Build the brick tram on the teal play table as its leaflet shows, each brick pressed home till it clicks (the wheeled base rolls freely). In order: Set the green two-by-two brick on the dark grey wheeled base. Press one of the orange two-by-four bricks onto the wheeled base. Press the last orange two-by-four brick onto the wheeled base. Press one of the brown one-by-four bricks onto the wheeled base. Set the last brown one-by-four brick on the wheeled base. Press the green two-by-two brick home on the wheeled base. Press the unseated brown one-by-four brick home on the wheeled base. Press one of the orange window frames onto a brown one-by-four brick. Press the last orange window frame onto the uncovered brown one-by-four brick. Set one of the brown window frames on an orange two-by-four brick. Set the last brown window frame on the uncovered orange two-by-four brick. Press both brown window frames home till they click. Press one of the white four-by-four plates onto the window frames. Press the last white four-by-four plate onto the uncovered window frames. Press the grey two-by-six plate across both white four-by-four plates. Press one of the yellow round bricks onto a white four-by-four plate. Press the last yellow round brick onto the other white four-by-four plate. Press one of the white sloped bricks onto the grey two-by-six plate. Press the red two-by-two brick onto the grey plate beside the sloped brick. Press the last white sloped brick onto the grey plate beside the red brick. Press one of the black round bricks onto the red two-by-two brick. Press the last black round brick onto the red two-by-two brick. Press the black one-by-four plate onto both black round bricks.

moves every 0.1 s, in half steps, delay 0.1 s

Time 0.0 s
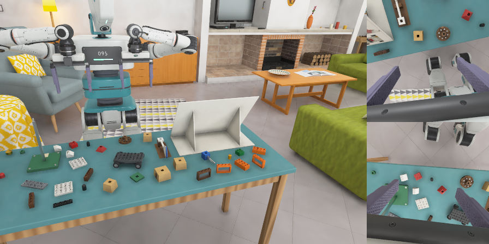C526 R372602526500600500597500524128e297546525 L443601546501600500403500477128e508552579

hold
R484498495 L517498503
R460494489 L545494507
R432490483 L578490511
R410486478 L605486517
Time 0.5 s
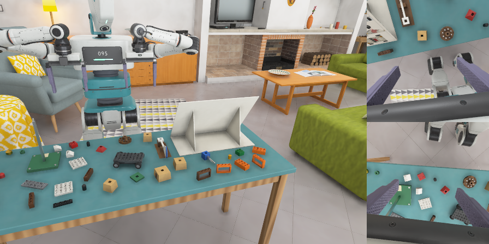C526 R366602524500600500597500524128e293547526 L449600547500600500403500477128e510553583

R397486475 L619484518
R394486473e424522556 L620484519500500500500
R394484473e432518559 L608486516
R394484473 L587488512
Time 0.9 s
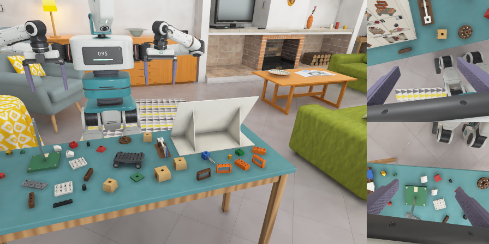C526 R343599518501600500597499524128e276552537 L475597551499600500403499477128e519559602

R405486475 L552492507
R425490481 L519498503
R454494487 L504500500
R483498494
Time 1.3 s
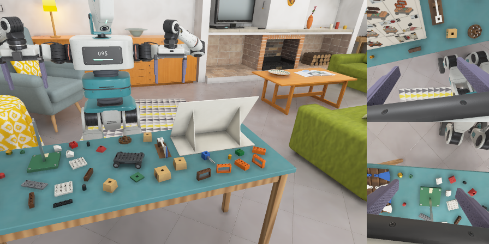C526 R325596514501600500597499524128e265558548 L484596553499600500403499477128e521561610

R497498498
hold
R500500500
B500500502
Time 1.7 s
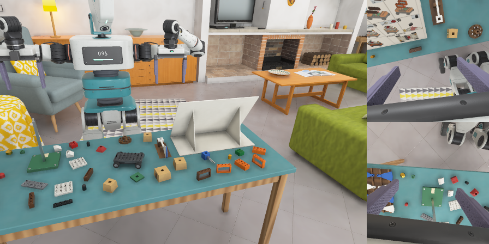C526 R324596513500600500597500524128e264558548 L484596553500600500403500477128e521561610

B500500509
B500500518
B500500527
B500500535
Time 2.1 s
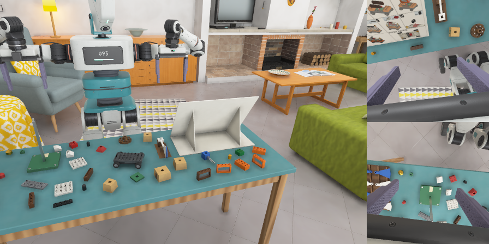C526 R328596511500600500596500528128e266558545 L486596557500600500404500473128e521561613

R503500500 B500500542
L502500501 B500500550
B500500557
B500500563
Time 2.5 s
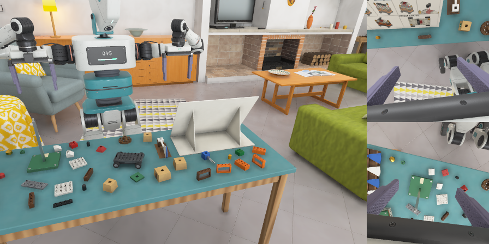C526 R343596505500600500591500541128e277558531 L494596572500600500408500460128e521561631

B500500568
B500500572
B500500576
B500500579
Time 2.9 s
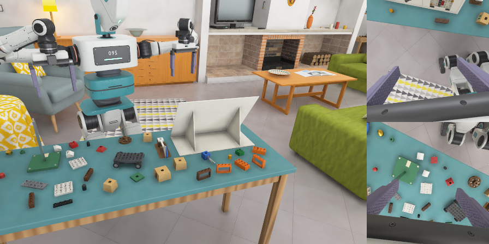C526 R368596499500600500581500559128e297558511 L501596596500600500419500441128e515561659

R502500499 L499500503 B500500581
B500500581
B500500580
B500500579
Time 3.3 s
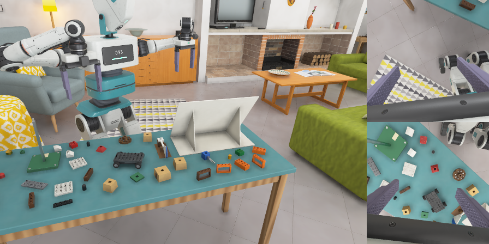C526 R399596499500600500564500577128e326558493 L503596626500600500436500423128e501561690

B500500577
B500500574
B500500570
B500500565
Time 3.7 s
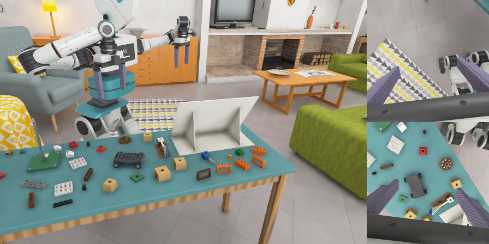C526 R426596505500600500544500590128e357558483 L498596654500600500455500411128e480561716

R498500500 B500500559
L502500498 B500500552
B500500545
B500500538
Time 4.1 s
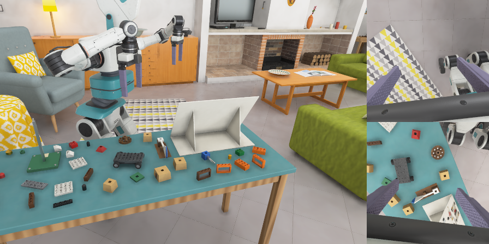C526 R444596515500600500528500596128e382558480 L490596673500600500472500404128e461561732

B500500530
B500500521
R498500498 L500500498 B500500512
B502500505
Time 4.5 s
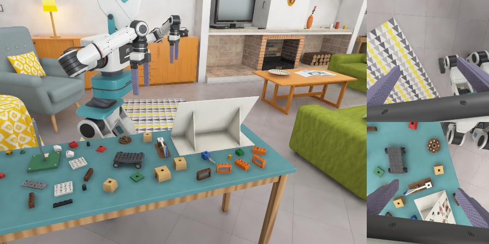C526 R453596520500600500520500598128e395558481 L485596682500600500480500402128e450561739

L500500498 B510500501
B523500500
B537500500
B548500500
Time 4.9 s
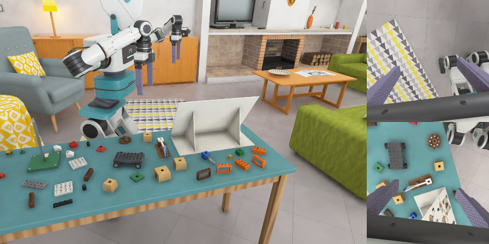C526 R459595519500600500519500598128e401558480 L491595681500600500480500402128e453561739

B555500501
B559500501
R500500500 B559500501
B554500500
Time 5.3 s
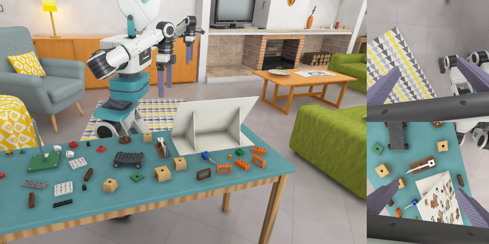C526 R484596514500600500519500598128e424558475 L515596676500600500480500402128e476561734

B546500500
B535500500
B521500501
B507500500
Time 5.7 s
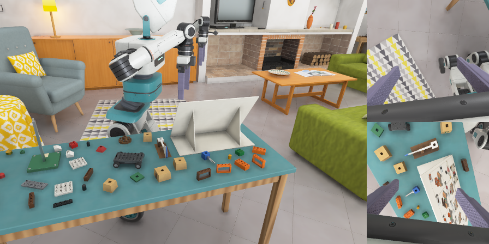C526 R503596511500600500519500598128e444558471 L534596672500600500480500402128e497561730

B500500496
B499500489
B500500481
B500500473
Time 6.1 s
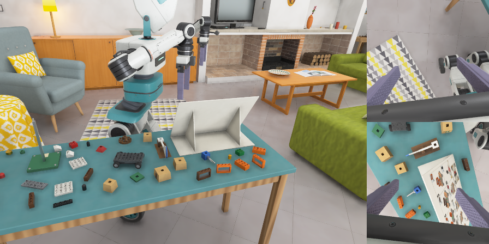C526 R500596509500600500521500598128e444558471 L536596670500600500478500402128e500561729

L500500498 B500500466
B500500459
R498500498 B501500453
B501500447
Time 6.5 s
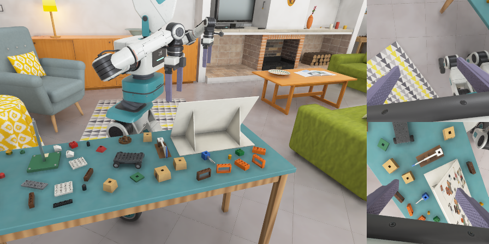C526 R489596502500600500532500595128e430558471 L542596658500600500467500405128e512561721

B500500442
B500500437
B500500432
L502500498 B500500427
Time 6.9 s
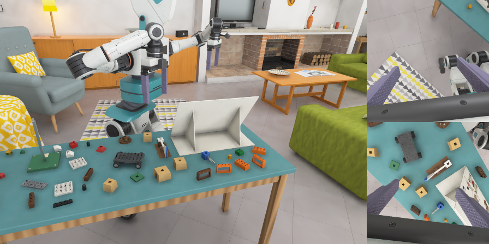C526 R468596493500600500549500587128e406558473 L549596637500600500451500413128e531561706

B500500424
B500500422
B500500420
B500500418
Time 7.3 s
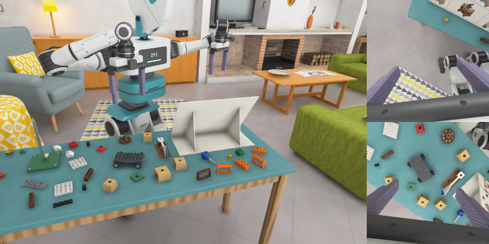C526 R440596488500600500568500573128e375558483 L553596609500600500432500427128e550561680

B500500417
B500500418
B500500419
B500500420
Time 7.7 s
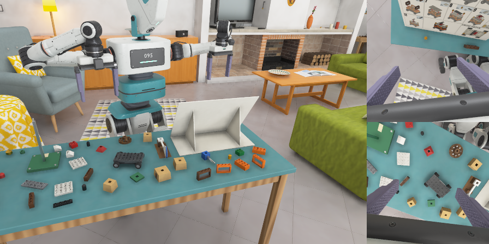C526 R410596490500600500584500554128e346558501 L549596578500600500416500447128e565561648

B500500422
B500500425
B500500428
B500500432
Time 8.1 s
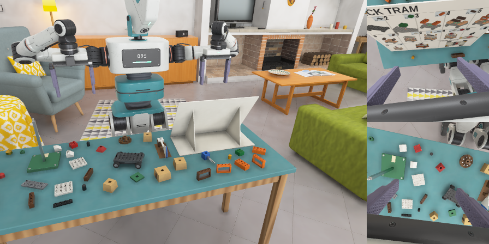C526 R383596499500600500594500533128e323558525 L539596552500600500405500468128e571561616

B500500437
B500500442
B500500448
L501500503 B500500454
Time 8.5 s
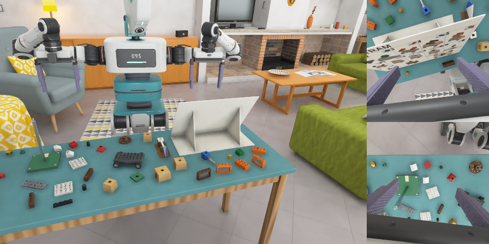C526 R363596510500600500599500514128e309558548 L527596533500600500401500486128e569561588

B500500460
B500500467
B500500475
R503500499 B500500482
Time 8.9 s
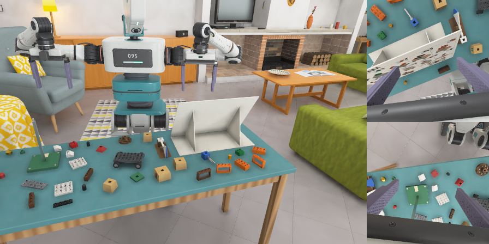C526 R352596519500600500600500503128e302558564 L517596523500600500400500498128e566561572

L502500501 B500500489
hold
hold
hold
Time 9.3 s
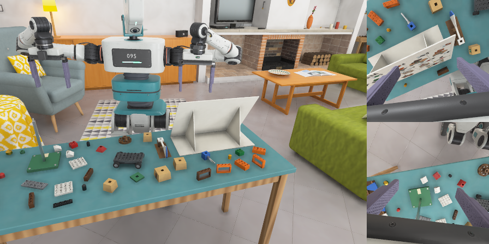C526 R350596521500600500600500500128e301558569 L515596521500600500400500501128e565561567

E488499
E461496
E430493
E408491
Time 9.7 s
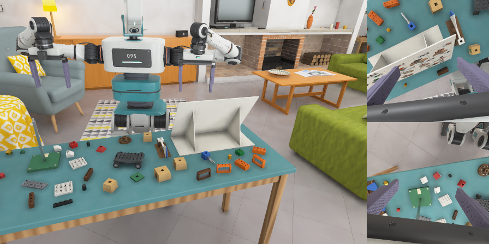C526 R350596521500600500600500500128e301558569 L515596521500600500400500501128e565561567

E406491
E426493
hold
hold
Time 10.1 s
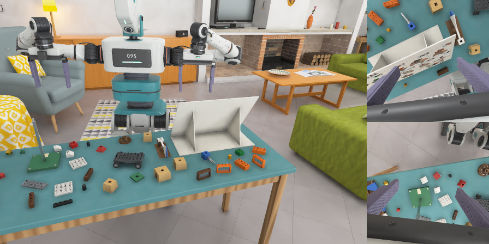C526 R350596521500600500600500500128e301558569 L515596521500600500400500500128e565561567

hold
hold
hold
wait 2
L508498488500484500500
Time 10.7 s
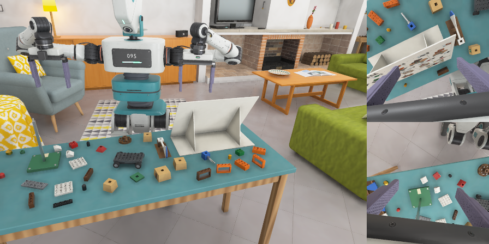C526 R350596521500600500600500500128e301558569 L515596521500600500400500500128e565561567

L518494476500466500500
L529492467500452500500
L535490457500440500500e495488493
L539488455500434500500e495484493
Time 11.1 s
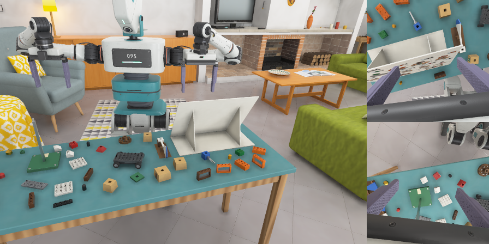C526 R350596521500600500600500500128e301558569 L519594516500600500402500478128e564561566

L539486455500434500500e495484493
L539488455500434500500e492486487
L539488455500434498500e492490487
L539488455500434498500e489488484
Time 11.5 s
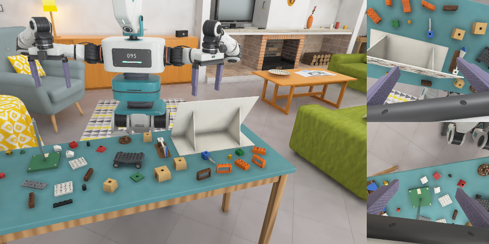C526 R350596521500600500600500500128e301558569 L527592506499600501426500433128e563557564

L539488455498434500500e490480488
L539488455498434500500e488474488
L539488455500434498500e483470485
L538488453500434498500e480474481
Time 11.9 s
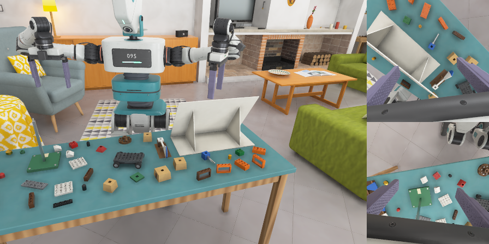C526 R350595521500600500600500500128e301558569 L536589496499600501468500405128e560553560

L537488455498436498500e482482481
L532490464498448500500
L524494473500462500500
L512496486500478498500
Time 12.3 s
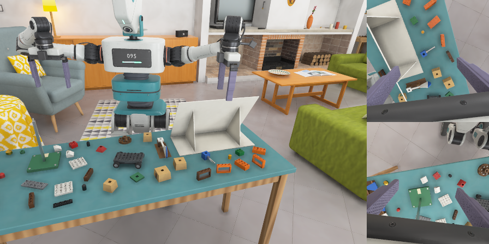C526 R350596521500600500600500500128e301558569 L544587487499600500514500401128e556548555

hold
L500500500
hold
L498500500500504500460
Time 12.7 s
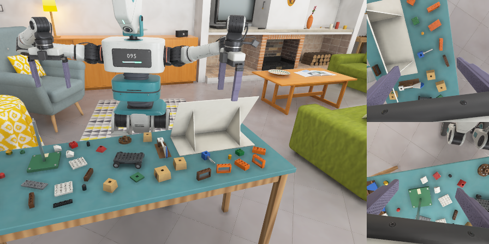C526 R350596521500600500600500500128e301558569 L545586485499600500524500403128e554548554

L493500507500516500460
L485502517500532500460
L478502526500548500500
L473502533500560500500
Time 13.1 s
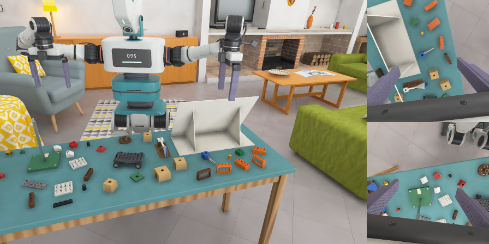C526 R350596521500600500600500500128e301558569 L544586487500600500511500401128e555548555

L470502536500566500460
L470502536500566500460e514504522
L470502536500566502462e512502520
L470500536502566502500e509504517
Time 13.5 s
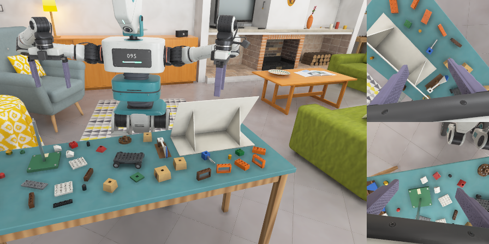C526 R350596521500600500600500500128e301558569 L537587494500600499464499407088e559550560

L470500536502566500500
L470502536500566500500
L470502536500564500500
L470502536500564500500
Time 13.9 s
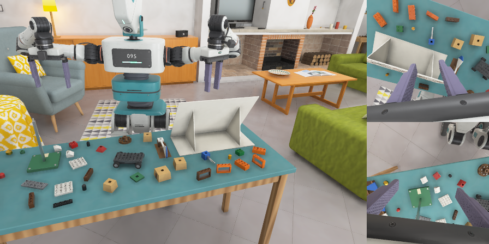C526 R350596521500600500600500500128e301558569 L531587502500600500423500436050e561552564

L470502536502566500500
L470502536502566500500
L470502536500566500500e506502513
L470502536500566502500e504500510
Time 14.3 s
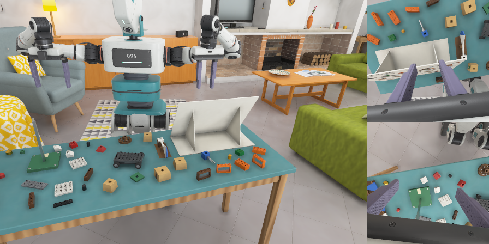C526 R350596521500600500600500500128e301558569 L524587510501600500402500481050e563554566

L472500535500566502500e503502508
L471502533502564500500e503502506
L477502528500552500500
L481500522500538500500
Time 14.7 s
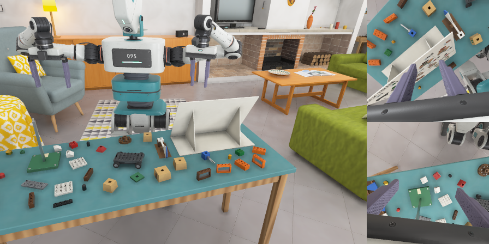C526 R350596521500600500600500500128e301558569 L518588518500600500405500531050e563554568

L490500512502522500500
hold
hold
hold
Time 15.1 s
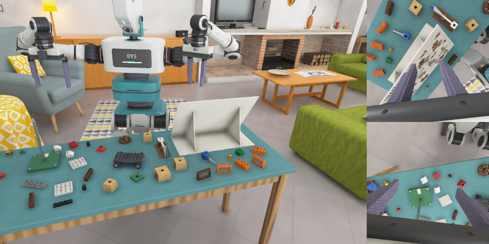C526 R350596521500600500600500500128e301558569 L515588521500600500413500549050e563554568

hold
B498500504
B494500513
L502500502 B490500525
R502498502 B486500535
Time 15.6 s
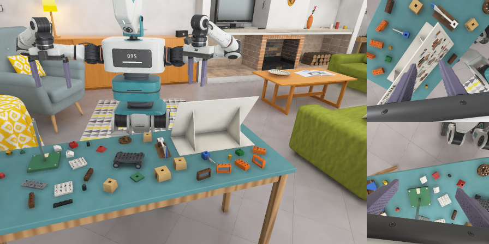C526 R352596520500600500600500502128e301558568 L517588523500600500412500547050e564554571

L502500502 B482499543
R502500500 B478499551
R500500500 B475499558
L500500502 B473498565
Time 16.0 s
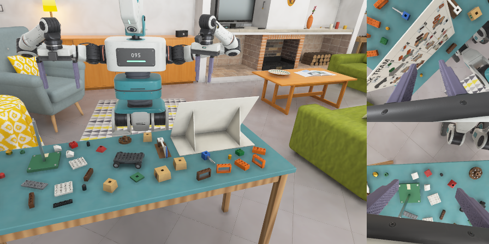C526 R363596518500600500599500515128e307558559 L527588542500600500406500535050e567554596

B471498570
R500500500 L500500502 B469498575
B468498577
B468497579
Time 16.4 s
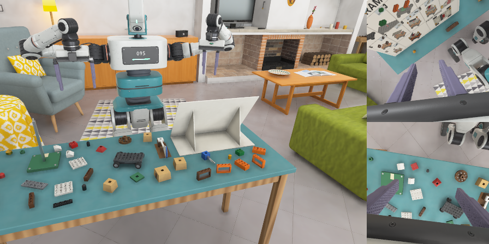C526 R383596518500600500594500535128e320558546 L537588577500600500401500514050e566554638

B468497579
L498498499500498500500 B468498578
L500500500 B468498575
L500500500500500500500 B470498572
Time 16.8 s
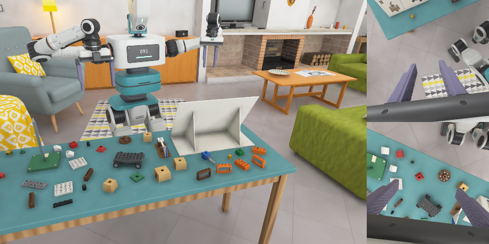C526 R404596523500600500582500557128e336558534 L540588617500600500401500490050e553554683

B472498567
B475499561
L501500498 B478499554
B481499546
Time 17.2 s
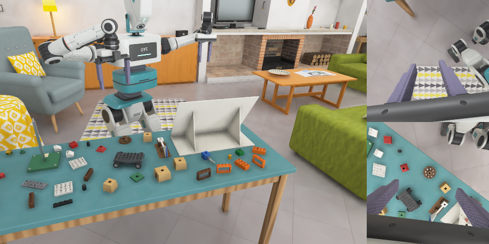C526 R421596532500600500569500572128e352558529 L534588651500600500405500469050e534554719

B485499537
R498500499 B489500528
B492500518
R499500499 L501500499 B496500509
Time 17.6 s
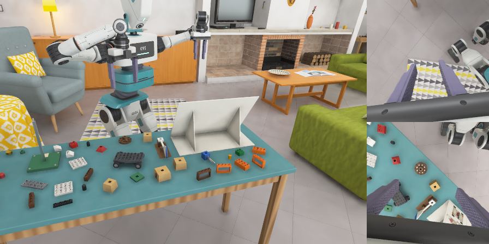C526 R430595538500600500560500580128e362558526 L528588670500600500409500458050e519554737

L500500497 B504500505
B514500509
B525500516
B536501524
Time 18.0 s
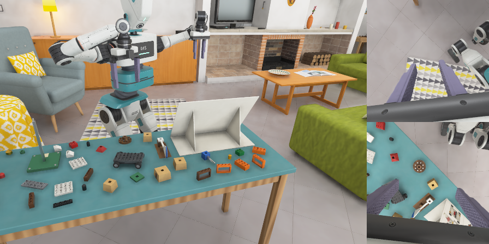C526 R434595537500600500558500582128e366558524 L529588672500600500410500456050e519554739

B545502531
R504502499 B553502537
B559502541
B563502543
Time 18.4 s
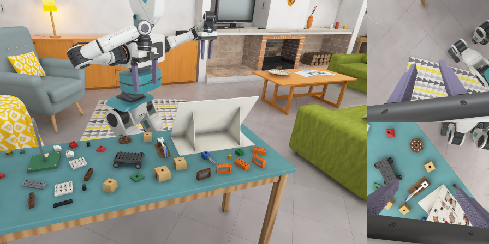C526 R460595530500600500550500587128e394558511 L543588673500600500415500448050e527554738

L501500502 B564503544
B564503545
B563503544
B559502541
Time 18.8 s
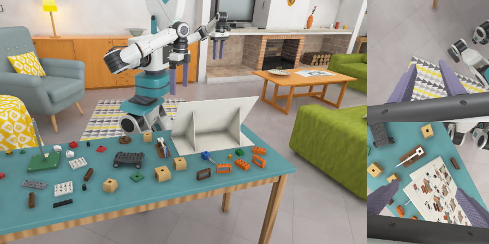C526 R501596523500600500538500593128e438558495 L564588676500600500423500437050e538554738

B553502537
B546501531
B537501525
L497500499 B526500519
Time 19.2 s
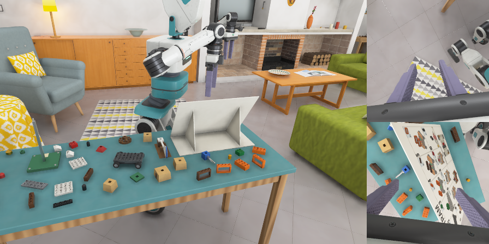C526 R536596522500600500527500596128e477558487 L581588681500600500430500428050e548554740

L497500499 B515500511
R494498501 L497498499
hold
hold
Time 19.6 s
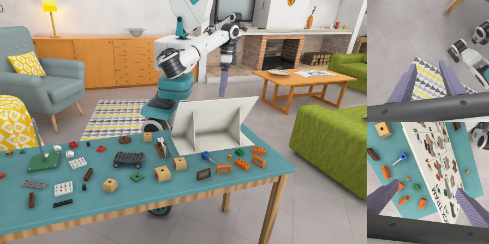C526 R548596522500600500523500597128e489558485 L586588682500600500433500426050e552554740

hold
hold
R522496486501508502460
R545492469502516504460
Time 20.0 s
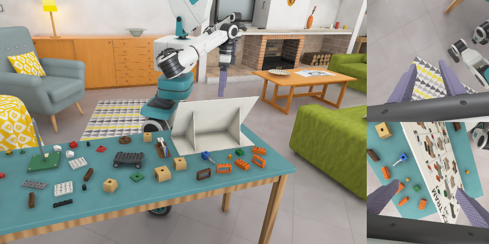C526 R547596522500600500523500597128e488558485 L586588682500600500433500426050e551554740

R568498455501522506460
R580508448501526506500e548480514
R576526449502526505460e543484514
R566542456502526504460e535498511
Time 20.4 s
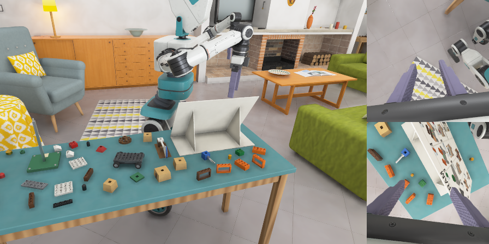C526 R560595513495600502538499592092e498555487 L586588682500600500433500426050e551554740

R548560466500524504475
R535572476499524503500
R524592485502526504500
R516608491503530503500
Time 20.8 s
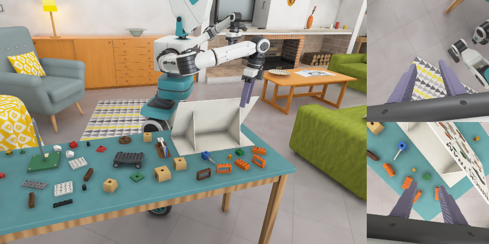C526 R571607505492600505555500583048e505557489 L586588682500600500433500426050e551554740

R509616496504532505500
R502618499504532505500
R499620503506532504500
R499616503506532504500
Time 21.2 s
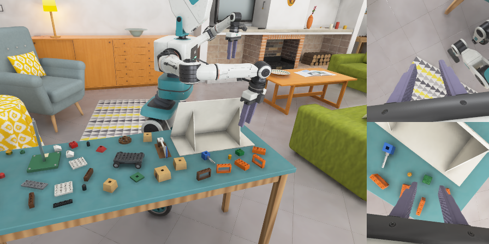C526 R574632504489599511573501568048e506566488 L586588682500600500433500426050e551554740

R501596502505526502500
R501570502504520500500
R501538502
hold
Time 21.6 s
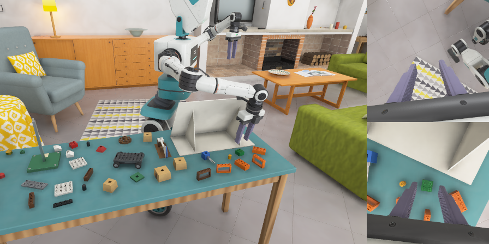C526 R573654505489598517585500552048e507574489 L586588682500600500433500426050e551554740

hold
hold
hold
hold
R499512498500502500500
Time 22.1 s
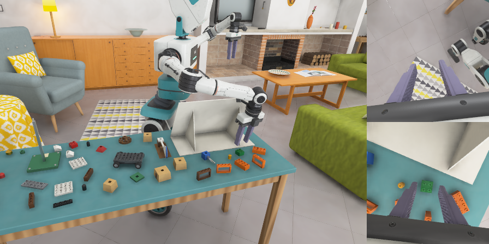C526 R574655505490598517586500551048e507574489 L586588682500600500433500426050e551554740

R498530496
R498550496
R500560500
R498550501
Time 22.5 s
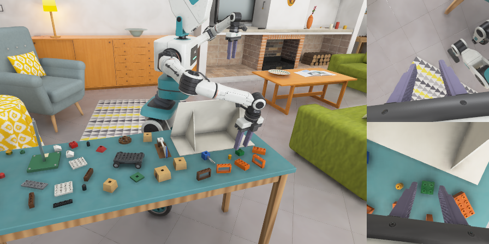C526 R573663504490598517586500551048e508577489 L586588682500600500433500426050e551554740

R500530500
R500514500
hold
hold
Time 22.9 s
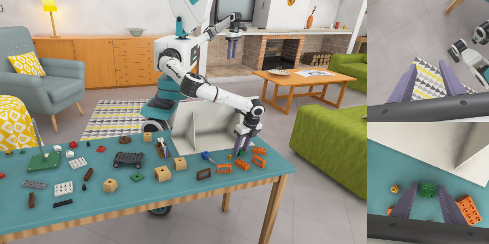C526 R573669505490598517586500551048e509580490 L586588682500600500433500426050e551554740

hold
R502498499500502500460
R502500499500502500460
R500500500500500500460
hold
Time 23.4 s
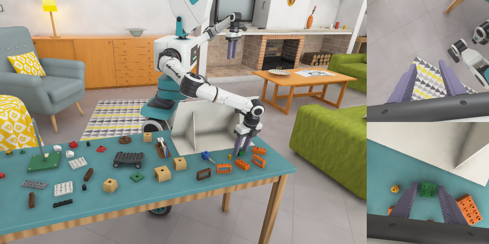C526 R573669504490598517587500550048e509580490 L586588682500600500433500426050e551554740

R500500500500500500464
R500500500
R500494500
R500470500e497484497
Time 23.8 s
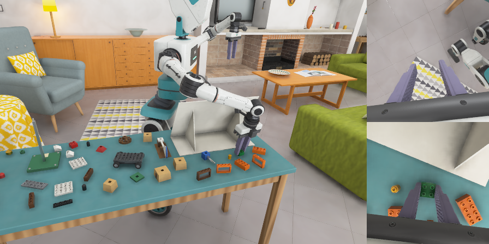C526 R573669504490598517587500550031e509580490 L586588682500600500433500426050e551554740

R500444500e493472494
R496436500
R488440497
R469452489
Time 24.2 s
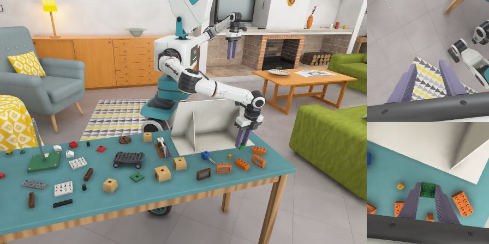C526 R573657504491598517587500550031e507575488 L586588682500600500433500426050e551554740

R449464483
R437476482
R440484483
R464492487
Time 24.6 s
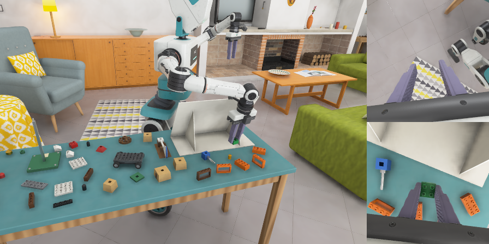C526 R561650501491598517587500550031e496572485 L586588682500600500433500426050e552554740

R488498497
hold
hold
B499500499
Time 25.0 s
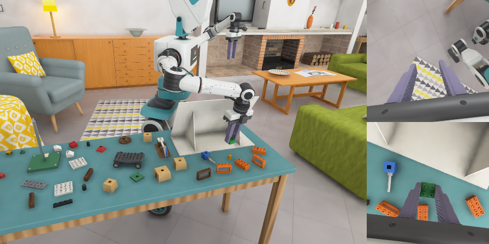C526 R558650500490598517587500550031e491572484 L586588682500600500433500426050e552554740

B500500493
B503500483
B505500470
R501502497 B507500458
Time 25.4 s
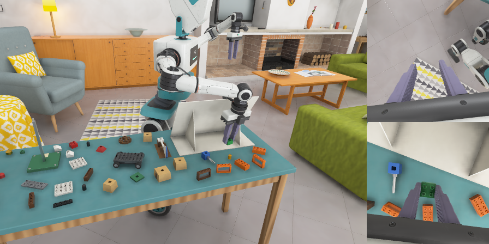C526 R555649497491598518588500547031e488572484 L588588679500600500430500428050e555554738

R498500496 L501500497 B508500448
L501500497 B510499440
B511499433
B511499428
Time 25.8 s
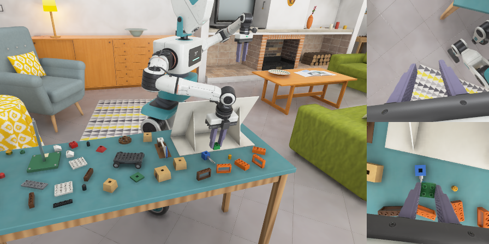C526 R536650485494598519595500531031e470572484 L600588658500600500419500441050e575554725

R498500501 B511499425
B512499425
B512499426
L501500499 B511500430
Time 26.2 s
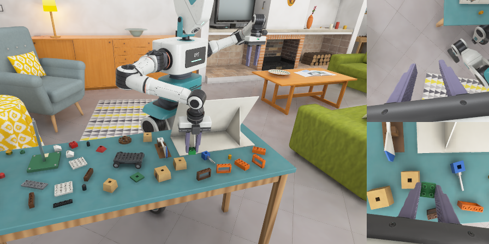C526 R508650474499598520600500509031e443572488 L610588629500600500408500461050e600554699

B510500436
B509499443
B507499452
L499500502 B505500463
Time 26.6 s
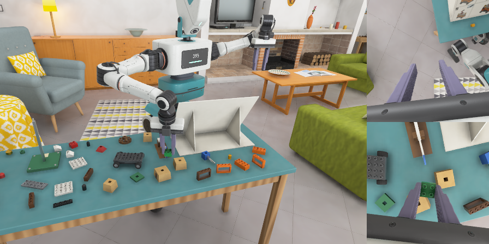C526 R484650471502598520599500490031e422572497 L613588602500600500402500479050e617554672

R502500501 B504500475
B502500488
R503500499 L502500501
hold
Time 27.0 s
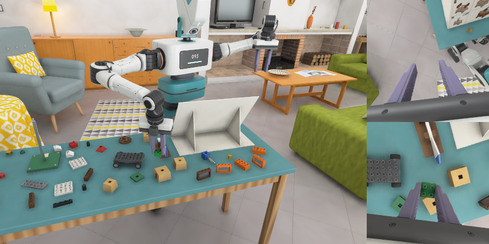C526 R475650470504598520599500484031e413572501 L613588594500600500401500485050e623554660

hold
hold
R496500500
R473500509500498500500
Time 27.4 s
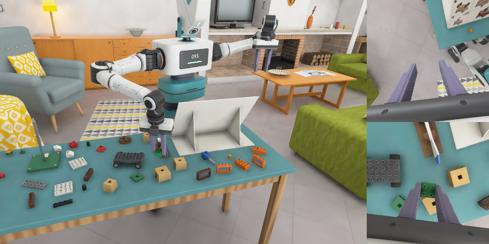C526 R476650471503598520599500484031e414572501 L613588595500600500401500485050e623554661

R445502519500494500500
R416504529500490500500
R395506534502488501500
R389512537502488501500
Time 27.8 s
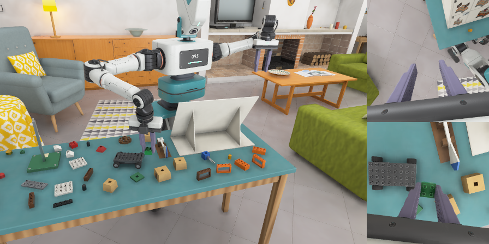C526 R462650475502598519599500489031e405572507 L613588594500600500401500485050e623554661

R397518535502490501500
R429522524502492501500
R462524512
R485526503
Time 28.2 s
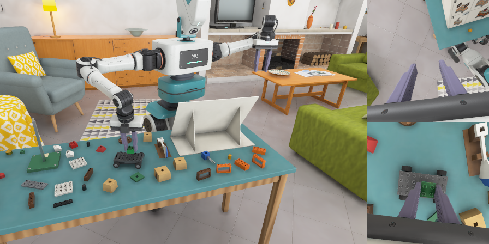C526 R443654482501598520600500496031e392572520 L613588595500600500401500485050e623554661

R496522500
R500514500500498500500
hold
hold
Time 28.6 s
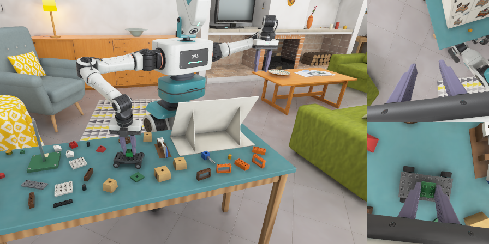C526 R442658482501598521600500497031e392572521 L613588594500600500401500485050e623554661

hold
R496500500498500499500
R490500502
R493504501
R498508499
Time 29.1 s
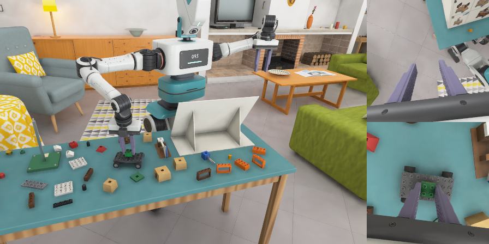C526 R441658482501598520600500497031e391572522 L613588594500600500401500485050e623554661

R500508500
R499508502
R499510502499500502500
R497514501
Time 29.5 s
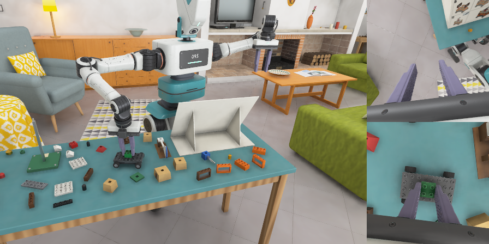C526 R440660482501598520600500497031e391572521 L613588594500600500401500485050e623554661

hold
hold
R497508501
R500504500
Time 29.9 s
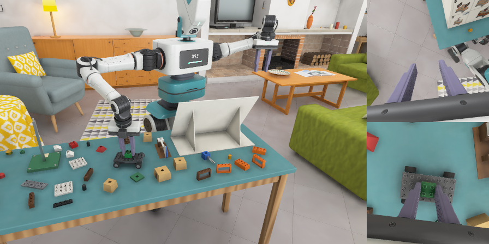C526 R440660482501598520600499497031e391572521 L613588595500600500401500485050e623554661

R500502500500500500500
hold
hold
hold
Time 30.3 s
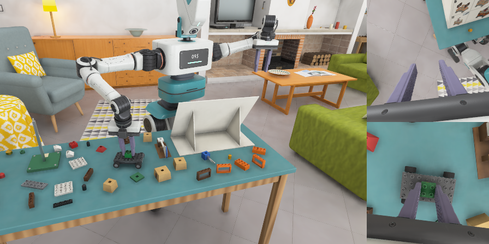C526 R440660482501598520600500497031e391572521 L613588595500600500401500485050e623554661

hold
R500502500500500500518
hold
hold
hold
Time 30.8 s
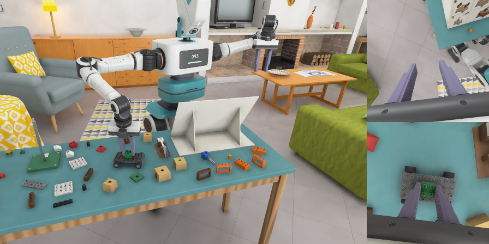C526 R441660482501598520600499497031e391572521 L613588595500600500401500485050e623554661

hold
hold
R500490500
R500468500
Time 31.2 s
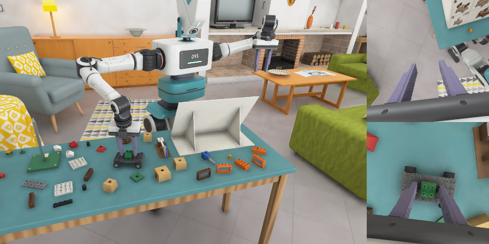C526 R440660482501598520600500497049e391572521 L613588595500600500401500485050e623554661

R505456498499498502500
R513464497497496501500
R531476491496494500500
R563482483496490500500
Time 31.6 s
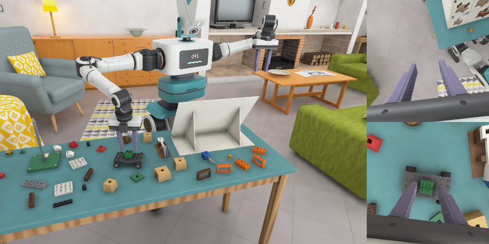C526 R442653482500598519600500499049e391572522 L613588595500600500401500485050e623554661

R593488476493486501500
R612498470489484499500
R621504470489482499500e577500429
R624506469490482497500e586496432
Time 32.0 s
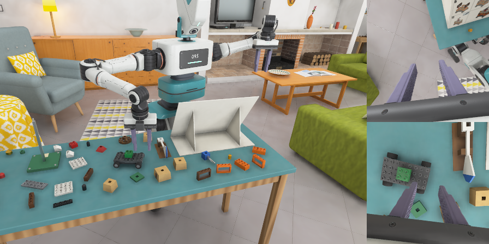C526 R460650477499599513600500508049e401573511 L613588594500600500401500485050e623554661

R623506471488482496500e591500441
R625508476488482496500e593502449
R625506483488480496500
R625506488488480496500
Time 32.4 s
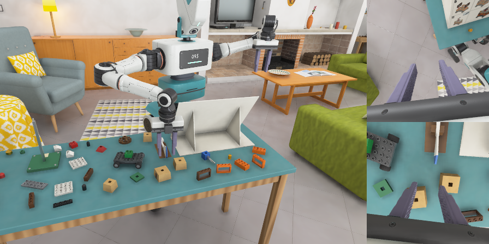C526 R488652471499600506597500522049e421572497 L613588594500600500401500485050e623554661

R626506495488482496500
R625506501489482495500
R624508507489482495500
R624508512488482494500
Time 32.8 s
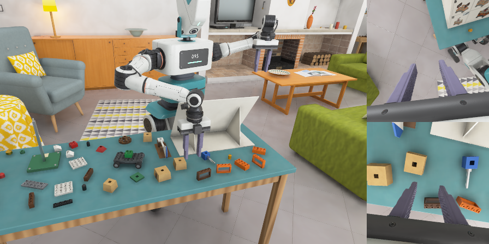C526 R512653469500600498594500535049e444574491 L613588594500600500401500485050e623554661

R626506517488482494500
R626506522490482493500e600504511
R625506523490482493500e601500518
R624506525490482493500e599506526
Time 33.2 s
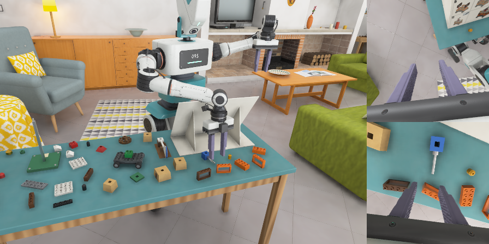C526 R543655473505599490587500549049e467575492 L613588594500600500401500485050e623554661

R613506524490482493500
R592502518492486494500
R560502510496492495500
R527502505497496496500
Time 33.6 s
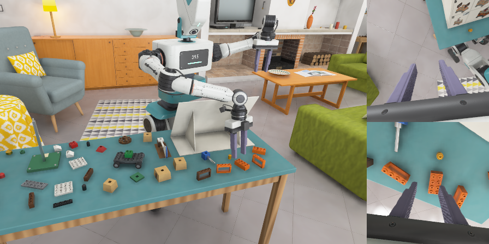C526 R567656478511598485581500559049e487577498 L613588595500600500401500485050e623555661

hold
hold
hold
R500512496
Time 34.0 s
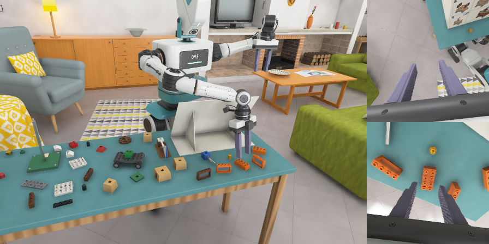C526 R571656479512598484579500561049e489577499 L613588594500600500401500485050e623555661

R500528496
R499546497
R500554500
R500546500
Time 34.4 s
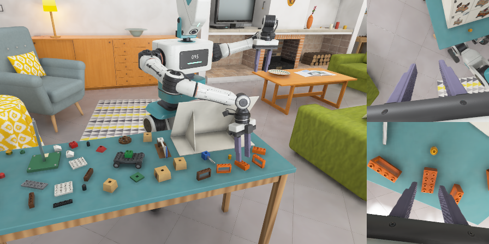C526 R571662478512598484579500561049e490580500 L613588594500600500401500485050e623555661

R500530500
hold
R500504500
hold
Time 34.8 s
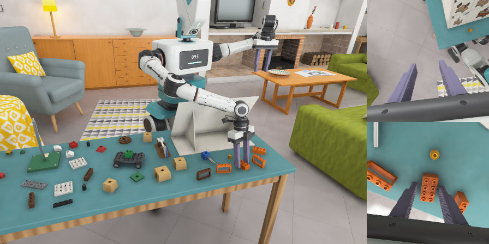C526 R571669478512598484579500561049e491584501 L613588594500600500401500485050e623555661

hold
R500500500500500500460
R500500500500500500460
R500500500500500500460
hold
R500500500500500500460
R500500500500500500490
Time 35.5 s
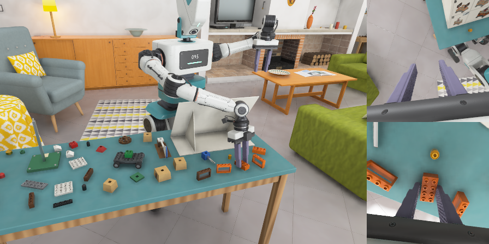C526 R571669478512598484579500561031e491584501 L613588594500600500401500485050e623555661

R500494500500500500490
R500472500500500500490
R498446499500502500500
R496436498500510500500
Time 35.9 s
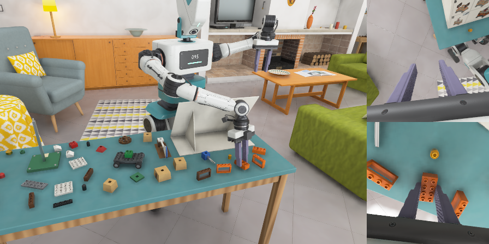C526 R571666478512598484579500561031e490583501 L613588594500600500401500485050e623555661

R489440499501518503500
R476454494501530503500
R461468489500542500500
R443480484500552500500
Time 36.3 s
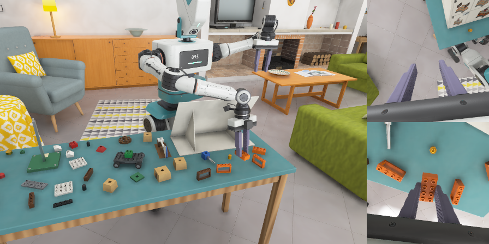C526 R568654477509598483587500549031e488576499 L613588595500600500401500485050e623555661

R432486483500560500500
R426492482500564500500
R426494482502566501500
R426496482502566501500
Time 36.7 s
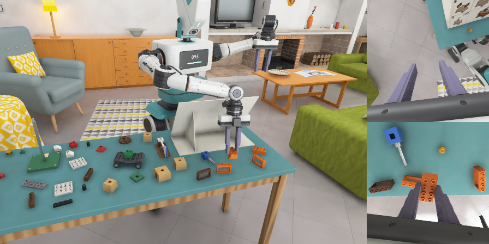C526 R554650474502598479600500507031e479573495 L613588594500600500401500485050e623555661

R426498482500564500500
R425498484500564500500
R424498486502564501500
R425498489502564501500
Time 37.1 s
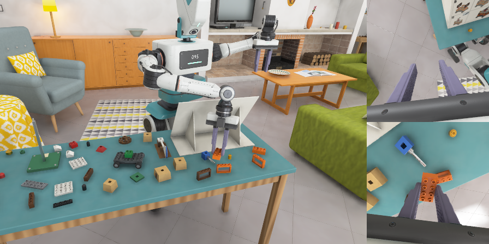C526 R538650470492598481591499459031e469572492 L613588594500600500401500485050e623555661

R426498491499564502500
R427498494499564502500
R428496497500564500500
R426496500502564501500
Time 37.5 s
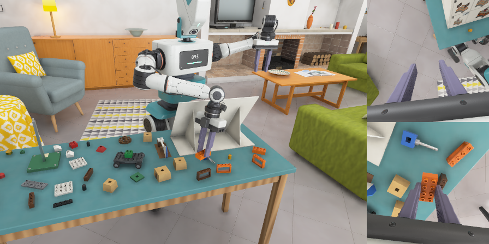C526 R521649468484598487561499421031e459572491 L613588595500600500401500485050e623555661

R425498502502564501500
R426498505500564500500
R427498507500564500500
R427498510500564500500e437492508
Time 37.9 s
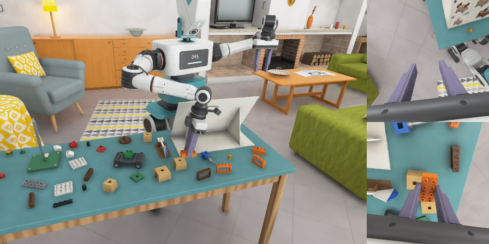C526 R505648468481598496516499401031e446573491 L613588594500600500401500485050e623555661

R428498513502564501500
R430496514502564501500
R429498515500564500500
R430498518500564500500
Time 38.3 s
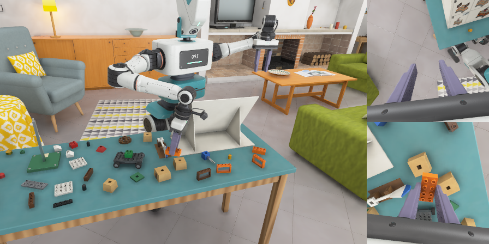C526 R489648471481598506468500405031e432572493 L613588594500600500401500485050e623555661

R431498521502564501500
R433496522502564501500
R433496522501564503500
R434498520501564503500
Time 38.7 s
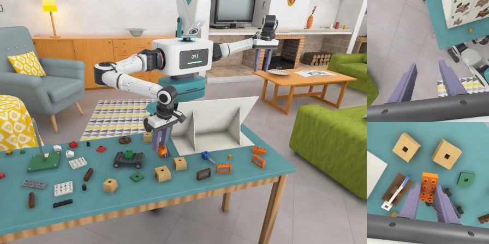C526 R474647475487598514427500432031e416572500 L613588594500600500401500485050e623555661

R434500520500564500500
R434506520500564500500
R439512518500560500500
R456516511502546501500
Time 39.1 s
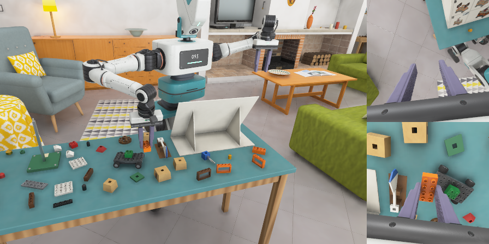C526 R459647480495598519403500475031e402572510 L613588595500600500401500485050e623555661

R477520506502532501500
R489524503499518502500
R497522501
R500512500500502500500
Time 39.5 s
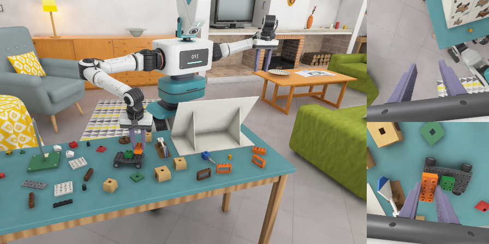C526 R453652482500598520400499502031e396573516 L613588594500600500401500485050e623555661

hold
hold
R501514498
R502526496
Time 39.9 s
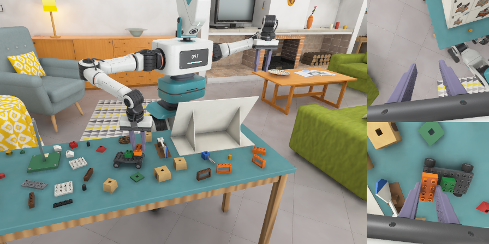C526 R452653482500598520400499503031e396573515 L613588594500600500401500485050e623555661

R502528496500502500500
R500522500
R500516500498500499500
R500512500
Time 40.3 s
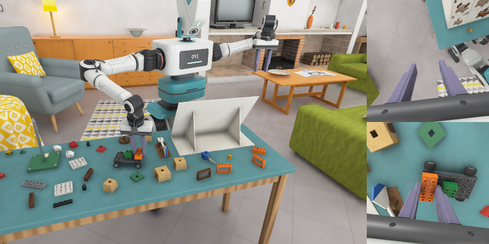C526 R453659481500598520400499504031e397573514 L613588594500600500401500485050e623555661

R500508500
R499510502
R497516501
R495522502499500502500
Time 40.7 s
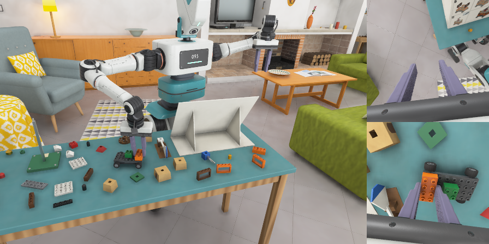C526 R453660481500598520400500503031e397573514 L613588595500600500401500485050e623555661

R494530504
R491536504
hold
R492526503
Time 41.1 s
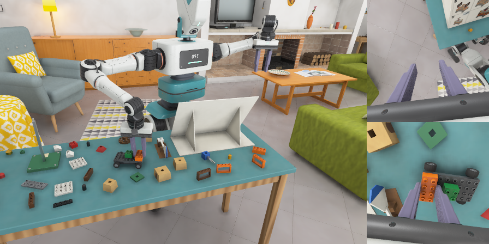C526 R453661481500598520400500503031e398574514 L613588595500600500401500485050e623555661

R497516501
R500506500
R500504500500500500500
hold
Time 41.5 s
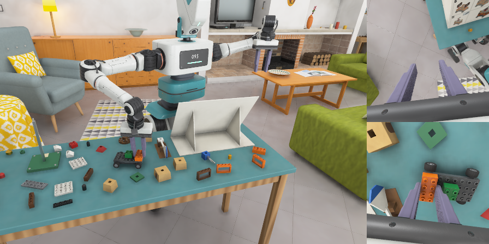C526 R453661481500598520400499503031e398574514 L613588595500600500401500485050e623555661

R500502500
hold
hold
hold
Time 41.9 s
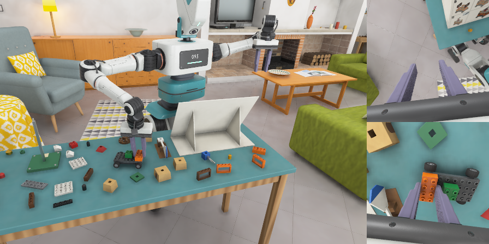C526 R453661481500598520400500503031e397574514 L613588595500600500401500485050e623555661

R500504500500500500510
R500504500500500500508
hold
hold
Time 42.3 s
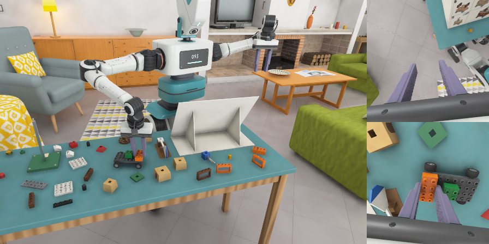C526 R453661481500598520400500503031e398574514 L613588595500600500401500485050e623555661

hold
R500500500
R500496500
R500476500
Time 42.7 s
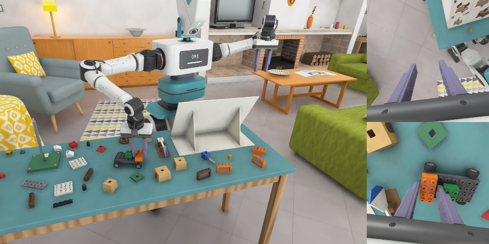C526 R453661481500598520400500503039e398574514 L613588594500600500401500485050e623555661

R501456498
R505456496
R511468492
R524476479
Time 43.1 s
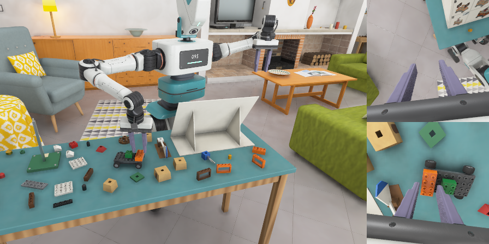C526 R453654481500598520400500503039e397573515 L613588595500600500401500485050e623555661

R541476463e537498463
R562480449e560496445
R574486439e573494441
R565494443
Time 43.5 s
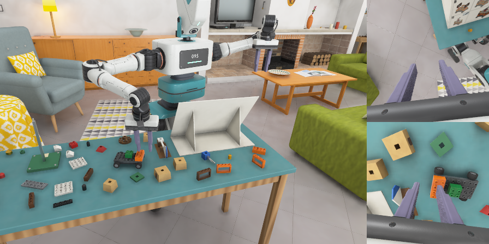C526 R462649473500598520400500503039e405572507 L613588594500600500401500485050e623554661

R550496456
R528498476
R511500492
hold
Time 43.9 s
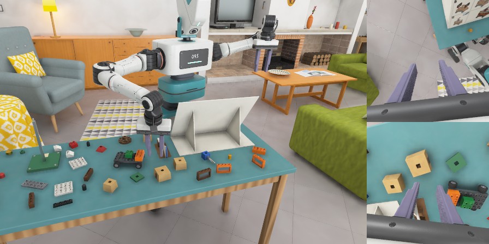C526 R473648464500598520400500503039e417572499 L613588594500600500401500485050e623554661

hold
hold
B499500505
B498500514
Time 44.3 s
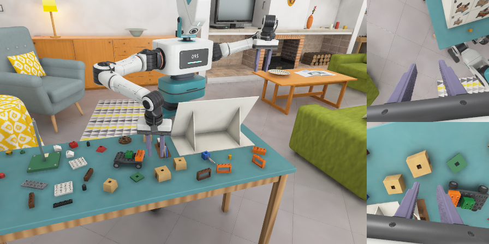C526 R473648464500598520400500503039e417572499 L613588594500600500401500485050e623554661

B497500525
L501500503 B496500535
R502500501 B495500545
B493500554
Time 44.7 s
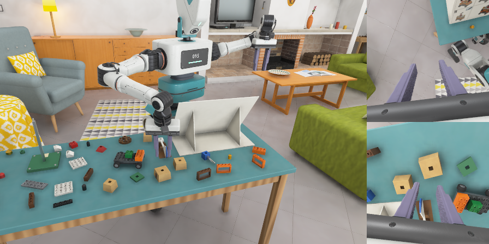C526 R483648464499598520400500496039e424572495 L613588604500600500402500478050e618554671

R503500499 B492499561
L500500503 B492499567
B491499572
B491500576
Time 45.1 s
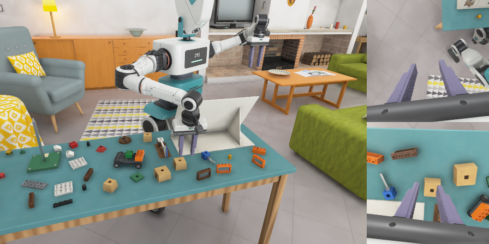C526 R509648467495598519403500478039e446572487 L611588628500600500408500461050e604555695

B491500578
B490499578
R500500500 B490499577
B491499575
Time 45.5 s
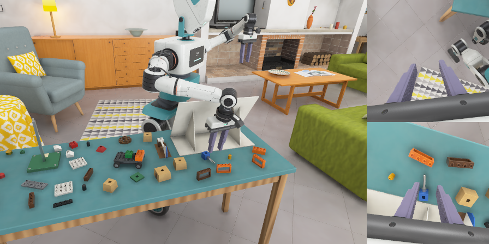C526 R537648476491598518409500458039e474572482 L603588655500600500418500443050e578555722

B492499571
B492500566
B493500559
B494500551
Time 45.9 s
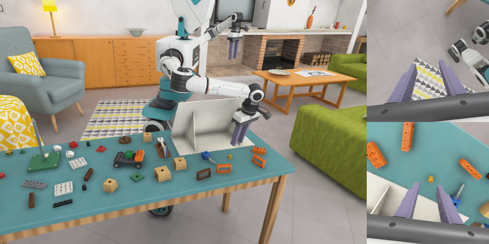C526 R567648494487598515422500437039e501572484 L586588684500600500435500424050e550555741

B495500543
R499500498 L501500497 B496500533
R498500499 B497500523
B498500512
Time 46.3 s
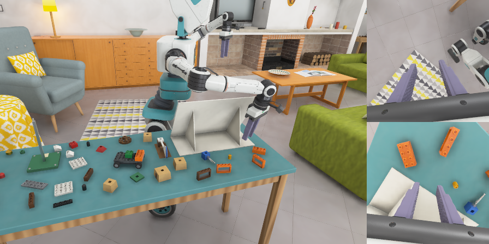C526 R581648507485598513432499427039e517572488 L575588698500600500446500416050e531555749

R500502498 L501500498
hold
R500500498
hold
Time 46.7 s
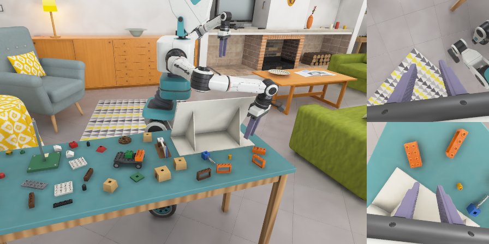C526 R582648508485598513433500426039e519572488 L573588699500600500448500415050e528554750

hold
hold
R523496503500490500510
R546494506500480500500
R561500506500472500500
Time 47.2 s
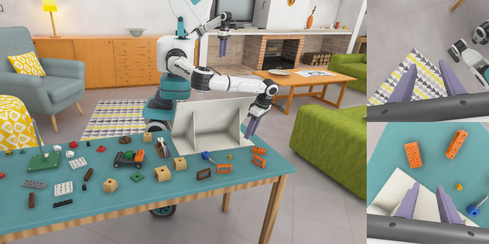C526 R584647508485598513435500424039e521572489 L573588699500600500448500415050e528554750

R561512506500472500500
R546522506500476500500
R531530503500480498500
R516534500500482498500
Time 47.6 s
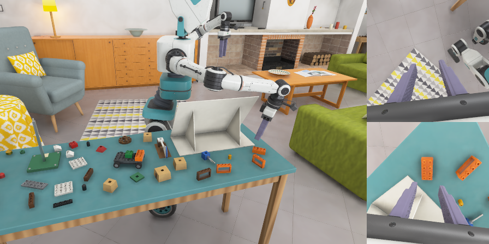C526 R596649510482598510452500412049e534574497 L573588699500600500448500415050e528554750

R508534498500484498500
R504522499
hold
hold
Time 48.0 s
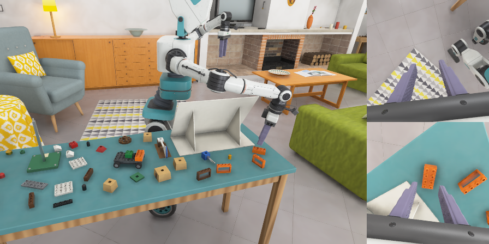C526 R599656510482598508461500408049e537576499 L573588699500600500448500415050e528554750

hold
R501514498
R501528498498500500500
R502546500
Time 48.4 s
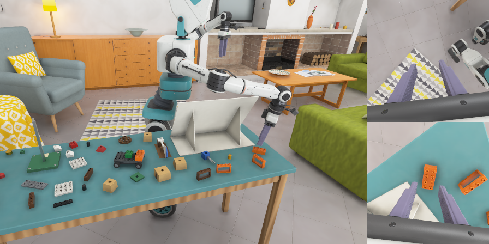C526 R599657510482598508461500408049e537577499 L573588699500600500448500415050e528554750

R500556502
R500548500
R500530498
R500512500
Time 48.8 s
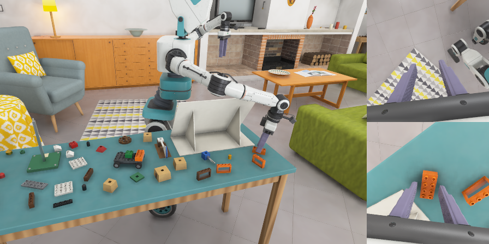C526 R599668509481598507461499408049e539581501 L573588699500600500448500415050e528554750

R500504500
hold
hold
R500500502500500500460
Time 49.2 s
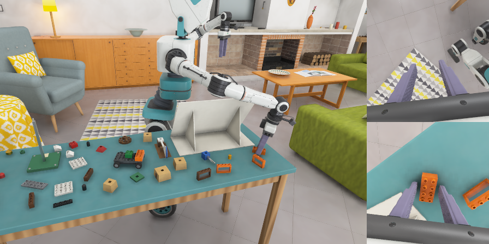C526 R599669509482598507461499408049e539582502 L573588699500600500448500415050e528554750

R500500500500500500460
R500500500500500500460
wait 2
R500500500500500500469
R500494500
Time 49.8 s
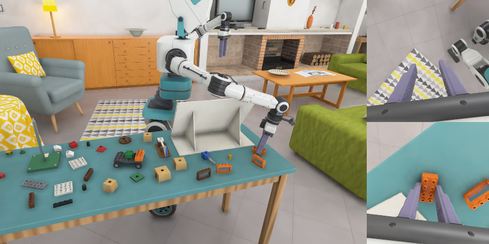C526 R599669509482598507461499408031e539582502 L573588699500600500448500415050e528554750

R500470500
R500442500
R500410500
R500388500
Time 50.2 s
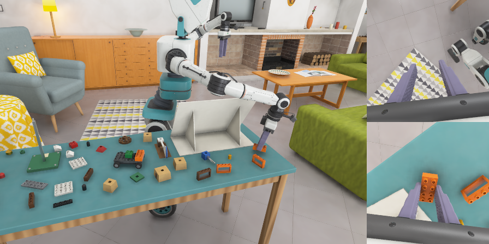C526 R599663509482598507461500408031e538579500 L573588699500600500448500415050e528554750

R500380500
R498380500e498450499
R498380500e503446503
R500378500e506450509
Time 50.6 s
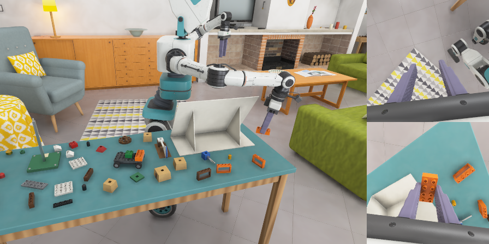C526 R599637509482598507461500408031e536569498 L573588699500600500448500415050e528554750

R499378502
R496382507
R490390519e504438516
R485398530e496426517
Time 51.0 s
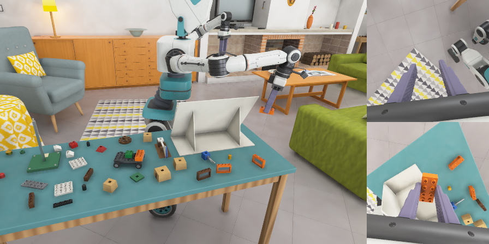C526 R599611510482598507461500408031e537559500 L573588699500600500448500415050e528554750

R477416540e486436511
R471440552e481450507
R464464564e475458500
R457482578e474472496
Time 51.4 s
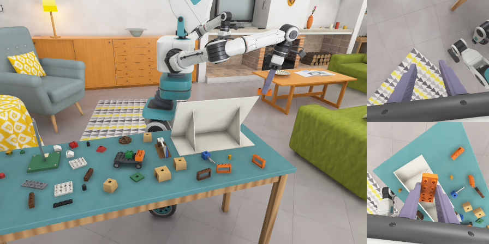C526 R594592519482598507461499408031e534545502 L573588699500600500448500415050e528554750

R449504590502500501500e477488491
R443522600
R444534602
R447544599
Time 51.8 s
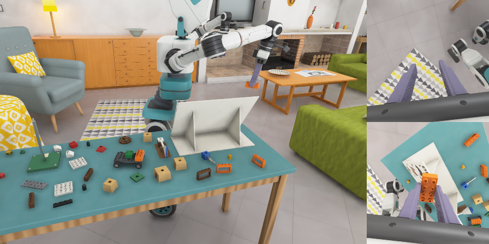C526 R583592538482598506462499408031e529541501 L573588699500600500448500415050e528555750

R454556585
R463564568
R477560542
R490548521
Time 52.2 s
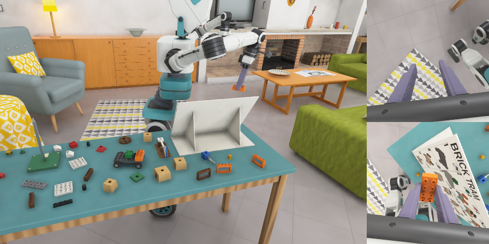C526 R573603556481598506462499408031e531543501 L573588699500600500448500415050e529555750

R498528509
hold
hold
hold
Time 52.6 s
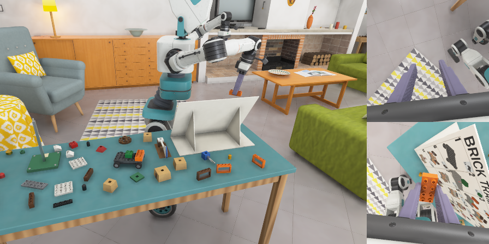C526 R571610559481598508461500408031e531545500 L573588699500600500448500415050e528555750

B498500498
B491500493
B480500486
B469501478
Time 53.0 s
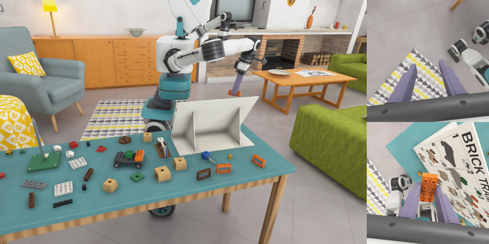C526 R568610558481598508460500408031e529545500 L572588698500600500446500416050e528555749

R496498499 B459501472
B451501466
L499500498 B445502461
R497498499 B440503457
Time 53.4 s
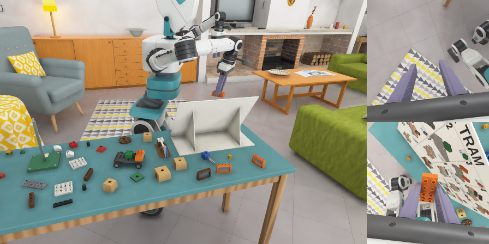C526 R543610552482598510452500412031e502545498 L559588691500600500439500421050e522555747

B436503455
B434503453
B434503453
B436503454
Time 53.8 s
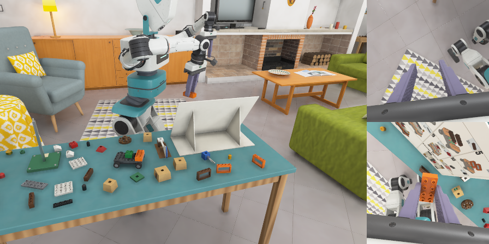C526 R504610547484598512440500420031e457545500 L540588683500600500428500430050e511554743

B439502456
B444502459
B450502464
B457501470
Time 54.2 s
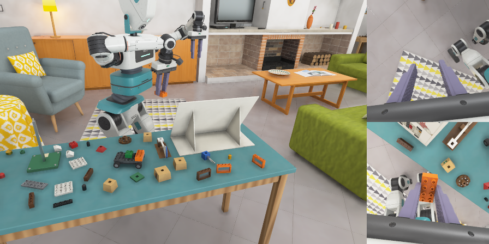C526 R468610548486598514430500429031e413545507 L521588678500600500420500440050e500554741

B466501476
B476500483
R504502499 L503500500 B487500490
B498500495
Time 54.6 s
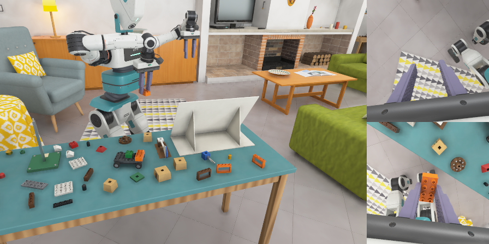C526 R450610551487598515425500433031e389545514 L511588676500600500416500446050e494554741

R503502500 B509500491
L503502500 B520500480
B531499467
L502502496 B541498455
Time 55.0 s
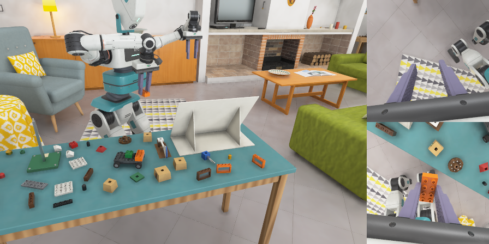C526 R450610546487598515423500437031e388545513 L518588669500600500414500450050e500555736

R500502497 B550497446
L501500496 B556497439
R500500497 B561497434
B564496432
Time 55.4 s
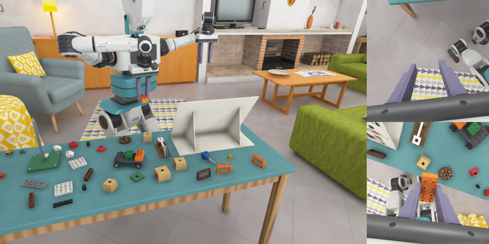C526 R451610525490598517413500451031e384545504 L539588634500600500406500465050e530554707

B564496431
B562496433
R497500501 B558496437
B553497443
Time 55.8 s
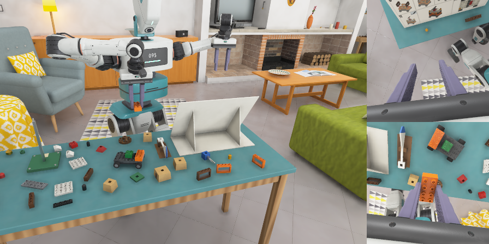C526 R448610500494598519405500470031e378545494 L556588589500600500401500485050e563554661

B545498451
B536498461
R501498503 B525499473
L499498504 B513500485
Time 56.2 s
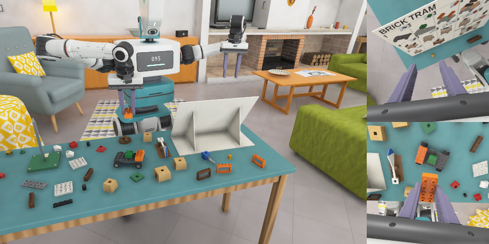C526 R442610483497598520401500484031e372545487 L562588556500600500400500499050e581554624

L500500506
R501498504
hold
hold
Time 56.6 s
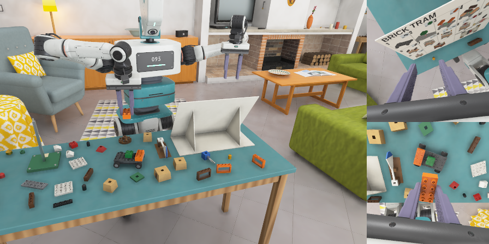C526 R442610483497598520401500485031e371545486 L562588554500600500400500501050e583555618

L501500498
hold
hold
R492522499500502500500
R484548499500506500500
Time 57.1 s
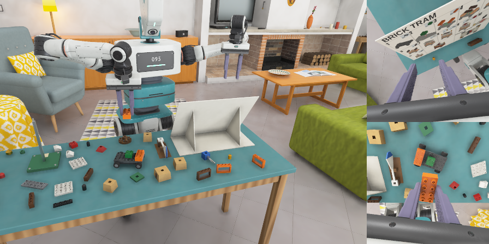C526 R442610482497598520401500485031e371545486 L563588554500600500400500501050e583555618

R475574500500510500500
R469588498500512500500
R466596500500512500500
R466596500498512499500e472534508
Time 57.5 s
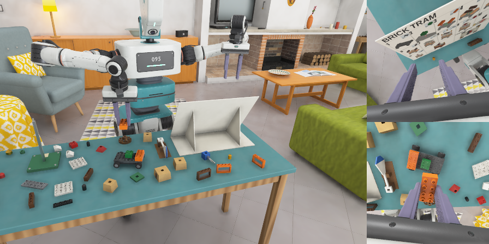C526 R437625482498598520400500492031e366552486 L563588554500600500400500501050e583555618

R469596498498512499500
R473592498500512500500
R481578500500508500500
R490558499498506499500
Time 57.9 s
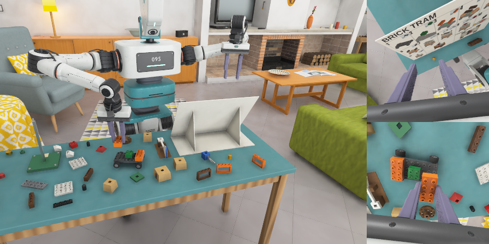C526 R430646482499598521400499501031e361560487 L563588554500600500400500501050e583555618

R496532499
hold
hold
hold
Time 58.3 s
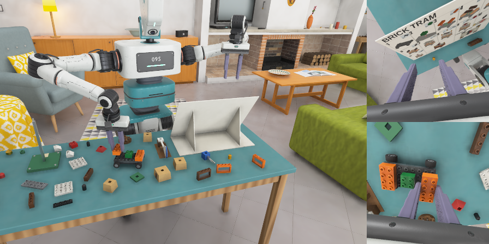C526 R429654482500598520400500503031e360563487 L563588554500600500400500501050e583555618

hold
R501512503
R501524503
R502526501
R500522500
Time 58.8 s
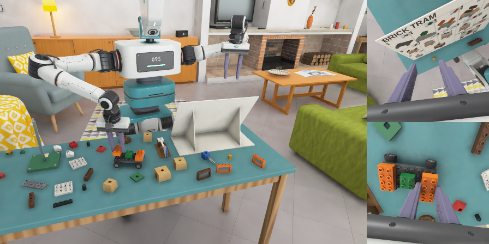C526 R429656482500598520400499503031e361564487 L563588554500600500400500501050e583555618

R500518500
R500512500
R500508500
R497508501
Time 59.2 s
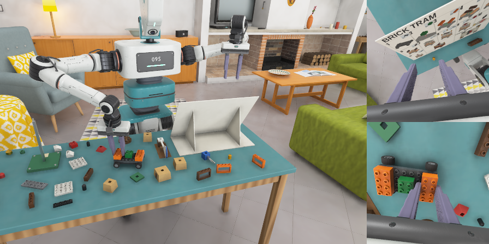C526 R429660482500598520400500503031e362565486 L563588554500600500400500501050e583555618

R496514501
R496520501499498502500
R493526502
R491532501
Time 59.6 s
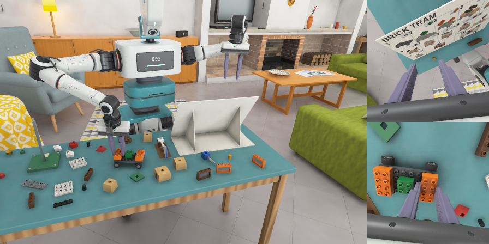C526 R429661482500598519400500503031e362565486 L563588554500600500400500501050e583555618

R493528502
R493526502
R496516501e505498497
R497506501
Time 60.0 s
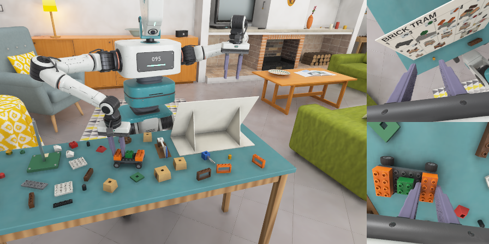C526 R429661482500598519400500503031e362566486 L563588554500600500400500501050e583555618

R500502500502500501500
hold
hold
hold
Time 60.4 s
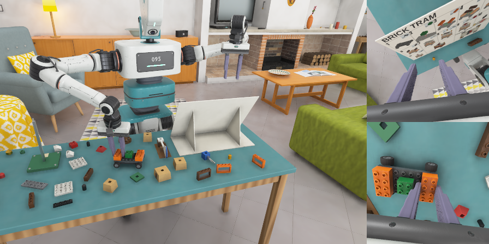C526 R429661482500598520400500503031e362565486 L563588554500600500400500501050e583555618

R500504500500500500510
R500502500500500500508
hold
hold
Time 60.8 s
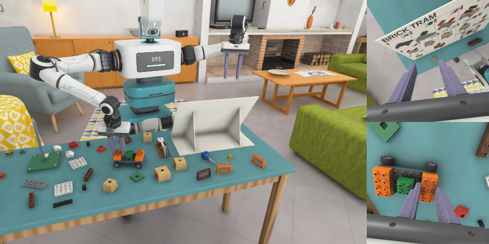C526 R429661482500598519400500503031e362565486 L563588554500600500400500501050e583555618

R500498500
R498478499
R498456499
R495456496500498500500
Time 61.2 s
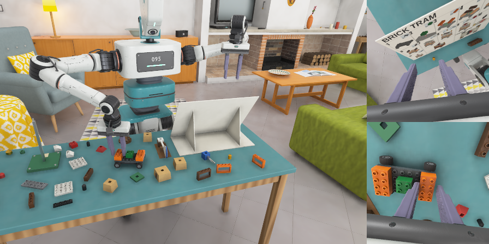C526 R429659482500598520400500503039e362564486 L563588554500600500400500501050e583555618

R489470490499496502500
R476480475497494501500
R462484460496490499500
R441492441496486499500
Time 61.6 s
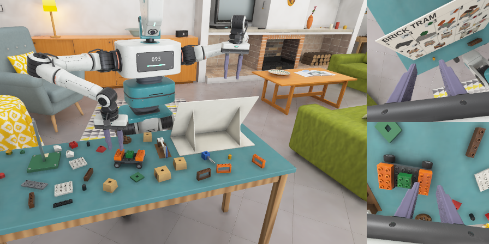C526 R426652479499598518400499500039e358563488 L563588554500600500400500501050e583555618

R428500424494484500500e472504520
R422506418492484499500e472504522
R420508417492482499500e477508518
R417510418494482500500e483510513
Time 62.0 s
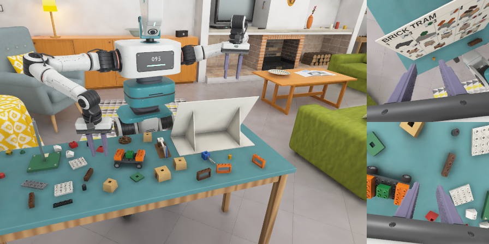C526 R412651464499599514401501489039e352564493 L563588554500600500400500501050e583554618

R420510417492482499500e489508509
R420512417492482499500e494506504
R420510417492482499500e500504500
R422510418492482499500
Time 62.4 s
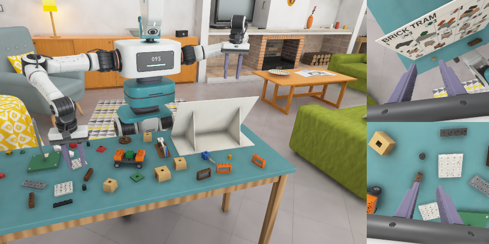C526 R394653446499600509403501475039e349566495 L563588554500600500400500501050e583554618

R422510418492482499500
R422510418492482499500
R425510419492482498500
R438508431492486498500
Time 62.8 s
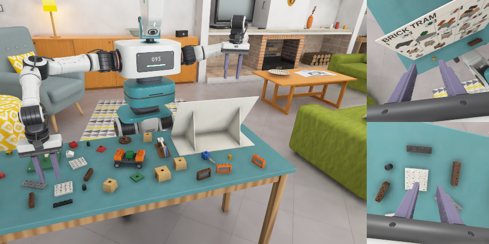C526 R376656428499600504407501462039e352567493 L563588554500600500400500501050e583555618

R456506448494488500500
R478502472
R495500490
hold
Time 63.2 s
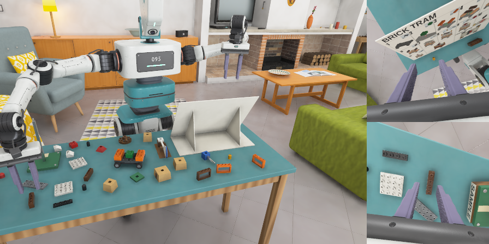C526 R366657417500600501411501454039e357570488 L563588554500600500400500501050e583555618

R501500498498500499500
hold
hold
R497510503
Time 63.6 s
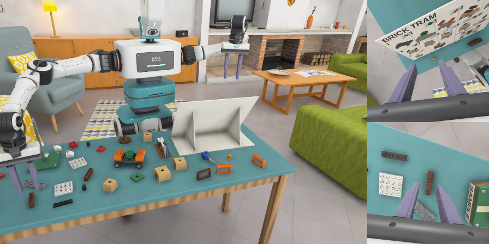C526 R366657417500600500411500454039e357570489 L563588554500600500400500501050e583555618

R492524504500498500500
R493538502
R498544499
R500538500
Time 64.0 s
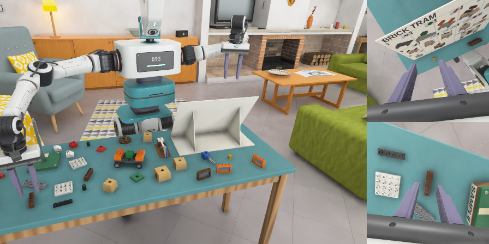C526 R364661417500600500411500454039e357572488 L563588554500600500400500501050e583555618

R500526500
R502514501
hold
hold
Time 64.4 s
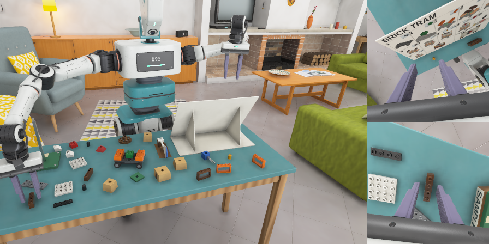C526 R365668417500600500411500454039e359574487 L563588554500600500400500501050e583555618

hold
R500498500500500500462
hold
R500500500
hold
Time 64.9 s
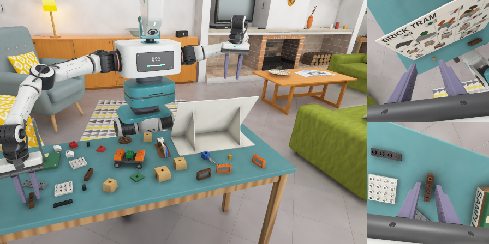C526 R365667417500600500411500454022e359574487 L563588554500600500400500501050e583555618

hold
hold
R500486500
R500460500
R502440501e487468508 Le500500500
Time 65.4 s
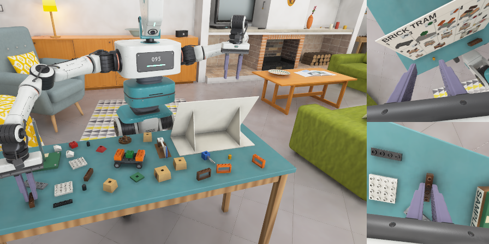C526 R365666417500600500411500453015e359574488 L563588554500600500400500501050e583555618

R503436503500496500500
R511444510502492501500
R525460519502488501500
R545474536503480503500
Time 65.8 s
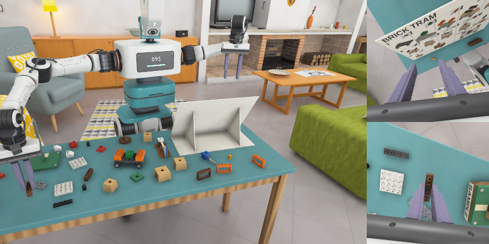C526 R366654418500600500413500451015e355568490 L563588554500600500400500501050e583555618

R571480555503470503500
R588484566504466501500
R593490570506466502500
R592494572506466502500
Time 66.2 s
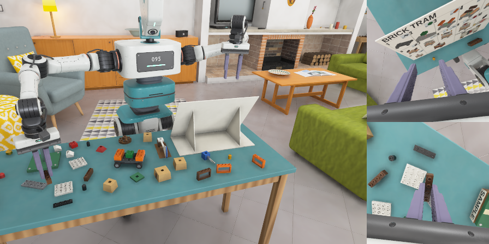C526 R380649429498600501425499434015e350565494 L563588554500600500400500501050e583555618

R592494572506464502500e508488494
R592494572506464502500e520484485
R595494571503464503500e528484480
R593496570503464503500
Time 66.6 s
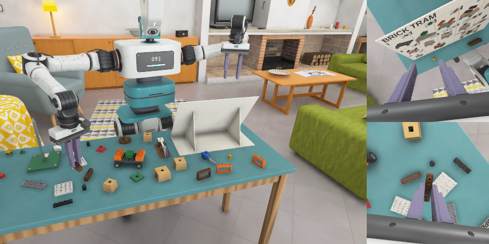C526 R400647444495600503445499416015e351563493 L563588554500600500400500501050e583555618

R593494570503464503500
R593494570503466503500
R593494570503466503500
R590500567503466503500e570480466
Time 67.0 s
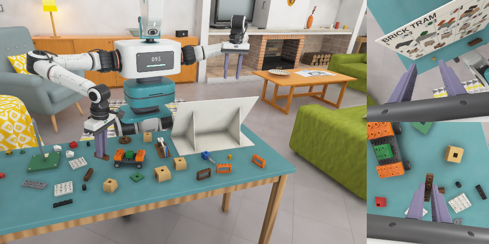C526 R421646460490600502470499405015e361560487 L563588554500600500400500501050e583555618

R583508563501468503500e573482469
R564514548502474501500e564490477
R538518527502484501500e538502485
R515520511503492499500
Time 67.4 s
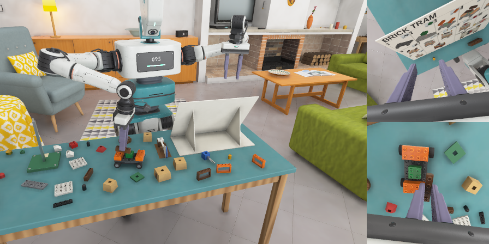C526 R438647473487599500493499400015e376557481 L563588554500600500400500501050e583555618

R503522503501496498500
R500518500
hold
hold
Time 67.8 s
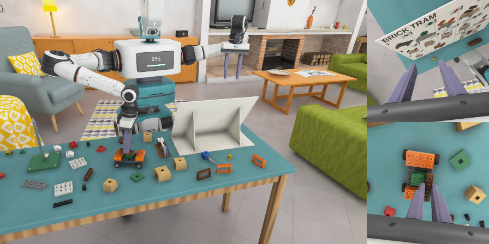C526 R440651475487599500497500400015e378559479 L563588554500600500400500501050e583554618

hold
R501508498
R501514498
R503516499
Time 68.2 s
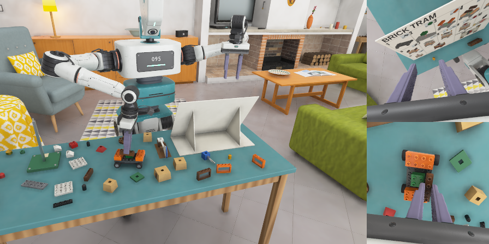C526 R440653475487599500497500400015e379559479 L563588554500600500400500501050e583554618

R504514499
R504508501
R504502501
R506500502
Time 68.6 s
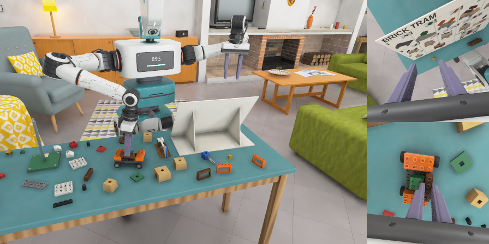C526 R441655474487599500497500400015e380560479 L563588554500600500400500501050e583554618

R506500500501500498500
R504502499501500492500
R504504501500500487500
R504504501499500485500
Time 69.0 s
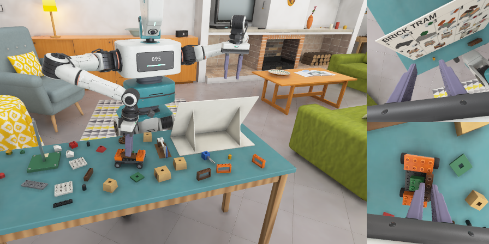C526 R442655475491600501497500400015e379561479 L563588554500600500400500501050e583554618

R504506499499500485500
R506506502
R503506503
R501504503
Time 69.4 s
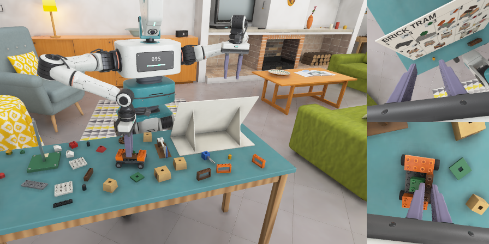C526 R443656475500600500497500400015e373562481 L563588554500600500400500501050e583554618

R499504502
hold
hold
R499504502502500501510
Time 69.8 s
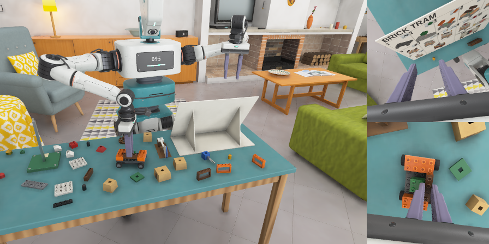C526 R443656475500600500497500400015e374562480 L563588554500600500400500501050e583554618

R499504502502500501507
R499504502500500500500
hold
R497504501
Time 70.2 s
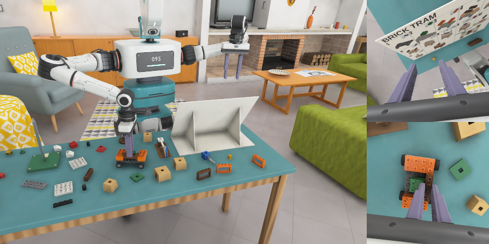C526 R444656475500600500497500400021e374562480 L563588554500600500400500501050e583554618

hold
R497500503
R499490504
R500484500
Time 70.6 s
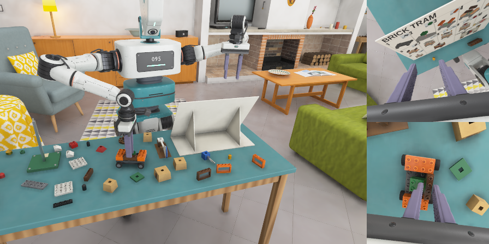C526 R443656475500600500497500400022e373562481 L563588554500600500400500501050e583555618

R501484498
R501490492
R501496477
R500504475
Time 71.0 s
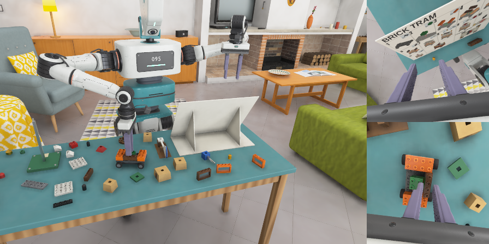C526 R443653474500600500497500400022e373561481 L563588554500600500400500501050e583554618

R500516487
R499522497
R498518499
R498512499
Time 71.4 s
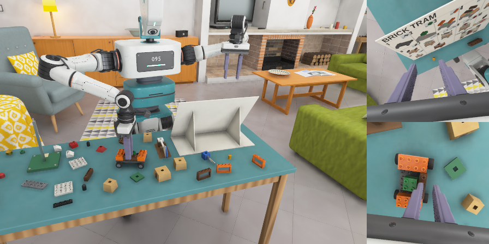C526 R443656471500600500497500400022e374563480 L563588554500600500400500501050e583554618

R497518501e507500498
R495522503
hold
R495514496
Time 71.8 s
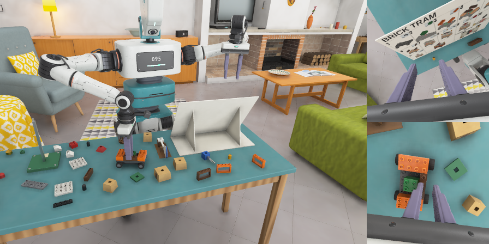C526 R443657472500600500497500400022e374562480 L563588554500600500400500501050e583555618

R497508495
R500506494
hold
hold
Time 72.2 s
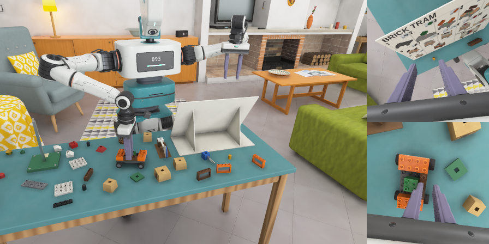C526 R444657472500600501497501400022e374563480 L563588554500600500400500501050e583555618

hold
R496492494498508499511
R492478493498516499500
R487474494498522499500
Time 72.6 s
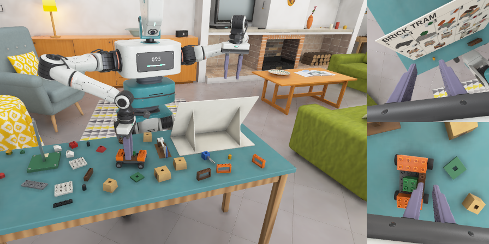C526 R443656471500600501493501400022e374562480 L563588554500600500400500501050e583555618

R479480493499528502500
R465488484500544500500
R451494478500558500500
R440500476500564500500
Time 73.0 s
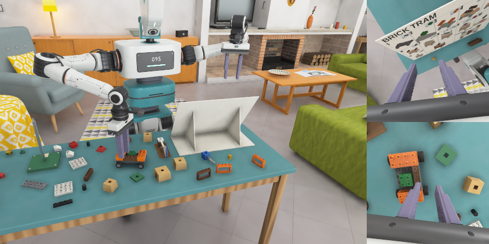C526 R437652468500600500466500406033e368561483 L563588554500600500400500501050e583555618

R439504474500566500500
R439508474499566502500e460502525
R441510474499566502500
R443510475500566500500
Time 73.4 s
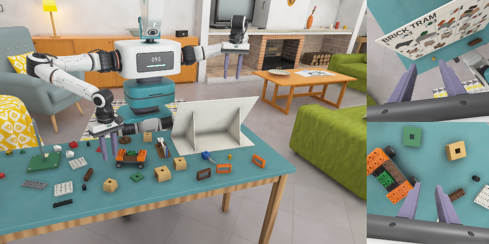C526 R424653463500600500425500434033e358563489 L563588554500600500400500501050e583555618

R438512476500566500500
R439512474499568502500
R443510475499564502500
R452508480500554500500
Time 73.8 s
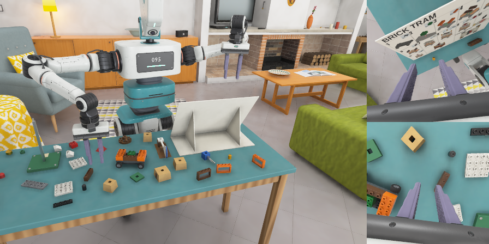C526 R411655457500600500402500480033e350566494 L563588554500600500400500501050e583555618

R464506486500540500500
R482504492499522502500
hold
R500500500
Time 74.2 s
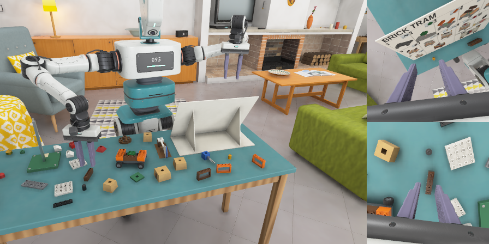C526 R404657455500600500400500505033e346568498 L563588554500600500400500501050e583555618

hold
R500502500
R496510501
R491522501500498500500
R493536502
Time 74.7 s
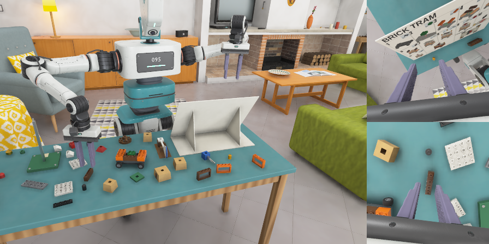C526 R404657455500600500400500505033e346568497 L563588554500600500400500501050e583555618

R497544501
R500538500
R502526501
R500512500
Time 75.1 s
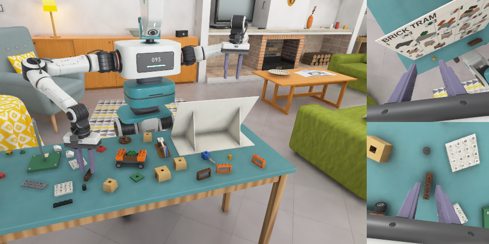C526 R403666455500600500400500504033e348570496 L563588554500600500400500501050e583555618

hold
hold
hold
R502500501500500500467
hold
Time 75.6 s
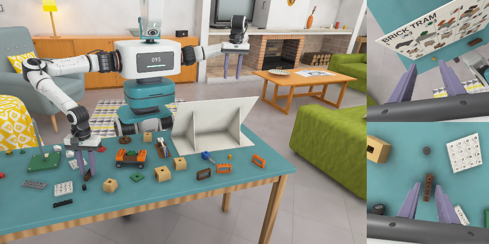C526 R403667455500600500400500504033e348570496 L563588554500600500400500501050e583555618

R500500500
hold
hold
hold
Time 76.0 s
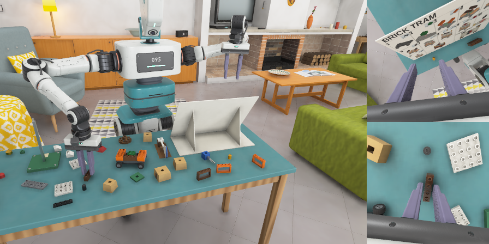C526 R403667455500600500400500504015e348570496 L563588554500600500400500501050e583555618

hold
hold
R500484500
R500458500
R502440501500496500500
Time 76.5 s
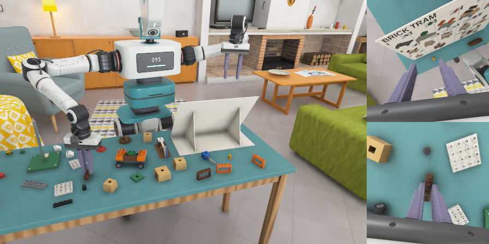C526 R403665455500600500400500504015e348570496 L563588554500600500400500501050e583555618

R505436504502488501500
R515444513504476501500
R528458524504462501500
R541470534504450501500
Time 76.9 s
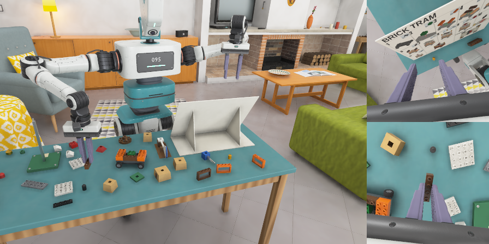C526 R405652457500600501400500491015e346568498 L563588554500600500400500501050e583555618

R555478545506442502500
R562486550506436502500
R563490552506434502500e540484467
R561490551506436502500e549480466
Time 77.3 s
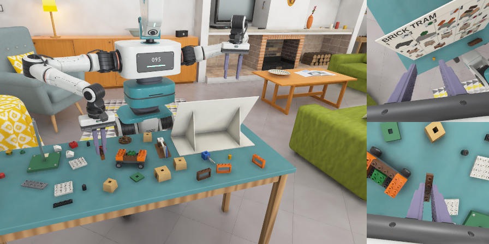C526 R417647467497600503415499447015e351566494 L563588554500600500400500501050e583555617

R561492551505436504500e549480466
R562494550503436503500e557482466
R564492550503436503500e564480466
R562498550503436503500
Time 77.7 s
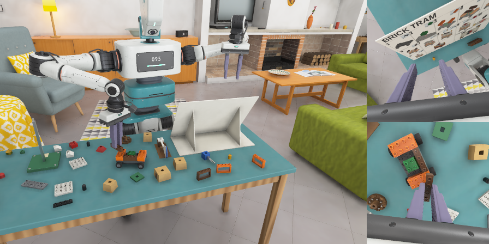C526 R431646478492600503450499413015e362561486 L563588554500600500400500501050e583555618

R559504546503438505500
R546512538501448503500
R531516523502466501500
R513520511502482501500
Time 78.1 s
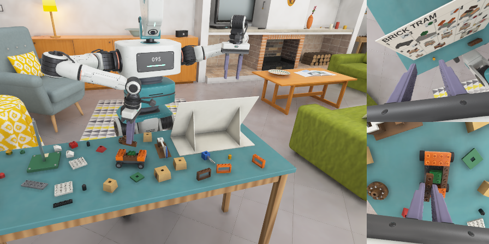C526 R442647487488599500491499400015e378559480 L563588554500600500400500501050e583555618

R503522503500490500500
R500516500
R500508500
hold
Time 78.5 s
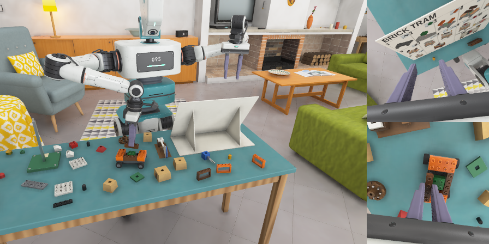C526 R443651488488599500497499400015e381561478 L563588554500600500400500501050e583555618

hold
hold
R498506499500498500500
R498514499
R500516500
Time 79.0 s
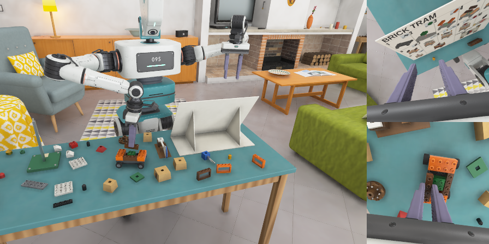C526 R443652488488599500498499400015e381561478 L563588554500600500400500501050e583555618

R503514499
R504508499
R504502499
R506500500
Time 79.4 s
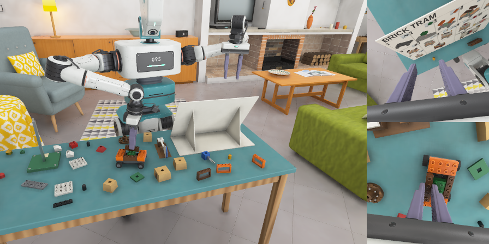C526 R444654487488599500498499400015e382563478 L563588554500600500400500501050e583555618

R506500500501500498500
R504502499501500492500
R503504499501500485500
R503506499499500485500
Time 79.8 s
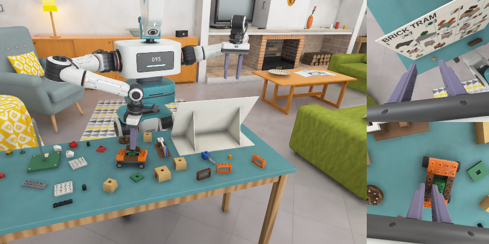C526 R445655487492600500498500400015e381563478 L563588554500600500400500501050e583555618

R505506497499500485500
R505506497
R503506497
R503508497
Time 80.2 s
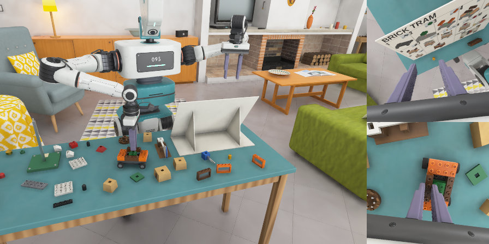C526 R446656487500600499498499400015e374565480 L563588554500600500400500501050e583555618

R501508498
hold
hold
R500502500500500500510
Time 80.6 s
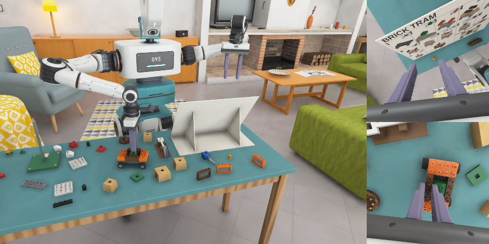C526 R446657487500600499498499400015e375566480 L563588554500600500400500501050e583555618

R500502500500500500507
hold
hold
R498500499
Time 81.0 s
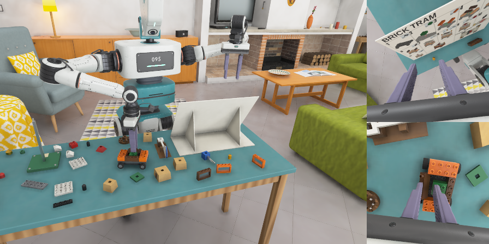C526 R446657487500600499498499400024e375566480 L563588554500600500400500501050e583555618

R498492499
R500484500
R502484501
R501488503
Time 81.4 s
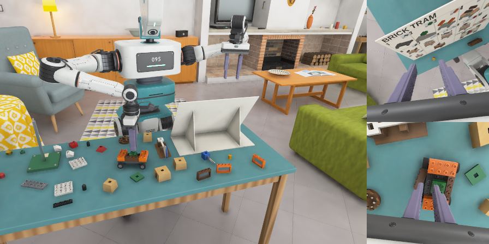C526 R446655487500600499498499400022e375565480 L563588554500600500400500501050e583555618

R500494513
R501498523502500501500e507492498
R500508519
R501518509
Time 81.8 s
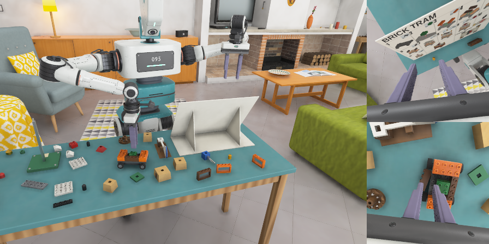C526 R446654490500600500498500400022e375564480 L563588554500600500400500501050e583555618

R499518502
R498512499
R497514501
R497516503
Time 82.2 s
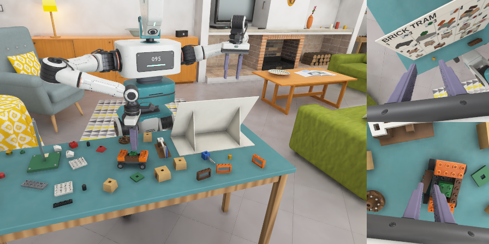C526 R446657491500600500498500400022e376565479 L563588554500600500400500501050e583554618

R499510502502500501500
hold
R503496499
R503492497498500499500
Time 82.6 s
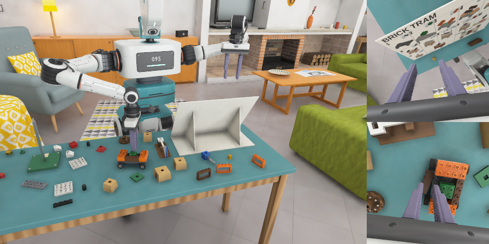C526 R445659491499600501498501400022e376566479 L563588554500600500400500501050e583554618

R503492497
hold
hold
hold
R499486502500500500540
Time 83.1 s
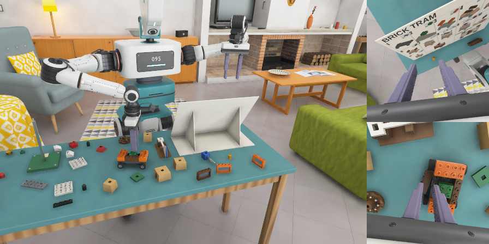C526 R446658490500600500498500400022e376566479 L563588554500600500400500501050e583554618

R499472502500500500540
R499478502500498500540
R501492504500492500540
R501498504500474500540
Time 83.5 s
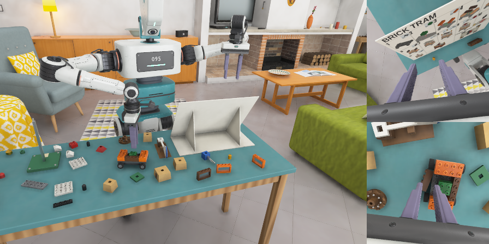C526 R446654491500600500499500400036e375564480 L563588554500600500400500501050e583554618

R501500504500454500521
R501500504500442500500e500494500
R501502503500436500500
R501500503500436500500
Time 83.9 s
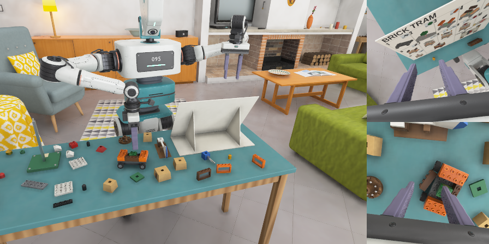C526 R446654492500600500529500404062e376563480 L563588554500600500400500501050e583555618

R499500502500436500500
R499502502500436500500e504494499
R499502502500438500500
R501502503500436500500
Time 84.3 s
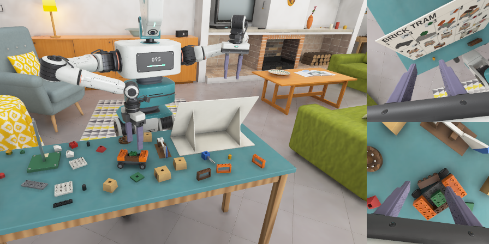C526 R446654492500600500571500429079e376563480 L563588554500600500400500501050e583555618

R501502503502436501500
R501502504500436500500
R500502506500440500500
R499506508500452500500
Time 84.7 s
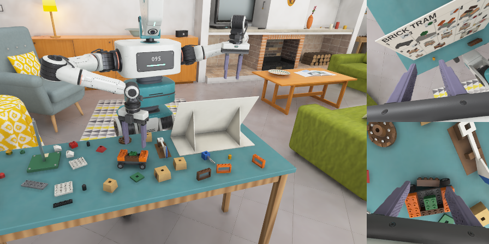C526 R446654493500600500596500471079e376563479 L563588554500600500400500501050e583554618

R501506511500466500500
R499504508500482500500e511494499
Re508492501
hold
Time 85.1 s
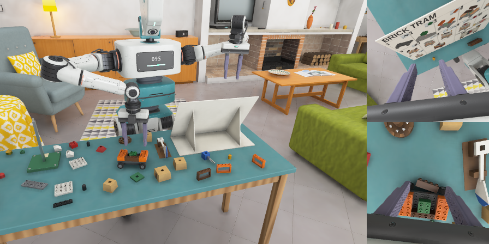C526 R446655495500600500600500498079e377563479 L563588554500600500400500501050e583554618

hold
R501514503
R501530504500500500500
R501550503
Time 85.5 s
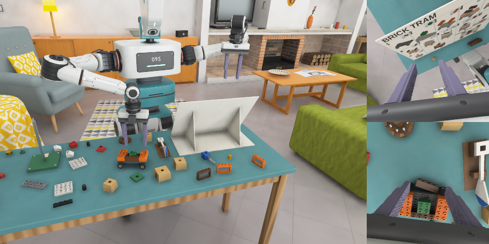C526 R446656495500600500600500498079e378563479 L563588554500600500400500501050e583555618

R502562501
R500552500
R500532500
R499516496
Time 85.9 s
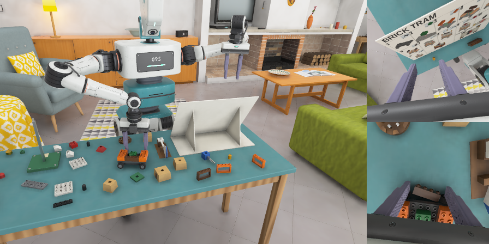C526 R447668495500600500600500498079e381569478 L563588554500600500400500501050e583555618

R498508493
R500504494
hold
R501500498
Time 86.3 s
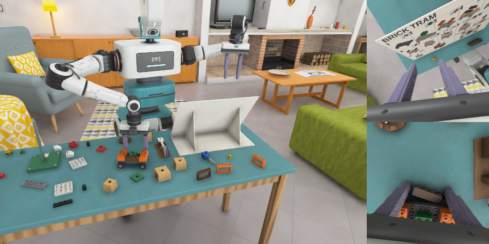C526 R446670494500600500600500498079e381570478 L563588554500600500400500501050e583555618

hold
hold
R500500500500500500482
hold
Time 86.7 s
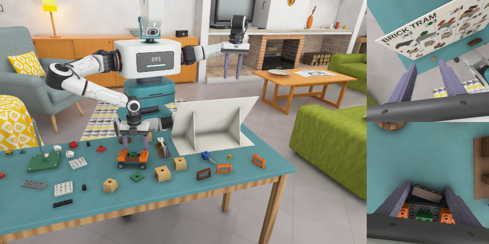C526 R446670494500600500600500498079e381570478 L563588554500600500400500501050e583555618

hold
hold
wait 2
R499500502
R499498508
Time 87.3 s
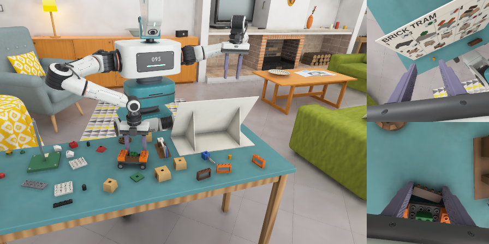C526 R446670494500600500600500498065e381570478 L563588554500600500400500501050e583555618

R499498516
R501496530
R502496532
R500498519
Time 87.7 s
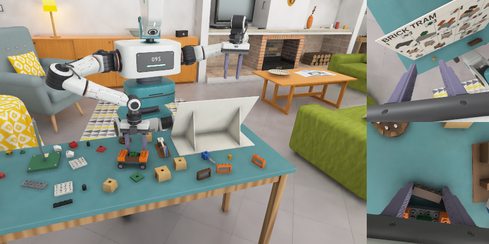C526 R446670498500600500600500498065e381571477 L563588554500600500400500501050e583555618

hold
hold
R500500500
R500490500
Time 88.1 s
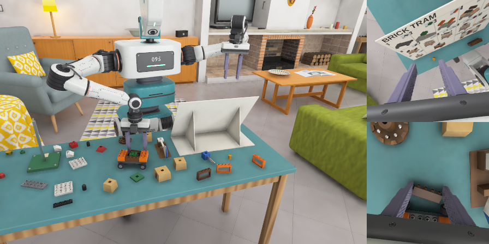C526 R446670500500600500600500498065e382571477 L563588554500600500400500501050e583555618

R500464500
R497438497e481462506
R488424486e468454513
R477426474
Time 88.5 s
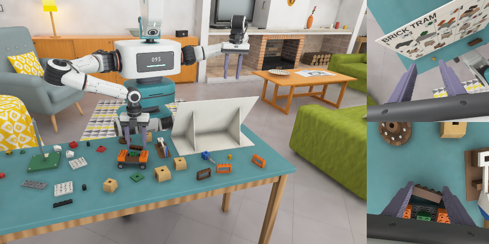C526 R446660500501600500600499498065e380566478 L563588554500600500400500501050e583555618

R465442459
R460462453501508503500
R460478453499528502500
R466490457499548502500
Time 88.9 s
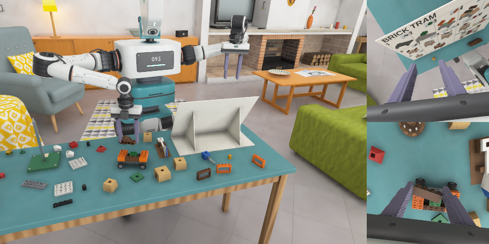C526 R438649491500600501600500493065e368561483 L563588554500600500400500501050e583555618

R472498464500558500500
R474500469500562500500
R474502470500564500500e476502515
R476504471500564500500e479498514
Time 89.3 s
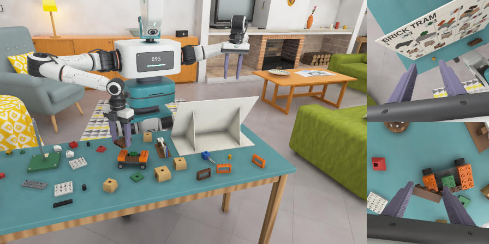C526 R432648483500600501587500450065e360563487 L563588554500600500400500501050e583555618

R476504469498564499500
R470508463497558501500
R456516448500544500500
R448528439500528500500
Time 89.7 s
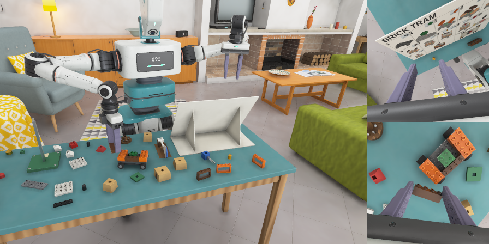C526 R426650475500600500556500417065e355563491 L563588554500600500400500501050e583555618

R448544439
R459554451
R476550471
R491536489
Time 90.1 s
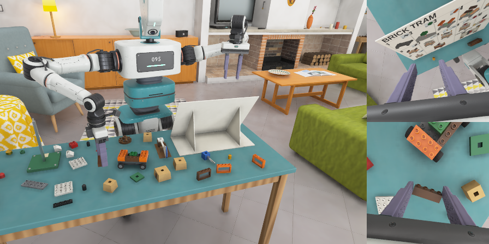C526 R416659464500600501549500413065e351567493 L563588554500600500400500501050e583555618

R499518497
hold
hold
R500506500
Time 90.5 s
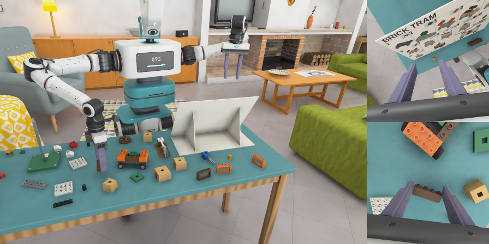C526 R415663463500600500549500413065e351569493 L563588554500600500400500501050e583555618

R500514500500502500500
R500524500
R500530500e509502492
R500528500e509502492
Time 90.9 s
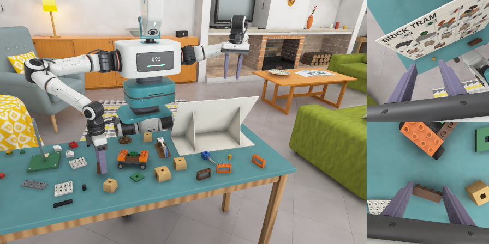C526 R415667463500600500548500412065e352569492 L563588554500600500400500501050e583555618

R500518500e505500497
R500510500
hold
hold
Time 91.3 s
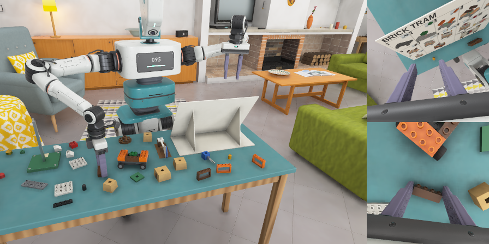C526 R415670463500600500548500412065e354570491 L563588554500600500400500501050e583555618

hold
R500500500500500500516
hold
hold
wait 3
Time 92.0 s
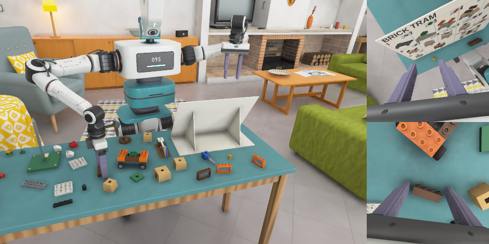C526 R415670463500600500548500412081e354570491 L563588554500600500400500501050e583555618

R500496500
R500470500
R500446500499500502500
R498442499493504516500
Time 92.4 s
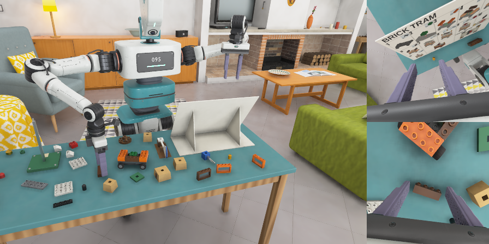C526 R415666463500600500548500412081e353569492 L563588554500600500400500501050e583555618

R495452496485510533500
R494470494478514548500
R494484494475516557500
R493492496474518559500
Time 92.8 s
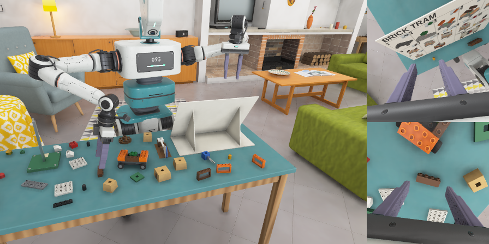C526 R414657462473596488541501409081e361565486 L563588554500600500400500501050e583555618

R495490496477518558500e644498452
R496490499482514549500
R499492502488510536500
R499498502493506521500
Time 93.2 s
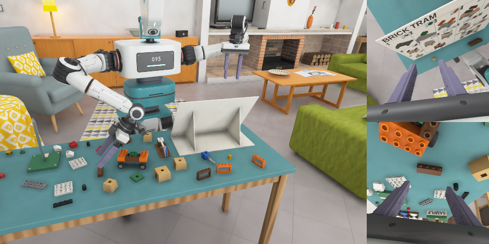C526 R413655461437575480530500404081e390564476 L563588554500600500400500501050e583554618

hold
hold
R500500500
R500502500
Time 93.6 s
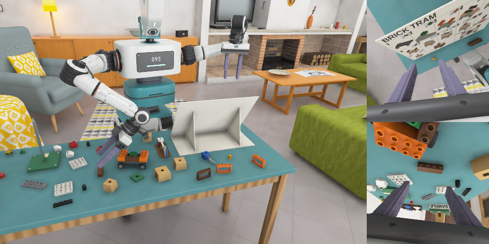C526 R413655462432570480528500404081e396566475 L563588554500600500400500501050e583555618

R500512500501498498500
R499528502
R497548501
R500560500
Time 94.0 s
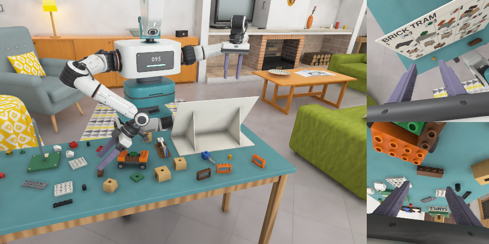C526 R413659462432571480529500404081e397567475 L563588554500600500400500501050e583555618

R500550500
R500532500
R500514500
hold
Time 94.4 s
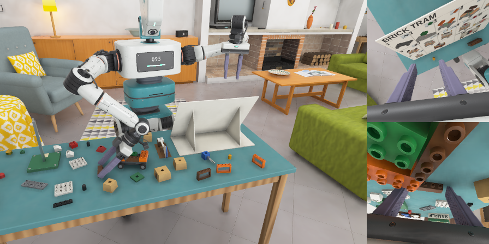C526 R412669462432571480529500404081e400574475 L563588554500600500400500501050e583555618

hold
R500500500500500500460
R500500500500500500460
R500500500500500500460
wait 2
R500500500500500500460
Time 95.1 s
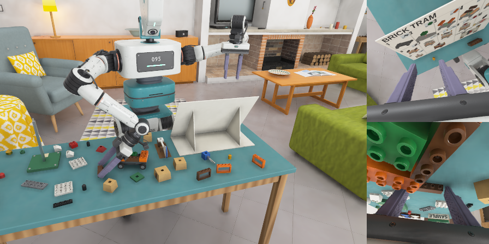C526 R412669462432571480529500404064e400574475 L563588554500600500400500501050e583555618

R500494500500500500490
R500470500500500500490
R502446501501502498490
R501440503504512482500
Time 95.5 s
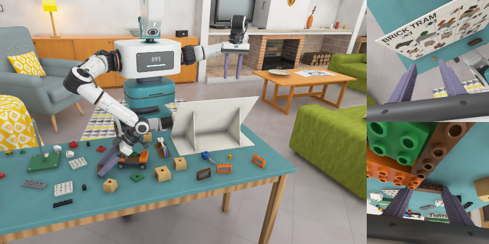C526 R412666462432571480529500404063e399572475 L563588554500600500400500501050e583555618

R500448506509522467500
R501462511510530455500
R501476511508536448500
R499482508505538447500
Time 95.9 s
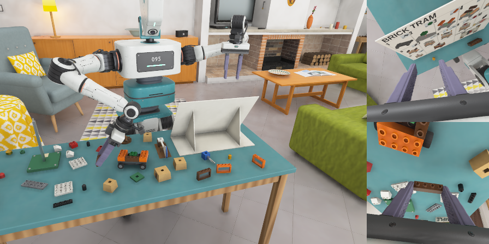C526 R413655463448585492515500401063e381564478 L563588554500600500400500501050e583555618

R498484508501538446500
R496482507495538444500
R494482504491536444500
R495486503489534450500
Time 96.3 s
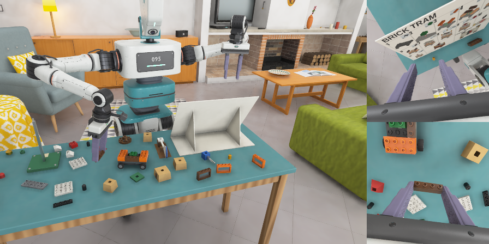C526 R413651465487599502485500401063e354566491 L563588554500600500400500501050e583555618

R494490500489530456500
R494498500490524467500
R494506498490518474500
R499514496487522470500
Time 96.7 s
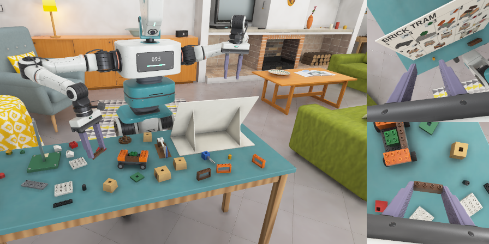C526 R411648465520598492463500407063e336572511 L563588554500600500400500501050e583555618

R502518494481528462500e460530590
R503520490474532456500e462534603
R504518489471534455500
R503516490474530462500e482512576
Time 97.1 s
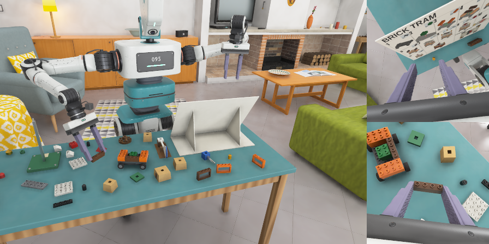C526 R412652463542587473445500416063e327578529 L563588554500600500400500501050e583555618

R502510492479522474500e490498545
R503506497488512486500e496496520
hold
hold
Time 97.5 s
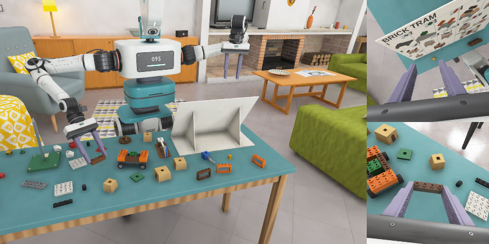C526 R412654462552571452432501427063e325579540 L563588554500600500400500501050e583554618

hold
R498514499e502494488
R498532499e502494480
R499552502e506506475
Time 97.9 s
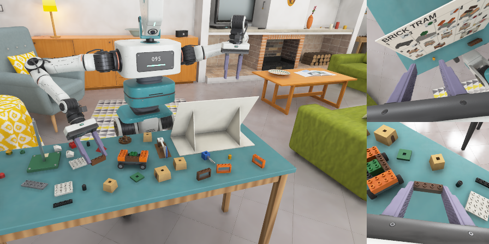C526 R412655462552571452432501427063e325578539 L563588554500600500400500501050e583555618

R500562500e509520473
R500550500e507516477
R500530500e505500478
R499514502e506496483
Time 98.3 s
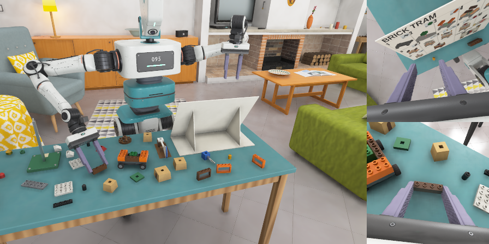C526 R412667462552571452432501427063e326581534 L563588554500600500400500501050e583555618

Re502498494
hold
hold
R500502500500500500518
hold
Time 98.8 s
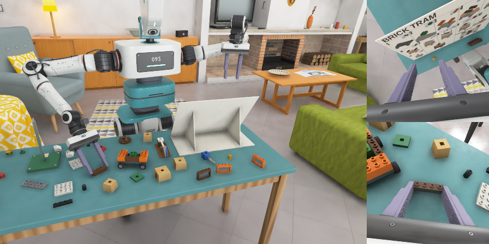C526 R412669462552571452432501427063e327580532 L563588554500600500400500501050e583555618

hold
hold
R501496498
R503472499
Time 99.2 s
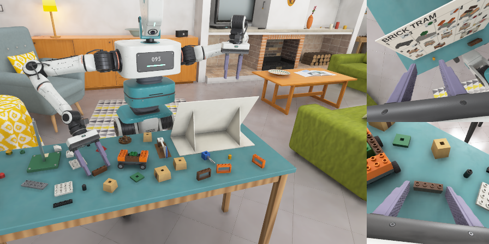C526 R412669462552571452432501427081e327580532 L563588554500600500400500501050e583555618

R502450501502498501500
R499450504504488506500
R501462504505478510500
R505472504508470513500
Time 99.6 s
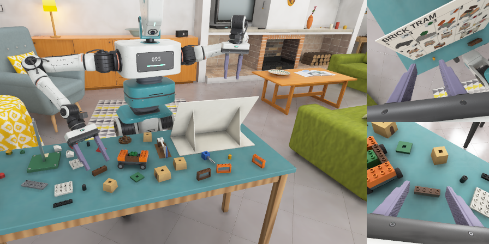C526 R412661462552572455434501425081e326573533 L563588554500600500400500501050e583555618

R506484502511458516500
R506492506512448521500
R508496507509444524500
R504498506508442526500
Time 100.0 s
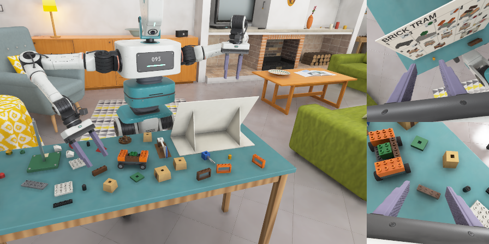C526 R413657463553582477460500408081e328570526 L563588554500600500400500501050e583555618

R501500504505442529500
R499500502501444530500
R498502499499444529500
R497502497497444528500
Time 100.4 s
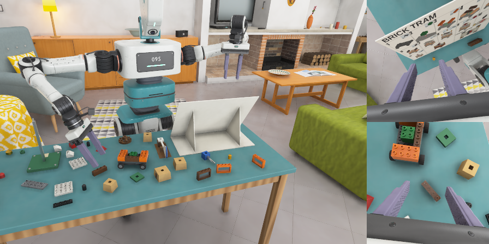C526 R413656464539592501503500400081e334573513 L563588554500600500400500501050e583555618

R497502495493444529500e536504449
R497500495489444526500
R498500493486444525500
R499500491484448524500
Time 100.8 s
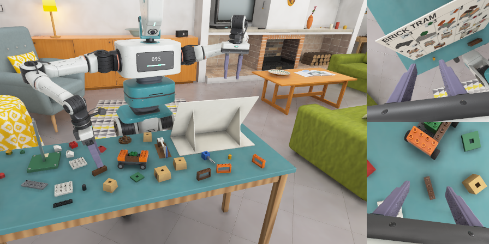C526 R413657464517598508545500411081e343574502 L563588554500600500400500501050e583554618

R501498490486456518500
R500500494490468511500e513494485
R499500497494484506500
hold
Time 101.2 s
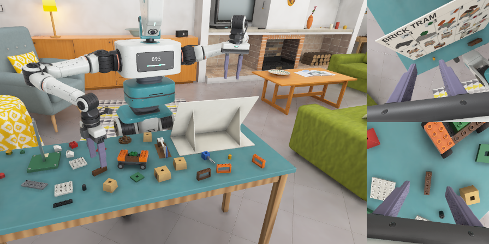C526 R412657462501600501572500430081e347574497 L563588554500600500400500501050e583555618

hold
R500502500500500500460
R500500500500500500460
R500500500500500500460
hold
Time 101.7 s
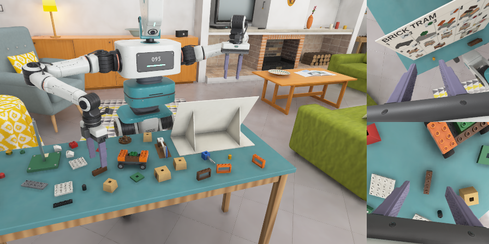C526 R412657462500600500573500432081e348574496 L563588554500600500400500501050e583555618

R500500500500500500460
hold
hold
hold
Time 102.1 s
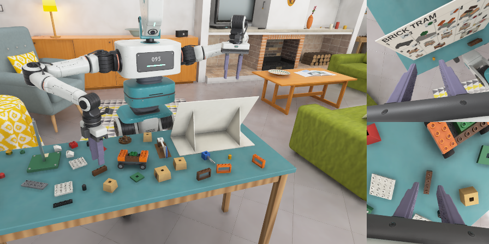C526 R412657462500600500573500432041e348574496 L563588554500600500400500501050e583555618

hold
hold
hold
R500506500
R498518499
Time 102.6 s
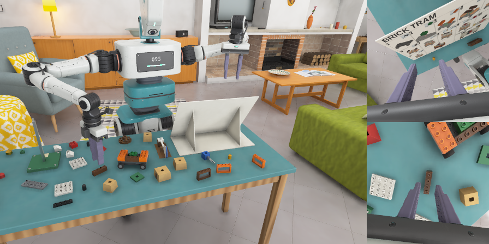C526 R412657462500600500573500432033e348574496 L563588554500600500400500501050e583555618

R498532499
R500542500
R500542500
R500532500
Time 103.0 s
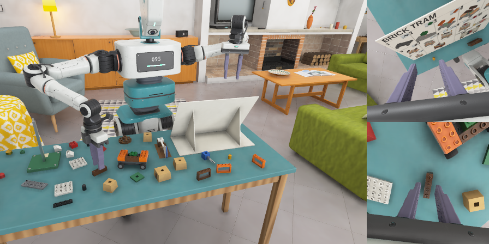C526 R412664462500600500573500432033e349575496 L563588554500600500400500501050e583555618

R500518500
hold
hold
R500500500500500500468
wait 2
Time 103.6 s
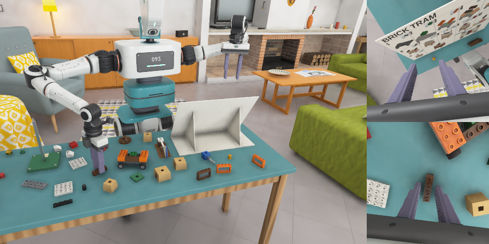C526 R412667462500600500573500432033e349577495 L563588554500600500400500501050e583555618

hold
hold
hold
hold
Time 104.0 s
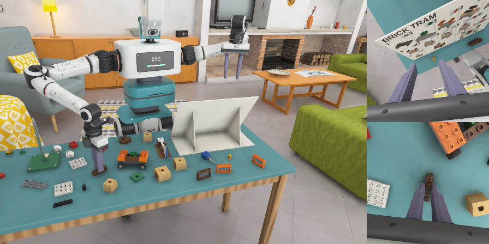C526 R412667462500600500573500432015e349577495 L563588554500600500400500501050e583555618

R500482500
R500456500
R501440503500502500500
R503436503500508500500
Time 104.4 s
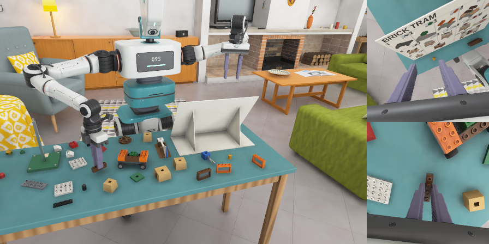C526 R412661462500600499573500432015e348576496 L563588554500600500400500501050e583555618

R514444509499516502500
R527458519499524504500
R550468535498536506500
R571474553498550508500e552492456
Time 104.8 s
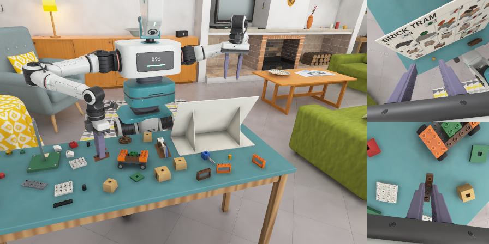C526 R417650465498600498562500422015e349573495 L563588554500600500400500501050e583555618

R586480564496556507500e575490444
R590484567496560507500
R584492565499558508500
R576502558500552506500
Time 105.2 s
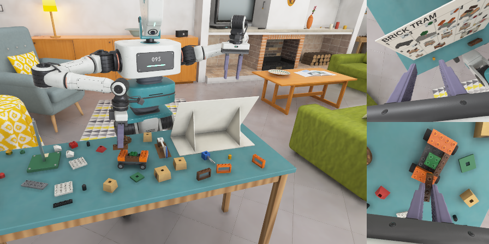C526 R435646479491600497524500403015e364572484 L563588554500600500400500501050e583555618

R555512543501540504500
R528516524499524502500
R510520509500512500500
R503522503
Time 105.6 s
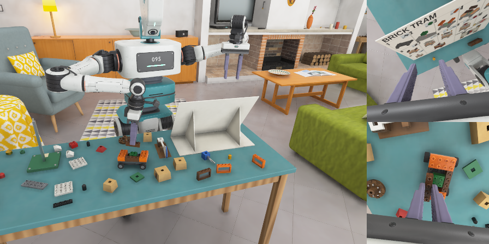C526 R445648486487599500499500400015e379574478 L563588554500600500400500501050e583555618

R500516500
hold
hold
R500502500
R501508498
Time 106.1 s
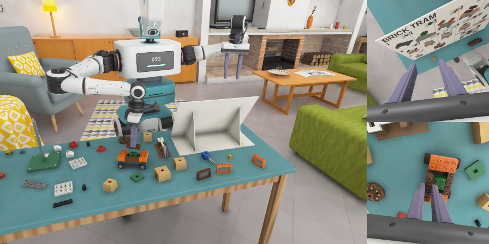C526 R445651487487599500498500400015e380575478 L563588554500600500400500501050e583555618

R499514497
R500516500
R503514499
R504506499
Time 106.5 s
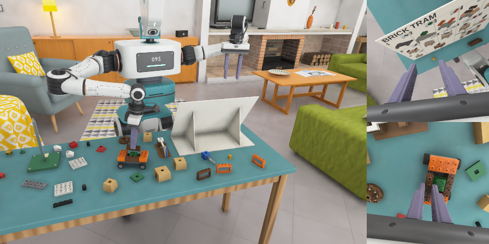C526 R445654486487599500498500400015e380576478 L563588554500600500400500501050e583555618

R504502499
R504500499501502498500
R506500500
R504502499501500492500
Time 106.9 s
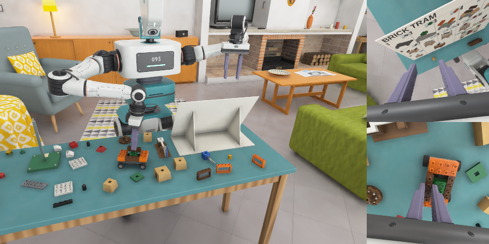C526 R446655486488599501498500400015e381577478 L563588554500600500400500501050e583555618

R504504499498500487500
R504506499499500485500
R504506499501500485500
R505506497501500490500
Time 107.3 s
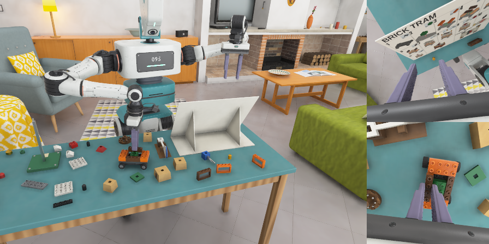C526 R447655486496600500498500400015e376578479 L563588554500600500400500501050e583555618

R503506497
R501506496
R501506498
hold
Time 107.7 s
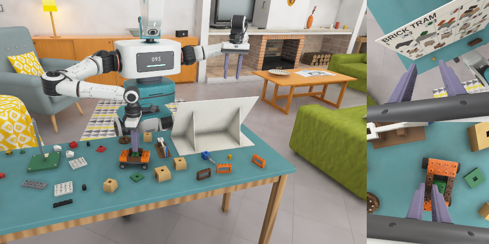C526 R448657486500600501498501400015e374578480 L563588554500600500400500501050e583555618

hold
hold
R499502497
hold
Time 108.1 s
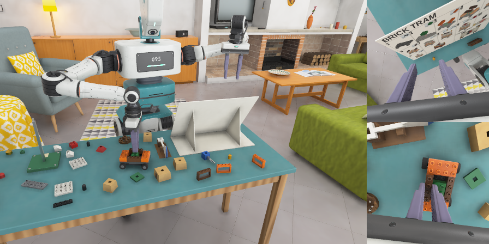C526 R448657486500600501498501400015e374578480 L563588554500600500400500501050e583555618

hold
hold
R501502498500500500510
R501502498498500499507
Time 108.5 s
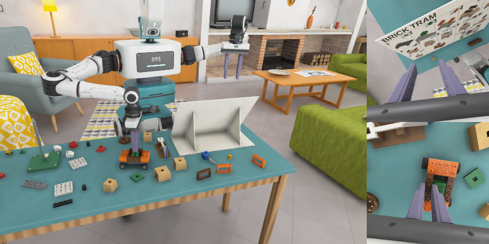C526 R448657485500600501498501400015e374578480 L563588554500600500400500501050e583555618

hold
hold
hold
hold
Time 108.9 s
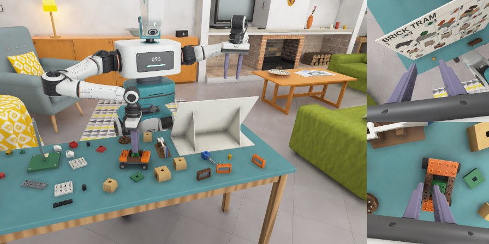C526 R448657485500600500498500400021e374578480 L563588554500600500400500501050e583555618

R498496499e504492499
R498486499e504488499
R500480500e500488500
R502482501
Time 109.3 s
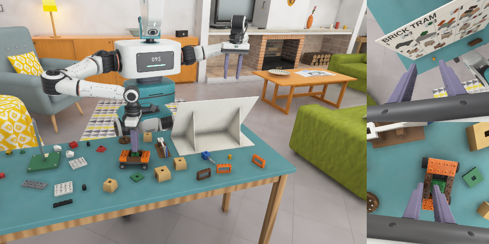C526 R448655485500600500498500400022e374577480 L563588554500600500400500501050e583555618

R500490500
R500496500
R499498508
R501500521
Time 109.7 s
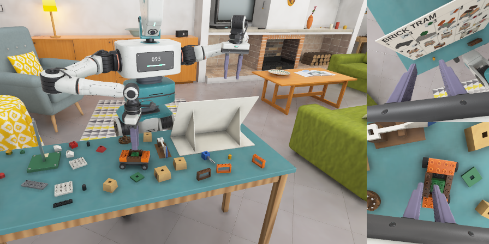C526 R448653486500600500498500400022e373576480 L563588554500600500400500501050e583555618

R503500524
hold
R501500504
hold
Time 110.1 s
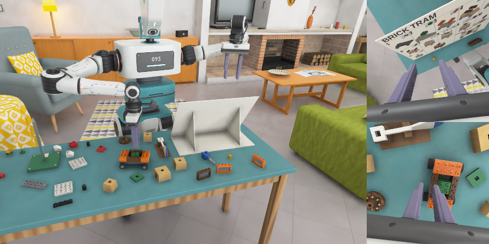C526 R448653489500600500498500400022e374576480 L563588554500600500400500501050e583555618

hold
R500500500502500501540
R500500500502500501540
R500500500500500500540
R500500500500500500540
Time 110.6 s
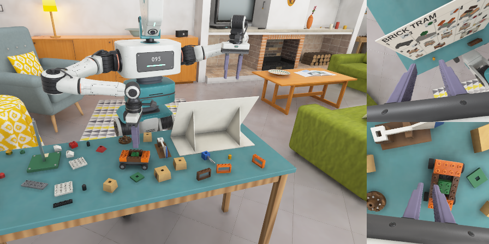C526 R448653489500600501498501400022e374576480 L563588554500600500400500501050e583555618

R500500500500500500540
R500500500500500500525
hold
hold
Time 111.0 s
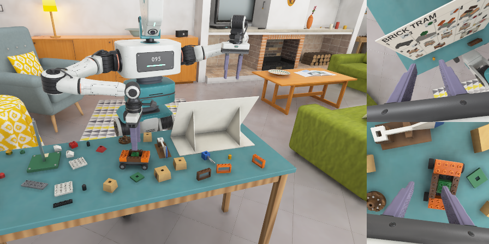C526 R448653489500600501498501400062e374576480 L563588554500600500400500501050e583555618

hold
hold
R499500479
R498500441
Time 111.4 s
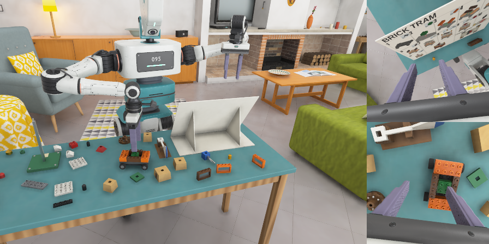C526 R448653489500600501498501400083e374576480 L563588554500600500400500501050e583555618

R500504437
R500510466
R501524492
R498544499
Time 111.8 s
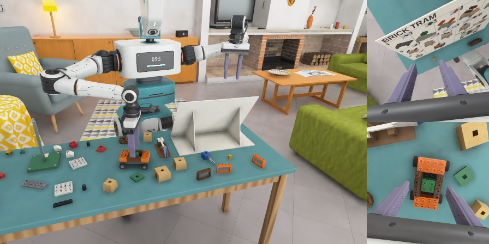C526 R448654479500600501498501400083e374576480 L563588554500600500400500501050e583555618

R499552502
R499544502
R500528500
R500512500
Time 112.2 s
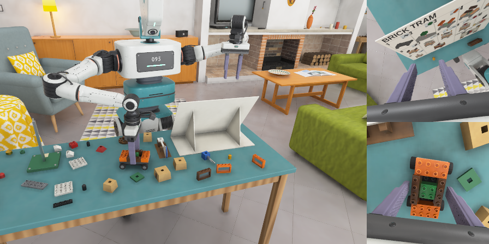C526 R448664479500600501498501400083e374581480 L563588554500600500400500501050e583555618

hold
R500500500
hold
R500500500500500500497
R500500500500500500496
hold
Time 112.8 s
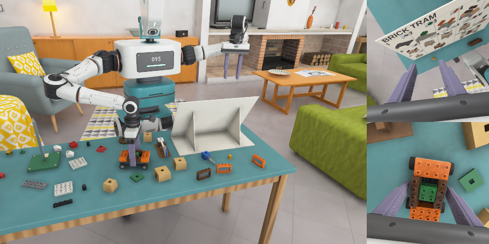C526 R448665479500600501498501400083e375581480 L563588554500600500400500501050e583555618

hold
R500500500500500500497
hold
R500500500500500500497
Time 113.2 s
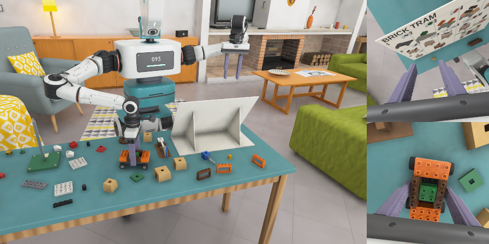C526 R448665479500600500498500400076e375581480 L563588554500600500400500501050e583555618

hold
R500500500500500500497
hold
R500500500500500500497
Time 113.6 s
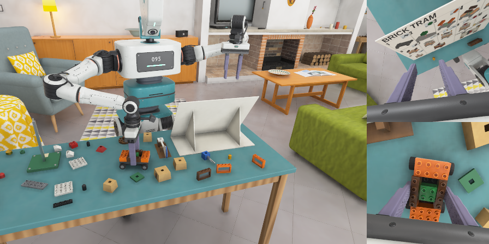C526 R448665479500600500498500400070e375581480 L563588554500600500400500501050e583555618

hold
R500500500500500500497
hold
R500500500500500500497
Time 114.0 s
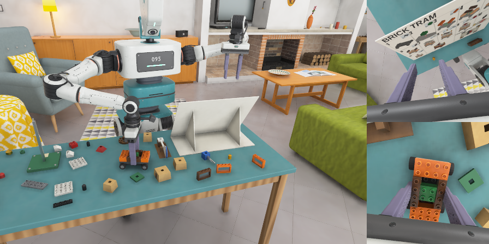C526 R448665479500600500498500400064e375581480 L563588554500600500400500501050e583555618

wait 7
R500500500500500500512
hold
hold
hold
hold
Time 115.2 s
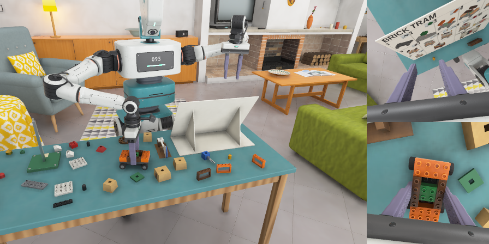C526 R448665479500600500498500400067e375581480 L563588554500600500400500501050e583555618

hold
R500488500
R500468500
R501454498
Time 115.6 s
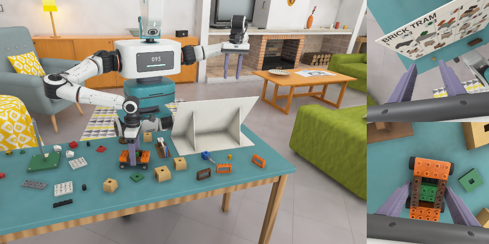C526 R448664479500600501498501400076e374581480 L563588554500600500400500501050e583555618

R499452497
R499464497
R501484498
R501496498
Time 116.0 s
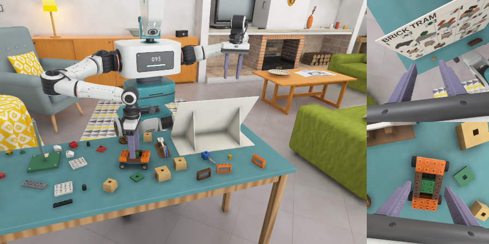C526 R448655479500600500498500400076e373577480 L563588554500600500400500501050e583555618

hold
hold
R500500500500500500460
R500500500500500500460
R500500500500500500460
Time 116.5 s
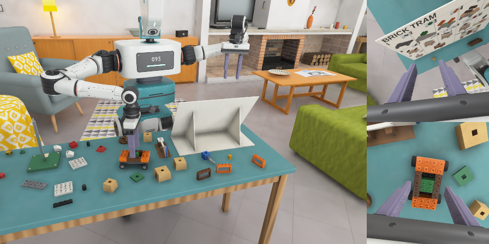C526 R448654479500600500498500400076e373577480 L563588554500600500400500501050e583555618

R500500500500500500460
R500500500500500500466
hold
hold
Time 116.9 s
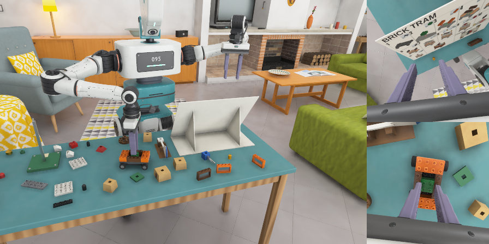C526 R448654479500600500498500400019e373577480 L563588554500600500400500501050e583555618

hold
R500504500e503494499
R500510500
R499512502
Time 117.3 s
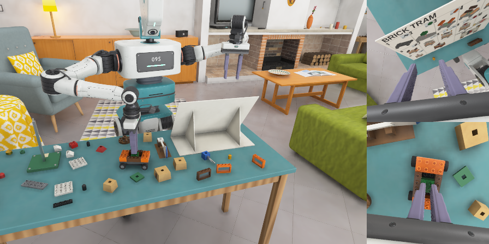C526 R448655479500600500498500400012e373577480 L563588554500600500400500501050e583555618

R499514502
R497516501499500502500
R497520501
R495522503
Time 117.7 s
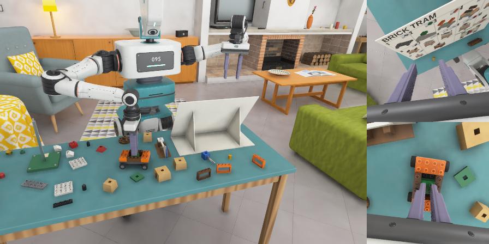C526 R448657479500600500498500400012e374577480 L563588554500600500400500501050e583555618

R492522504
R495518503
R497510501
R500506500500500500500
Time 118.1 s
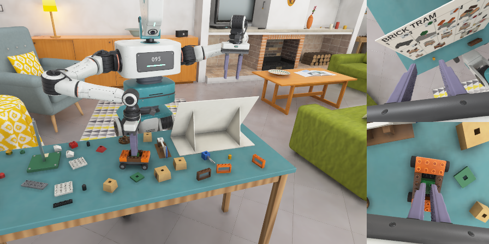C526 R448657479500600500498500400012e374577480 L563588554500600500400500501050e583555618

hold
hold
hold
hold
R498490499
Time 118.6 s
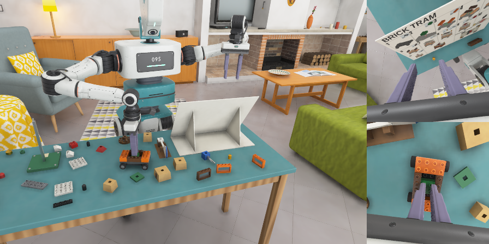C526 R448657479500600500498500400012e374578480 L563588554500600500400500501050e583555618

R498478499
R500480500
R500492506
R501498536
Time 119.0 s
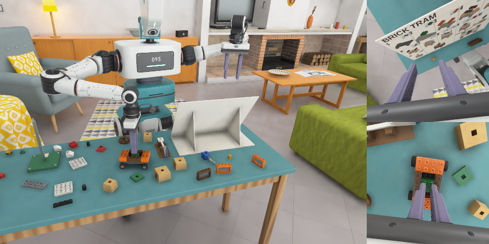C526 R448654479500600500498500400012e373576480 L563588554500600500400500501050e583555618

R503500562
R503504547
R501508517
R499510502
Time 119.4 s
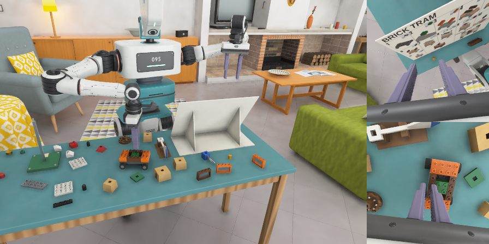C526 R448654488500600499498499400012e374577480 L563588554500600500400500501050e583555618

R500510500
R500512500
R499514502
R497516501502500501500
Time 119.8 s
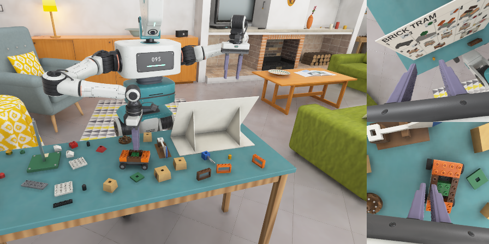C526 R448656488500600500498500400012e374578480 L563588554500600500400500501050e583555618

R495522503
R495520503
hold
R497512501
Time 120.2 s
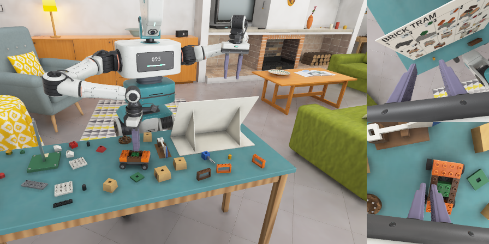C526 R448657488500600499498499400012e374579480 L563588554500600500400500501050e583555618

R500508500502498501500
R500506500
hold
hold
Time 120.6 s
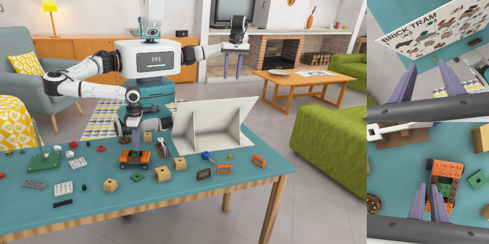C526 R448657488500600500499500400012e375579480 L563588554500600500400500501050e583555618

R496480499500498500538
R490450497500496500500
R478420491500490500500e474458508
R464402486502486501500
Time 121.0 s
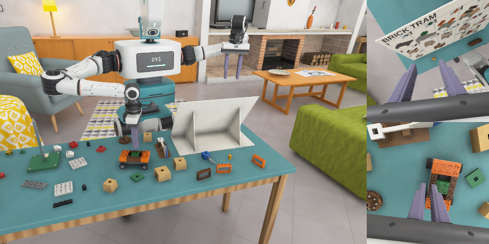C526 R447652488500600500500500400018e373576480 L563588554500600500400500501050e583555618

R455394483502486501500
R449396481502486501500
R447398481499484502500
R447398481499484502500
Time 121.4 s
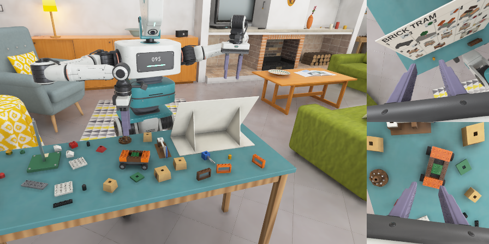C526 R438630484501600500511500401050e363567485 L563588554500600500400500501050e583555618

R448398479501486503500
R446398478501486503500e474472521
R445398480499486502500e479470520
R449400481499486502500
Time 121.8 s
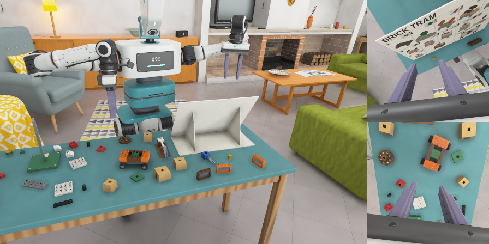C526 R427607480500600500522500402050e355562491 L563588554500600500400500501050e583555618

R457418484501488503500e495478509
R468440488501492503500e493464515
R484468493499496502500e494472513
R494488498
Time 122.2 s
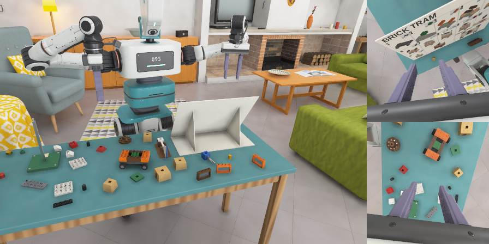C526 R418589476500600500531500405050e353555494 L563588554500600500400500501050e583555618

hold
R501500498500500500500
hold
B500500499
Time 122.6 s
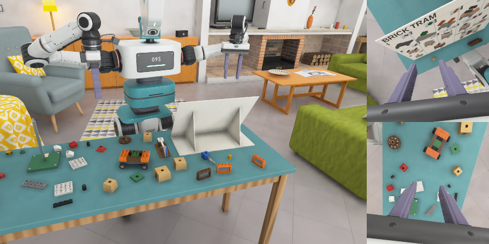C526 R417588476500600500531500405050e352554495 L563588554500600500400500501050e583555618

B500500491
B499500475
B499500458
R496502501 L499500498 B500500445
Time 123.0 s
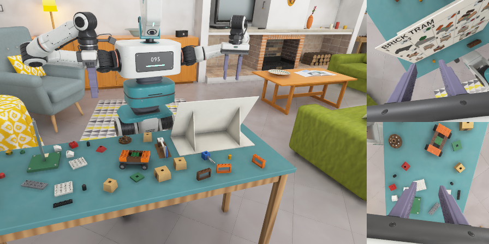C526 R411588478500600500526500404050e349554498 L561588548500600500400500506050e584555613

L499500498 B500500437
B499500435
B499500438
B500500447
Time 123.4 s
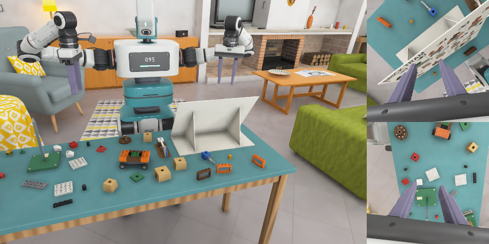C526 R389588487500600500508500400050e333554518 L550588528500600500403500525050e585555588

B500500460
B500500476
R502498500
L502500502
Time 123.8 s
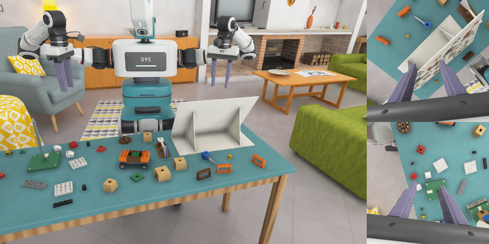C526 R379588494500600500497500400050e325554534 L542588517500600500406500535050e583555571

hold
hold
R500500500
hold
hold
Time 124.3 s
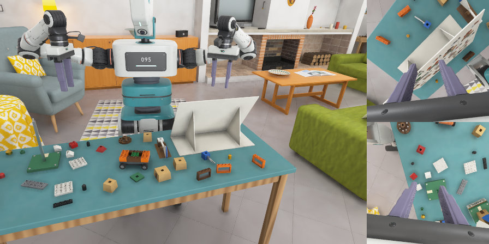C526 R379588494500600500497500400050e325554533 L543588518500600500406500534050e583555571

L501518482500496500531
L503540464500492500500
L506562446500488500500
L508574432500486500500
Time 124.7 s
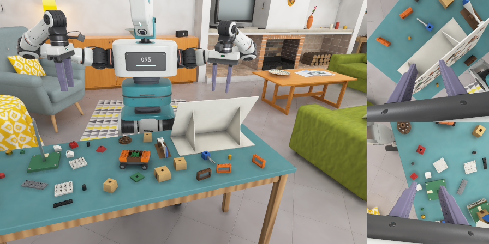C526 R379588494500600500497500400050e325554533 L543594512500600500405500531060e583556569

L508578426500484500500
L508580424498484500500
L508580426498484500500
L508582426498484500500e485514458
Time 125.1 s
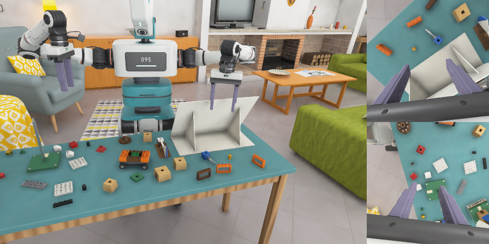C526 R379588494500600500497500400050e325554533 L545611496500600501402500519081e581559561

L508582426498484500500e481514455
L508582428498484500500e479518455
L508584430498484498500
L506588434498484498500
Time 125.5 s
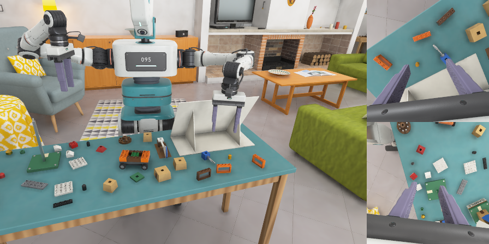C526 R379588494500600500497500400050e325554533 L546629481499600501400499507081e577563551

L506592442498484500500
L506592450496484500500
L503578466496488500500
L501560482498492500500
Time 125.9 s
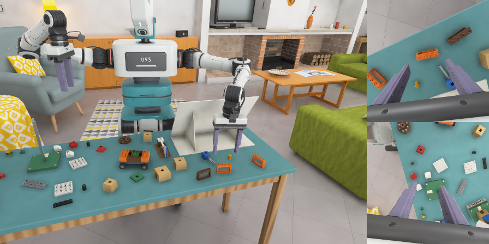C526 R379588494500600500497500400050e325554533 L548649469500600501400500495081e570571540

L502532492
L500510496498498498500
hold
hold
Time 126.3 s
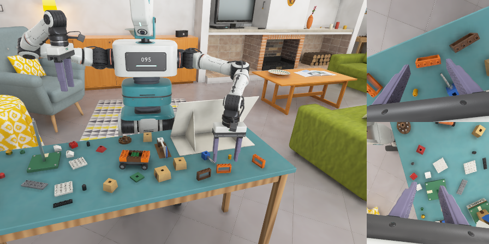C526 R379588494500600500497500400050e325554533 L548655467500600500400500493081e569575538

L500512502500496500500
L500530502500494502500e498506498
L500552500500496500500
L500562500
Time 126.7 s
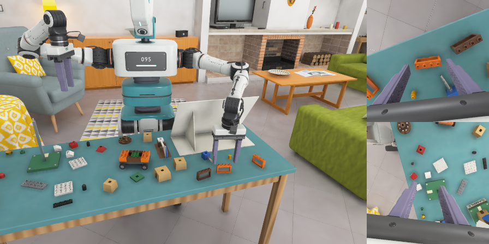C526 R379588494500600500497500400050e325554533 L548659467500600500401500490081e568575538

L500552500
L500530500
L498512500
L500502500
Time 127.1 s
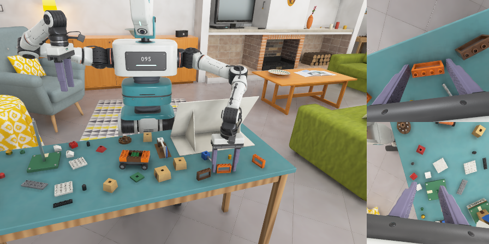C526 R379588494500600500497500400050e325554533 L548669468500600500401500490081e567580537

L500500500
hold
L500500500500500500460
L500500500500500500460
L500500500500500500460
hold
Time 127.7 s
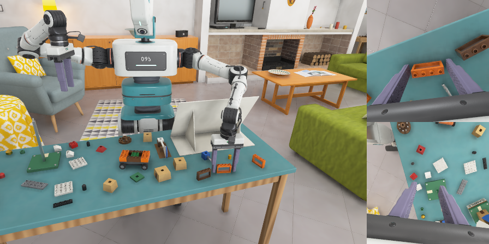C526 R379588494500600500497500400050e325554533 L548669467500600500401500490077e567580537

L500500500500500500460
L500500500500500500490
L500496500500500500490
L500472500500500500490
L500446500
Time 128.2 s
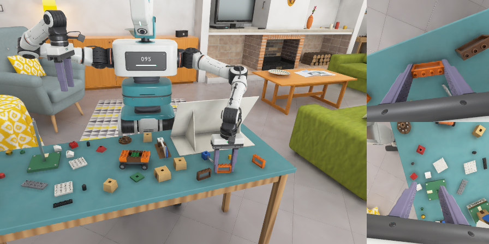C526 R379588494500600500497500400050e325554533 L547669468500600500401500490063e567580537

L496434500
L490440502e506470504
L474454503e500472498
L452466503502502502500
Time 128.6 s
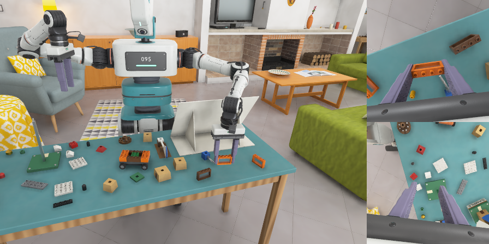C526 R379588494500600500497500400050e325554533 L547656468500600499401500489063e569574538

L420476502500504502500
L394484505500504500500
L380488506502504500500
L378492506502504500500e455494459
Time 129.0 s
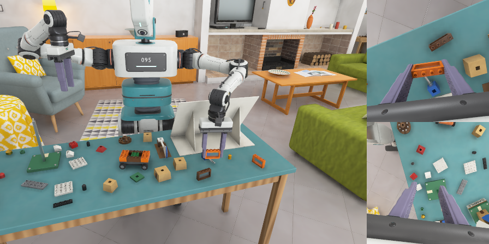C526 R379588494500600500497500400050e325554533 L530651468500600500400500492063e565572534

L380496508500504500500e449490458
L380494508500504502500
L380494508500504502500
L380494506500504500500
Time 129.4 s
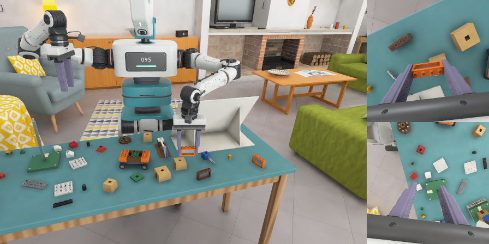C526 R379588494500600500497500400050e325554533 L504649470500600500400500495063e554571525

L380494506500504500500
L380494506500504502500e419498464
L380494508500506502500e413494469
L380494508e407500473
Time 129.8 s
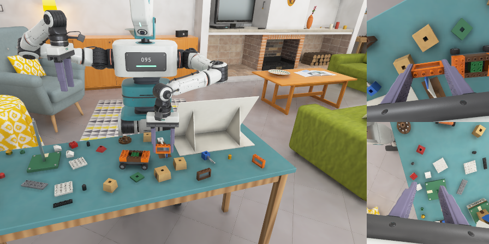C526 R379588494500600500497500400050e325554533 L477648471501600501400501497063e537571516

L386502505498504500500e407508479
L398510505498504500500e414506487
L432518504
L466520501500502502500
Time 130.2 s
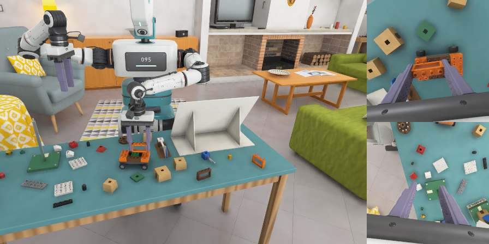C526 R379588494500600500497500400050e325554533 L453648473501600501400501501063e516572511

L488522498
L498520498
L500512500
hold
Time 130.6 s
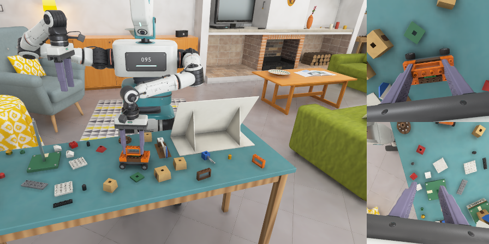C526 R379588494500600500497500400050e325554533 L448653473500600501400500502063e512574511

hold
L500506502498500500500
L500512502
L500514502498502500500
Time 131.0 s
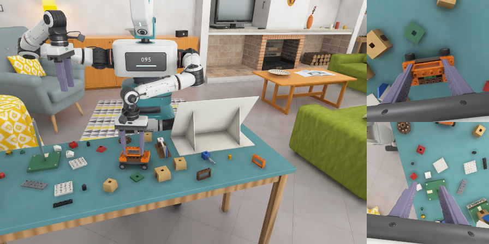C526 R379588494500600500497500400050e325554533 L448653473500600500400500502063e512575511

L500512500
L502508500
L502510502
L502518502502500500500
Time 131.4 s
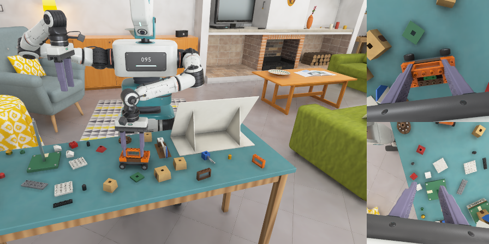C526 R379588494500600500497500400050e325554533 L448655473500600499400500503063e512576511

L502524504
L502526504
hold
L502518502
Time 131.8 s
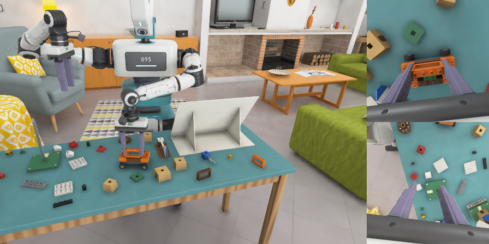C526 R379588494500600499497499400050e325554533 L448655473500600498400500503063e512576511

L502512500502500500500
L502510500
hold
hold
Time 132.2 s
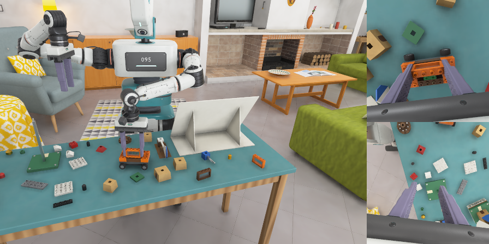C526 R379588494500600500497500400050e325554533 L448655473500600499400500503063e512576511

hold
L502502500
L502494500
L500492500
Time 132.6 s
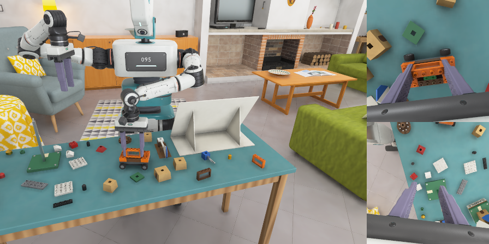C526 R379588494500600500497500400050e325554533 L448655473500600499400500503063e512576511

hold
hold
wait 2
L500502500
L500506500
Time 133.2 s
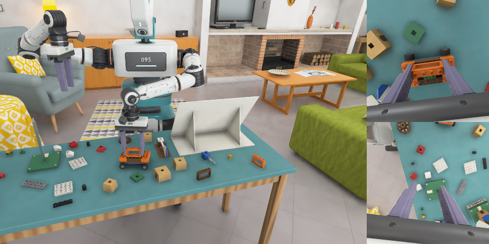C526 R379588494500600500497500400050e325554533 L448654473500600499400500503063e512576511

L500510500
L502510500
L502508502
L502514502
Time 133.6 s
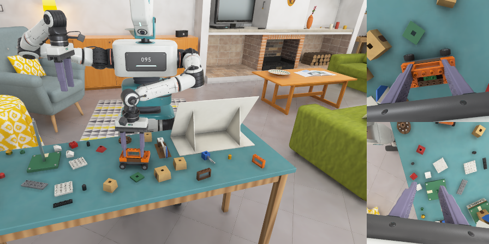C526 R379588494500600500497500400050e325554533 L448656473500600499400500503063e512576511

L502522504
L502520504502500498500
hold
L502508502502500500500
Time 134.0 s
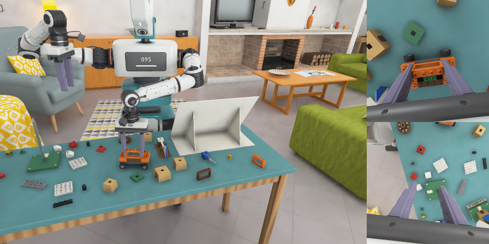C526 R379588494500600500497500400050e325554533 L448656473500600499400500503063e512577511

L502502500
hold
L500500500
hold
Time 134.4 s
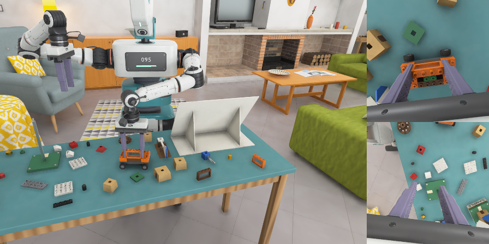C526 R379588494500600500497500400050e325554533 L448656473500600500400500503063e512577511

hold
L500500500500500500510
L500500500500500500508
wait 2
L500488500
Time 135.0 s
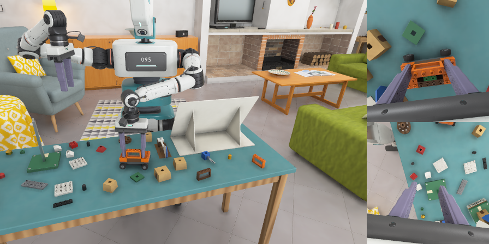C526 R379588494500600500497500400050e325554533 L448656473500600500400500503073e512577511

L500462500e506472500
L502444500
L506444500500498500500
L514456502500496500500
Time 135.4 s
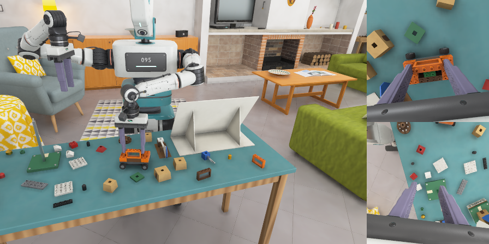C526 R379588494500600500497500400050e325555533 L448649473500600499400500503071e513572511

L528472503500496500500
L552484504500494500500
L586494505502490500500
L610502509502486500500e597490521
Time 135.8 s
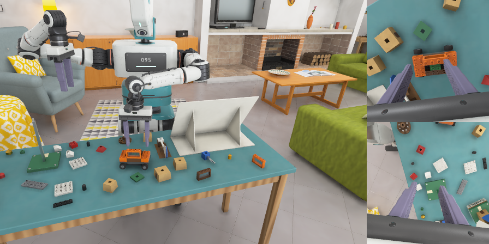C526 R379588494500600500497500400050e325555533 L455642474500600499400500499071e520569512

L618508510502486500500
L618510508500486500500
L620514508502486500500
L620514508502486500500
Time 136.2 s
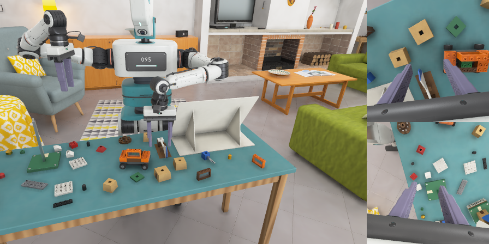C526 R379588494500600500497500400050e325554533 L480643476500600499401500489071e542568518

L618512508502488498500e576498550
L616512508500488498500
L616512508500486500500
L618514510502486500500
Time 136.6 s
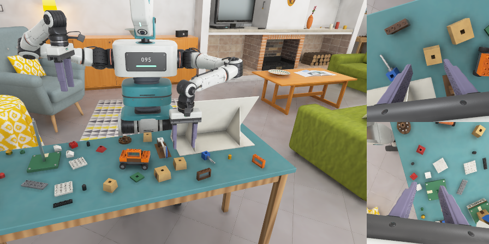C526 R379588494500600500497500400050e325554533 L506646477500600499402500479071e560569530

L620512508502486498500
L618512508500486498500e544498555
L618512508500486498500
L618512508500486498500
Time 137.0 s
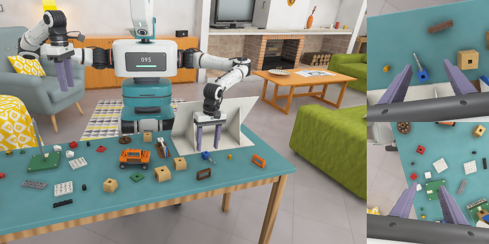C526 R379588494500600500497500400050e325554533 L532649479500600500405500468071e572570543

L618514508500486500500
L618512508500486500500
L618512508500486498500e517502532
L618512508500488498500e513498526
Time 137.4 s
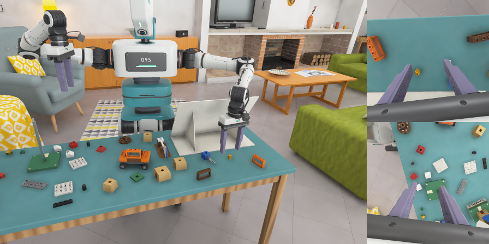C526 R379588494500600500497500400050e325554533 L558652481499600500409499459071e579572553

L618512508500488498500
L608512507500488498500
L586510505500488498500
L556504502
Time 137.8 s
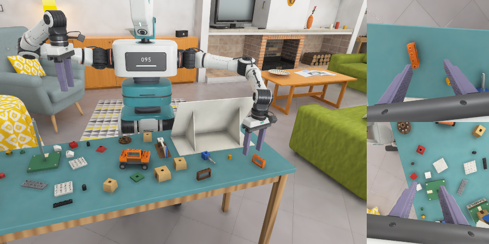C526 R379588494500600500497500400050e325554533 L584654483500600500413500450071e581573557

L524502501
L506500500
hold
L500500498500498500500
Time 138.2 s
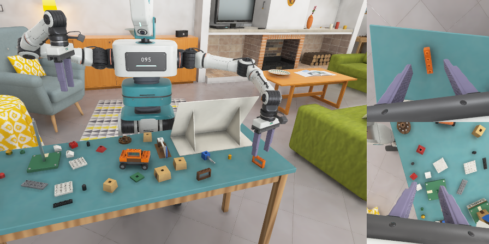C526 R379588494500600500497500400050e325554533 L591655484500600500415500448071e581574557

hold
L498500500
L498500500500500500462
hold
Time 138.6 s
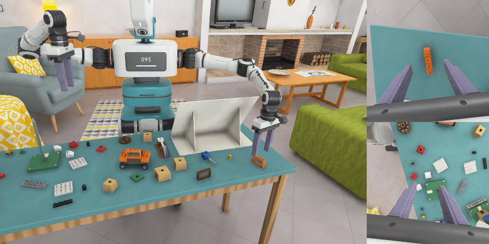C526 R379588494500600500497500400050e325554533 L591655484500600500415500447071e580574557

L500500500
hold
hold
hold
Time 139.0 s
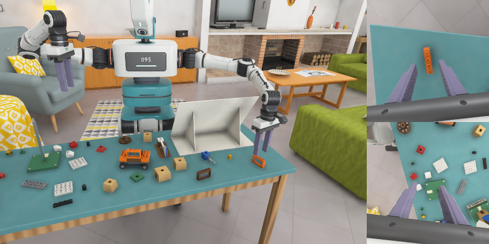C526 R379588494500600500497500400050e325554533 L591655484500600500415500447039e580574557

hold
hold
L500504500
L498514498500502500500
L498526496
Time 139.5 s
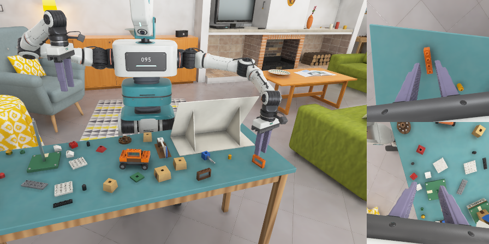C526 R379588494500600500497500400050e325554533 L591656484500600500415500447033e580574557

L498538498
L500542500
L500534500
L500520500
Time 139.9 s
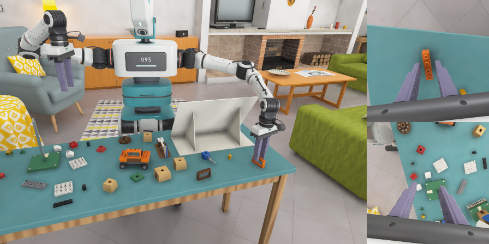C526 R379588494500600500497500400050e325554533 L591664483500600500415500448033e580577555

L500508500
hold
hold
L500500500500500500467
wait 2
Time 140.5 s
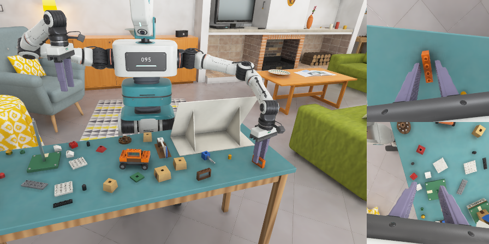C526 R379588494500600500497500400050e325554533 L591666483500600500415500448033e579578555

hold
hold
hold
L500498500
L500474500
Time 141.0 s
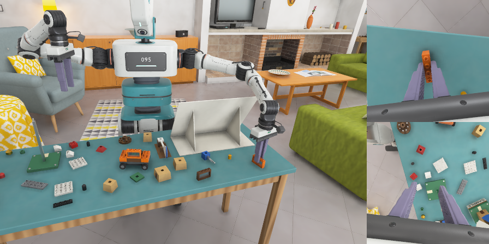C526 R379588494500600500497500400050e325554533 L591666483500600500415500448014e579578555

L500446500e506476510
L496434500500504500500e506468510
L490438500500510500500
L470450501500518500500
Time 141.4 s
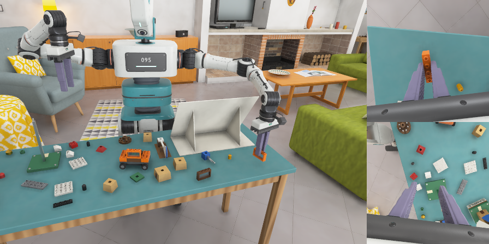C526 R379588494500600500497500400050e325555533 L590654483500600499414500450014e580574557

L446462502500526500500
L416472501502538500500
L392480501502546502500
L380484502502550502500
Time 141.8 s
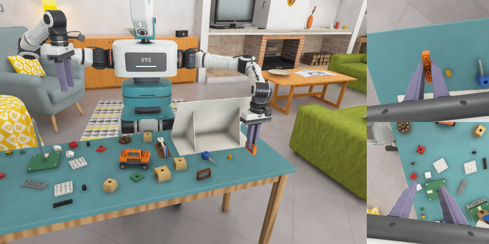C526 R379588494500600500497500400050e325554533 L576647483501600500404500471014e581571558

L378486502500552502500e489490476
L376488502500552502500e485484470
L376488502500550500500
L378488504502550500500
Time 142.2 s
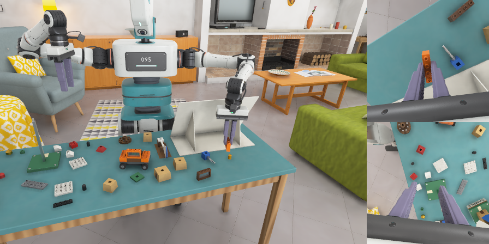C526 R379588494500600500497500400050e325554533 L549644484500600500401500510014e579568554

L378488502502552502500
L378490502500552502500
L378490502500550502500e456488443
L378488502500550502500e448486440
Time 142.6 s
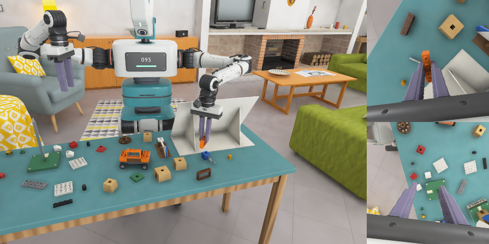C526 R379588494500600500497500400050e325554533 L522641484501600500412501548014e572568543

L378486502500550500500
L378488502500552500500
L378490502500552502500
L378488502500550502500
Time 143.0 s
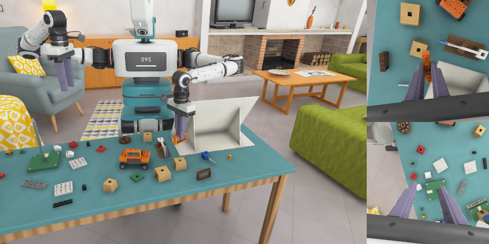C526 R379588494500600500497500400050e325554533 L495638485501600500437500578014e559566529

L378488502500550500500e410488449
L378488502500550500500
L380488500498550502500
L384496501498548502500
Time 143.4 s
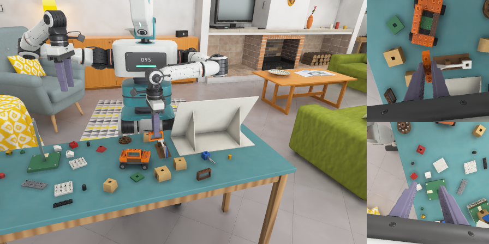C526 R379588494500600500497500400050e325554533 L468636485501600501471500596014e539564517

L396504501498544502500
L428512500500532502500
L464518499500518502500
L490522500498508500500e490504498
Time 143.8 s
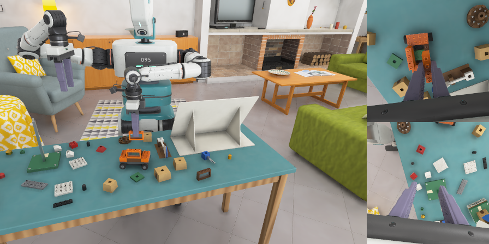C526 R379588494500600500497500400050e325554533 L449637485501600501500499600014e520566512

L498522500498504500500
L500514500
hold
hold
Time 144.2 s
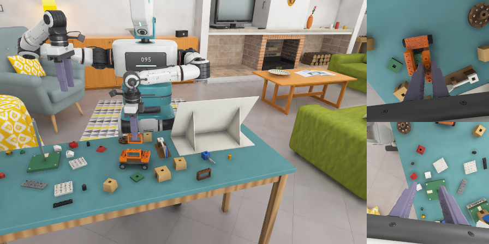C526 R379588494500600500497500400050e325554533 L448641485501600500503500600014e518568512

hold
L500520500
L500540498
L500548498
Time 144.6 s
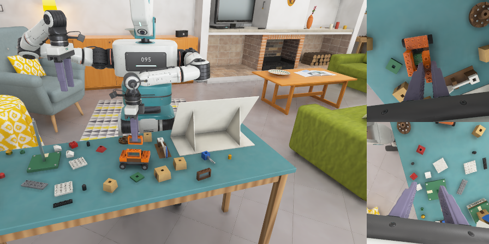C526 R379588494500600500497500400050e325554533 L449644485501600500503500600014e518569512

L500544500
L500530500
L500516500
L500510500
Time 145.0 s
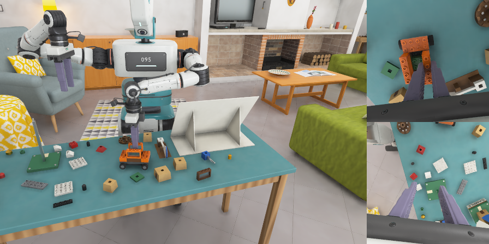C526 R379588494500600500497500400050e325554533 L448652485501600500503500600014e518574511

L502508502
L502514502502500500500
L502520502
L502518504
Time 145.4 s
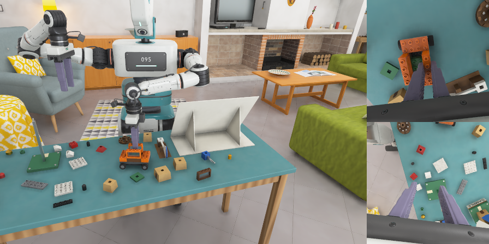C526 R379588494500600500497500400050e325554533 L448653485500600500502500600014e518574512

hold
L502510502
L500502500
L500502500500500500500
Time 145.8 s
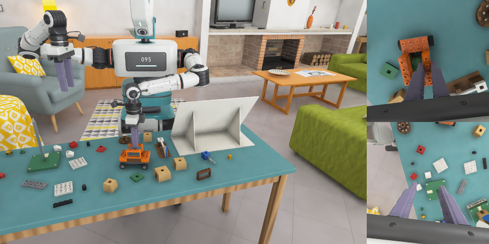C526 R379588494500600500497500400050e325554533 L448653485500600500502500600014e518575512

hold
hold
hold
hold
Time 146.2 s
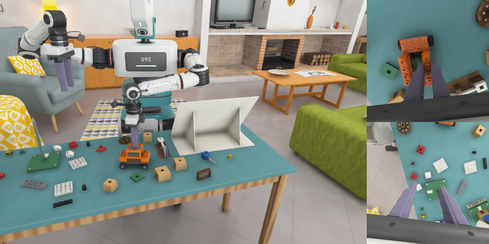C526 R379588494500600500497500400050e325554533 L448653485500600500502500600014e518575512

L500502500500500500518
hold
hold
hold
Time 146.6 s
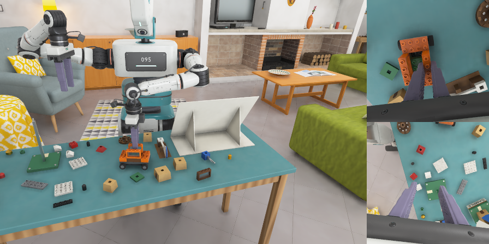C526 R379588494500600500497500400050e325554533 L448653485500600500502500600025e518575512

hold
hold
L500488500
L500464500e502474498
L504452498500498500500
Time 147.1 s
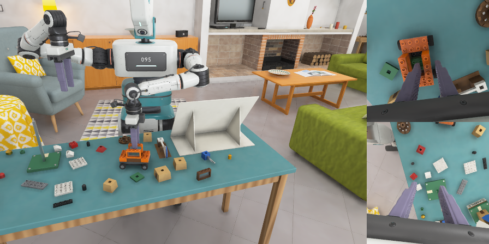C526 R379588494500600500497500400050e325554533 L448652485500600500502500600032e518574512

L508460498
L518474495500496500500
L538484487500492500500
L561492476500488500500
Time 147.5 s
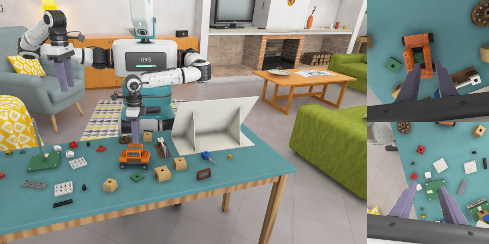C526 R379588494500600500497500400050e325554533 L450644485500600500500500600032e520569512

L587504467502484500500
L607514461502480500500e577504522
L613520459500478500500e573502524
L613522459498480500500
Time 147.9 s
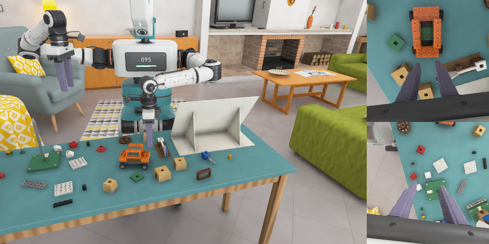C526 R379588494500600500497500400050e325554533 L468644478500600501488499599032e534570515

L613522459500480500500
L613522459500480498500
L613522459500478498500
L613522461500478500500e537506521
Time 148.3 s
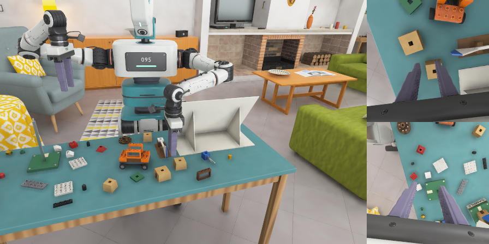C526 R379588494500600500497500400050e325554533 L493649469500600500473500596032e547572521

L613522459498480500500
L603518461498482498500
L583516469500484498500
L557510478500490500500
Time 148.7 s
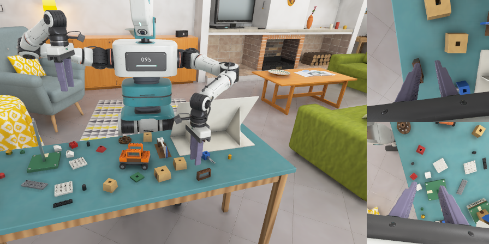C526 R379588494500600500497500400050e325554533 L517653460500600500458500591032e554574525

L528504489498496500500
L506502496498498498500
hold
L498500500
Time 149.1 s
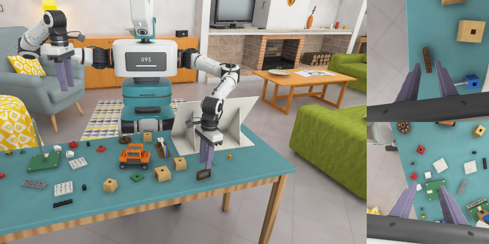C526 R379588494500600500497500400050e325554533 L525655457500600500454500589032e555576525

L500504500
L498512498500498500500
L496526498
L498540498
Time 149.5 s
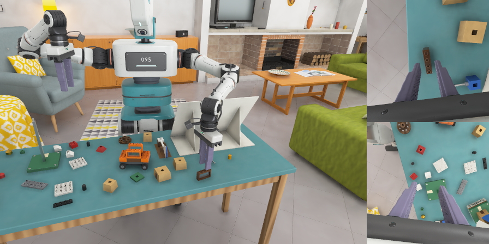C526 R379588494500600500497500400050e325554533 L525656457500600500453500588032e554576525

L500542498
L500534500
L498522500
L500510500
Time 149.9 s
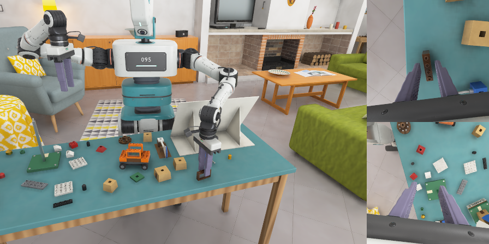C526 R379588494500600500497500400050e325554533 L525664457500600500453500588032e553580525

hold
hold
hold
L500500500500500500468
hold
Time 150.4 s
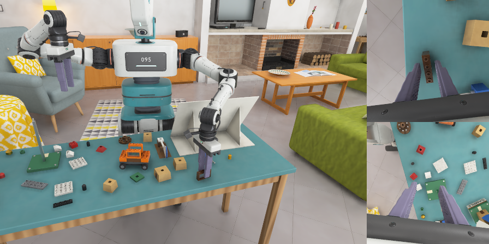C526 R379588494500600500497500400050e325554533 L525666457500600500453500588032e552581525

hold
hold
hold
hold
L500490500e500486498
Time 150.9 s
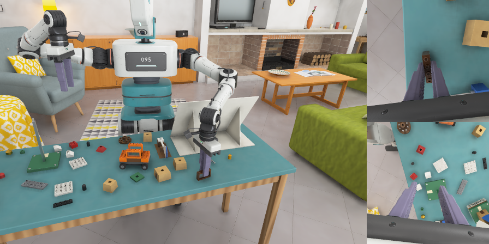C526 R379588494500600500497500400050e325554533 L525666457500600500453500588014e552581525

L500462500
L498440500500502500500
L494434502500512500500
L486440506500524500500
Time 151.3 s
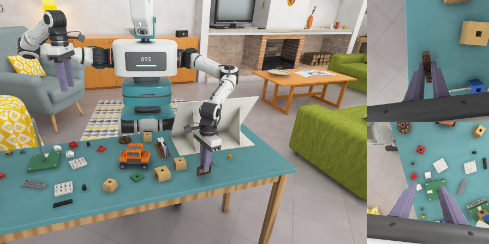C526 R379588494500600500497500400050e325554533 L524658457500600500454500589014e554577525

L468452511502540500500
L451462518502552500500
Re500502500 L437470522500560500500e490482492
L431476524500564500500e486484490
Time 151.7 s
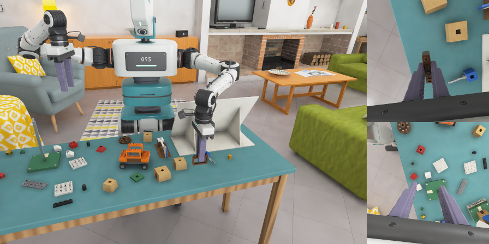C526 R379588494500600500497500400050e325554533 L518647459500600500480500598014e554572525

L427482526500566500500e482486489
L427482526500564500500
L429484526502564500500
L427484524502564500500
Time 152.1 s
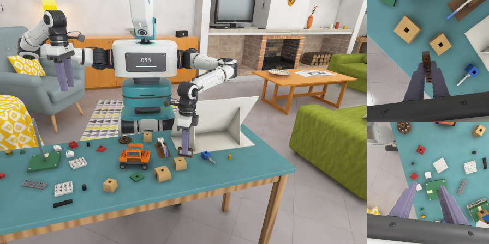C526 R379588494500600500497500400050e325555533 L502643465501600499529500596014e550569523

L427484526500564500500
L429484526500564502500
L429484526500564502500e465492483
L427486526500564500500e461490483
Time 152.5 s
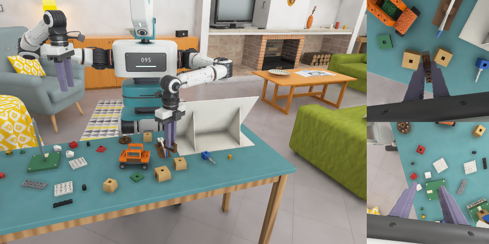C526 R379588494500600500497500400050e325554533 L486639470500600500571500570014e544568519

L427486524500564500500e457490483
L429490524500564502500e455494483
L433496524500560502500
L445504520500550500500
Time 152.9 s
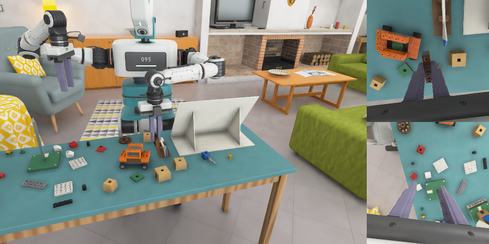C526 R379588494500600500497500400050e325554533 L470636476500600500596500528014e534566515

L466512513500534500500
L484518506500520500500
L496520502500510502500
L500518500
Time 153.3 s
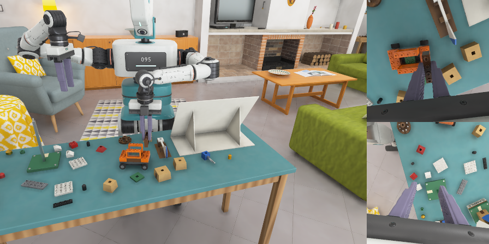C526 R379588494500600500497500400050e325554533 L462638479500600500600500500014e529567514

L500510498500500500500
hold
L500500500
hold
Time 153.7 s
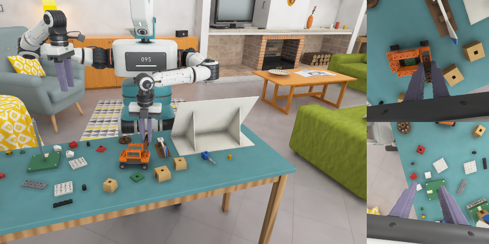C526 R379588494500600500497500400050e325554533 L462641479500600500600500498014e529569513

L500508500
L500528502500500498500
L502544502
L502546500
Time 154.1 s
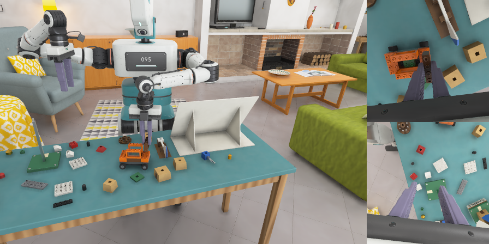C526 R379588494500600500497500400050e325554533 L462645479501600500600499498014e528570513

L500540500
L498526500
L500512500
L500504500
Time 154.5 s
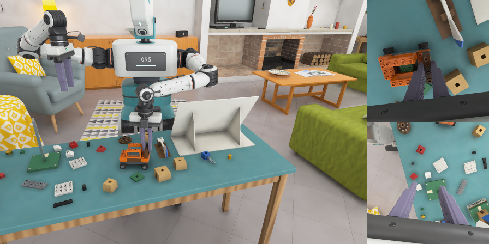C526 R379588494500600500497500400050e325554533 L462652479501600500600499498014e528575513

L500504500
hold
hold
hold
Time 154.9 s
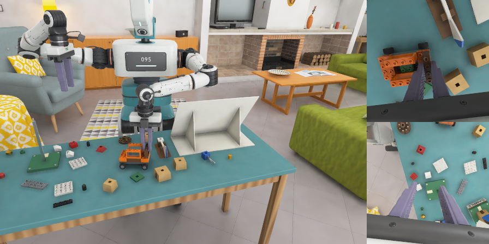C526 R379588494500600500497500400050e325554533 L462652479501600500600499498014e528575513

hold
L502506500
L502506502
hold
hold
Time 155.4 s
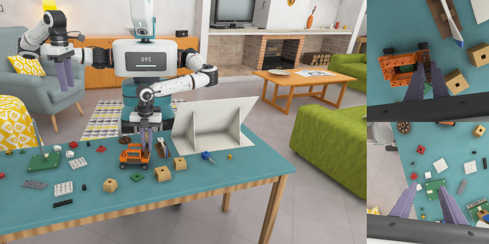C526 R379588494500600500497500400050e325554533 L462652479501600500600499498014e528575513

L500502500
L500500500
L500496500
L500492500e500490500
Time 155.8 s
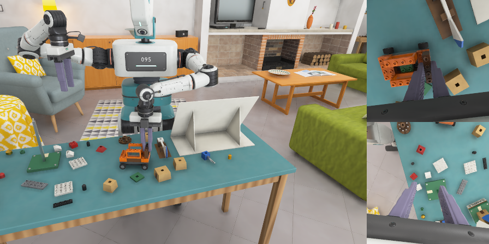C526 R379588494500600500497500400050e325554533 L462652479501600500600499498014e528575513

Le500490500
hold
hold
hold
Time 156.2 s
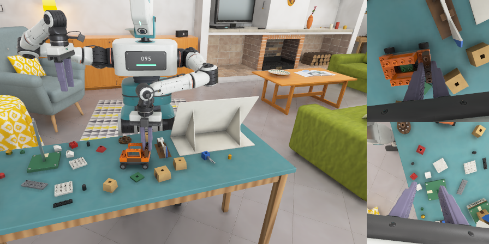C526 R379588494500600500497500400050e325554533 L462651479501600500600499498014e528574513

hold
hold
hold
L500502500
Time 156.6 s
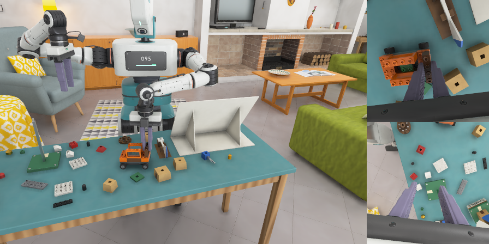C526 R379588494500600500497500400050e325554533 L462651479501600500600499498014e528574513

L500504500
L500506500
L500506500
hold
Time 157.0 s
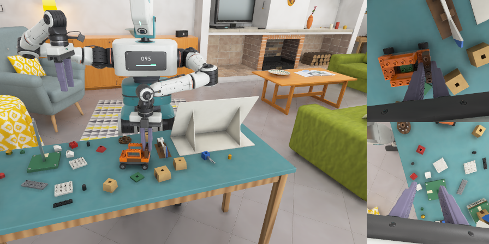C526 R379588494500600500497500400050e325554533 L462652479501600500600499498014e528574513

hold
L500502500500500500536
hold
hold
hold
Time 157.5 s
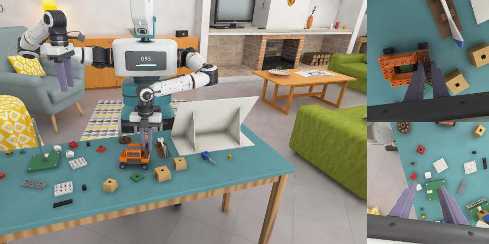C526 R379588494500600500497500400050e325554533 L462652479501600500600499498018e528574513

hold
hold
L500486500500498500500
L500460500500494500500
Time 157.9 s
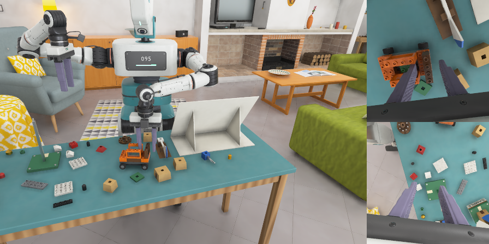C526 R379588494500600500497500400050e325554533 L462652479501600500600499498050e528574513

L504436500500480500500
L512422502500458500500
L524420503500444500500e524452509
L538424505500440500500
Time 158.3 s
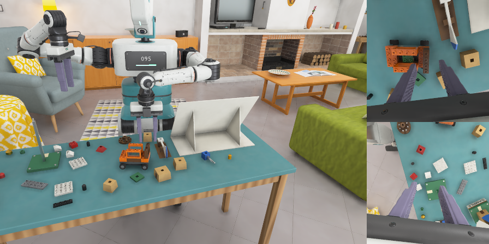C526 R379588494500600500497500400050e325554533 L464638479501600500598500521050e530569514

L552432506502438500500
L562440508502436500500
L570448510500436500500
L574454510500438500500e559472534
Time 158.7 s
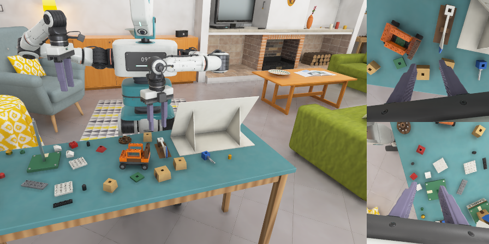C526 R379588494500600500497500400050e325554533 L476623481500600500577500563050e539560518

L578460512502438500500e555472536
L580464514502438500500
L579464520502438500500
L577464526502438500500
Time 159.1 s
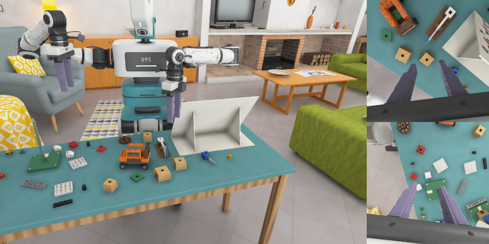C526 R379588494500600500497500400050e325554533 L493614484500600500539500592050e553555526

L575464530502438500500
L573466534502438500500
L571464538502436498500e546486555
L569464542502436498500e544482561
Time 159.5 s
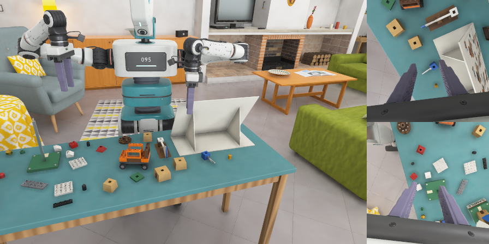C526 R379588494500600500497500400050e325554533 L510606491499600500492500600050e565553537

L567464546502438500500
L566466550502438500500
L564466550502438500500
L562464554502438498500
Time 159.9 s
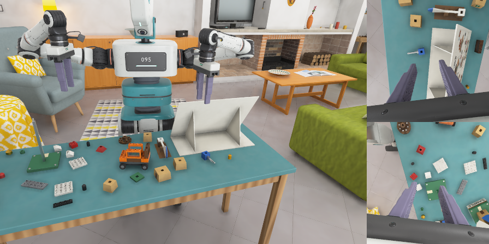C526 R379588494500600500497500400050e325554533 L525599501499600500447500585050e575551552

L560464556502438498500
L558466556502438500500
L554470550502444500500
L541476541502456500500
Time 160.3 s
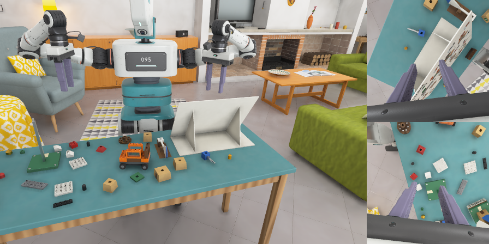C526 R379588494500600500497500400050e325554533 L538591513499600499414500551050e581552566

L527484525502470500500
L512492512
hold
hold
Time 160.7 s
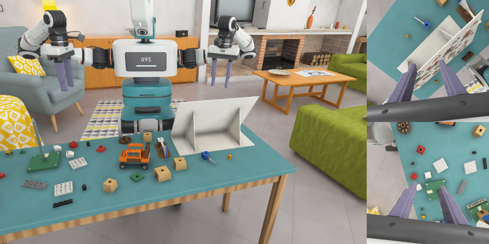C526 R379588494500600500497500400050e325554533 L543588518499600500406499535050e583554572

B500500501
B499500506
B498500514
B496500525
B494500536
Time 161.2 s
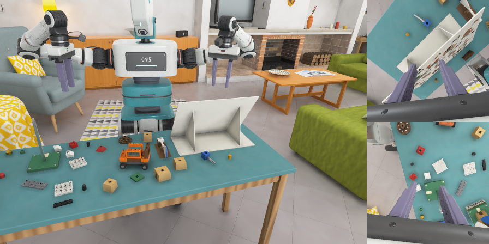C526 R381588493500600500499500400050e326554531 L544588520500600500406500533050e584554575

R502500500 B492500545
L502500502 B491499553
B490499561
R500500500 B489499567
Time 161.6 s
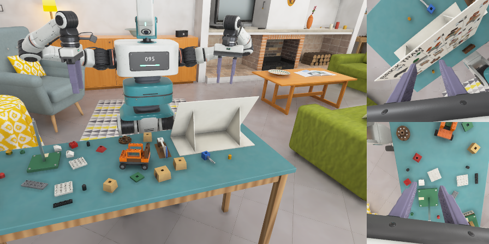C526 R394588488500600500512500401050e335554519 L552588537499600500402499520050e584554596

B488500572
L500500502 B487499576
B487499578
R500500500 L499500502501498498500 B487499579
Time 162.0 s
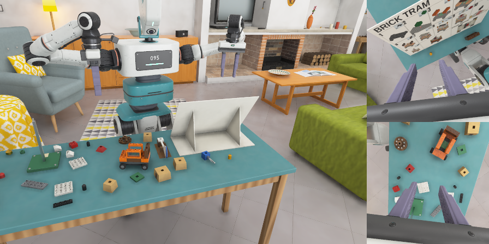C526 R417588484500600500534500406050e352554501 L560588566499600500400499499050e579554631

L500500500 B487499578
L500500500500500500500 B488499576
B488499572
B489499567
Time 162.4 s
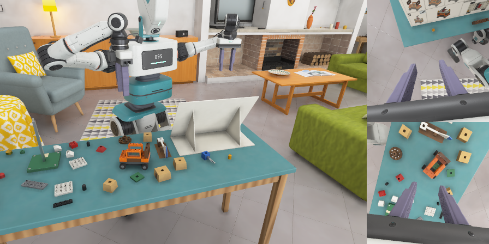C526 R442588485500600500555500417050e375554486 L562588599500600500403500474050e564554666

B490500561
L501500498 B491500554
B493500545
R499500499 B494499536
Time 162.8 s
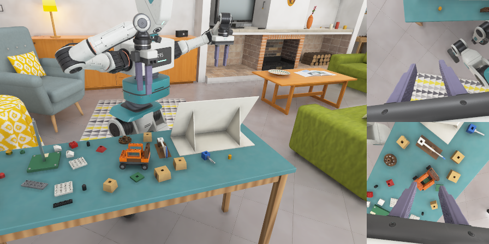C526 R462588491500600500570500429050e396554478 L558588625500600500410500456050e547554692

L500500497e497492500 B496500526
R499500499 B497500516
R497500500 L500500497 B498500505
B491500489
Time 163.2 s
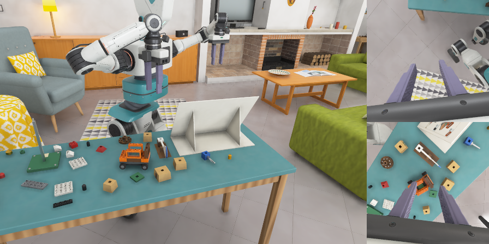C526 R470588494500600500576500435050e405554476 L554588636500600500414500449050e537553702

R499500498 B479501470
R496498501 B466501454
L494496500 B459502445
B458502443
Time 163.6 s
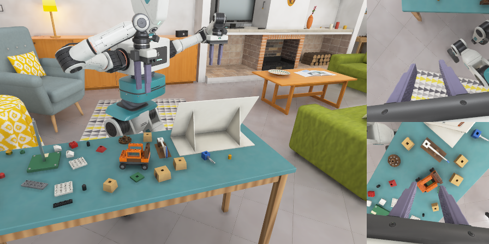C526 R454588496500600500570500429050e388554484 L549588630500600500410500456050e538553698

R500500500 L501500499500502500500 B463502449
B473501463
L503502500 B487500481
R507502497 L504502501
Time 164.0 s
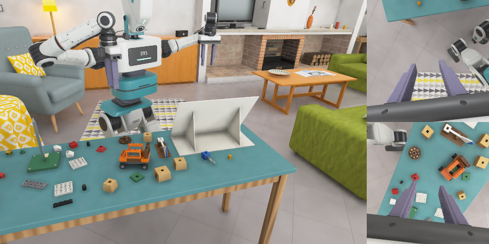C526 R422588504501600499559499419050e356555502 L537588622500600500404500471050e537553690

R507502497
hold
hold
L499500502
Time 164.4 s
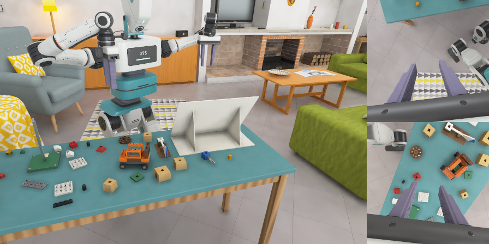C526 R422588504500600500558500419050e355554503 L537588622500600500404500472050e537553690

hold
hold
hold
R518516513500502500483
R540534526500504500500
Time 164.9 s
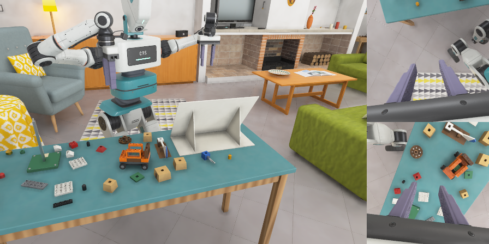C526 R421588504500600500558500419050e355554503 L537588622500600500404500472050e537553690

R560550540500506500500
R571560548500508500500
R578566553501508498500
R579568554501508498500e571494487
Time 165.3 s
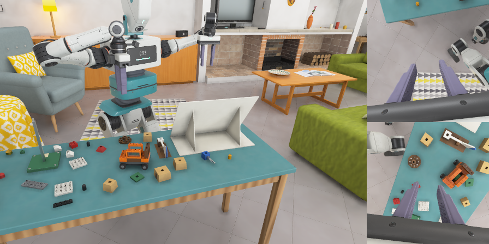C526 R433598512499600499555500416033e364554500 L537588622500600500404500472050e537553690

R579568554501508498500
R579566554500510497500
R579566554500510497500
R579566554501508498500
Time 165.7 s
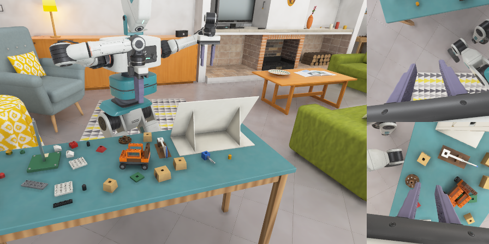C526 R450613524499600499549500413033e382553497 L537588622500600500404500472050e537553690

R579566554501508498500
R579568554501510498500e593516515
R579568554501510496500
R581566552501508496500
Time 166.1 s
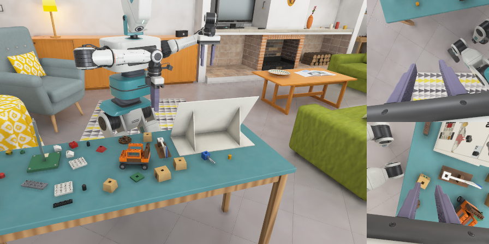C526 R465626535499600500544500410033e404557499 L537588622500600500404500472050e537553690

R581566552501508498500
R581568552500508497500
R581568552500508497500
R577564550500510497500
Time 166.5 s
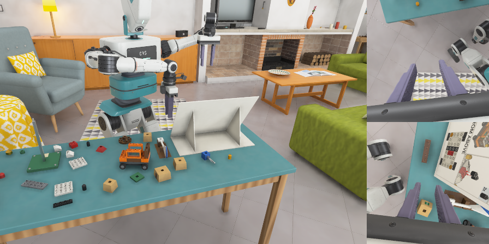C526 R485642548499600500537500407033e424564507 L537588622500600500404500472050e537553690

R566554542500508497500
R548540532500506497500
R528520515
R509506504
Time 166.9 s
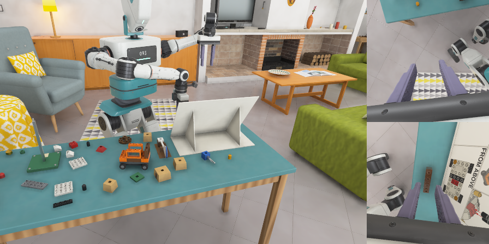C526 R499654558499600500532500405033e438571517 L537588622500600500404500472050e537553690

hold
hold
hold
hold
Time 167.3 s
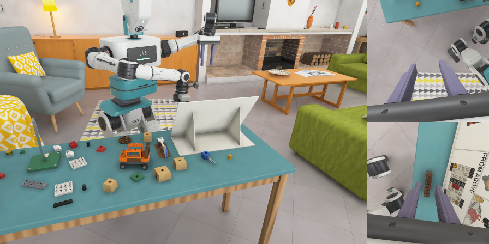C526 R500655558500600500532500405033e439572518 L537588622500600500404500472050e537553690

R501500498
hold
R501500498
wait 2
R497510500500498500500
R492522501
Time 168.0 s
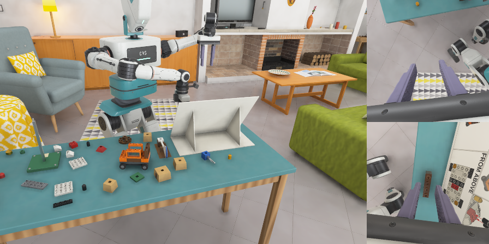C526 R500655558500600500532500405033e439572518 L537588622500600500404500472050e537553690

R494534501
R498542499
R500538500
R500526500
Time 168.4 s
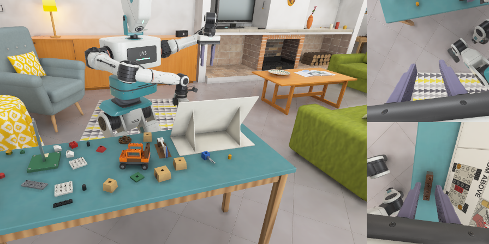C526 R499662558500600500533500405033e439576518 L537588622500600500404500472050e537553690

R500512500
hold
hold
R500500500500500500467
R500500500
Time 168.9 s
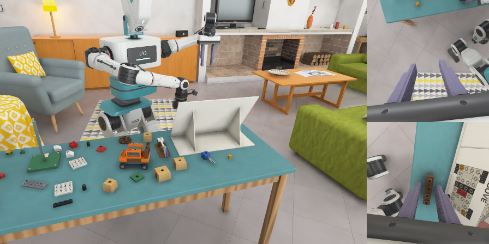C526 R499665558500600500533500405033e439578518 L537588622500600500404500472050e537553690

hold
hold
hold
hold
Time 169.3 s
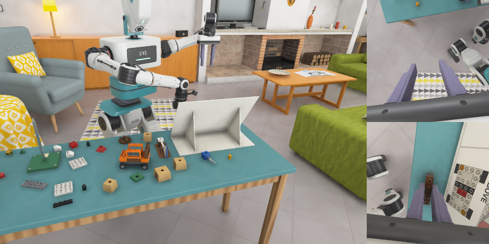C526 R499666558500600500533500405015e439578518 L537588622500600500404500472050e537553690

R500496500
R500470500
R500444500
R495434497502506501500
R489438492502512501500
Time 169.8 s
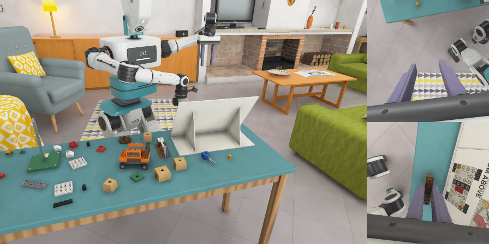C526 R499659558501600500533500405015e438574517 L537588622500600500404500472050e537553690

R471448479499524502500e475464477
R448460466499538502500e452464464
R424470448500550500500e425470447
R404478434502558501500e402478440
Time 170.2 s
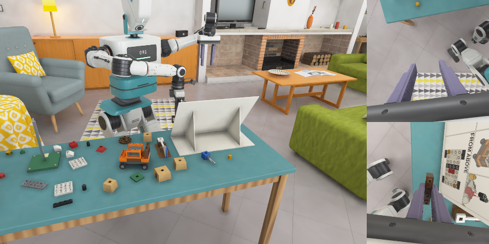C526 R493647554501600500515500401015e432566512 L537588622500600500404500472050e537553690

R399478428502562501500
R397484427500564503500
R404484422499564504500
R409484413500562503500
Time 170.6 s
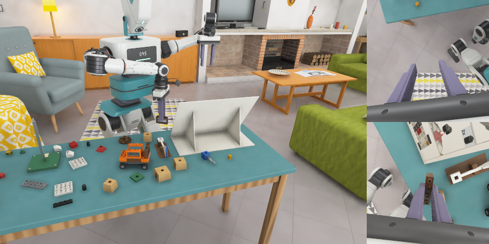C526 R471643539501600500469501405015e408562500 L537588622500600500404500472050e537553690

R417484406500562503500
R421484400500564503500
R431484394498564503500e403494502
R440484391499562502500
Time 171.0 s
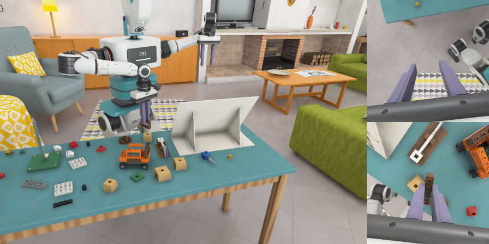C526 R453639519501600501429501430015e382562496 L537588622500600500404500472050e537553690

R447484388499562502500
R450486388499562502500
R453492390499560502500
R459502402499554502500
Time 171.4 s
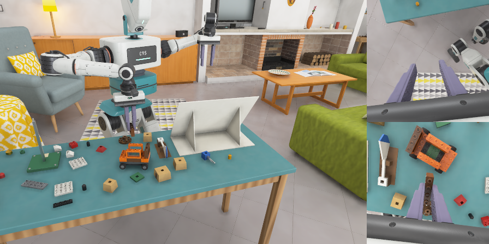C526 R441636495500600501404500471015e366563498 L537588622500600500404500472050e537553690

R472512436497536500500
R488518469497520500500
R495520489497510500500
R500520497
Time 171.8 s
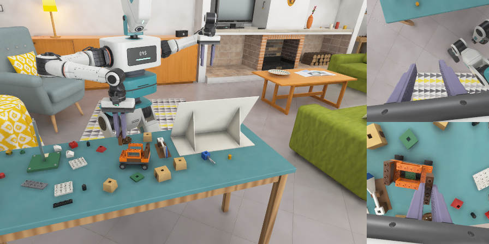C526 R434638480500600501400500500015e362565499 L537588622500600500404500472050e537553690

R502514501
hold
R500500500
hold
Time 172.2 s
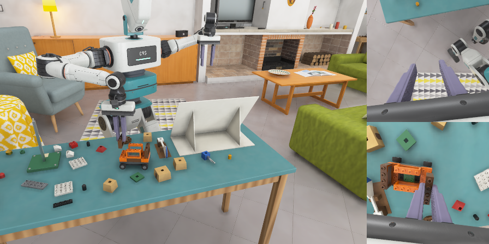C526 R434641480500600500400500502015e362566498 L537588622500600500404500472050e537553690

R501504498
R501520498
R500538497e510502497
R500546497
R500544500
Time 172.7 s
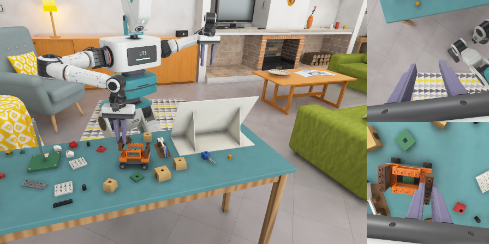C526 R434645479500600500400500502015e363566498 L537588622500600500404500472050e537553690

R500532500
R500516500
R500506500
R500502500499500502500
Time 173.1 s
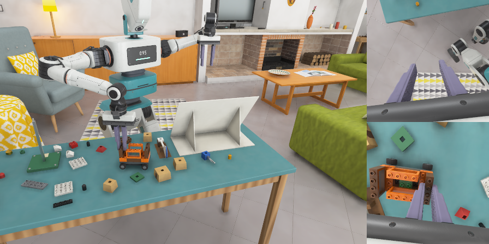C526 R434652479500600500400500502015e363568498 L537588622500600500404500472050e537553690

hold
hold
hold
R498502499500500500540
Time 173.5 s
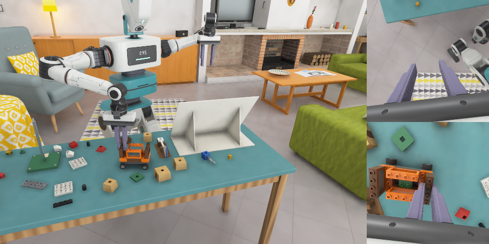C526 R434652479499600499400499501015e364568498 L537588622500600500404500472050e537553690

R498502499500500500540
R500502500500500500540
R500502500500500500540
R500500500500500500540
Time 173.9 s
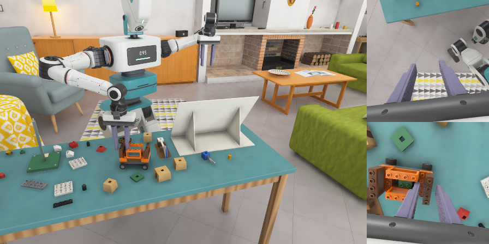C526 R434652479499600500400499501046e364568498 L537588622500600500404500472050e537553690

R500500500500500500536
hold
hold
R500488500
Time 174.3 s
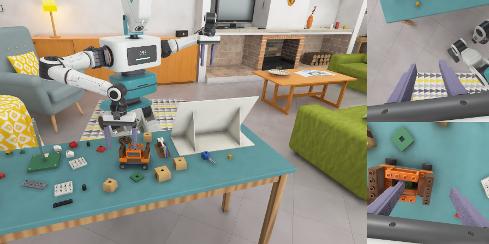C526 R434652479499600500400499501101e364568498 L537588622500600500404500472050e537553690

R500464500
R504454501
R509466501
R520482500
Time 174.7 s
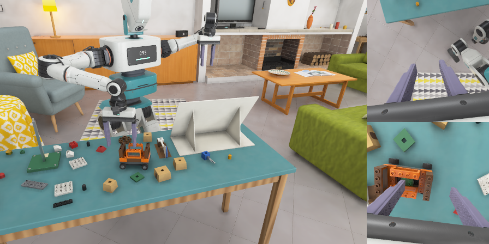C526 R434646479500600499400500501101e363566498 L537588622500600500404500472050e537553690

R537490499
R552494500
R559502500501500498500
R552508500
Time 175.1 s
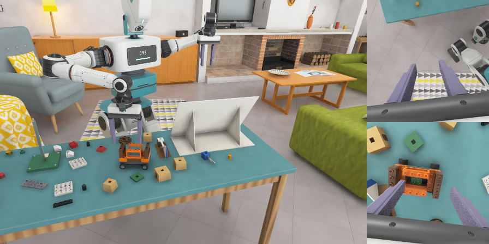C526 R442643479499600500400499501101e370565496 L537588622500600500404500472050e537553690

R527512500
R506514499
R497518500500500500500
R496520502
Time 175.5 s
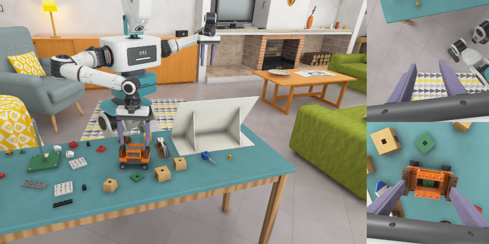C526 R449646479500600500400500502101e376566496 L537588622500600500404500472050e537553690

R496522502502500501500
R494528505
R491538506
R488542506504500505500
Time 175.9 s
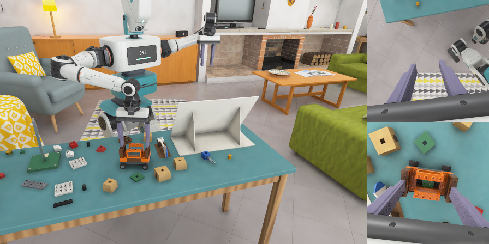C526 R449647479500600500400500501101e377567495 L537588622500600500404500472050e537553690

R490540507
R491530506503500502500
R496512502502500501500e500498500
R500498500e502488501
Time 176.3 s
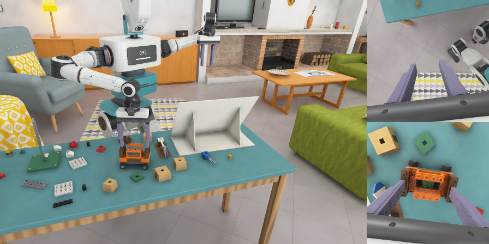C526 R448648479500600500400500501101e376567495 L537588623500600500404500472050e537553690

R502490501e502490501
R500486500500500500500
R500492500
hold
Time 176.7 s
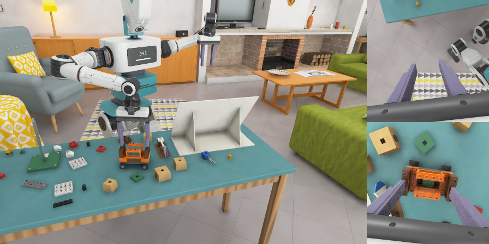C526 R448646479500600500400500501101e377565496 L537588622500600500404500472050e537553690

hold
hold
R497490500500498500480
R493480500500496500500
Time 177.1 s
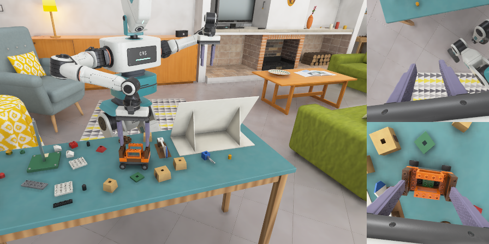C526 R448646479500600500400500501101e376565496 L537588622500600500404500472050e537553690

R486476500500494500500
R472480497500490500500
R439486496500482500500
R405492496500474500500
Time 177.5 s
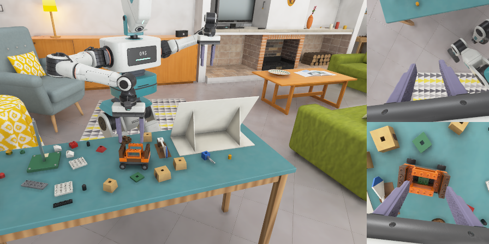C526 R443641479500600500400500494081e373564496 L537588622500600500404500472050e537553690

R387498496500470500500
R383506495500468500500
R380512496502468501500
R380514496502468501500
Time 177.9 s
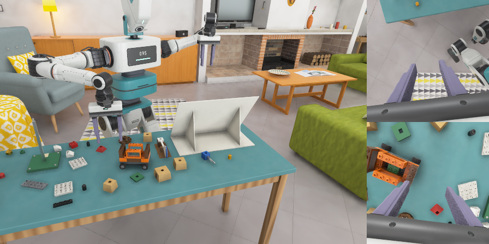C526 R419641478501600500404501472081e351567503 L537588622500600500404500472050e537553690

R383520495502468501500
R386530495500468503500
R401546498500470503500
R421556498499474502500
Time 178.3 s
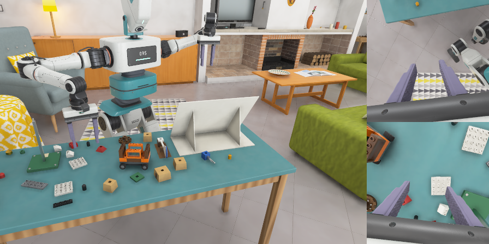C526 R393647477500600500414500449081e332573515 L537588622500600500404500472050e537553690

R452550498500480500500
R481536499500488500500
R496518499
hold
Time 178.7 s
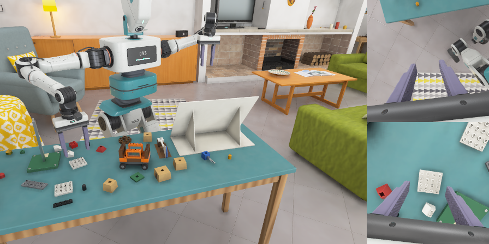C526 R385656477500600500421500439081e326574521 L537588622500600500404500472050e537553690

R500500500
hold
R500502500
R496514499
R490530500500498500500
R493550500
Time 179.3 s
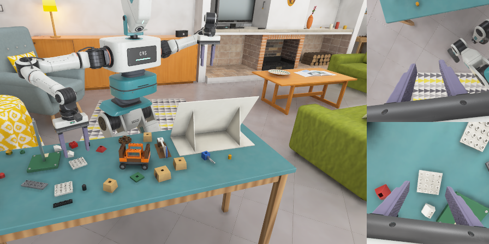C526 R384658477500600500421500439081e326574521 L537588622500600500404500472050e537553690

R497562500
R500552500
R500530500
R500512500
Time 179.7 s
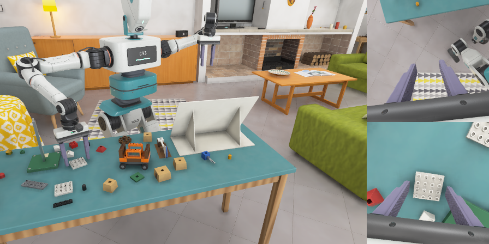C526 R383669477500600500421500438081e328574519 L537588622500600500404500472050e537553690

R500504500
hold
hold
R500498500500500500460
R500498500500500500460
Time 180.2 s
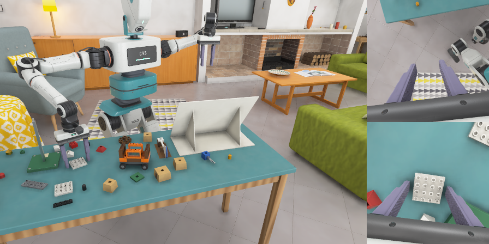C526 R383671477500600500421500438081e328574519 L537588622500600500404500472050e537553690

R500500500500500500460
hold
R500500500500500500460
R500500500500500500490
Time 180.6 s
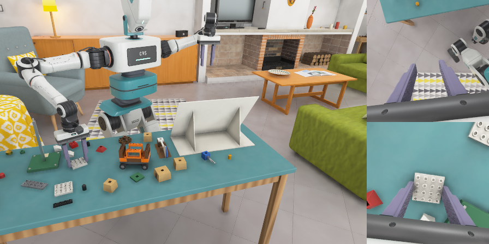C526 R383671477500600500421500438063e328574519 L537588622500600500404500472050e537553690

R500496500500500500490
R500472500500500500490
R503446500
R504436501500496500500
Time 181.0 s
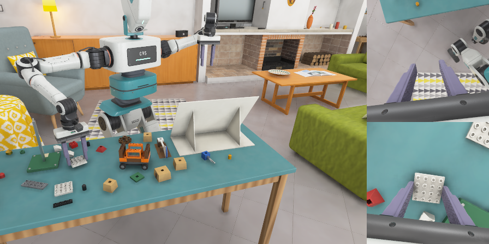C526 R383666477500600500421500438063e327574519 L537588622500600500404500472050e537553690

R510436503502490501500
R533444502502480501500
R562452502502470501500
R589460502500460500500
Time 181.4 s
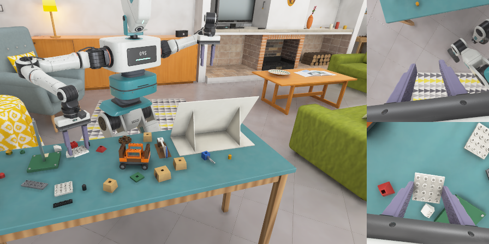C526 R388653477500600500429500430063e327574520 L537588622500600500404500472050e537553690

R607464505500454500500e569484441
R614468505500452500500e580474439 Le499496502
R616472506500452500500e589470443
R615470504500452500500
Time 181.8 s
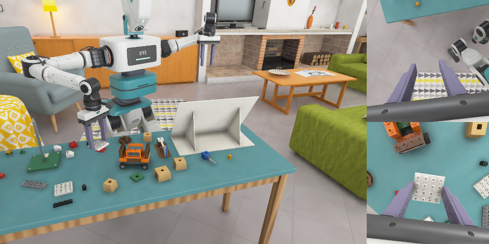C526 R412646478499600500457500410063e341570508 L537588622500600500404500472050e537552690

R614474505501454498500
R601486506500460497500
R583498505500466497500
R552508503498476499500
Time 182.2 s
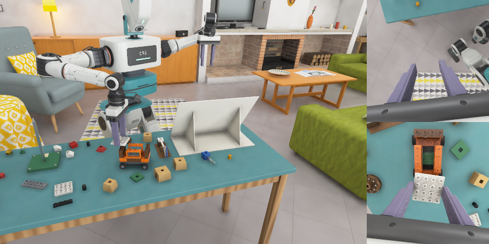C526 R435641479499600500489500401063e362565499 L537588622500600500404500472050e537553690

R524514500498488499500
R506518499
R500518500501498498500
R500512500
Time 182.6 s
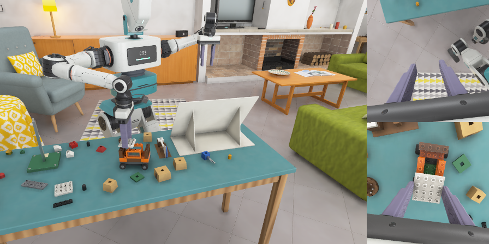C526 R440644479500600500498500400063e368565497 L537588622500600500404500472050e537553690

hold
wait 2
R498504499
R498510499
R498512499
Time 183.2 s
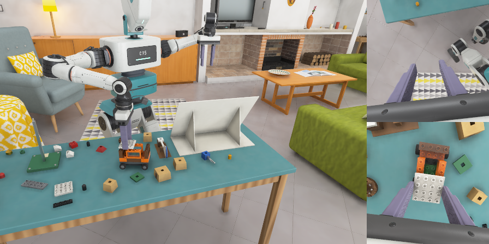C526 R440646479500600500498500400063e368566497 L537588622500600500404500472050e537553690

R500510500
R499508502
R497510500
R496516502
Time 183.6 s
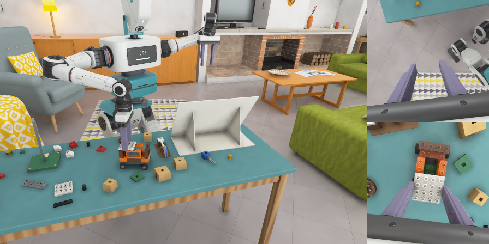C526 R440648479500600500498500400063e368567497 L537588622500600500404500472050e537553690

R495524504502498501500
R492532504502498504500
R491538506
hold
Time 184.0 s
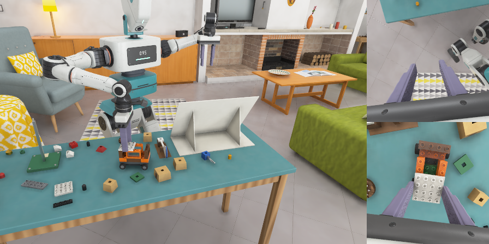C526 R440648479500600500499500400063e368567497 L537588622500600500404500472050e537553690

R491532506
R495520504502500501500
R497508500
R500504500
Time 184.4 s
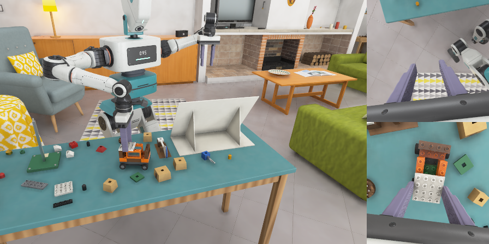C526 R440648479500600500499500400063e368567497 L537588622500600500404500472050e537553690

R500504500500500500500
hold
hold
R497504500500500500518
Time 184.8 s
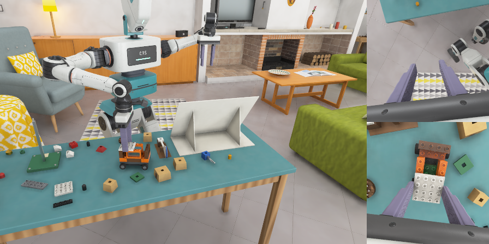C526 R440648479500600500499500400063e368567497 L537588622500600500404500472050e537553690

hold
R500504500
hold
R500502500
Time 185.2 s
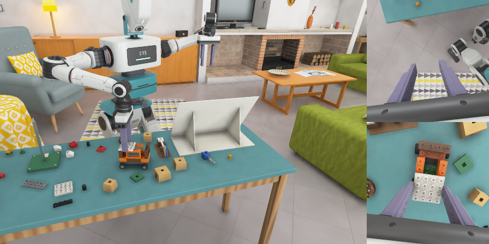C526 R440649479500600500499500400075e368567497 L537588622500600500404500472050e537553690

hold
R500498500
R498482499500502500500e499484502
R498464499500504500500e496482502
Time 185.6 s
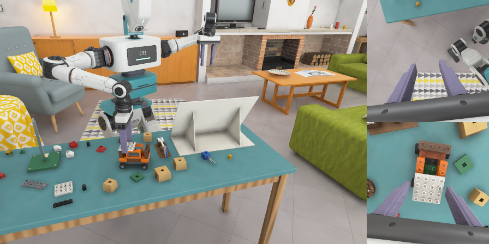C526 R440648479500600500498500400081e368567497 L537588622500600500404500472050e537553690

R495464497500506500500
R488478489502510501500
R471490475502518501500
R455496460500528500500
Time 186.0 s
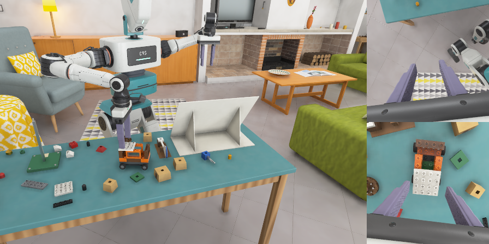C526 R438642477500600500492500400081e367565497 L537588622500600500404500472050e537553690

R432508444500540500500
R417520431500550500500
R410530423500554500500
R408532422499554502500
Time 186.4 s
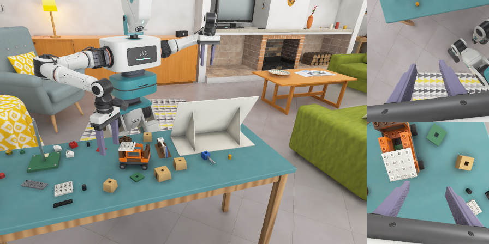C526 R422645464500600501460501408081e358567500 L537588622500600500404500472050e537553690

R408530422499554502500e475506511
R410530423497554500500e483504507
R410530423497554500500e494508501
R410532426500554500500
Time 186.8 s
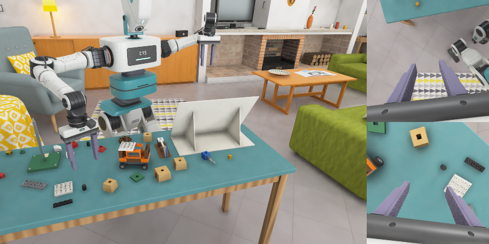C526 R402651447500600500426500432081e352569502 L537588622500600500404500472050e537553690

R425526437500546500500
R446518452499534502500
R473510473499518502500
R491504491
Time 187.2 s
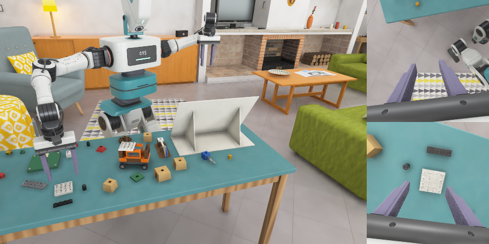C526 R387656435500600501409501458081e355572500 L537588622500600500404500472050e537553690

hold
R500500500
R500502500
R496512499
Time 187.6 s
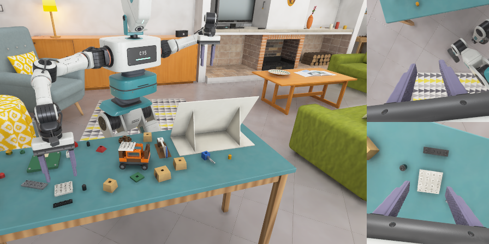C526 R387657435500600501409500459081e356572500 L537588622500600500404500472050e537553690

R493528500
R493548500
R497562500
R500554500
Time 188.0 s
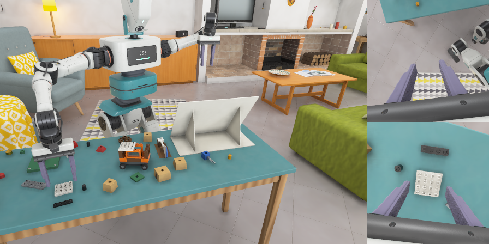C526 R385664435500600501409500459081e356574500 L537588622500600500404500472050e537553690

R500532500497500500500
R500514500
hold
hold
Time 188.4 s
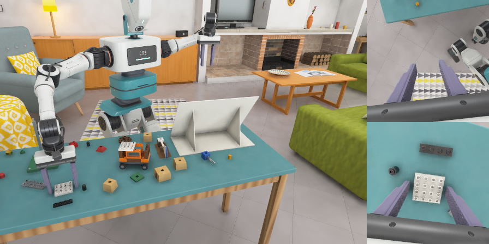C526 R385671435500600500409500459081e358577500 L537588622500600500404500472050e537553690

hold
R500500500500500500460
R500500500500500500460
R500500500500500500460
R500500500500500500460
R500500500500500500490
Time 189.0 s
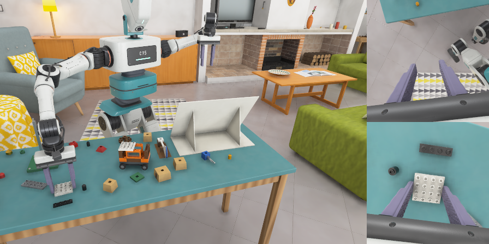C526 R385671435500600500409500459063e358577500 L537588622500600500404500472050e537553690

R500500500500500500490
R500486500500500500490
R500460500
R503438500501498498500
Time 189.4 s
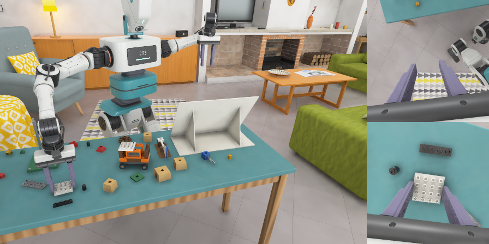C526 R385669434500600500409500459063e358576500 L537588622500600500404500472050e537553690

R506434502501494498500
R521440505502488501500
R543452511500480503500
R572462517500470500500e523480492
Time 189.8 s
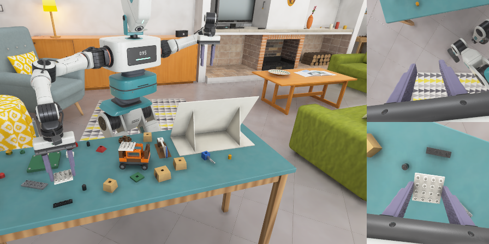C526 R389655435500600500412500453063e355572501 L537588622500600500404500472050e537553690

R598468521500464500500
R612472526500460500500
R616478531500458500500
R613478538500458500500
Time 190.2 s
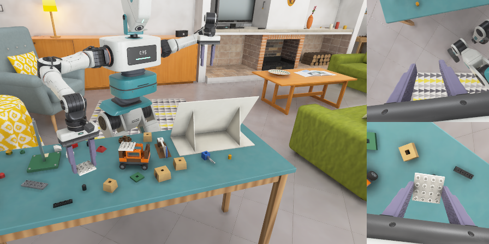C526 R410648440500600499429499430063e362569498 L537588622500600500404500472050e537552690

R609478551500458500500
R602478563501458498500e542486493
R594478574501458498500e535484496
R588478583501458498500e531484498
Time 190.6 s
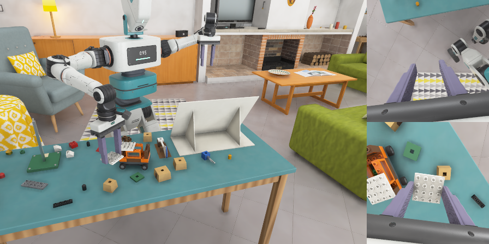C526 R434644452500600499455499411063e372566496 L537588622500600500404500472050e537552690

R579480588500458500500e534484497
R574486589502460501500
R567494585503462500500
R551504566503470500500
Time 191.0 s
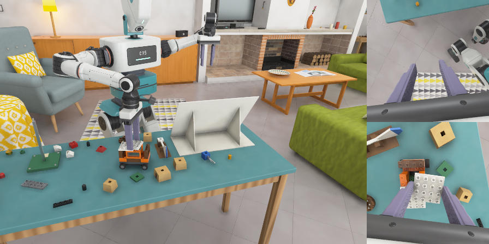C526 R451640471500600499485499401063e380563496 L537588622500600500404500472050e537553690

R529512538501482498500
R511518515501490498500
R504522505
R502518501
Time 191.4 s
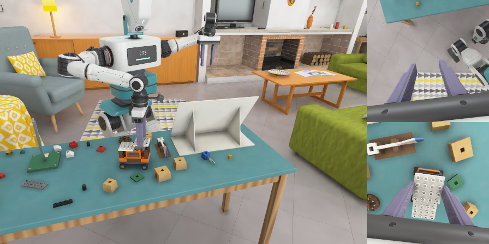C526 R457643479500600500498500400063e384564495 L537588622500600500404500472050e537553690

hold
R498502499
hold
hold
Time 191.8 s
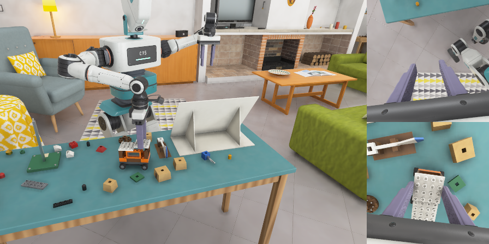C526 R457644479500600500498500400063e384565495 L537588622500600500404500472050e537553690

R500508500
R498516499498500499500
R497514498
R496506499
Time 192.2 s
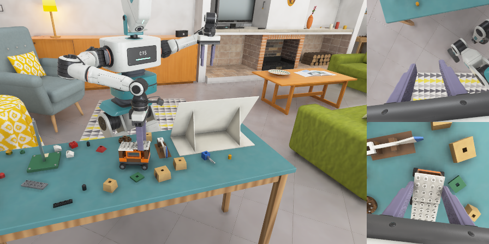C526 R456647479501600499498499400063e384565495 L537588622500600500404500472050e537553690

R497506500
R497508500
R497508500
R497510500
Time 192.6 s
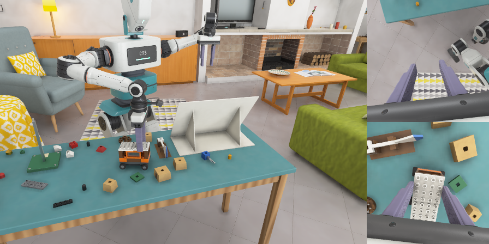C526 R456648479501600499498499400063e383566495 L537588622500600500404500472050e537553690

R496516502502500501500
R495524504
R492532504502498504500
R491538506
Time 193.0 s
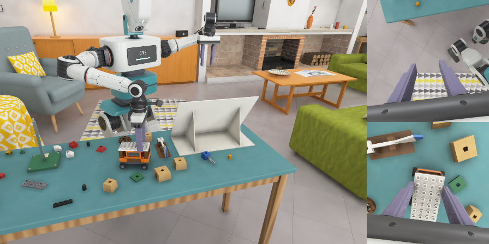C526 R456648479501600499498499400063e383566495 L537588622500600500404500472050e537553690

R491536506
R492534504
R496520502
R500506500500500500500
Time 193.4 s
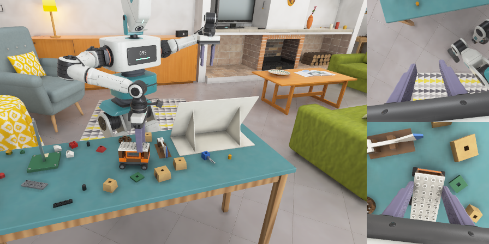C526 R456649479501600499498499400063e384567495 L537588622500600500404500472050e537553690

R500504500
hold
R500502500
hold
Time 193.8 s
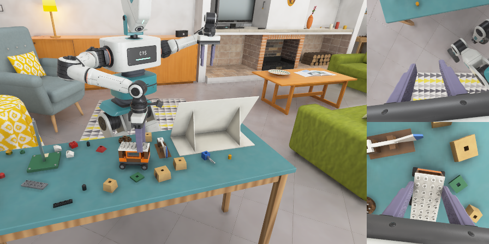C526 R456649479501600499498499400063e383567495 L537588622500600500404500472050e537553690

hold
hold
R500502500500500500510
R500502500500500500508
hold
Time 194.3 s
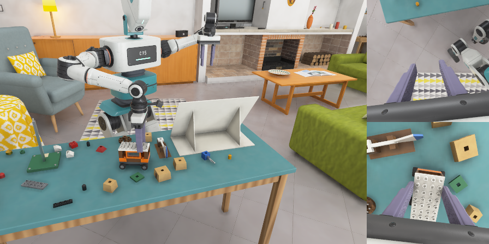C526 R456649479501600499498499400063e383567495 L537588622500600500404500472050e537553690

hold
hold
hold
R500498500
R500482500
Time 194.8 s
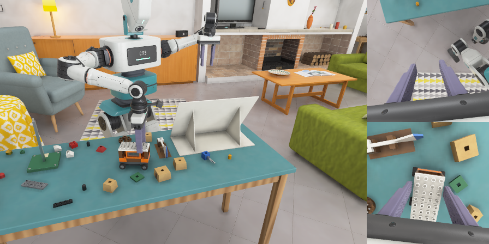C526 R456649479501600499498499400071e383567495 L537588622500600500404500472050e537553690

R498464499
R491464499e489480502
R484476498
R459486495500502500500
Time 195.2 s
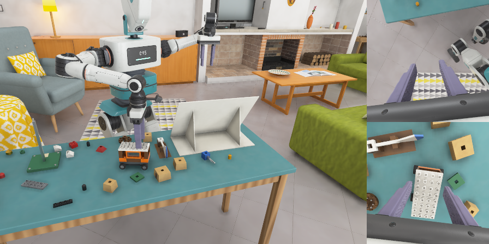C526 R454642479501600499498499400071e382564495 L537588622500600500404500472050e537553690

R431490493500504500500
R405500489500504500500
R389512487502506501500
R383518485502506501500
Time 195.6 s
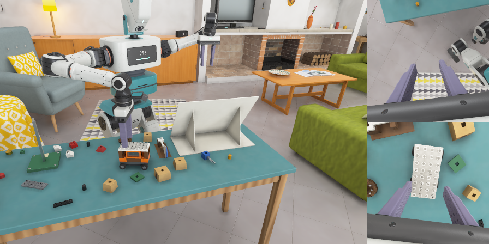C526 R438642477501600499495499400071e368564497 L537588622500600500404500472050e537553690

R382520483502504501500
R384520476502504501500
R386520470500506503500
R387520462499506502500
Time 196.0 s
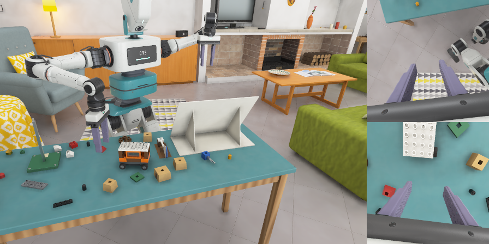C526 R412646472501600500491500400071e347569504 L537588622500600500404500472050e537553690

R389520456499506502500
R394520449502506501500
R397520441
R400520436499504502500
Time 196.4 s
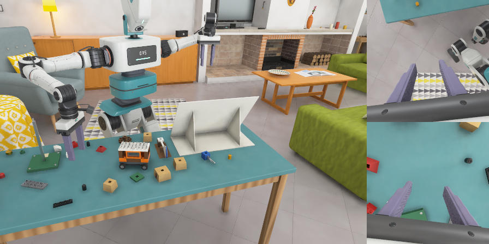C526 R388650462501600500487500401071e335572513 L537588622500600500404500472050e537553690

R403520433499506502500
R404520432499506502500
R408518429499506502500
R424514438
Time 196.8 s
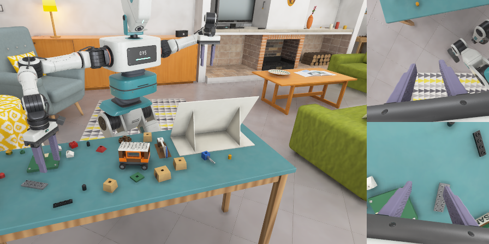C526 R366655447501600500483501401071e333572514 L537588622500600500404500472050e537553690

R442512454499502502500
R470506474
R490502490
R500500497
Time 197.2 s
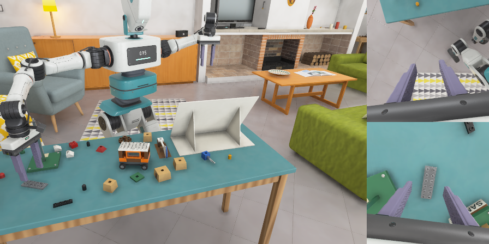C526 R356656439500600501482501402071e338573510 L537588622500600500404500472050e537553690

hold
hold
hold
R500500500500502500478
hold
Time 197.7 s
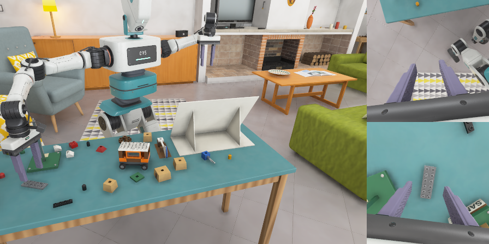C526 R356656439500600500482500402071e338573510 L537588622500600500404500472050e537553690

R500500500500500500500
hold
hold
hold
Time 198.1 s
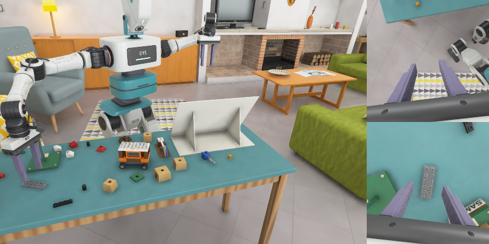C526 R356656439500600500481500402054e338573510 L537588622500600500404500472050e537553690

R497506500
R494520501
R492538501
R496556502
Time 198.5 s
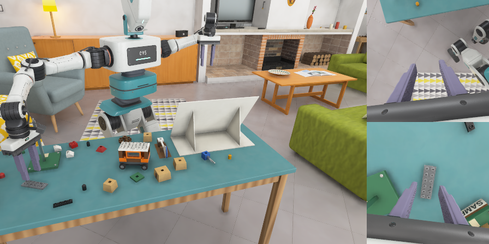C526 R355658439500600500481500402049e338573510 L537588622500600500404500472050e537553690

R500558500
R500544500
R500524500
hold
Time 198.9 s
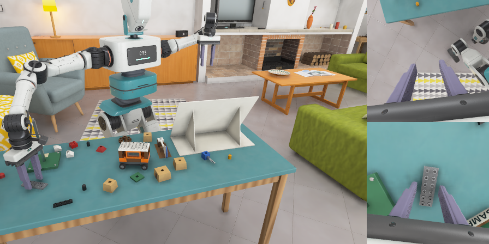C526 R355670439500600500481500402049e341575508 L537588622500600500404500472050e537553690

hold
hold
R500500500500500500460
R500500500500500500460
R500500500500500500460
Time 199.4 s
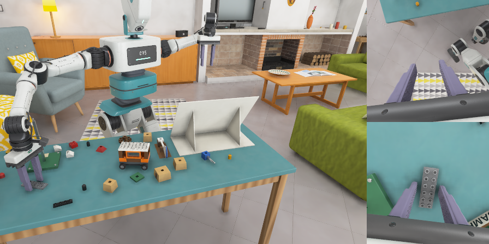C526 R355671439500600500481500402049e341575508 L537588622500600500404500472050e537553690

R500500500500500500460
R500500500500500500490
R500500500500500500490
R500486500500500500490
R500460500
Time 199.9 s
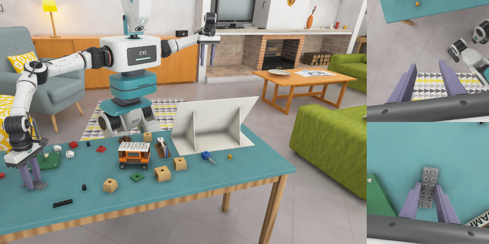C526 R355671439500600500481500402031e341575508 L537588622500600500404500472050e537553690

R502440501
R505434503500498500500
R517440507
R540452516500498500500
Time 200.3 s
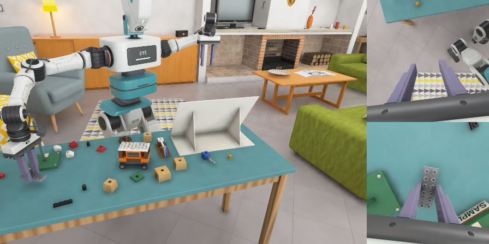C526 R355659440500600500482500402031e338573510 L537588622500600500404500472050e537553690

R568464529502496501500
R591470541502494501500
R606474544
R611480547501496498500
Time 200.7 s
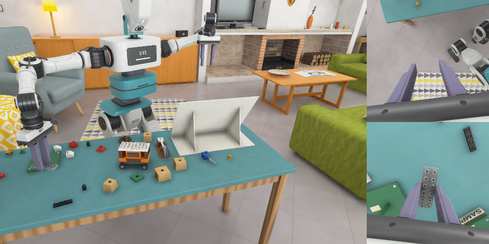C526 R369650445499600499485499401031e336572512 L537588622500600500404500472050e537553690

R612482550501494498500
R611482547501494498500
R611482547503494500500e541488473 Le500500500
R613482548503494500500
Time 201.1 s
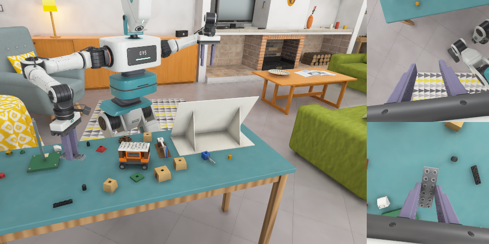C526 R393646456500600499488499401031e340572508 L537588622500600500404500472050e537552690

R611480547501494498500
R610482549500494500500
R610482549500494500500
R613482548e579484472
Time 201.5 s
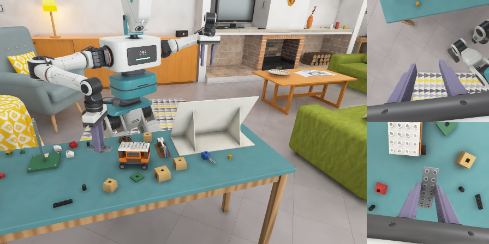C526 R418642466499600500493500400031e352569502 L537588622500600500404500472050e537552690

R610486546501496498500
R600494542501494498500
R579506534
R545514520500498497500
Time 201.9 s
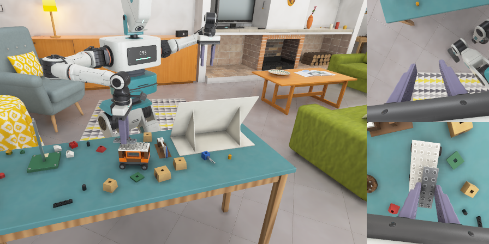C526 R442639476499600500496500400031e370567496 L537588622500600500404500472050e537552690

R517518507
R503520502500498500500
R500518500
R501508498500500500500
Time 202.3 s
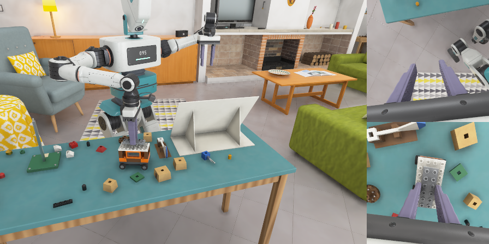C526 R448643479500600500498500400031e375568496 L537588622500600500404500472050e537552690

hold
hold
hold
R498504499
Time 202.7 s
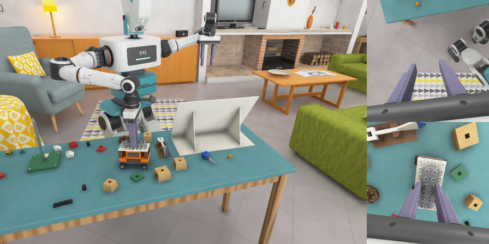C526 R448644479500600500498500400031e375568496 L537588622500600500404500472050e537552690

R498510499500498500500
R500512500
R500510500
R500508500
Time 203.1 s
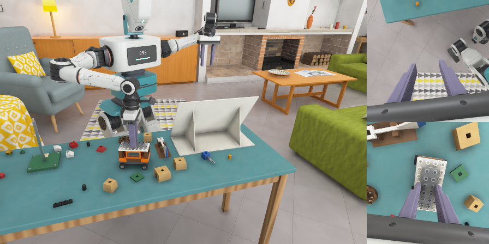C526 R448645479499600500499500400031e375569495 L537588622500600500404500472050e537552690

R500506500
hold
hold
R497506500500500500500
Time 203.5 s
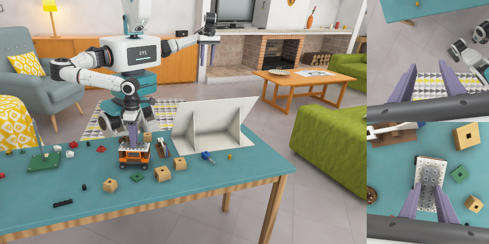C526 R448646479500600500499500400031e376569495 L537588622500600500404500472050e537552690

hold
hold
R500506500
R500506500500500500510
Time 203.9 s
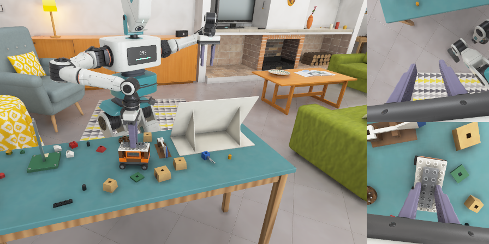C526 R448646479500600500499500400031e375569496 L537588622500600500404500472050e537552690

R500506500500500500507
hold
hold
R498502499
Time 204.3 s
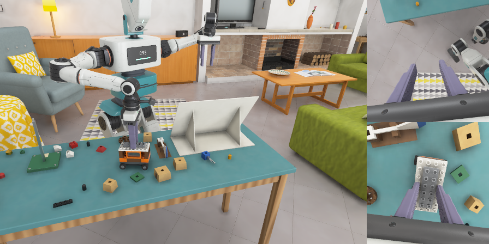C526 R448646479500600500499500400038e375569495 L537588622500600500404500472050e537552690

R498486499
R498472499
R500476500
hold
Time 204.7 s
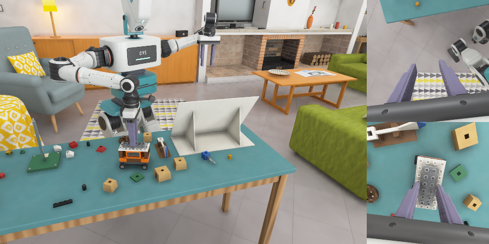C526 R448642479500600500499500400038e375568496 L537588622500600500404500472050e537552690

hold
R500500500
R502500501500500500474
hold
R500500500
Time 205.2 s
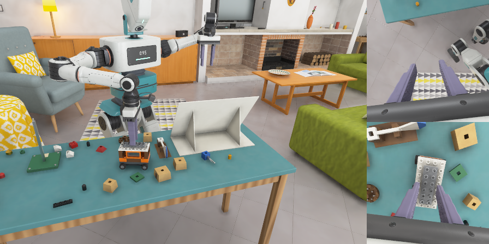C526 R448642479500600500499500400034e375568496 L537588622500600500404500472050e537552690

hold
hold
R500506500
R500510500
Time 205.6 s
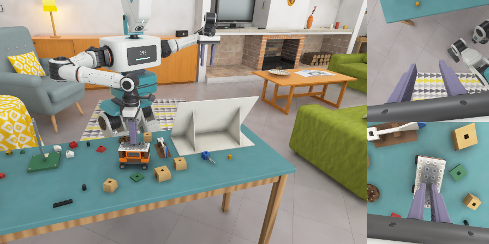C526 R448642479500600500499500400012e375568496 L537588622500600500404500472050e537552690

R499512502
R499514502
R496520502502500501500
R492530504
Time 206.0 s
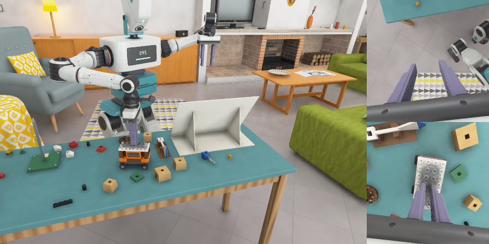C526 R448644479500600499499499400012e375569496 L537588622500600500404500472050e537552690

R491542506502500504500
R488550506504500505500
R488548506
R488544506
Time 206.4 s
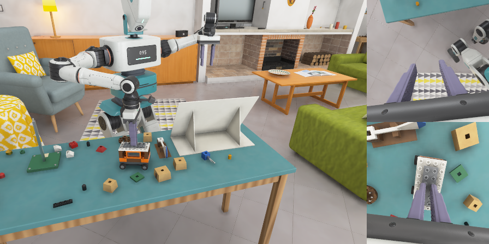C526 R448644479500600499499499400012e375569496 L537588623500600500404500472050e537552690

R493528503503500502500e503500500 Le499500502
R500510500502500501500
R500506500
R500506500
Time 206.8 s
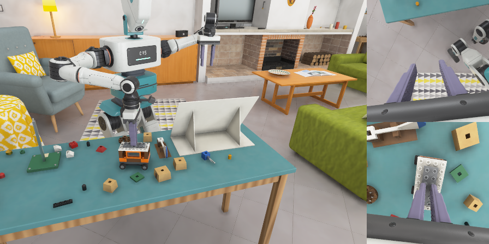C526 R448644479500600500499500400012e375568496 L537588622500600500404500472050e536553690

hold
hold
R498494499500500500521
R500482497
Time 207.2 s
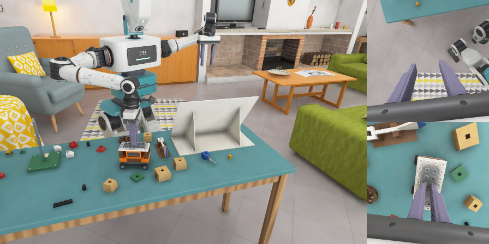C526 R448644479500600500499500400012e375568496 L537588622500600500404500472050e537552690

R505474493
R510472490
R514470483
R516472482
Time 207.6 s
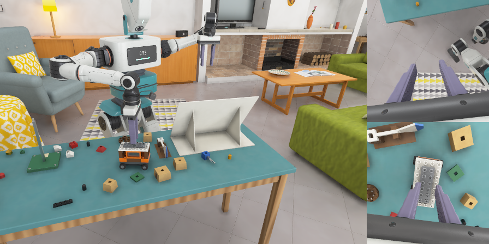C526 R449639477500600500499500400033e376567496 L537588622500600500404500472050e537552690

R510482490
hold
hold
hold
hold
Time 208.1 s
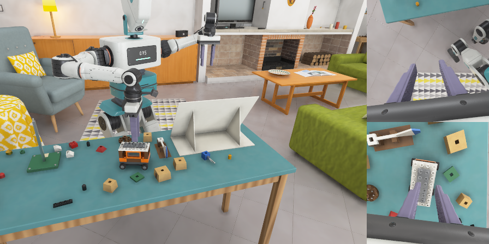C526 R451636475500600500499500400033e379565495 L537588622500600500404500472050e537552690

hold
R498502499
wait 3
B502500504
B506500514
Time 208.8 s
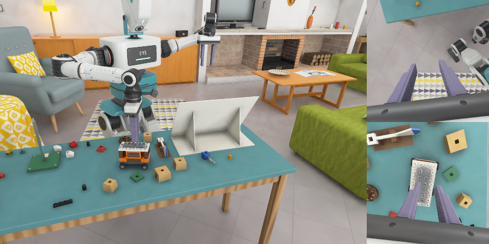C526 R451636475500600500499500400033e378565495 L537588622500600500404500471050e537552690

B512500527
R504502501 L502502501 B517501541
B522501553
R504500501 B526501563
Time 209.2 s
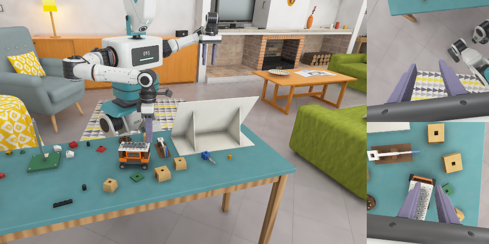C526 R470636475500600500508500400033e392565490 L541588630500600500407500462050e534552696

L501500501 B529502569
B530502572
B530502571
B528502568
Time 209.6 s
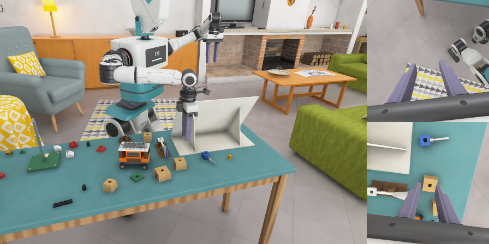C526 R510636482500600500529500404033e430565480 L547588648500600500417500444050e527552711

B525502562
B521501553
B517501541
B512500528
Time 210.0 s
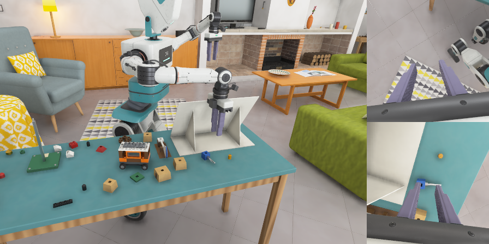C526 R543636494500600500546500411033e466565478 L549588665500600500429500430050e517553723

R497500499 L499500498 B506500513
R497500497
L499498498
hold
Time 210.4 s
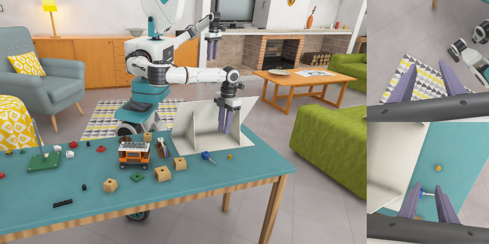C526 R548636497500600500549500413033e476565478 L549588668500600500431500427050e514552726

hold
hold
hold
R508514499500516500500
R518530496500534500500
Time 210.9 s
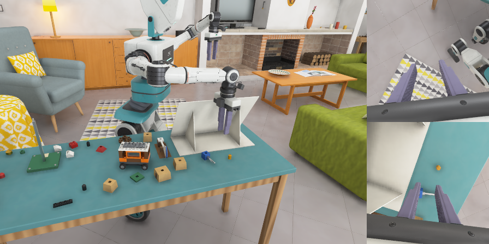C526 R548636497500600500549500413033e476565478 L549588667500600500431500427050e514552726

R525546493500550500500
R532556492500560500500
R536560492500566500500
R535558491499564498500
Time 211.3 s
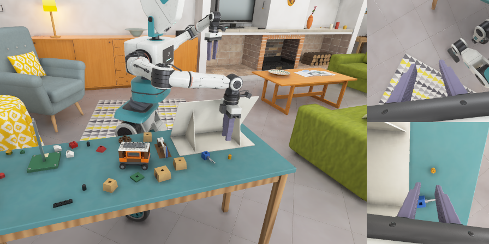C526 R554645496500600500516500401033e481569481 L549588667500600500431500427050e514552726

R529548491499554498500
R522536495499540498500
R513518499499522498500
hold
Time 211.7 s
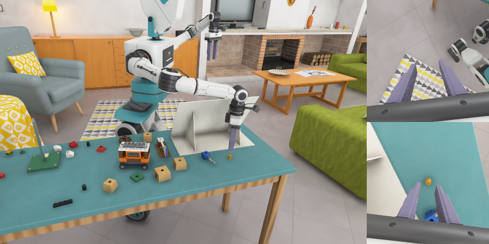C526 R560656494500600500475500403033e487574485 L549588667500600500431500427050e514552726

hold
R499500498
hold
hold
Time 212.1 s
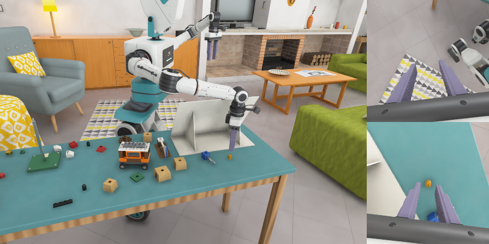C526 R560657494500600500472500404033e487574485 L549588667500600500431500427050e514552726

R498500501
hold
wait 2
R502512499
R501526497
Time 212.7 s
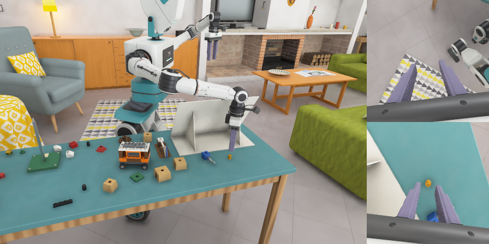C526 R560657494500600500472500404033e487574485 L549588667500600500431500427050e514552726

R501546497
R499556498
R500548500
R500528500
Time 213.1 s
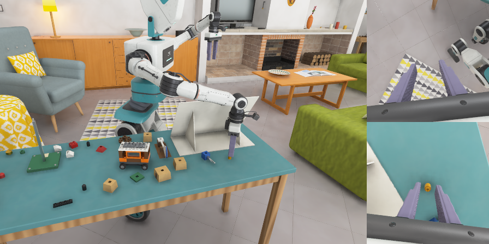C526 R560666493500600500472500404033e488579486 L549588667500600500431500427050e514552726

R501512502
hold
hold
hold
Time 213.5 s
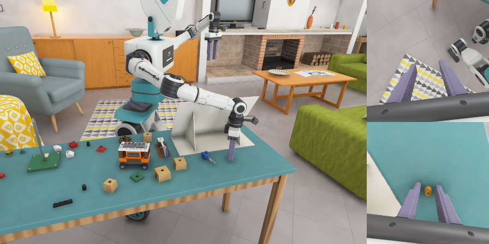C526 R560669494500600500472500404033e489580487 L549588667500600500431500427050e514552726

R499500498502500499467
hold
R500500500
hold
hold
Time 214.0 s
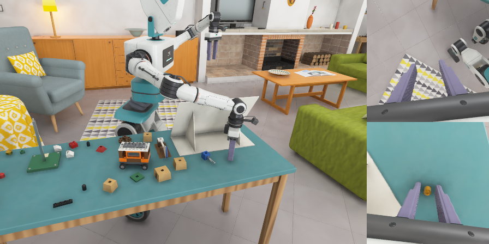C526 R560670493500600500472500404025e488580487 L549588667500600500431500427050e514552726

hold
R500490500
R500470500
R500448500
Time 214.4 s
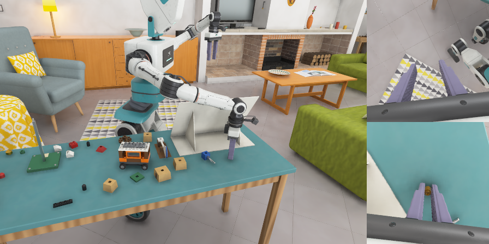C526 R560669493500600500472500404015e488580486 L549588667500600500431500427050e514552726

R500430500e497464493
R500428500e498462495
R500440500
R498462501
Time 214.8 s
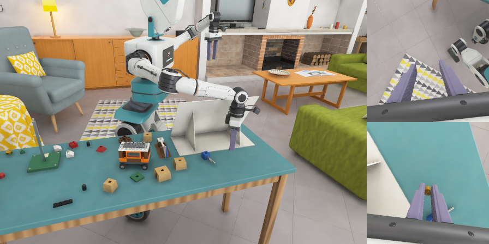C526 R561655493501600500472500404015e487573485 L549588668500600500431500427050e515553726

hold
hold
hold
R500500500
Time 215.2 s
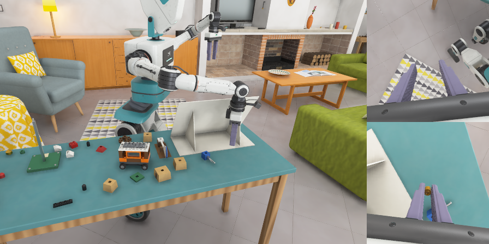C526 R560650493500600500472501404014e486571484 L549588667500600500431500427050e515553726

B500500499
B500500495
B500500487
B499500477
R499500498 B499500467
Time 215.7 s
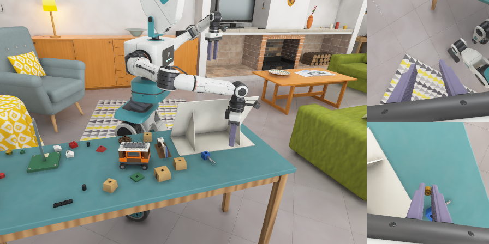C526 R558650492500600500470500404014e484571484 L550588666500600500430500429050e517553725

R498500496 B499500458
L501500497 B500500450
B500500443
B499500437
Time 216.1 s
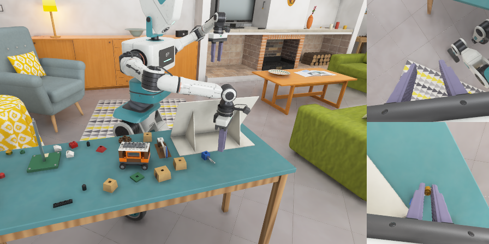C526 R542650478501600500459500409014e468571480 L556588652500600500422500438050e530552715

B499500432
R497500500 B499500427
L502500499 B499500423
B499500421
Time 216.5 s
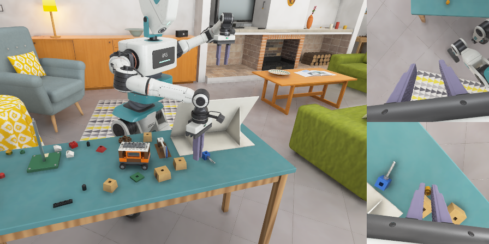C526 R513650461501600500441501419014e440571478 L562588628500600500411500455050e550552695

B499500420
B499500421
B499500422
B499500425
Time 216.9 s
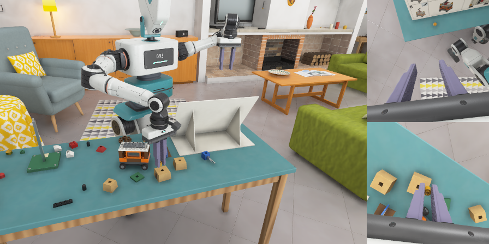C526 R474650449501600500423501436014e408571483 L563588599500600500402500478050e567552667

B499500428
B499500433
B499500439
B499500446
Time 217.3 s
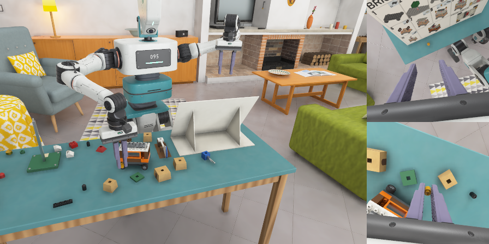C526 R437650446501600500411501455014e380571494 L557588573500600500400500500050e576552638

R502500501499500502500 L499500502 B500501453
B500501461
B500500470
B500499480
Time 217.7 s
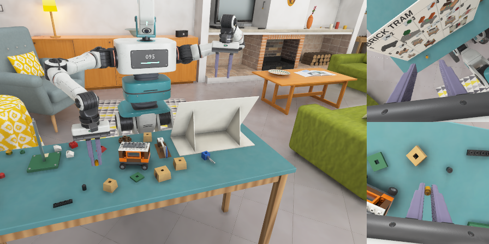C526 R414650449500600500405500468014e364571505 L551588557500600500401500515050e579552619

B500500490
R504500499 L502500502
R504498499 L504500503
hold
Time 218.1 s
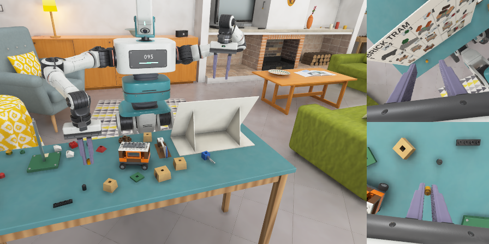C526 R408650450500600500404500472014e361571508 L549588553500600500402500519050e579552613

hold
hold
hold
R518488517500506500500
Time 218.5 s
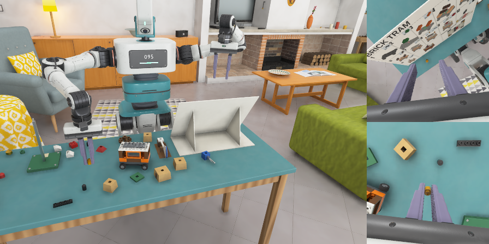C526 R408650450500600500404500472014e361571507 L549588553500600500402500519050e579553614

R540476534500514500500
R560464549500520500500
R572456561502524500500
R577454568502524500500
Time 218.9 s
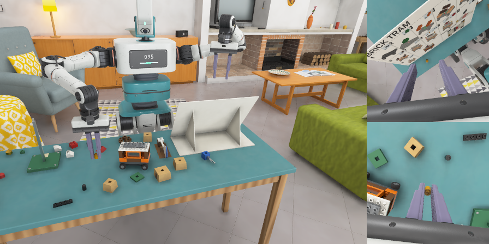C526 R416645456500600499402500481014e361569508 L549588553500600500402500519050e579553614

R578460566502524500500
R559478551502520500500
R538496534502514500500
R520508517
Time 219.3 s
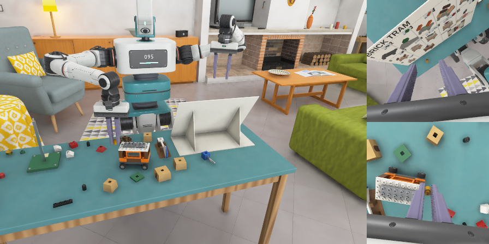C526 R431637470499600499400499498014e366565506 L549588553500600500402500519050e579552614

R507514507500504500500
R502516502
R500516500500500498500
R500512500
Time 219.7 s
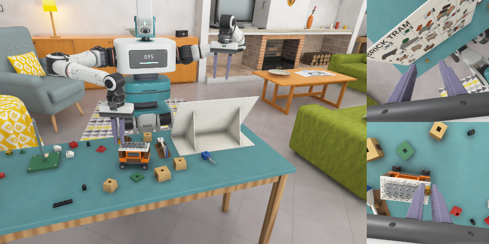C526 R434640472499600500400499502014e368566505 L549588553500600500402500519050e579552614

hold
hold
hold
R500508498
R500518498
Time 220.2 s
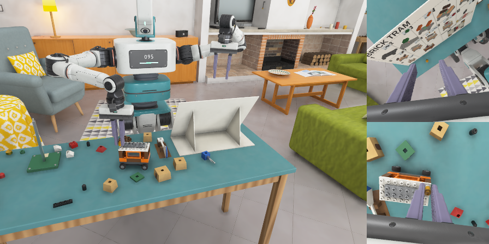C526 R434641472500600500400500502014e367567505 L549588553500600500402500519050e579553614

R500518500
R500512500
R500508500
R500506500
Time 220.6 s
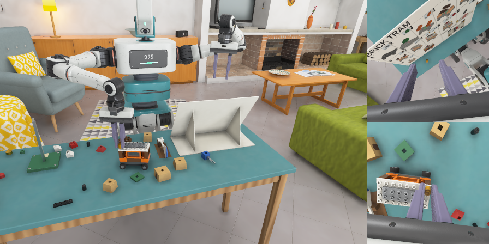C526 R434645472500600500400500502014e367568505 L549588553500600500402500519050e579553614

hold
hold
hold
R498508500500500502500
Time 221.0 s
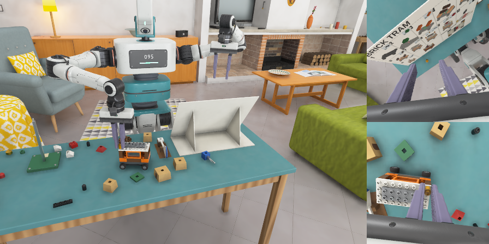C526 R434645472500600500400500502014e367568505 L549588553500600500402500519050e579553614

R498510500
hold
hold
R500504500
R500502500
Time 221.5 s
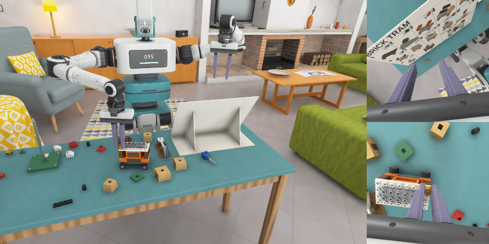C526 R434645472499600500400499502014e368568505 L549588553500600500402500519050e579553614

hold
hold
R500502500500500500536 L500500500500500500482
hold
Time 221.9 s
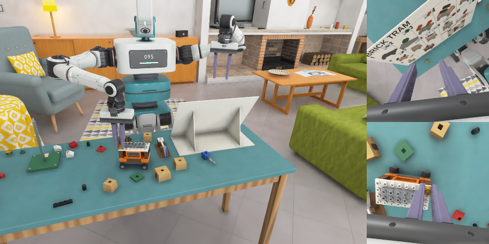C526 R434645472499600500400499502014e368568505 L549588553500600500402500519050e579553614

hold
hold
hold
hold
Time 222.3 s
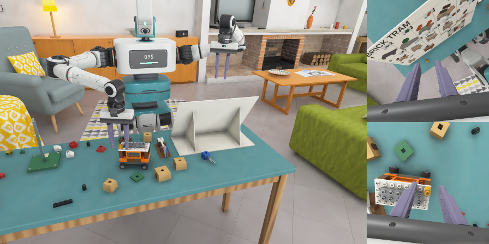C526 R434646472499600500400499502051e368569505 L549588553500600500402500519032e579553614

R500484500500498500500 L501512504
R500460500500496500500e500474502 L505536511500502500500
R493442505500484500500 L507564519
R482434514500466500500 L512586526500504500500
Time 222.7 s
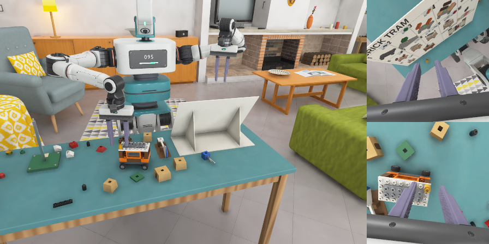C526 R434640472499600500400499499050e368566505 L549593555500600500402500520032e580555616

R469434522502452500500 L512598528
R458434528502442500500 L512600530500504500500
R451436533500440500500 L514600530500504500500
R446438537500440500500 L512600530500504500500
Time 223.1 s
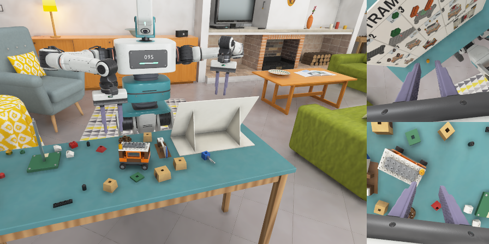C526 R426626477500600500408500461050e360560509 L552615561500600500403500523032e581565626

R446440539502440500500 L512600530498504500500
R446442539502440502500 L514602530498504500500
R446442539502440502500 L514602530500504500500
R444440537502440500500 L512600530500504500500
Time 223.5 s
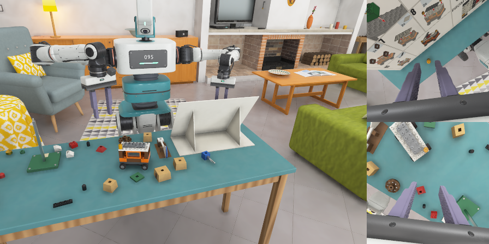C526 R414612486500600499435499424050e348558516 L555638567500600500403500525032e579572638

R444440537502440500500 L510590528
R446442539502440502500e463488533 L509570523498502498500
R446442539502440502500 L506544515e494504511
R446440539502440500500 L501520504500502500500e495506503
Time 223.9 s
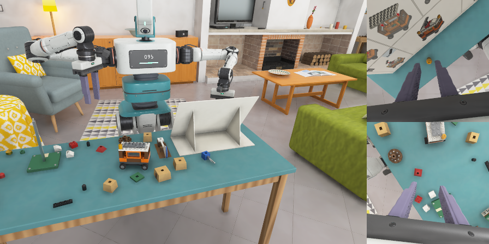C526 R402599494500600499475499403050e339556523 L557655573500600500404500528032e577574644

R451448533502446500500 L500504500
R462458527502458502500e480490523
R475472519502472502500e490486517
hold
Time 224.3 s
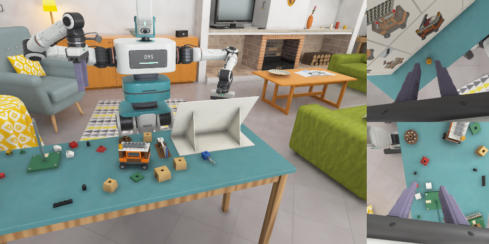C526 R393589501500600499512499401050e332555530 L557657573500600500404500528032e577575644

hold
hold
R500500500
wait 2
R500498498
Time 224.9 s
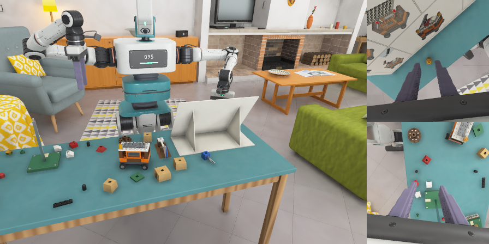C526 R392588501500600500514500401050e332554531 L557657573500600500404500528032e577574644

hold
hold
hold
L498512502
L497528504
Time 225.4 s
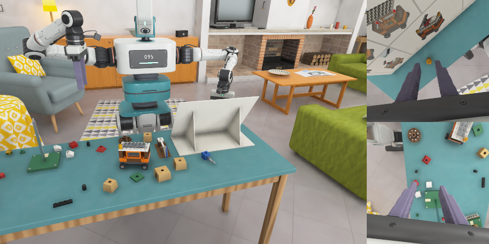C526 R392588501500600500514500401050e332554531 L557657573500600500404500528032e577574644

L497546504
L498556502
L500546500
L502528500
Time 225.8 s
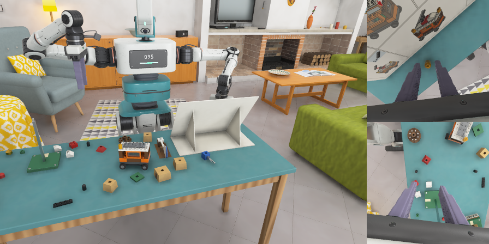C526 R392588501500600500514500401050e332554531 L557666574500600500404500528032e578574642

L502514500
L500504500
hold
hold
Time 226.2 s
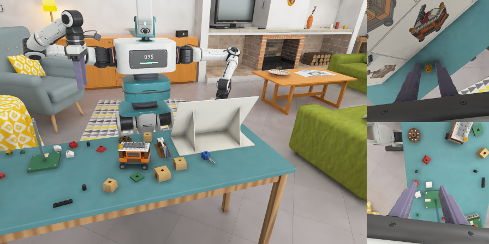C526 R392588501500600500514500401050e332554531 L557670574500600500404500528032e578574640

L500500500500500500468
hold
hold
hold
hold
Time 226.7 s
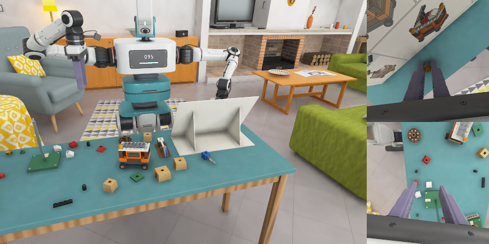C526 R392588501500600500514500401050e332554531 L557670574500600500404500528015e578574640

hold
L500496500
L500472500
L500446500
L496434497
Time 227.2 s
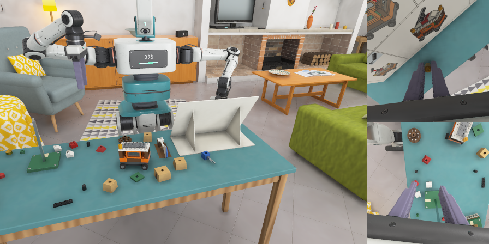C526 R392588501500600500514500401050e332554531 L557666574500600500404500528015e578574641

L489436494
L470444486500502500500
L447452474500504500500
L423458461502506500500
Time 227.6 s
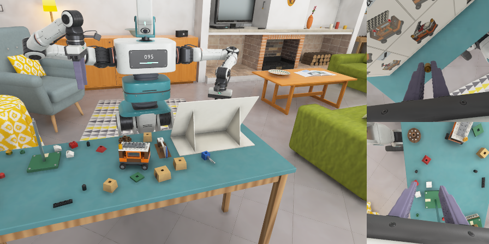C526 R392588501500600500514500401050e332554531 L552652572500600499404500529015e578574643

Re500500500 L404464454502506500500e522472386
L396470451500506500500e515464369
L398470451500506502500e499460365
L396472451499506504500e483460362
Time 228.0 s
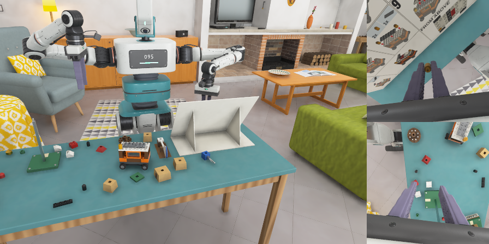C526 R392588501500600500514500401050e332554531 L531644561501600500406501533015e582568619

L396472449500506502500
L396472449500506502500
L396470447500506502500
L397472445500506502500
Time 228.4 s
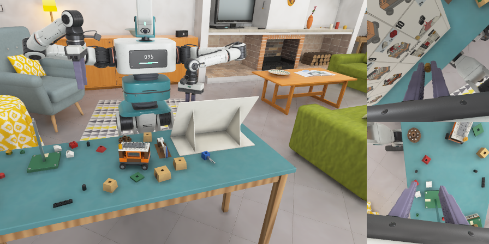C526 R392588501500600500514500401050e332554531 L509638550501600501407501538015e575560588

L399474441499506504500e424474398
L404476434499506504500
L410478425498506502500
L419484416498506502500
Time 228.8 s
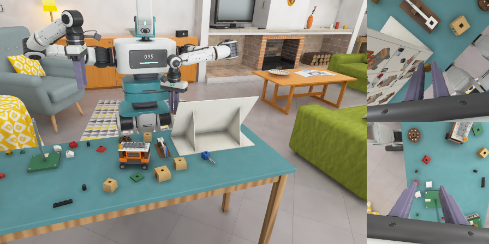C526 R392588501500600500514500401050e332554531 L487632537501600501409500542015e559554565

L426488409498506502500
L439494400498506502500e422502451
L451498392498506502500
L462500385498506502500
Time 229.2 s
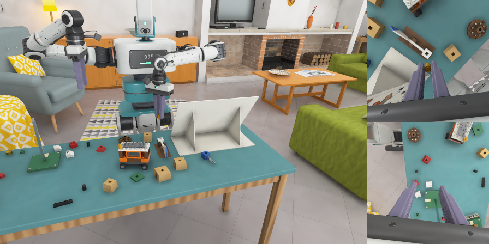C526 R392588501500600500514500401050e332554531 L472630517500600502411500546015e540554551

L470506385496506499500
L474514385496506499500
L477520392496506499500
L487524423
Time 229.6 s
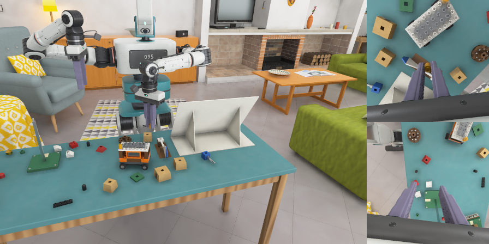C526 R392588501500600500514500401050e332554531 L464632493500600502413499550015e522559543

L498526459496502499500
L505526480
L505522493e500504500
L502514498
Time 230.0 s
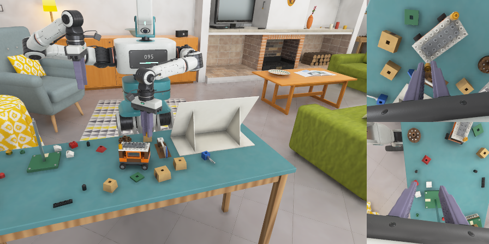C526 R392588501500600500514500401050e332554531 L462637485500600501414500551015e512565540

hold
hold
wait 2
L500514500500502500500
L500526500
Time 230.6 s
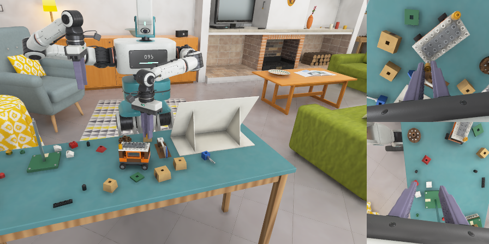C526 R392588501500600500514500401050e332554531 L462638485500600501414500551015e512564540

L500528500
L500522500
L500516500498500500500
L500512500
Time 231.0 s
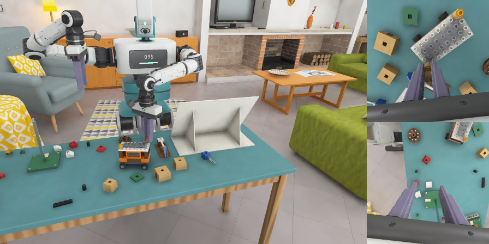C526 R392588501500600500514500401050e332554531 L462644485500600501415500552015e512567540

L500508500
L500508500
hold
hold
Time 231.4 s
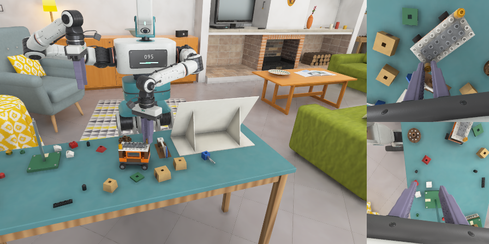C526 R392588501500600500514500401050e332554531 L462645485500600500415500552015e513568540

hold
L502500500
L502492500
R500500500
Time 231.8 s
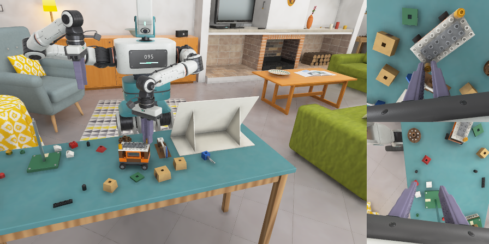C526 R392588501500600500514500401050e332554531 L462645485500600500415500552015e513568540

L500494500
hold
hold
L498502500
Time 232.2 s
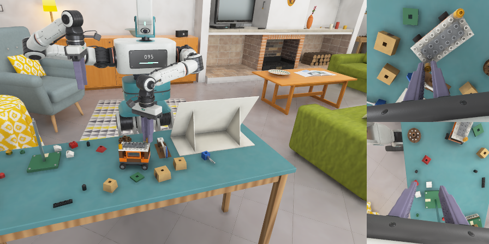C526 R392588501500600500514500401050e332554531 L462644485500600500415500552015e513567540

L498504502
L500508502
L500510500
L500508498
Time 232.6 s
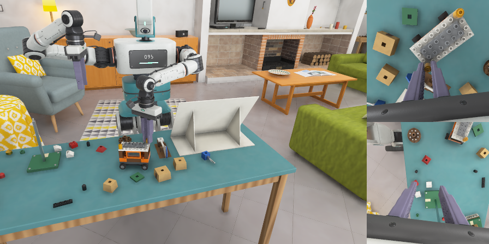C526 R392588501500600500514500401050e332554531 L462645485500600500415500552015e513568540

L500506500
hold
hold
hold
L502506500
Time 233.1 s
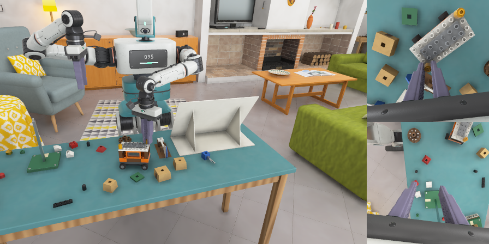C526 R392588501500600500514500401050e332554531 L462645485500600500415500552015e512569540

L502508500
L500508500
hold
L500504500
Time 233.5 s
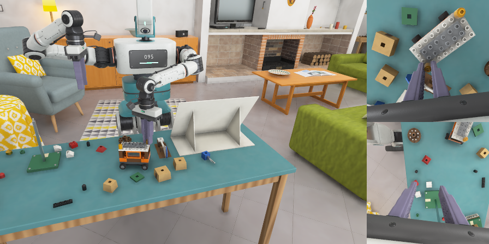C526 R392588501500600500514500401050e332554531 L462646485500600500415500552015e513569540

L502502500
hold
hold
hold
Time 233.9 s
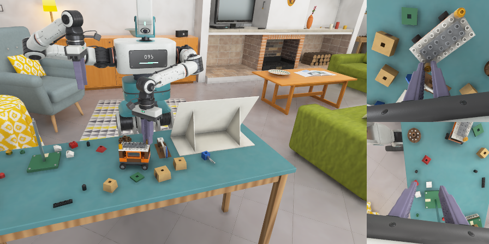C526 R392588501500600500514500401050e332554531 L462646485500600500415500552015e513569540

L500502500500500500535
hold
hold
hold
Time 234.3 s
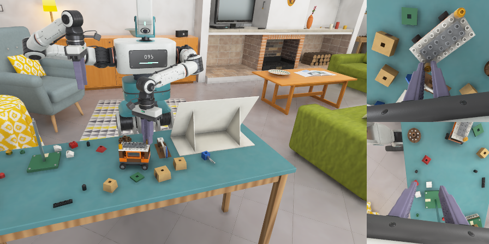C526 R392588501500600500514500401050e332554531 L462646485500600500415500552015e513569540

hold
hold
L500488500
L502464502
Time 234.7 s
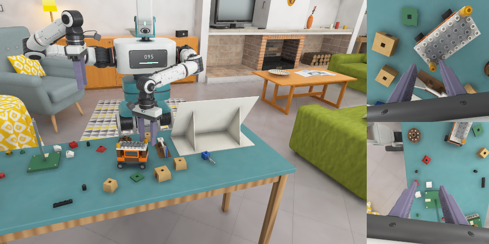C526 R392588501500600500514500401050e332554531 L462646485500600500414500552050e513569540

L503448508e510466503
L507448519502496500500e521464507
L518452541502494500500e547464513
L530450571500492500500e578458523
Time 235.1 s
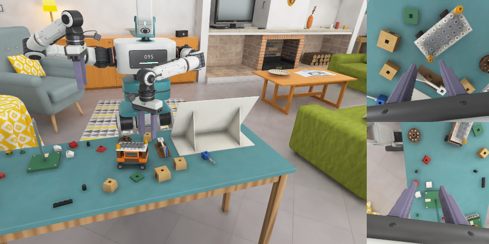C526 R392588501500600500514500401050e332554531 L463637487500600500414500551050e515563541

L539448592500492500500e590456533
L544452603502492500500e589458541
L546458603504490501500
L546458603504490501500
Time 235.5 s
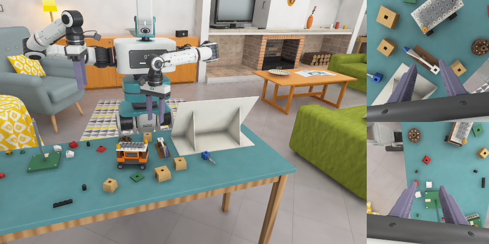C526 R392588501500600500514500401050e332554531 L471626505500600499411500546050e534554548

L550458600502490500500
L561456596502490498500
L570456587504490499500e573476571
L578456578504492501500e573480581
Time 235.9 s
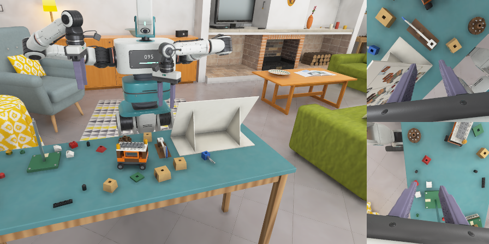C526 R392588501500600500514500401050e332554531 L483616527500600499408501539050e551548560

L585454569502492500500
L595454558502490498500
L600456547504490499500
L604456537504490501500
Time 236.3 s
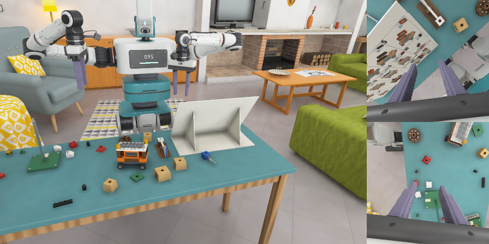C526 R392588501500600500514500401050e332554531 L501607542500600499405500532050e567545579

L609456530502490500500
L612458524500492498500e530516585
L612458520502492498500e524516576
L613458518502490498500e517518565
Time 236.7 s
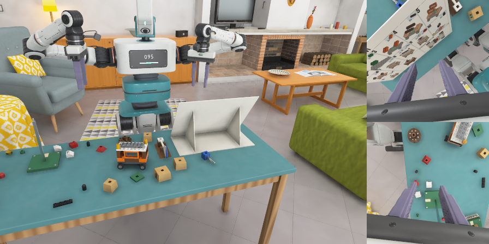C526 R392588501500600500514500401050e332554531 L525597549499600499403500525050e577550600

L603464515500490498500
L581472512500494498500
L553480508502496498500
L524490503
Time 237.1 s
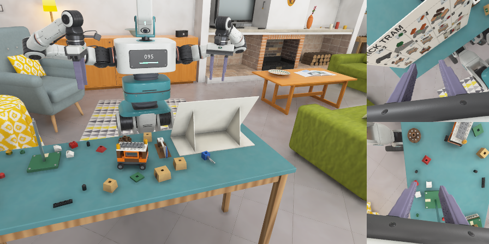C526 R392588501500600500514500401050e332554531 L546589552499600499402499519050e580554612

hold
hold
B501500499
B506500489
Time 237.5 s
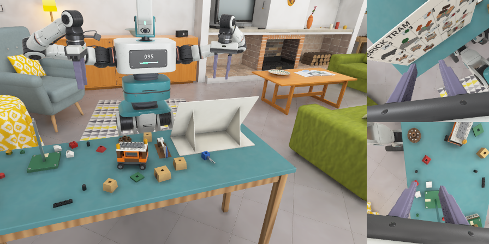C526 R392588501500600500514500401050e332554531 L549588553499600500402499518050e580554613

B514500472
R498502498 B522499456
L499502494 B525499449
B522499454
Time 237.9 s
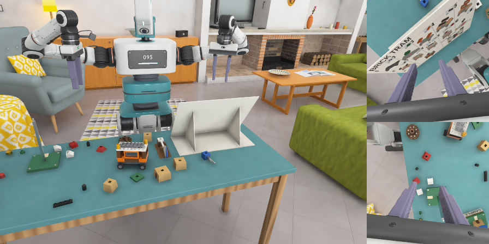C526 R386588501500600500507500400050e328554534 L546588540500600500403500526050e581554597

B515499470
L502498504
R502498502 L502498506498500500500
hold
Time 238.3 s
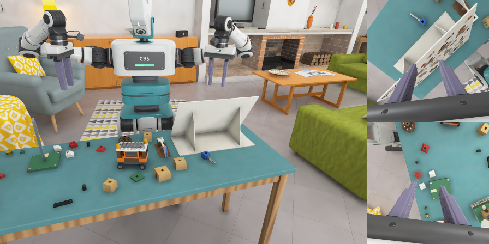C526 R377588499500600500497500400050e322554539 L540588523500600501406500535050e581554576

L500500500
hold
hold
hold
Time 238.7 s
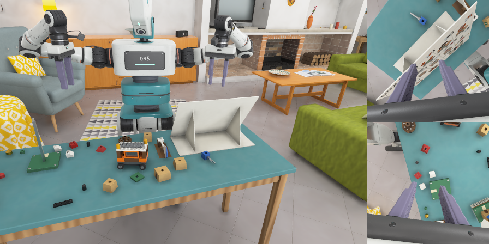C526 R377588500500600500497500400050e323554539 L540588524500600500406500535050e581554578

R494514500500516500500
R486532502500534500500
R480548503500548500500
R476556503500560500500
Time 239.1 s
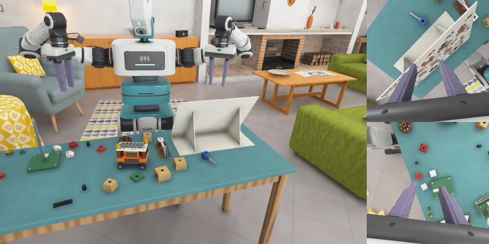C526 R376591500500600500485500401050e321556540 L540588524500600500406500535050e581554578

R474560505500566500500
R474562505500566500500
R474562505500566500500
R474562505500566500500
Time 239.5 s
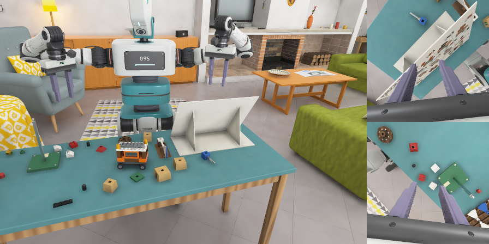C526 R370604501500600500441500419050e317562547 L540588524500600500406500535050e581554578

R474562503498566500500
R476560503498566500500
R476560505500566500500
R474562505500566500500
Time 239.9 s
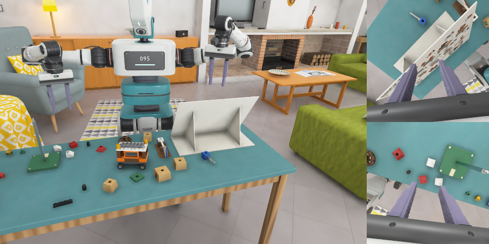C526 R365618502500600500409500458050e314568554 L540588524500600500406500535050e581554578

R474562505500566500500
R474560503498566500500
R474560503498566500500
R474562505500566500500
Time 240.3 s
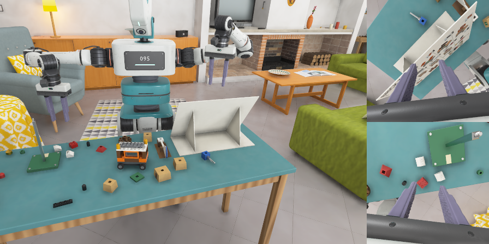C526 R359631502500600500400500508050e312571560 L540588524500600500406500535050e581554578

R474562505500566500500
R474562503498566500500
R476560503498566500500
R476558505500564500500
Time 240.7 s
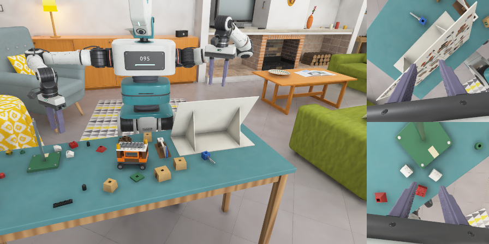C526 R353645503500600500417500555050e311572565 L540588524500600500406500535050e581554578

R478550505500554500500
R484536502498540500500
R492518500498522500500
hold
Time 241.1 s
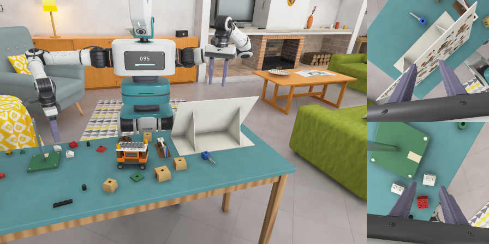C526 R349656504500600500446500584050e311573567 L540588524500600500406500535050e581554578

hold
hold
R496512498500496500500
R492528496500494500500
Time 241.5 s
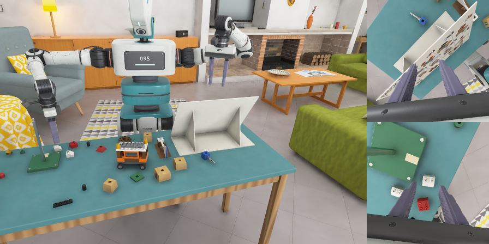C526 R349657504500600500448500585050e311573567 L540588524500600500406500535050e581554578

R494548498
R498558500
R500546500
R500528500
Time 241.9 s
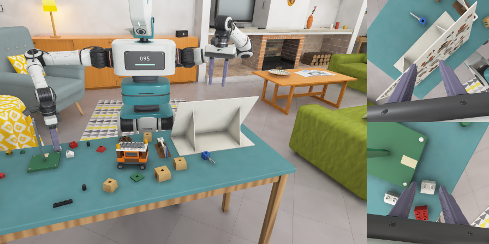C526 R347668504500600500446500584050e311573564 L540588524500600500406500535050e581554578

R500514500500500500500
hold
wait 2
R500500500500500500460
R500500500500500500460
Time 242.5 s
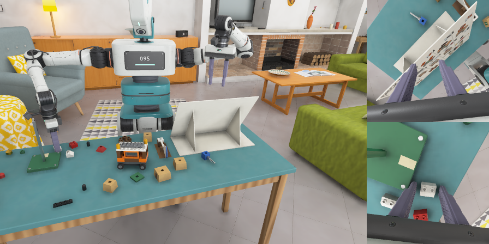C526 R347670504500600500446500584050e312574563 L540588524500600500406500535050e581554578

R500500500500500500460
R500500500500500500460
hold
hold
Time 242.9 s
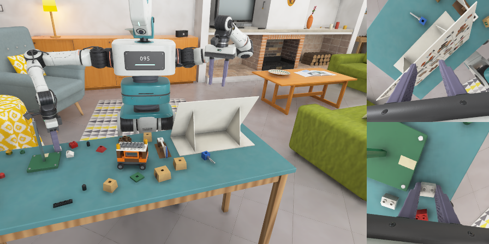C526 R347670504500600500446500584031e312574563 L540588524500600500406500535050e581554578

R500484500
R500456500
R504438500500496500500
R506434500500488500500
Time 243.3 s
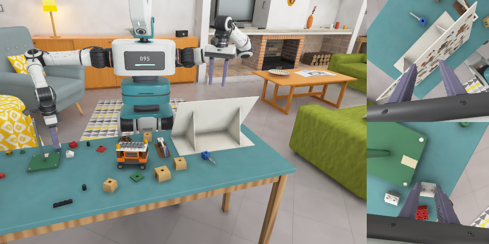C526 R348664504500600500446500584031e311573565 L540588524500600500406500535050e581554578

R520442495502474500500
R542452489502460500500
R562462482500448500500
R575470480500440500500
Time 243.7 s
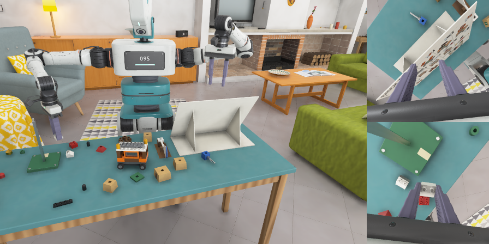C526 R354652502500600500428500569031e311573564 L540588524500600500406500535050e581554578

R583476478500436500500
R587480478500436500500e528492421 Le500500500
R587482478500436500500
R587482478500434500500
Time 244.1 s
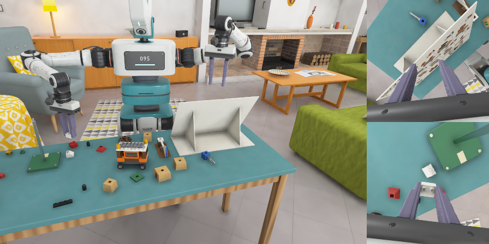C526 R372647497499600500404499527031e316572549 L540588524500600500406500535050e581554578

R587482478500434498500
R587480478500436498500
R587480478500436498500
R587482478500436500500e560486430
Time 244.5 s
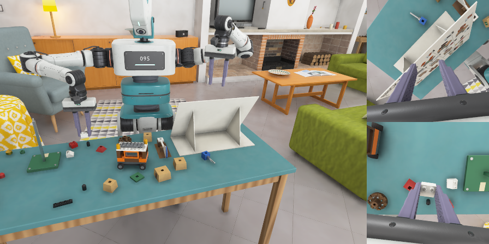C526 R392642492499600500403500477031e325570531 L540588524500600500406500535050e581554578

R587482478500436500500e562480436
R587482478500436498500
R587480478500436498500
R585480478498434498500
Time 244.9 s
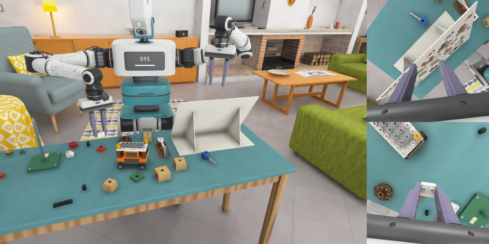C526 R411638487499600501425500434031e340567516 L540588524500600500406500535050e581554578

R585482478498434498500
R587484478500436500500
R585488478500438500500
R579496480500442500500
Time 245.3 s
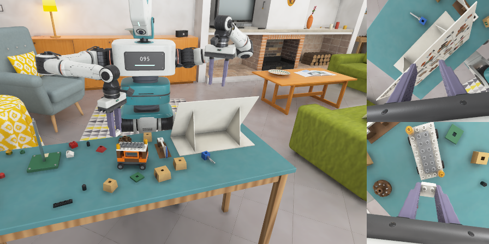C526 R430634482499600500466500406031e357566506 L540588524500600500406500535050e581554578

R560506484498454498500
R532514491498470498500
R512518496498484498500
R504520498500494498500
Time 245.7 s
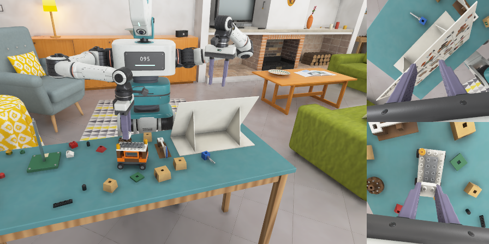C526 R441636480499600500496500400031e369566502 L540588524500600500406500535050e581554578

R502516500500498500500
hold
hold
R498500500
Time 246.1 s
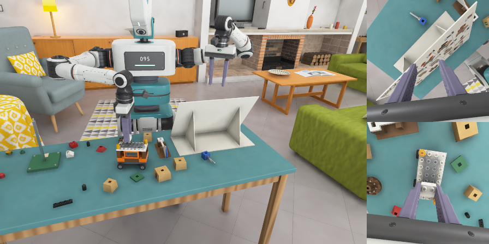C526 R441639479500600500498500400031e370568502 L540588524500600500406500535050e581554578

hold
hold
R490500500500498500500
R480502499
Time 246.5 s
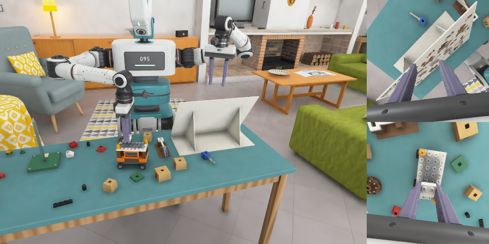C526 R441639479500600500498500400031e370568502 L540588524500600500406500535050e581554578

R484510498
R494520500
R500520500
R502514500
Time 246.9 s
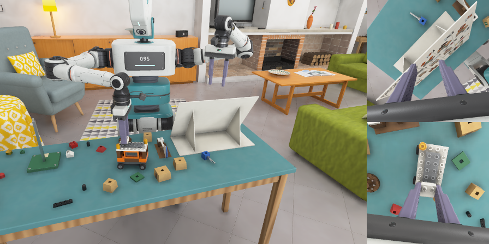C526 R438642479500600500499500400031e367569503 L540588524500600500406500535050e581554578

R500512500
R500512500
R500508500
R498508502
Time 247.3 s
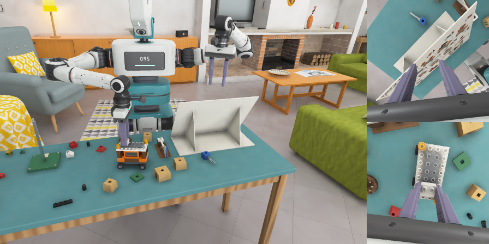C526 R438644479500600499498499400031e367571502 L540588524500600500406500535050e581554578

R498516502
R498522504502500502500
R498520504
R498516504
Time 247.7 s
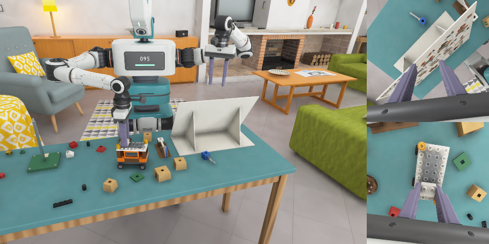C526 R438645479500600499498499400031e367571502 L540588524500600500406500535050e581554578

R498510502
R498504500
R498502500
R500502500500500500500
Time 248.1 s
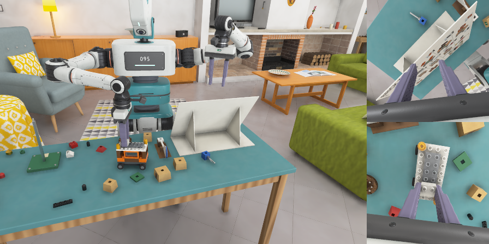C526 R438645479500600500498500400031e367571502 L540588524500600500406500535050e581554578

hold
hold
R500502500500500500518
hold
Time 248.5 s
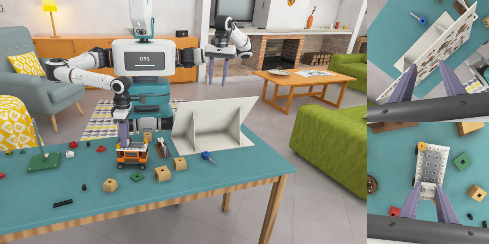C526 R438645479500600500498500400031e367571502 L540588524500600500406500535050e581554578

hold
hold
hold
hold
R500484500
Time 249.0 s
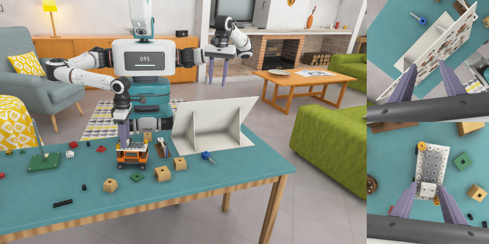C526 R438645479500600500498500400049e367571502 L540588524500600500406500535050e581554578

R500460500
R496452502500502500500e496470502
R492464504500504500500
R480480509500506500500
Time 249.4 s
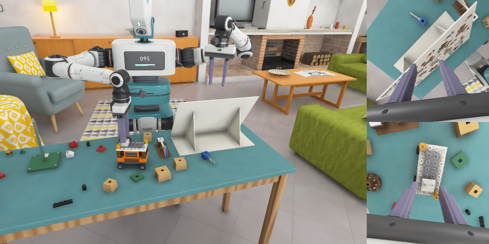C526 R438637479500600499497499400049e367567503 L540588524500600500406500535050e581554578

R466492515502510500500
R443502526502516500500
R413516540500524500500
R393528549500528500500
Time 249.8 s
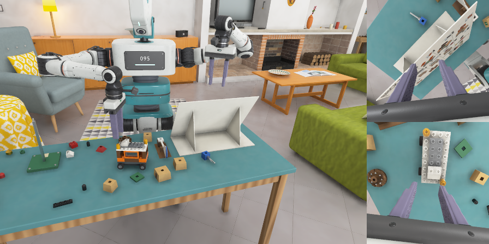C526 R428636484500600500487500401049e359566505 L540588524500600500406500535050e581554578

R389534549500530500500
R391536549502530502500
R391538551502530502500
R391538551502530500500
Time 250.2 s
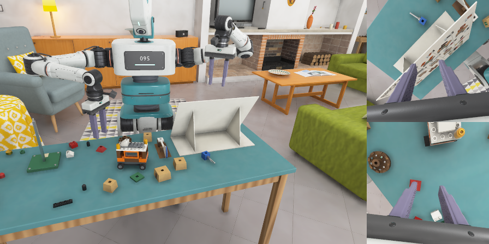C526 R404644495500600499465499406049e336570519 L540588524500600500406500535050e581554578

R391536549502528500500
R391536549502528502500
R391536549500530502500
R401532545500528502500
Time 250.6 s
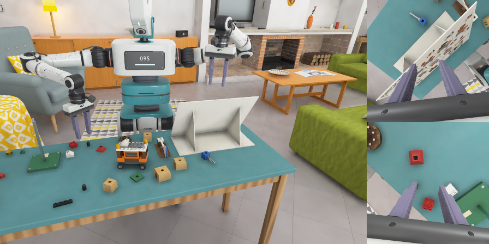C526 R380652506500600500445500416049e319573542 L540588524500600500406500535050e581554578

R421526536500522500500
R451518523502512500500
R478508511502506502500
R496500500500502502500
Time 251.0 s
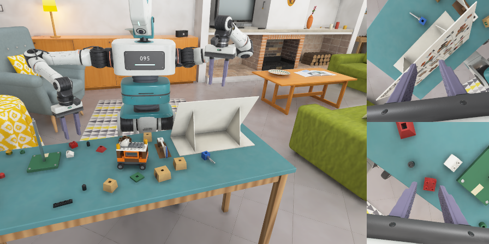C526 R365657513500600500434500425049e312573562 L540588524500600500406500535050e581554578

hold
hold
R494512498
R490528498
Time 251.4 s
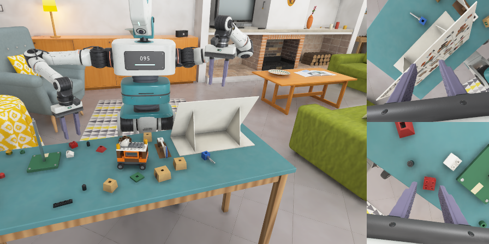C526 R365657513500600500434500425049e312573563 L540588524500600500406500535050e581554578

R492546500
R498556500
R500546500
R500528500
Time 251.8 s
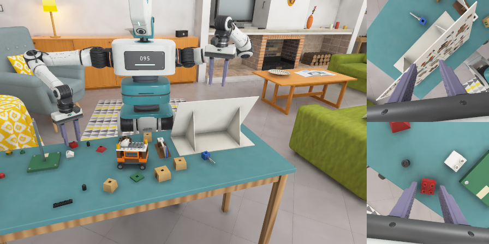C526 R364667513500600500434500425049e312574561 L540588524500600500406500535050e581554578

R500514500
R500504500
hold
hold
R500500500500500500460
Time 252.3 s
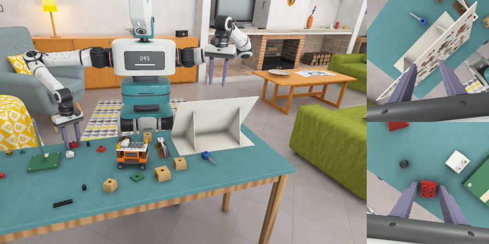C526 R364670513500600500434500425049e312574559 L540588524500600500406500535050e581554578

R500500500500500500460
R500500500500500500460
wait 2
R500500500500500500469
hold
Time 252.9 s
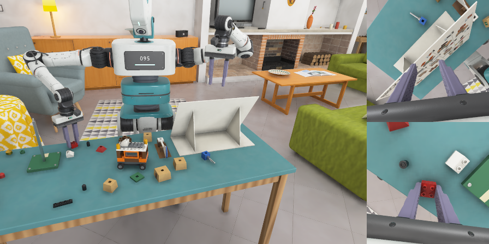C526 R364670513500600500434500425031e312574559 L540588524500600500406500535050e581554578

hold
R500484500
R500456500
R502436498500498500500
R506434498500496500500
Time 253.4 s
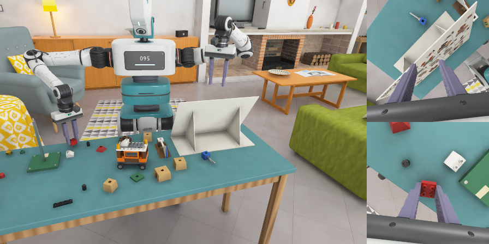C526 R364663512500600500434500425031e312573561 L540588524500600500406500535050e581554578

R524440491502492500500
R553446478502484500500
R579454468500480500500e525498407
R599462459500476500500e541490385
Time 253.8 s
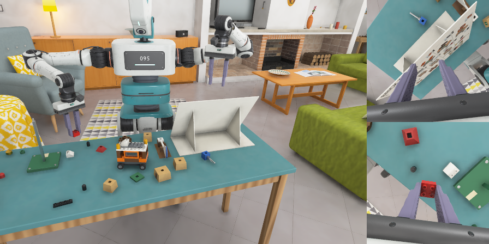C526 R372650509500600500441500419031e313573558 L540588524500600500406500535050e581554578

R609468455500474500500e559486376 Le500500502
R613470455500474500500e573486380
R615470455500474500500e579484392
R615470455500474498500
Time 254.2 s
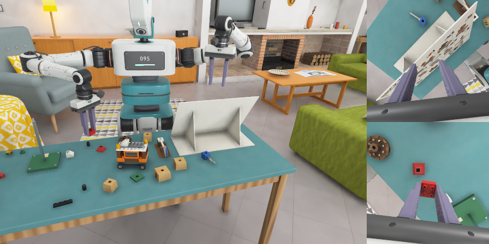C526 R396643499499600500458500409031e325570532 L540588524500600500406500535050e581554578

R613470455500474498500
R613470455498474498500
R613472455498474498500
R615472455498474498500
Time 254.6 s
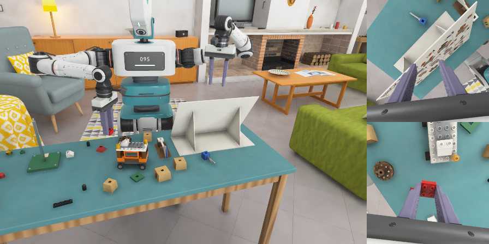C526 R421636490499600500476500403031e346567512 L540588524500600500406500535050e581554578

R609478455498474498500
R597488459498476498500
R571500470498482498500
R538510483498490498500
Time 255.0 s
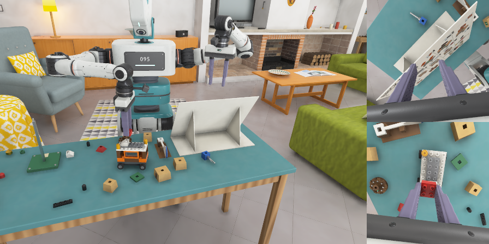C526 R443632481499600501495500400031e370565502 L540588524500600500406500535050e581554578

R514518492
R502522498500498500500
R500518500
hold
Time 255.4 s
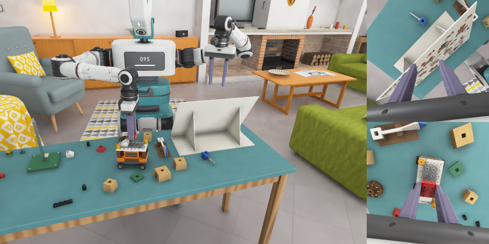C526 R446636479499600500498500400031e375567501 L540588524500600500406500535050e581554578

hold
hold
R498508500
R498518500
R500526500e498506500
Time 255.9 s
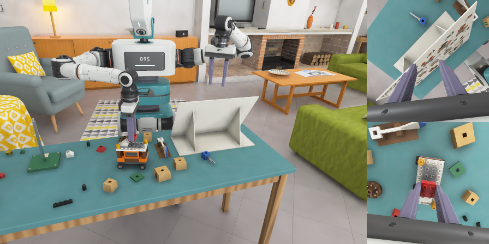C526 R446638479499600500498500400031e375568501 L540588524500600500406500535050e581554578

R500526498
R496518498
R494508500
R496504502
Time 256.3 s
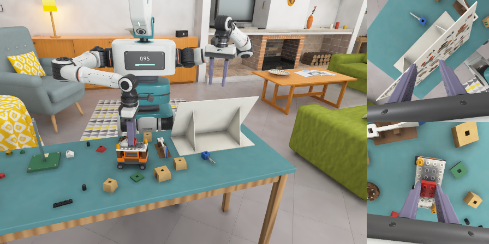C526 R446642479499600500498500400031e375569501 L540588524500600500406500535050e581554578

R498508500
R500508500
R498508502
R498516502
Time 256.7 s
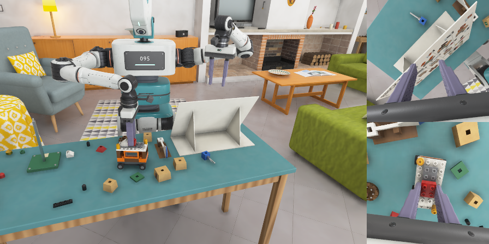C526 R446643479499600500498500400031e374570501 L540588524500600500406500535050e581554578

R496522504
R496520504502500502500
R498516504
R498510502
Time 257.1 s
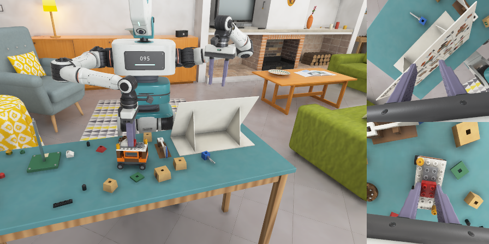C526 R445644479500600499498499400031e374570501 L540588524500600500406500535050e581554578

R498502500
R498502500502500500500
R500502500
hold
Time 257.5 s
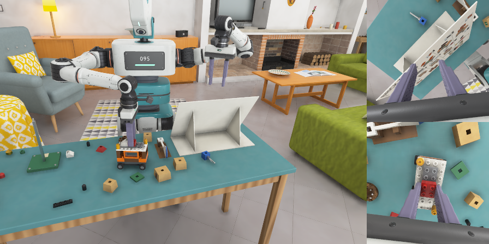C526 R445644479500600500498500400031e374570501 L540588524500600500406500535050e581554578

hold
hold
R500502500500500500518
hold
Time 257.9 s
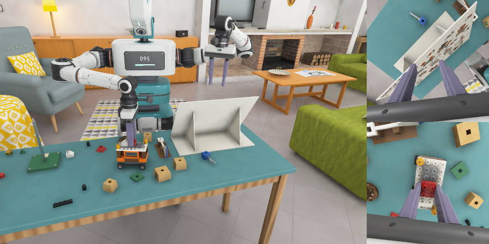C526 R445644479500600500498500400031e374570501 L540588524500600500406500535050e581554578

hold
hold
hold
hold
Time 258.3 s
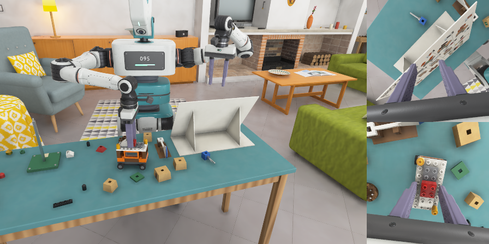C526 R445644479500600500498500400049e374570501 L540588524500600500406500535050e581554578

R500496500
R500476500
R498454500
R494456502500498500500
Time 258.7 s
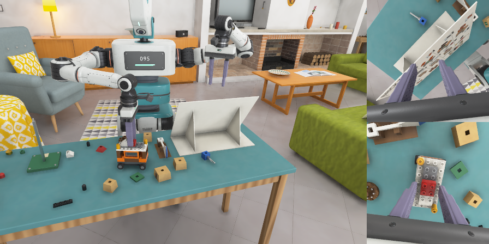C526 R445641479500600500498500400049e374570501 L540588524500600500406500535050e581554578

R486472502
R468484505500496502500
R448488509500492502500
R420496514500490500500
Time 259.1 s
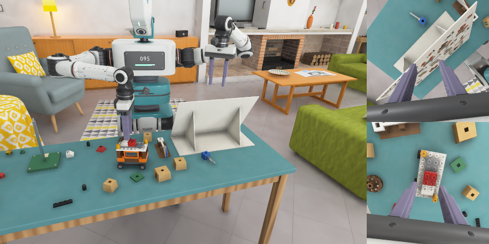C526 R440635480499600499501499400049e370566502 L540588524500600500406500535050e581554578

R398506517502488500500
R388514519502486500500
R386518519502486500500
R386518519502486500500e406506563
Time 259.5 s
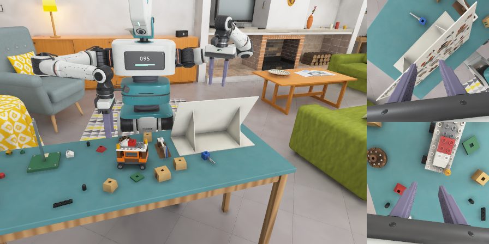C526 R418636484500600499511499401049e351567509 L540588524500600500406500535050e581554578

R386518519500486502500e414502568
R387520521500486502500
R388524519502486500500
R390532519502486500500
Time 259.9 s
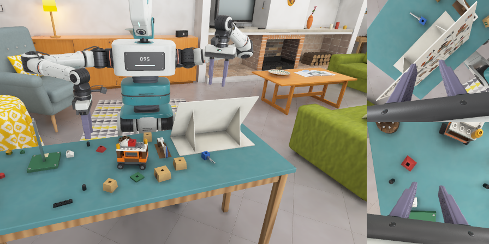C526 R393641488500600499521499402049e331569525 L540588524500600500406500535050e581554578

R394540519502488502500
R412548516500488502500
R436552510500490502500
R462548505500492502500
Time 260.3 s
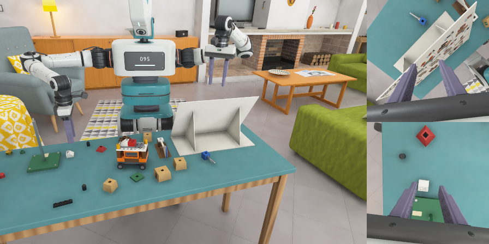C526 R372650492501600500531499405049e319573542 L540588524500600500406500535050e581554578

R482536503
R494520502500498500500
hold
hold
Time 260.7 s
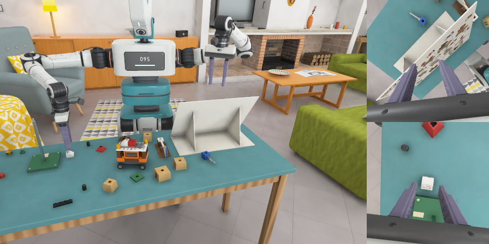C526 R369656492500600500534500406049e317574545 L540588524500600500406500535050e581554578

hold
R494514498
R488530496
R492548498
R498558500e508506486
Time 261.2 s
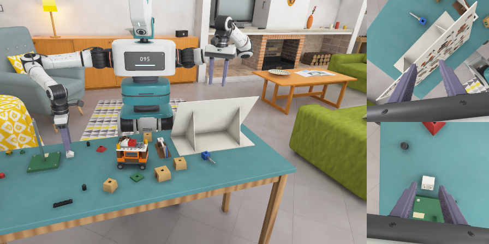C526 R367660492500600500534500406049e317575545 L540588524500600500406500535050e581554578

R500548500
R500528500
R500512500
hold
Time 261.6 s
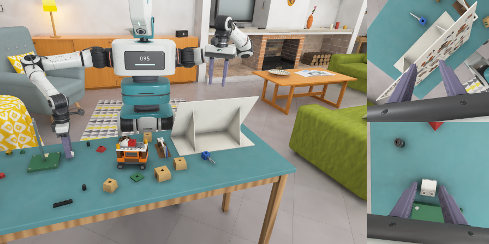C526 R367670492500600500534500406049e318576543 L540588524500600500406500535050e581554578

R500500500
hold
R500500500500500500460
R500500500500500500460
R500500500500500500460
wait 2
R500500500500500500466
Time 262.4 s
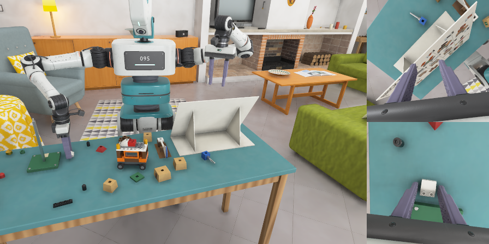C526 R367670492500600500534500406034e318576543 L540588524500600500406500535050e581554578

R500496500
R500472500
R502442500
R506418500500504500500
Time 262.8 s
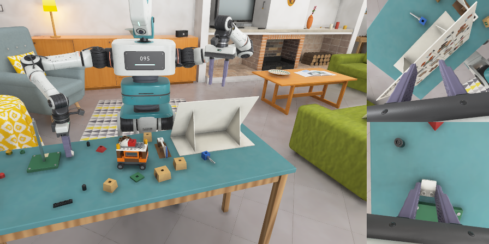C526 R367668492500600500534500406031e318576544 L540588524500600500406500535050e581554578

R514406500502506502500
R534412495502508502500
R556426490502510500500
R582440488500510500500
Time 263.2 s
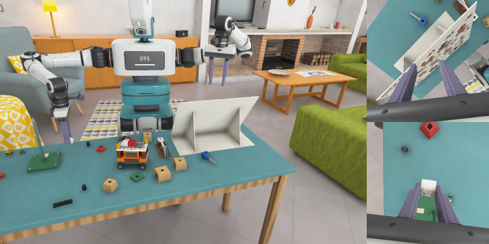C526 R371649492500600500530500405031e318572544 L540588524500600500406500535050e581554578

R602452485500512500500e550478423
R614464483500512500500
R618474481500512500500
R620482481500512498500
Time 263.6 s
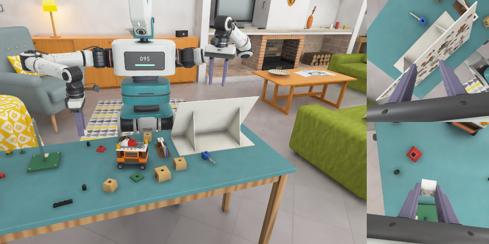C526 R392638488499600500521500402031e328568528 L540588524500600500406500535050e581554578

R620486481500514498500
R620488483500514498500e592488435
R622486483498512498500e600484443
R622486481498512498500
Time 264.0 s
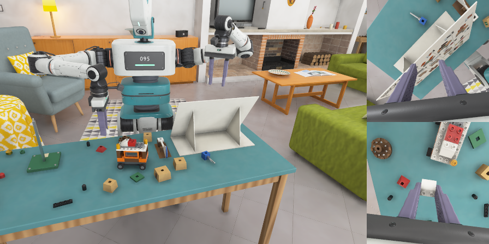C526 R418634484499600501511501401031e349566511 L540588524500600500406500535050e581554578

R618488483498512498500
R612496483498512498500
R602506483498510498500
R568514488498506498500
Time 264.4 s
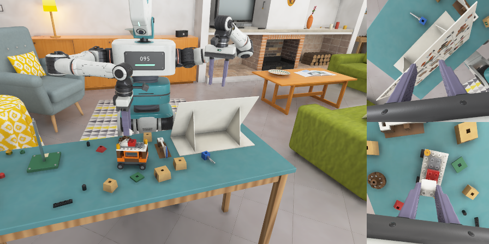C526 R444632480499600501502501400031e372564502 L540588524500600500406500535050e581554578

R530518495498504498500
R508520498
R500520498
R500514498
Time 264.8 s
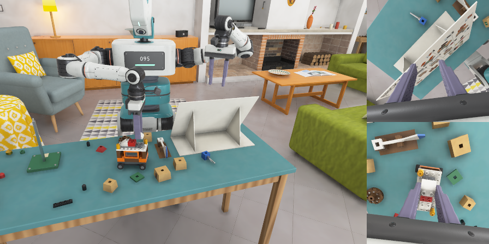C526 R453635479500600500498500400031e381566500 L540588524500600500406500535050e581554578

hold
hold
hold
R498508500
R498518500
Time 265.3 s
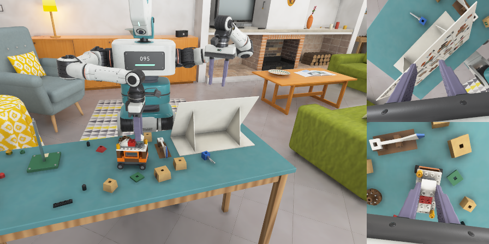C526 R454637479500600500498500400031e381567500 L540588524500600500406500535050e581554578

R500526500
R500526500
R498518500
R494508500
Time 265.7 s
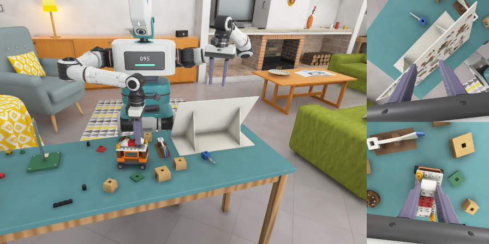C526 R453642479500600500498500400031e381570500 L540588524500600500406500535050e581554578

R496506500
R498508500
R500508500
R500508502
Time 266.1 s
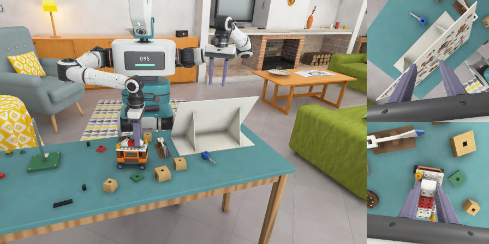C526 R453644479500600499498499400031e380570500 L540588524500600500406500535050e581554578

R498516502502500502500
R498522504
R498520504
hold
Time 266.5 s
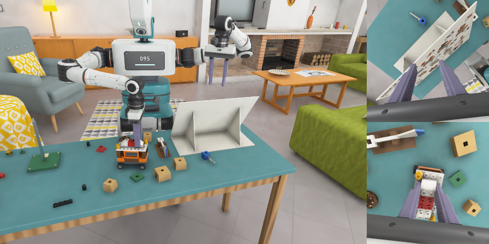C526 R453644479500600499498499400031e381571500 L540588524500600500406500535050e581554578

R498510502502500500500
R500504500
R500502500
hold
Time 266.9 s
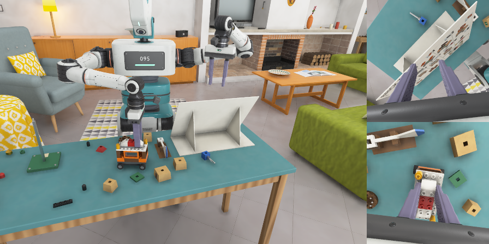C526 R453644479500600500498500400031e381571500 L540588524500600500406500535050e581554578

hold
hold
hold
R500502500500500500510
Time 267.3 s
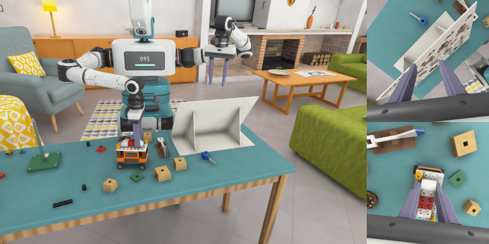C526 R453644479500600500498500400031e381571500 L540588524500600500406500535050e581554578

R500502500500500500508
hold
hold
hold
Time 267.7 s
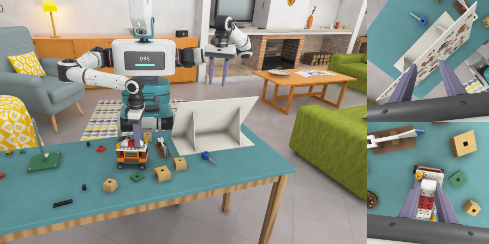C526 R453644479500600500498500400031e381571500 L540588524500600500406500535050e581554578

hold
R500490500
R500466500
R498452502
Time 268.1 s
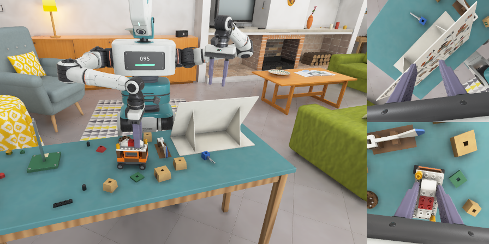C526 R453644479500600500498500400039e381571500 L540588524500600500406500535050e581554578

R494460504500502500500
R484474508
R468484517502504500500
R447490528502506500500
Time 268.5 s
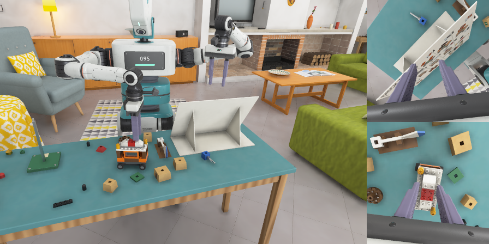C526 R451636480500600499497499400039e378567500 L540588524500600500406500535050e581554578

R421500540500508500500e420494518
R403508549500510500500e403496529
R397514553502510500500e397502539
R396518555502510502500
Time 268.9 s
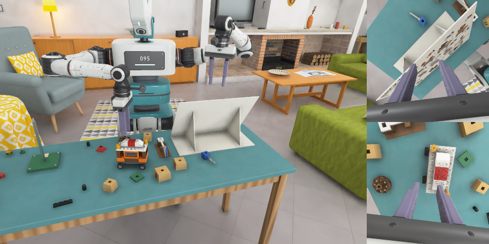C526 R435635488501600499491499400039e361565505 L540588524500600500406500535050e581554578

R398520555502510502500
R397520555502510502500
R397524555502510502500
R397528553502510502500
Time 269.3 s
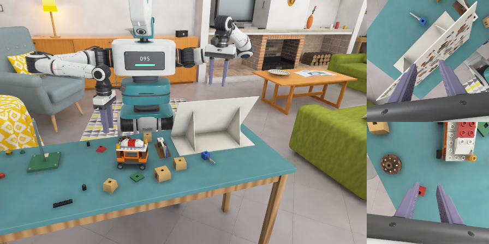C526 R413639500501600499484499401039e339568517 L540588524500600500406500535050e581554578

R399536553502510502500
R409544549502510502500
R429550538500508502500
R451552525500508502500
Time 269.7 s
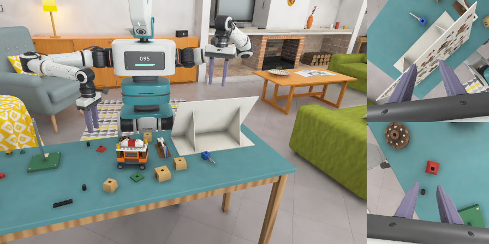C526 R391647511501600500476500403039e321572538 L540588524500600500406500535050e581554578

R472544515502506500500
R488530506
R496516502
hold
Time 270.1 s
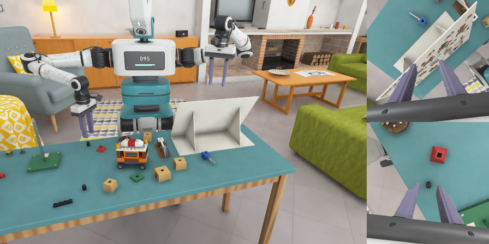C526 R384656515500600500472500404039e317574546 L540588524500600500406500535050e581554578

hold
R496510498
R492526496
R494546498
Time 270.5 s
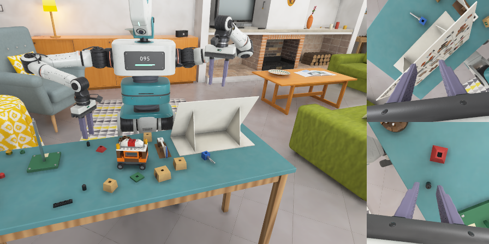C526 R384658515500600500472500404039e317575546 L540588524500600500406500535050e581554578

R498556500
R500546500e508506486
R500528500
R500512500
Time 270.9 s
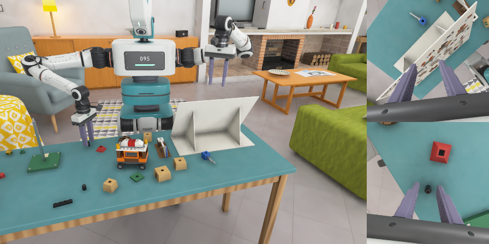C526 R383668515500600501472501404039e318577544 L540588524500600500406500535050e581554578

hold
hold
hold
R500498500500500500461
hold
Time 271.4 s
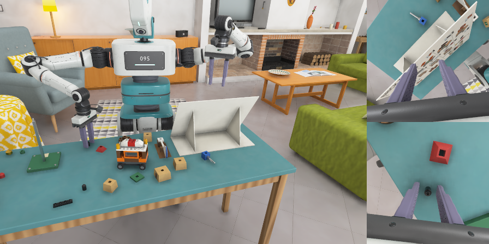C526 R383670515500600500472500404039e318577544 L540588524500600500406500535050e581554578

R500500500
hold
hold
hold
R500486500
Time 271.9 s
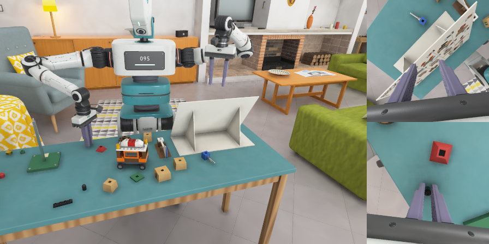C526 R383669515500600500472500404014e318577544 L540588524500600500406500535050e581554578

R500460500
R502440498500504500500
R502434494500508502500
R512438484500516502500
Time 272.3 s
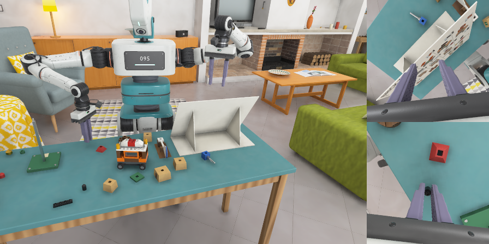C526 R383662515501600500471500404014e317575546 L540588524500600500406500535050e581554578

R527446465500526500500
R544456443500536500500
R558462422500546500500e552484413
R570464414500550500500e564482410
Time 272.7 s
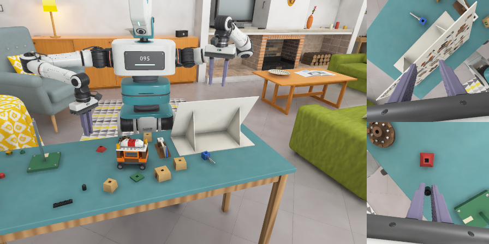C526 R388650507500600500454500411014e321573538 L540588524500600500406500535050e581554578

R576466416500550500500e570482416
R582468424498550500500
R588466434498550498500
R597468445498550498500
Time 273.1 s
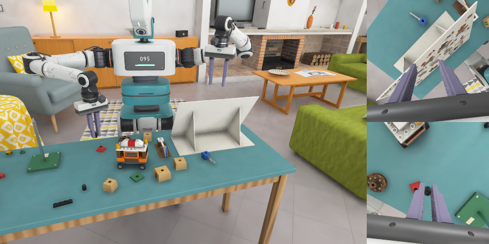C526 R405642489499600501424500435014e337569519 L540588524500600500406500535050e581554578

R603468457498550500500
R607468467498550500500
R611470475498550498500
R604480481498546498500
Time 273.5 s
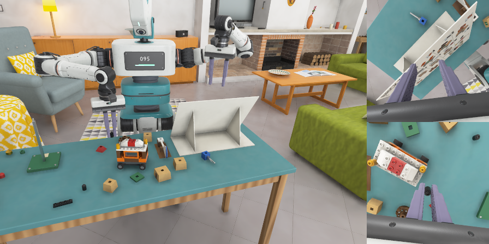C526 R427635479499600501405500469014e358566506 L540588524500600500406500535050e581554578

R586492488498540500500
R560502490498528500500
R532510493498516498500
R510516498500508498500
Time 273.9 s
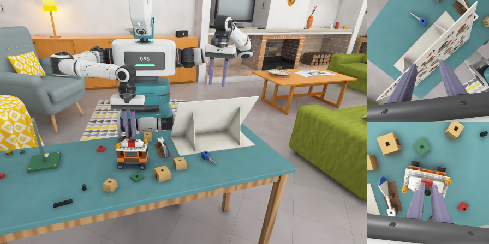C526 R446632476499600500400499498014e376564501 L540588524500600500406500535050e581554578

R502520500500504498500
R500518500
hold
hold
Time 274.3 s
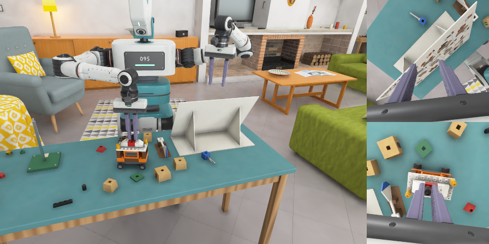C526 R448636476501600500400501502014e376566501 L540588524500600500406500535050e581554578

hold
R500504500
R500510500
R500512500
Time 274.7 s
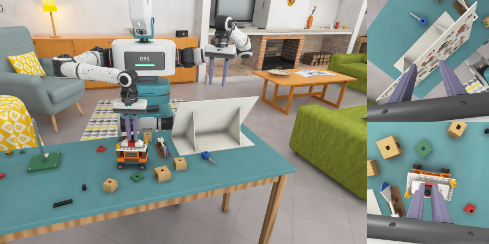C526 R447637476501600500400501502014e376567501 L540588524500600500406500535050e581554578

R502510500
R500512502
R500512502e500498500
R498510502
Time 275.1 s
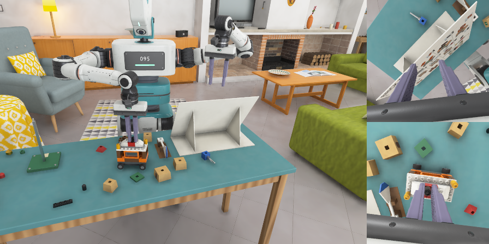C526 R448639476501600500400501502014e376568501 L540588524500600500406500535050e581554578

hold
R500504500
R500502500
hold
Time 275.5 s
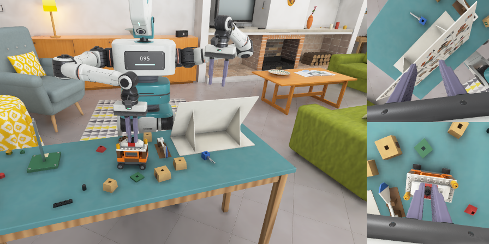C526 R448639476501600500400501502014e376567501 L540588524500600500406500535050e581554578

hold
hold
hold
R500502500500500500518
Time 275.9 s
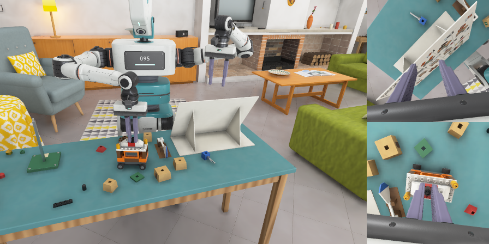C526 R448639476501600500400501502014e377567501 L540588524500600500406500535050e581554578

hold
hold
hold
hold
hold
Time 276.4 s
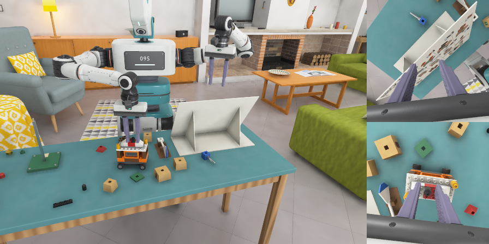C526 R448639476500600500400500502032e377567501 L540588524500600500406500535050e581554578

R500488500
R500464500500502500500
R498452498500504500500
R494464494500506500500
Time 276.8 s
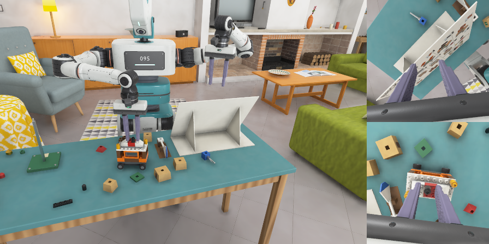C526 R448636476500600500400500503032e376565501 L540588524500600500406500535050e581554578

R484482484500510502500
R471492471500514500500
R453502453500522500500
R432516434500532500500
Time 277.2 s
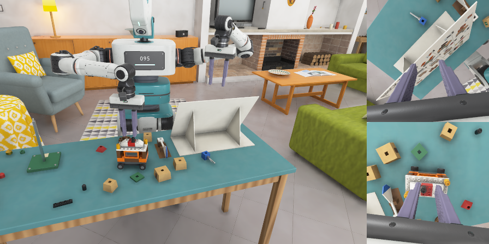C526 R444631472500600500401500510032e374563501 L540588524500600500406500535050e581554578

R420528420500538500500
R416534416500540500500
R418540418500542500500
R418544420498542500500
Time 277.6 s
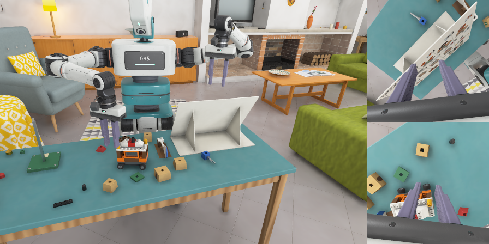C526 R428636456500600500407500536032e368566502 L540588524500600500406500535050e581554578

R424554426498540502500
R434566434498538502500
R453568451500532502500
R473558473498524500500
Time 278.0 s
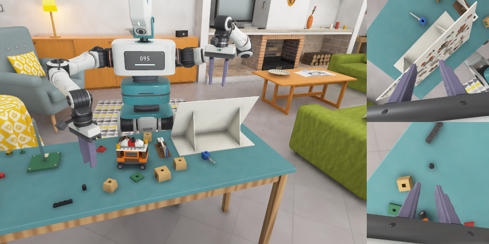C526 R411647440500600501422500563032e369573502 L540588524500600500406500535050e581554578

R492540488498514500500
R498518496
hold
R502500500498500500500
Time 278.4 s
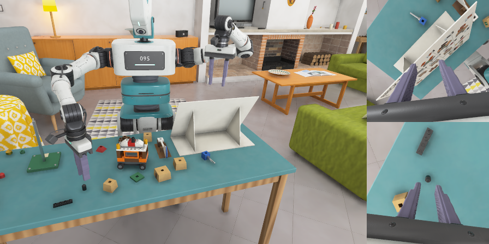C526 R407657436500600501431499572032e372578501 L540588524500600500406500535050e581554578

hold
hold
R498512496
R494526492
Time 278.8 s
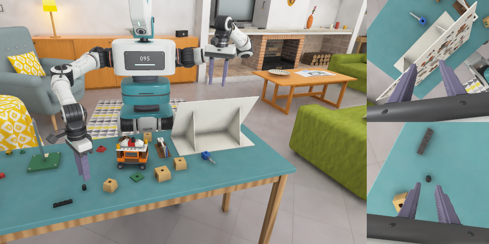C526 R407657436500600500431500572032e372578502 L540588524500600500406500535050e581554578

R496546496
R500558500
R500548500
R500528498
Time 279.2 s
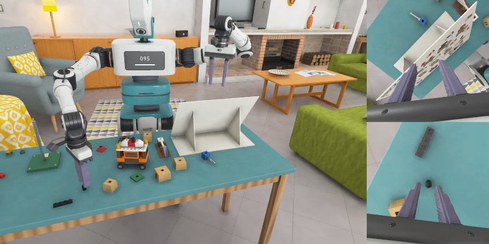C526 R406666436500600500431500572032e374582502 L540588524500600500406500535050e581554578

R500512500
hold
hold
hold
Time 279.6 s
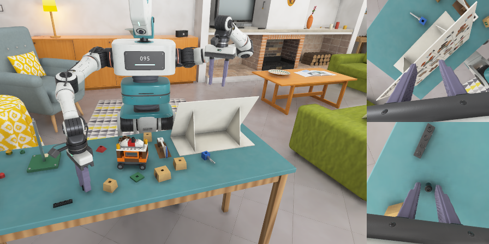C526 R406669436500600500431500572032e375584502 L540588524500600500406500535050e581554578

R502500500500500500468
hold
R500500500
hold
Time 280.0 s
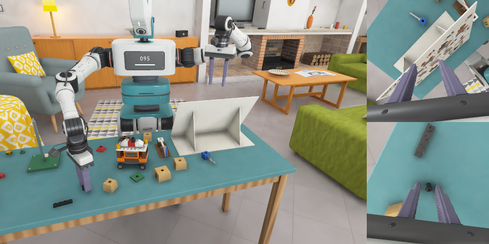C526 R406669436500600500431500572032e376584502 L540588524500600500406500535050e581554578

hold
hold
R500496500
R500474500
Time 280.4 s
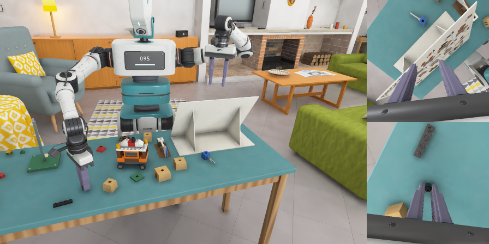C526 R406669436500600500431500572014e376584502 L540588524500600500406500535050e581554578

R500446500
R504420504500492500500
R508406508500484500500
R519410519502480500500
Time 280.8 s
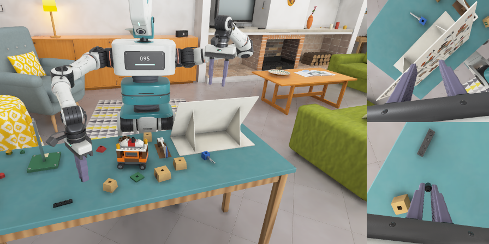C526 R407656436500600499428501569014e372579502 L540588524500600500406500535050e581554578

R529422535502476500500
R545432553502470500500
R558438566502468500500
R566450576502468500500e492466504
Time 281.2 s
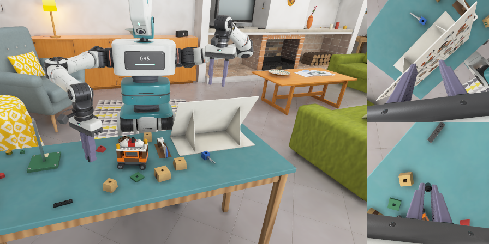C526 R415639445500600500415500553014e367570502 L540588524500600500406500535050e581554578

R570462582502468500500
R572470584502466500500
R574474584502466500500
R574476584502466500500
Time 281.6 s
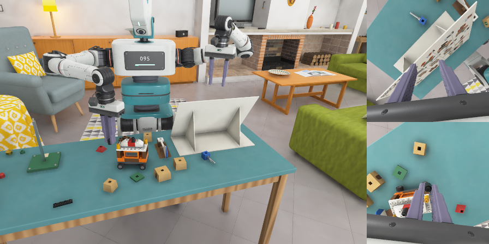C526 R430631463500600499405500530014e366564503 L540588524500600500406500535050e581554578

R572480582502468500500
R564490572502472500500
R552500559502478500500
R531510535502486500500
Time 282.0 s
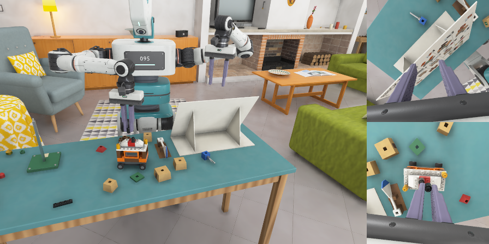C526 R445627479499600500400499508014e373561502 L540588524500600500406500535050e581554578

R514516516502492498500
R504518506500496498500
R500518502
R500512500
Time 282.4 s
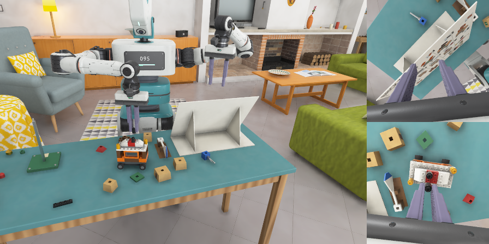C526 R448631483500600500400500502014e375562501 L540588524500600500406500535050e581554578

hold
hold
hold
R500510500500498500500
R500518500
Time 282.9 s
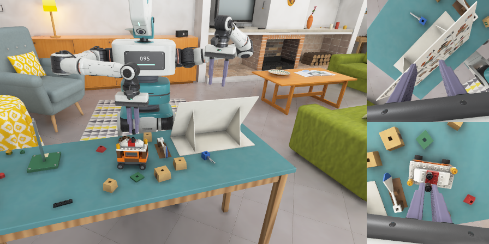C526 R448632483500600500400500503014e375563501 L540588524500600500406500535050e581554578

R500524500
R500526500
R500520496
R500508494
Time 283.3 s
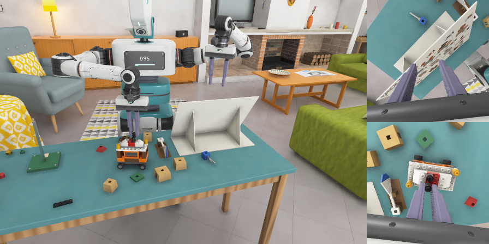C526 R448636483500600500400500502014e375566501 L540588524500600500406500535050e581554578

R500504496
R500508500
R500510500
R500510500
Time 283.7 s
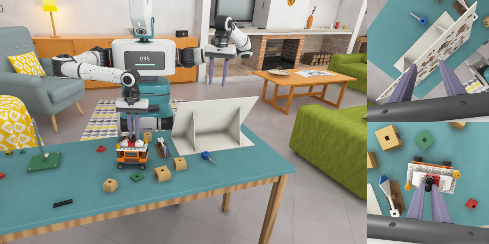C526 R448638482500600500400500502014e376567501 L540588524500600500406500535050e581554578

R498510500
hold
R500504500
R500502500
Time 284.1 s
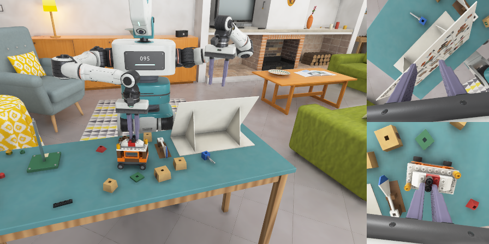C526 R448639482500600500400500502014e375567501 L540588524500600500406500535050e581554578

hold
hold
hold
hold
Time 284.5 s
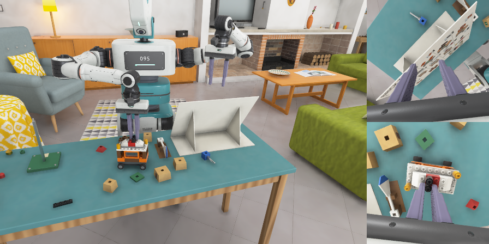C526 R448639482500600500400500502014e376567501 L540588524500600500406500535050e581554578

hold
R500502500500500500518
hold
hold
hold
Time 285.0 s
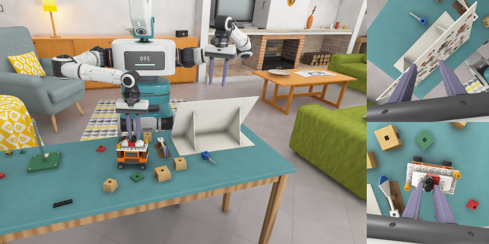C526 R448639482500600500400500502023e376567501 L540588524500600500406500535050e581554578

hold
hold
R500488500
R500464500
R496454498
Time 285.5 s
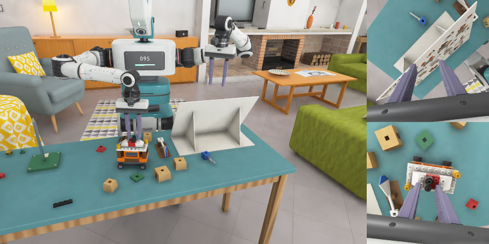C526 R448637482500600500400500502032e376567501 L540588524500600500406500535050e581554578

R492462494
R478474489
R455474477
R433476466
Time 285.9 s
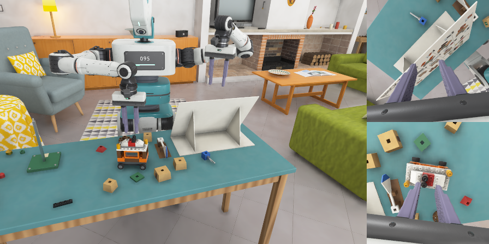C526 R444630480500600500400500502032e373563501 L540588524500600500406500535050e581554578

R415484456
R413492456
R427496464
R453498477
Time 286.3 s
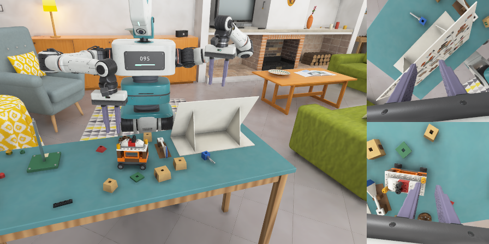C526 R427626471500600500400500502032e361562505 L540588524500600500406500535050e581554578

R480498489
hold
R500500500
hold
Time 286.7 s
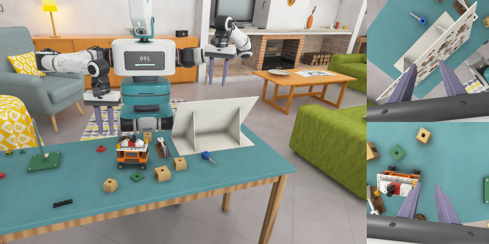C526 R422626469500600500400500502032e357563506 L540588524500600500406500535050e581554578

B502500504
B510500518
B521501535
R504502496 L504502498 B529501547
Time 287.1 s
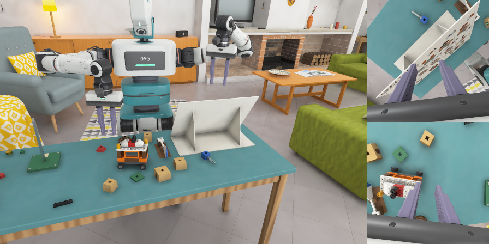C526 R427626466500600500400500498032e360563503 L543588525500600500405500531050e581554579

B529501548
B523501539
B512500521
R498498502500500500500
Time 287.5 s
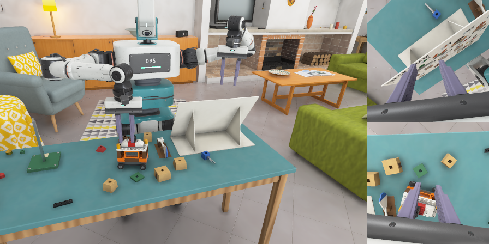C526 R448626453500600500401500485032e376563481 L555588527500600500402500519050e585554586

R496498501 L496498501
R498500502
L500502498
hold
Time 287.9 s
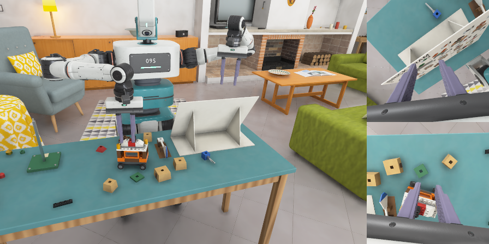C526 R447626454500600500401500485032e377563479 L554588527500600500402500519050e585554587

hold
R482510487500512500500
R462522470500528500500
R440536455500542500500
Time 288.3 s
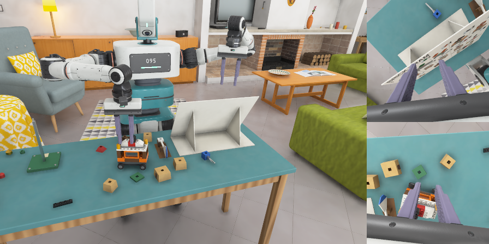C526 R445628452499600500400499492032e376563480 L554588527500600500402500519050e585554587

R427542447500550500500
R423544445500554500500
R423546443498556500500
R421546443498556500500
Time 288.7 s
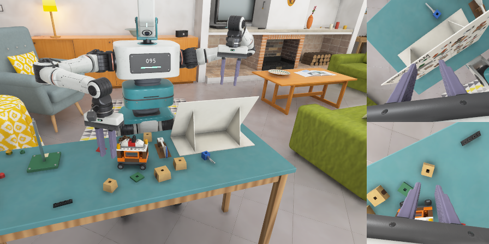C526 R429637440500600501404500530032e368567482 L554588527500600500402500519050e585554587

R421544441500554500500
R421544441500554500500
R423546443498556500500
R421546443498556502500
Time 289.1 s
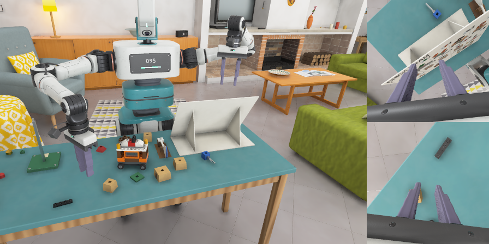C526 R411647427500600501425500566032e363572484 L554588527500600500402500519050e585554587

R425542445498552502500
R438536453498544500500
R454526465498532500500
R476512481500518502500
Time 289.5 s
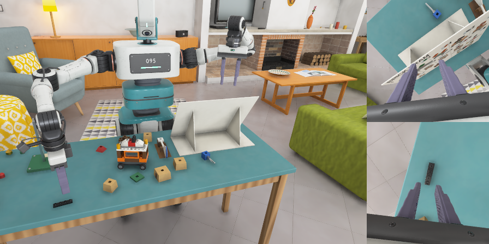C526 R396656416501600500454500589032e364577483 L554588527500600500402500519050e585554587

hold
R500500500
R500500500498498500500
hold
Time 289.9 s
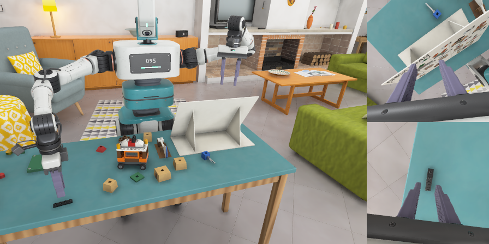C526 R394657415500600500459499591032e366578483 L554588527500600500402500519050e585554587

hold
R496514501
R492530503500498500500
R492550503
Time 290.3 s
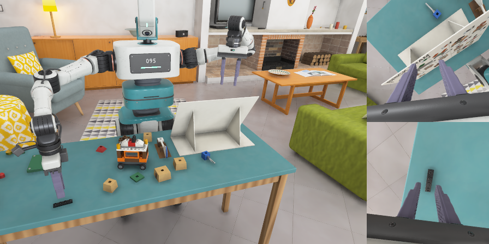C526 R394659415500600500458500591032e365578483 L554588527500600500402500519050e585554587

R498562500
R502552500
R500532500
R500514500
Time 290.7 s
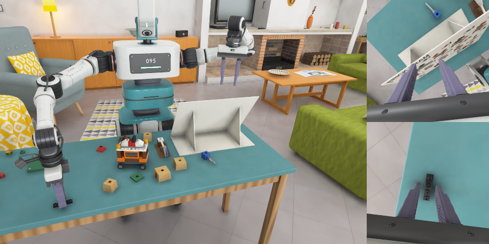C526 R393670415500600500458500591032e367583483 L554588527500600500402500519050e585554587

hold
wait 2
R500498500500500500468
hold
hold
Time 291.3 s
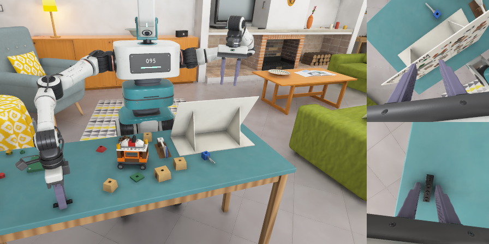C526 R393671415500600500457500590032e367584483 L554588527500600500402500519050e585554587

hold
hold
hold
R500496500
R500470500
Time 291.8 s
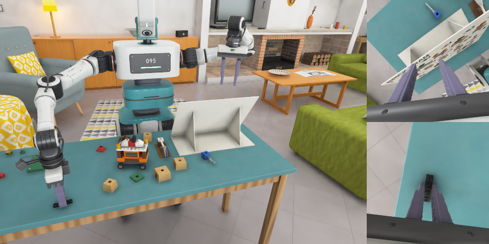C526 R393671415500600500457500591015e367584483 L554588527500600500402500519050e585554587

R500444500
R504432503500496500500e488462498
R513434508502490500500
R537440521502480500500
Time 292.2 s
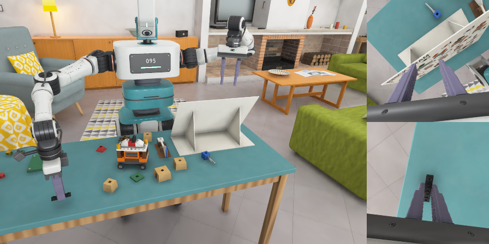C526 R393661415500600500456500590015e365579483 L554588527500600500402500519050e585554587

R564446537500470500500
R586452550500464500500
R599458558502460500500
R602462565502458500500
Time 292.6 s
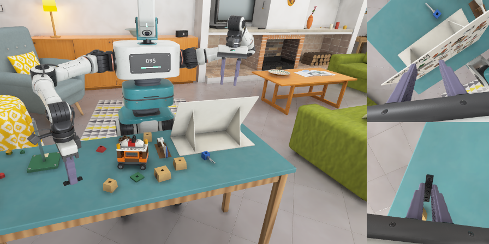C526 R406648423500600499439500579015e363573484 L554588527500600500402500519050e585554587

R595464570502458500500
R588462579502458498500
R581462588502458498500
R569462596502458500500
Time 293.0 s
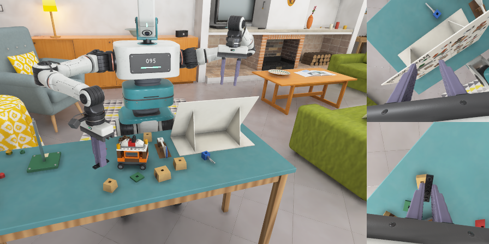C526 R427640438499600499417500556015e367569482 L554588527500600500402500519050e585554587

R560464603502460500500e510478497
R552464608502460498500e512474498
R545466609502460500500
R539478600502464500500
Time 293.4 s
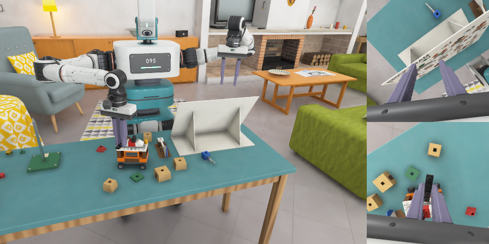C526 R441632460500600499404500527015e369565482 L554588527500600500402500519050e585554587

R533492585502470500500
R519504553502480500500
R509512521502490500500
R503520506502496498500
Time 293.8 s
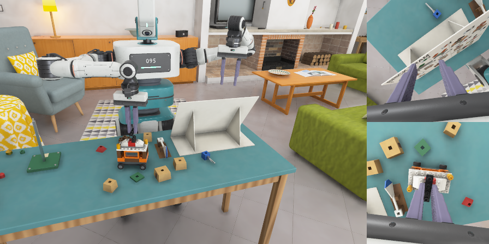C526 R448629478499600499400499505015e373563480 L554588527500600500402500519050e585554587

R502520502502498498500
R500512500
hold
hold
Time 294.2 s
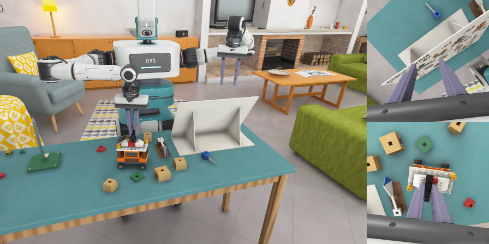C526 R448633479500600500400500502015e373565480 L554588527500600500402500519050e585554587

R500506500
R500512500498500500500
R500512502
R500510500
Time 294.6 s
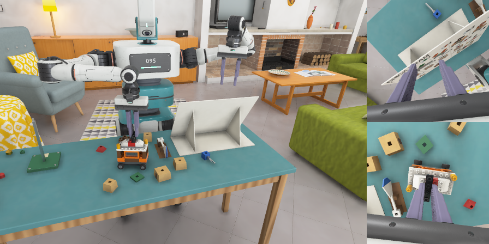C526 R448634479500600499400500502015e373565480 L554588527500600500402500519050e585554587

R500510500
R498510502502500502500
R498512502
R500512502
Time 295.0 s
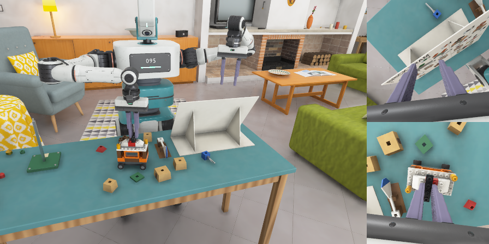C526 R448636479499600500400499502015e373566480 L554588527500600500402500519050e585554587

hold
hold
R498508500500500500500
R498504500
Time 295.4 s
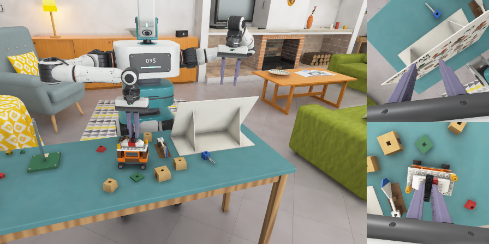C526 R448636479499600500400499502015e374566480 L554588527500600500402500519050e585554587

hold
R500504500
hold
hold
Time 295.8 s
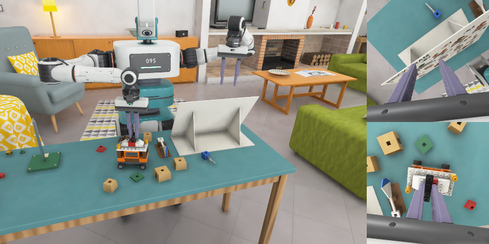C526 R448636479500600500400500502015e373566480 L554588527500600500402500519050e585554587

hold
R500504500500500500510
R500504500500500500507
hold
hold
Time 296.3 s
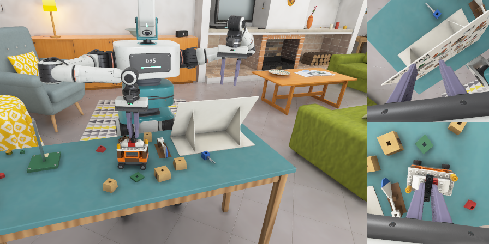C526 R448636479500600500400500502015e373566480 L554588527500600500402500519050e585554587

hold
hold
R500494500
R500482500
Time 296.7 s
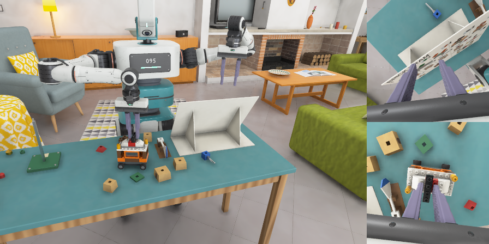C526 R448636479499600500400499502022e373566480 L554588527500600500402500519050e585554587

R500474500
R500476500
R494486499
R480494499
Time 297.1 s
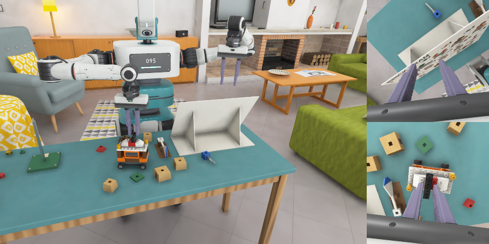C526 R448632479500600499400500502022e373564480 L554588527500600500402500519050e585554587

R474500500
R484508500
R496512499
R500512502
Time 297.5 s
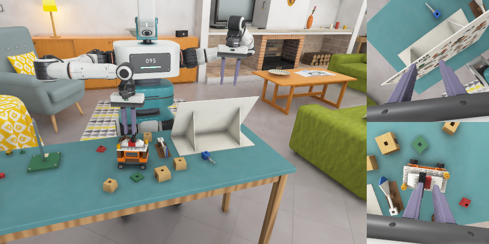C526 R444631479500600499400500502022e369565481 L554588527500600500402500519050e585554587

R500512502
R498514502502500500500
R498514502
hold
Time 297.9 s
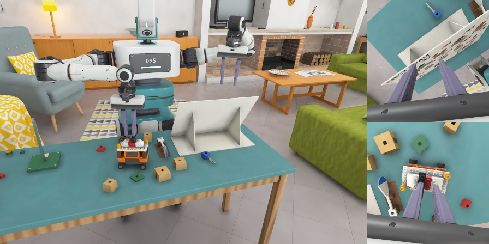C526 R444633479500600500400500502022e369566481 L554588527500600500402500519050e585554587

R496512501
R498510500
R498506498500500502500
hold
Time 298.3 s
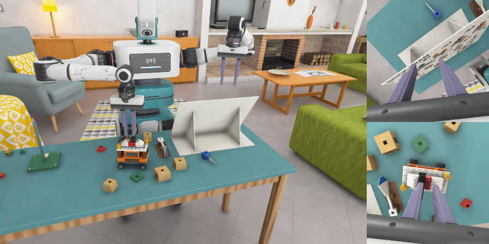C526 R444633479501600500400501502022e369566482 L554588527500600500402500519050e585554587

hold
hold
hold
hold
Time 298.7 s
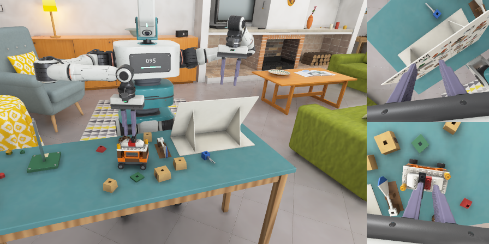C526 R444633479500600500400500502022e369566482 L554588527500600500402500519050e585554587

R498486500500500502528
R495464505
R484442526500500500500
R469428548e473462517
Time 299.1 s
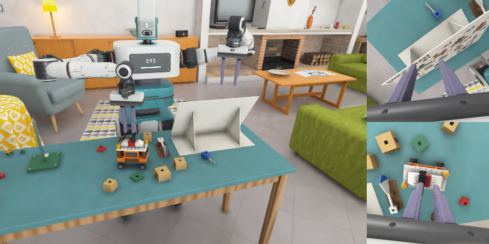C526 R443628480500600500400500502030e369564482 L554588527500600500402500519050e585554587

R456426567e462460523
R451430576e458464526
R454444568
R465460552
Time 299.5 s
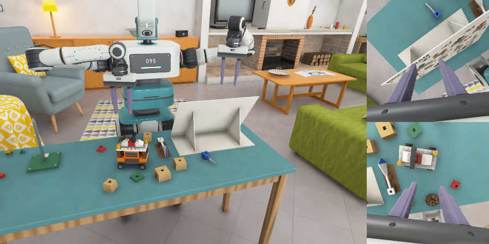C526 R434613495500600499400501502050e361556486 L554588527500600500402500519050e585554587

R480478529
hold
hold
hold
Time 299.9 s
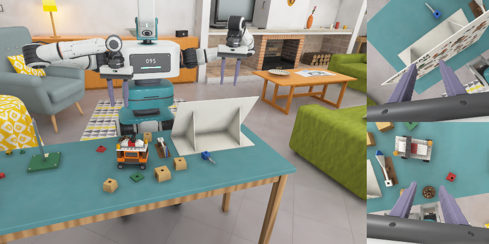C526 R430609500500600500400500502050e357554489 L554588527500600500402500519050e585554587

hold
hold
hold
hold
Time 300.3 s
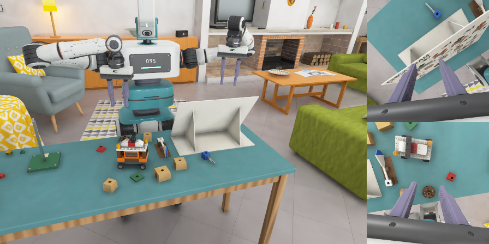C526 R430609500500600500400500502050e357554489 L554588527500600500402500519050e585554587

hold
hold
hold
hold
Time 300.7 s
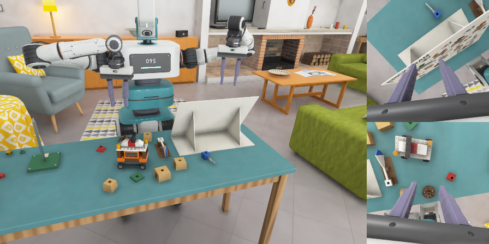C526 R430609500500600500400500502050e357554489 L554588527500600500402500519050e585554587

done
